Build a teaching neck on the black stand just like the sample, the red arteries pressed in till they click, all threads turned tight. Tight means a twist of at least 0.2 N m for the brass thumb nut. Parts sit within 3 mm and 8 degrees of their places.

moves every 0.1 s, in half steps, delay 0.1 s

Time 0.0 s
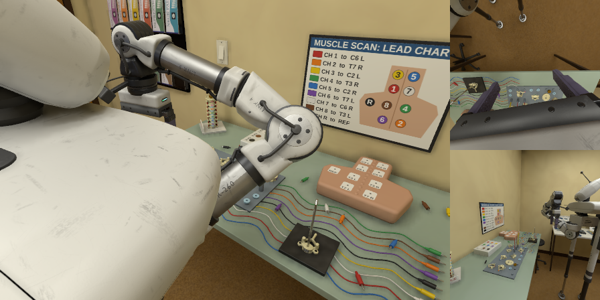C530 R455577393500600500411500545110e529554356

hold
R500496500
R500484500e500484500
R500468500e500468500
R500454500e500454500
R500444500e498450501
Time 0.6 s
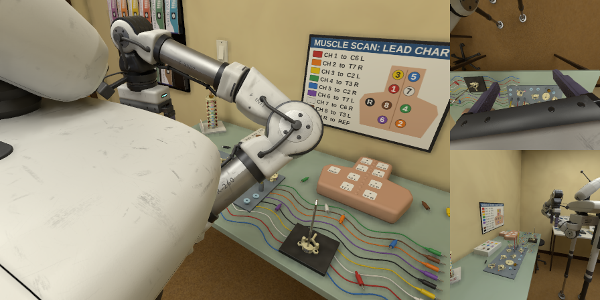C530 R455572393500600500411500545110e529548356

R500444500e498450501
R500448500e498452501
R500456500e500454500
R500454500e500452500
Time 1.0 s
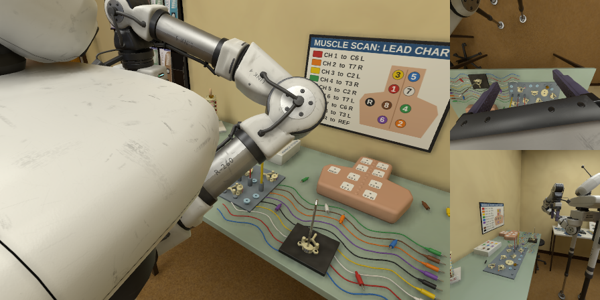C530 R455561393501600500411500545110e528538356

R500454500e500452500
R500452500e500452500
R500458500e502456499
R500470500e504462499
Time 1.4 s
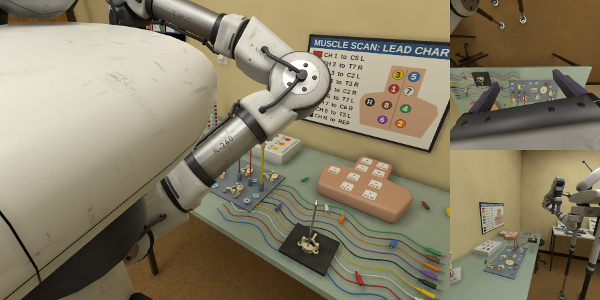C530 R455552393501600500411500545110e528529356

R500486500
hold
hold
hold
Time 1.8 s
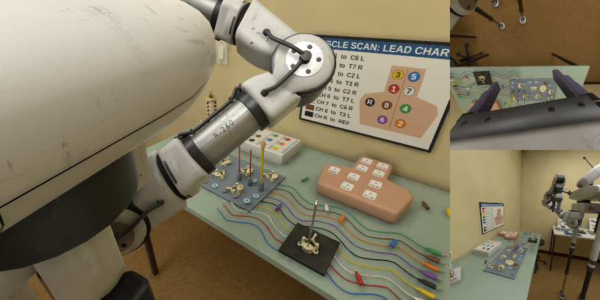C530 R455550393500600500411500545110e529526356

hold
hold
B500502498
B501506495
B502511492
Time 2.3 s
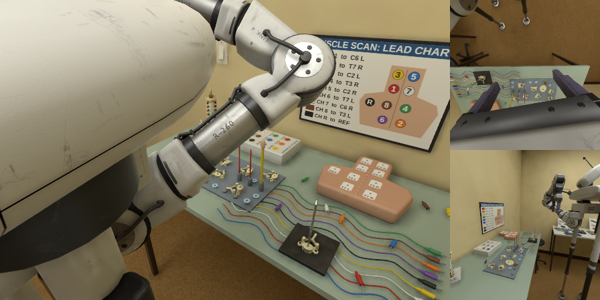C530 R455549393500600500411500546110e529526356

B503515488
B503520484
B504524480
B504528477
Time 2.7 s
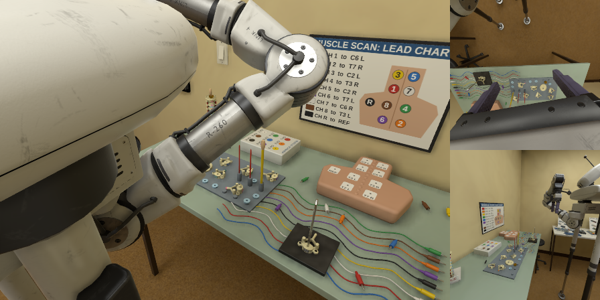C530 R454549396500600500413500549110e526526356

B505532474
B506536471
B507539469
B508541467
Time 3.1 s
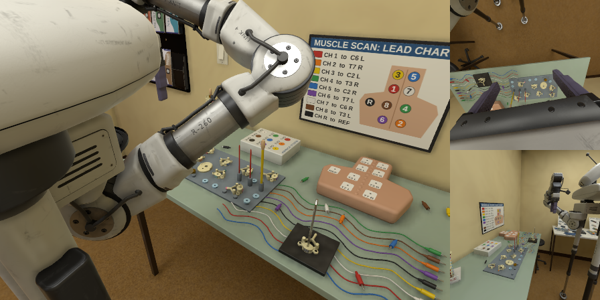C530 R452549403500600500417500556110e521526357

B508543465
B508545463
B508546462
B509547461
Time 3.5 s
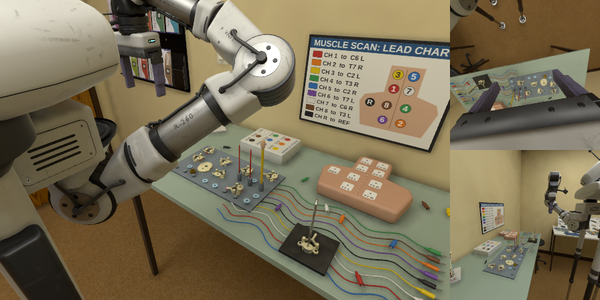C530 R451549411500600500423500564110e514526358

B509547461
B509547461
B508546462
B508545463
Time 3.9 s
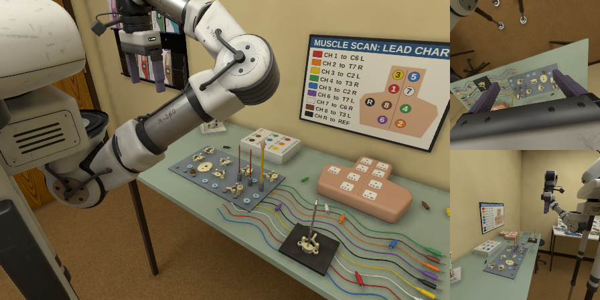C530 R450549420501600500431500572110e508526360

B508544465
B507542466
B507539468
B506536470
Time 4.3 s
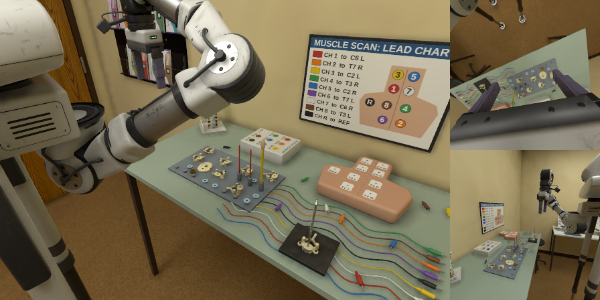C530 R450549428501600500438500578110e502526363

B506533473
B505530476
B504525480
B503521483
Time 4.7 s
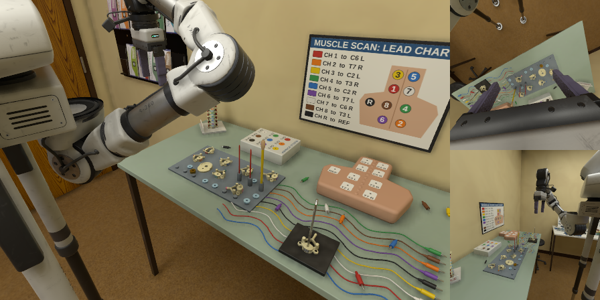C530 R451549433501600500443500582110e498526365

B502516486
B502512490
B501507494
hold
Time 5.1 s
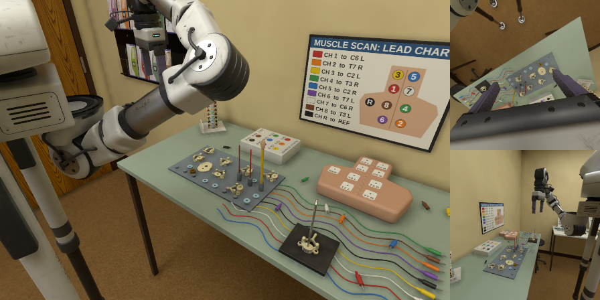C530 R452549436501600500446500584110e497526366

hold
hold
hold
hold
R498506501498504501500
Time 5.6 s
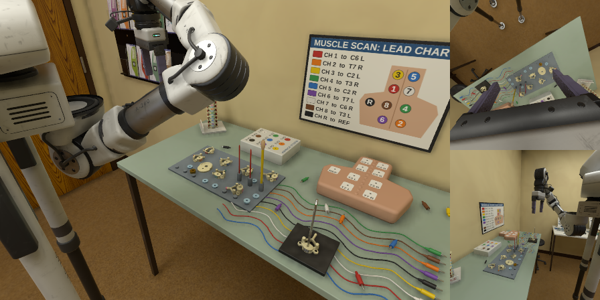C530 R452549435501600500446500584110e497526366

R500516503498510504494
R499530506496518508500
R497540510495526511490
R494546509494530512500
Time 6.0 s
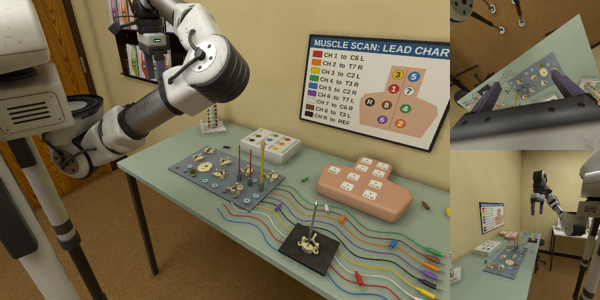C530 R451555436496600498456500590100e497527365

R496546508495530511500
R497536507497522510500
R499522506500516507500
R500510503
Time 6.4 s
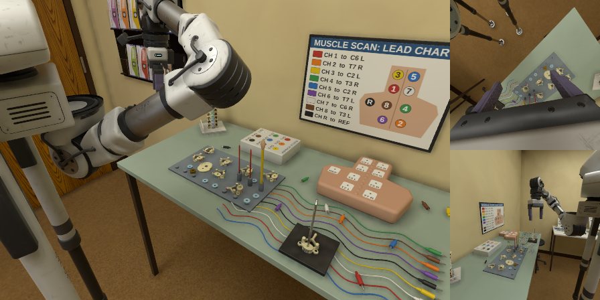C530 R451562438489599496471500596100e497529363

R498504501500502500497
R500500500500500500497
hold
hold
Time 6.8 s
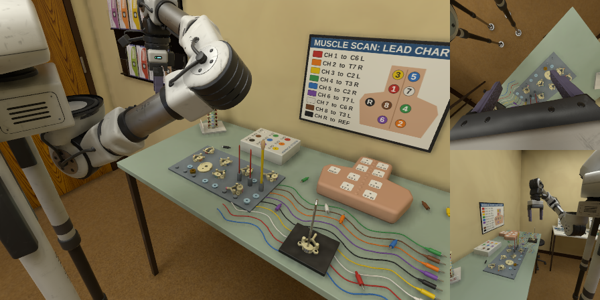C530 R450562438488599497472500596098e497529363

hold
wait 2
R498508501500506503500
R498516504497512507494
R497534507497522510500e509520496
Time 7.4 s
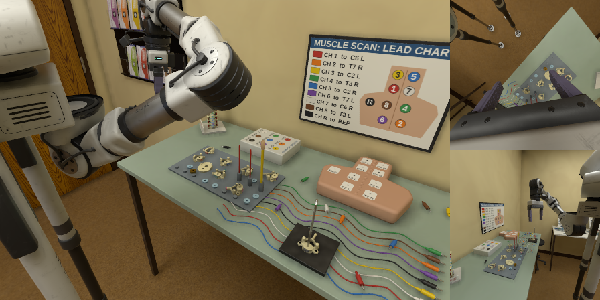C530 R450564438486599496476500597097e498529362

R497550510498532514488e519540496
R497562510499536516500e521548488
R496564512499538516483
R496566512500538517500
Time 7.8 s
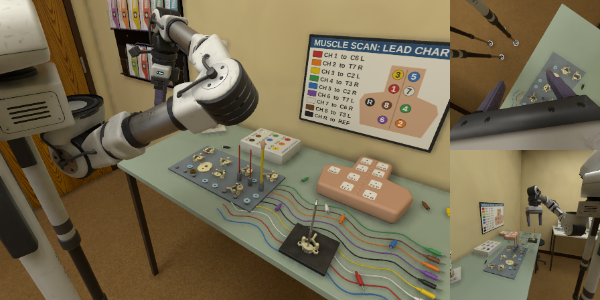C530 R449575440476597499499500600080e501537360

R496566515502538516495
R500566517504538517500
R502566523504538517494
R504566527504538517500
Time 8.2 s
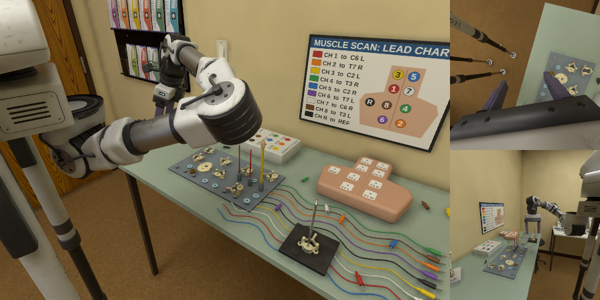C530 R449588444466593509525500597069e502544355

R505566531506538515495
R508566536508538514500e500524483
R509566540508538514494e502524486
R512566545509538513500
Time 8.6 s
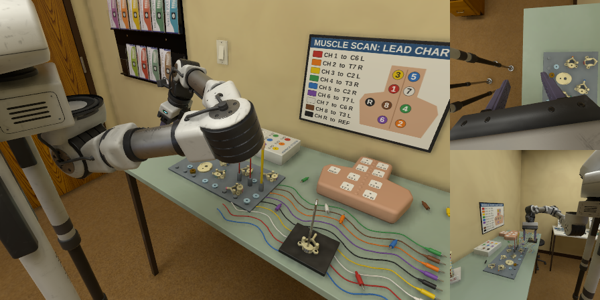C530 R450602450460589522550501587058e503550352

R515566548511538512495
R514566551511538512500
R517566554513538511495
R517566559513538511500
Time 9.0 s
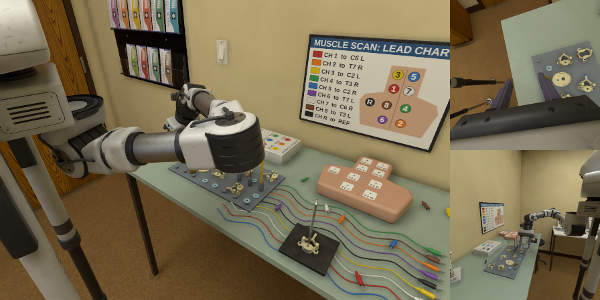C530 R452615461460583539570501571048e504556353

R520566562513538508494
R522566565513538508500
R523568567515538507496e515530536
R522570563515536507500e513554540
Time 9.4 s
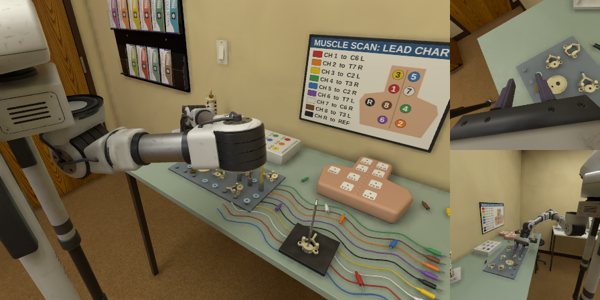C530 R456628473467576555586501551038e507560359

R518568556513532505500e512580528
R513554540510524503500
R509538523506514501500
R506520508503506498500
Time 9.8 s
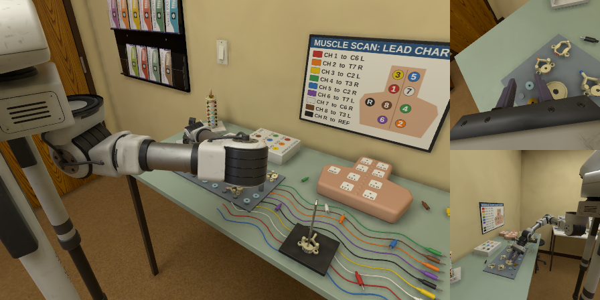C530 R458639482474571565593501536038e508574363

hold
hold
hold
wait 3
R498512501
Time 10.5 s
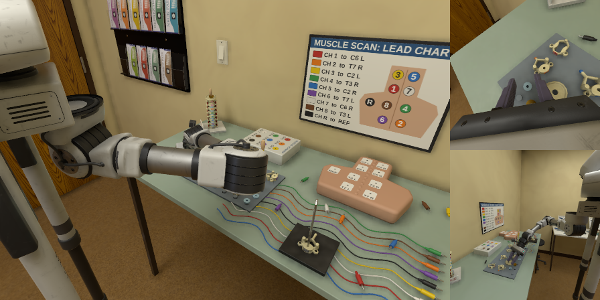C530 R458640482475571566594500535038e508576363

R498526504
R498544504e498532511
R498554504e497540510
R498548501e496536505
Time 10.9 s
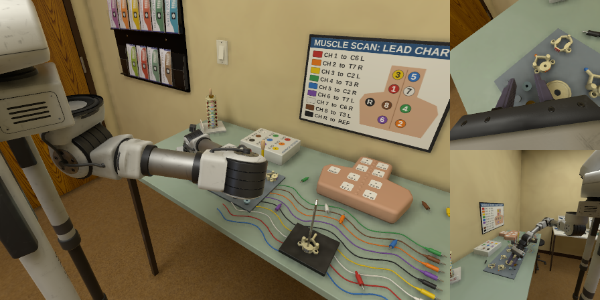C530 R458648483475571566594500535038e508582364

R497532500e497526502
R500514500
hold
R500500500
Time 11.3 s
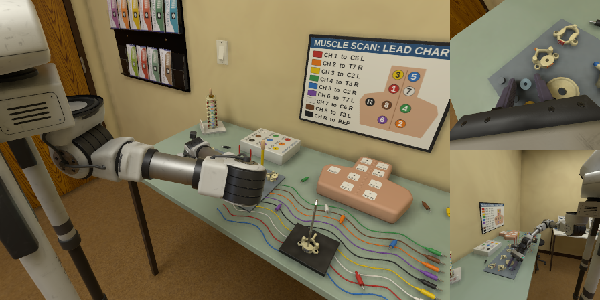C530 R458652483475571566594500535038e508585364

R499500498500500500462
hold
hold
hold
hold
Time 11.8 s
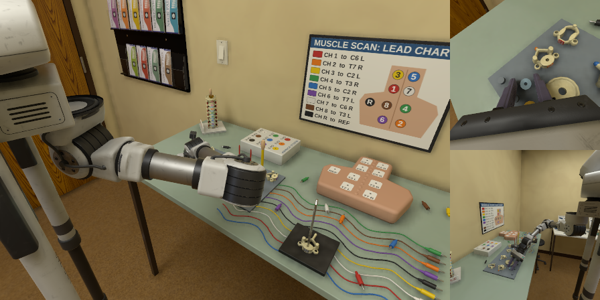C530 R457652483475571566594500535022e508585364

hold
hold
hold
R501488502
R502476499500502500500
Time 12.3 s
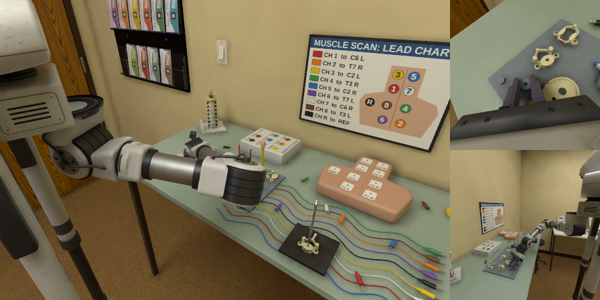C530 R457652483475571566594500535021e508585364

R511460487
R522450472500506500500
R542444448500510500500
R554446430500512500500
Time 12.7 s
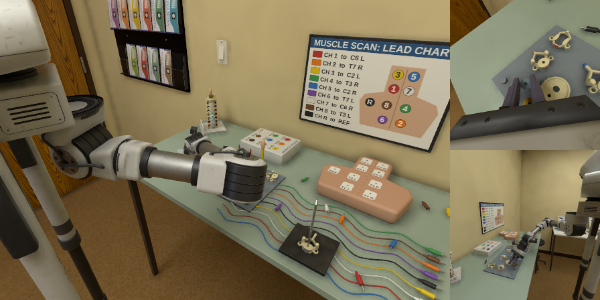C530 R460644479477571567595500533021e507577357

R565452419500514500500e465414402
R566458417500516500500e456408406
R568464415500516500500e446412411
R569464414500516500500e438422412
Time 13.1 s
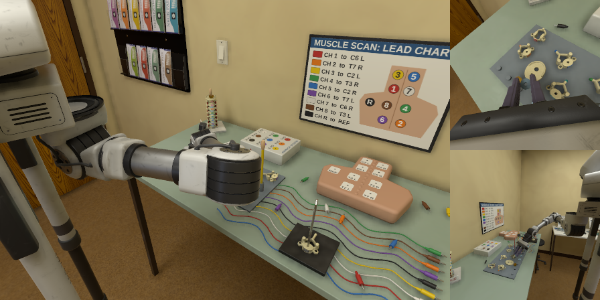C530 R473634463484571569597500522021e499560337

R568466413501514502500e429438413
R568466413501516502500e423464412
R568468413498516501500e421496409
R569466414498516501500e420518412
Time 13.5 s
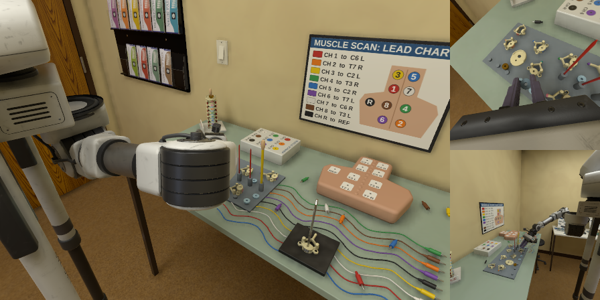C530 R487627446492571570599500511021e483551319

R568466413500514500500e419524420
R566466414500514500500e421526431
R568466413500516500500e426522444
R569466414500516500500
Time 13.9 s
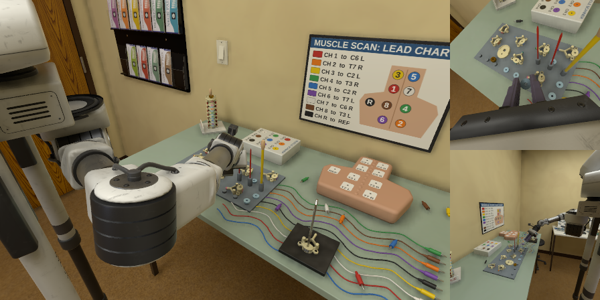C530 R501621429499571570600500501021e468556305

R569466414500516500500
R568466415500516500500
R568466415500516500500
R569466414500516500500
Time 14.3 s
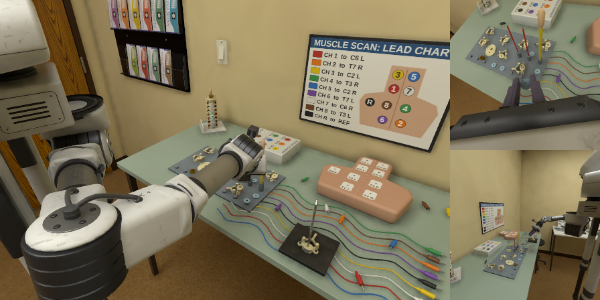C530 R515614412507571570599500490021e456559298

R569466414500516500500
R569466414500516500500
R569466414500516500500
R568466415500516500500
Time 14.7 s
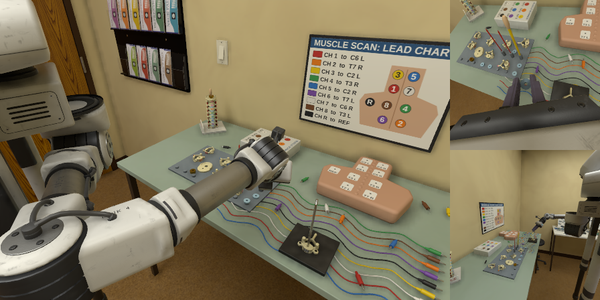C530 R529607394515571569598500479021e451561296

R568466413500516500500
R568468415500516500500
R562474422500516500500e501492502
R555480432499514498500e501492502
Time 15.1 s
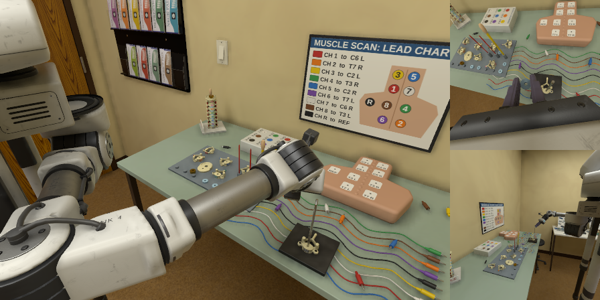C530 R543600377522571567595501468021e450560295

R540492449499510498500e504496502
R525498470500506500500
R512504486
hold
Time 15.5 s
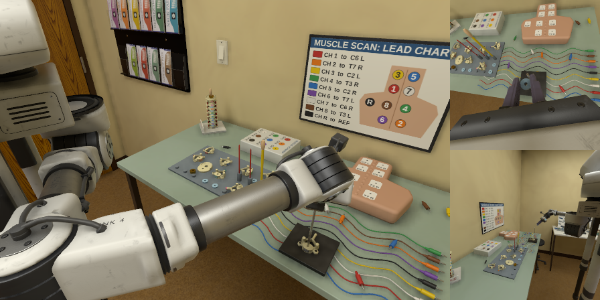C530 R550599368526571565593500462021e451560296

hold
hold
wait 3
R503504510
R508512521
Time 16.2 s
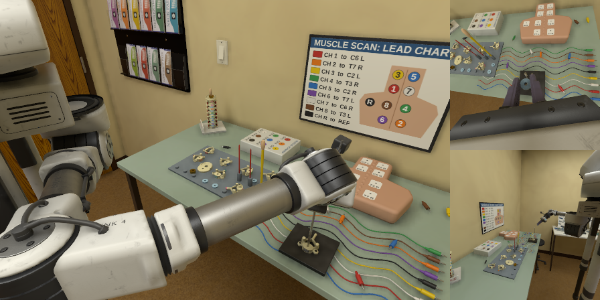C530 R551599368526571565593500462021e452560296

R514520534502500499500
R516524540
R513526532
R508526519
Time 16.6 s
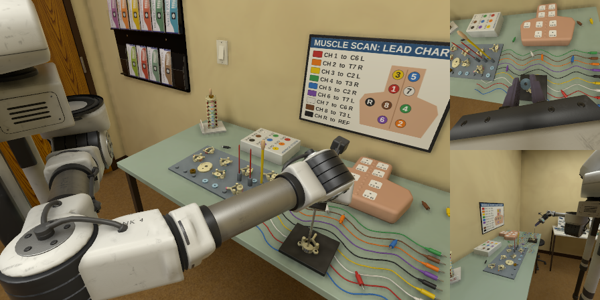C530 R553604375527571566593500462021e456562297

R503526508
R501528502
R500544500
R500560500
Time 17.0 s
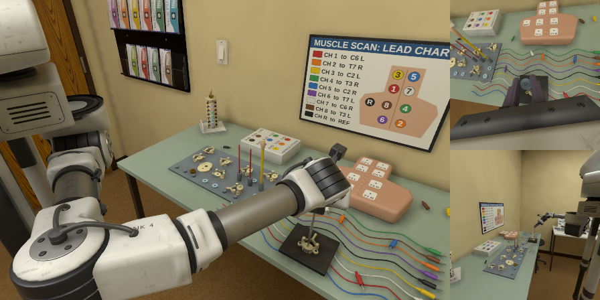C530 R554610376527570566593500462021e457565298

R500572500
R502576499
R502578499
R502578499
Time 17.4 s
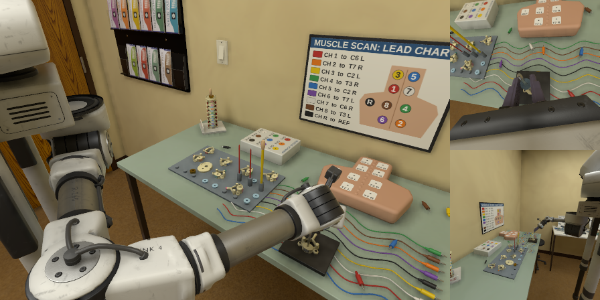C530 R554625376527570566593500463021e458573298

R502580499
R502578499
R502576499
R502570499
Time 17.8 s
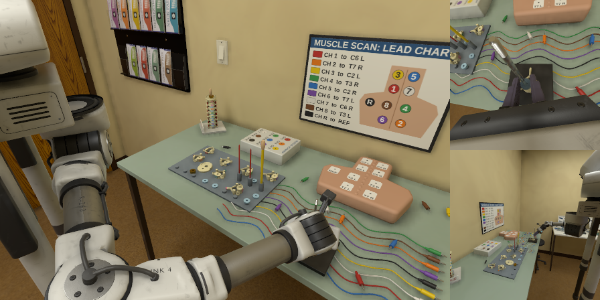C530 R554640377526570566593500463021e458582299

R502552499497502500500
R502532499497502500512
R502514499
hold
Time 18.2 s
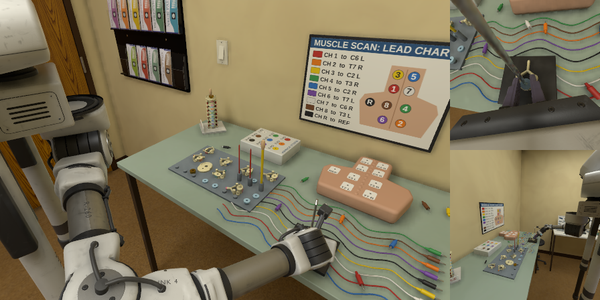C530 R554648377526570566593500463021e459586299

hold
hold
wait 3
R496496491
R489486478
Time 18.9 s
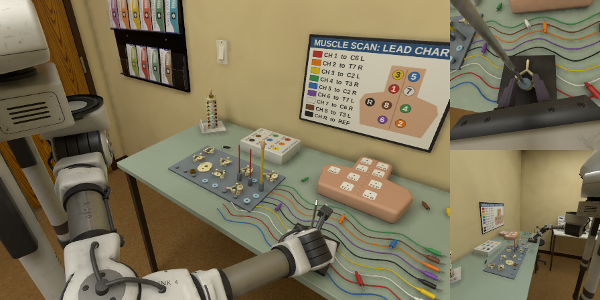C530 R554648376527571566593500462033e459585299

R478470462
R463458455497496500500e457464477
R448450468492492503500e457448477
R439446494488488504500
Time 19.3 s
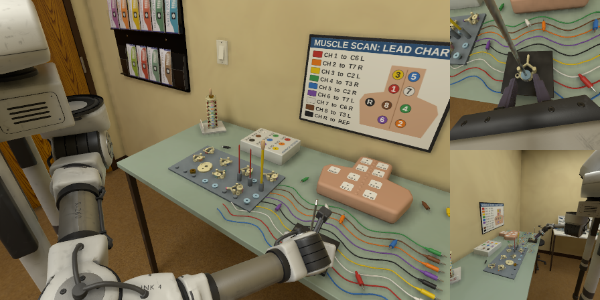C530 R549642369526572565593499463033e451579295

R430450533483484507500
R425456560480480507497
R427462581479478508500
R433466589477476506500
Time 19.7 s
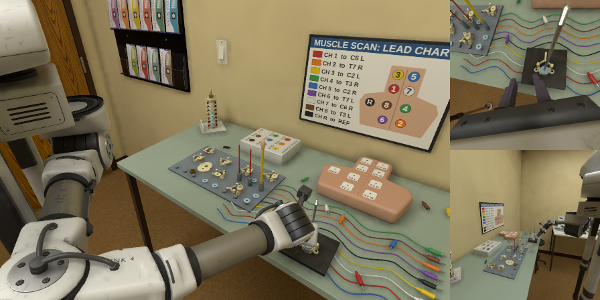C530 R534632376516580558597499474033e451564295

R439466594477476506500
R442466598478478503500
R447466599478478503500
R453466600477478502500
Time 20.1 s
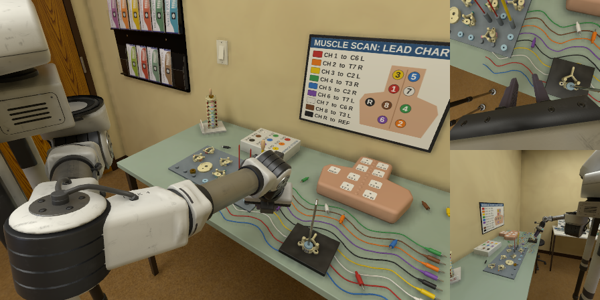C530 R522625394505589546599499490030e462548303

R460464602477478502500e582460567
R462464603477478502497e587484571
R468466604478478501500e593504579
R474466605477478499500e591496595
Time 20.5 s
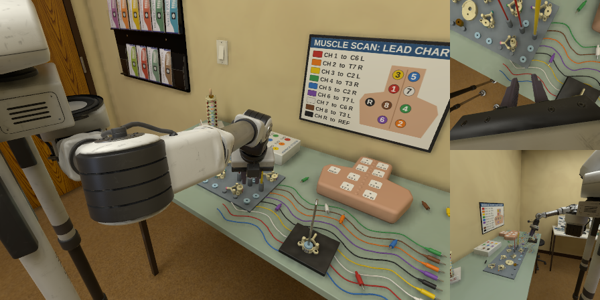C530 R514618414498595531600500505027e479543318

R480466607478478496500e591502607
R486466608478478496500e584500619
R489468609478478496500e579510625
R492468606479478495497e566508632
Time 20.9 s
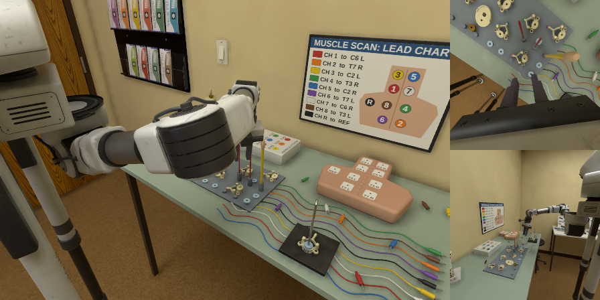C530 R510612435497599516598500520027e496543341

R493476601481480494500e550498629
R495484587484484494500
R497498561488488496500
R500508534493494497500
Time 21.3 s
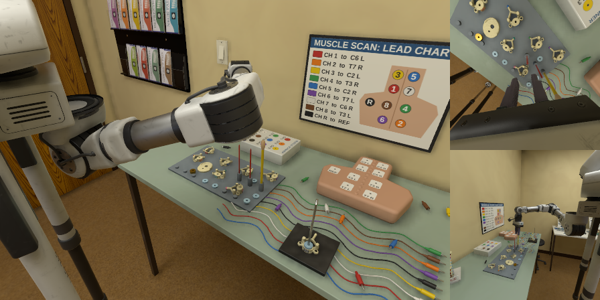C530 R509607454499600502594500533024e504542364

R500508514
hold
hold
hold
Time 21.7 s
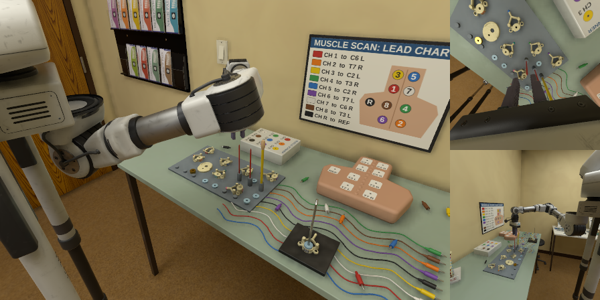C530 R509609457500600500594500534024e504542367

R500500500500498500500
hold
hold
R502508499
R504518499
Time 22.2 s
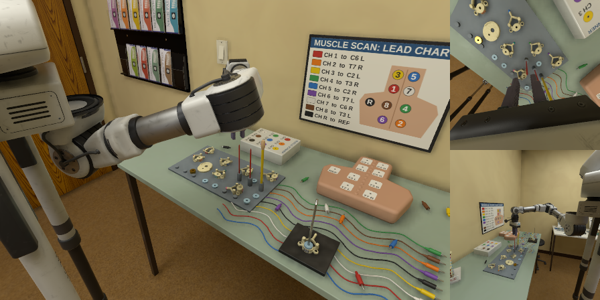C530 R509609457500600500594500535024e504542367

R506534498
R507546500
R506552498
R504548499
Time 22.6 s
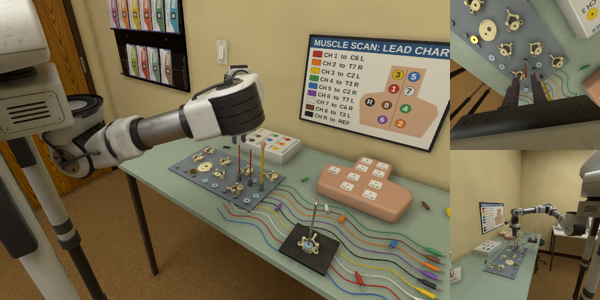C530 R510616457500600500594500535024e506546367

R503534500500502500500
R500522500
R500510500
hold
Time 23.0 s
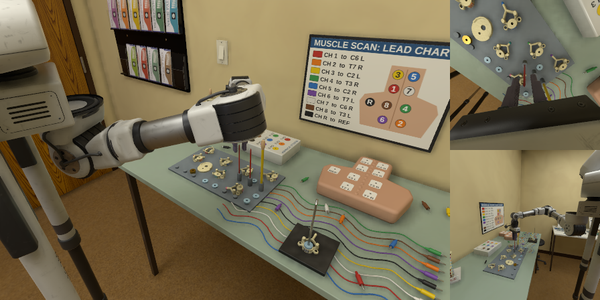C530 R510622457500600500594500535024e506549368

hold
R500500500500500500476
hold
hold
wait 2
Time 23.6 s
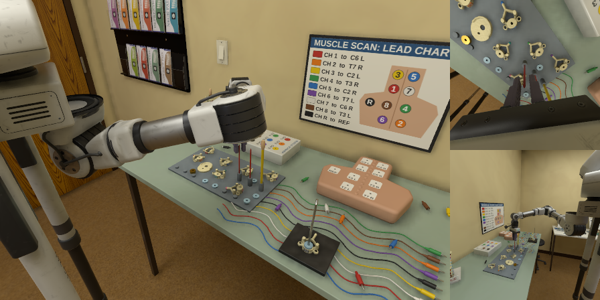C530 R510622457500600500594500535004e506549368

hold
hold
hold
R500488500
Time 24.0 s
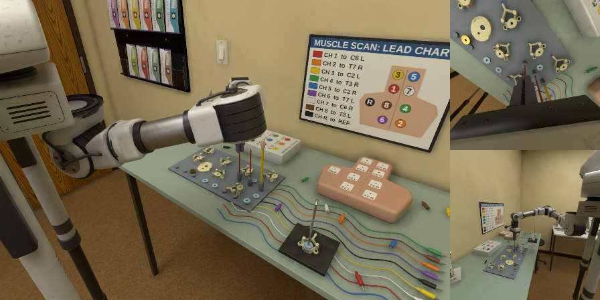C530 R510622457500600500594500535004e506549368

R500472500
R500446500
R500428497
R504420488500498500500
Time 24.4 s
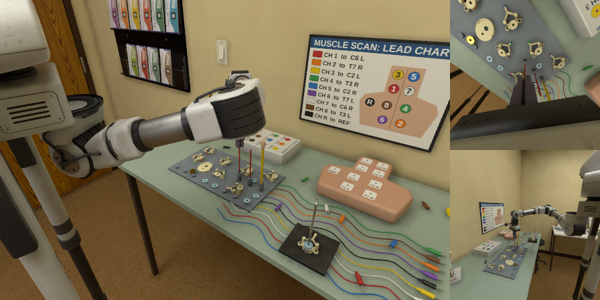C530 R510613457500600500594500534004e505545367

R508426470e489486471
R517444441e491510445
R528464414e484512423
R538482397e476508411
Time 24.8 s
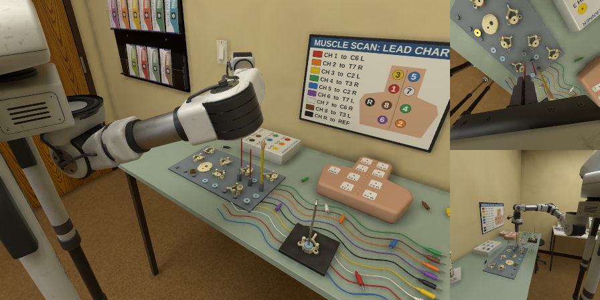C530 R514601446500600500594500535004e502544356

R540496393498498501500
R548504395
R559504400500498500500
R568502405500498500500
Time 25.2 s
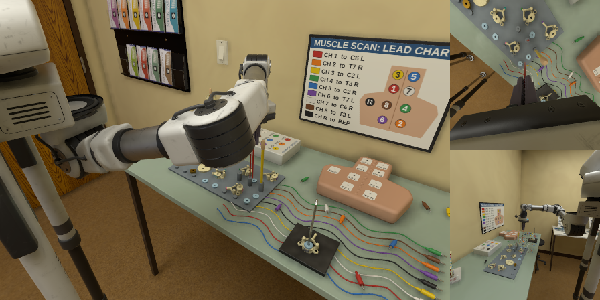C530 R523601426500600500593500536004e496546339

R573502409
R579504415
R584504421e483496476
R587504426499498498500
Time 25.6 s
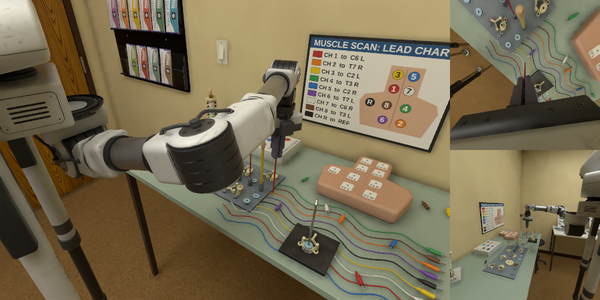C530 R539602409499600500593501537004e492548331

R591502428
R592504430
R591506431500498500500
R573512426
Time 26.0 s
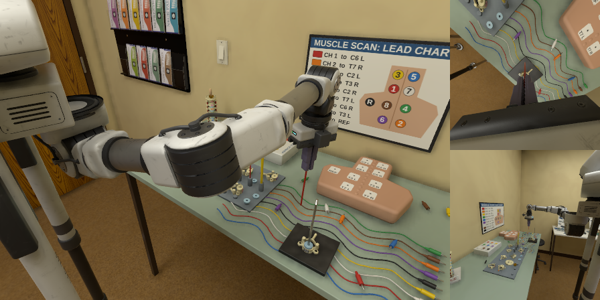C530 R557602394499600500592501538004e493550331

R550518418
R514524412500500497500
R483532417
R467536433
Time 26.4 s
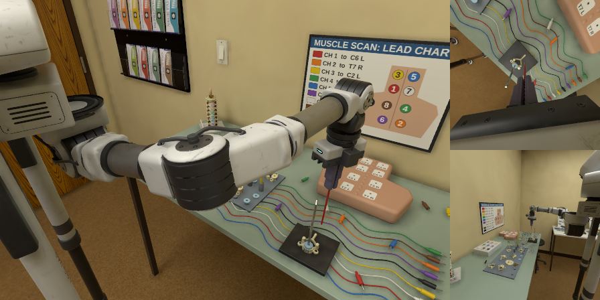C530 R562607378500600500592500539004e489553324

R469538453
R481536477
R491530491
R498518501
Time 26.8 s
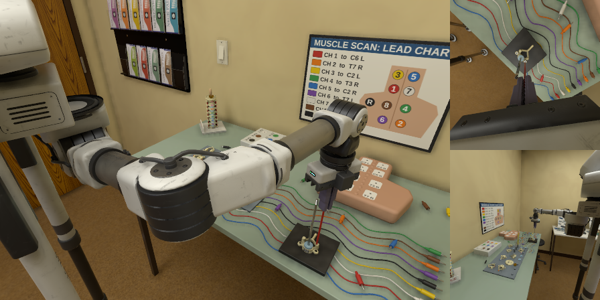C530 R558614371500600500592500539004e484557318

R500506500
hold
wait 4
R502504499
R502508496
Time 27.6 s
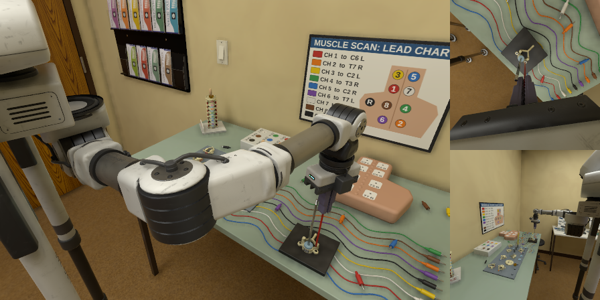C530 R558615371500600500592500539004e484557318

R502512496
R502510496
R502506499
hold
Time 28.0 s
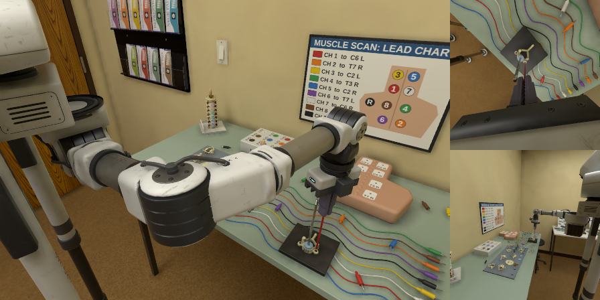C530 R558617371500600500592500539004e484558318

hold
hold
R500506500
R500512500
R498514501
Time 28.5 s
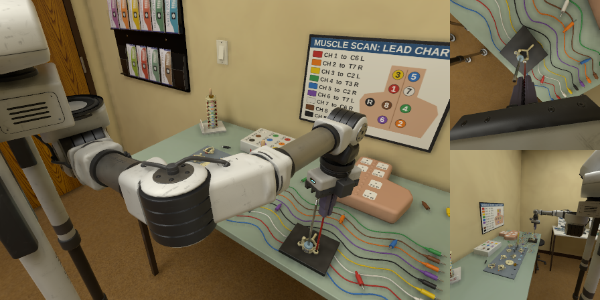C530 R558617371500600500592500539004e484558318

R498512501
R500508500
hold
hold
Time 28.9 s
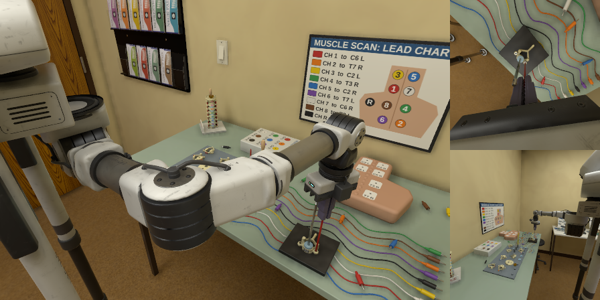C530 R558620371500600500592500539004e484559318

hold
R500506500
R500512500
R500518500
R500518500
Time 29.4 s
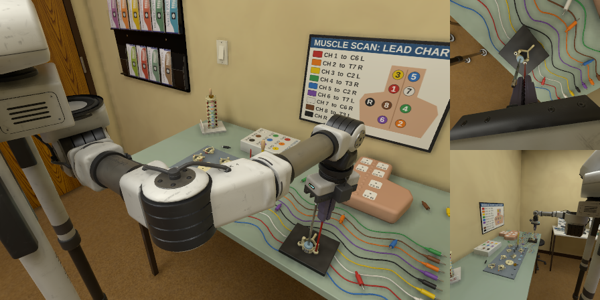C530 R558621371500600500592500539004e485560318

hold
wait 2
R500512500
R500506500
R500500500
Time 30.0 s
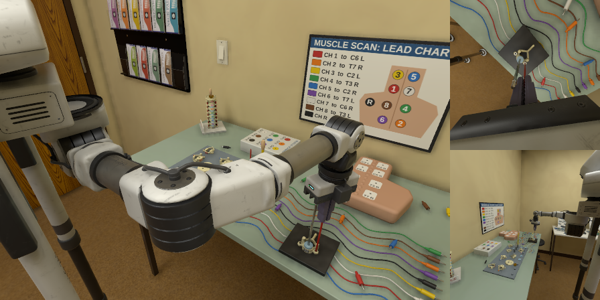C530 R558621371500600500592500539004e485560318

R500496500
hold
R500494500
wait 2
R500494500500500500519
hold
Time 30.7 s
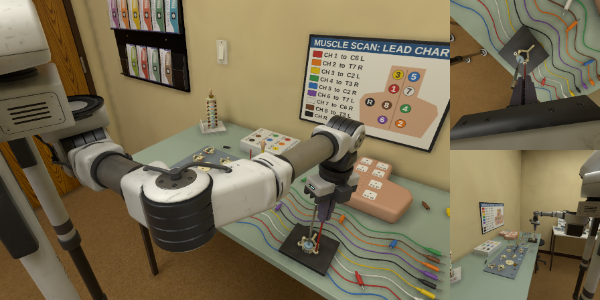C530 R558621371500600500592500539004e485560318

hold
hold
hold
hold
hold
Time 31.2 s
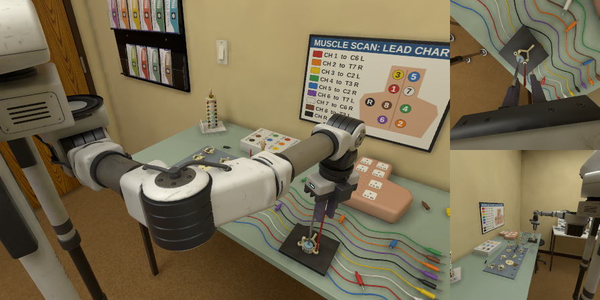C530 R558620371500600500592500539023e485559318

hold
R500490500
R500474500
R500446500
R497424502
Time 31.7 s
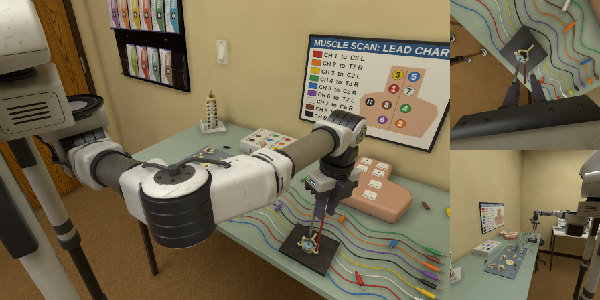C530 R558615371500600500592500539023e484557318

R492412513500502500500
R485414528
R475428555500506500500
R462446578500508500500
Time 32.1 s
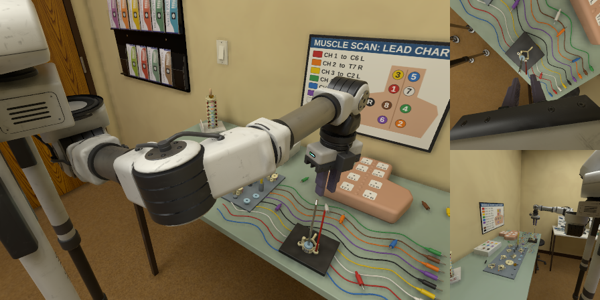C530 R555598376500600500593500537023e484548321

R452466595500510500500
R450480602498510501500
R449492605498512501500
R449500605500512500500
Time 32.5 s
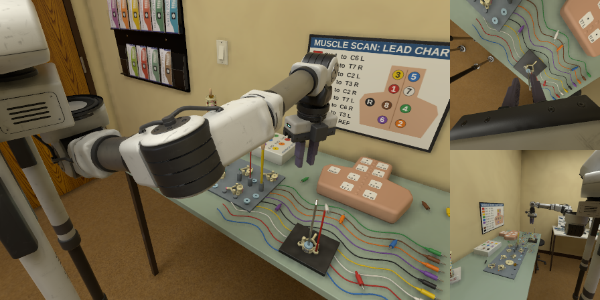C530 R546593396500600499595500530023e488543327

R448504603501512502500
R448504603501512502500
R449504605501512502500
R449504605500510500500
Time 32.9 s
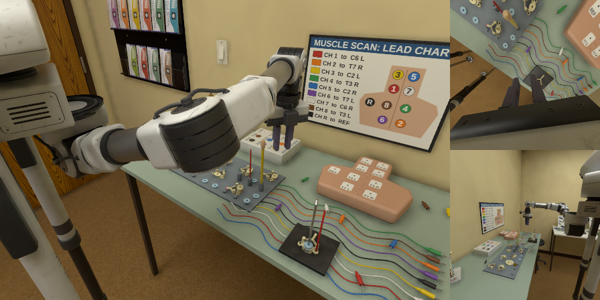C530 R535594416500600500598500522023e493540337

R449508605500510500500
R448514603500512500500e539518568
R450526602500512500500e540530570
R453538597500510500500e535528566
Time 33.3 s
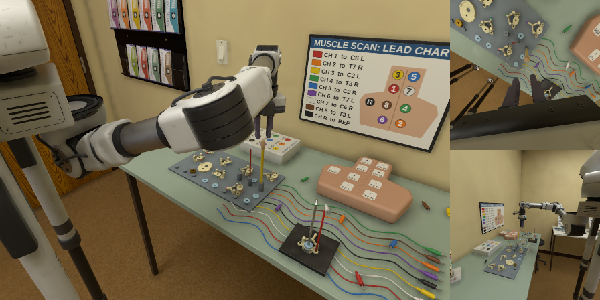C530 R525597437500600499599500514023e500542351

R463552575500508500500
R474560553500506500500
R486554529
R495538513
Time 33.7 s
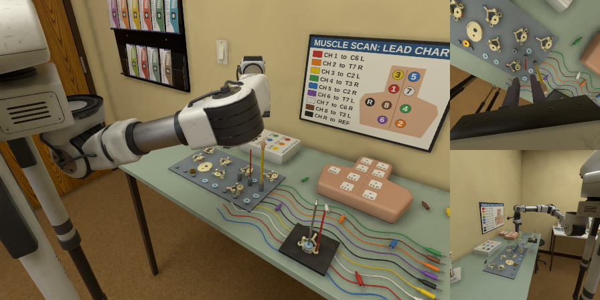C530 R519608449500600499600500510023e504546360

R500520503
hold
R500500500
hold
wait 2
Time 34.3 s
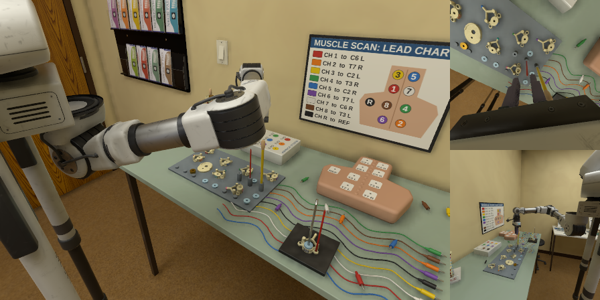C530 R518610449500600499600500510023e505548361

hold
R503512498
R506526498503500500500
R508544497
R506554498
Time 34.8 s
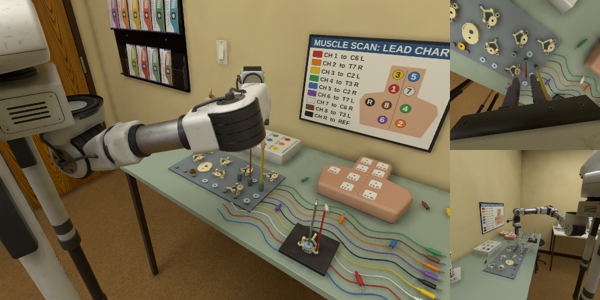C530 R519615449500600500600500510023e505550360

R503550498500502500500
R502534499
R502516499
hold
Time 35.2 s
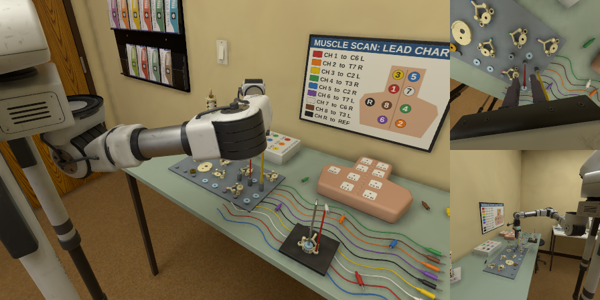C530 R520622449500600500600500509023e506554360

hold
R500500500500500500478
hold
hold
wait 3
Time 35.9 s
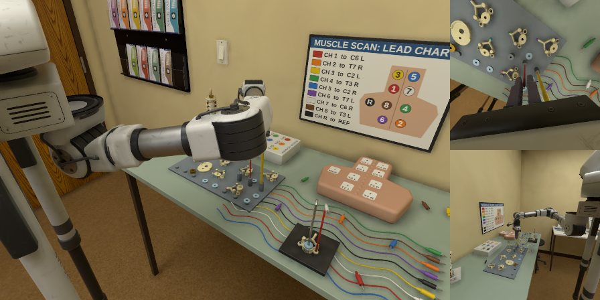C530 R520622449500600500600500509004e506554360

hold
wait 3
R500486500
R500470500
R500442500
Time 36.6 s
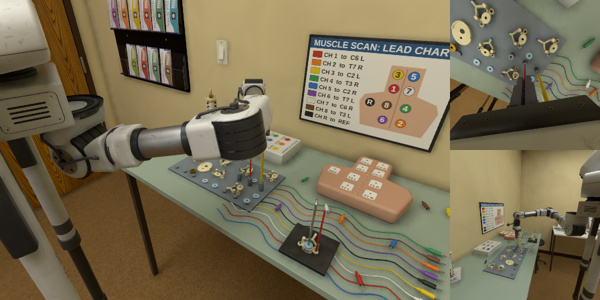C530 R520620449500600500600500509004e506552360

R499420498
R497398492500498500500
R497390482500496500500
R496402463500494500500
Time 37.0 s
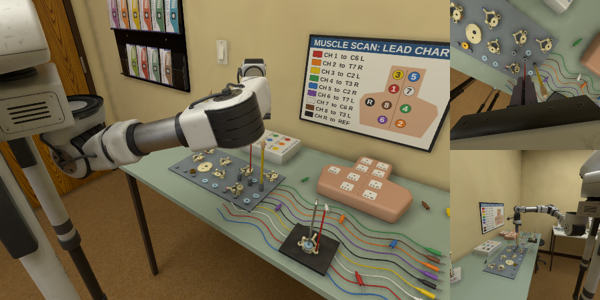C530 R520601447500600501599500510004e503544358

R497426443500494500500
R497464419498490501500
R498496401498488501500
R507518392500486500500
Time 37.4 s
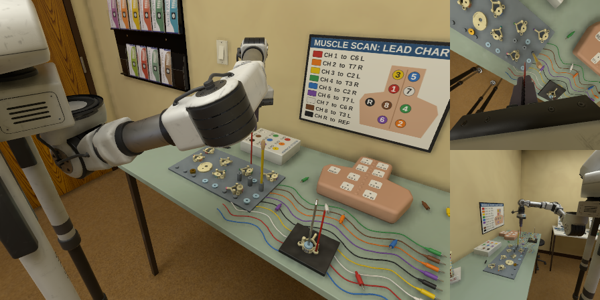C530 R519592433500600500599500517004e497541345

R521528387500486500500
R539530392498484501500
R553532399498484501500
R569530407500486500500
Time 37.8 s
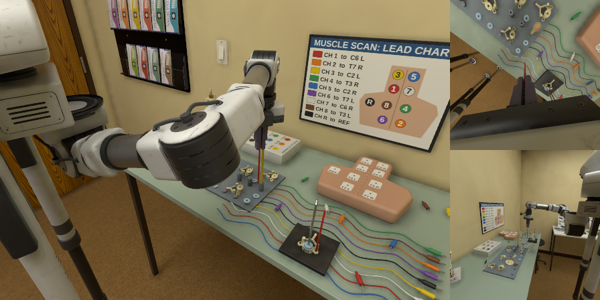C530 R526597411500600501596500527004e490547328

R579530415500488500500
R584528418500488500500
R583528419499488498500
R571532413499490498500
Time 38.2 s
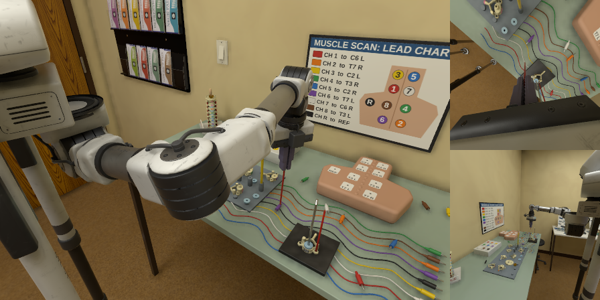C530 R542603394499600501594500535004e488553323

R552536411499492498500
R527540420
R508540438
R498536467
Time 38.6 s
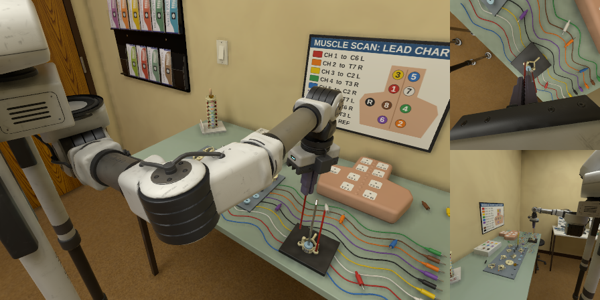C530 R549611379500600501592500539004e483558317

R498530487
R500518500
hold
hold
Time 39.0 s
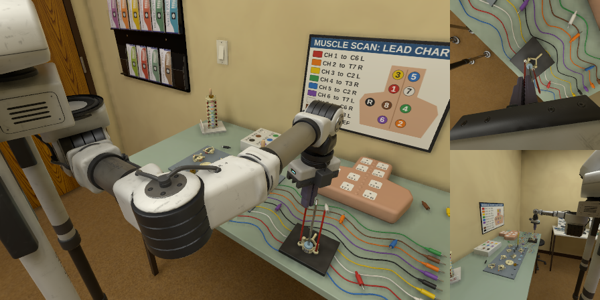C530 R549615377500600500592500539004e483560316

hold
R500500500
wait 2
R501504502
R501508502
R501510502
R501508502
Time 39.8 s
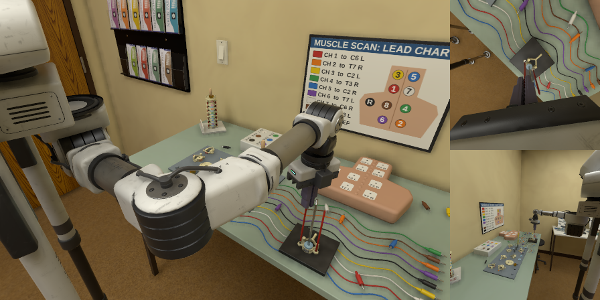C530 R549616378500600500592500539004e483561316

hold
R500502500
hold
hold
R500506500
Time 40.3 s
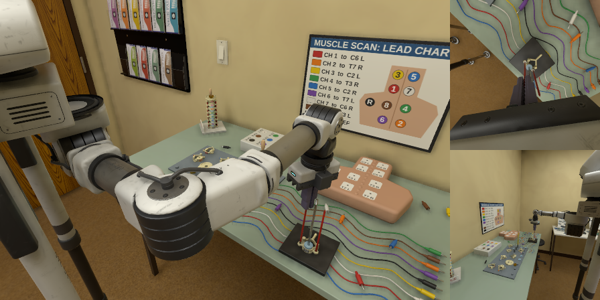C530 R549617378500600500592500539004e483561316

R500510500
R500514500
R500512500
hold
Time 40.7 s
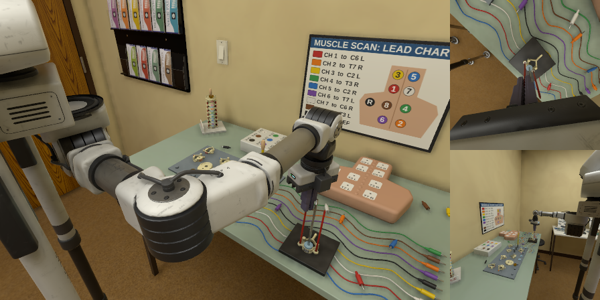C530 R549619378500600500592500539004e483562316

hold
hold
R500508500
R500514500
R500518500
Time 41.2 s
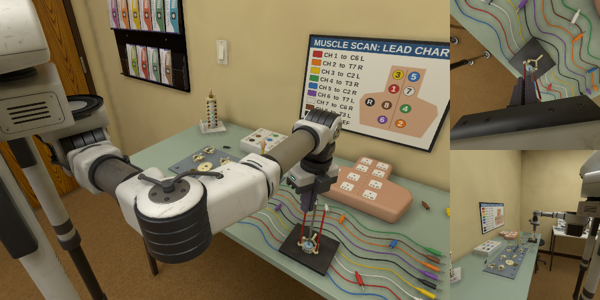C530 R549620378500600500592500539004e483563316

R500518500
R502520499
R502518499500500500500
R500518500
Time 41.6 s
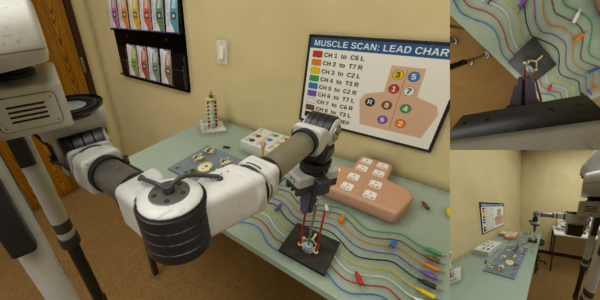C530 R549621378500600501592500539004e483563316

hold
hold
R502512499
R502506499
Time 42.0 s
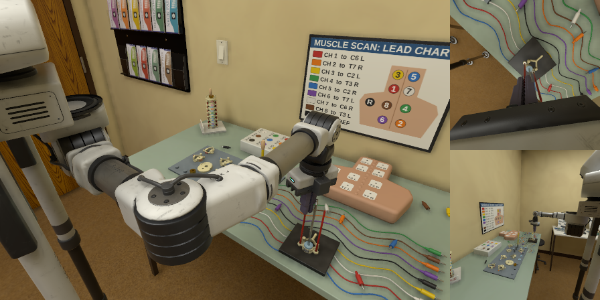C530 R549621378500600501592500539004e483563316

R500500500
R500496500
hold
hold
R500494500500500500519
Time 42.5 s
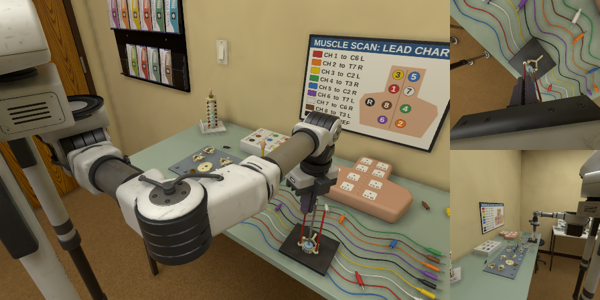C530 R549621378500600500592500539004e483563316

hold
hold
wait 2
R500502500
hold
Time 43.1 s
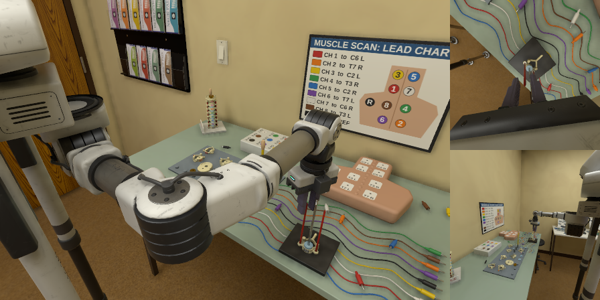C530 R549620378500600500592500539023e483563316

hold
hold
R500488500
R500474500
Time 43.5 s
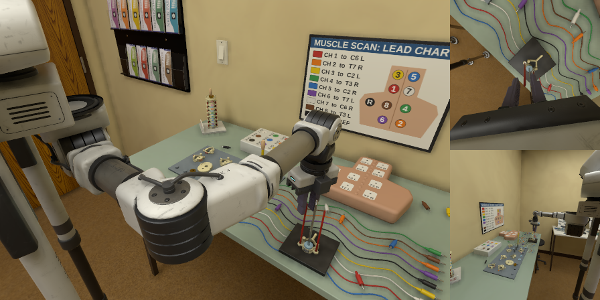C530 R549620378500600500592500539023e483563316

R500450500
R498436501
R499438508503498500500
R498454521506494501506
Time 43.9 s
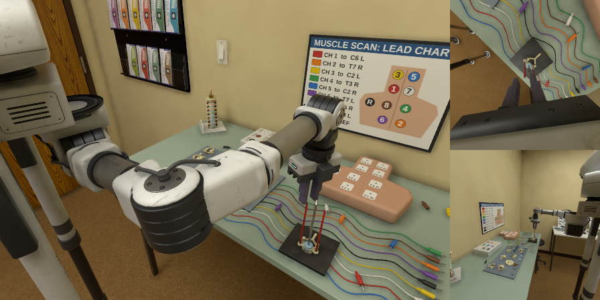C530 R549609378500600501592500539023e483557317

R495478545511490505500
R494498571517486510513
R492522592524482513500
R491534602526478513506
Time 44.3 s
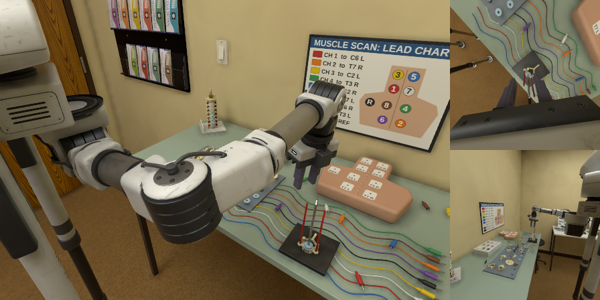C530 R548607391494599511588500547036e487560321

R489544606525478514500
R491546605523478515507
R491548605524478517500
R491550605524480517506
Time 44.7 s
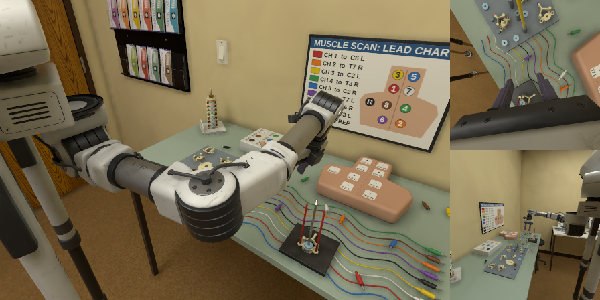C530 R546616412480595526580500560049e496571331

R490550603523480518500
R490550603523478518507
R490548603521478519500
R490550603521480519506
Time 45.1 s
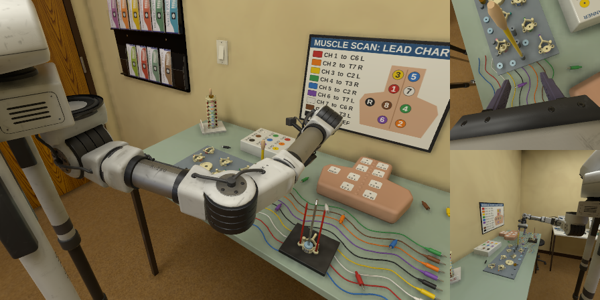C530 R543626432463586535570500572062e503582346

R490550603518480519500
R490552600518480519504
R492550589516482518500
R493548573513486515500
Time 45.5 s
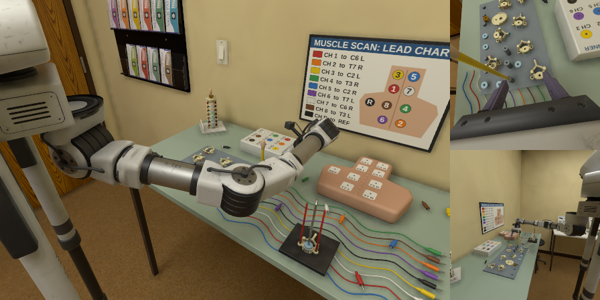C530 R541636452447575539559500581072e507590367

R496538550510490510500
R496528530
R498514511501498502500
hold
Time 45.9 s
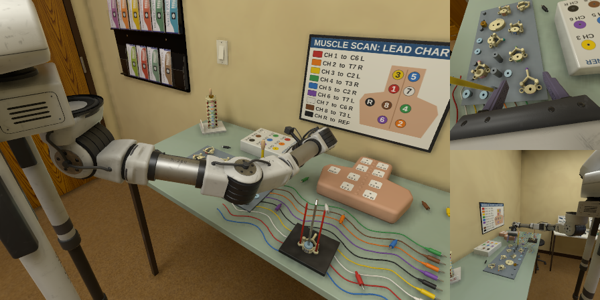C530 R540642459441571539555500584072e507594377

hold
hold
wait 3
R504512499500502500500
R509524499
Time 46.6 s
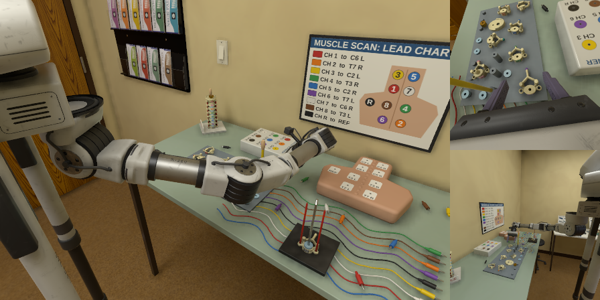C530 R541643459441571539555500583072e507594377

R510540500500502500500
R508548501500502500500
R504544499
R502532499500502500500
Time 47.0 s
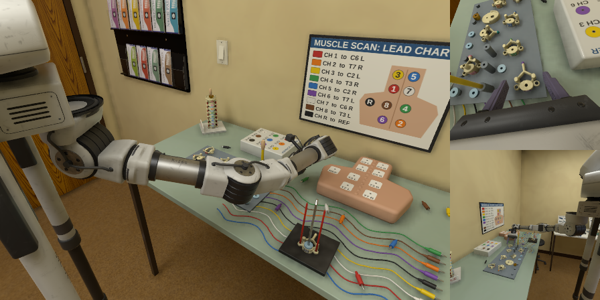C530 R542651459441571540556500583072e506597380

hold
R500506500
hold
R500500500500500500460
R500500500500500500460
R500500500500500500460
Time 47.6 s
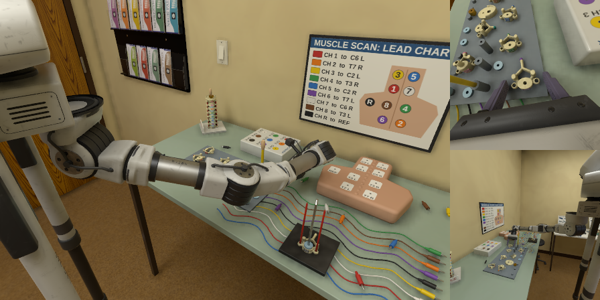C530 R542653459442571540557500582072e506598380

hold
R500500500500500500460
R500500500500500500490
R500500500500500500490
R500500500500500500490
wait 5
R500488500
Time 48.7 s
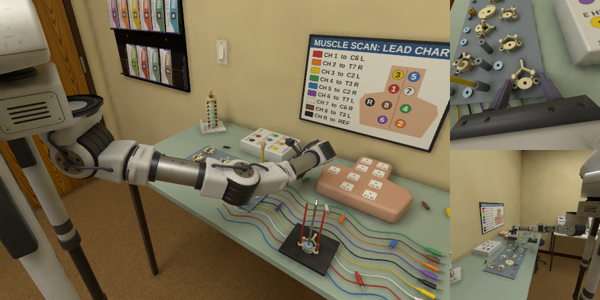C530 R542653459442571540557500582057e506598380

R500472497
R502448486500506500500
R503428473500514500500
R505416452500524500500
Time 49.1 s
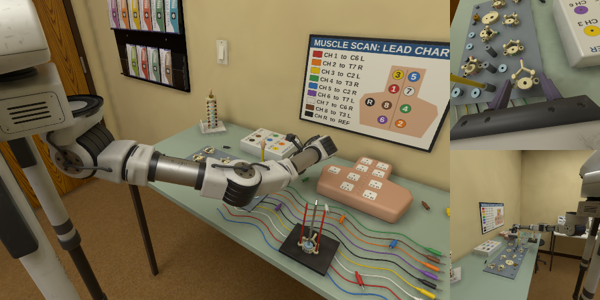C530 R543644457444571543560500580057e507595374

R505412438501532502500
R507414427501536502500
R506418422501538502500
R506426422500538500500
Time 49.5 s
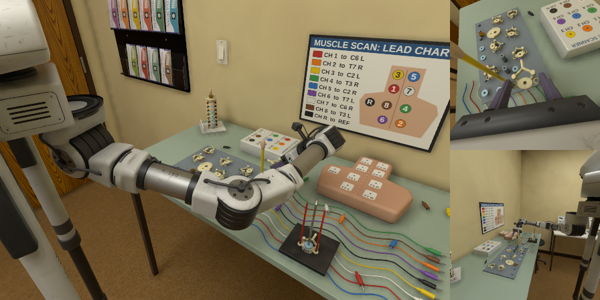C530 R544627443456571555578499563057e503592351

R506430422498540501500
R507436424500540503500
R506440422501540502500
R506446422501538502500
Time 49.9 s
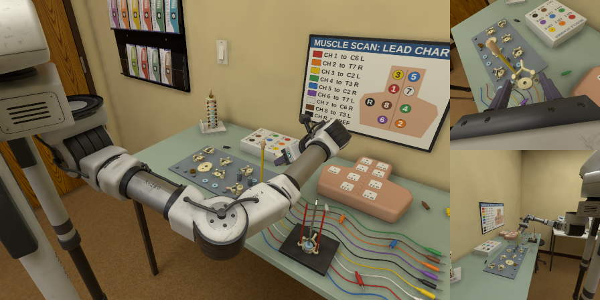C530 R545614428473571565592500539057e494588331

R506450422500538500500
R507456424500538500500
R507462424500540500500e443478433
R506466422500540500500
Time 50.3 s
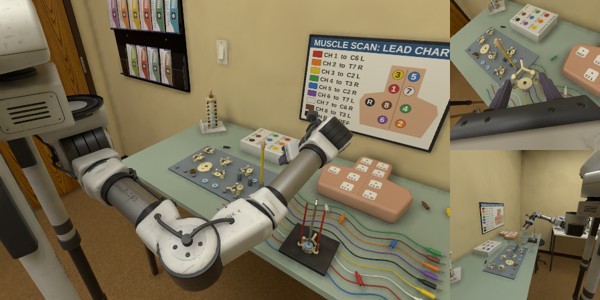C530 R547605413491571570599500512057e483585317

R506472422500538500500
R506478422500538500500
R507484424500540503500
R506490422498540501500
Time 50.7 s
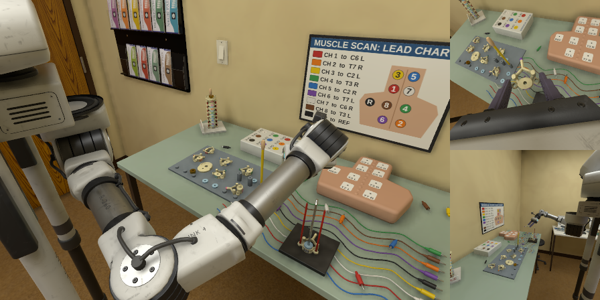C530 R548600397511571570599500485057e471582306

R506496422500540500500
R506502422500540500500
R506506422500540500500
R507510424500538500500
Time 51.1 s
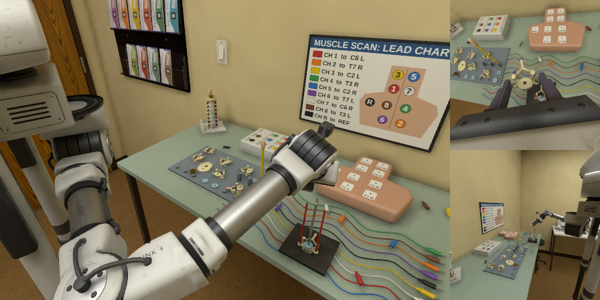C530 R550600381530571564591500458057e457581298

R507512427500536500500
R505514445500528500500
R503514466498518501500
R501510484498510501500
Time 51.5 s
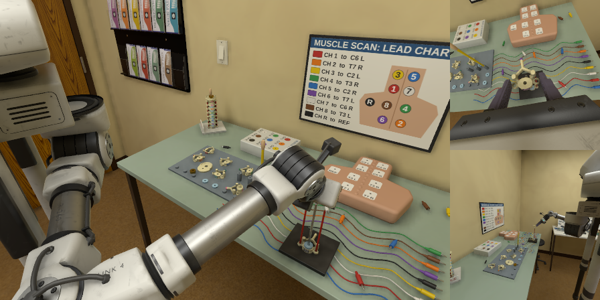C530 R551602370542570557581500441057e449581294

R501504494500504500500
hold
hold
hold
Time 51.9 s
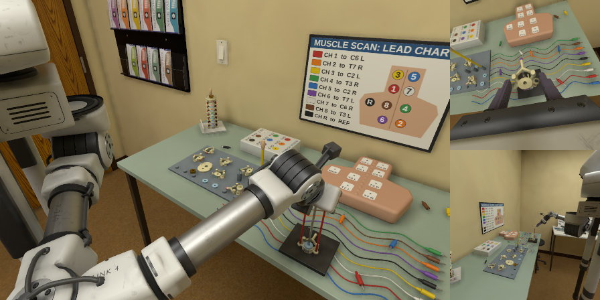C530 R551603369543570557580500440057e448581294

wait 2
R504502509
R511504519
R518506532
R520508535
R514512527
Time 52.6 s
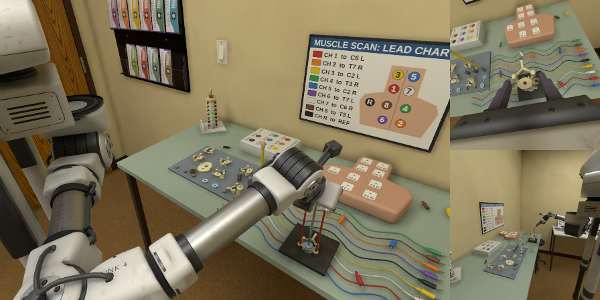C530 R553604374543570557580500440057e453580296

R506518513
R501524502
R500530500
R500546500498500501500
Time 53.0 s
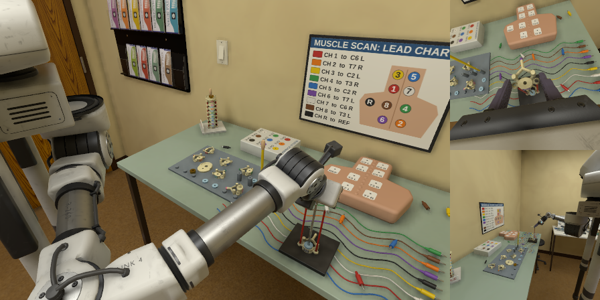C530 R554608376543570557580500440057e453582296

R500562500
R500570500
R500572497
R500574497
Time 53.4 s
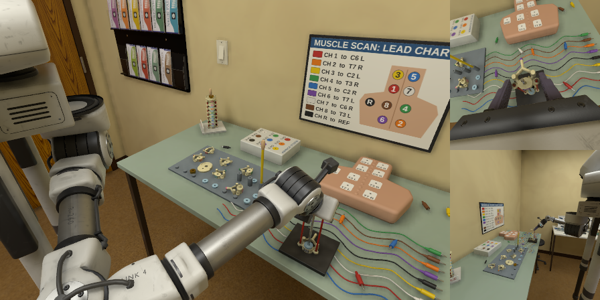C530 R554620377542571556580500440057e452589297

R502574499500502500500
R502574499
R500574497
R500570497
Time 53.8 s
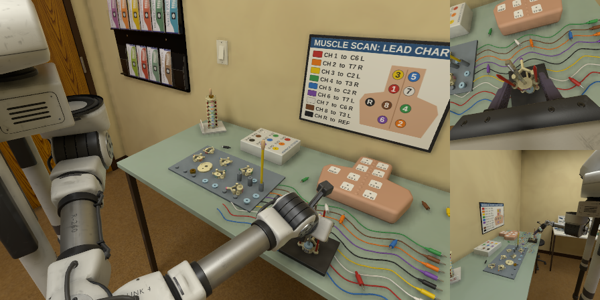C530 R554634376543571556580500439057e451596298

R500564497
R500546497
R502528499500500500512
R500514497
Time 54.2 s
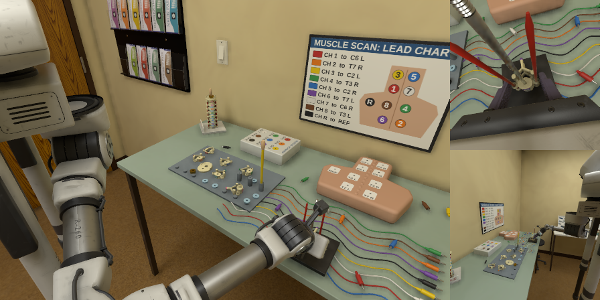C530 R554645377543571557580500440057e450601300

hold
hold
hold
hold
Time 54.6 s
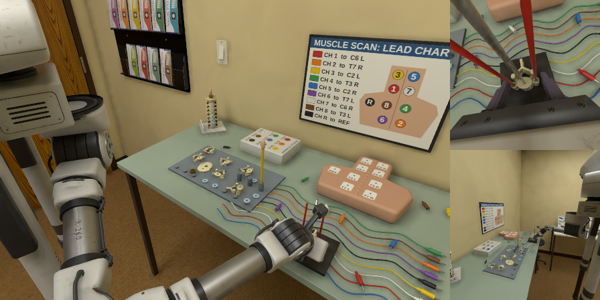C530 R554647376543571557580500440069e450602300

hold
hold
hold
R494492495
R486486488
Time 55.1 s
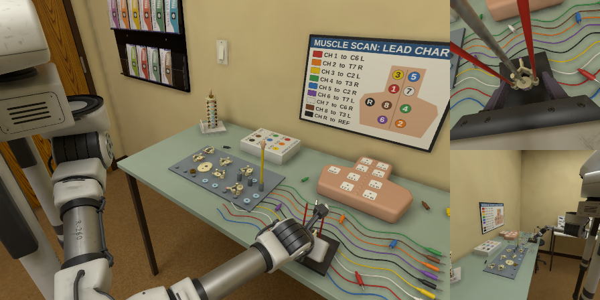C530 R554646376543571556580500440069e450601300

R474476484497504502500
R460470489493510505495
R446468507490518507500
R438472530488526511492e486456483
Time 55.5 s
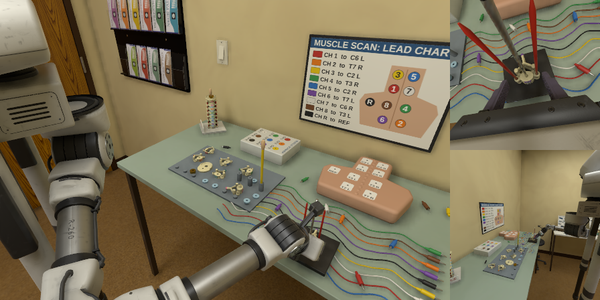C530 R548641374544573552577500436069e444595296

R436478548486530515500e511462495
R439482556486530518495e531470502
R442486560487532516500
R443486565489532515494
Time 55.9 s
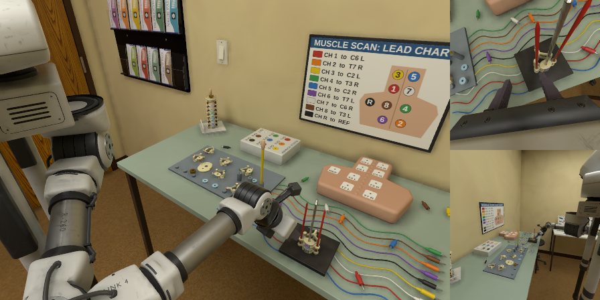C530 R535637383545582536562500422057e449589296

R444486577490532514500
R448488586494532512492
R462492595498526501500
R477496599504518492495
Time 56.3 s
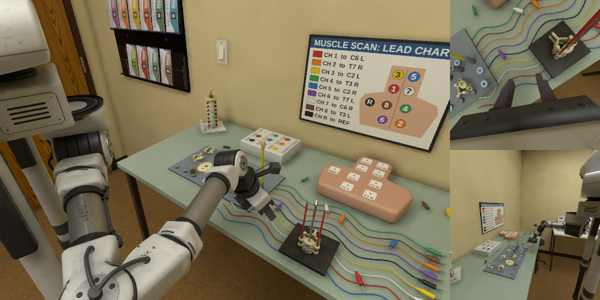C530 R525634398544587521544500410043e466588304

R494502605507512483500
R505510607508510480500
R509520606507508478500
R511526598508508480500
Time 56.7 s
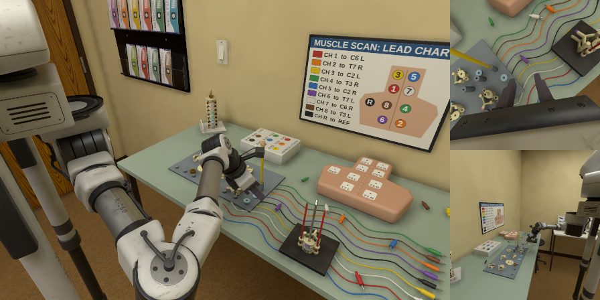C530 R523635419556580521536500407038e483595319

R508530577507506483500
R507530554505502487500
R506526525503498490500
R505518504503494493500
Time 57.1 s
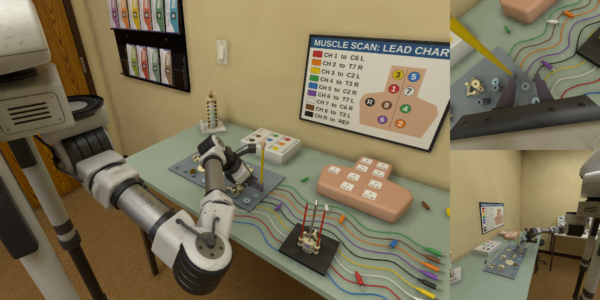C530 R525641433565573522533500406038e489602330

R503510493
R499502496500498497500
hold
R500502500
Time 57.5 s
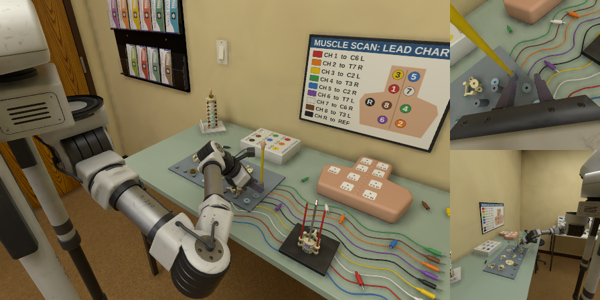C530 R525642433566571525535500406038e487602328

hold
hold
hold
R500510503
R500522503
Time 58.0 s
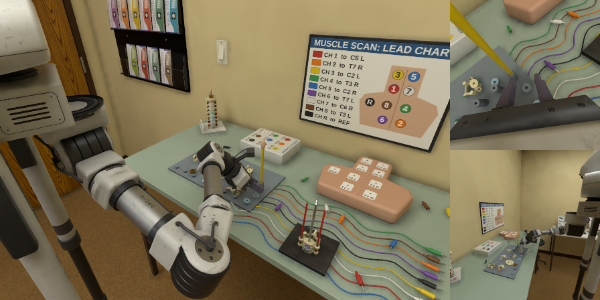C530 R525643433566571525535500406038e487603328

R498538504
R500546503
R500540503
R500528500
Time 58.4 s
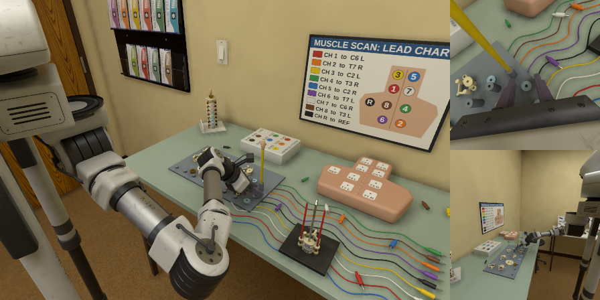C530 R525650434566571525535500406038e486607329

R500514500
hold
hold
R498506501500500503462
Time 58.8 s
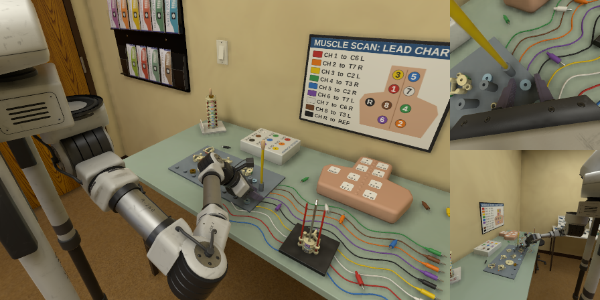C530 R525652434567570525535500406038e485607328

hold
hold
hold
hold
hold
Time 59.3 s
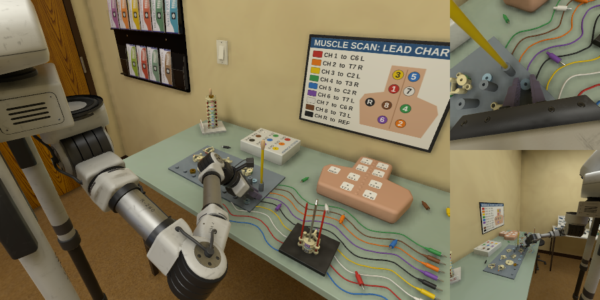C530 R525652434566571525535500406020e485607328

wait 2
R500494500
R502480499
R506456488500506500500
R511440475500514500500
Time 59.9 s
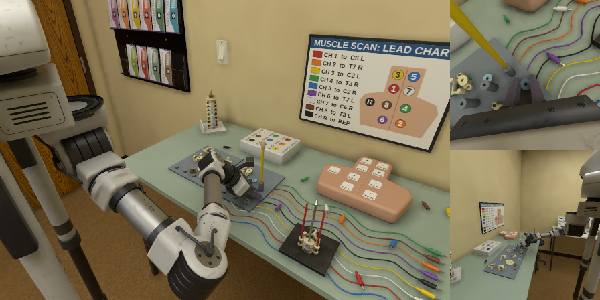C530 R525650433566571525535500406020e486606328

R518430453500524500500
R527426437499532498500
R531428426499536498500
R532432424500538500500e503454480
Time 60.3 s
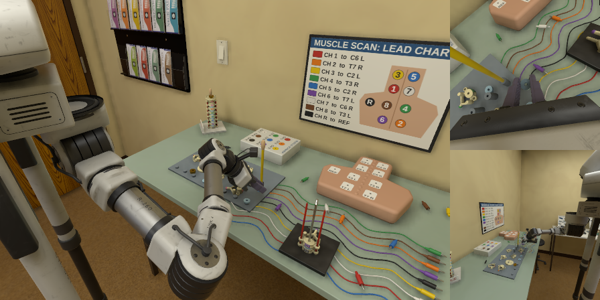C530 R529636423569571513518500402020e486602325

R532438424500540500500e514414478
R532440424500540500500e517382478
R532442424499540498500e509384479
R532440424500538500500e501392487
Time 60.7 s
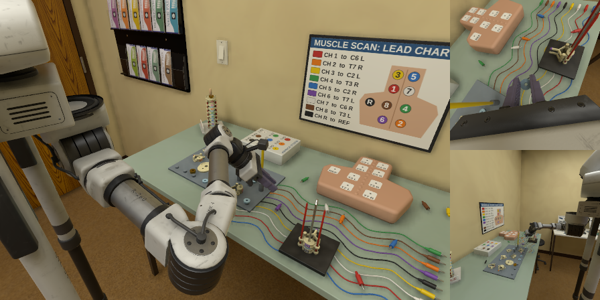C530 R536624408570571494491500400020e488582321

R532442424498538501500e496414488
R531442426500538500500e490414490
R531444426500538500500e486408490
R531446426500538500500e485414496
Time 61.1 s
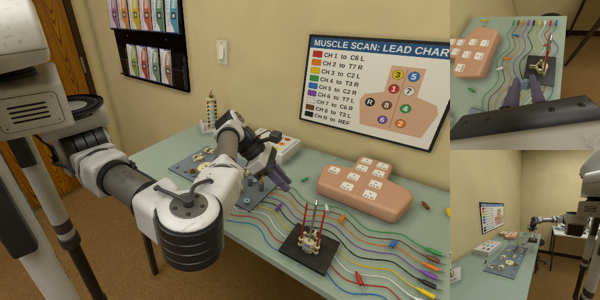C530 R543612393566571476465500406020e486564318

R529450430500536500500e486428500
R527460437500532500500e485434503
R518474453500524500500e488456501
R511488470500516500500e496482501
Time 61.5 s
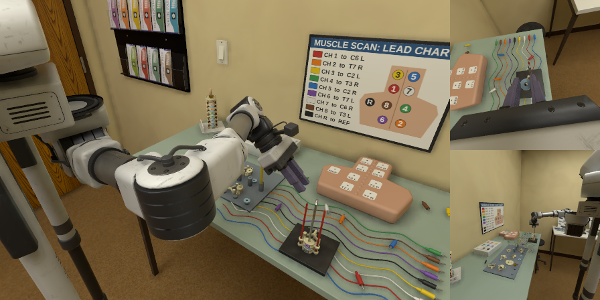C530 R549603379558571460444500417020e483551318

R505498487e498494501
Re500500500
hold
hold
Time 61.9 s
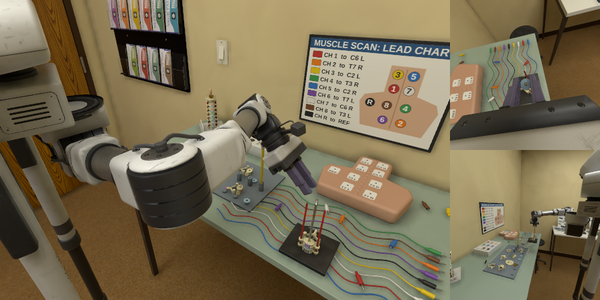C530 R550603377556571458440500420020e483551318

hold
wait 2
R510502493
R519504489
R527510483
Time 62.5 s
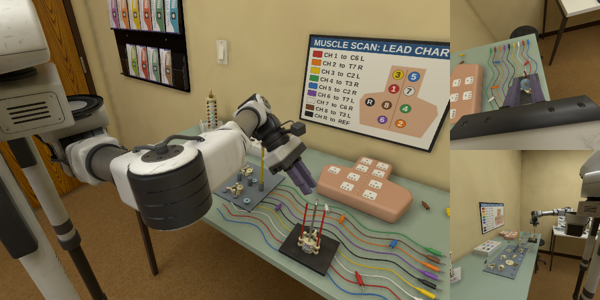C530 R551603376556571458440500420020e482551318

R527514483
R518518487
R507520495
R501530502
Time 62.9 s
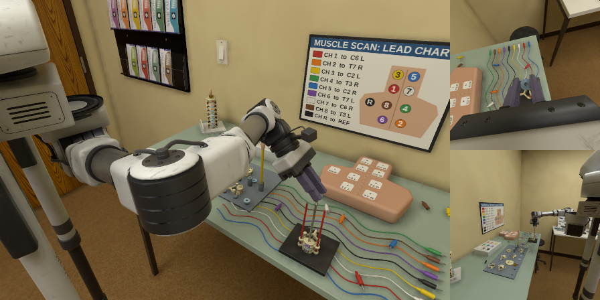C530 R555606373556571458440500420020e482553317

R501542502
R500558500
R499568498
R499598498501500504500
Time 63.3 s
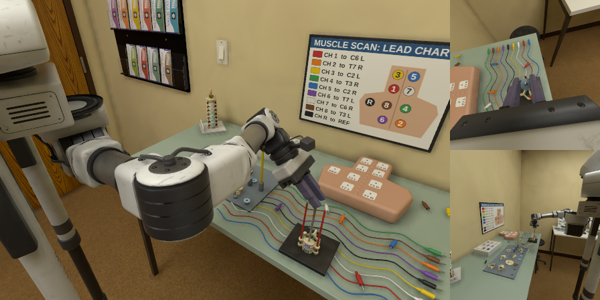C530 R555611373558569457440501420021e484558318

R503594498
R500574500
R502572499
R502572499
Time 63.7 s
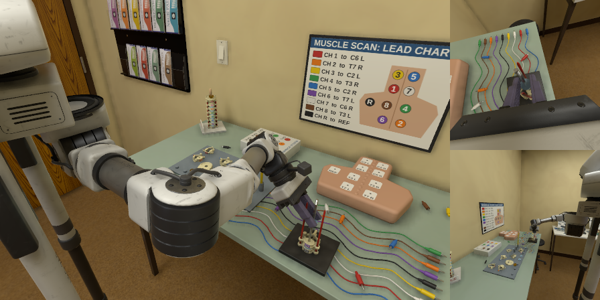C530 R555630373557571457440500420020e486566319

R502566499
R502548499
R502530499500500500513
R502514499
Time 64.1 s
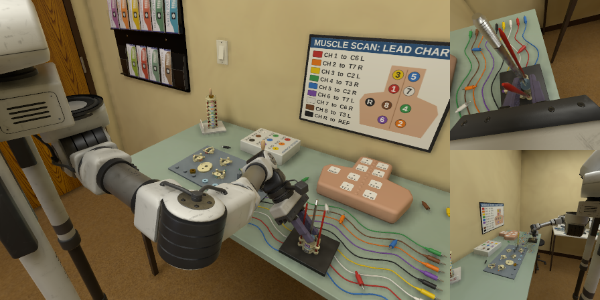C530 R555641373557571457440500420020e487572320

hold
hold
hold
R500500500
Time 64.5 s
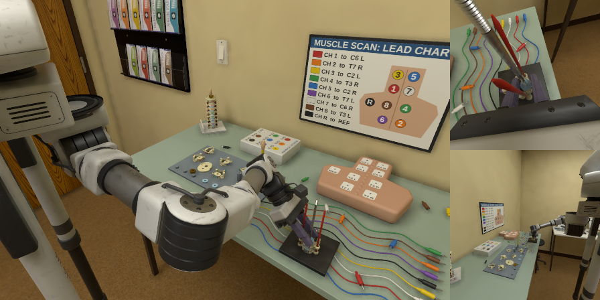C530 R555643373557571457440500420033e487572320

hold
hold
R492494506
R482488516
R464476528
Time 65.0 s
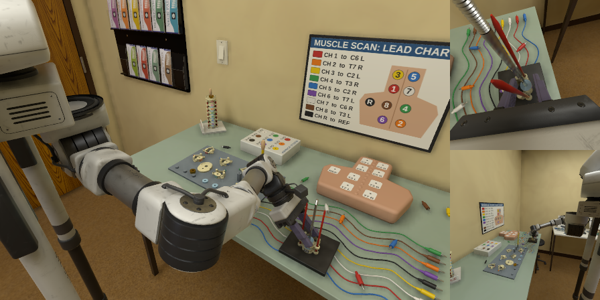C530 R554642374557571457440500420033e487572320

R448466541
R436460558500496500500e517476520
R432460573500492500504e528452536
R431466583500486500500e535430553
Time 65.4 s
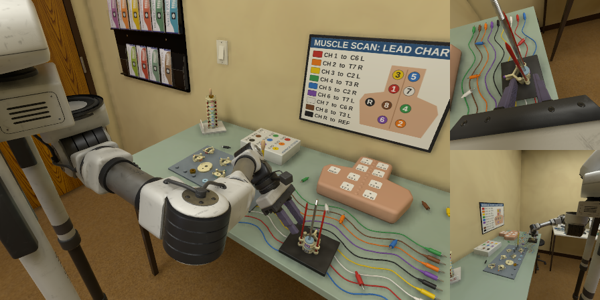C530 R543635383558571459442500419033e491567324

R434474591500482500508e539434565
R441484596500478500500e540458570
R446490600498474501505e539458580
R451498604500470503500e537468579
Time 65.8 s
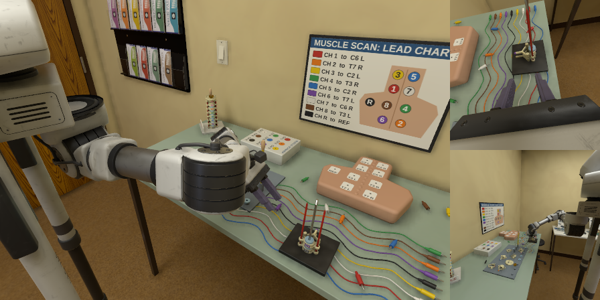C530 R530630401563570467453500412046e498557338

R455504606501466502505e533488577
R458508606501464502500
R460510607500464500504
R461512608500464500500
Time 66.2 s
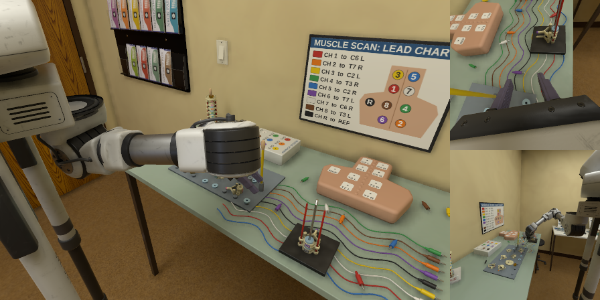C530 R521631422568571482475500403055e505556354

R463512610500462500505
R463512607500462500500
R463512607500462500505
R461512608501462502500e509506575
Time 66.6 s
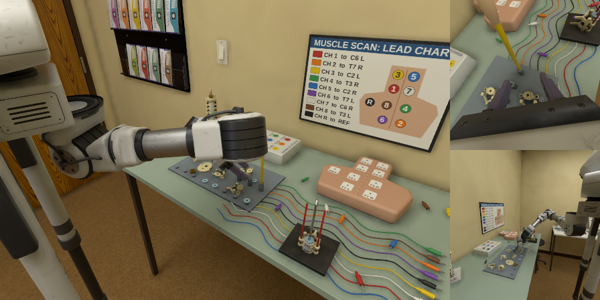C530 R513633443571571500500499400065e509559369

R461510608501462502505
R461510608502462499500
R463512607502464499505
R463514607501464502500
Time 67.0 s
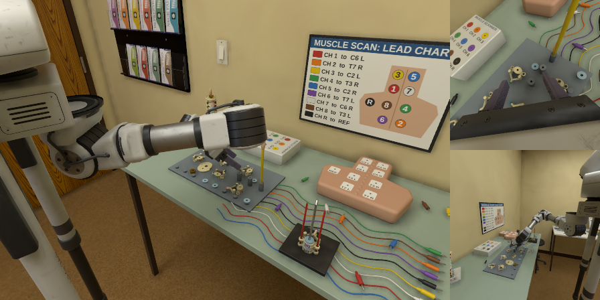C530 R505636465569570518526499403075e509561384

R464516604501464502504e495508565
R465518596500466500500
R469520581500470500500
R480522555501480502500
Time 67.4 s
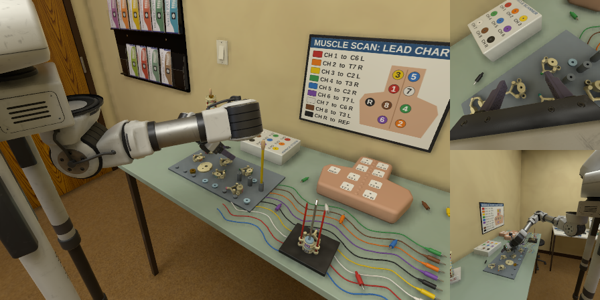C530 R498639485562571533548499412079e508563397

R490518531501488502500
R496512512
hold
hold
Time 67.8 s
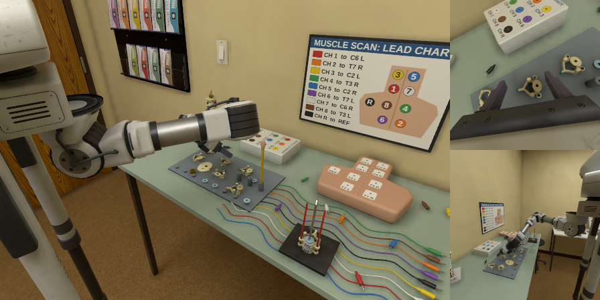C530 R496642491559571538555500416079e508565399

hold
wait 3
R500510500
R499522498502498499500
R499540498
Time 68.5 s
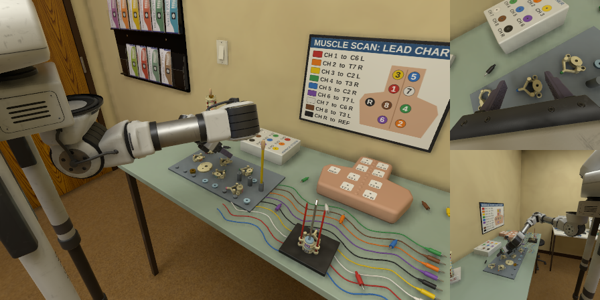C530 R496643491559571538555500416079e508567399

R500548497
R500542497e499520508
R499528498
R500514500
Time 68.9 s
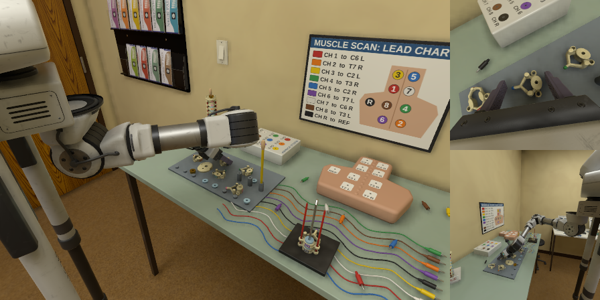C530 R496652490559571539555500417079e508571400

hold
hold
R500500500499500498460
R500500500499498498460
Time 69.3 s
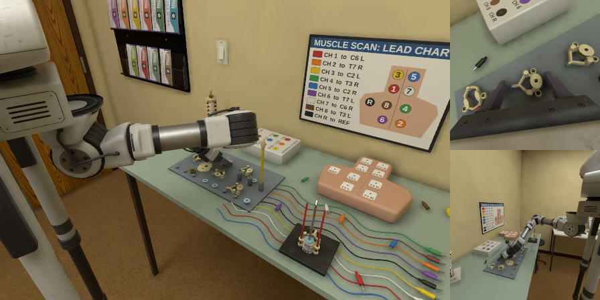C530 R496653490559571539555500417079e508572400

R500500500500498500460
hold
R500498500500500500460
R500498500500502500490
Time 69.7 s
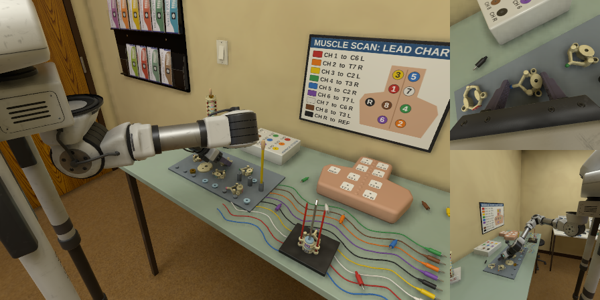C530 R496653490559571540556500417065e508571400

R500500500500500500490
R500500500500500500490
hold
hold
hold
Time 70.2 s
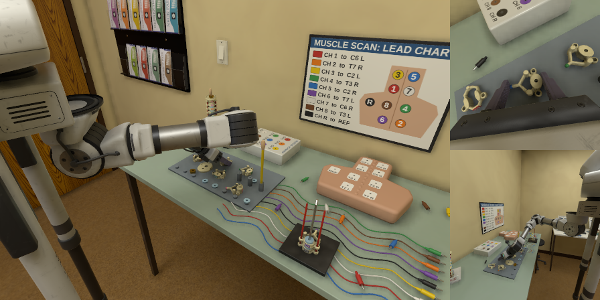C530 R496653490559570539556500417065e508571400

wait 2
R500490500
R500476497
R504456485500504500500
R507442468500510500500
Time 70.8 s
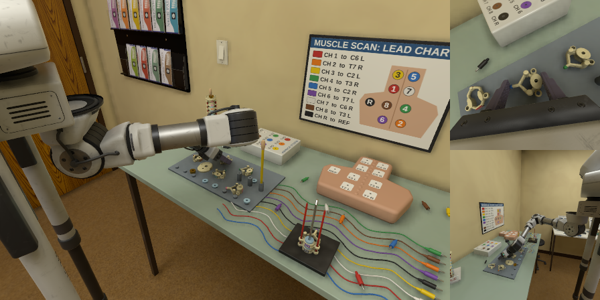C530 R496648489559570539555500417065e508569399

R514438441500518500500e504456458
R519440420498524501500
R523446405500528503500
R526452398500530503500
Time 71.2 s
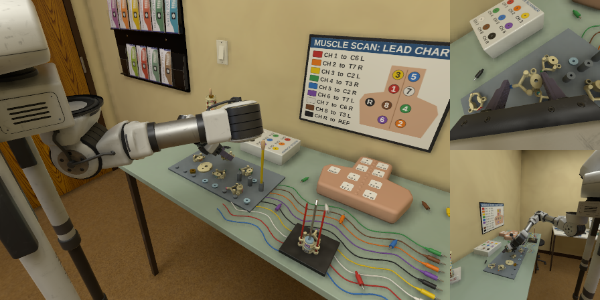C530 R500636475564571530542500409065e509561388

R530456398498530501500e497466423
R532456399498530501500e491462425
R534458400498530501500
R539460399498530501500
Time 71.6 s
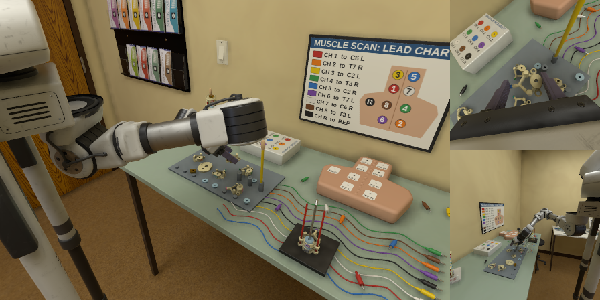C530 R506627455567572516523500403065e508554371

R543460401500530503500
R545460402500528503500
R549462404500528503500e465468409
R553464406500528503500e461468415
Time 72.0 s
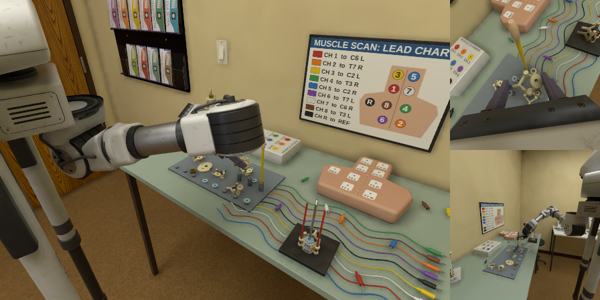C530 R515619435568573503504500400065e502548352

R558466410500528503500e459474418
R561466410500528503500e457480422
R565468412501526504500e456484431
R570468416501526504500
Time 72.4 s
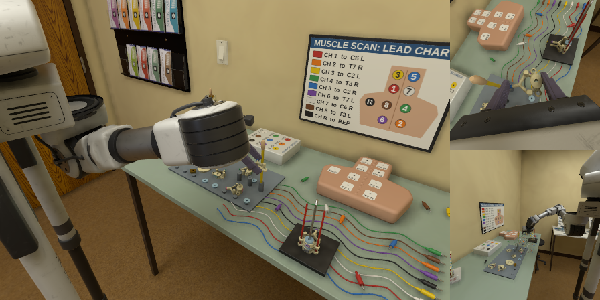C530 R527613417565575490485500401065e494544337

R575470420501524504500
R577472421501524504500e473514455
R577474421502524503500e480532458
R574476418501526502500e483526466
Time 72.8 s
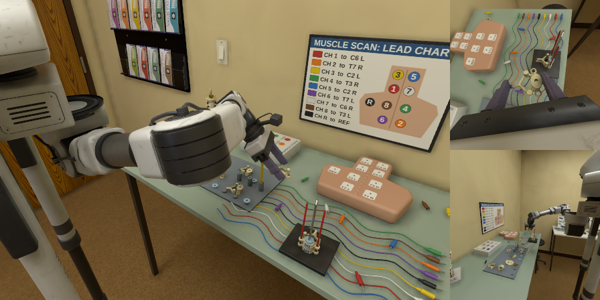C530 R543607402560577480468500405065e488546327

R564478411499528498500
R551480405495530493500
R532486406495530489500
R516490415494528487500
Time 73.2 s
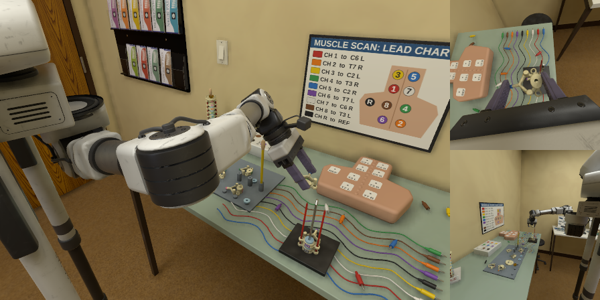C530 R554603383557575467450500414065e484546321

R504494436493522490500
R497496461495514493500
R496498481
R498500494499502498500
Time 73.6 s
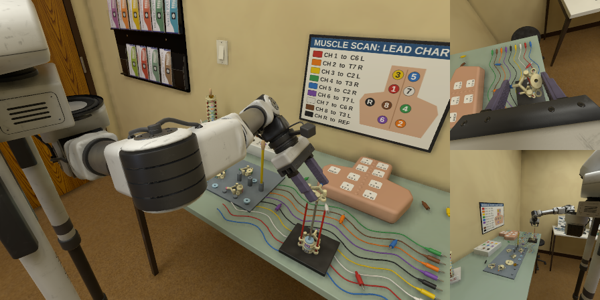C530 R554602374557571458441501420065e481545319

hold
hold
hold
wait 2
R507502507
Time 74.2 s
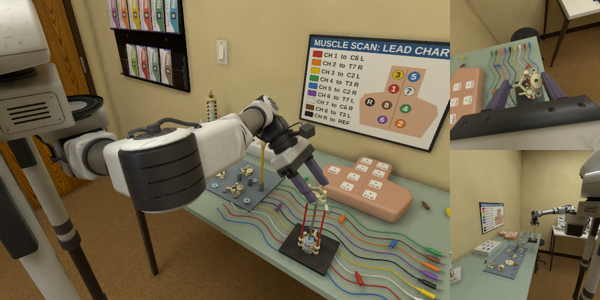C530 R554602374557570458440500420065e481545319

R515506514
R521512519
R520514518498498501500
R514518512
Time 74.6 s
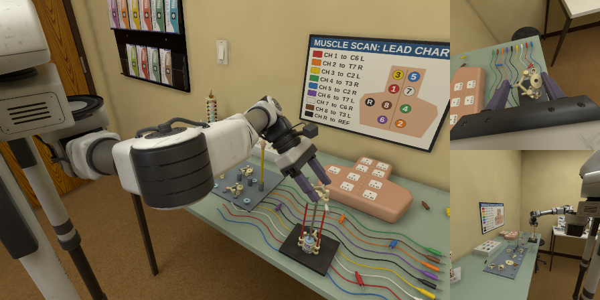C530 R557604377557571458441500419065e485546322

R505520504
R501530502
R500540500
R500556500
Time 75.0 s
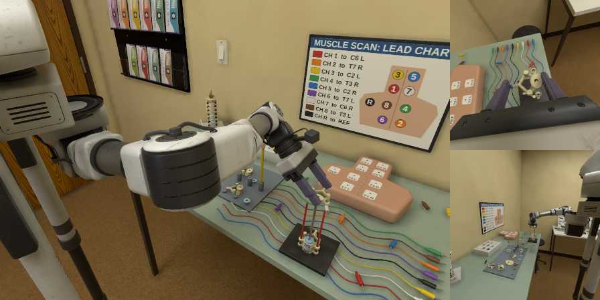C530 R558610378557571458441499419065e486549323

R500566500
R500572500
R502572499
R500572500
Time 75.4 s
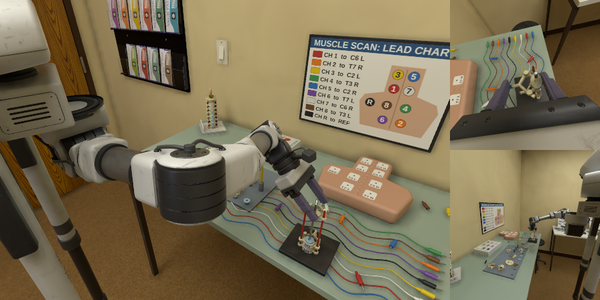C530 R558624378557571458441499419065e489557323

R500572500
R500570500
R500562500
R500544500
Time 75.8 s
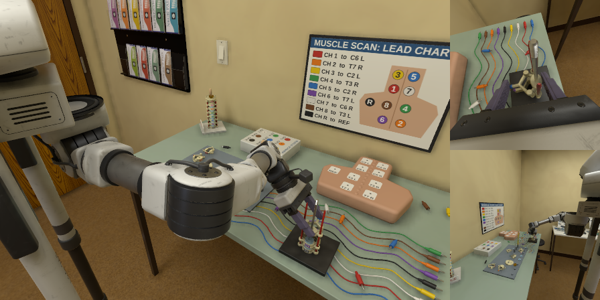C530 R558638378557571458441499419065e491564324

R500528500500500500511
hold
hold
hold
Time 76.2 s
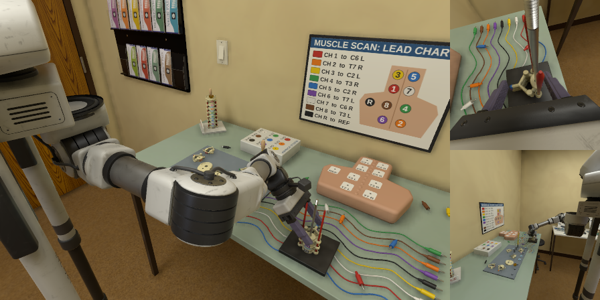C530 R558641378557571458441499419076e491567325

hold
hold
R493496505
R485488510
R470480526500498500497
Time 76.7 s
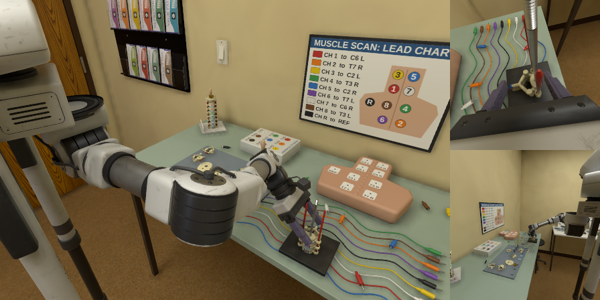C530 R557640379557571458441500419076e491566325

R454476542e509484513
R440480560500494500500
R433484572500492500487
R429492580500490500500
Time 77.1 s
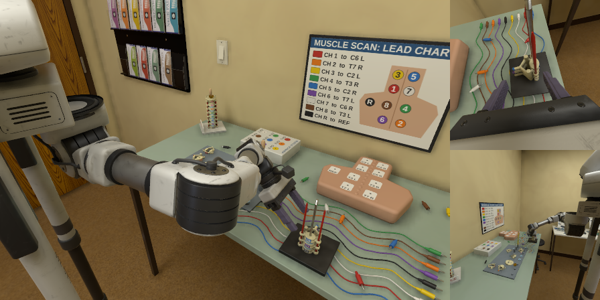C530 R546636389559571461444500417060e494564329

R429496582500490500492e534498555
R430500584500490500500e539474568
R431502583500488500492e538466581
R430506584498488501500e538466591
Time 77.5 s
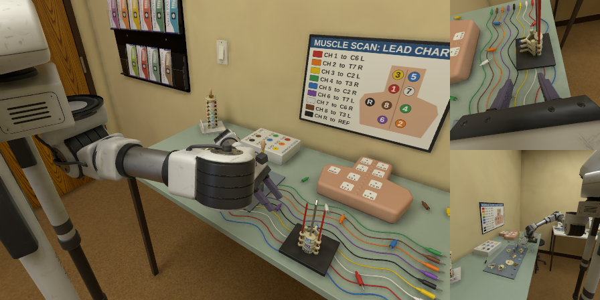C530 R531635406562571465451500413044e501561342

R430508581498488501495e534476596
R439510573500490500500e528494588
R448514561501492502500
R466518541501494502500
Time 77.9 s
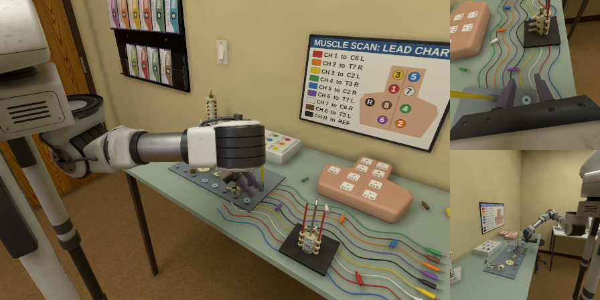C530 R519638420564571470457500410039e507560359

R480518524
hold
R498504504
hold
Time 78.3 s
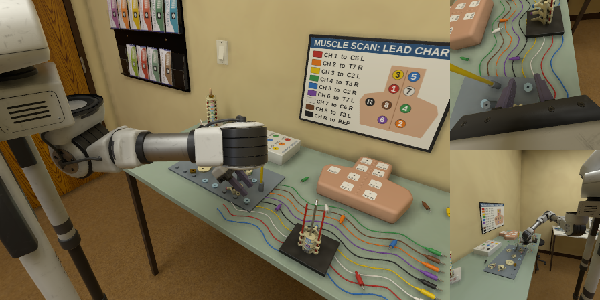C530 R516640423564571471459500409039e508562363

hold
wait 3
R500510500
R500524500
R502540499
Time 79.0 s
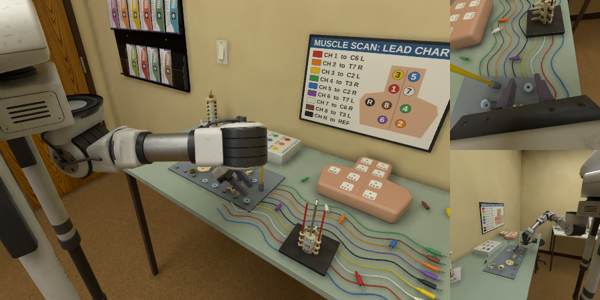C530 R516642423564571471459500409039e508563363

R502550499
R500544500
R500530500
R500514500
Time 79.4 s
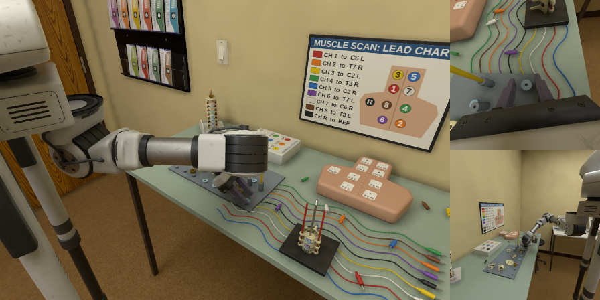C530 R516650423564571471459500409039e509568365

hold
hold
R500500500500500500461
hold
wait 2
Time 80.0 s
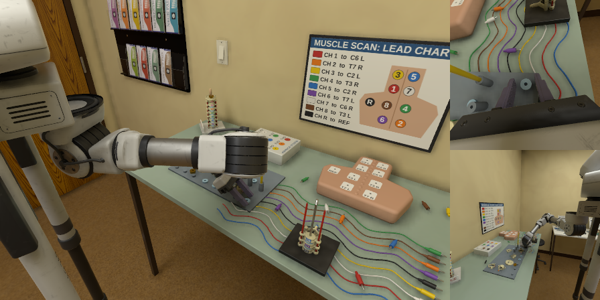C530 R516651423564571471459500409026e509569365

hold
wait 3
R500488500
R500476497
R506454488
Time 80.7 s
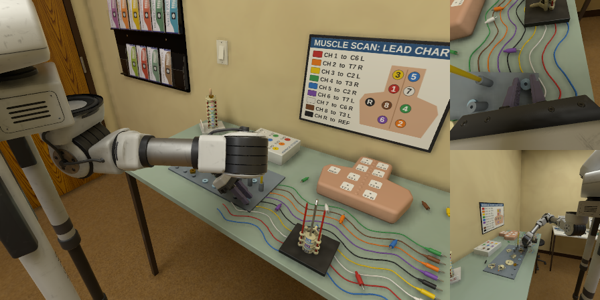C530 R516649423564571471459500409021e509567364

R517440476500502500500
R530428456500506500500
R540426442498508501500
R546426430498510501500
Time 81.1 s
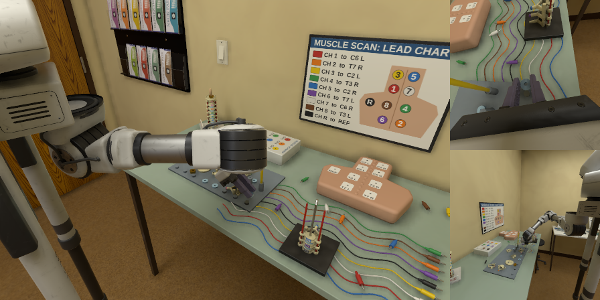C530 R520637417563571469456500410021e505557353

R550428428500510500500
R552432424499510498500
R552434424499510498500
R552436424500510500500e444448434
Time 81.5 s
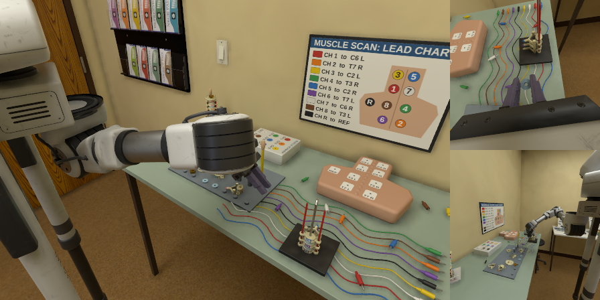C530 R531623403561571465451499413021e496546338

R552436424500510500500e444458439
R552436424500508500500e449492431
R552438424500510500500e456502441
R548446429502510499500e459498453
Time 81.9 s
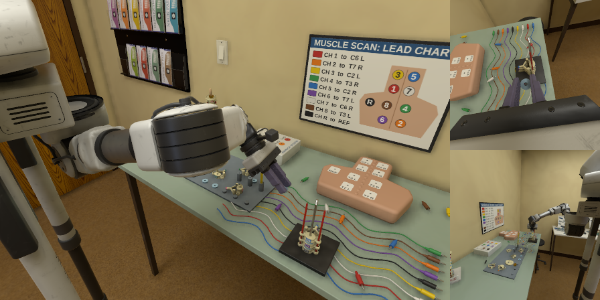C530 R541610388559571461445499416021e485542325

R542456441499508498500
R530474459499504498500
R519488474
R508498487500502500500
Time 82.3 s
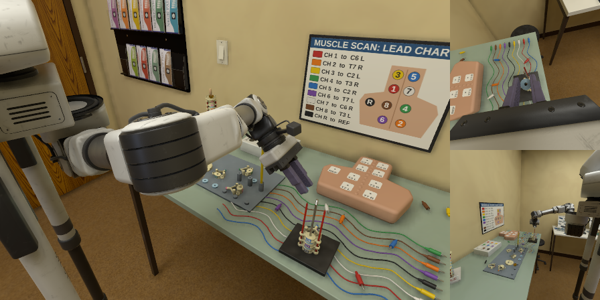C530 R549603377557571458441500419021e480540320

hold
R500500500
hold
hold
hold
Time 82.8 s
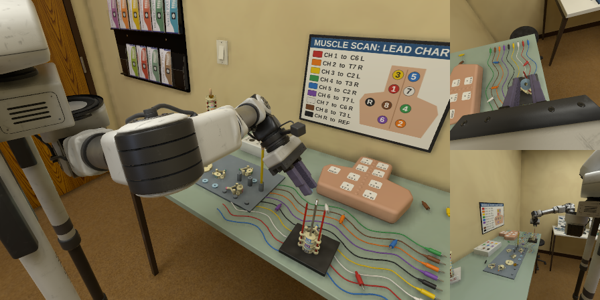C530 R549603376557571458440500420021e480540320

hold
R511504495
R522506489
R527512486
R525514487
R517518490502500499500
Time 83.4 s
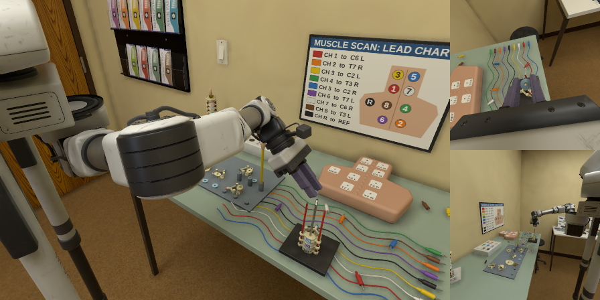C530 R553604374556571458440499420021e481542320

R508522497
R502536499
R500552500
R502566499
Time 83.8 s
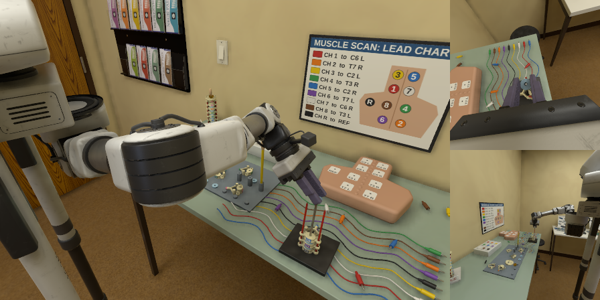C530 R555610373557571458440500420021e482546320

R502576499
R501578502
R501578502
R502574499
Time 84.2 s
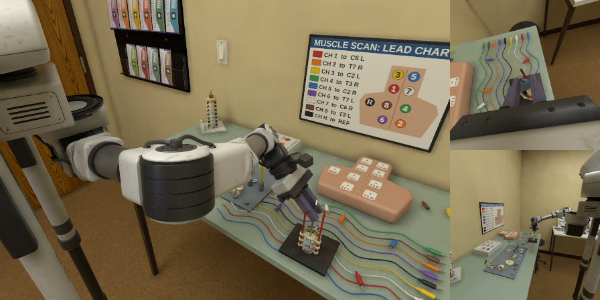C530 R555624373557571458440500420021e486554320

R502568499
R502550499
R502534499500500500513
R500514500
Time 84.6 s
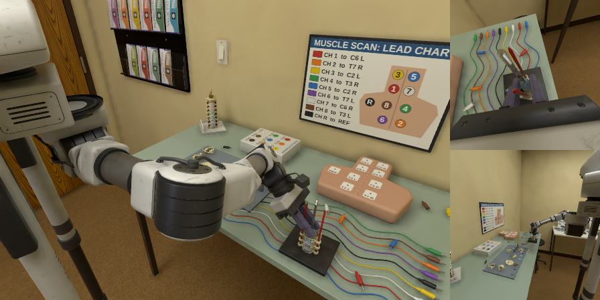C530 R555636373557571458441500420020e488561321

hold
hold
hold
R500500500
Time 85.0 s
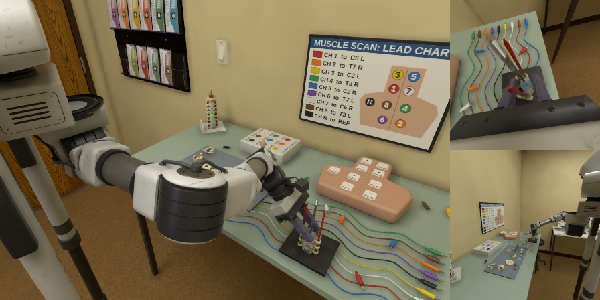C530 R555638373557571458441501420033e488561321

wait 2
R492492506
R482484516498498501500
R463478538500492500500e504480509
R448478559501482502505
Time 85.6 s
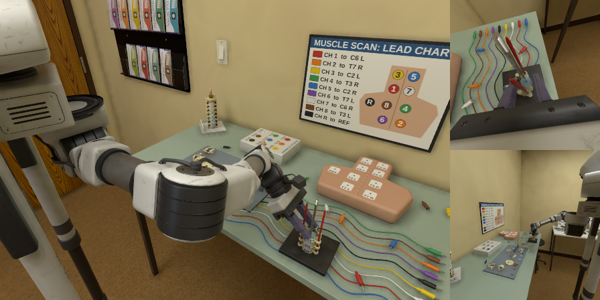C530 R551635377558571459442500418033e488559322

R438484576503472505500
R437492584503464508509
R438500586503460508500
R442502585503460508504
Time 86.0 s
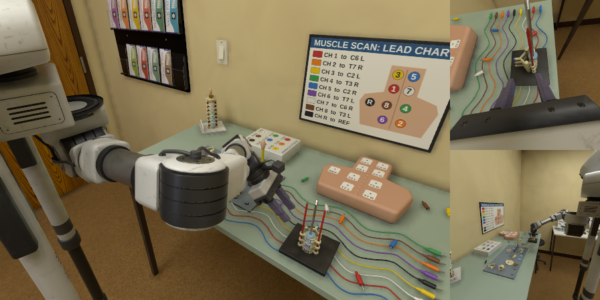C530 R539633392562574475462500407042e489557324

R445506581503460508500e512494516
R446508583501458509504
R446508580501458509500
R447506581501460509503
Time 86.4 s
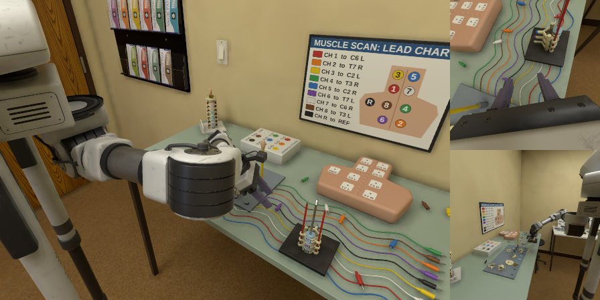C530 R527634409563578494490500400050e492556328

R447508581501460509500
R447508581500460507504e524500537
R446508580499460508500e524496541
R446508580499458508504e524498544
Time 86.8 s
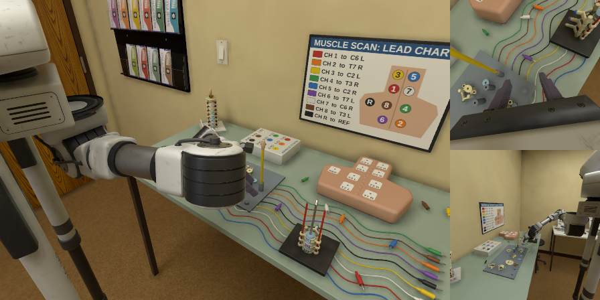C530 R517635425558581510518500402057e497557335

R447508581499458508500e524502544
R447508581499460508503
R446508583499460508500
R446508583496460508504
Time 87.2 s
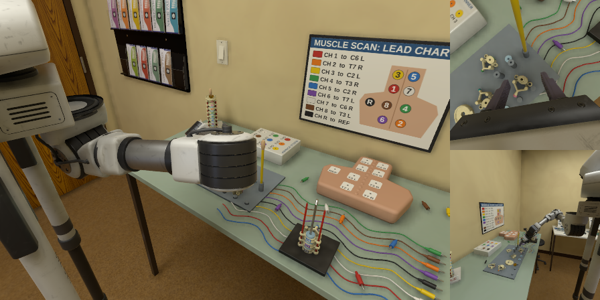C530 R506637441548584524545500410064e502558345

R446508580496458508500e522500563
R446510580496458508504e520498567
R449514577496460505500e519502568
R452518574496464505500
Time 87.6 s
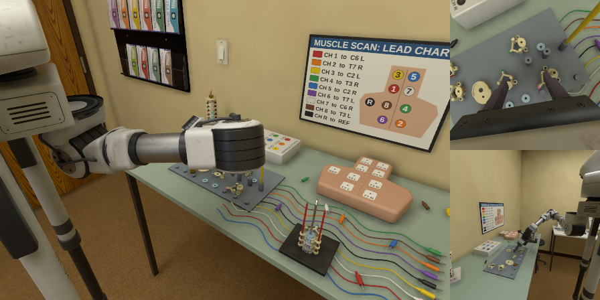C530 R495639456536587533568499427072e506558358

R464520553498474504500
R479518529498484504500
R492512513
hold
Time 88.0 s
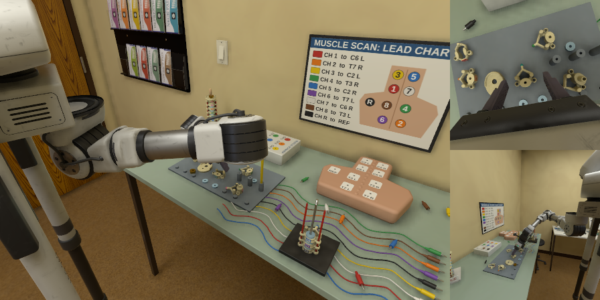C530 R490643464530588536577500436072e508560366

hold
hold
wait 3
R500510500
R500522500500498500500
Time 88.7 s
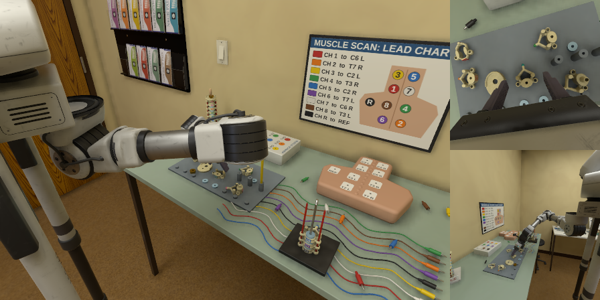C530 R490643464530588536577500436072e508561366

R498538501
R499548498500498500500
R500542500
R500530500
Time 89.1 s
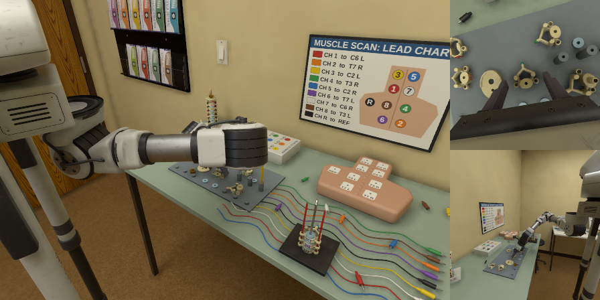C530 R489651464529588536578500437072e509567367

hold
hold
R500500500
R500500500500500500460
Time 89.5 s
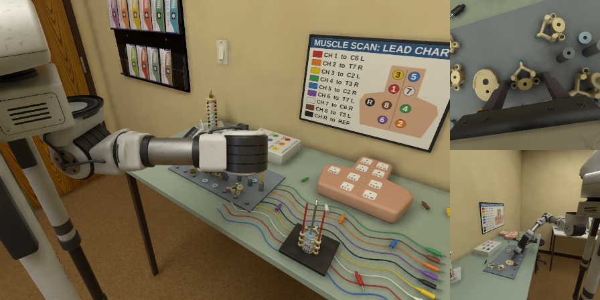C530 R489653464529588537578500437072e509568367

R500500500500500500460
R500500500500500500460
hold
R500500500500500500460
R500500500500500500490
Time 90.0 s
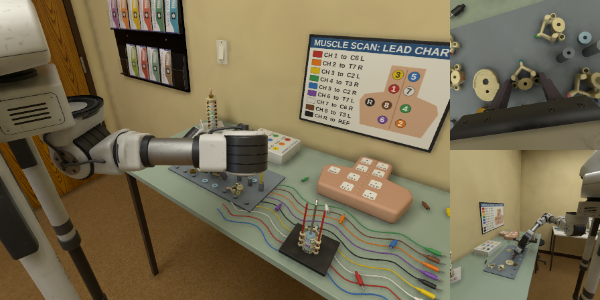C530 R489653464529588537578500437057e509568367

R500500500500500500490
R500500500500500500490
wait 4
R500488500e500484500
R502472499e497474500
R504444495e496452483
R508424484500498500500e486440470
R522410465e476422441
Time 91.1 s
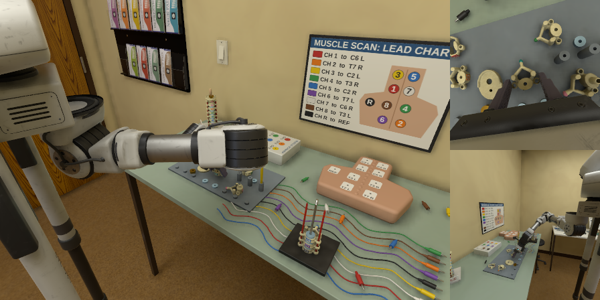C530 R490646464529588537578500437057e508560364

R533410447
R546420430
R553436419
R558452410e437478380
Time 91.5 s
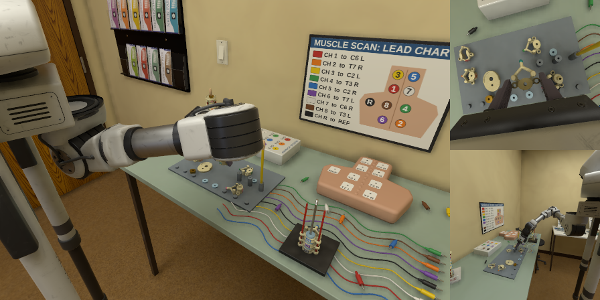C530 R497629452529588537578500438057e499546345

R562460404500498500500e432502379
R564466403e427510387
R564468403e423496405
R562470404
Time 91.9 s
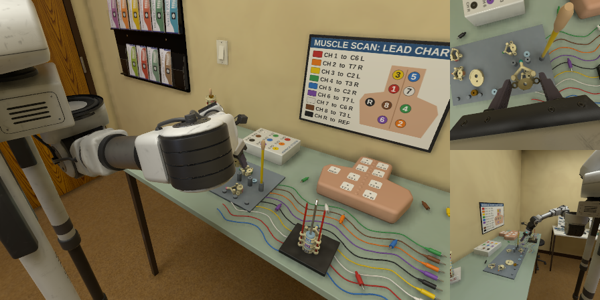C530 R510621434529588537579500439057e485546322

R564470403500498500500
R564470403
R564470403
R562470404
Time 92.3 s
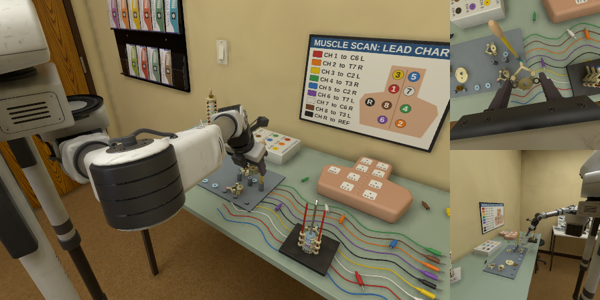C530 R523615415529588538579500439057e470546309

R562470404500498500500
R562470404
R564470403
R564470403
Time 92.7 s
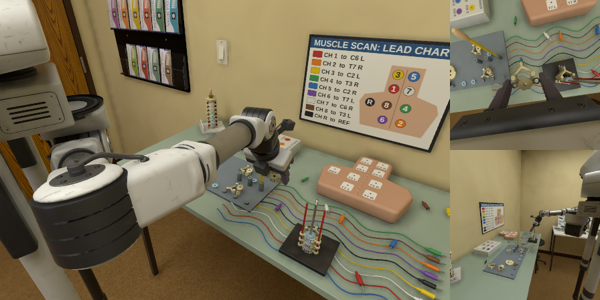C530 R535609395528588538580500440057e461550302

R563472406500498500500
R558478412
R551482423
R537492445
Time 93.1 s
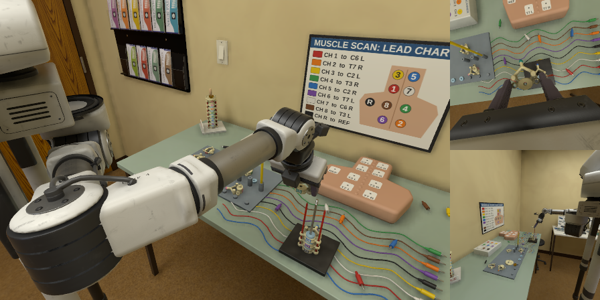C530 R548604377528588538581501441057e459554300

R522500465
R511504485
hold
hold
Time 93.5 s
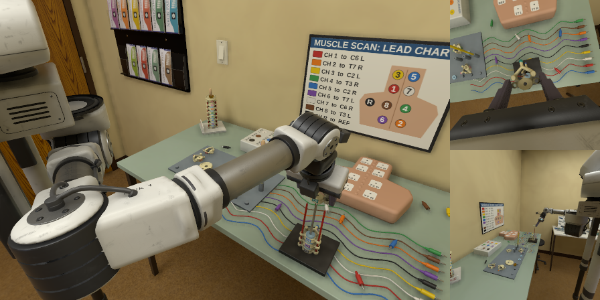C530 R552603371528588538580500441057e459555300

hold
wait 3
R504502509
R508506519
R511512526498502501500
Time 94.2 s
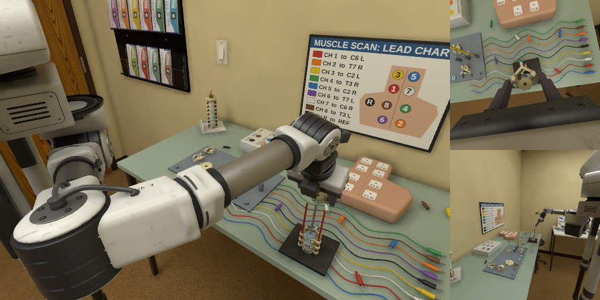C530 R553604373528588538580500441057e461555301

R512516524
R509518516
R502522506
R500534500
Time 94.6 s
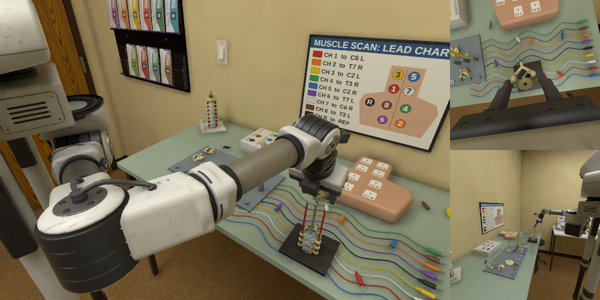C530 R554607376528589537580500440057e464556302

R499548498
R502562499
R500570500
R500574500
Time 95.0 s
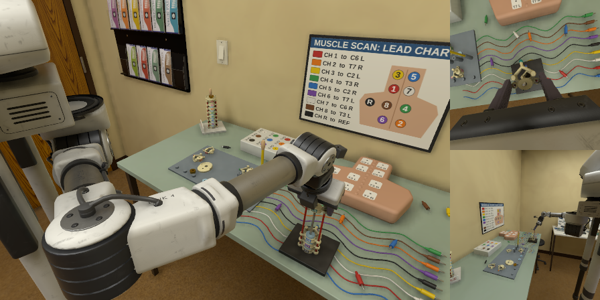C530 R554619376528588537580500440057e464561302

R500574500
R502570499
R500564497
R500548497
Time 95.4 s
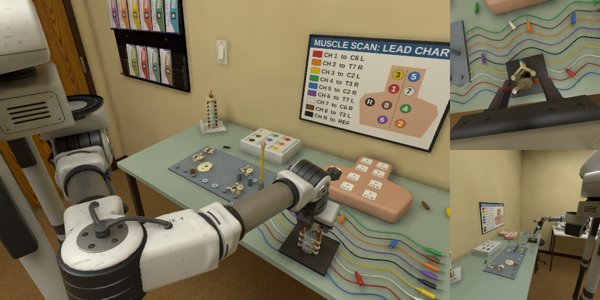C530 R554633376528588538580500440057e465568302

R502530499499500498512
R502514499
hold
hold
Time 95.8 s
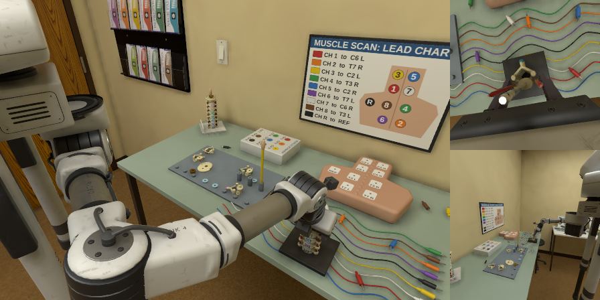C530 R554636376528588537580500440060e465570302

hold
hold
hold
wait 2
R493494493
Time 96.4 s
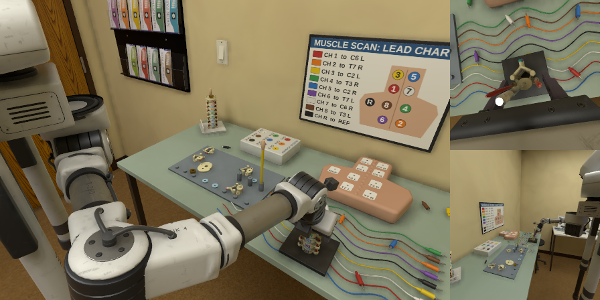C530 R554637376528588537580499440069e465570302

R483486483
R465474471502498499500
R448464468502494499495
R429464489504488499500
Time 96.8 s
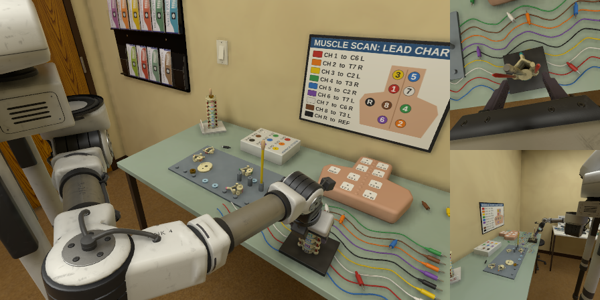C530 R548632371528588538581499441069e458568298

R417470517506482498491
R411482551509476496500
R412492570511472495496
R416498586511470495500
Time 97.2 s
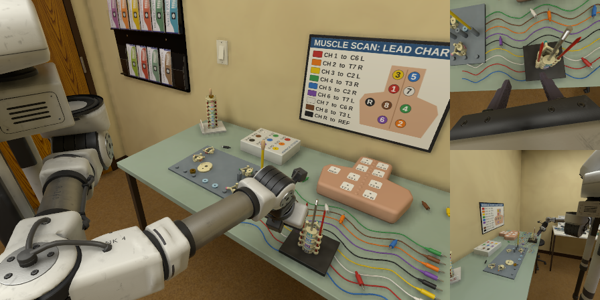C530 R531628379525585547589500454056e447568294

R423502592509470496496
R425504595510470497500
R427506594510472497496
R427504594512472499500
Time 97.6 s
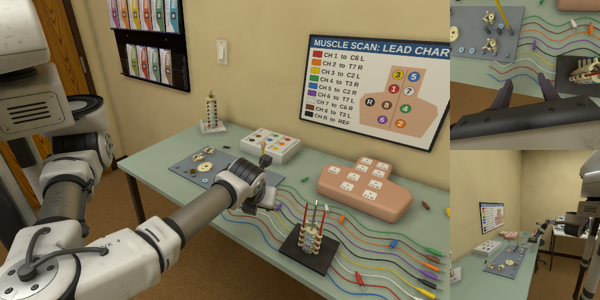C530 R515628397516581557596499473048e449573294

R427506594512472499495
R428506595512472499500
R429510597510472497497
R433514599512474499500
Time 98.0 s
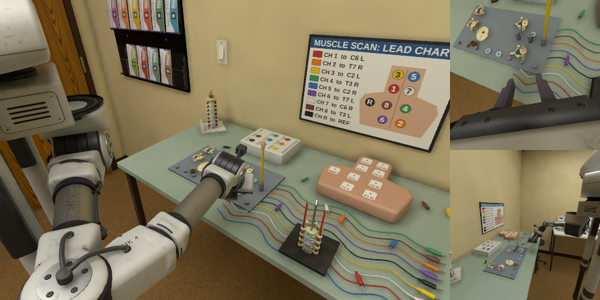C530 R501629416505576565600500492040e457577297

R438522600510476500500
R447530601508480501500e579540549
R454536601506484501497e583548561
R465540593504490499500
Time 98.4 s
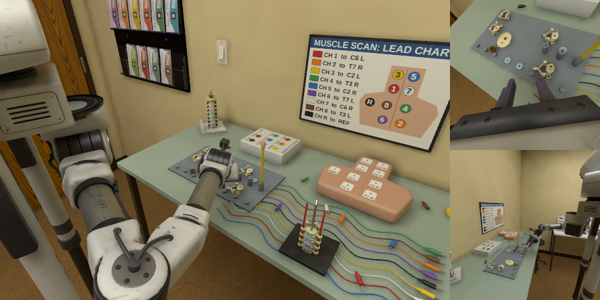C530 R489635436495572569600500506037e472585307

R475542582503492500500
R486534559
R494524536
R499512516
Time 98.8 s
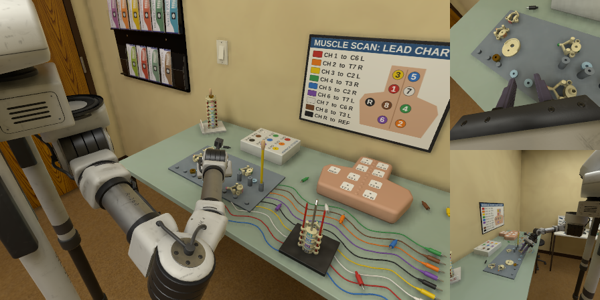C530 R485642449492571570599501510037e482592318

hold
hold
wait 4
R501510502502500499500
R502520503
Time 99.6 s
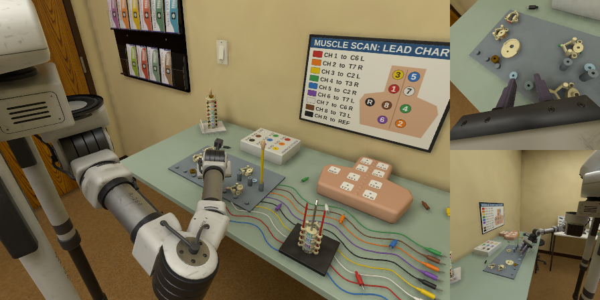C530 R485642449493571570600500510037e482593318

R502536506
R501544504
R501540502
R500526500
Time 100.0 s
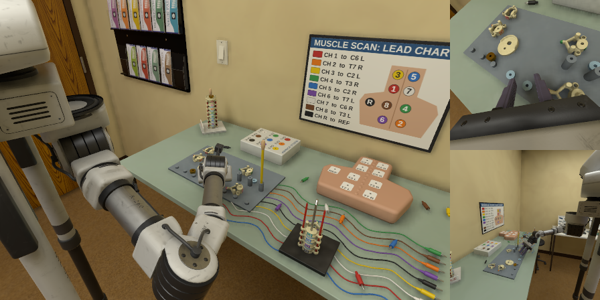C530 R486649450493571571599500510037e482598319

R500512500
hold
hold
R500500500499500498463
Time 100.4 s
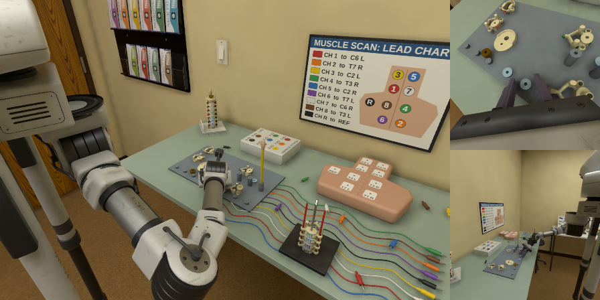C530 R486652450493570571599500510037e482599319

hold
hold
hold
hold
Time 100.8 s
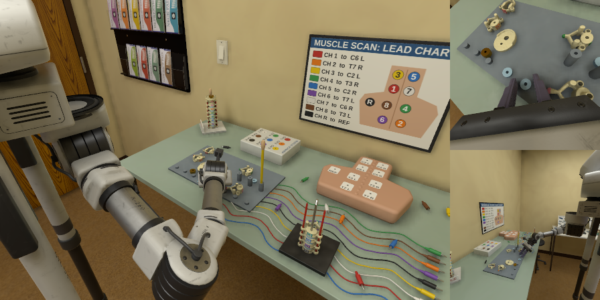C530 R486651450493571570599499510022e482599320

hold
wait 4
R500488500
R502474499
R504448495
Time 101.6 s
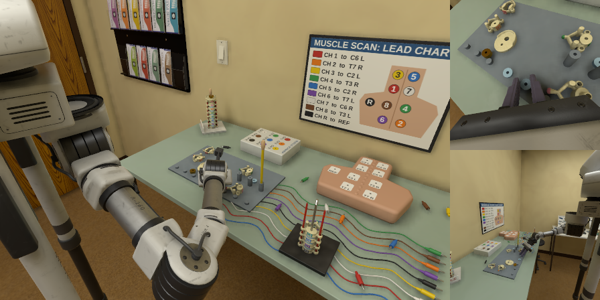C530 R486649450494571570600499510022e482597319

R507428490501498502500
R521412475501494502500
R536410457501490502500
R550418443502488499500e468458462
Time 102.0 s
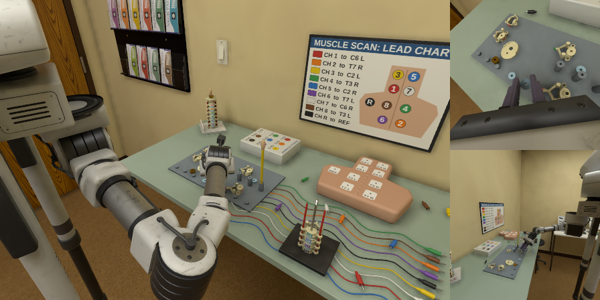C530 R490634445491571570599500513022e481586315

R559432434502486499500e462484463
R566448427501484502500
R569458421501482502500
R571464420501482502500
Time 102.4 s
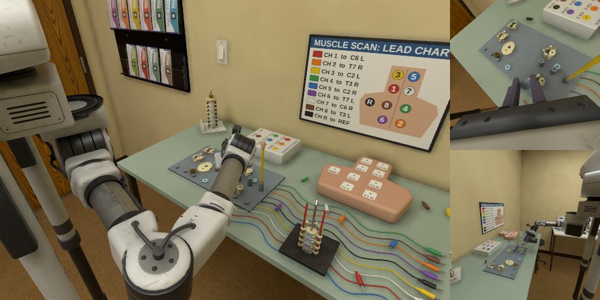C530 R503622431484571569597499523022e474584309

R573468419500484500500
R573470419500484500500
R573470419500482500500
R573470419500482500500
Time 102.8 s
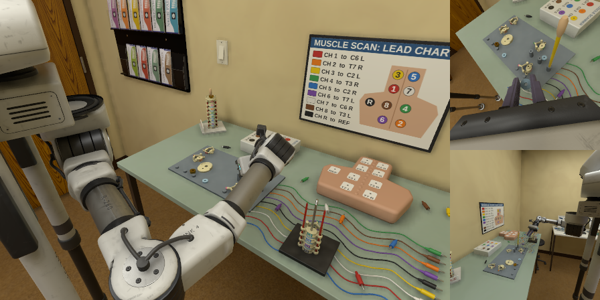C530 R517616415476570567594499535022e473584308

R573472419499484498500
R573472419499484498500
R573472419500482500500
R573472419498482501500
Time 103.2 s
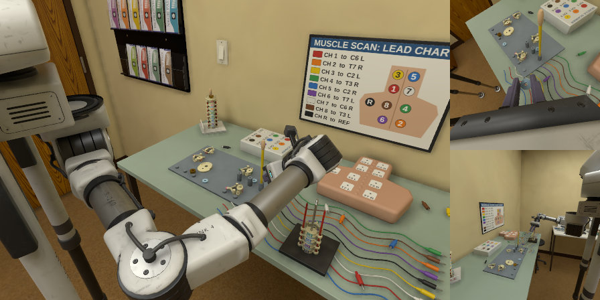C530 R532610399468570564589499545022e477581310

R573472419498484501500
R574472418499484498500
R573476419499484498500
R568482427497484500500e547456550
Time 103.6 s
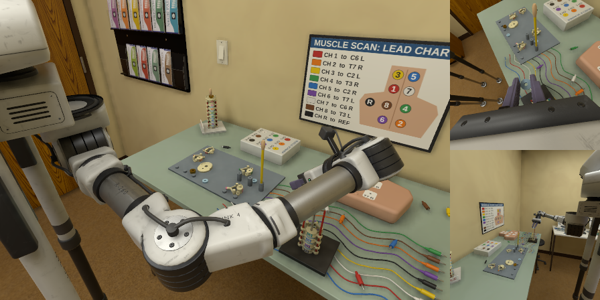C530 R547604382461570560583499555022e485576318

R561486437497486500500
R544494454497490500500
R526504472497494500500e521476529
R512508486
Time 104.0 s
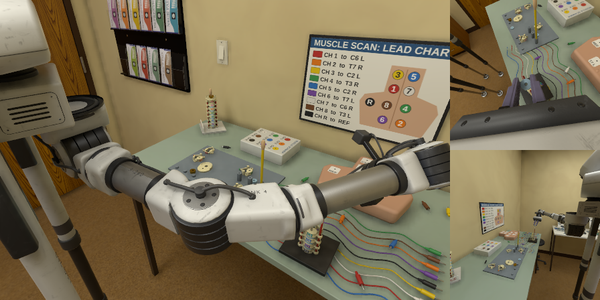C530 R556602372456570556579499562022e493570326

hold
hold
hold
hold
hold
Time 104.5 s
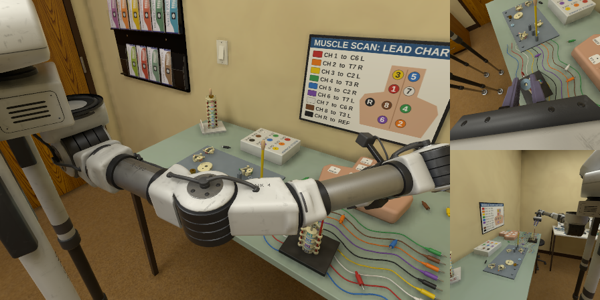C530 R557603371456571556579500562022e493569327

hold
R493502507
R486504515
R478508521
R478512521
R485516513
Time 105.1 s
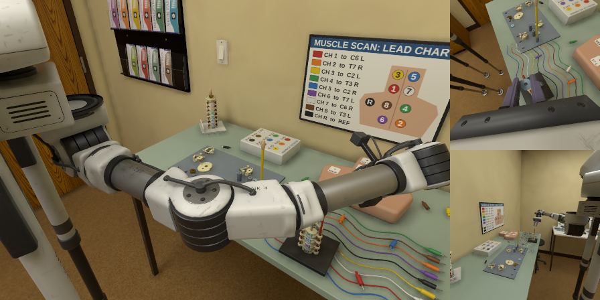C530 R554604374457571555579500562022e490570323

R495520506
R500528500
R500536500
R502550499
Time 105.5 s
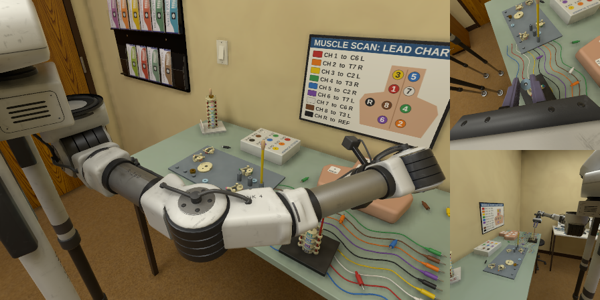C530 R552609376456571556579500562022e490573323

R502564499
R500572500
R500572500
R502566499
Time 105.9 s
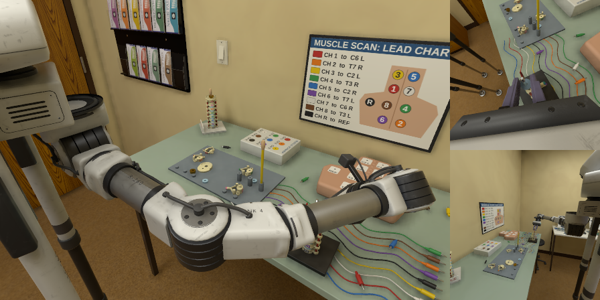C530 R552621376456571556578500562022e490580323

R502560499
R502544499
R501528502500500500512
R500510500
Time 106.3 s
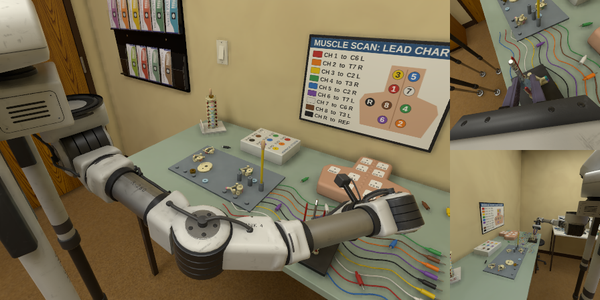C530 R552632376456570556578500562022e490584324

R500504500
hold
hold
hold
hold
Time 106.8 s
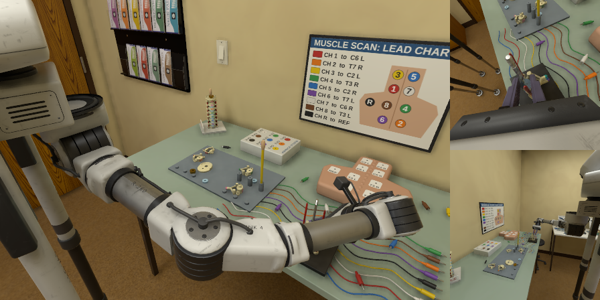C530 R552632376456570556578500562022e490585324

hold
hold
R500498500
hold
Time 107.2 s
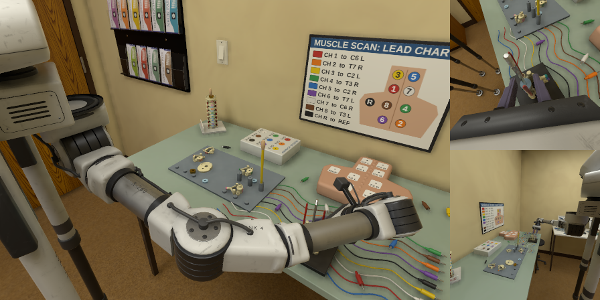C530 R552632376456571556578500562034e490585324

hold
R507492493
R511480485
R517454478498496497500
R517430478494492495500
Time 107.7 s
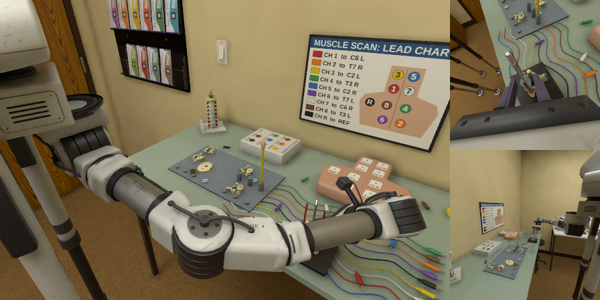C530 R554630374456571556578500562034e491582325

R511406485489486491500
R504394495486482488500
R495386511485480486500e499398506
R487390524485480486503e496390508
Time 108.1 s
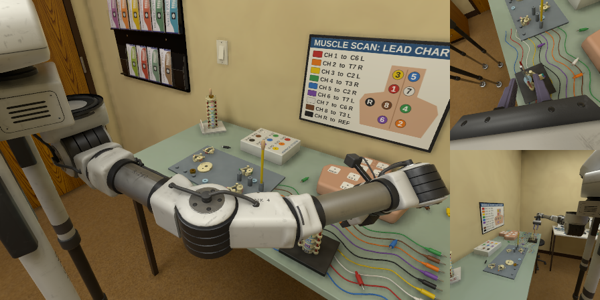C530 R556611371457578546572499570034e493567327

R478400545489480488500e496406512
R473416566494482492505
R466442588499486498500
R460466599502492503504
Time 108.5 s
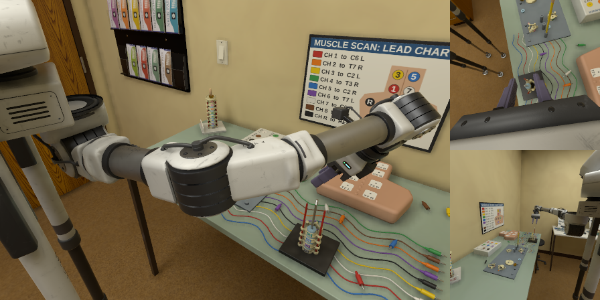C530 R551592381458584535562499578039e493553330

R459486608505496507500
R460496609506498508503e513502522
R459504612507498510500e517506527
R459504612508498511504e520510532
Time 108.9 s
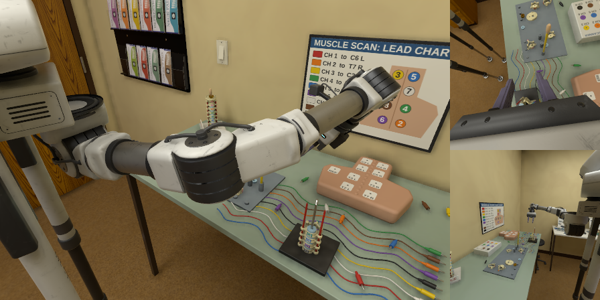C530 R543590403453581535560500580046e496553334

R458504611508498511500e523514535
R458504611508498511505e522512538
R458506611507496510500
R458506611510496510506
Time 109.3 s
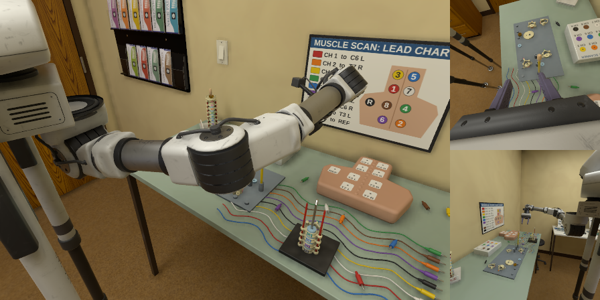C530 R534590425446575538558500581055e500555343

R458504611510494510500
R458504611509494513509
R455508610509490513500
R459516608509490513503e524526576
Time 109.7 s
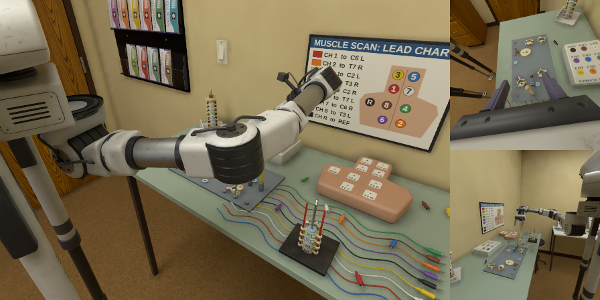C530 R526591447439568540555500584070e506561355

R464532601508492511500e519528572
R472550591506498508500
R482562564
R491568539501504502500
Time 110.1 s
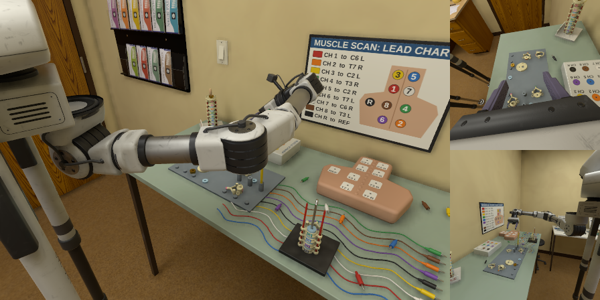C530 R518599467432562540551500586073e509567368

R499582516
R501596504
R503608500
R502614499e497552502
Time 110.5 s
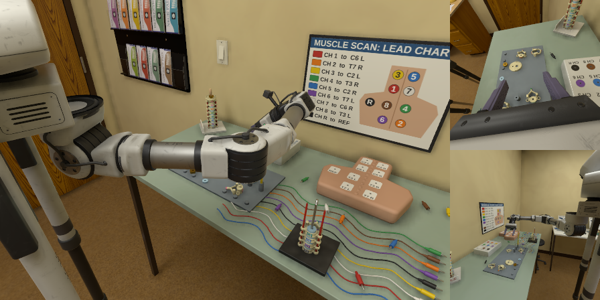C530 R518616470433561541552500585073e509577369

R502610499e497550510
R502596499e496544512
R501570502
R500546500
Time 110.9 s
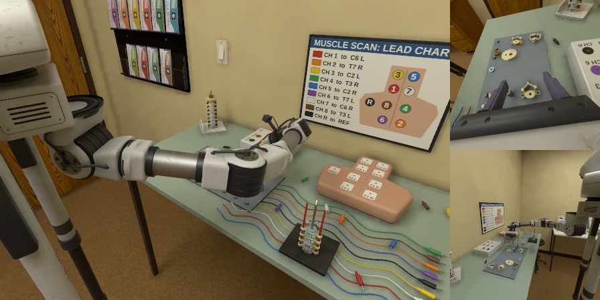C530 R518636470432561541552500586073e508586371

R500520500
hold
hold
hold
hold
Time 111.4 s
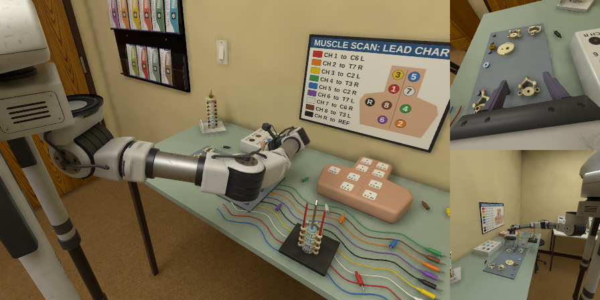C530 R518640470433562541552500585073e508588371

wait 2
R502508499
R503516498
R503532498
R503542498
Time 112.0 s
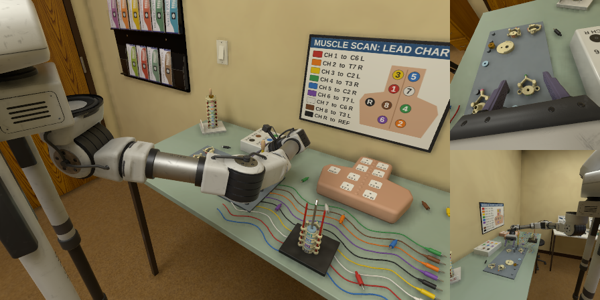C530 R518643469433562541552500585073e508589372

R502548496
R502544496
R502532499
R501520502
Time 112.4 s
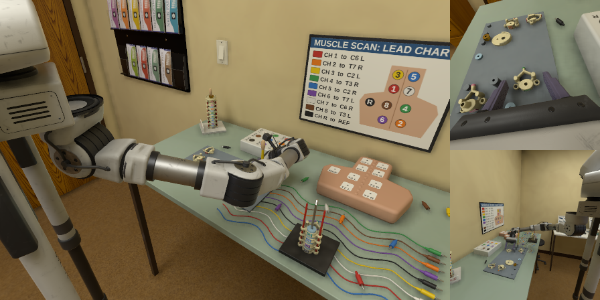C530 R519652469433561541552500586073e507594374

R500508500
hold
R500500500
R500500500500498500460
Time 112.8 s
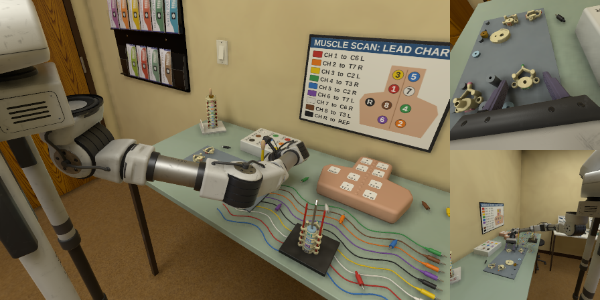C530 R519653469433561541552500586073e507594374

R500500500500498500460
R500500500500500500460
hold
R500500500500500500460
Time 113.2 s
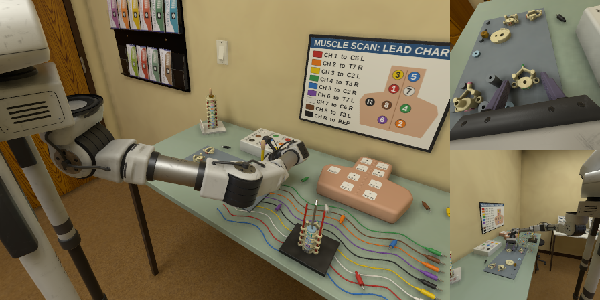C530 R519653469432562541551500586057e507594374

R500500500500500500490
R500500500500500500490
R500500500500500500490
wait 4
R500488500
R500472500
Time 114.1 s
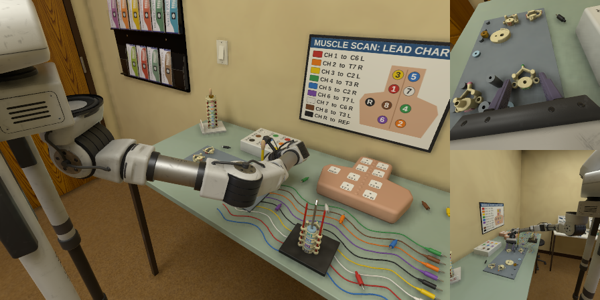C530 R519653469432561541551500586057e507594374

R500442500
R500418500
R500396500e509440481
R499384498
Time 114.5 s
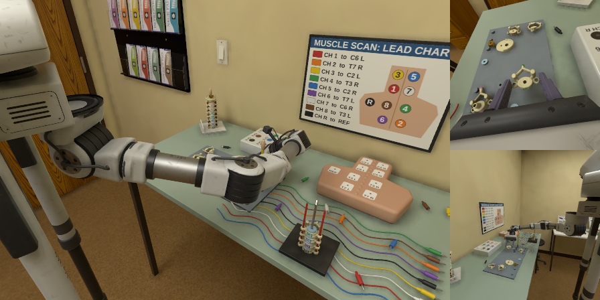C530 R519638469433562541552500586057e508586371

R497380500
R499380498
R505382497500502500500
R511384492500504500500
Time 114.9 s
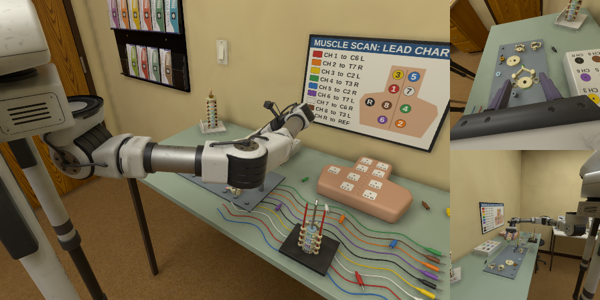C530 R519614469433562541552500585057e509574369

R529392479501512502500e496444481
R546408465501522502500
R569434449501532502500
R580458441500536500500
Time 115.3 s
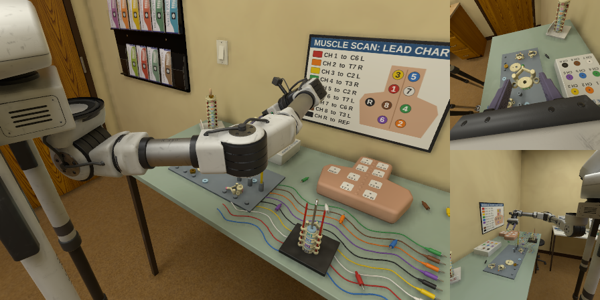C530 R528595462439562550563500577057e508564362

R587482436500540500500
R584496435500540500500
R577502433500540500500e482496439
R571502430500540500500e478492437
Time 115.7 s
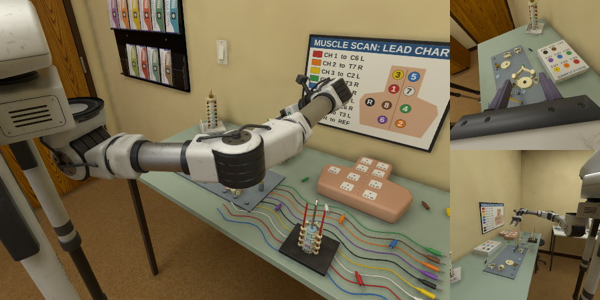C530 R545593450455562565582500557057e505564351

R561504427500542500500e473494431
R553506423500542500500e464496425
R547504420500542500500
R538504419500540500500
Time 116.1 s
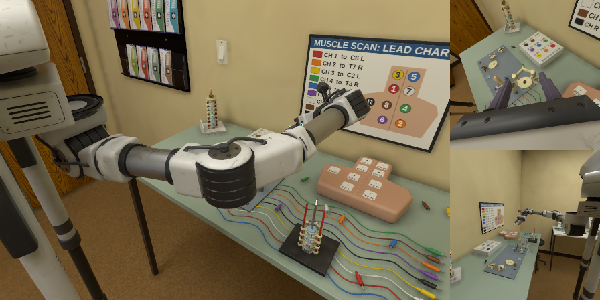C530 R556594435476562575595500531057e498562336

R529506416500540500500
R522506413500540500500
R514508409500540500500
R507508407500540500500
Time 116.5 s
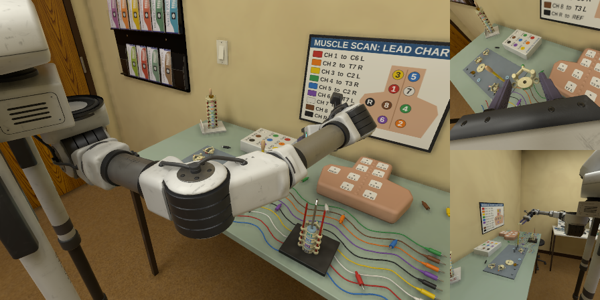C530 R561595417497561579600499504057e487561321

R499510405500540500500e421480426
R492510403498540501500
R484510401498540501500
R477512399500540500500
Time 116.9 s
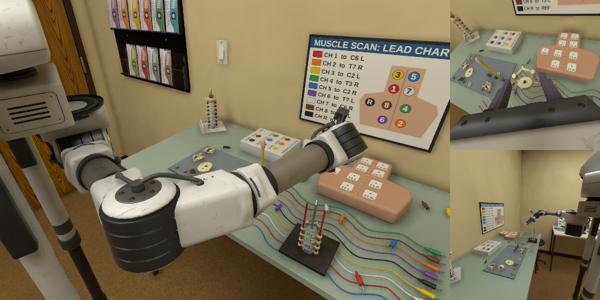C530 R560597398519562576597500476057e471557307

R469512397500540500500
R465514395500540500500
R465516402501538502500
R469520412500532500500
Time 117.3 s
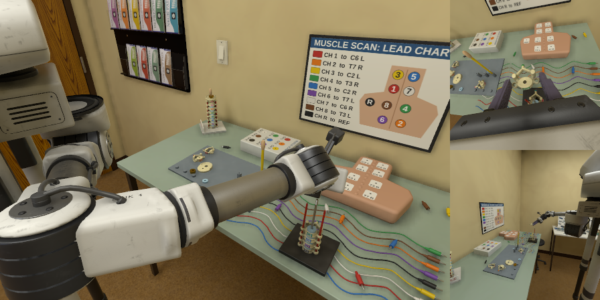C530 R553599377540561568586500450057e450552297

R478520437498522501500
R488518462498514501500
R494510485
hold
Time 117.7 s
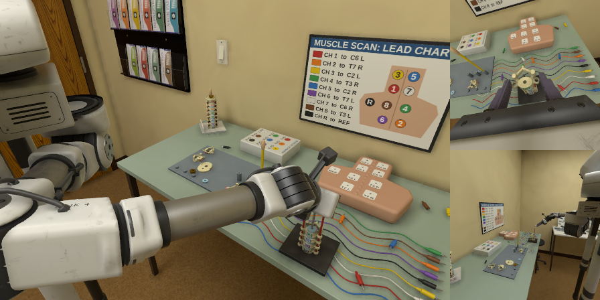C530 R550603368547562563580500440057e441550295

R500500500500500500500
hold
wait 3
R504502509
R509504520500502500500
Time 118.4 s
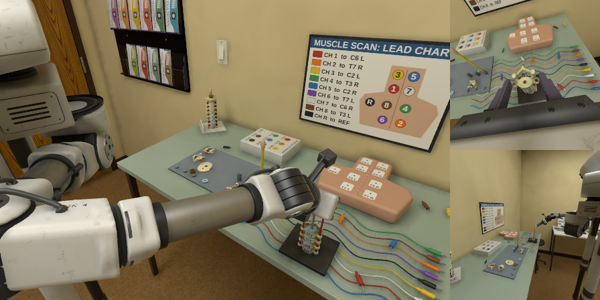C530 R550603369547562563580500440057e442550295

R519506533
R521508537
R516512530
R509518516
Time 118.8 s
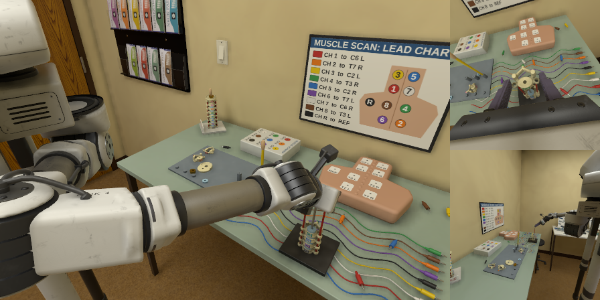C530 R554605375548562563580500440057e448548297

R503522505
R501528502e507508500
R500542500e509516499
R500556500e510524497
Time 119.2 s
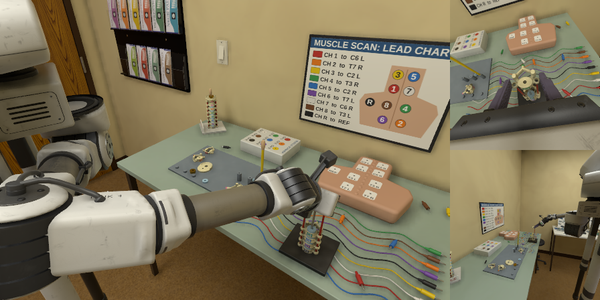C530 R554610376548561563580500439057e450550297

R500570500e512536496
R503574500e516538498
R503570500
R502564499
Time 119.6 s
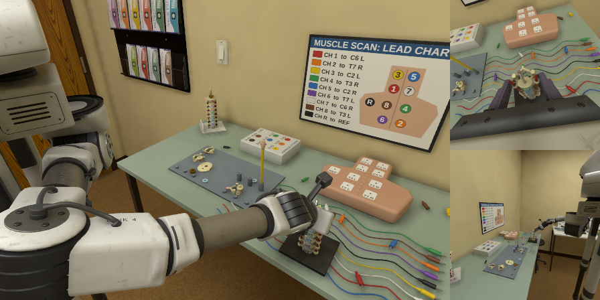C530 R554624376548561563580500440057e452557296

R502548499
R502532499500502500512
hold
hold
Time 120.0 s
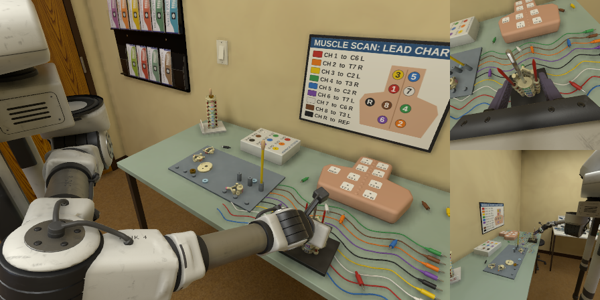C530 R554631376548561563579500439066e453561296

R501502502
hold
hold
R493494490
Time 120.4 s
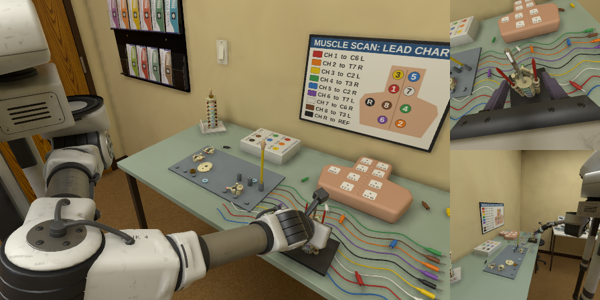C530 R554631376548561563579500439069e454561296

R484488482
R468476472498496501500
R449468473498492501497
R430470491495484503500
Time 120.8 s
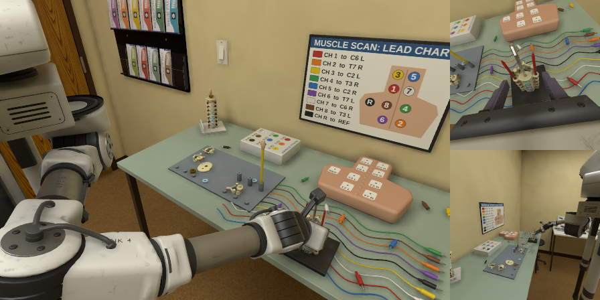C530 R548627371547562563581500441069e446560294

R421480519492474506500
R419494552489468508500
R420504574489464508493
R424512590486462508500
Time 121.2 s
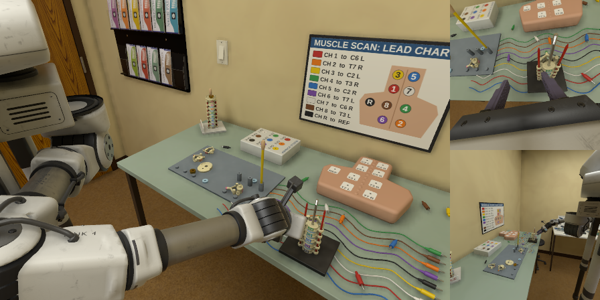C530 R532625379531568566591500458059e442556294

R428516595485462506497
R432520597485462506500
R433520596486462505497e574464538
R435518598485462503500e581460548
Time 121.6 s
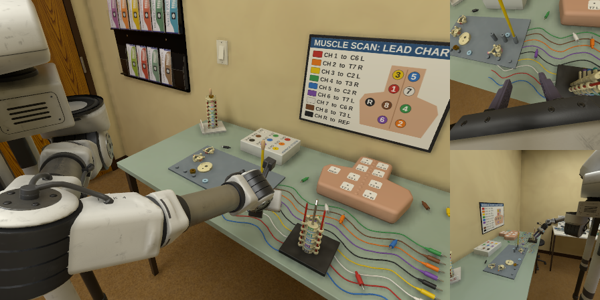C530 R518628398511576564599500483053e454549299

R435518598486464500496
R433518599486464500500e585480558
R432518597484462499497e588492562
R433518596484462499500e591510566
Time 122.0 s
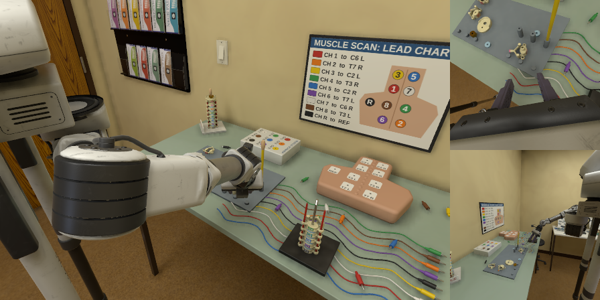C530 R504632417496582557600500508046e471544311

R433518596484464499497e592512577
R435518598486464498500e590502593
R435518598487464495497e587494610
R433520596487464495500e583516610
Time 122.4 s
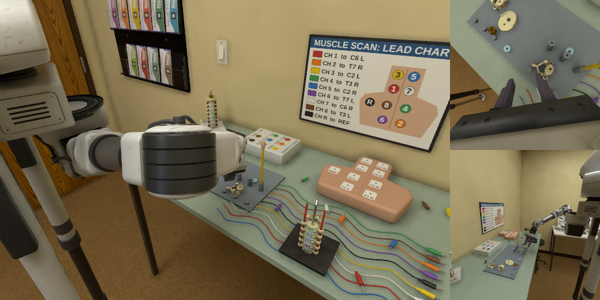C530 R491636437484588545594500534040e490544329

R435522592487466495500e575524613
R441524586488468494500e563520617
R449526573490472493497
R463524551494482495500
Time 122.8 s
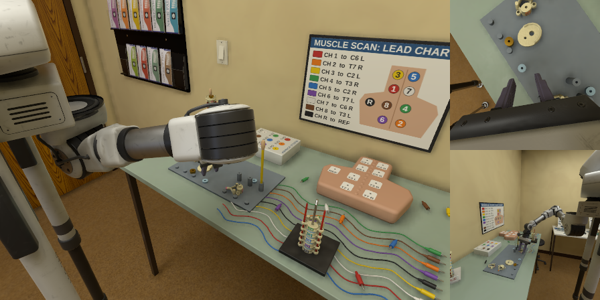C530 R479641453479592533584500554037e503548353

R481520528496490498500
R494512512
R498504504500498500500
hold
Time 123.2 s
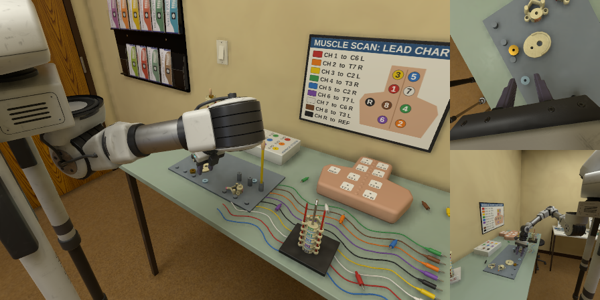C530 R476643457478593531582500558037e505549359

hold
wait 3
R499510498
R498520497
R496536498
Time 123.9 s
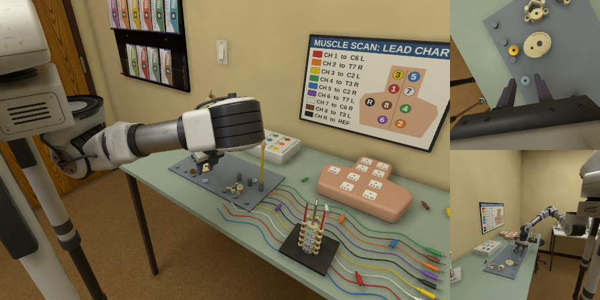C530 R476644457478593531582500558037e505550359

R497542500
R499538498
R500526500
hold
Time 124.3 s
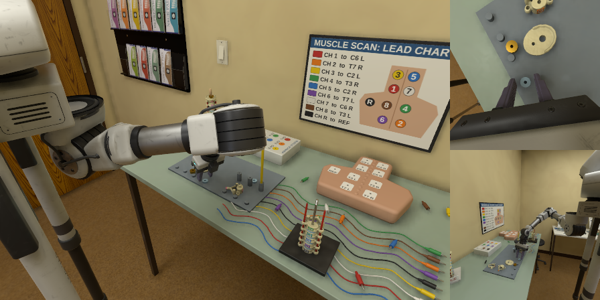C530 R476652457478593531582500558037e506554361

R500504500
hold
R500500500500500500463
R500500500
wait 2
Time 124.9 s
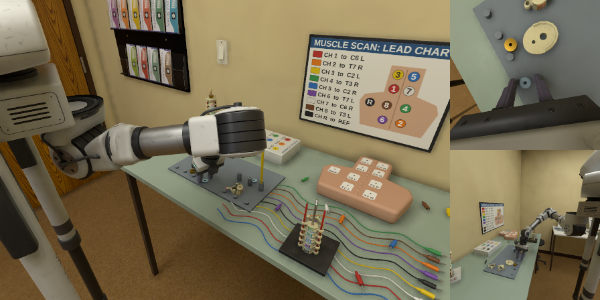C530 R475653457478593531582500558037e506554361

hold
hold
hold
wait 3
R500488500
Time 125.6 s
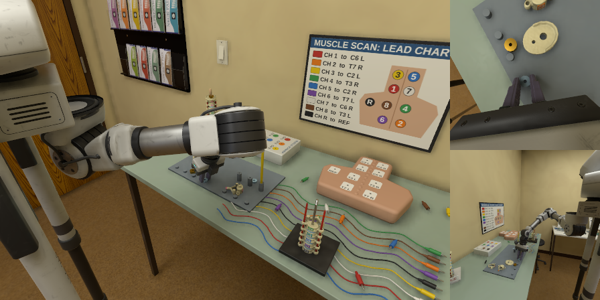C530 R475653457478593531582500558020e506554361

R502474496
R512456486500498500500
R526446472500496500500
R546440450500494500500
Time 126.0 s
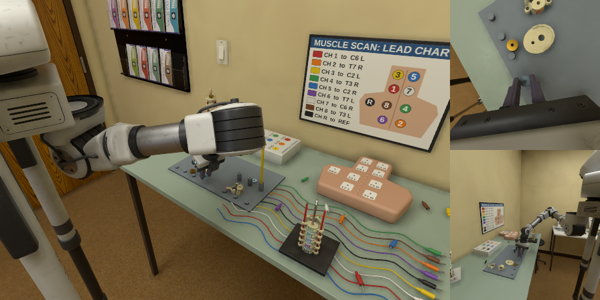C530 R478645454478593531581500559020e504550356

R562442432498492501500
R572448422498492501500
R574454421501492502500
R575458420500492500500
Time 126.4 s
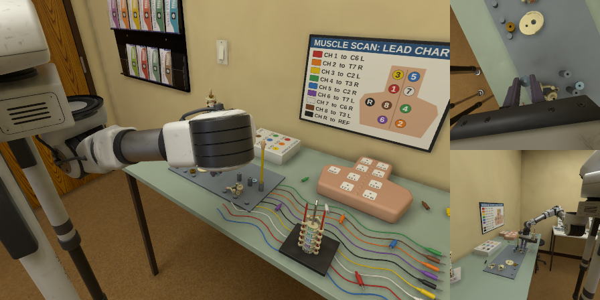C530 R492634440477593529578500563020e497548338

R577460418500492500500
R577462418498492501500
R575462420498492501500
R577460421500490500500
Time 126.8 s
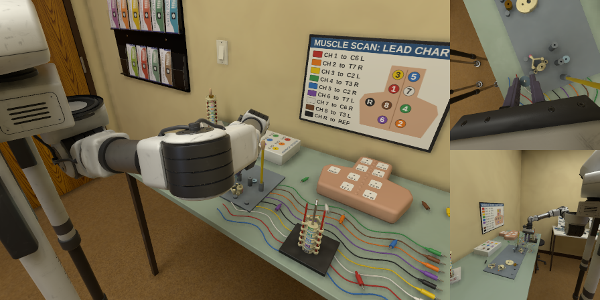C530 R507627424475593528574500567020e489549326

R577460418500490500500e476500470
R577462418500492500500e479496478
R577462418500492500500e484494484
R577462421500492500500
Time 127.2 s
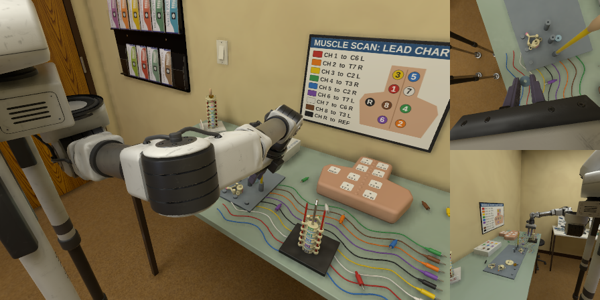C530 R523619408473592527570500572020e485549321

R577460418499492498500
R575462420499492498500
R575460420500492500500
R577462421500490500500
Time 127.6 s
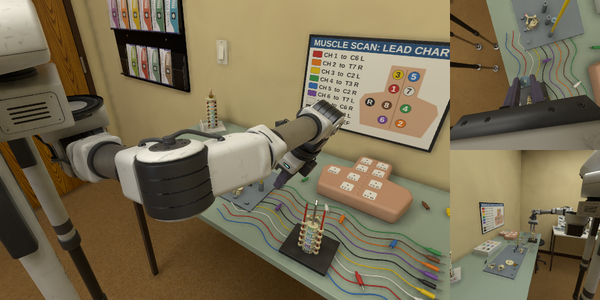C530 R538611392472593525566499575020e484550320

R577464421498492501500
R572470425497492500500
R563478433499494498500e521494527
R545490453499494498500e515496521
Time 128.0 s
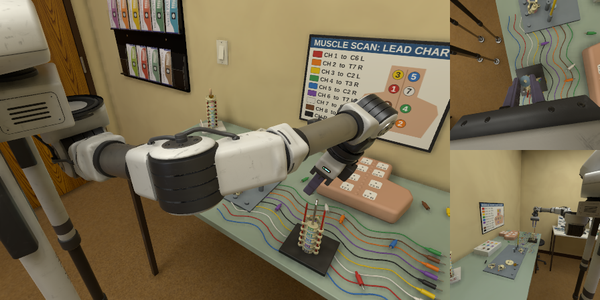C530 R553604376470592523561500579020e488550325

R529498472
R514502488
hold
hold
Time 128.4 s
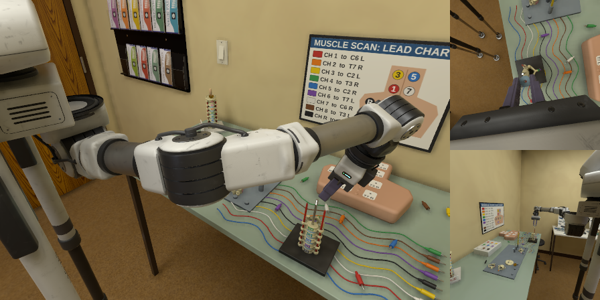C530 R557604373470593522560500580020e490550327

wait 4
R492504503
R485508506
R481512508
R484516509
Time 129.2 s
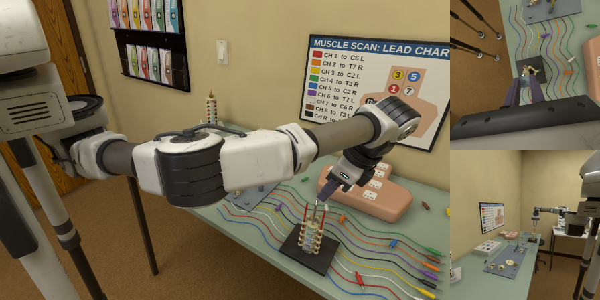C530 R555605373470593522560500580020e488550325

R491518504
R496522501
R500532500
R502546499
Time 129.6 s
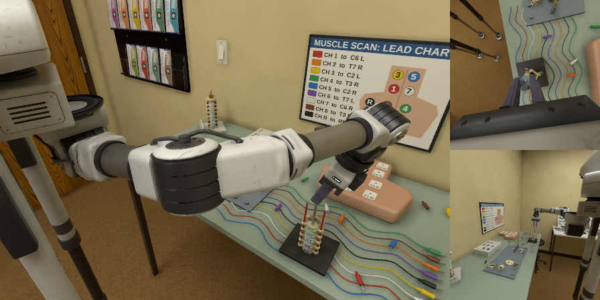C530 R553609374470593523560500580020e488552324

R503560500
R502566499
R502564499
R502558499
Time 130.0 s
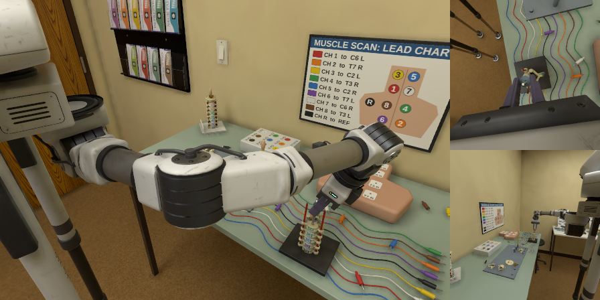C530 R553621374470592523560500580020e489559323

R502542499
R502528499500500500513
R502512499
hold
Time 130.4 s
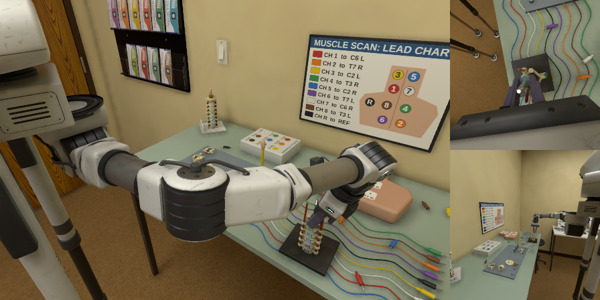C530 R553628374469592523560500580020e490562323

hold
hold
hold
hold
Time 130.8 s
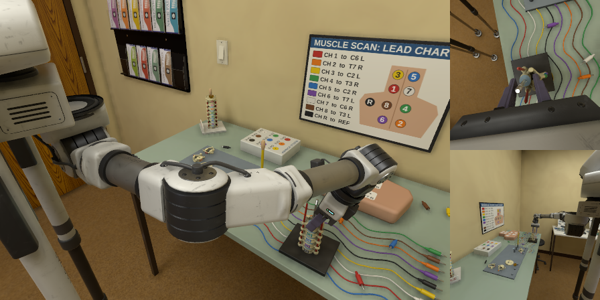C530 R553629374469592523560500580033e490562323

hold
hold
R507494495
R513486491
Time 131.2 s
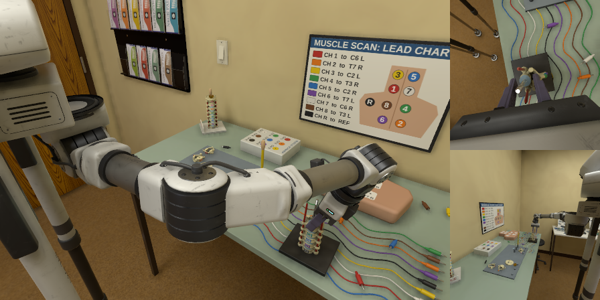C530 R553628374470593523560500580033e490562323

R515474490
R505468494500500500504
R482464513
R454464532501500502508
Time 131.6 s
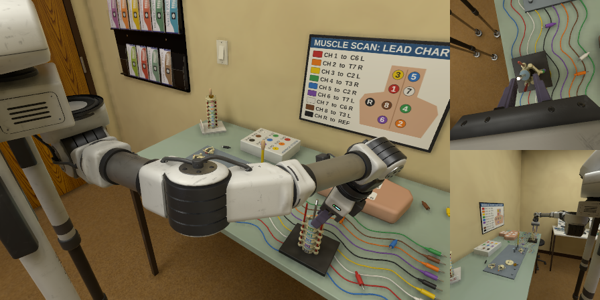C530 R554622373470593523560500580033e489559323

R430468550e472470474
R415472560501500502511e469466473
R411476568501500502500e472470478
R413480574502502503504e477474485
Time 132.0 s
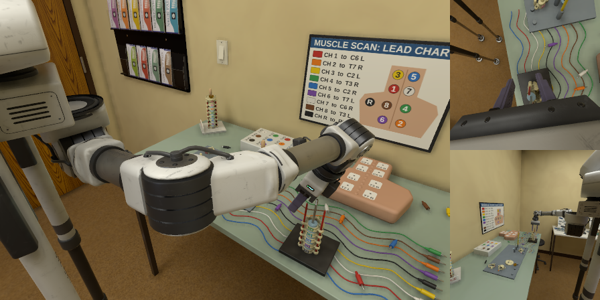C530 R538616384469592523560500580044e483553318

R415488580e488484494
R419492582501502502504e494486499
R422496587501504502500e503486508
R424500590501506502503e509482516
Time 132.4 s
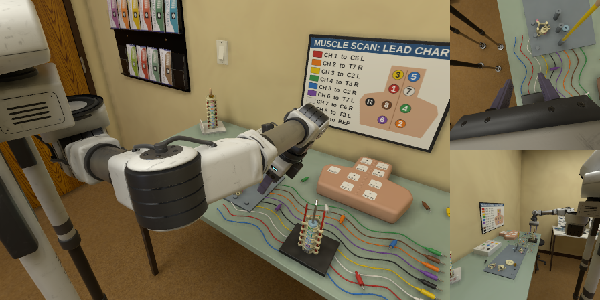C530 R522614401469592524562500579052e482549318

R428506592
R432510595500506500503
R436514597500506500500
R439516597500508500504
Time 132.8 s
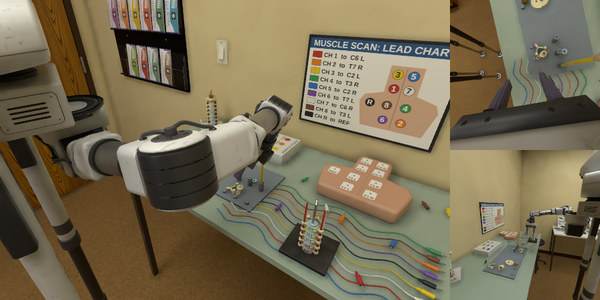C530 R508616419470592525565500576058e487547324

R443520599499508498500
R446522600499508498500
R448526600499508498500
R451528601499508498505e543488585
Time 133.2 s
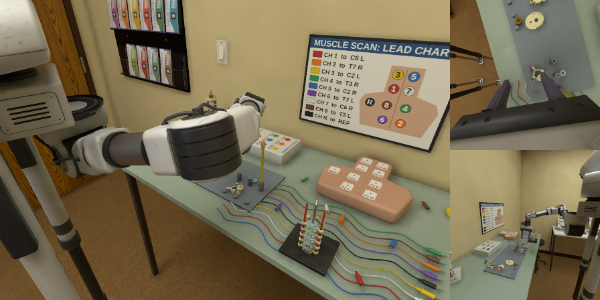C530 R497621439472592526569500573062e495545338

R452530602500510497500e540486594
R455530603500510497503
R456532604499510498500
R458534603500508500500
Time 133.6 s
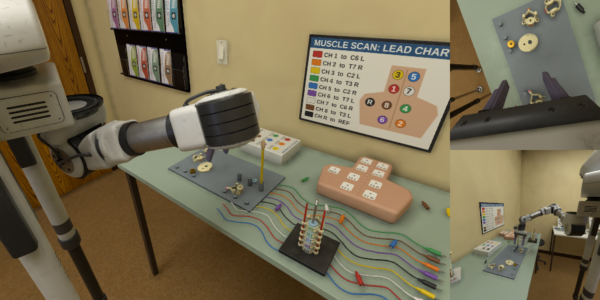C530 R487627459475593527573500568070e503543358

R457536602503508500500
R456538600507506503500
R452540598513504508500
R447542591515500511503
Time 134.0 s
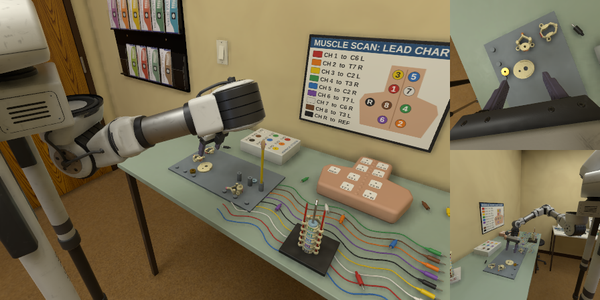C530 R478634479473591531576500565070e507548378

R447538581513500511500
R451530569
R463520551503502500500
R475512530
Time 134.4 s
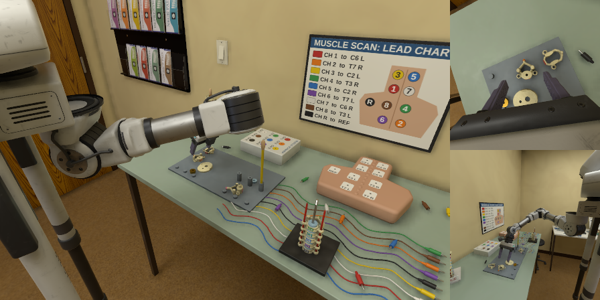C530 R468641493469588536576500565073e508555391

R490504514
hold
hold
hold
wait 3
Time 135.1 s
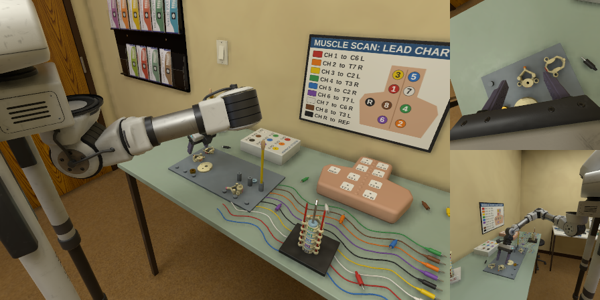C530 R466641495469588536576500565073e507555393

R500514500
R502528499
R502546499497500500500
R503554500
R501548502
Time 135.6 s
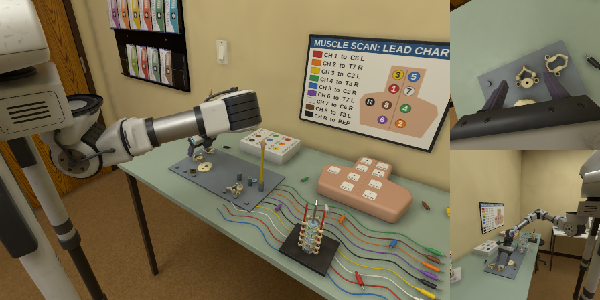C530 R467648495470588535576500565073e508559396

R502534499
R502516499
hold
hold
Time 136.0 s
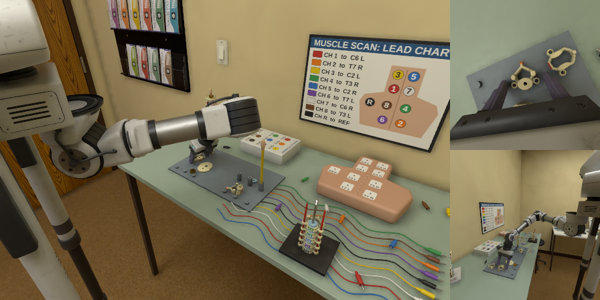C530 R467654495470589535576500565073e508562396

R500500500500500500460
R500500500500500500460
R500500500500500500460
hold
R500500500500500500460
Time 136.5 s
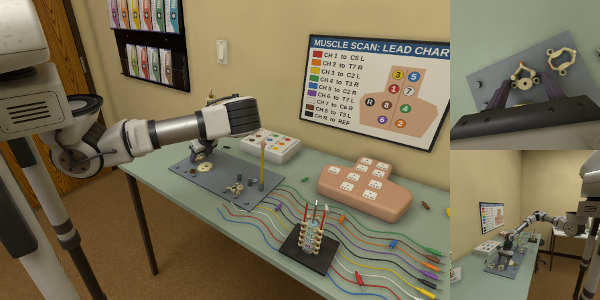C530 R467654495470589535576500565058e508562396

R500500500500500500490
R500500500500500500490
R500500500500500500490
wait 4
R500488500
R500476497500502500500
R510458486500506500500
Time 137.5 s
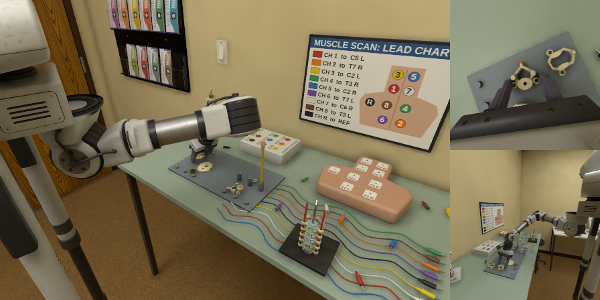C530 R467651495470589535576500565057e508560396

R520450469500510500500e499454457
R537446445500516500500e498446428
R549450424500522500500e495446406
R560456411500526500500e489446390
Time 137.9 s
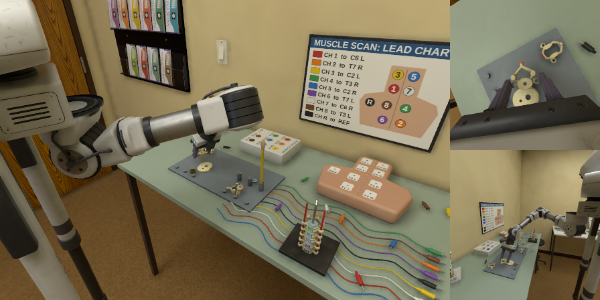C530 R473641485474589539583500556057e507550383

R562460407500528500500e482454388
R563466406500528500500e479480377
R562468404500528500500e473492379
R562470404498528501500e469506380
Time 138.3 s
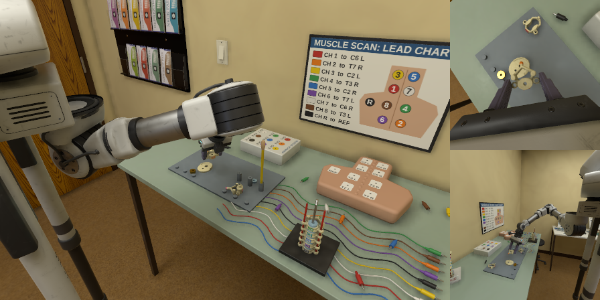C530 R486634466482588543592500539057e503545359

R562468404498528501500e461508383
R562470404500530500500e452502387
R562470404500530500500e444488400
R562470407500528500500e441486410
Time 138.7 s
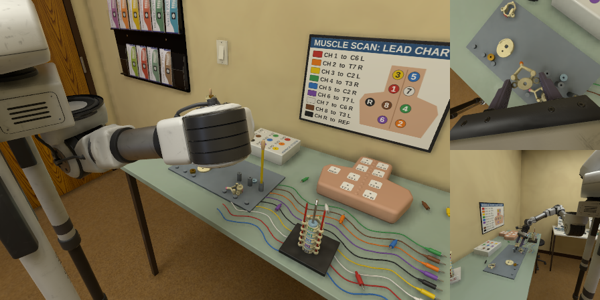C530 R498628447491588546598500519057e494544336

R562468407500528500500e441512410
R562468404500528500500e438518416
R562468404500530500500e435508426
R562468404498528501500e437490442
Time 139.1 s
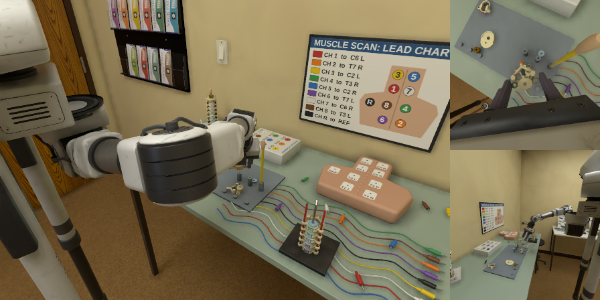C530 R511621429501588547600500499057e481546319

R562468407500528500500e437492446
R562470407500528500500
R562468407500530500500
R561468406500530500500
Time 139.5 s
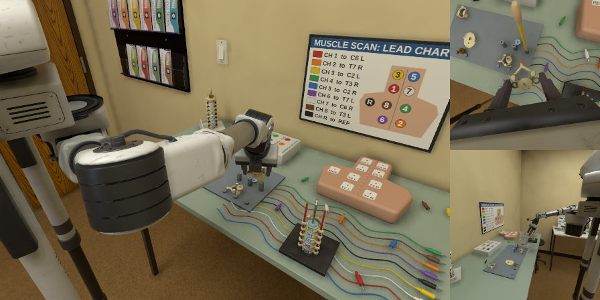C530 R524615410510588546598500479057e469544309

R561468406500528500500
R563468406500528500500
R563468406500528500500
R562468407499530498500
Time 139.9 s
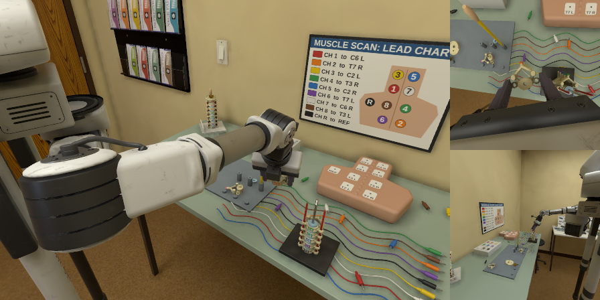C530 R536608391518588543592500460057e461543304

R562470407499530498500
R556476413500528500500
R549482424500524500500
R537492445500516500500
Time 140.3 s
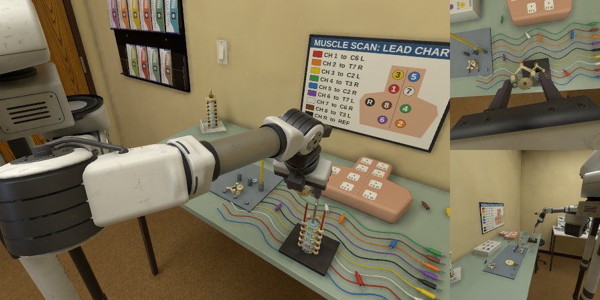C530 R548603374526588539582500443057e457542302

R525500465499510498500
R511504485
hold
hold
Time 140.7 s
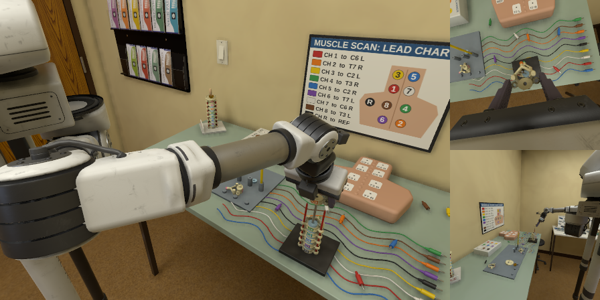C530 R551603369529588537580499440057e456543302

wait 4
R504502509
R509504520501500502500
R515510531
R516514530
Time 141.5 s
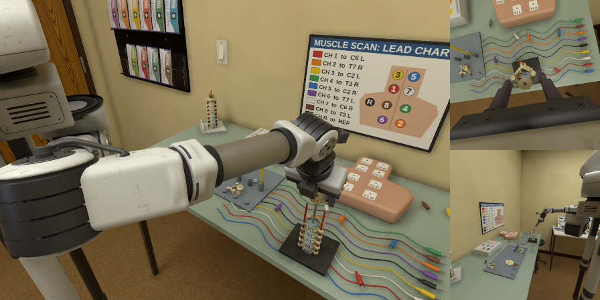C530 R552604372528588538580500440057e459543304

R511516522
R506518508
R501526502
R502536499
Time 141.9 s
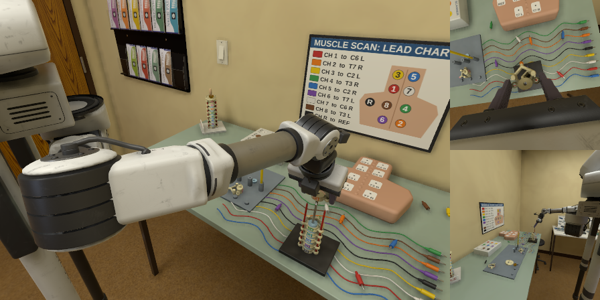C530 R554607376528588538580500440057e462544305

R500552500
R500564500
R499582498
R502576499e514522502
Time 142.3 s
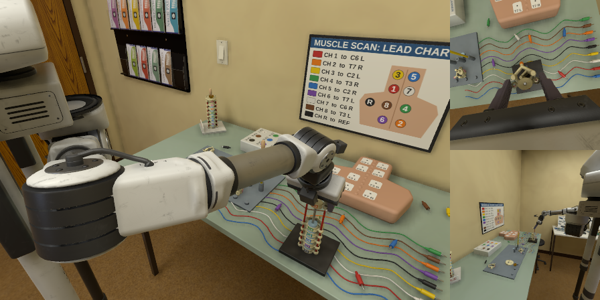C530 R554617376529588538580500440057e464550304

R500544500498500501500e510510503
R500526500498500501512
R500514500
hold
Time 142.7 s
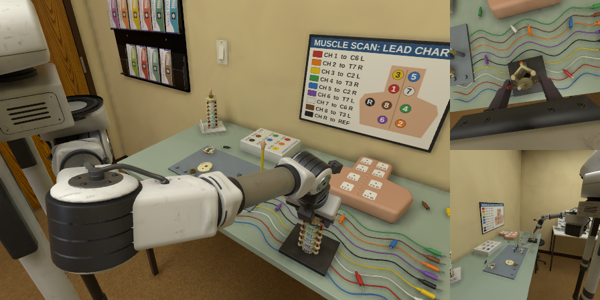C530 R554626376527589537580500440057e465551304

hold
hold
hold
hold
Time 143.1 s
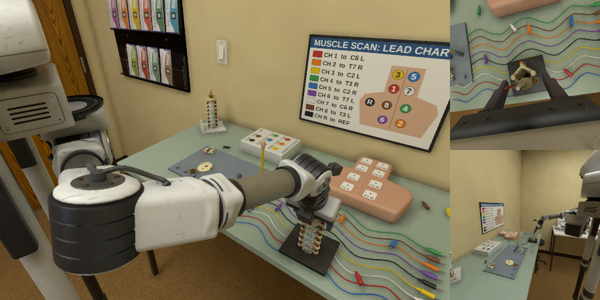C530 R554627376527589537580500440069e465551304

hold
R494494492
R484486482
R469472460
R457458447502502499500
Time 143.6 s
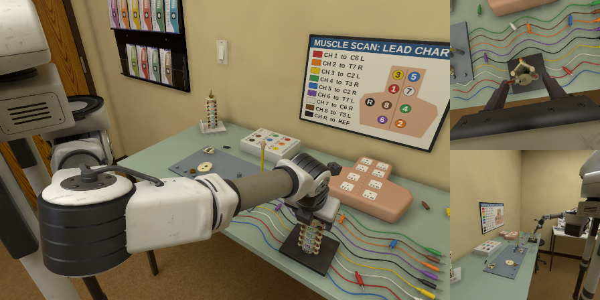C530 R551624372528589537580500440069e461550302

R448440441502510499500
R444428449503518498496
R454426474503528498500e422466484
R470432499505536497494e445484488
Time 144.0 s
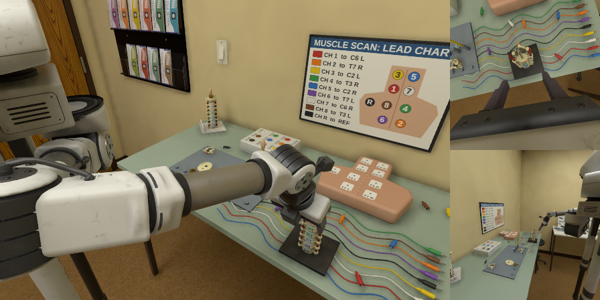C530 R541611362534587535572500431069e444543297

R486440525505540494500e471496494
R495446535505540494500e492498499
R501452546505540494500e512502504
R506454550504540492495e527498508
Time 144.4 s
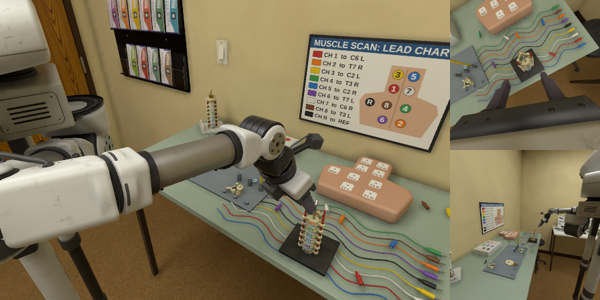C530 R539599368546585527551500414063e441542297

R507460554504540492500e538490515
R506462557503540493500e550492519
R504466558503540493500e565504523
R503466559501540492495e571496531
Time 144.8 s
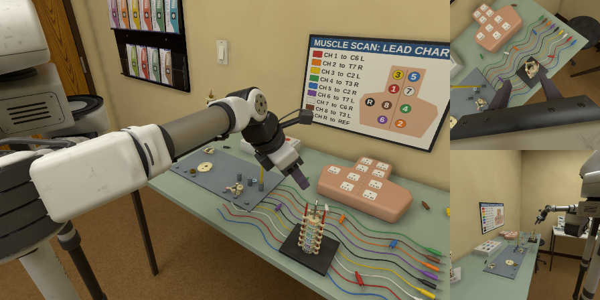C530 R540591379556581515526500403058e451542300

R503468559501542492500e579492539
R501472563500540493497e590494551
R499478567501540494500e596494562
R499482567501540494500e599494577
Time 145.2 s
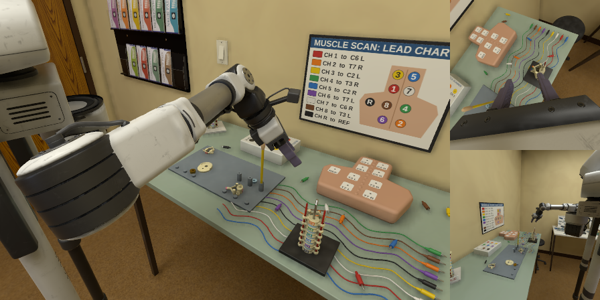C530 R541586392562578499498500400050e468540310

R496484571498542494500e600492586
R495488572498542494494e601502598
R493494576498540494500e592496609
R491502577498540497497
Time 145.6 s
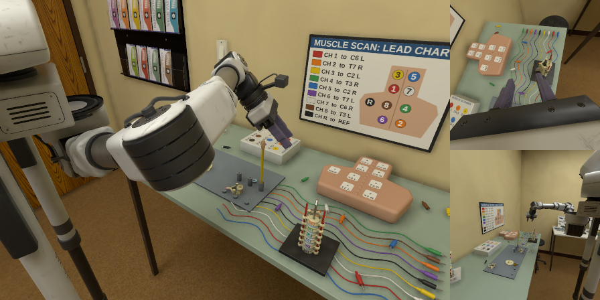C530 R540583406562576480470500405044e487540329

R487506582498540497500
R485512586498540497496
R484520592498540497500
R481528594498540497497e541500645
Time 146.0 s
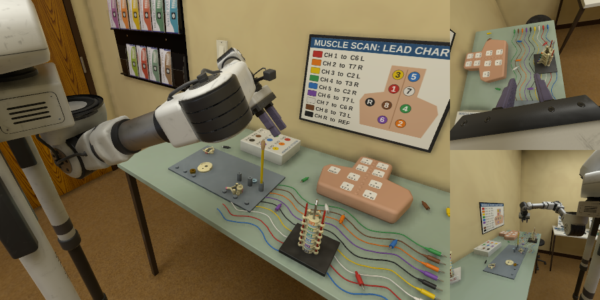C530 R537585423556574462444500417037e499537355

R478536597499540498500e524492645
R475542593499540498500e513494640
R473552583499540498500e505502631
R472560571499538498497e499510616
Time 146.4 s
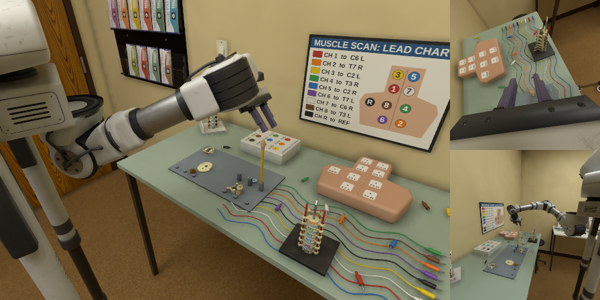C530 R532594441544572447423499436034e503536383

R470568555500538500500e493514598
R470572541500540500500e496524581
R470580524500540500500e497528566
R472584512500540500500e495524555
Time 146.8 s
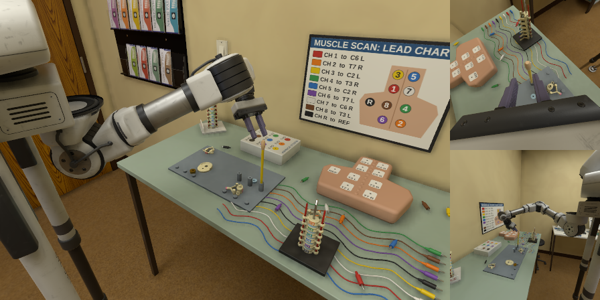C530 R526608450528571436409500459031e502541401

R479584508500540500500e495526548
R486582508500540500500e500540542
R491584509501540502500e500544542
R496582508501540502500e499548537
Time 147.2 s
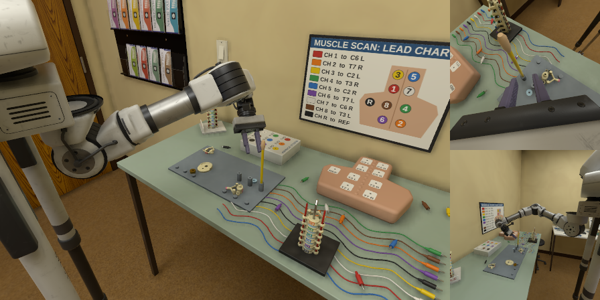C530 R523625451509571430401499486031e501548410

R499578508500540500500e500556534
R500574507498538501500e493546542
R503560508500530500500e486524542
R505538507500520497500e485508535
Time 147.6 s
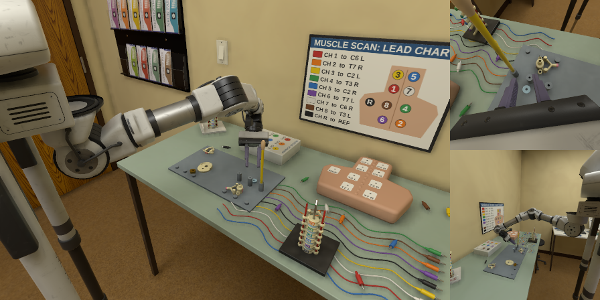C530 R523640452491570430401499512031e500556419

R502518503502510499500e493504517
hold
hold
hold
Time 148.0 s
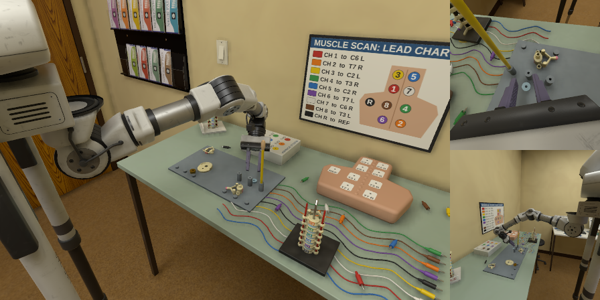C530 R523642453488571430401499517031e499557421

R500500500
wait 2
R502510499
R504524495499500498500
R505540494
R504550495
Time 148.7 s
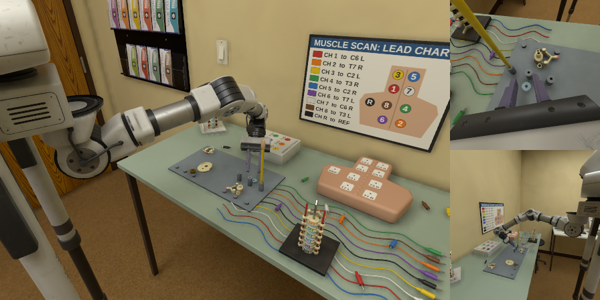C530 R524645452488571430401500517031e499560421

R503544498
R502530499
R500514500
hold
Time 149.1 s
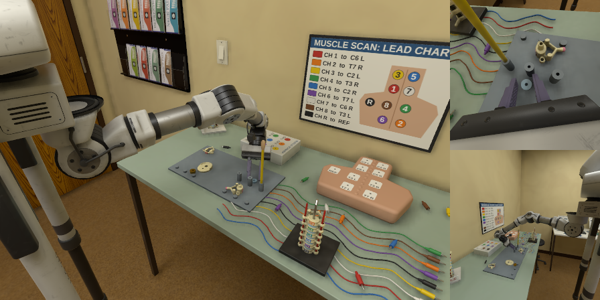C530 R524653452488571430401500517031e499564422

hold
R500500500500500500469
hold
hold
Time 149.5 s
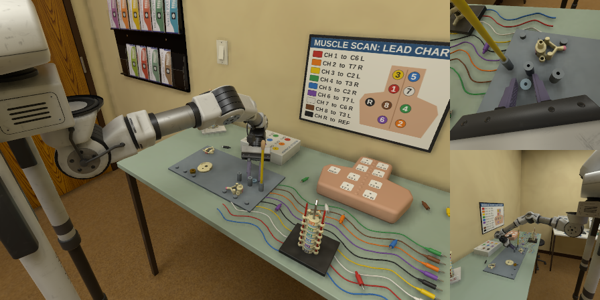C530 R524653452488571430401500517023e499564422

hold
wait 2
R500488500
R502474499500498500500
R514452495500496500500
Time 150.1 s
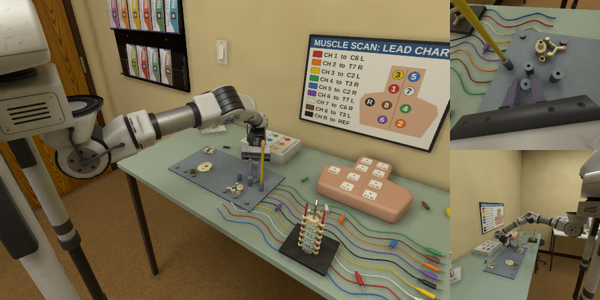C530 R524652452488571430401500516022e499563422

R531436488502490499500
R554426479503484500500
R571426472504478499500
R583432465504474499500e510462459
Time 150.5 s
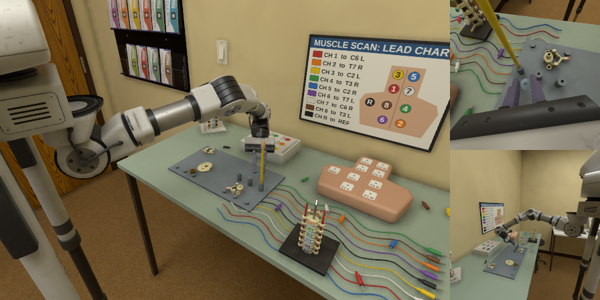C530 R532639449494572430400500508022e500553417

R587436460504470499500e514470451
R585440450504468499500e513464442
R578440440504466499500e512460428
R564440425503464500500e513458405
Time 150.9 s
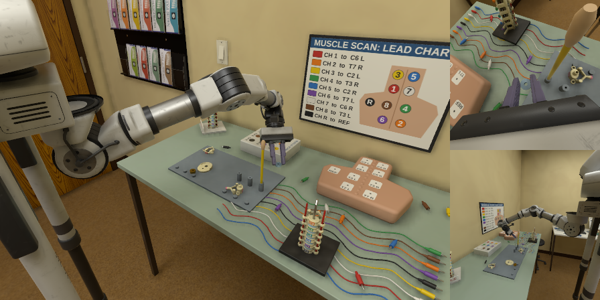C530 R549626441508574433401500488022e502546406

R550444415503464500500e511458387
R536448406503462500500e503456373
R520454400503462500500e496464363
R505460396501464502500e489480353
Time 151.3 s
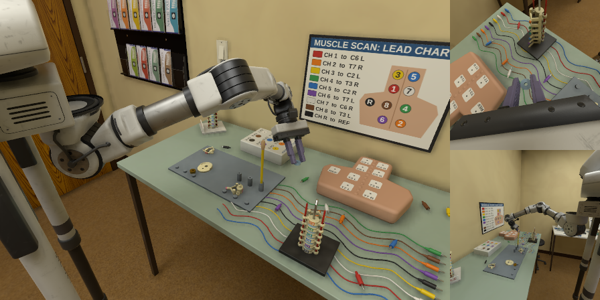C530 R558615424525576439407500462022e503538381

R494466394500466500500e483498348
R485472393500468500500e472504350
R478474393498470501500e460506354
R473476392497470500500e449512359
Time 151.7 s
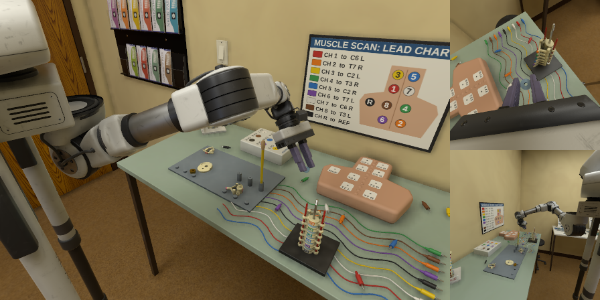C530 R556608403538576448419500441022e498537351

R472480395496470498500e438512367
R473482404494470495500e431508382
R475484417493472493500e434516400
R482488439493480493500e448514427
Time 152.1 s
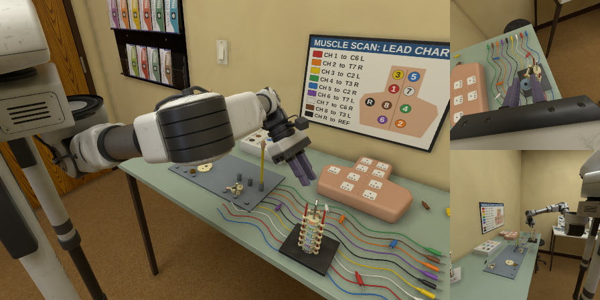C530 R551604383550574455434500425022e485540326

R488496462494488495500
R496498483495494496500
hold
hold
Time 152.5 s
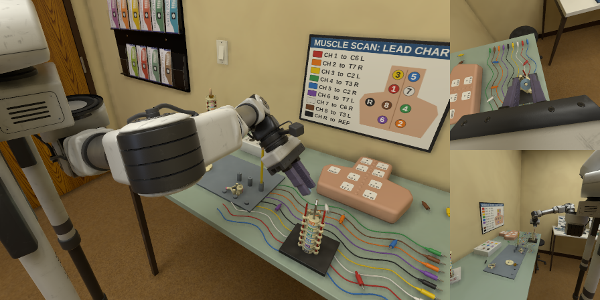C530 R549603376557570457440499420022e481540321

hold
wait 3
R511502495
R522506489503500500500
R531510485
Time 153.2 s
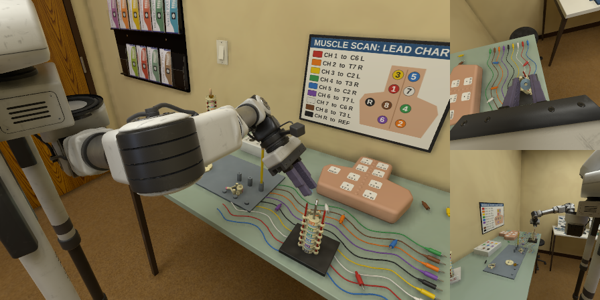C530 R551603375556571457440500420022e481541320

R533514484
R522518489
R508522497
R500534500
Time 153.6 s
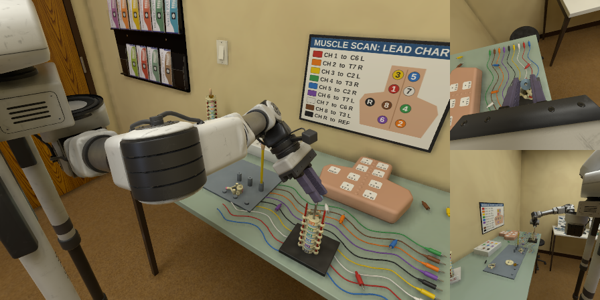C530 R555606373557571458440500420022e481543320

R502552499
R502562499
R502568499
R503554500
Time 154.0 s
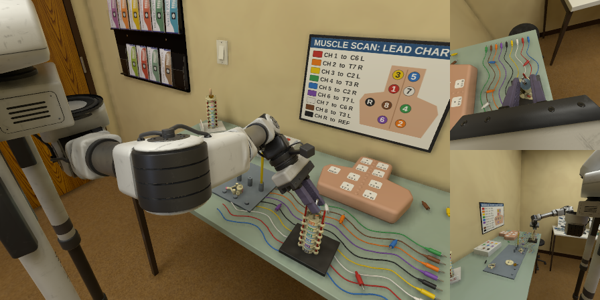C530 R555618373556571458440500420022e484549320

R502536499500500500511
R502516499
hold
hold
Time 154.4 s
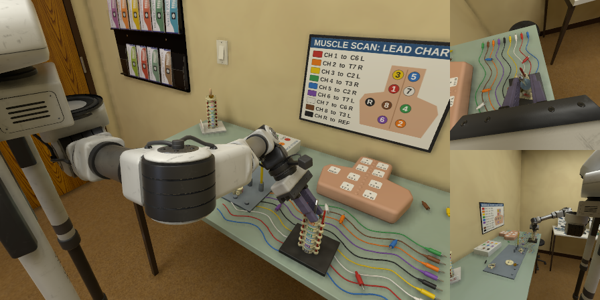C530 R555622373557571458440500420022e485552320

hold
hold
hold
hold
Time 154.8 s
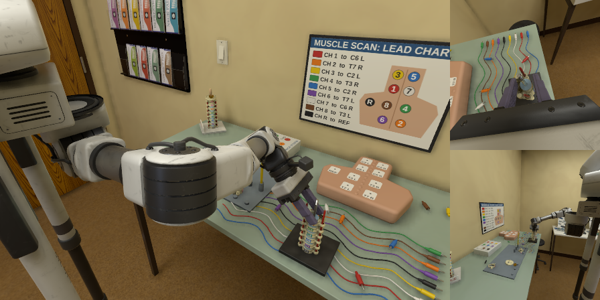C530 R555622373556571458440500420033e485552320

hold
R492494506
R482486516500498500500
R463478534500494500500
R446474548501488502505
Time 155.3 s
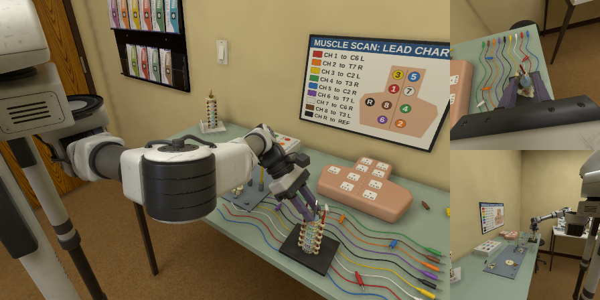C530 R551620376557571459441500419033e485550321

R440480560502476503500
R442490563502468503508
R450500560503462505500
R456506556502460506504e489492491
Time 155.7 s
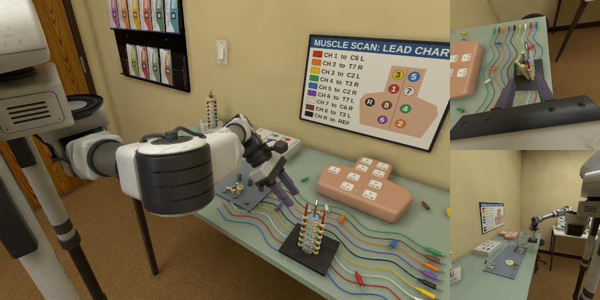C530 R540617388562573472459501409041e484548320

R463510551502460506500e489496491
R465512551502460506503e492498496
R469514549502460506500
R470516548502460506503
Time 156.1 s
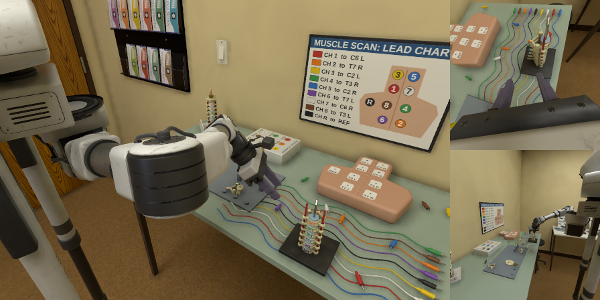C530 R532619399565576491485500401048e482547319

R471518545500460507500
R472518544500460507504
R474520543500460507500
R476520542500460507503
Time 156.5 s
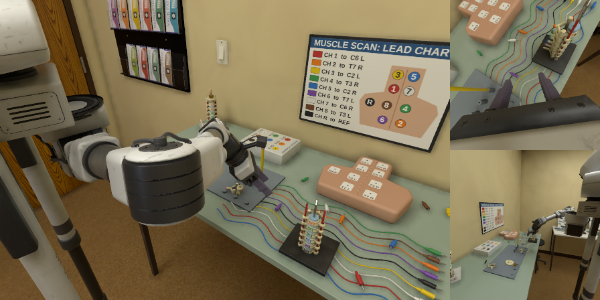C530 R526623407561579508513500401055e481549317

R476520542499460506500e499500498
R474520543499460506503
R475520545499460506500
R474520543497462507504
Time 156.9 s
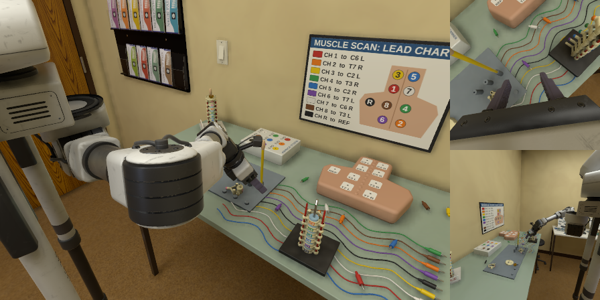C530 R521627416553581524540500408061e481550317

R476520542497462507500
R474518543496460505503e512492516
R477520543496460505500e514488517
R475520545496460505504e518488522
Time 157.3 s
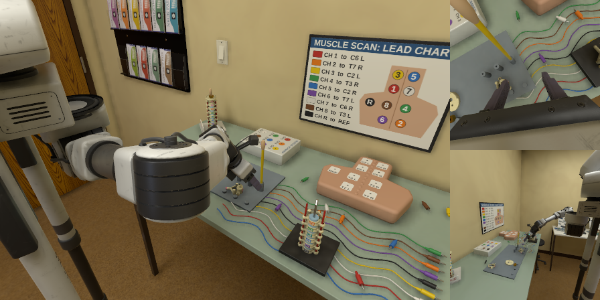C530 R516631424542584534563500422068e484549320

R475520545496460505500e520492525
R474522543496460505503e522490531
R476524542495460503500e524490534
R474524543495460503503e527490538
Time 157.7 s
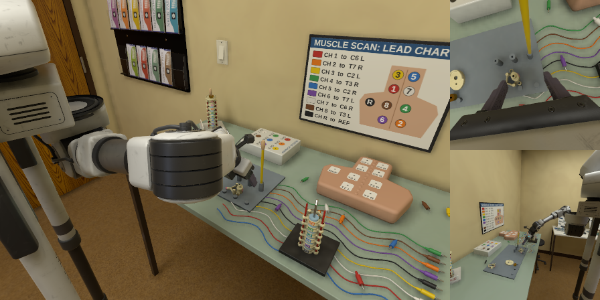C530 R511635433529586542582500443075e488547326

R474526543495462503500e529494541
R476526542495464503500e528496544
R483526532497472502500e524502537
R488524518498482501500
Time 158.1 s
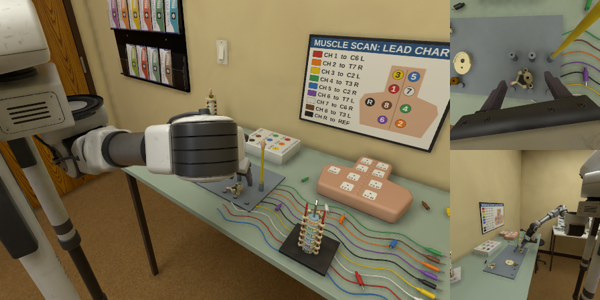C530 R506641441517588545593500465078e494546335

R493514507500492500500
hold
hold
hold
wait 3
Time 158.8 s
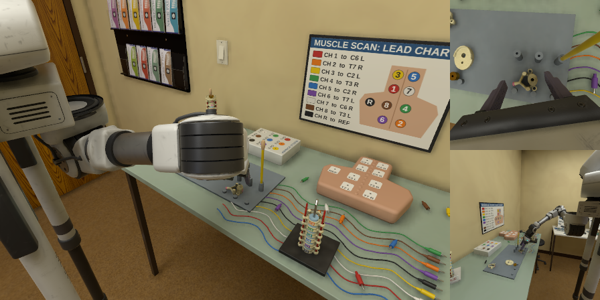C530 R505642442515588545595500468078e495547336

R498510504498498501500
R495522506498496501500
R495540506498494501500
R496548505
R497544502
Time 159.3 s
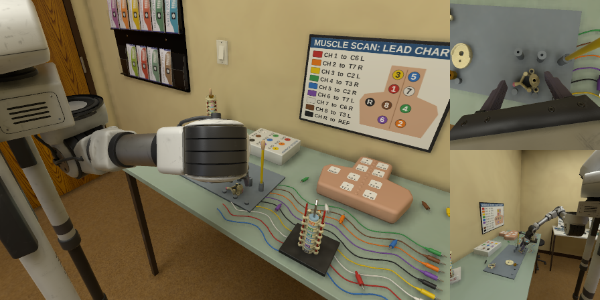C530 R505648443513588545596501471078e497553338

R498530501
R500516500499500498500
hold
hold
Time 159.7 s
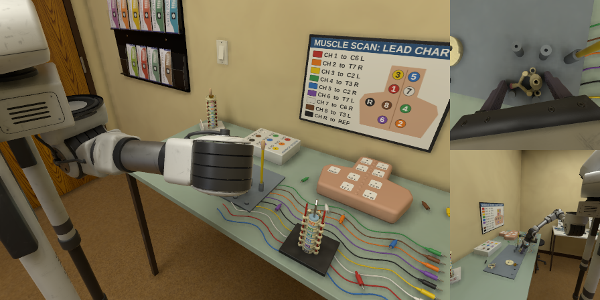C530 R504653443514588545596500471078e499557338

R500500500500500500460
R500500500500500500460
R500500500500500500460
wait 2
R500500500500500500460
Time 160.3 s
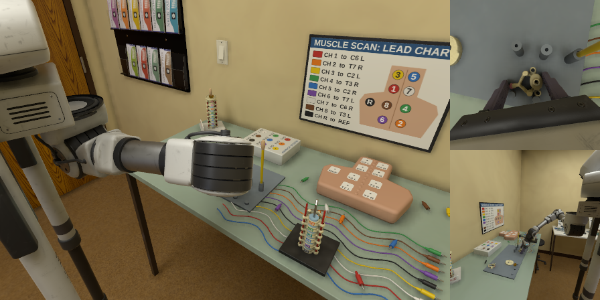C530 R504653443514589545596500471064e499557338

R500500500500500500490
R500500500500500500490
R500500500500500500490
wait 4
R500488500
R500474497500502500500
R508454487500510500500e484456487
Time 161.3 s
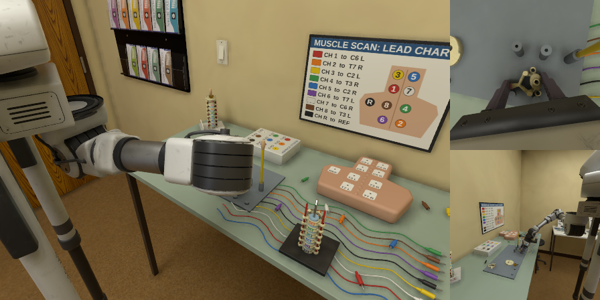C530 R504651443514589544596500471064e498555338

R519442474500520500500
R528440460500530500500
R532446452500536500500
R535454449500538500500e464496449
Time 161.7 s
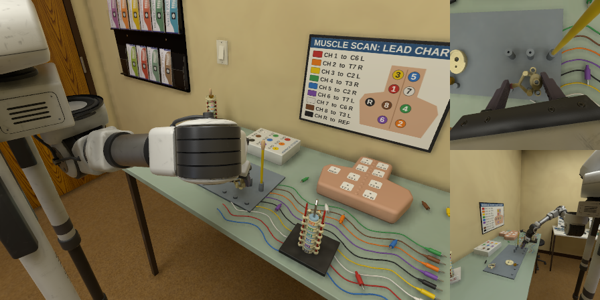C530 R509640436522589541588500453064e492546332

R536458450500540500500e467508450
R536462450500540500500
R536462450500540500500
R537464449500540500500e472490471
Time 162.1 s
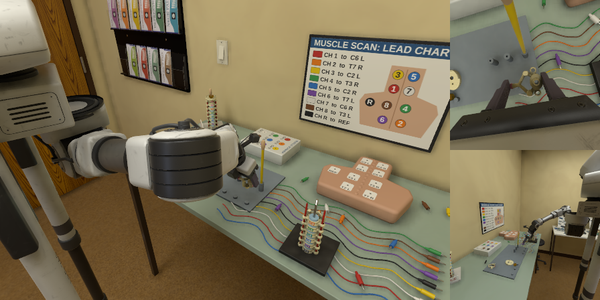C530 R516632426532589534572500431064e485546323

R536464447500540500500e475514469
R536466447500540500500e478514472
R535466449500540500500
R536466450499540498500
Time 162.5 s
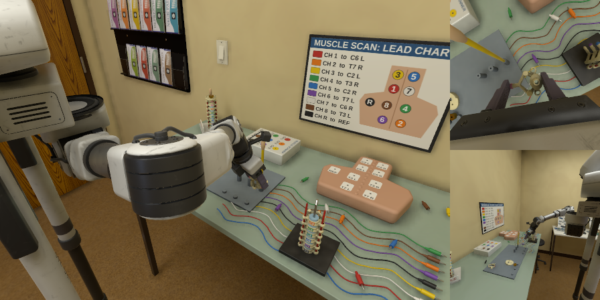C530 R524625416540589524550500414064e480547317

R536466450499540498500
R536466450500540500500e485490489
R535466449500540500500e490512485
R535466449500540500500e492512489
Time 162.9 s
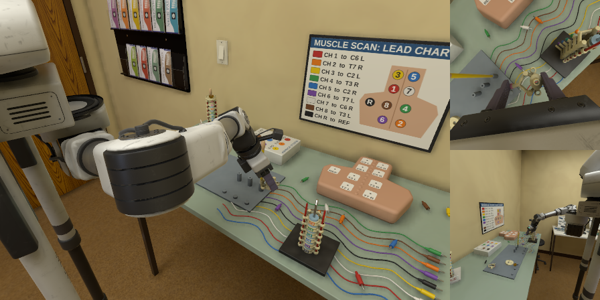C530 R531618406545588512525500403064e477545315

R536466450500540500500e492496496
R536464450500540500500e492480503
R536464450499540498500
R535466449499540498500e498488504
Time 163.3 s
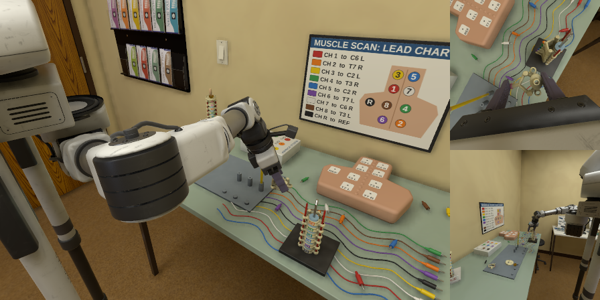C530 R538611396547588499497500400064e475543315

R537468449498540501500e506514498
R537468449498540501500e509518499
R536472450500540500500e506500505
R536472450499540498500e504486509
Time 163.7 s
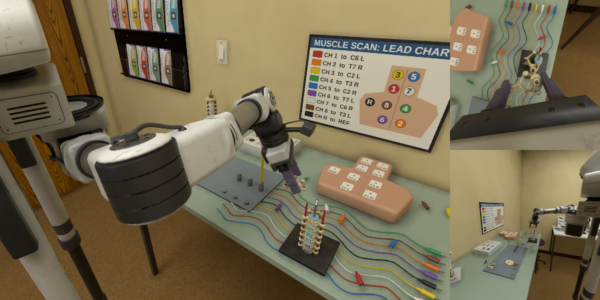C530 R546605385544588486469500405064e476544315

R534476451500538500500e505484511
R532486452500538500500e508490511
R532494455500534500500
R523506467499524498500
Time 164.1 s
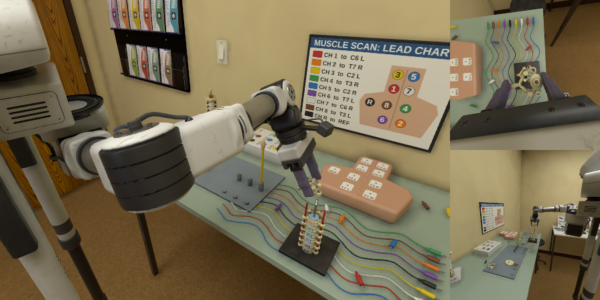C530 R553602376539589475446500416064e478542317

R512514482499514498500
R504514495
R502506499500502500500
hold
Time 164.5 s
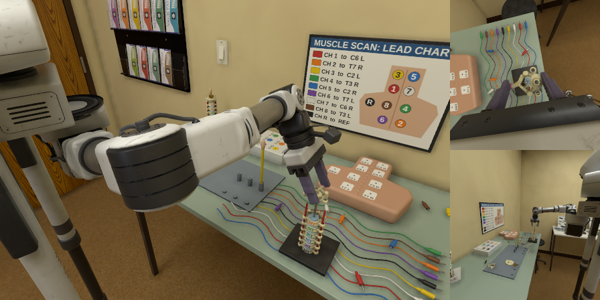C530 R555604373538588472440500420064e479543318

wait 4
R507502510
R513504518
R518510522
R516514518
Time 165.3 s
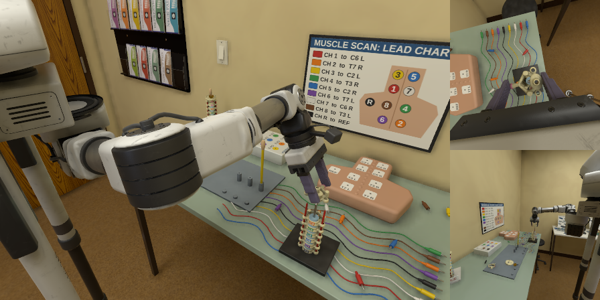C530 R556604375538588472440500420064e481544320

R511518512
R503520505
R500532500
R499544498
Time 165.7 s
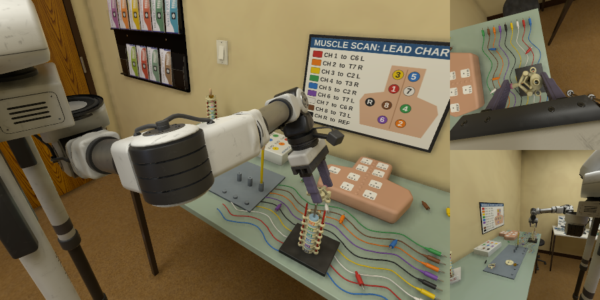C530 R558608378538588472440500420064e483546321

R502556499
R500558500
R500546500
R500528500500500500511
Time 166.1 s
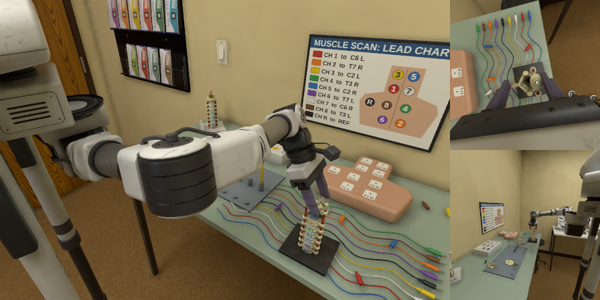C530 R558619377538588472441500420064e485551321

hold
R500504500
hold
hold
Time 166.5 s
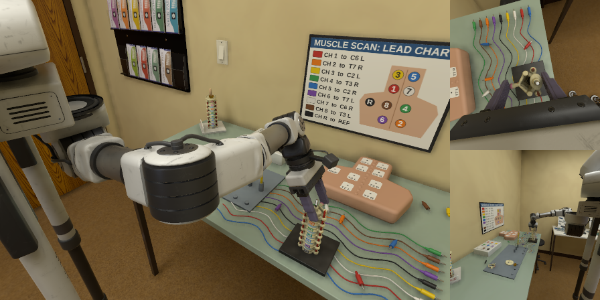C530 R558621377538588472440500420075e485552321

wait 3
R492492506
R483486514500498500500
R463480531500494500500
R446480548501490502500
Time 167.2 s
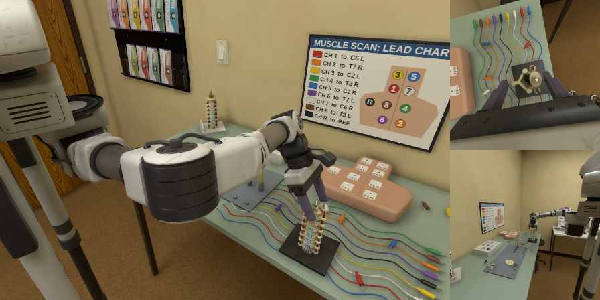C530 R556619379538588472441500419075e485550321

R431486566502480503500
R424498576501472504500
R421508583501468504500
R421514583502466506500
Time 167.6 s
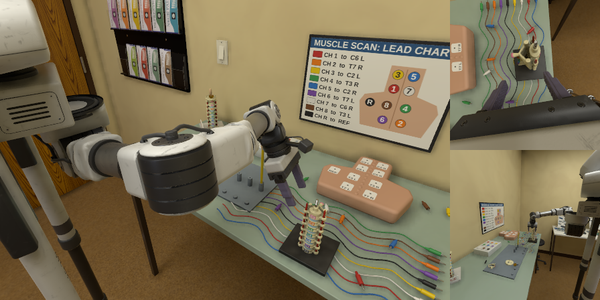C530 R542617392540589479454499411075e486548323

R424518586503464505500
R425520588503464505500
R426520589502464506500
R429520590502464506500
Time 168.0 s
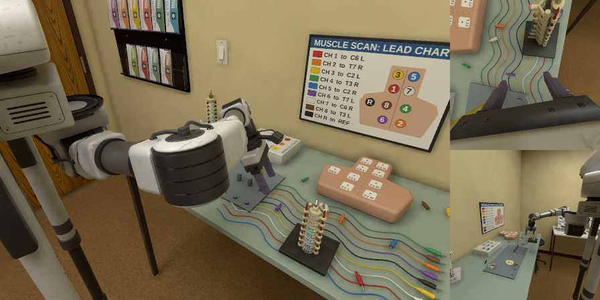C530 R526621410541591490477500403075e491550329

R433518592502464506500
R434518593501464504500
R438520596499464506500
R439520597499464506500
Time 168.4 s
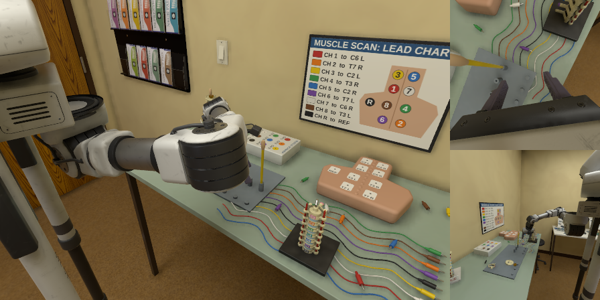C530 R512624428539592501502500400075e499552341

R442520598500464507500
R443518599500462507500
R447518601499462506500
R448518603501464504500
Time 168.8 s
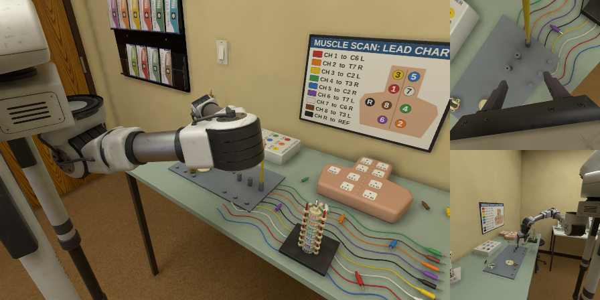C530 R500628447534594509527500404075e506555359

R450518606501464504500
R452518605499464506500
R455518606498464504500
R458518606498464504500
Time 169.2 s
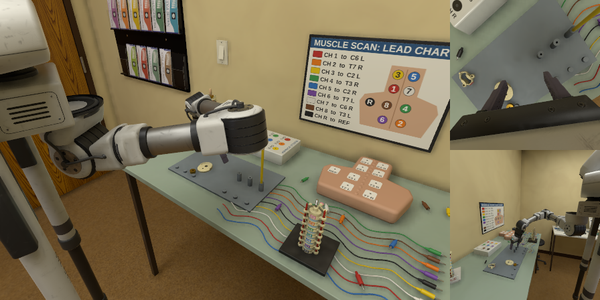C530 R490632468527595516550500414075e509559380

R461518608498464504500
R464516609498464504500
R464518609498466504500
R466520608498466504500
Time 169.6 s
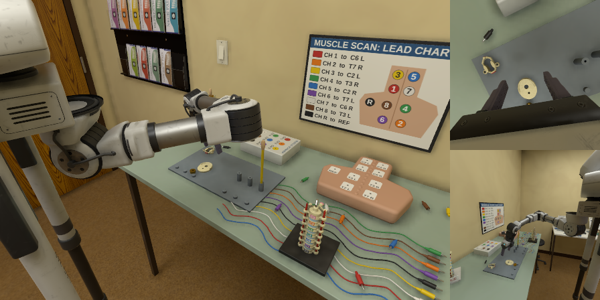C530 R483636490521596520570499429075e507564400

R472522598498468504500
R476524583500472503500
R483524556501482502500
R490522531500490500500
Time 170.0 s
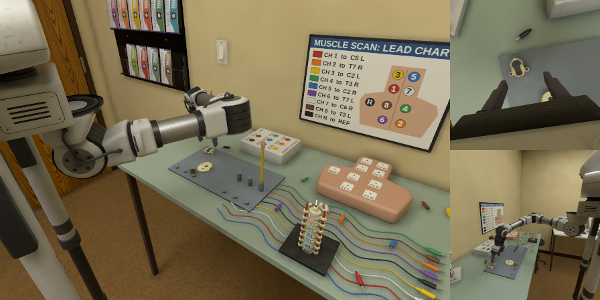C530 R477640508514597521583500445075e503568415

R498514511
hold
hold
hold
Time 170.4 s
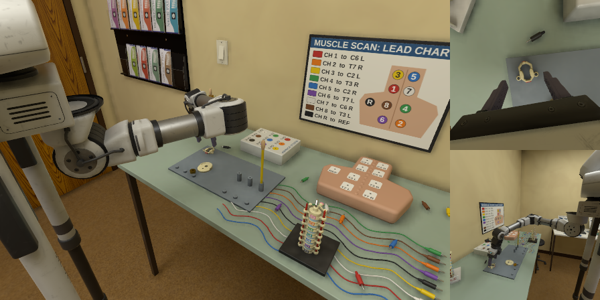C530 R476643511514597521585500447075e502569416

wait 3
R503510500
R504524502
R507542503501498502500
R507552503
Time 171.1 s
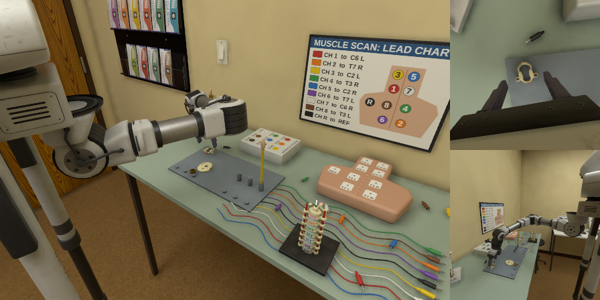C530 R476646511514597522585500447075e502572416

R506546501
R501530502502500499500
R500514500
hold
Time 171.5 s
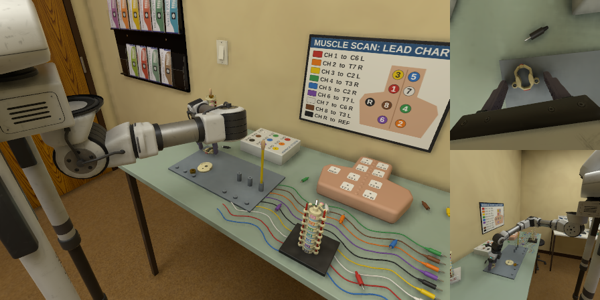C530 R477654511513597522585501448075e502576416

hold
R500500500500500500460
R500500500500500500460
R500500500500500500460
hold
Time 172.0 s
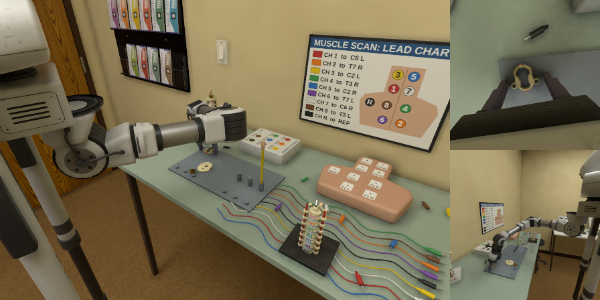C530 R477654511513597523585501448073e502576416

R500500500500500500460
R500500500500500500490
R500500500500500500490
R500500500500500500490
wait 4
R500488500
R502474499
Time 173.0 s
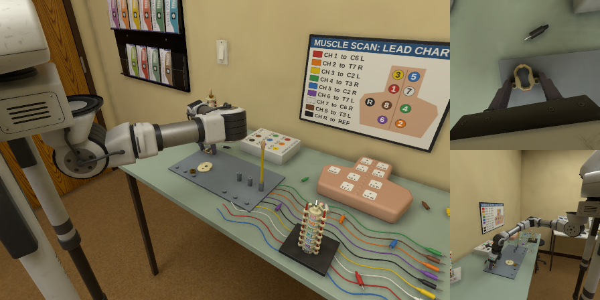C530 R477654511513597523585501448057e502575416

R513452491
R529436479
R550428467
R566428455
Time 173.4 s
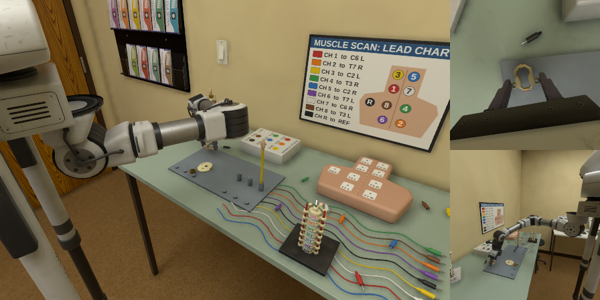C530 R481644509513596523585500448057e505569410

R576434448498502501500
R581438445
R582442442500502500500
R582444439
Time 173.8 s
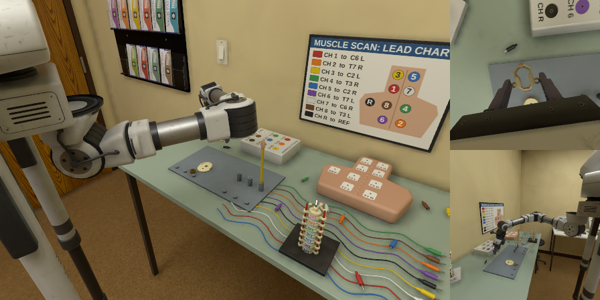C530 R496631499513597522585501447057e508562396

R580446436500502500500
R577448433
R575450430
R576452427500502500500
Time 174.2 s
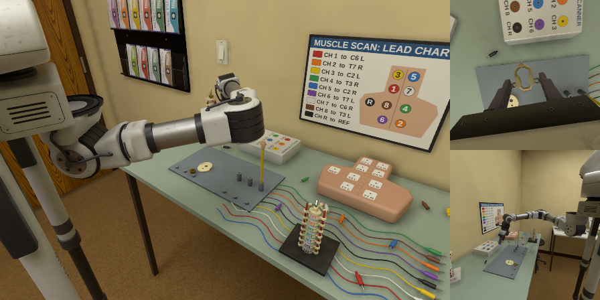C530 R512620486514596522584501446057e509558380

R572454422
R570456419
R565458415500502500500
R562462412
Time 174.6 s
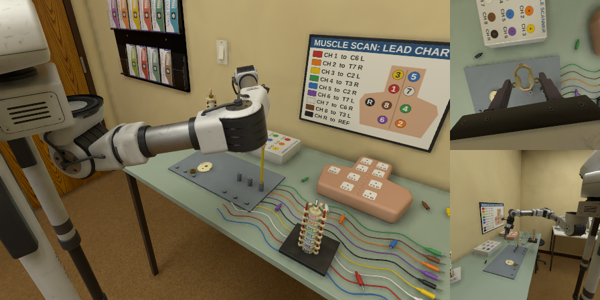C530 R527611470514596522584501445057e507554365

R559466407
R557470403500502500500
R552474400
R548478398
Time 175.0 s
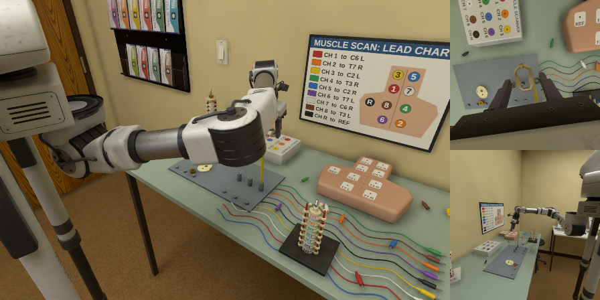C530 R539604451514596523583501444057e503553350

R541480395497502500500
R537484393
R532488389500502500500
R528492387500502500500
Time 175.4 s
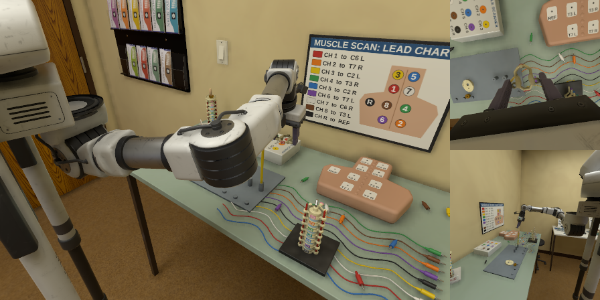C530 R547600430515597521582500443057e496553336

R525496387500502500500
R521500387500502500500
R515504386500502500500
R510506385
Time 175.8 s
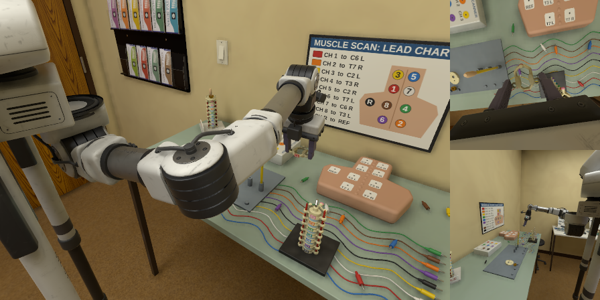C530 R552600408515596522582501442057e487556322

R507510385498502501500
R506512388
R505514396500502500500
R505516411500502500500
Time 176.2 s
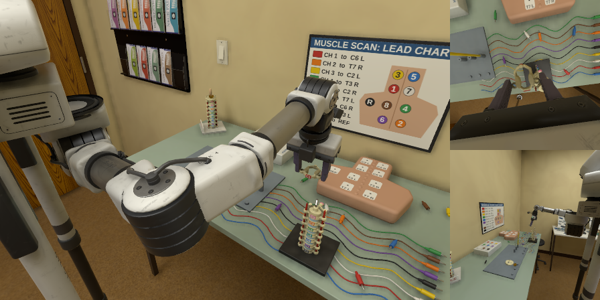C530 R553601385515597521581501441057e477559311

R504516436e473520475
R502516462
hold
R499504496
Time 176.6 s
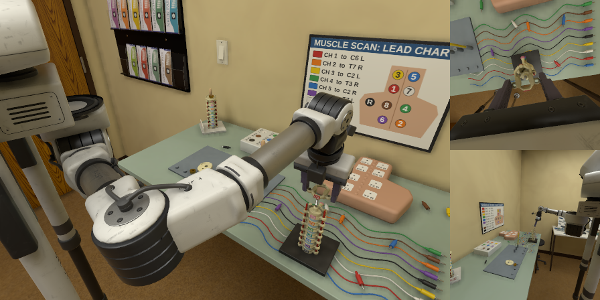C530 R554605373515597521581501441057e473562308

hold
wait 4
R503502508500502500500
R503506515499504498500
R502512513
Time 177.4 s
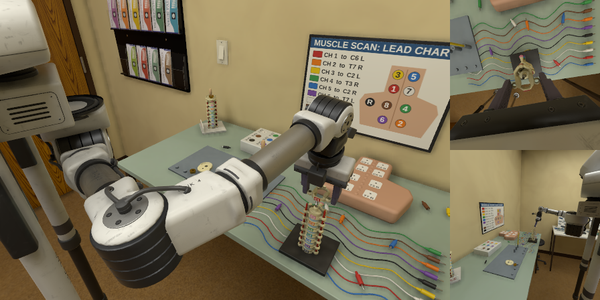C530 R554605374515597521580501440057e474562308

R500516507
R501522502
R501526502
R500536500
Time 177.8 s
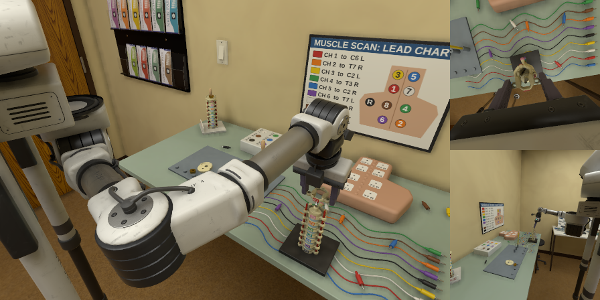C530 R554609375516597521579500439057e474564308

R500542500
R500536500
R500524500500500500512
hold
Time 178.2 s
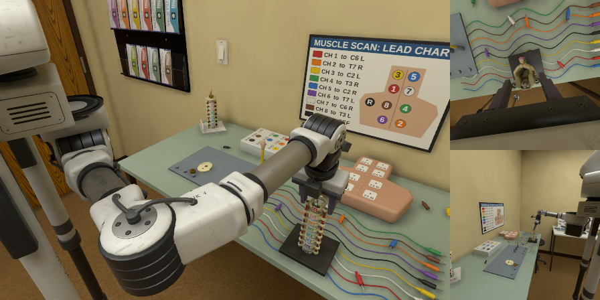C530 R554616376516597521580500439057e474567308

hold
hold
hold
R500500500
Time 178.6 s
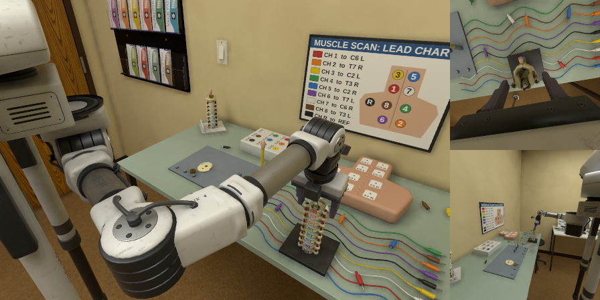C530 R554616376516597520580500439069e474567308

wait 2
R499488498
R495474496
R487450495
R477434499
R466436517
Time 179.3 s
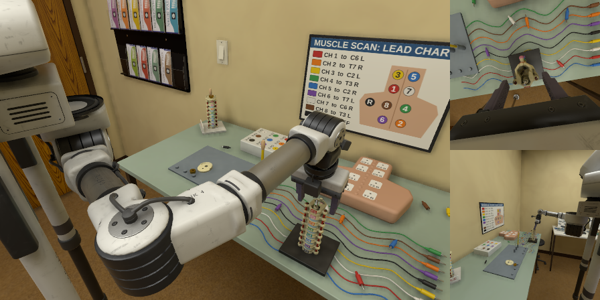C530 R553610375516597520580500439069e473563307

R452452539
R440478564
R433500582
R433520592501502502500
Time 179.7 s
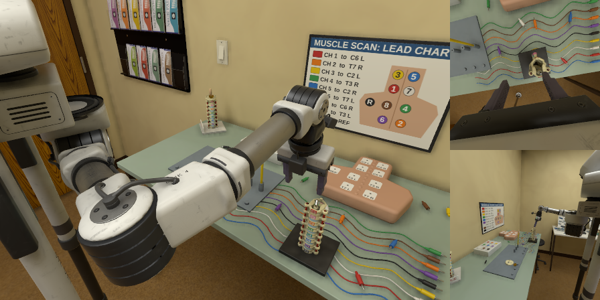C530 R543602384516597520579499439069e472558307

R437530594
R438536593500502500500e533502526
R438538593e539506531
R438540593
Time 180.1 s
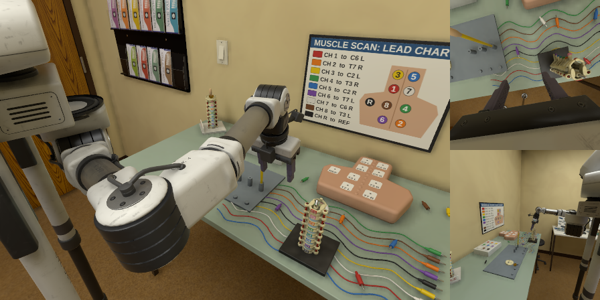C530 R529608402516597520579499438069e478558312

R438538593
R438538593
R438538593500502500500
R438538593
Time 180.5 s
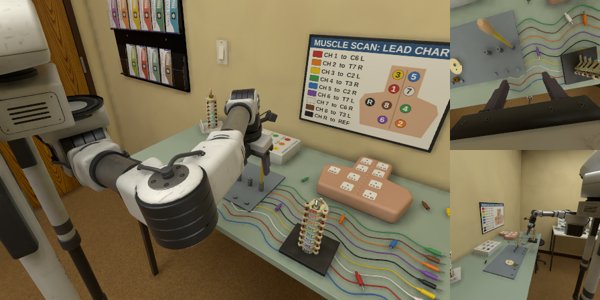C530 R517615421516597520579500438069e488558322

R438538593500502500503
R437538594
R437538594e557514597
R437538594e552520605
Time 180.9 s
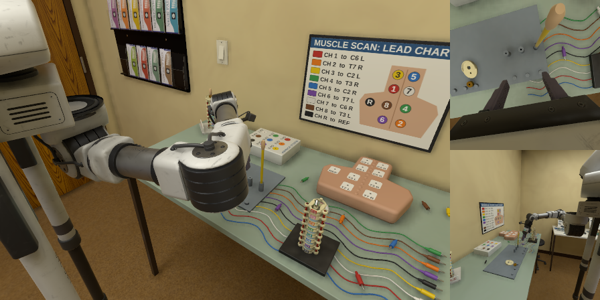C530 R504623439517597520578499437069e500559340

R438538593
R438538593
R438538593500502500500
R438538593
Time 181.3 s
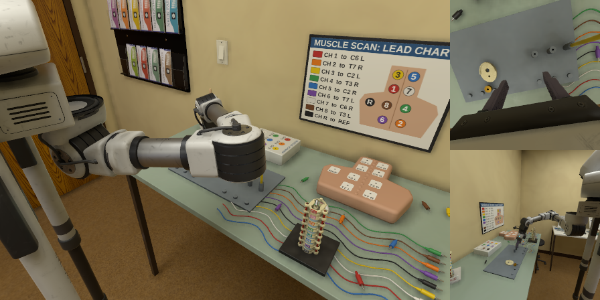C530 R491631458517597520578499437072e508562363

R440540592
R446542583
R452542571
R468534548
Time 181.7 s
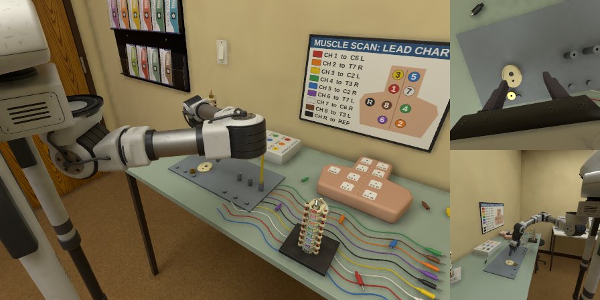C530 R480639475517597519577499436072e510568386

R481526526
R494514509
hold
hold
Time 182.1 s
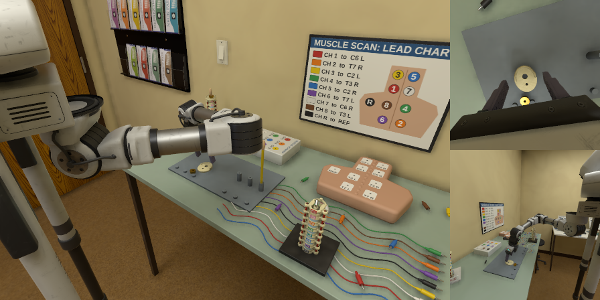C530 R476644480517597519577499437072e509570391

hold
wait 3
R498510501
R497522500
R497538500501500502500
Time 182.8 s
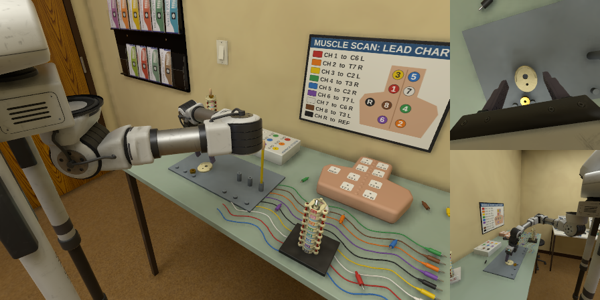C530 R476645480517597520577500437072e509571391

R497548500
R499542498
R499528498
R500512500
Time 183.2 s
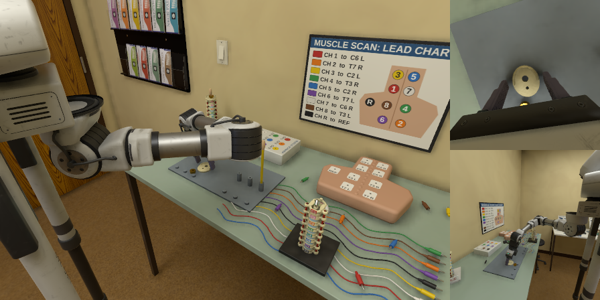C530 R475653480516597520577500437072e509575391

hold
hold
R500500500500498500460
R500500500500498500460
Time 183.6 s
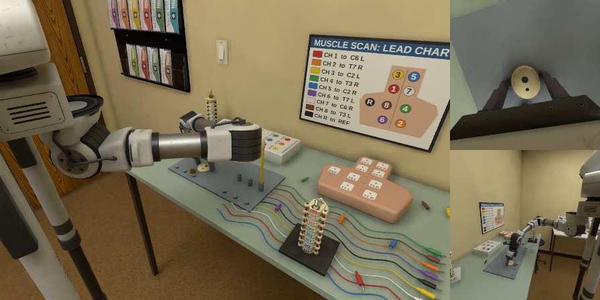C530 R475654480516597520578501437072e509576391

R500500500500500500460
hold
R500500500500500500460
R500500500500500500490
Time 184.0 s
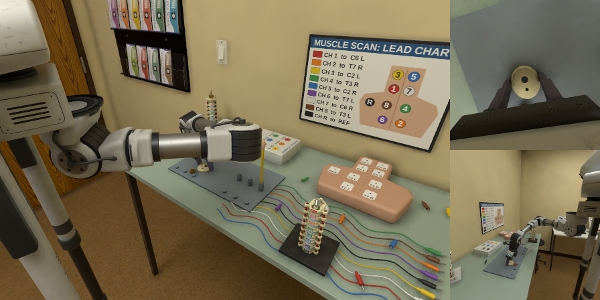C530 R475654480516597520578501437057e509576391

R500500500500500500490
R500500500500500500490
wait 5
R500488500
R502474499
R504448495
R510428486
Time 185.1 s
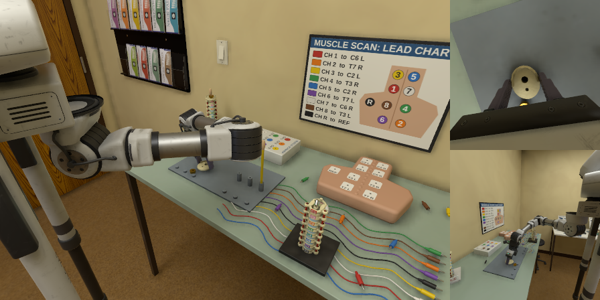C530 R476649479516597520578501437057e509573390

R522414469
R534414451
R547424435
R556438423500498500500
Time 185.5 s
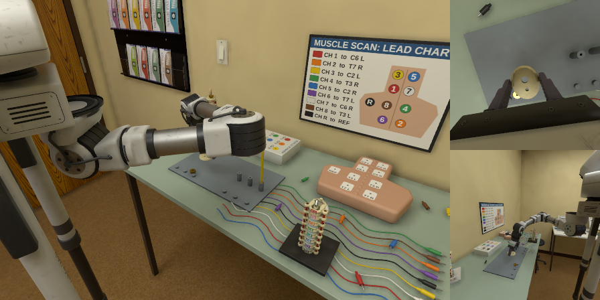C530 R482632471516597521578501437057e510563377

R562454414
R564464411
R566472409
R566474409
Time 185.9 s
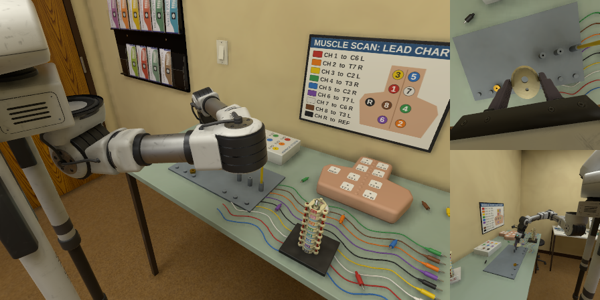C530 R495624454516596521578501438057e505559353

R566476409
R566474409500498500500
R567474408
R567474408
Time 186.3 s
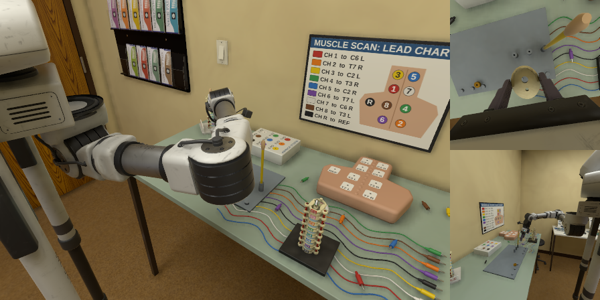C530 R508619436516596521579501438057e496558333

R566476409
R566476409e450508437
R566476409e451510441
R565476408500498500500
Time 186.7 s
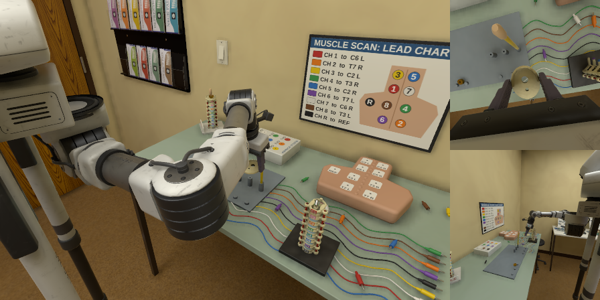C530 R522614417516596521579501438057e485560319

R565474408
R566474409
R566474409
R567476408
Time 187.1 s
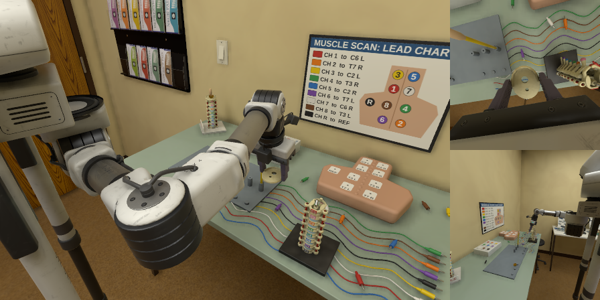C530 R535609399515596521579501439057e477560311

R566476409
R564478411500498500500
R560482418
R554488427
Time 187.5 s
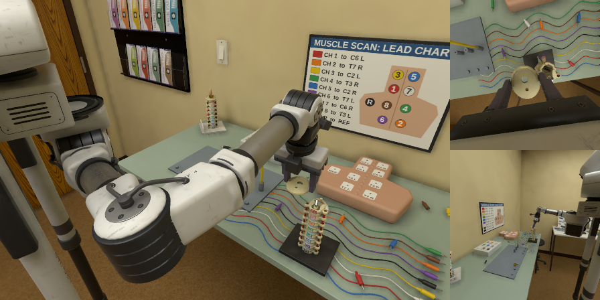C530 R548605381515597522580501440057e474561308

R537496449
R523502467
R510504486
R504502495
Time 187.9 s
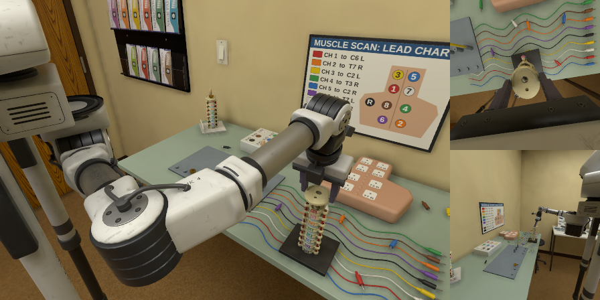C530 R554604374515597521580501440057e473562308

hold
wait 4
R506500508
R509502516
R512508524499500498500
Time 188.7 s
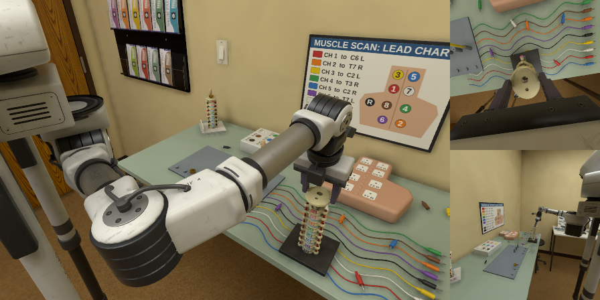C530 R554604375515597521580501440057e475561309

R511512522
R508514514
R505518504
R503520500
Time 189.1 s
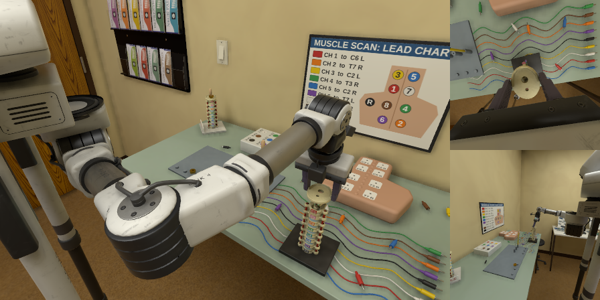C530 R556607378516597521580500440057e477562310

R500518500
R498516501
R500516500
R500516500
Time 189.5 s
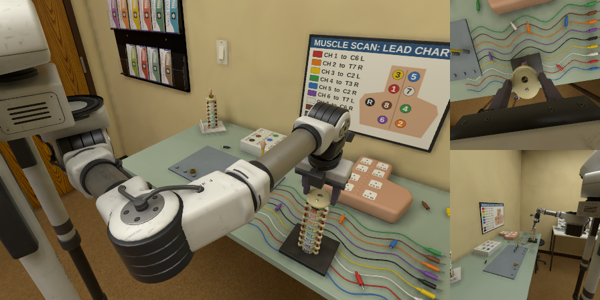C530 R556611378516597521580500440057e477564310

R500514500500500500511
R500508500
hold
R500502500
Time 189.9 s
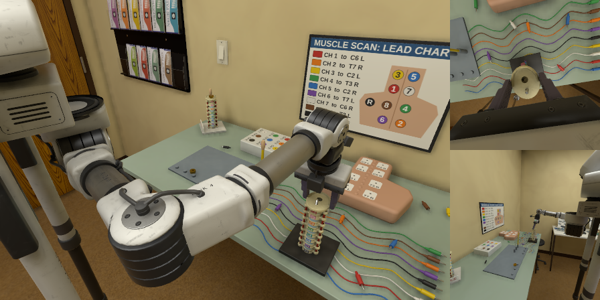C530 R556613378516597521580500440057e477565310

hold
hold
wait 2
R500488500
R498476501500498500500
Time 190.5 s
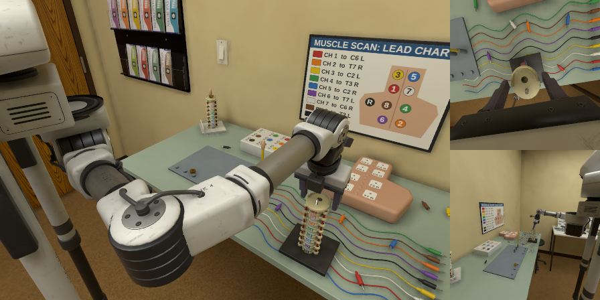C530 R556613378516597521580500440068e477565310

R493462507
R483460517498494501497
R463470538497488502500
R444488557495482503500
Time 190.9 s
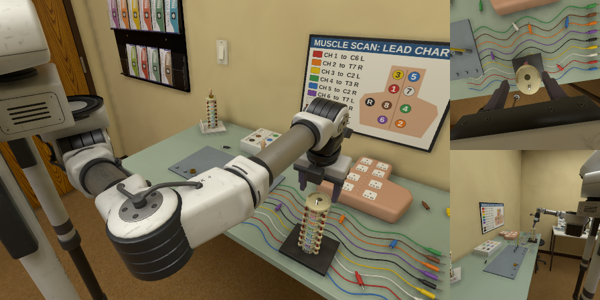C530 R554606380515597521582500442068e477561311

R432504570495478503500
R424516576495476503496
R422526577495476503500
R422532577495476503497
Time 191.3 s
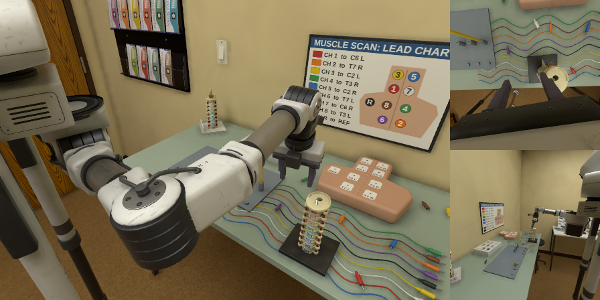C530 R540607394510598519589499455061e479560313

R423534579495476503500e528508526
R423534579495476503500e532512528
R423532579494476502500
R422532577494476502495
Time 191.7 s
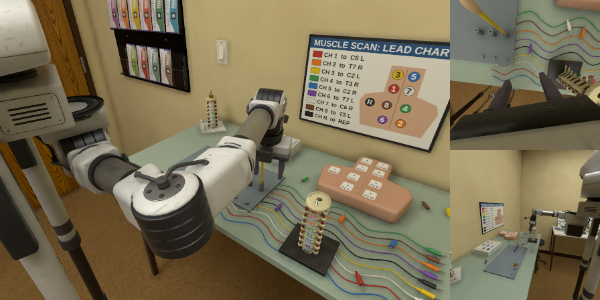C530 R524614410505598516596500471058e486561319

R422534577494476502500
R424532576494476502500
R425532578494476502500
R423532579494476502495
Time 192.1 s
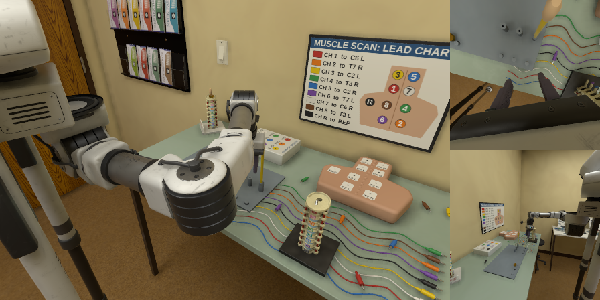C530 R509620425502599512599500487053e495561330

R423534579493476500500
R422534577494476499500
R422532577496476501500e542512598
R423532579496476501496e539518607
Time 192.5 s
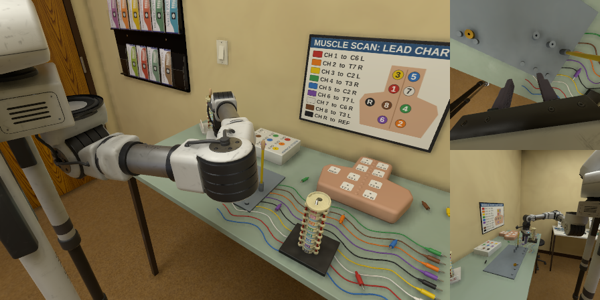C530 R493627440500600508600499504048e504562349

R423532579493476500500
R422534577494476499497
R424536576494476499500
R426536575494478499500
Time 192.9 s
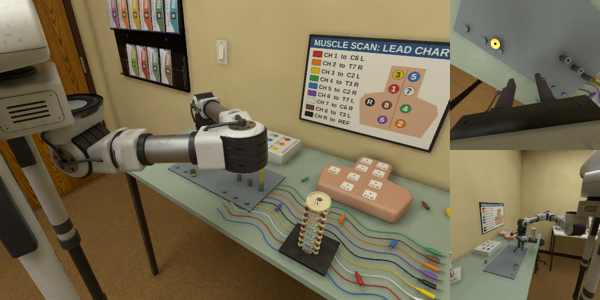C530 R477634456499600504598500520041e509564373

R434536569496480498500
R442536556497482500500
R461530538497488500500
R478524521
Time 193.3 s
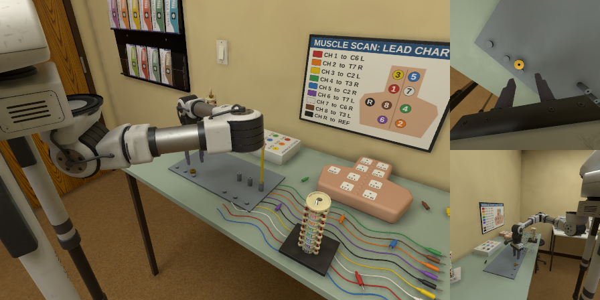C530 R465641468500600500594500534041e509568392

R493512510500498500500
hold
R500500500
hold
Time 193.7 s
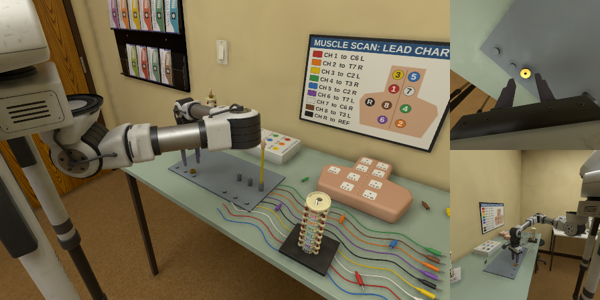C530 R463643470500600500594500535041e509568394

hold
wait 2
R503510500
R503522500
R503538500
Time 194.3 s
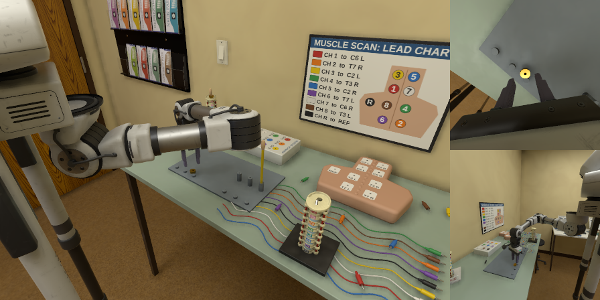C530 R463645470500600500594500535041e509570394

R501544502
R501540502
R500528500
hold
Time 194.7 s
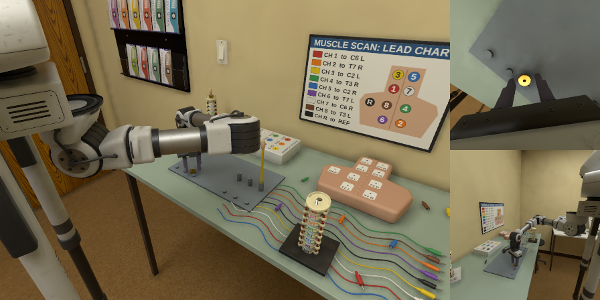C530 R463653470500600500594500535041e509573395

R500504500
hold
R500500500502500499460
hold
R500500500500500500500
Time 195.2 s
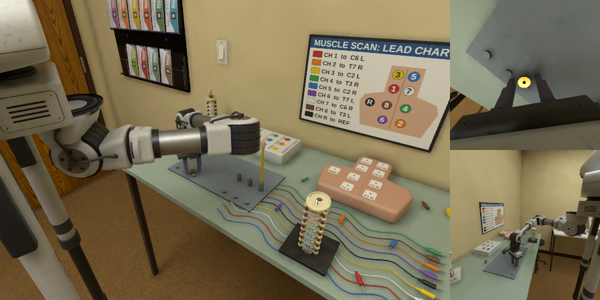C530 R463653470500600500594500535040e509574395

hold
hold
hold
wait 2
R500490500
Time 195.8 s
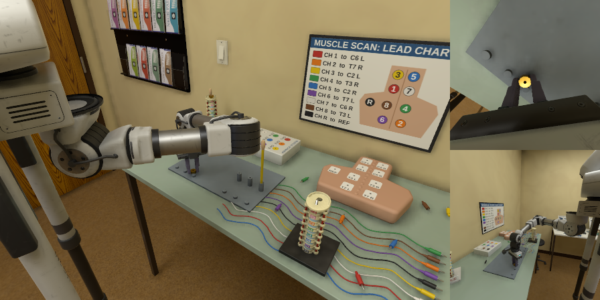C530 R463653470500600500594500535023e509574395

R500476497e501498492
R511460487500496500500e505486477
R523450474500492500500
R543446457500486500500
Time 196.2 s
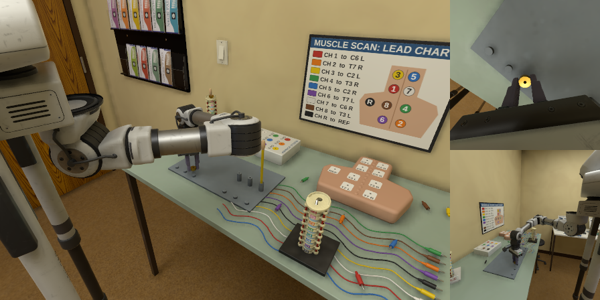C530 R466647468500600500593500538023e509571391

R558446440500480500500
R571452428500476500500
R573458424498476501500
R575462422498476501500
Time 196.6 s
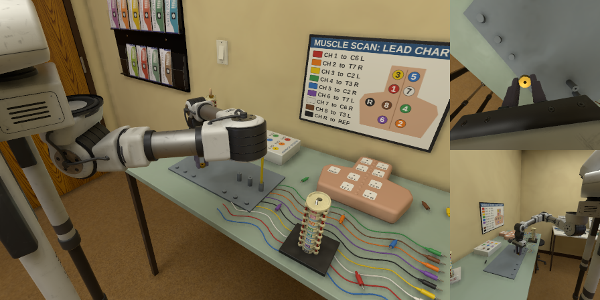C530 R479637455500600501586499551023e509564371

R575464422498474501500
R577466421500474500500
R575466422500474500500
R575466422500474500500
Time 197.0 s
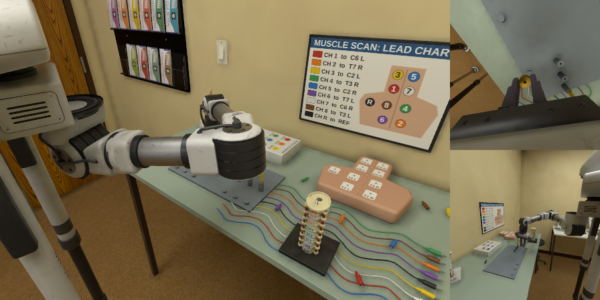C530 R494630439500600501575500566023e504560350

R575466422499474498500
R575466422499474498500
R575466422500474500500
R577466421500476500500
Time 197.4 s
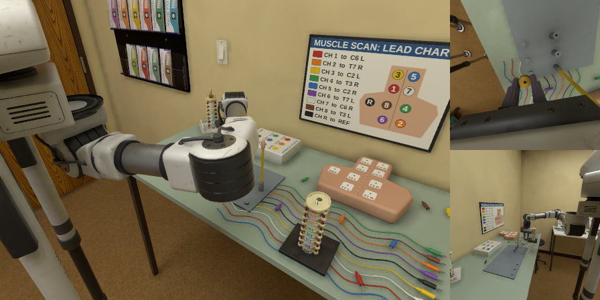C530 R509623424500600500562500578023e497557334

R575466422500476500500
R574466421500474500500
R575466422500474500500
R575466422499474498500
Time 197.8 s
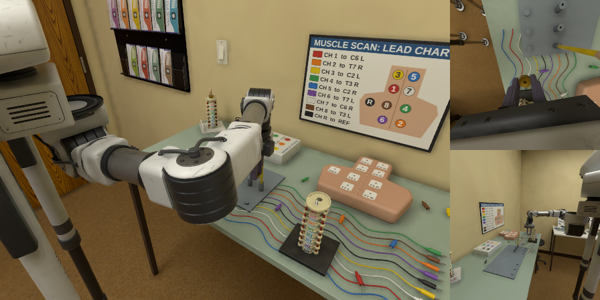C530 R524616408500600501548499588023e490557324

R573466424499474498500
R575466422499474498500
R575466422500474500500
R575468422500474500500
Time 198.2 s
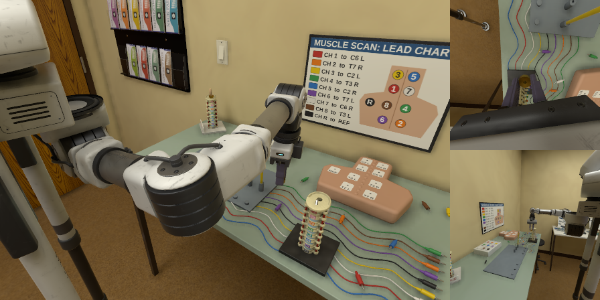C530 R539609393500600501532499595023e486556320

R573470424500474500500
R568474430499476498500
R559480438499480498500
R543490457499486498500
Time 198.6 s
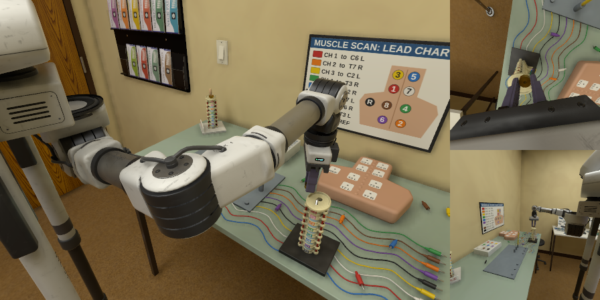C530 R553604379500600501516500599023e486556320

R528500473499492498500
R512502489499496498500
R504502495
hold
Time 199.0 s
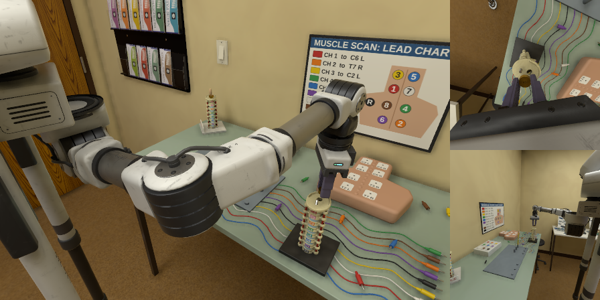C530 R557604375500600500512500599023e486556320

R500500500
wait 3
R490502497
R483506493
R483514493501500502500
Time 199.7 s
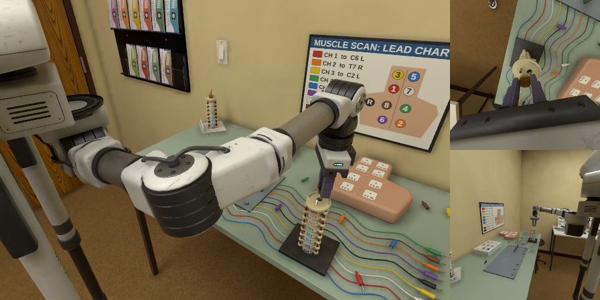C530 R556604375500600500512500599023e485556319

R489518495
R494522499
R497520500
R497522500
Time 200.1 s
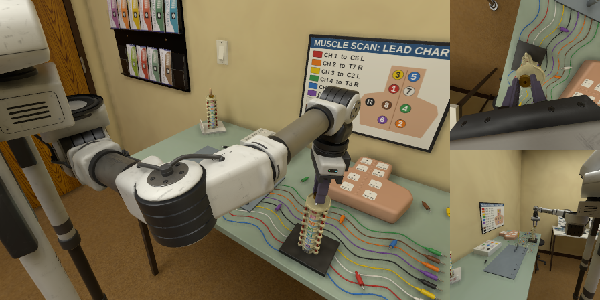C530 R554607374500600501512499599023e484557317

R497528500
R502516499
hold
hold
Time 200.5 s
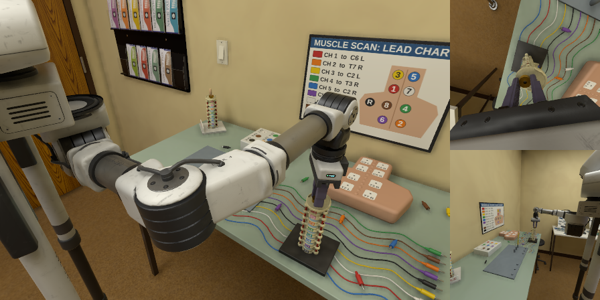C530 R553610374500600500512500599022e484559317

R500506500500512500500
R500506500500528500500
R500506500498562501500
R500506500498592501500
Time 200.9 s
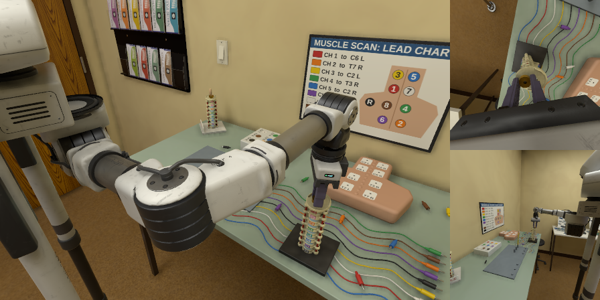C530 R553610374500600501524500597022e484558317

R500506500498610501500
R500506500500612503500
R500506500500612503500
R500504500500614503500e497494500
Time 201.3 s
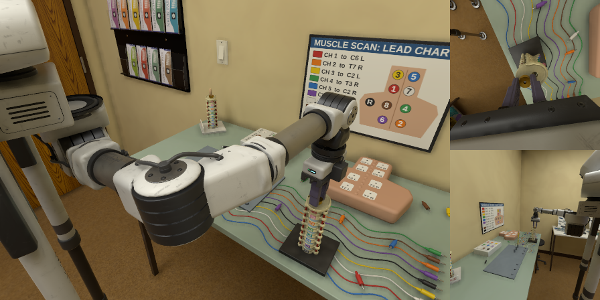C530 R553610374500600500583500556022e483555317

R500504500498614501500
R500504500498614501500
R500504500500614503500
R500504500500614503500
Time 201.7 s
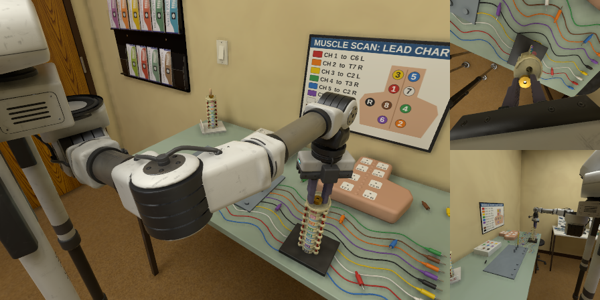C530 R553610374500600500598500482022e483553318

R501504502500614503500
R501504502500614503500
R501504502501614502500
R501504502500614500500
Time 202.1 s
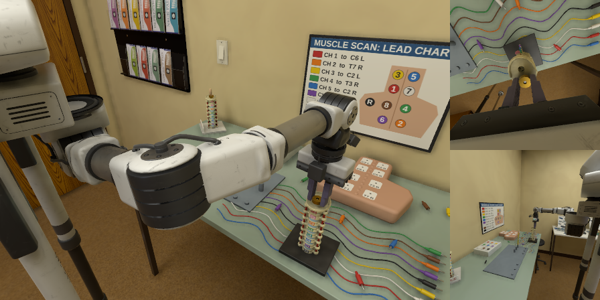C530 R553610374500600500557500418022e482549319

R501504502500614500500
R501504502501614502500
R501504502501614502500
R501504502500614503500
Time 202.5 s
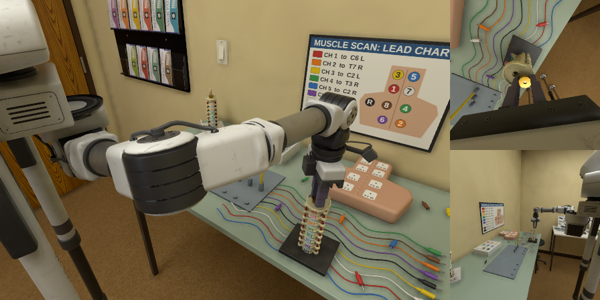C530 R553610374500600500483500401022e481544320

R500504503500614503500e499482508
R500504503500612500500e501498502
R500502503500612500500e500506497
R501502502501614502500
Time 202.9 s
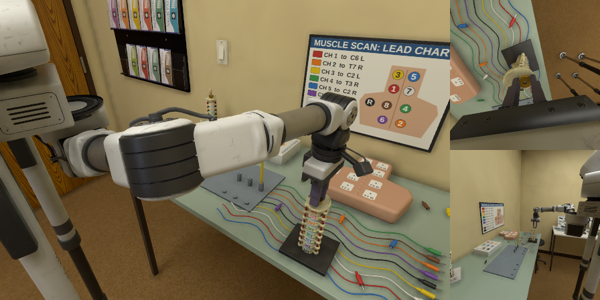C530 R553610374500600500419500441022e481543320

R501502502501614502500e503504500
R501502502500614503500e504510499
R501502504501614502500
R501502504501606502500
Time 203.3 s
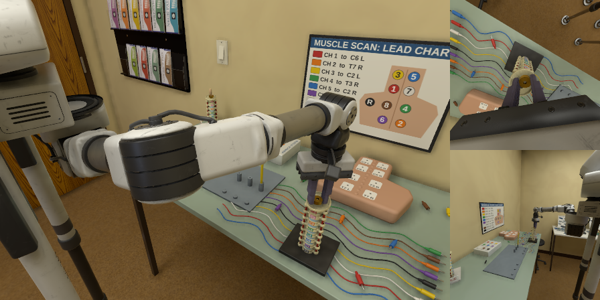C530 R553610374500600500401500515022e481543320

R502502503501570502500
R502502503501530502500
hold
hold
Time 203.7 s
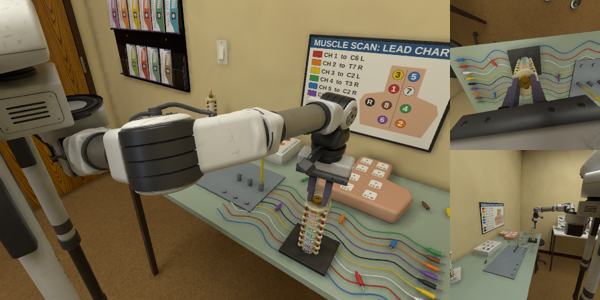C530 R553610374500600500416500553022e481540321

R502502503500500500511
hold
hold
hold
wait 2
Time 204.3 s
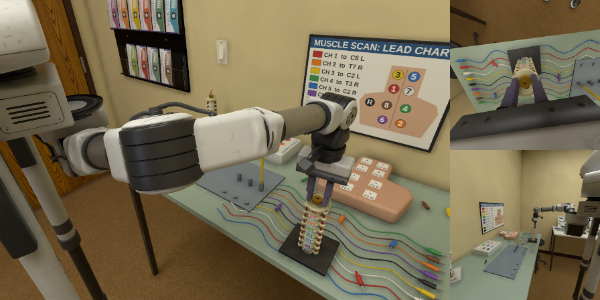C530 R553610374500600500416500554033e481541321

R499500498500492500500
R499500498500456500500
R500500500502416499500
R500500500502392499500
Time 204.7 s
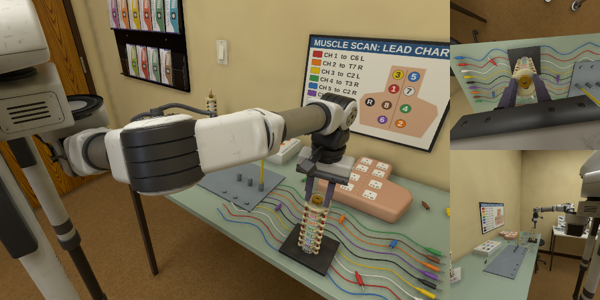C530 R553610374500600500407500537033e481542320

R500500500500388500500
R500500500500388500500
R500500500500386500500
R499500498500386497500
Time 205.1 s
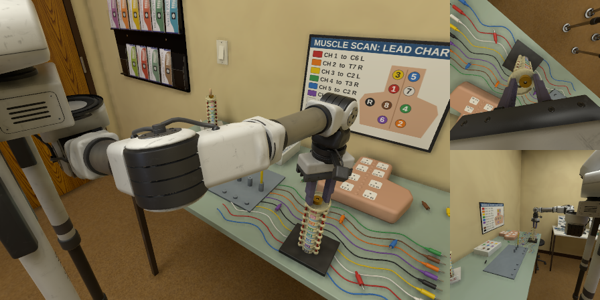C530 R553610374499600500408499461033e482547319

R499500498500386497500
R500500500500388500500
R501500502500386500500
R501502502500386500500
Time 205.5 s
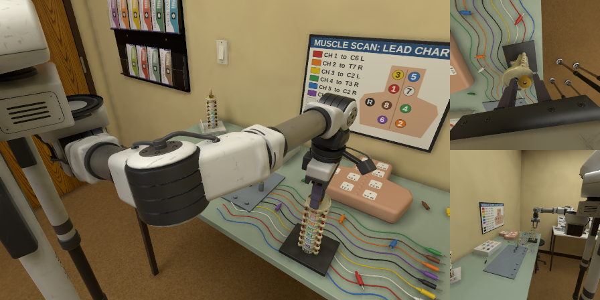C530 R553610374500600500462500407033e483551318

R499502498502386499500
R499500498502388499500
R500500500502388499500
R500500500499386498500
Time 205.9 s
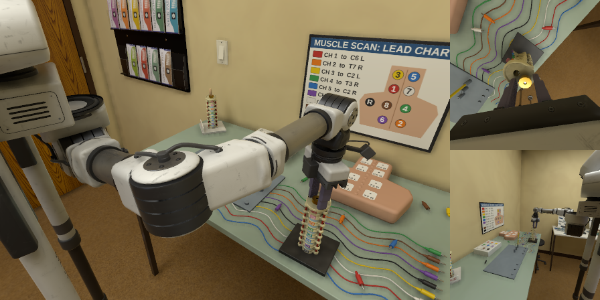C530 R553610374500600501539501408033e483554317

R500500500499386498500
R500500500500386500500
R500500500502386499500
R500502500502386499500
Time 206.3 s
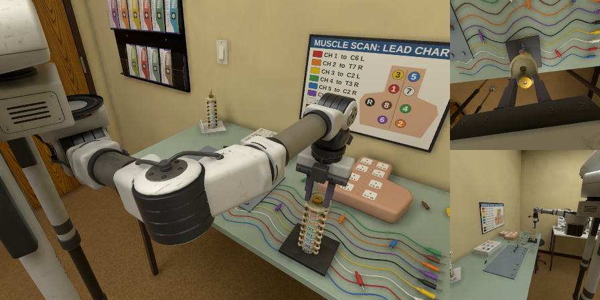C530 R553610374500600500593500463033e484557317

R500500500500388500500
R500500500500388500500
R500500500500386500500
R499502498502386499500
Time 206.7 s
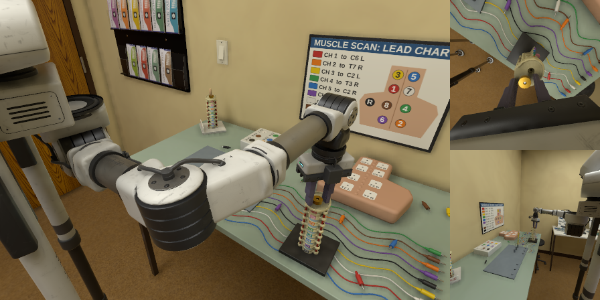C530 R554610374500600500592500539033e484559317

R500500500502386499500
R500500500502386499500
R500500500500386500500
R500500500499388498500
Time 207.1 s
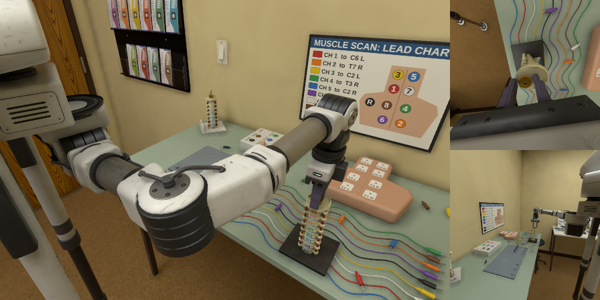C530 R553610374500600501537500593033e484562317

R500500500499394498500
R500500500500430500500
hold
hold
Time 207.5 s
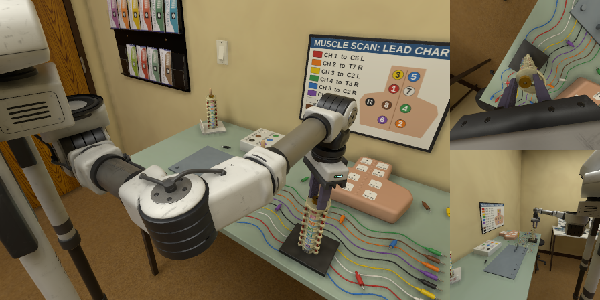C530 R553610374500600500478500598033e484563317

R500500500500500500467
hold
hold
hold
hold
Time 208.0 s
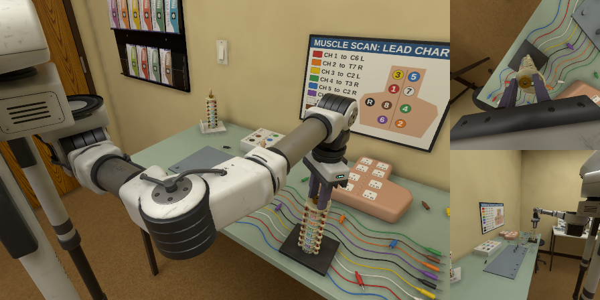C530 R553610374500600500478500598023e484563317

hold
R500500500500508500500
R500500500500544500500
R500500500500584500500
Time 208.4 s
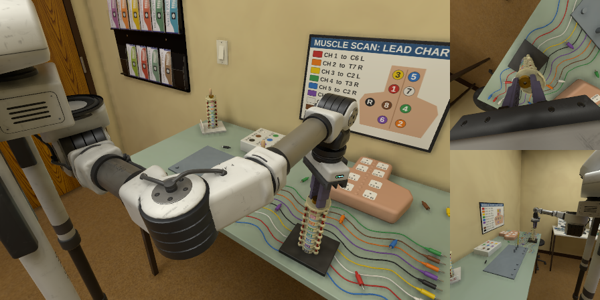C530 R553610374500600500489500599022e484562317

R500500500500608500500e500498500
R500500500498614501500
R500500500498616501500
R500500500498616501500
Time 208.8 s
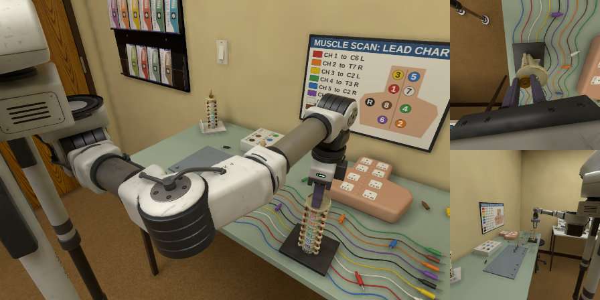C530 R553610374500600500561500579022e484561317

R500500500498614501500
R500500500500614503500
R500500500500614503500
R500500500500614503500
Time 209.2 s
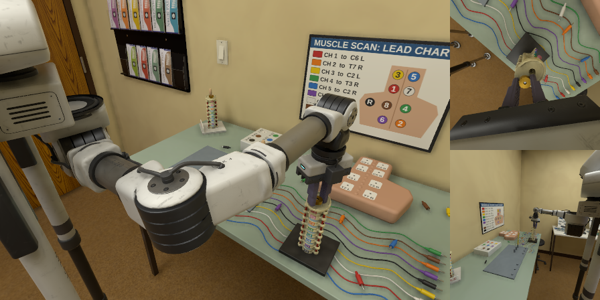C530 R553610374500600500599500512022e484559317

R500500500498614501500e498490501
R500500500500616503500
R500498500500616503500
R500498500500614503500
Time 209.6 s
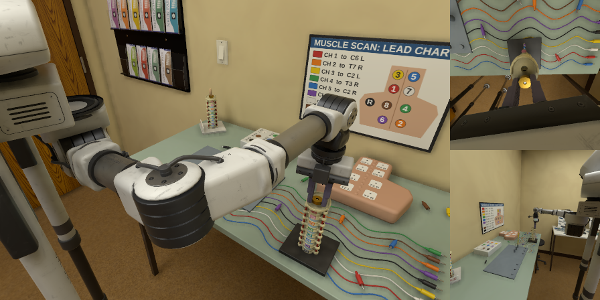C530 R553611374500600500578500438022e483556317

R501498502498614501500
R501498502498614501500
R501498502500616500500e498490501
R501498502500616500500
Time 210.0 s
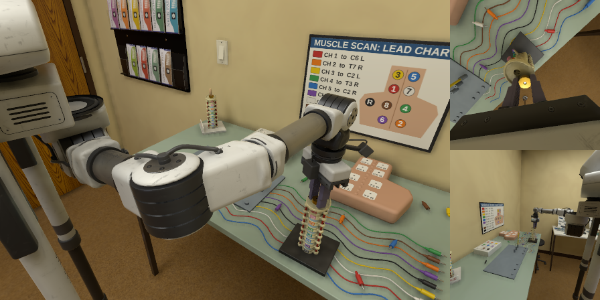C530 R553611374500600500511500401022e483553318

R501498502500614500500
R501498502500614500500
R501498502501614502500
R501498502501614502500
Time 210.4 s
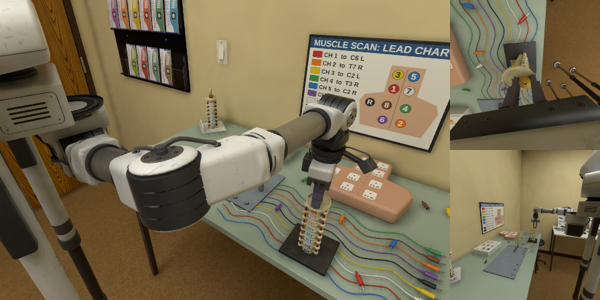C530 R553611374500600500437500423022e482550318

R501498502500614503500
R501498502500616503500
R501498502500616503500
R501498502500614500500e497478507
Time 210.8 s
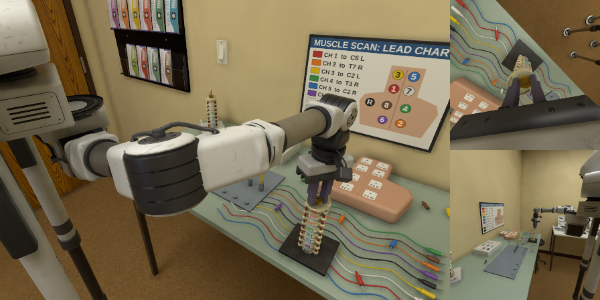C530 R553611374500600500400500491022e482545319

R501498502498614501500
R501498502500608503500
R501496502501570502500
R501496502500530500500
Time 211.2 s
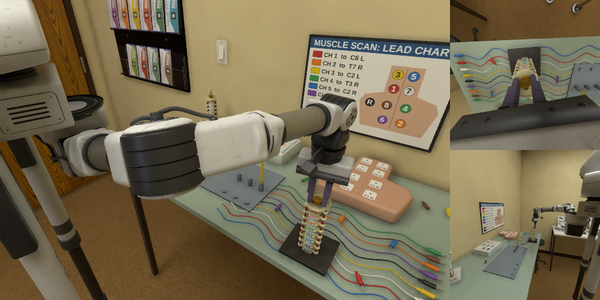C530 R553611374500600500417500556022e481541321

hold
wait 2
R501496502500498500511
hold
hold
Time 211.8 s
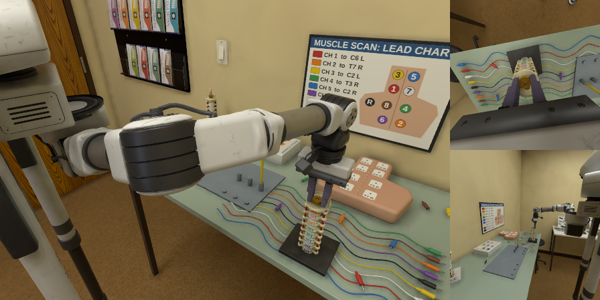C530 R553611374500600500419500559022e481541321

hold
hold
hold
R500502500500476500500
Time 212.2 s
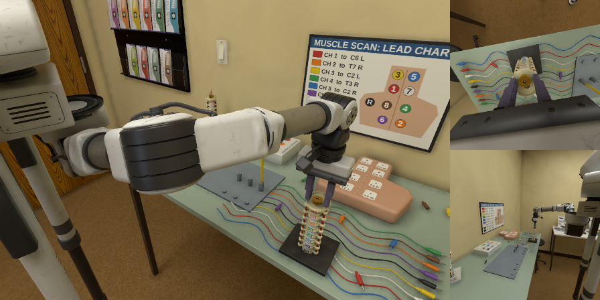C530 R553610374500600500419500558033e481540321

R500502500500434500500
R500500500502402499500
R500500500502388499500
R499500498500386500500
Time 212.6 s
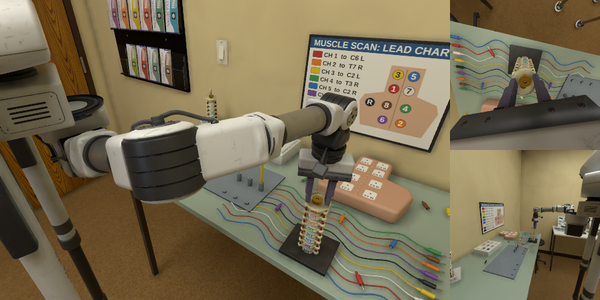C530 R554610374500600501400500505033e482544320

R499500498499386498500
R500500500500388500500
R500502500500388500500
R500502500500386500500e507530495
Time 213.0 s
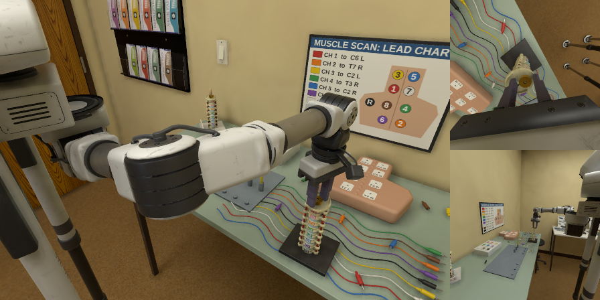C530 R553610374499600500426500433033e482548319

R500500500502386499500
R500500500502386499500
R500500500500386497500
R500500500499386498500
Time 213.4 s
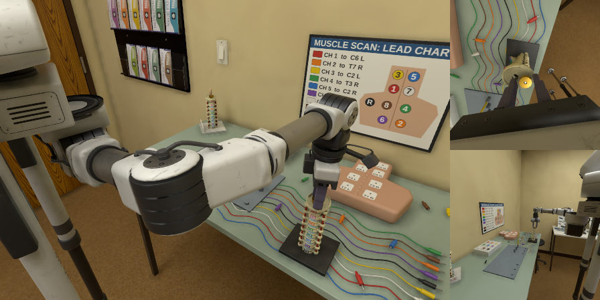C530 R553610374500600500496500400033e483553318

R500500500500388500500
R500500500500388500500
R500500500502386499500
R500500500502386499500
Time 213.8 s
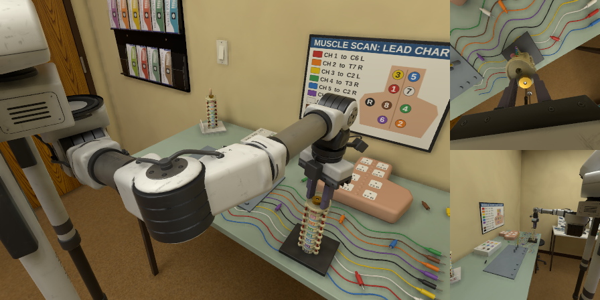C530 R554610374500600500567500426033e483556317

R499500498500386500500
R500500500500386500500
R500500500502386499500
R500500500502388499500
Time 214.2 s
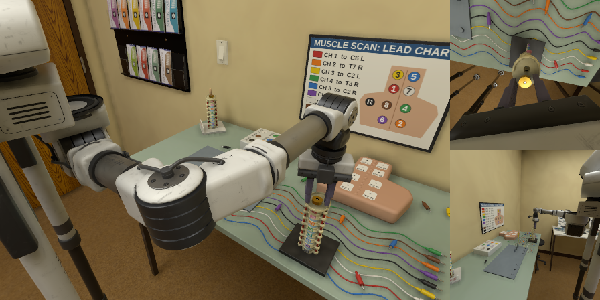C530 R554610374500600500600500496033e484559317

R499502498500388500500
R500500500500386500500
R500500500500386500500
R500500500502386499500
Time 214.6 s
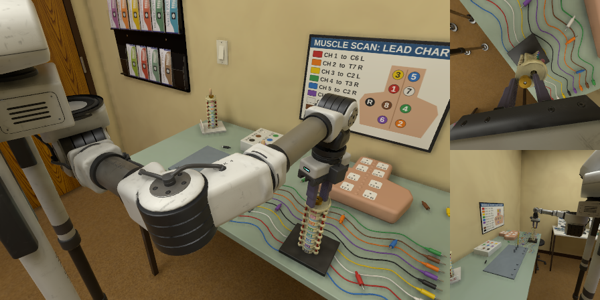C530 R553610374499600500574500567033e484561317

R500500500502388499500
R500500500502388499500
R500500500499386498500
R500502500499410498500
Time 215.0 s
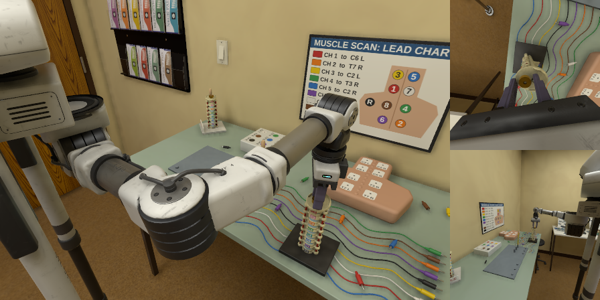C530 R553610374500600500505500600033e484563317

R500500500500452500500
hold
R500500500500498500500
R500500500500500500467
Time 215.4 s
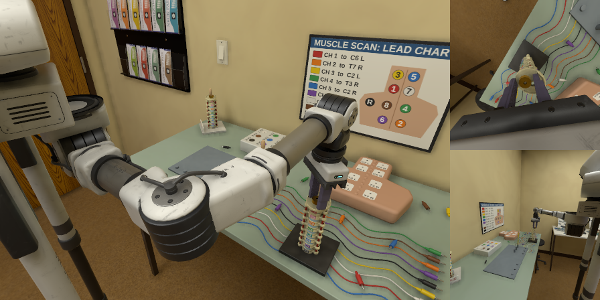C530 R553610374500600500483500599033e484563317

hold
hold
hold
hold
hold
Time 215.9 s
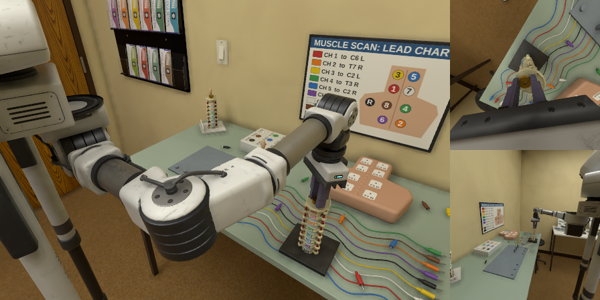C530 R553610374500600500483500599022e484563317

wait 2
R500500500500524500500
R500500500500566500500
R500500500498598501500
R500500500498610501500
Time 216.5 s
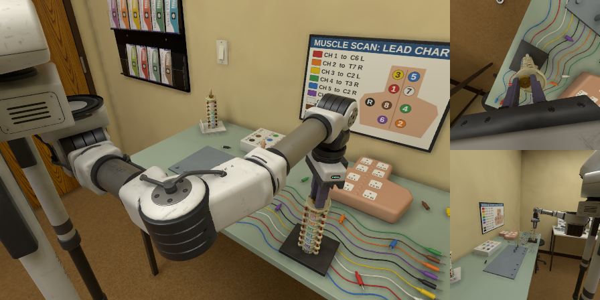C530 R553610374500600500512500599022e484562317

R500500500498612501500
R500500500498614501500
R500500500498614501500e501496502
R500500500498614501500
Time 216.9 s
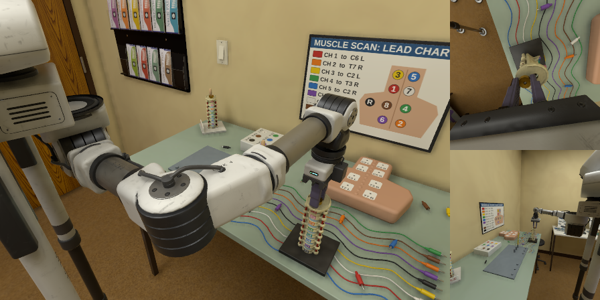C530 R553610374500600500578500563022e484560317

R500500500500614503500
R500500500500614503500
R500500500500614503500
R500498500500612503500
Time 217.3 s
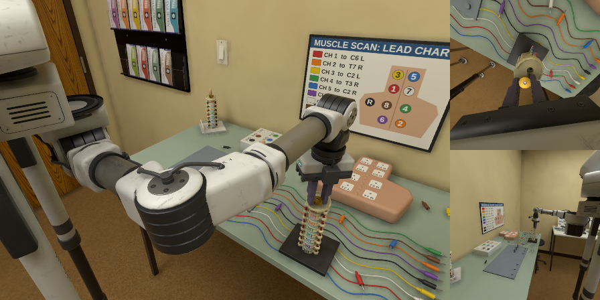C530 R553610374500600500599500489022e483559317

R500498500500612503500
R500498500500614503500
R500498500500614503500
R500498500500614503500
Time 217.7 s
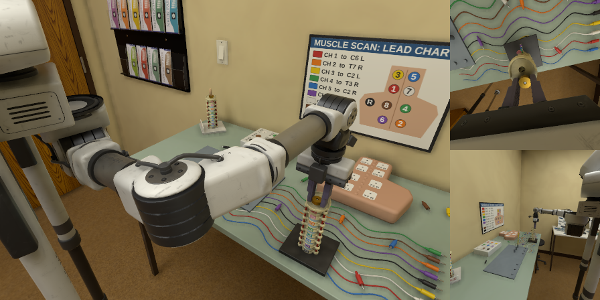C530 R553611374500600500563500422022e483555317

R500498500500614503500
R500498500500614500500e498490501
R500498500500612500500
R501498502500612500500
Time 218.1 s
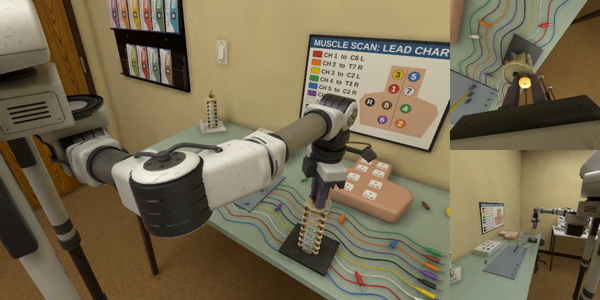C530 R553611374500600500489500401022e483553318

R500498503498614501500
R500498503500614503500
R500498503500614503500
R501498502501612502500
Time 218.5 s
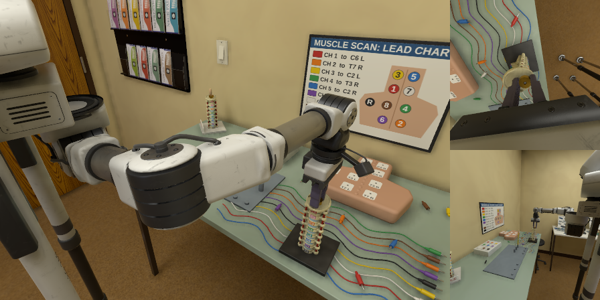C530 R553611374500600500422500437022e482549318

R501498502500612500500
R501498502498614501500
R500498503500614503500e499480508
R500498503501614502500
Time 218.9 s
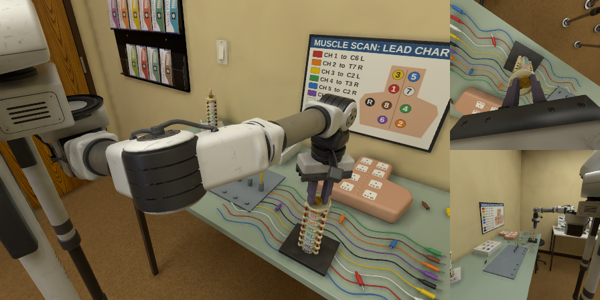C530 R553611374500600500401500511022e481544320

R501498502501590502500
R502496503501548502500
hold
hold
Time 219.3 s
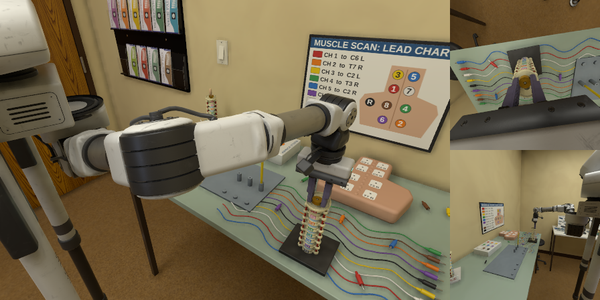C530 R553611374500600500418500558022e481541321

hold
R501498502500498500511
hold
hold
hold
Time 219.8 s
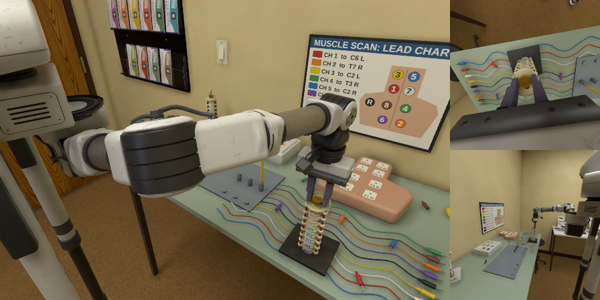C530 R554610374500600500418500557033e481541321

R500500500500492500500
R499500498502456499500
R499500498502416499500
R499500498500392500500
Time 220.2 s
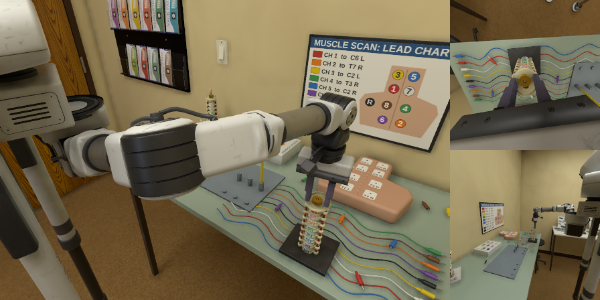C530 R553610374500600500405500532033e481543320

R500500500500388500500
R500500500500386500500
R500502500500386500500
R500500500499386498500
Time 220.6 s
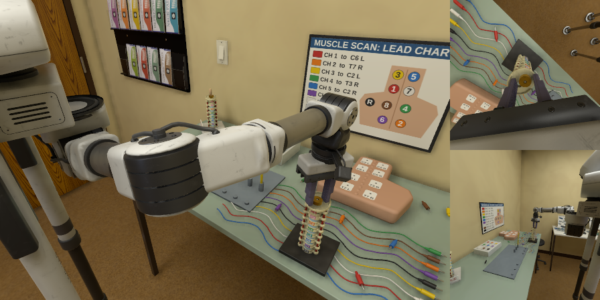C530 R553610374500600500410500456033e482548319

R500500500502388499500
R500500500502388499500
R500500500500386500500
R500502500499386498500
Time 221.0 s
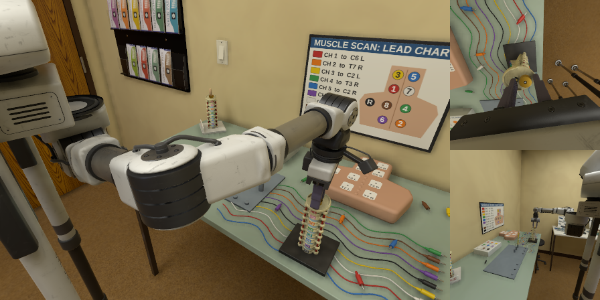C530 R553610374499600500467500405033e483552318

R500500500500386497500
R499500498502388499500
R500500500500386500500
R500502500500386500500
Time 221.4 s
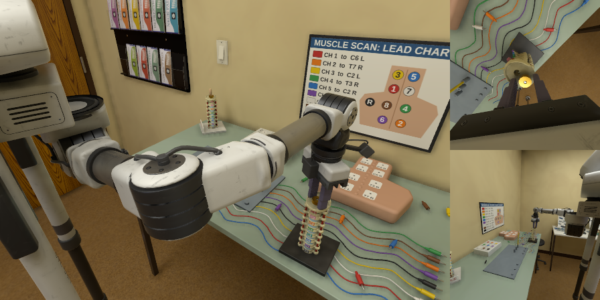C530 R553610374500600500544500410033e483555317

R500500500500386500500
R500500500502388499500
R500500500502388499500
R500500500500386500500
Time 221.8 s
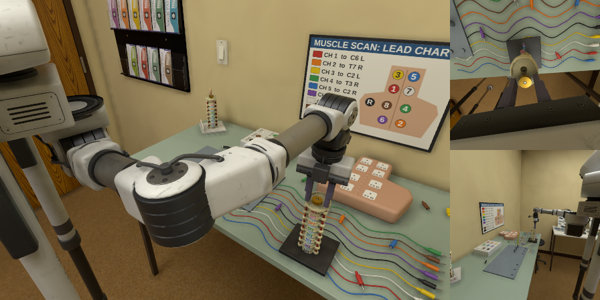C530 R553610374500600500594500467033e484558317

R500500500500386500500
R500500500502386499500
R499500498502388499500
R499500498500386497500
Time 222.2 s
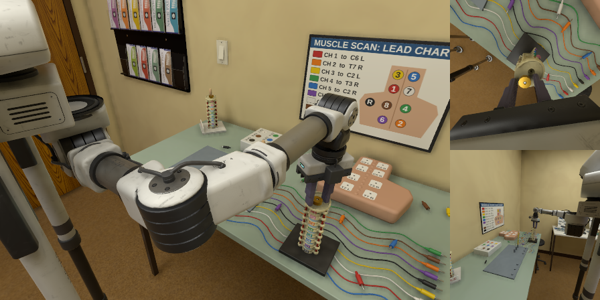C530 R553610374500600500590500544033e484560317

R500500500499386498500
R500500500500386500500
R501500502500388500500
R500502500502388499500
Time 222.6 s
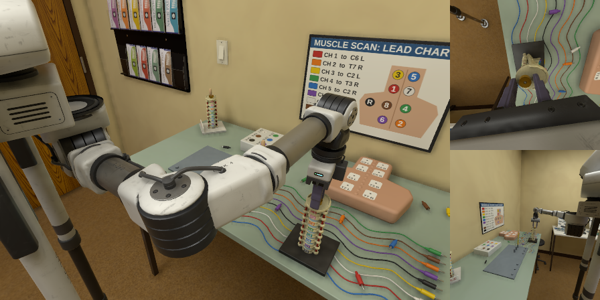C530 R553610374500600500533500594033e484562317

R500500500500394500500
R500500500500430500500
R500500500500470500500
hold
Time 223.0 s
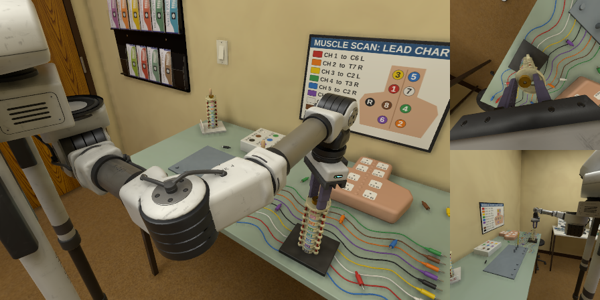C530 R553610374500600500483500598033e484563317

R500500500500500500467
hold
hold
hold
hold
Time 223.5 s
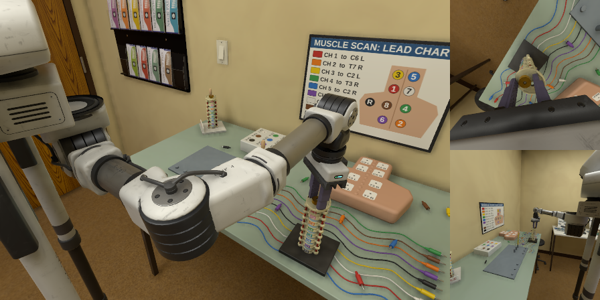C530 R553610374500600500483500598023e484563317

hold
R500500500500508500500
R500500500500544500500
R500500500500584500500
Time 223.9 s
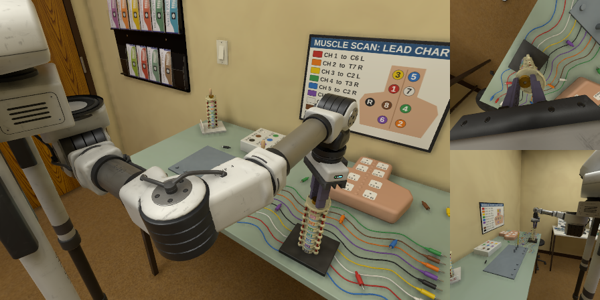C530 R553610374500600500493500600022e484563317

R500500500500608500500
R500500500498612501500e500500500
R500498500498612501500
R500498500498614501500
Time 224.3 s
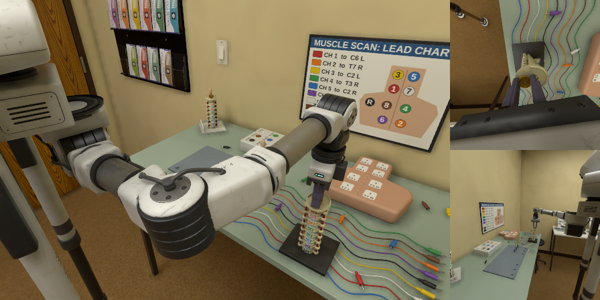C530 R553610374500600500563500577022e484562317

R500498500498614501500
R500498500500614503500
R500498500500614503500
R500498500500614503500
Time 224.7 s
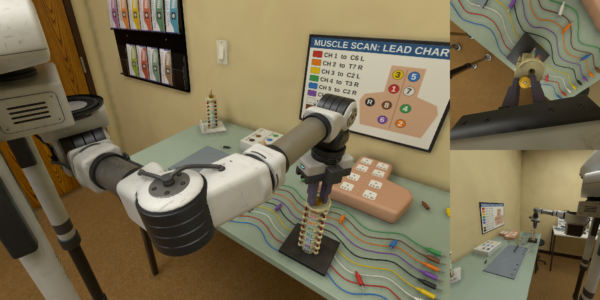C530 R553611374500600500600500509022e484560317

R500498500498614501500
R500498500498614501500
R500498500500612503500
R500498500500612503500
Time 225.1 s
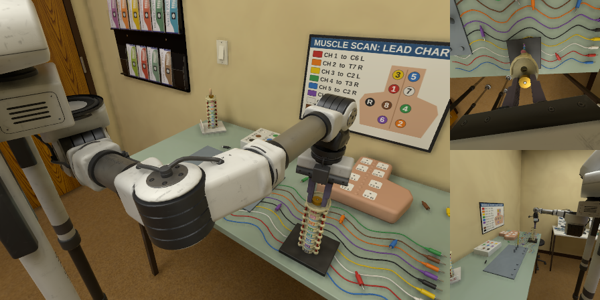C530 R553611374500600500577500436022e483557317

R500498500500614503500
R500498500500614500500e498490501
R500498500500614500500
R500498500500614503500
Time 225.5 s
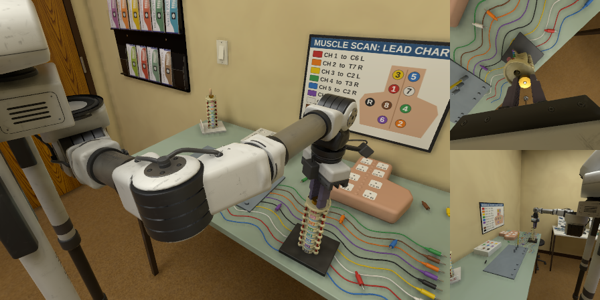C530 R553611374500600500510500400022e483555317

R501498502500614503500
R501498502498614501500
R501498502500612500500
R501498502500612500500
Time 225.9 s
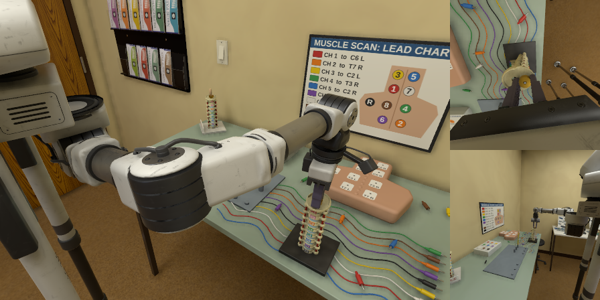C530 R553611374500600500436500423022e482551318

R501496502498614501500
R501496502498614501500e499482506
R501496502500614503500
R498498501501614502500
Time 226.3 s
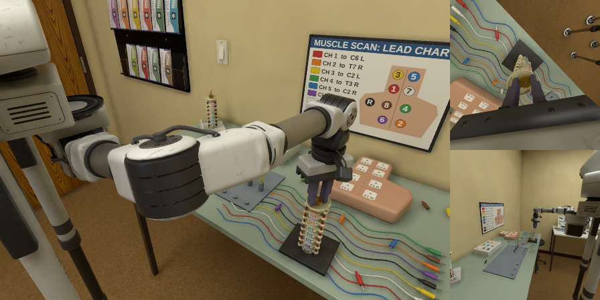C530 R553611374500600500400500490022e482547319

R501496502500614500500
R501496502500606500500
R501496502501570502500
hold
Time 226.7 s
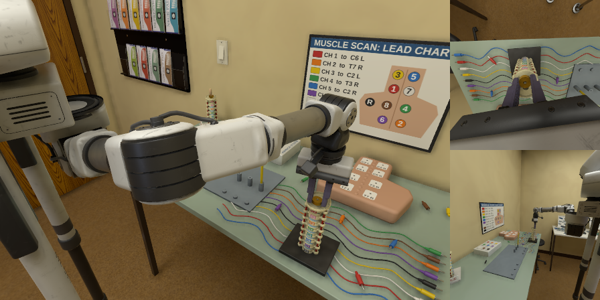C530 R553611374500600500417500555022e481542320

hold
R501496502500500500500
hold
hold
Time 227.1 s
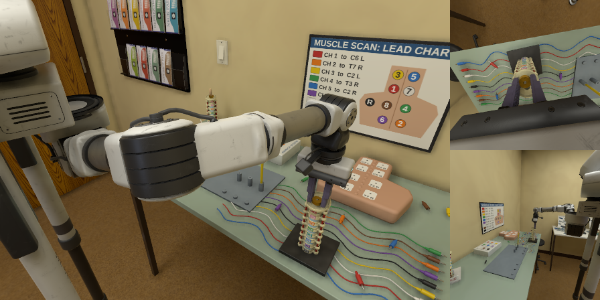C530 R553611374500600500418500558022e481542320

hold
R501496502500498500511
hold
hold
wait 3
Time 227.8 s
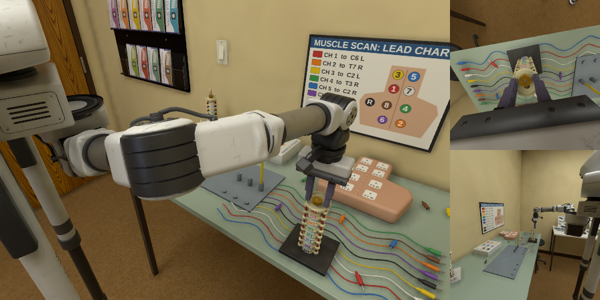C530 R554610374500600500418500557033e481542321

R500502500500476500500
R500502500500434500500
R500500500500402500500
R499500498500388500500
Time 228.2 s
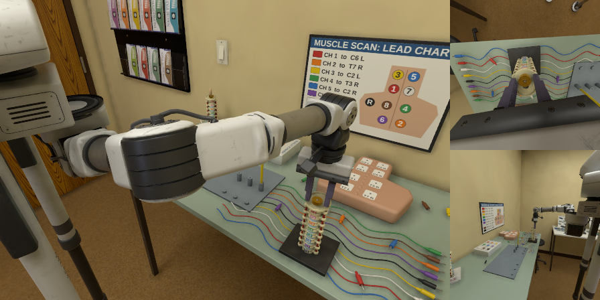C530 R553610374500600500405500532033e482544320

R499500498500386500500
R499502498500386500500
R500500500502388499500
R500500500502388499500
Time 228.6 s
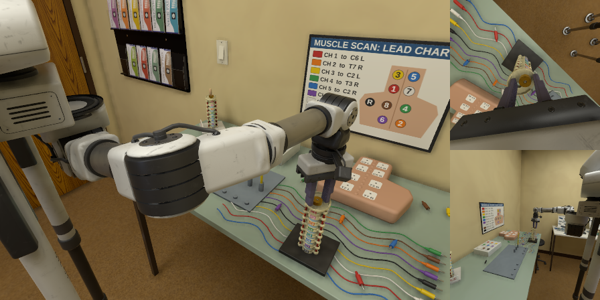C530 R553610374499600500410499456033e482549319

R500500500500386497500
R500500500499386498500
R500500500500386500500
R500500500500386500500
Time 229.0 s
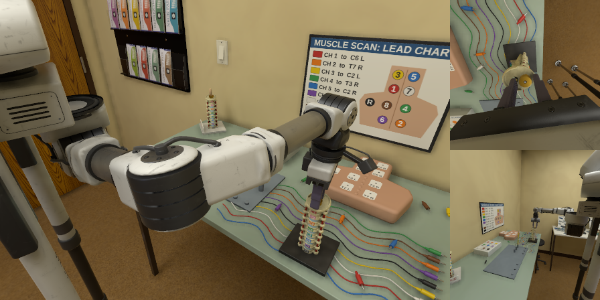C530 R553610374500600500467500405033e483552318

R500500500502386499500
R500500500502388499500
R500500500502388499500
R500500500500386500500
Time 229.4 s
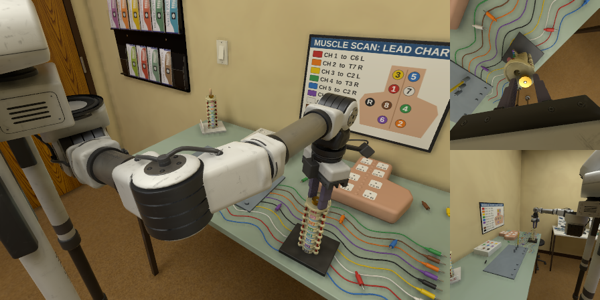C530 R553610374500600500544501410033e483555317

R500500500499386498500
R500500500500386497500
R500502500502386499500
R500502500500386500500
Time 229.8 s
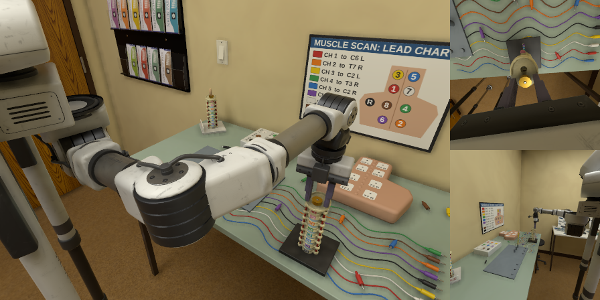C530 R553610374500600500595500468033e483558317

R500500500500388500500
R500500500500388500500
R500500500502386499500
R500500500502386499500
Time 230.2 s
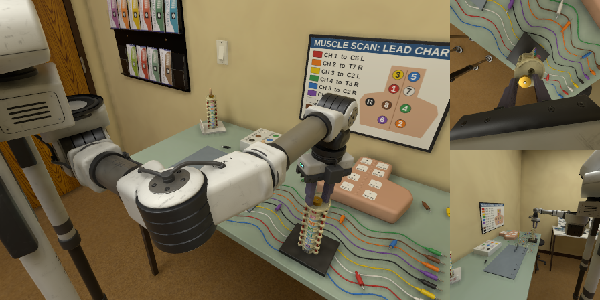C530 R553610374500600500590500544033e484560317

R500500500500386500500
R500500500500388500500
R500500500502386499500
R499500498502386499500
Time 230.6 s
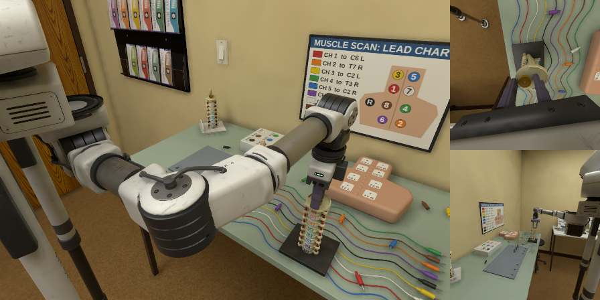C530 R554610374499600500533500594033e484562317

R499500498499410498500
R500500500499452498500
hold
hold
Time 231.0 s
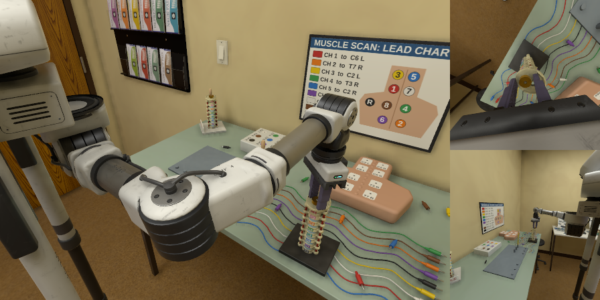C530 R553610374500600500482500598033e484563317

R500500500500502500467
hold
hold
hold
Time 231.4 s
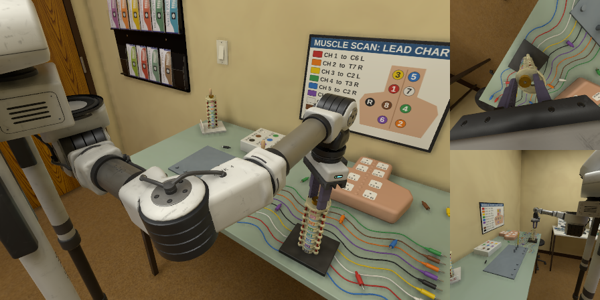C530 R553610374500600500483500598023e484563317

hold
hold
R500500500500524500500
R500500500501568502500
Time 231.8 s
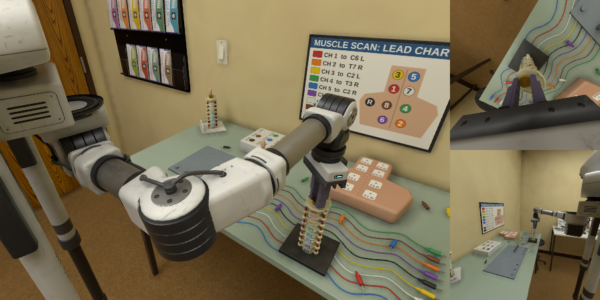C530 R553610374500600500488500599022e484563317

R500500500500604503500e501498502
R500500500500618503500
R500500500498620501500
R500500500498622501500
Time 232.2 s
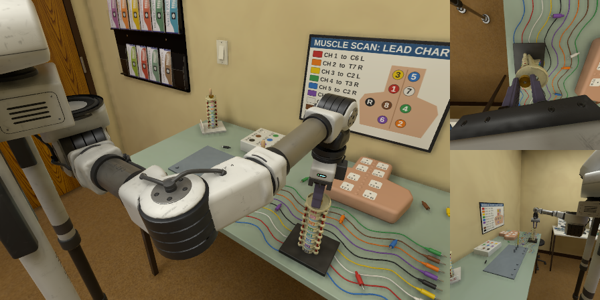C530 R553610374500600500559500581022e484562317

R500500500498622501500
R500500500498620501500
R500500500500620503500
R500498500500620503500e502494503
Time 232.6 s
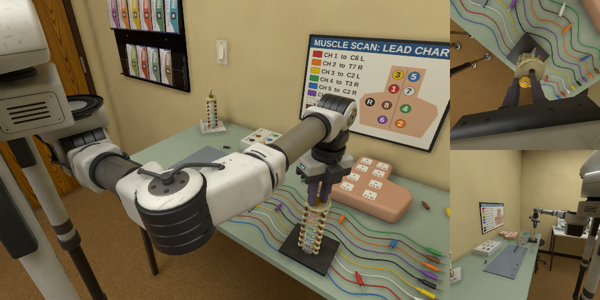C530 R553610374500600500599500510022e484559317

R500498500500620503500
R500498500500620503500
R500498500500622503500
R500498500500622503500
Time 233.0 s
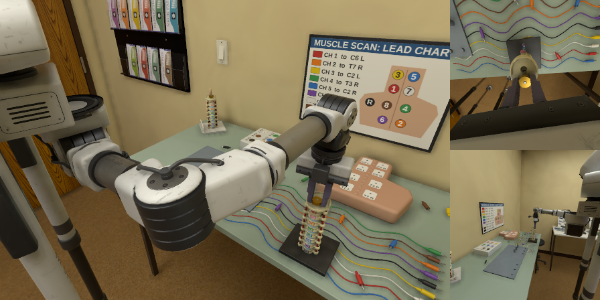C530 R553611374500600500574500433022e483557317

R500498500500620503500
R500498500498620501500
R500498500498620501500
R500498500500622500500
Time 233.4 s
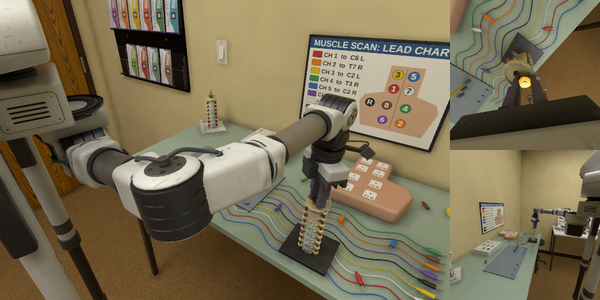C530 R553611374500600500501500400022e483554318

R500498500500622500500e500488503
R501498502500622503500
R501498502500596503500
R501498502500552500500
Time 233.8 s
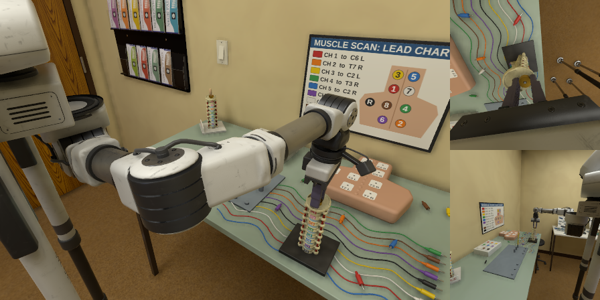C530 R553611374499600500430500428022e483551318

hold
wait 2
R501498502500502500513
hold
hold
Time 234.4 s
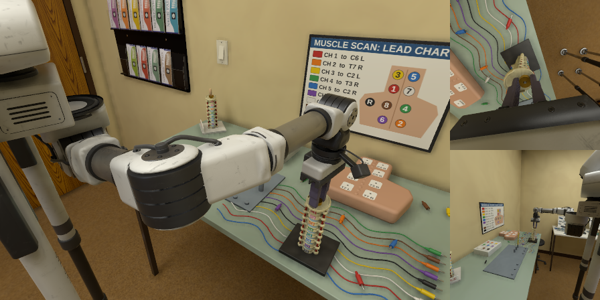C530 R553611374500600500425500433022e483551318

hold
hold
hold
hold
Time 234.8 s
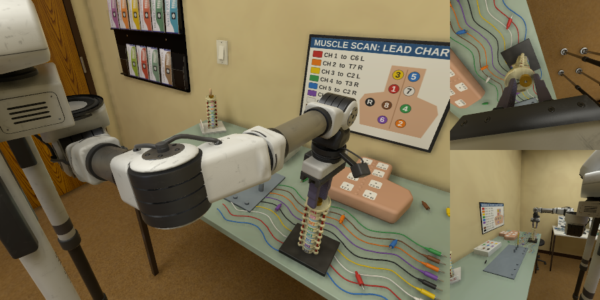C530 R554610374500600500425500434035e483550318

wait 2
R500488500
R497474502
R495460513503502500500
R488456528505504504500
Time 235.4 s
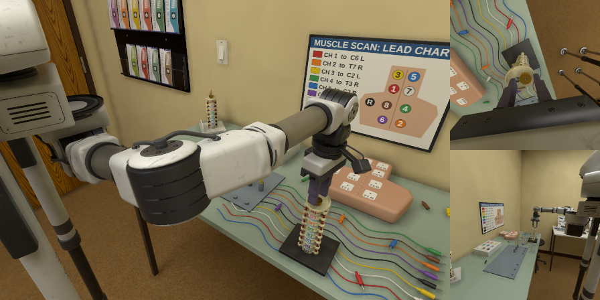C530 R553606375500600501425500434035e482548319

R478458559511508509500
R469464584514512512497
R462470603518516514500
R460476607519516513500
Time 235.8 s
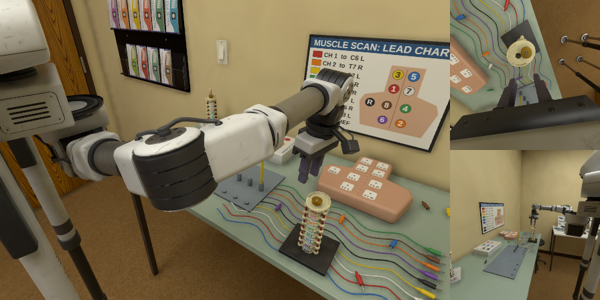C530 R548598390493599509420500441032e485546323

R458480611520516515500
R458484611522516514500
R458484611522516514500
R460486609521516512497e523520523
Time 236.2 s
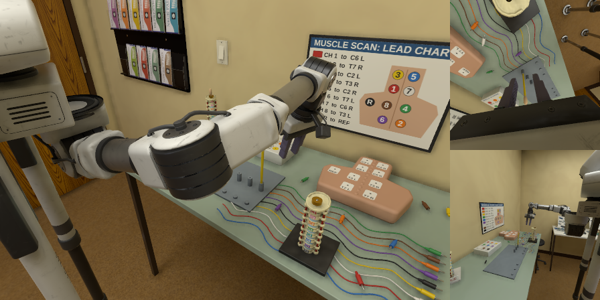C530 R539595412486596525413500450032e490547328

R458486611523516511500e522516524
R459490608523516511500e521518522
R461494601521516509500
R468498586519514509500
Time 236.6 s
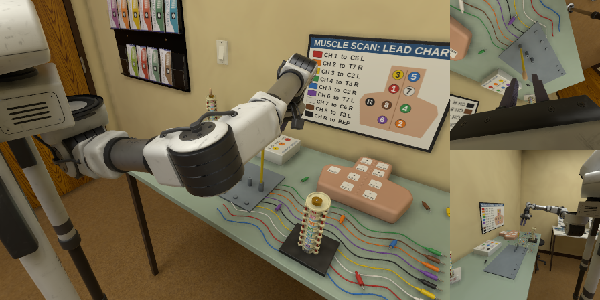C530 R531593433483590540408500460029e494550333

R478506562513510505500
R487512536510506503500
R494510516
R498504504
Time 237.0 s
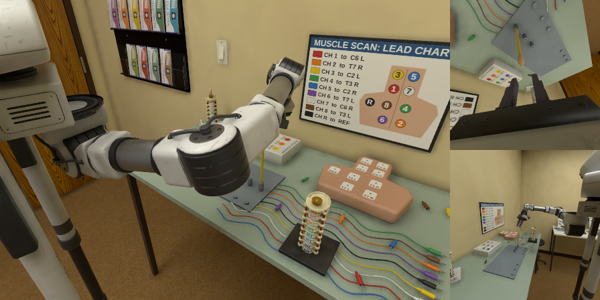C530 R527594442482586547406500465029e496553335

hold
hold
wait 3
R502508499
R502518499
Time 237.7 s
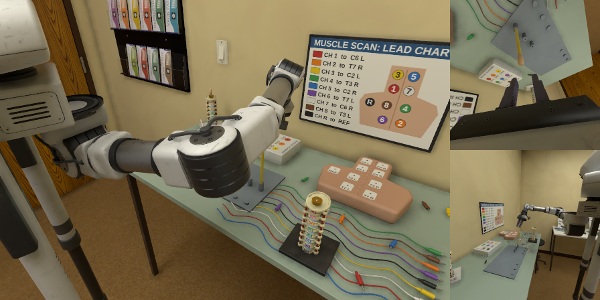C530 R527595442482586547406500465029e496553335

R504534499
R506544498
R505550497
R503546498
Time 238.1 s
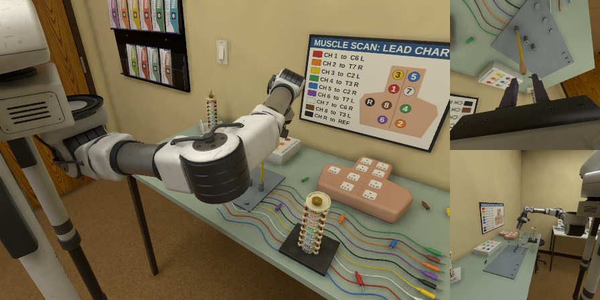C530 R528603442482586547406500465029e496556334

R502534499
R500522500
hold
R500504500
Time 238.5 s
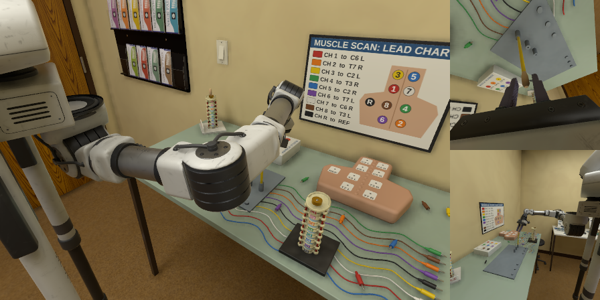C530 R528608442482586547406500465029e497559334

hold
R500500500499500498471
hold
hold
hold
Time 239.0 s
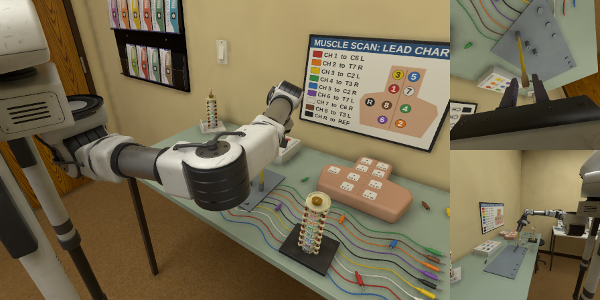C530 R528608442483587547406500465029e497558334

hold
hold
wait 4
R500490500
R500476500
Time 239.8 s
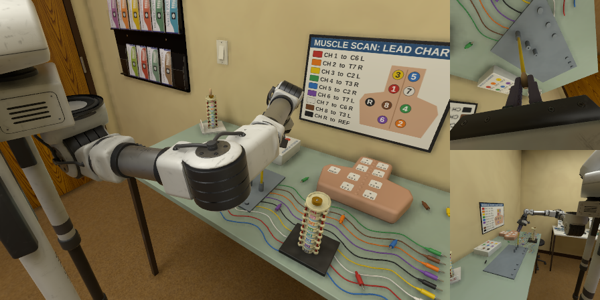C530 R528608442483587547406500465013e497558334

R500452500
R499432498e497478502
R503418490501502502500e493470500
R510414476501506502500e487468492
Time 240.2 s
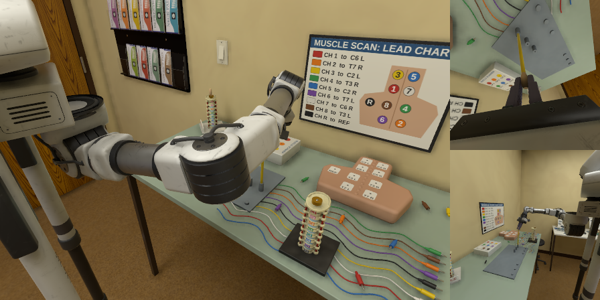C530 R528597441483587547406501465013e496553334

R521418453500510500500e478466479
R527424434500514500500e471468469
R535434421500516500500
R539440416500518500500
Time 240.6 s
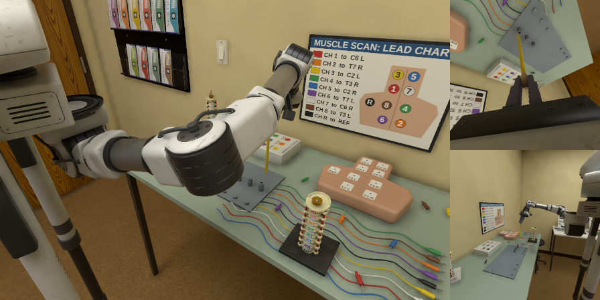C530 R533581431486587548404500472013e490547329

R539446413500520500500
R540448411500520500500
R540450411500520500500
R541452409500520500500
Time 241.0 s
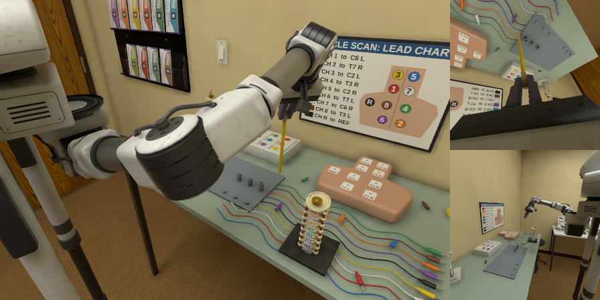C530 R541570414493586550401500485013e483543322

R541454409498520501500
R541454409498518501500
R541458409500518500500
R540464411500520500500
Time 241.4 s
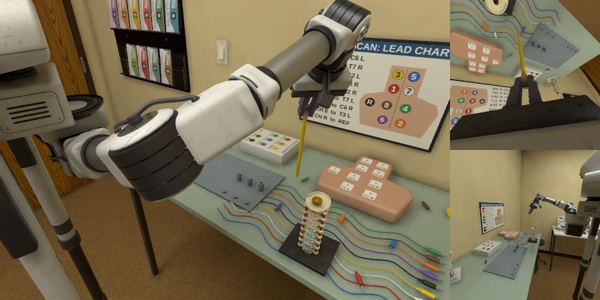C530 R550561396499587550400500499013e478539319

R537478420500518500500
R530492435500514500500
R520508459500510500500
R511516477
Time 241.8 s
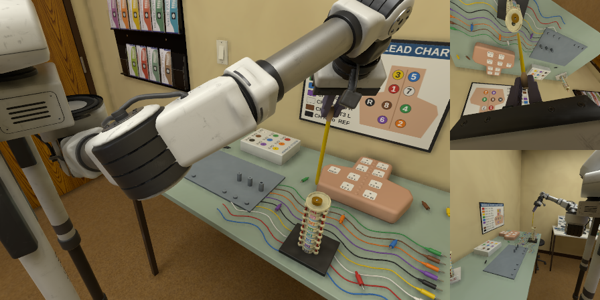C530 R556557381505587550401500510013e476539317

R504514492
hold
hold
hold
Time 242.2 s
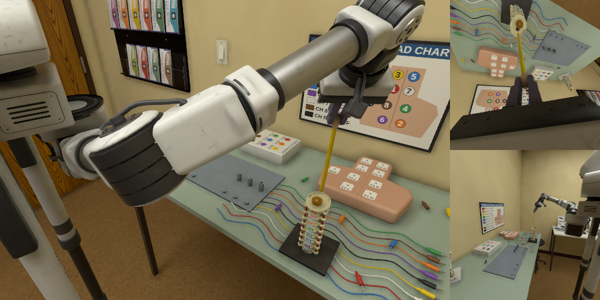C530 R557559379505587550401500512013e476539317

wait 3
R500510503497500500500
R500520503496500501500
R500528503496500501500
R498530501
R500532500e501520492
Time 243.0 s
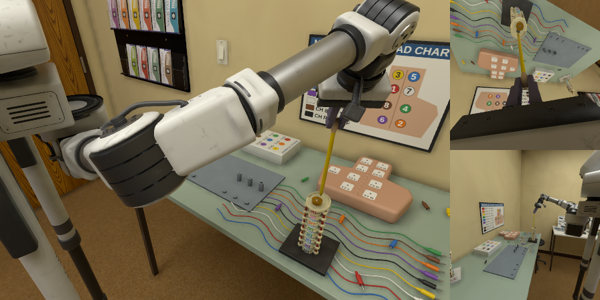C530 R557563380505588548401500512013e476540316

R500536500498502501500e501522492
R503548500
R502560499
R500568497
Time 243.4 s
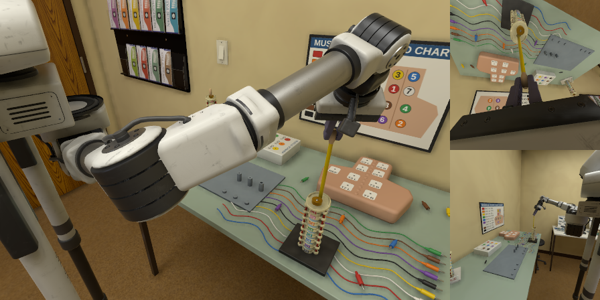C530 R557572380505588547401499512013e476545314

R500570497
R502570499
R502570499
R502570499
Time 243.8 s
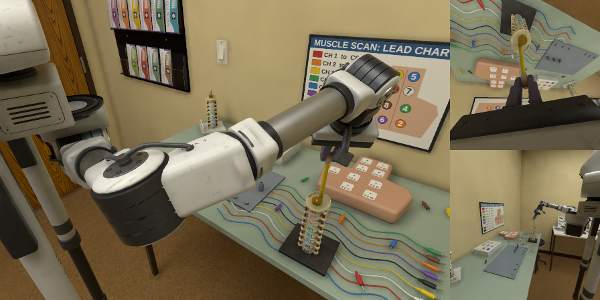C530 R557586380505588547401499512013e475552311

R502570499
R502566499
R502560499
R500548497
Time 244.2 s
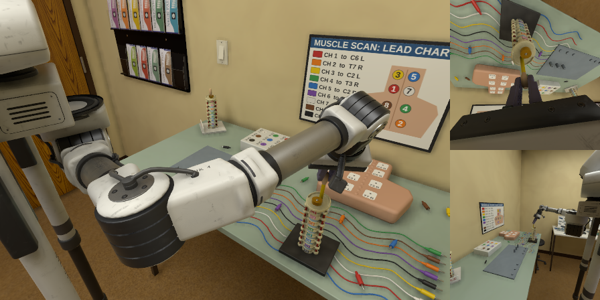C530 R557599380505588547401499512013e475558310

R502532499
R502516499
hold
hold
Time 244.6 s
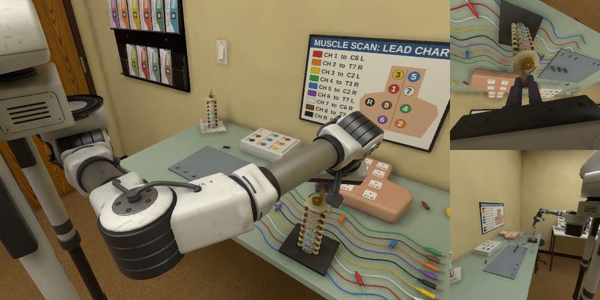C530 R557605380505588547401499512013e475560309

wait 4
R500502500
R498504501
R498506501
R500504503500500500514
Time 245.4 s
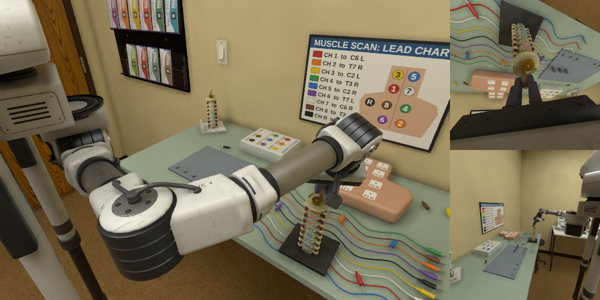C530 R557606380505588547401499512013e475561309

hold
hold
R500500500
hold
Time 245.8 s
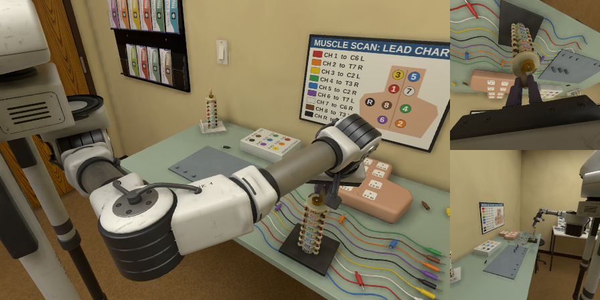C530 R557606380505588547401499512027e475561309

hold
hold
hold
hold
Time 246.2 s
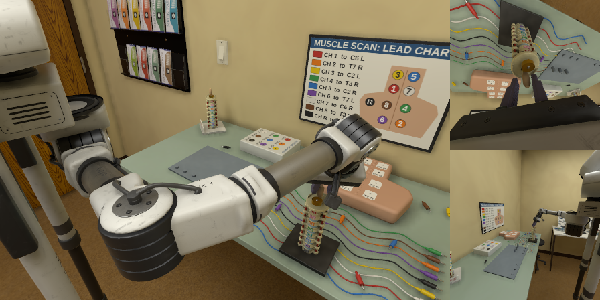C530 R557606380505588547401499512027e475561309

R498490494
R497478490
R497458478
R495440469500500500512
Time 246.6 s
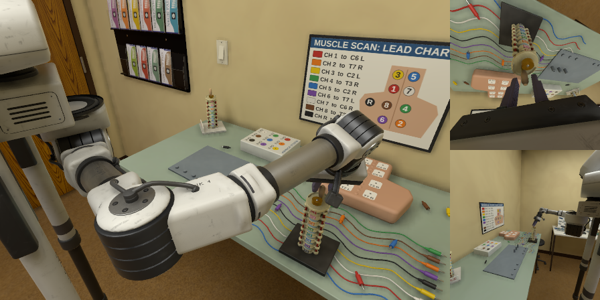C530 R557602378505588547401499512027e474559309

R494420457
R493410451500500500520
R492414454
R492426461500500500503
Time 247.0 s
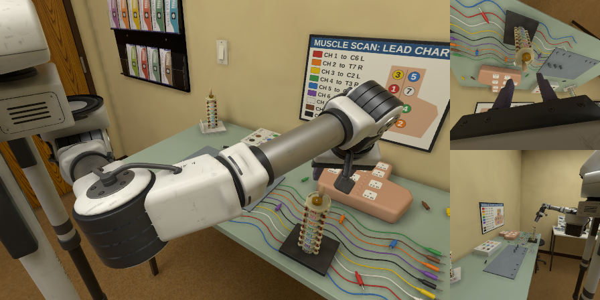C530 R556586369505588547401499512047e470551308

R496446473
R497468482
R500486493
R500496497
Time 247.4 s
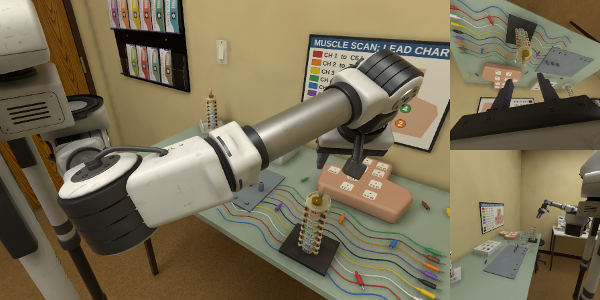C530 R555578365505588547401500512050e469548308

hold
hold
hold
hold
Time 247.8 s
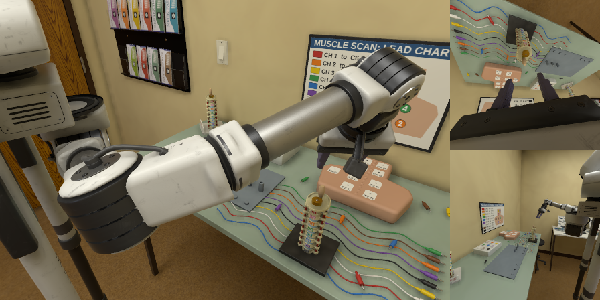C530 R555578365505588547401499512050e469548308

hold
hold
hold
hold
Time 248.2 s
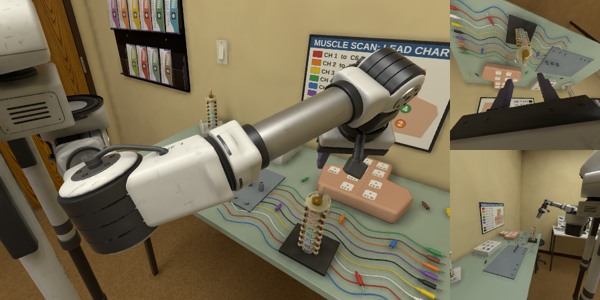C530 R555578365505588547401499512050e469548308

done
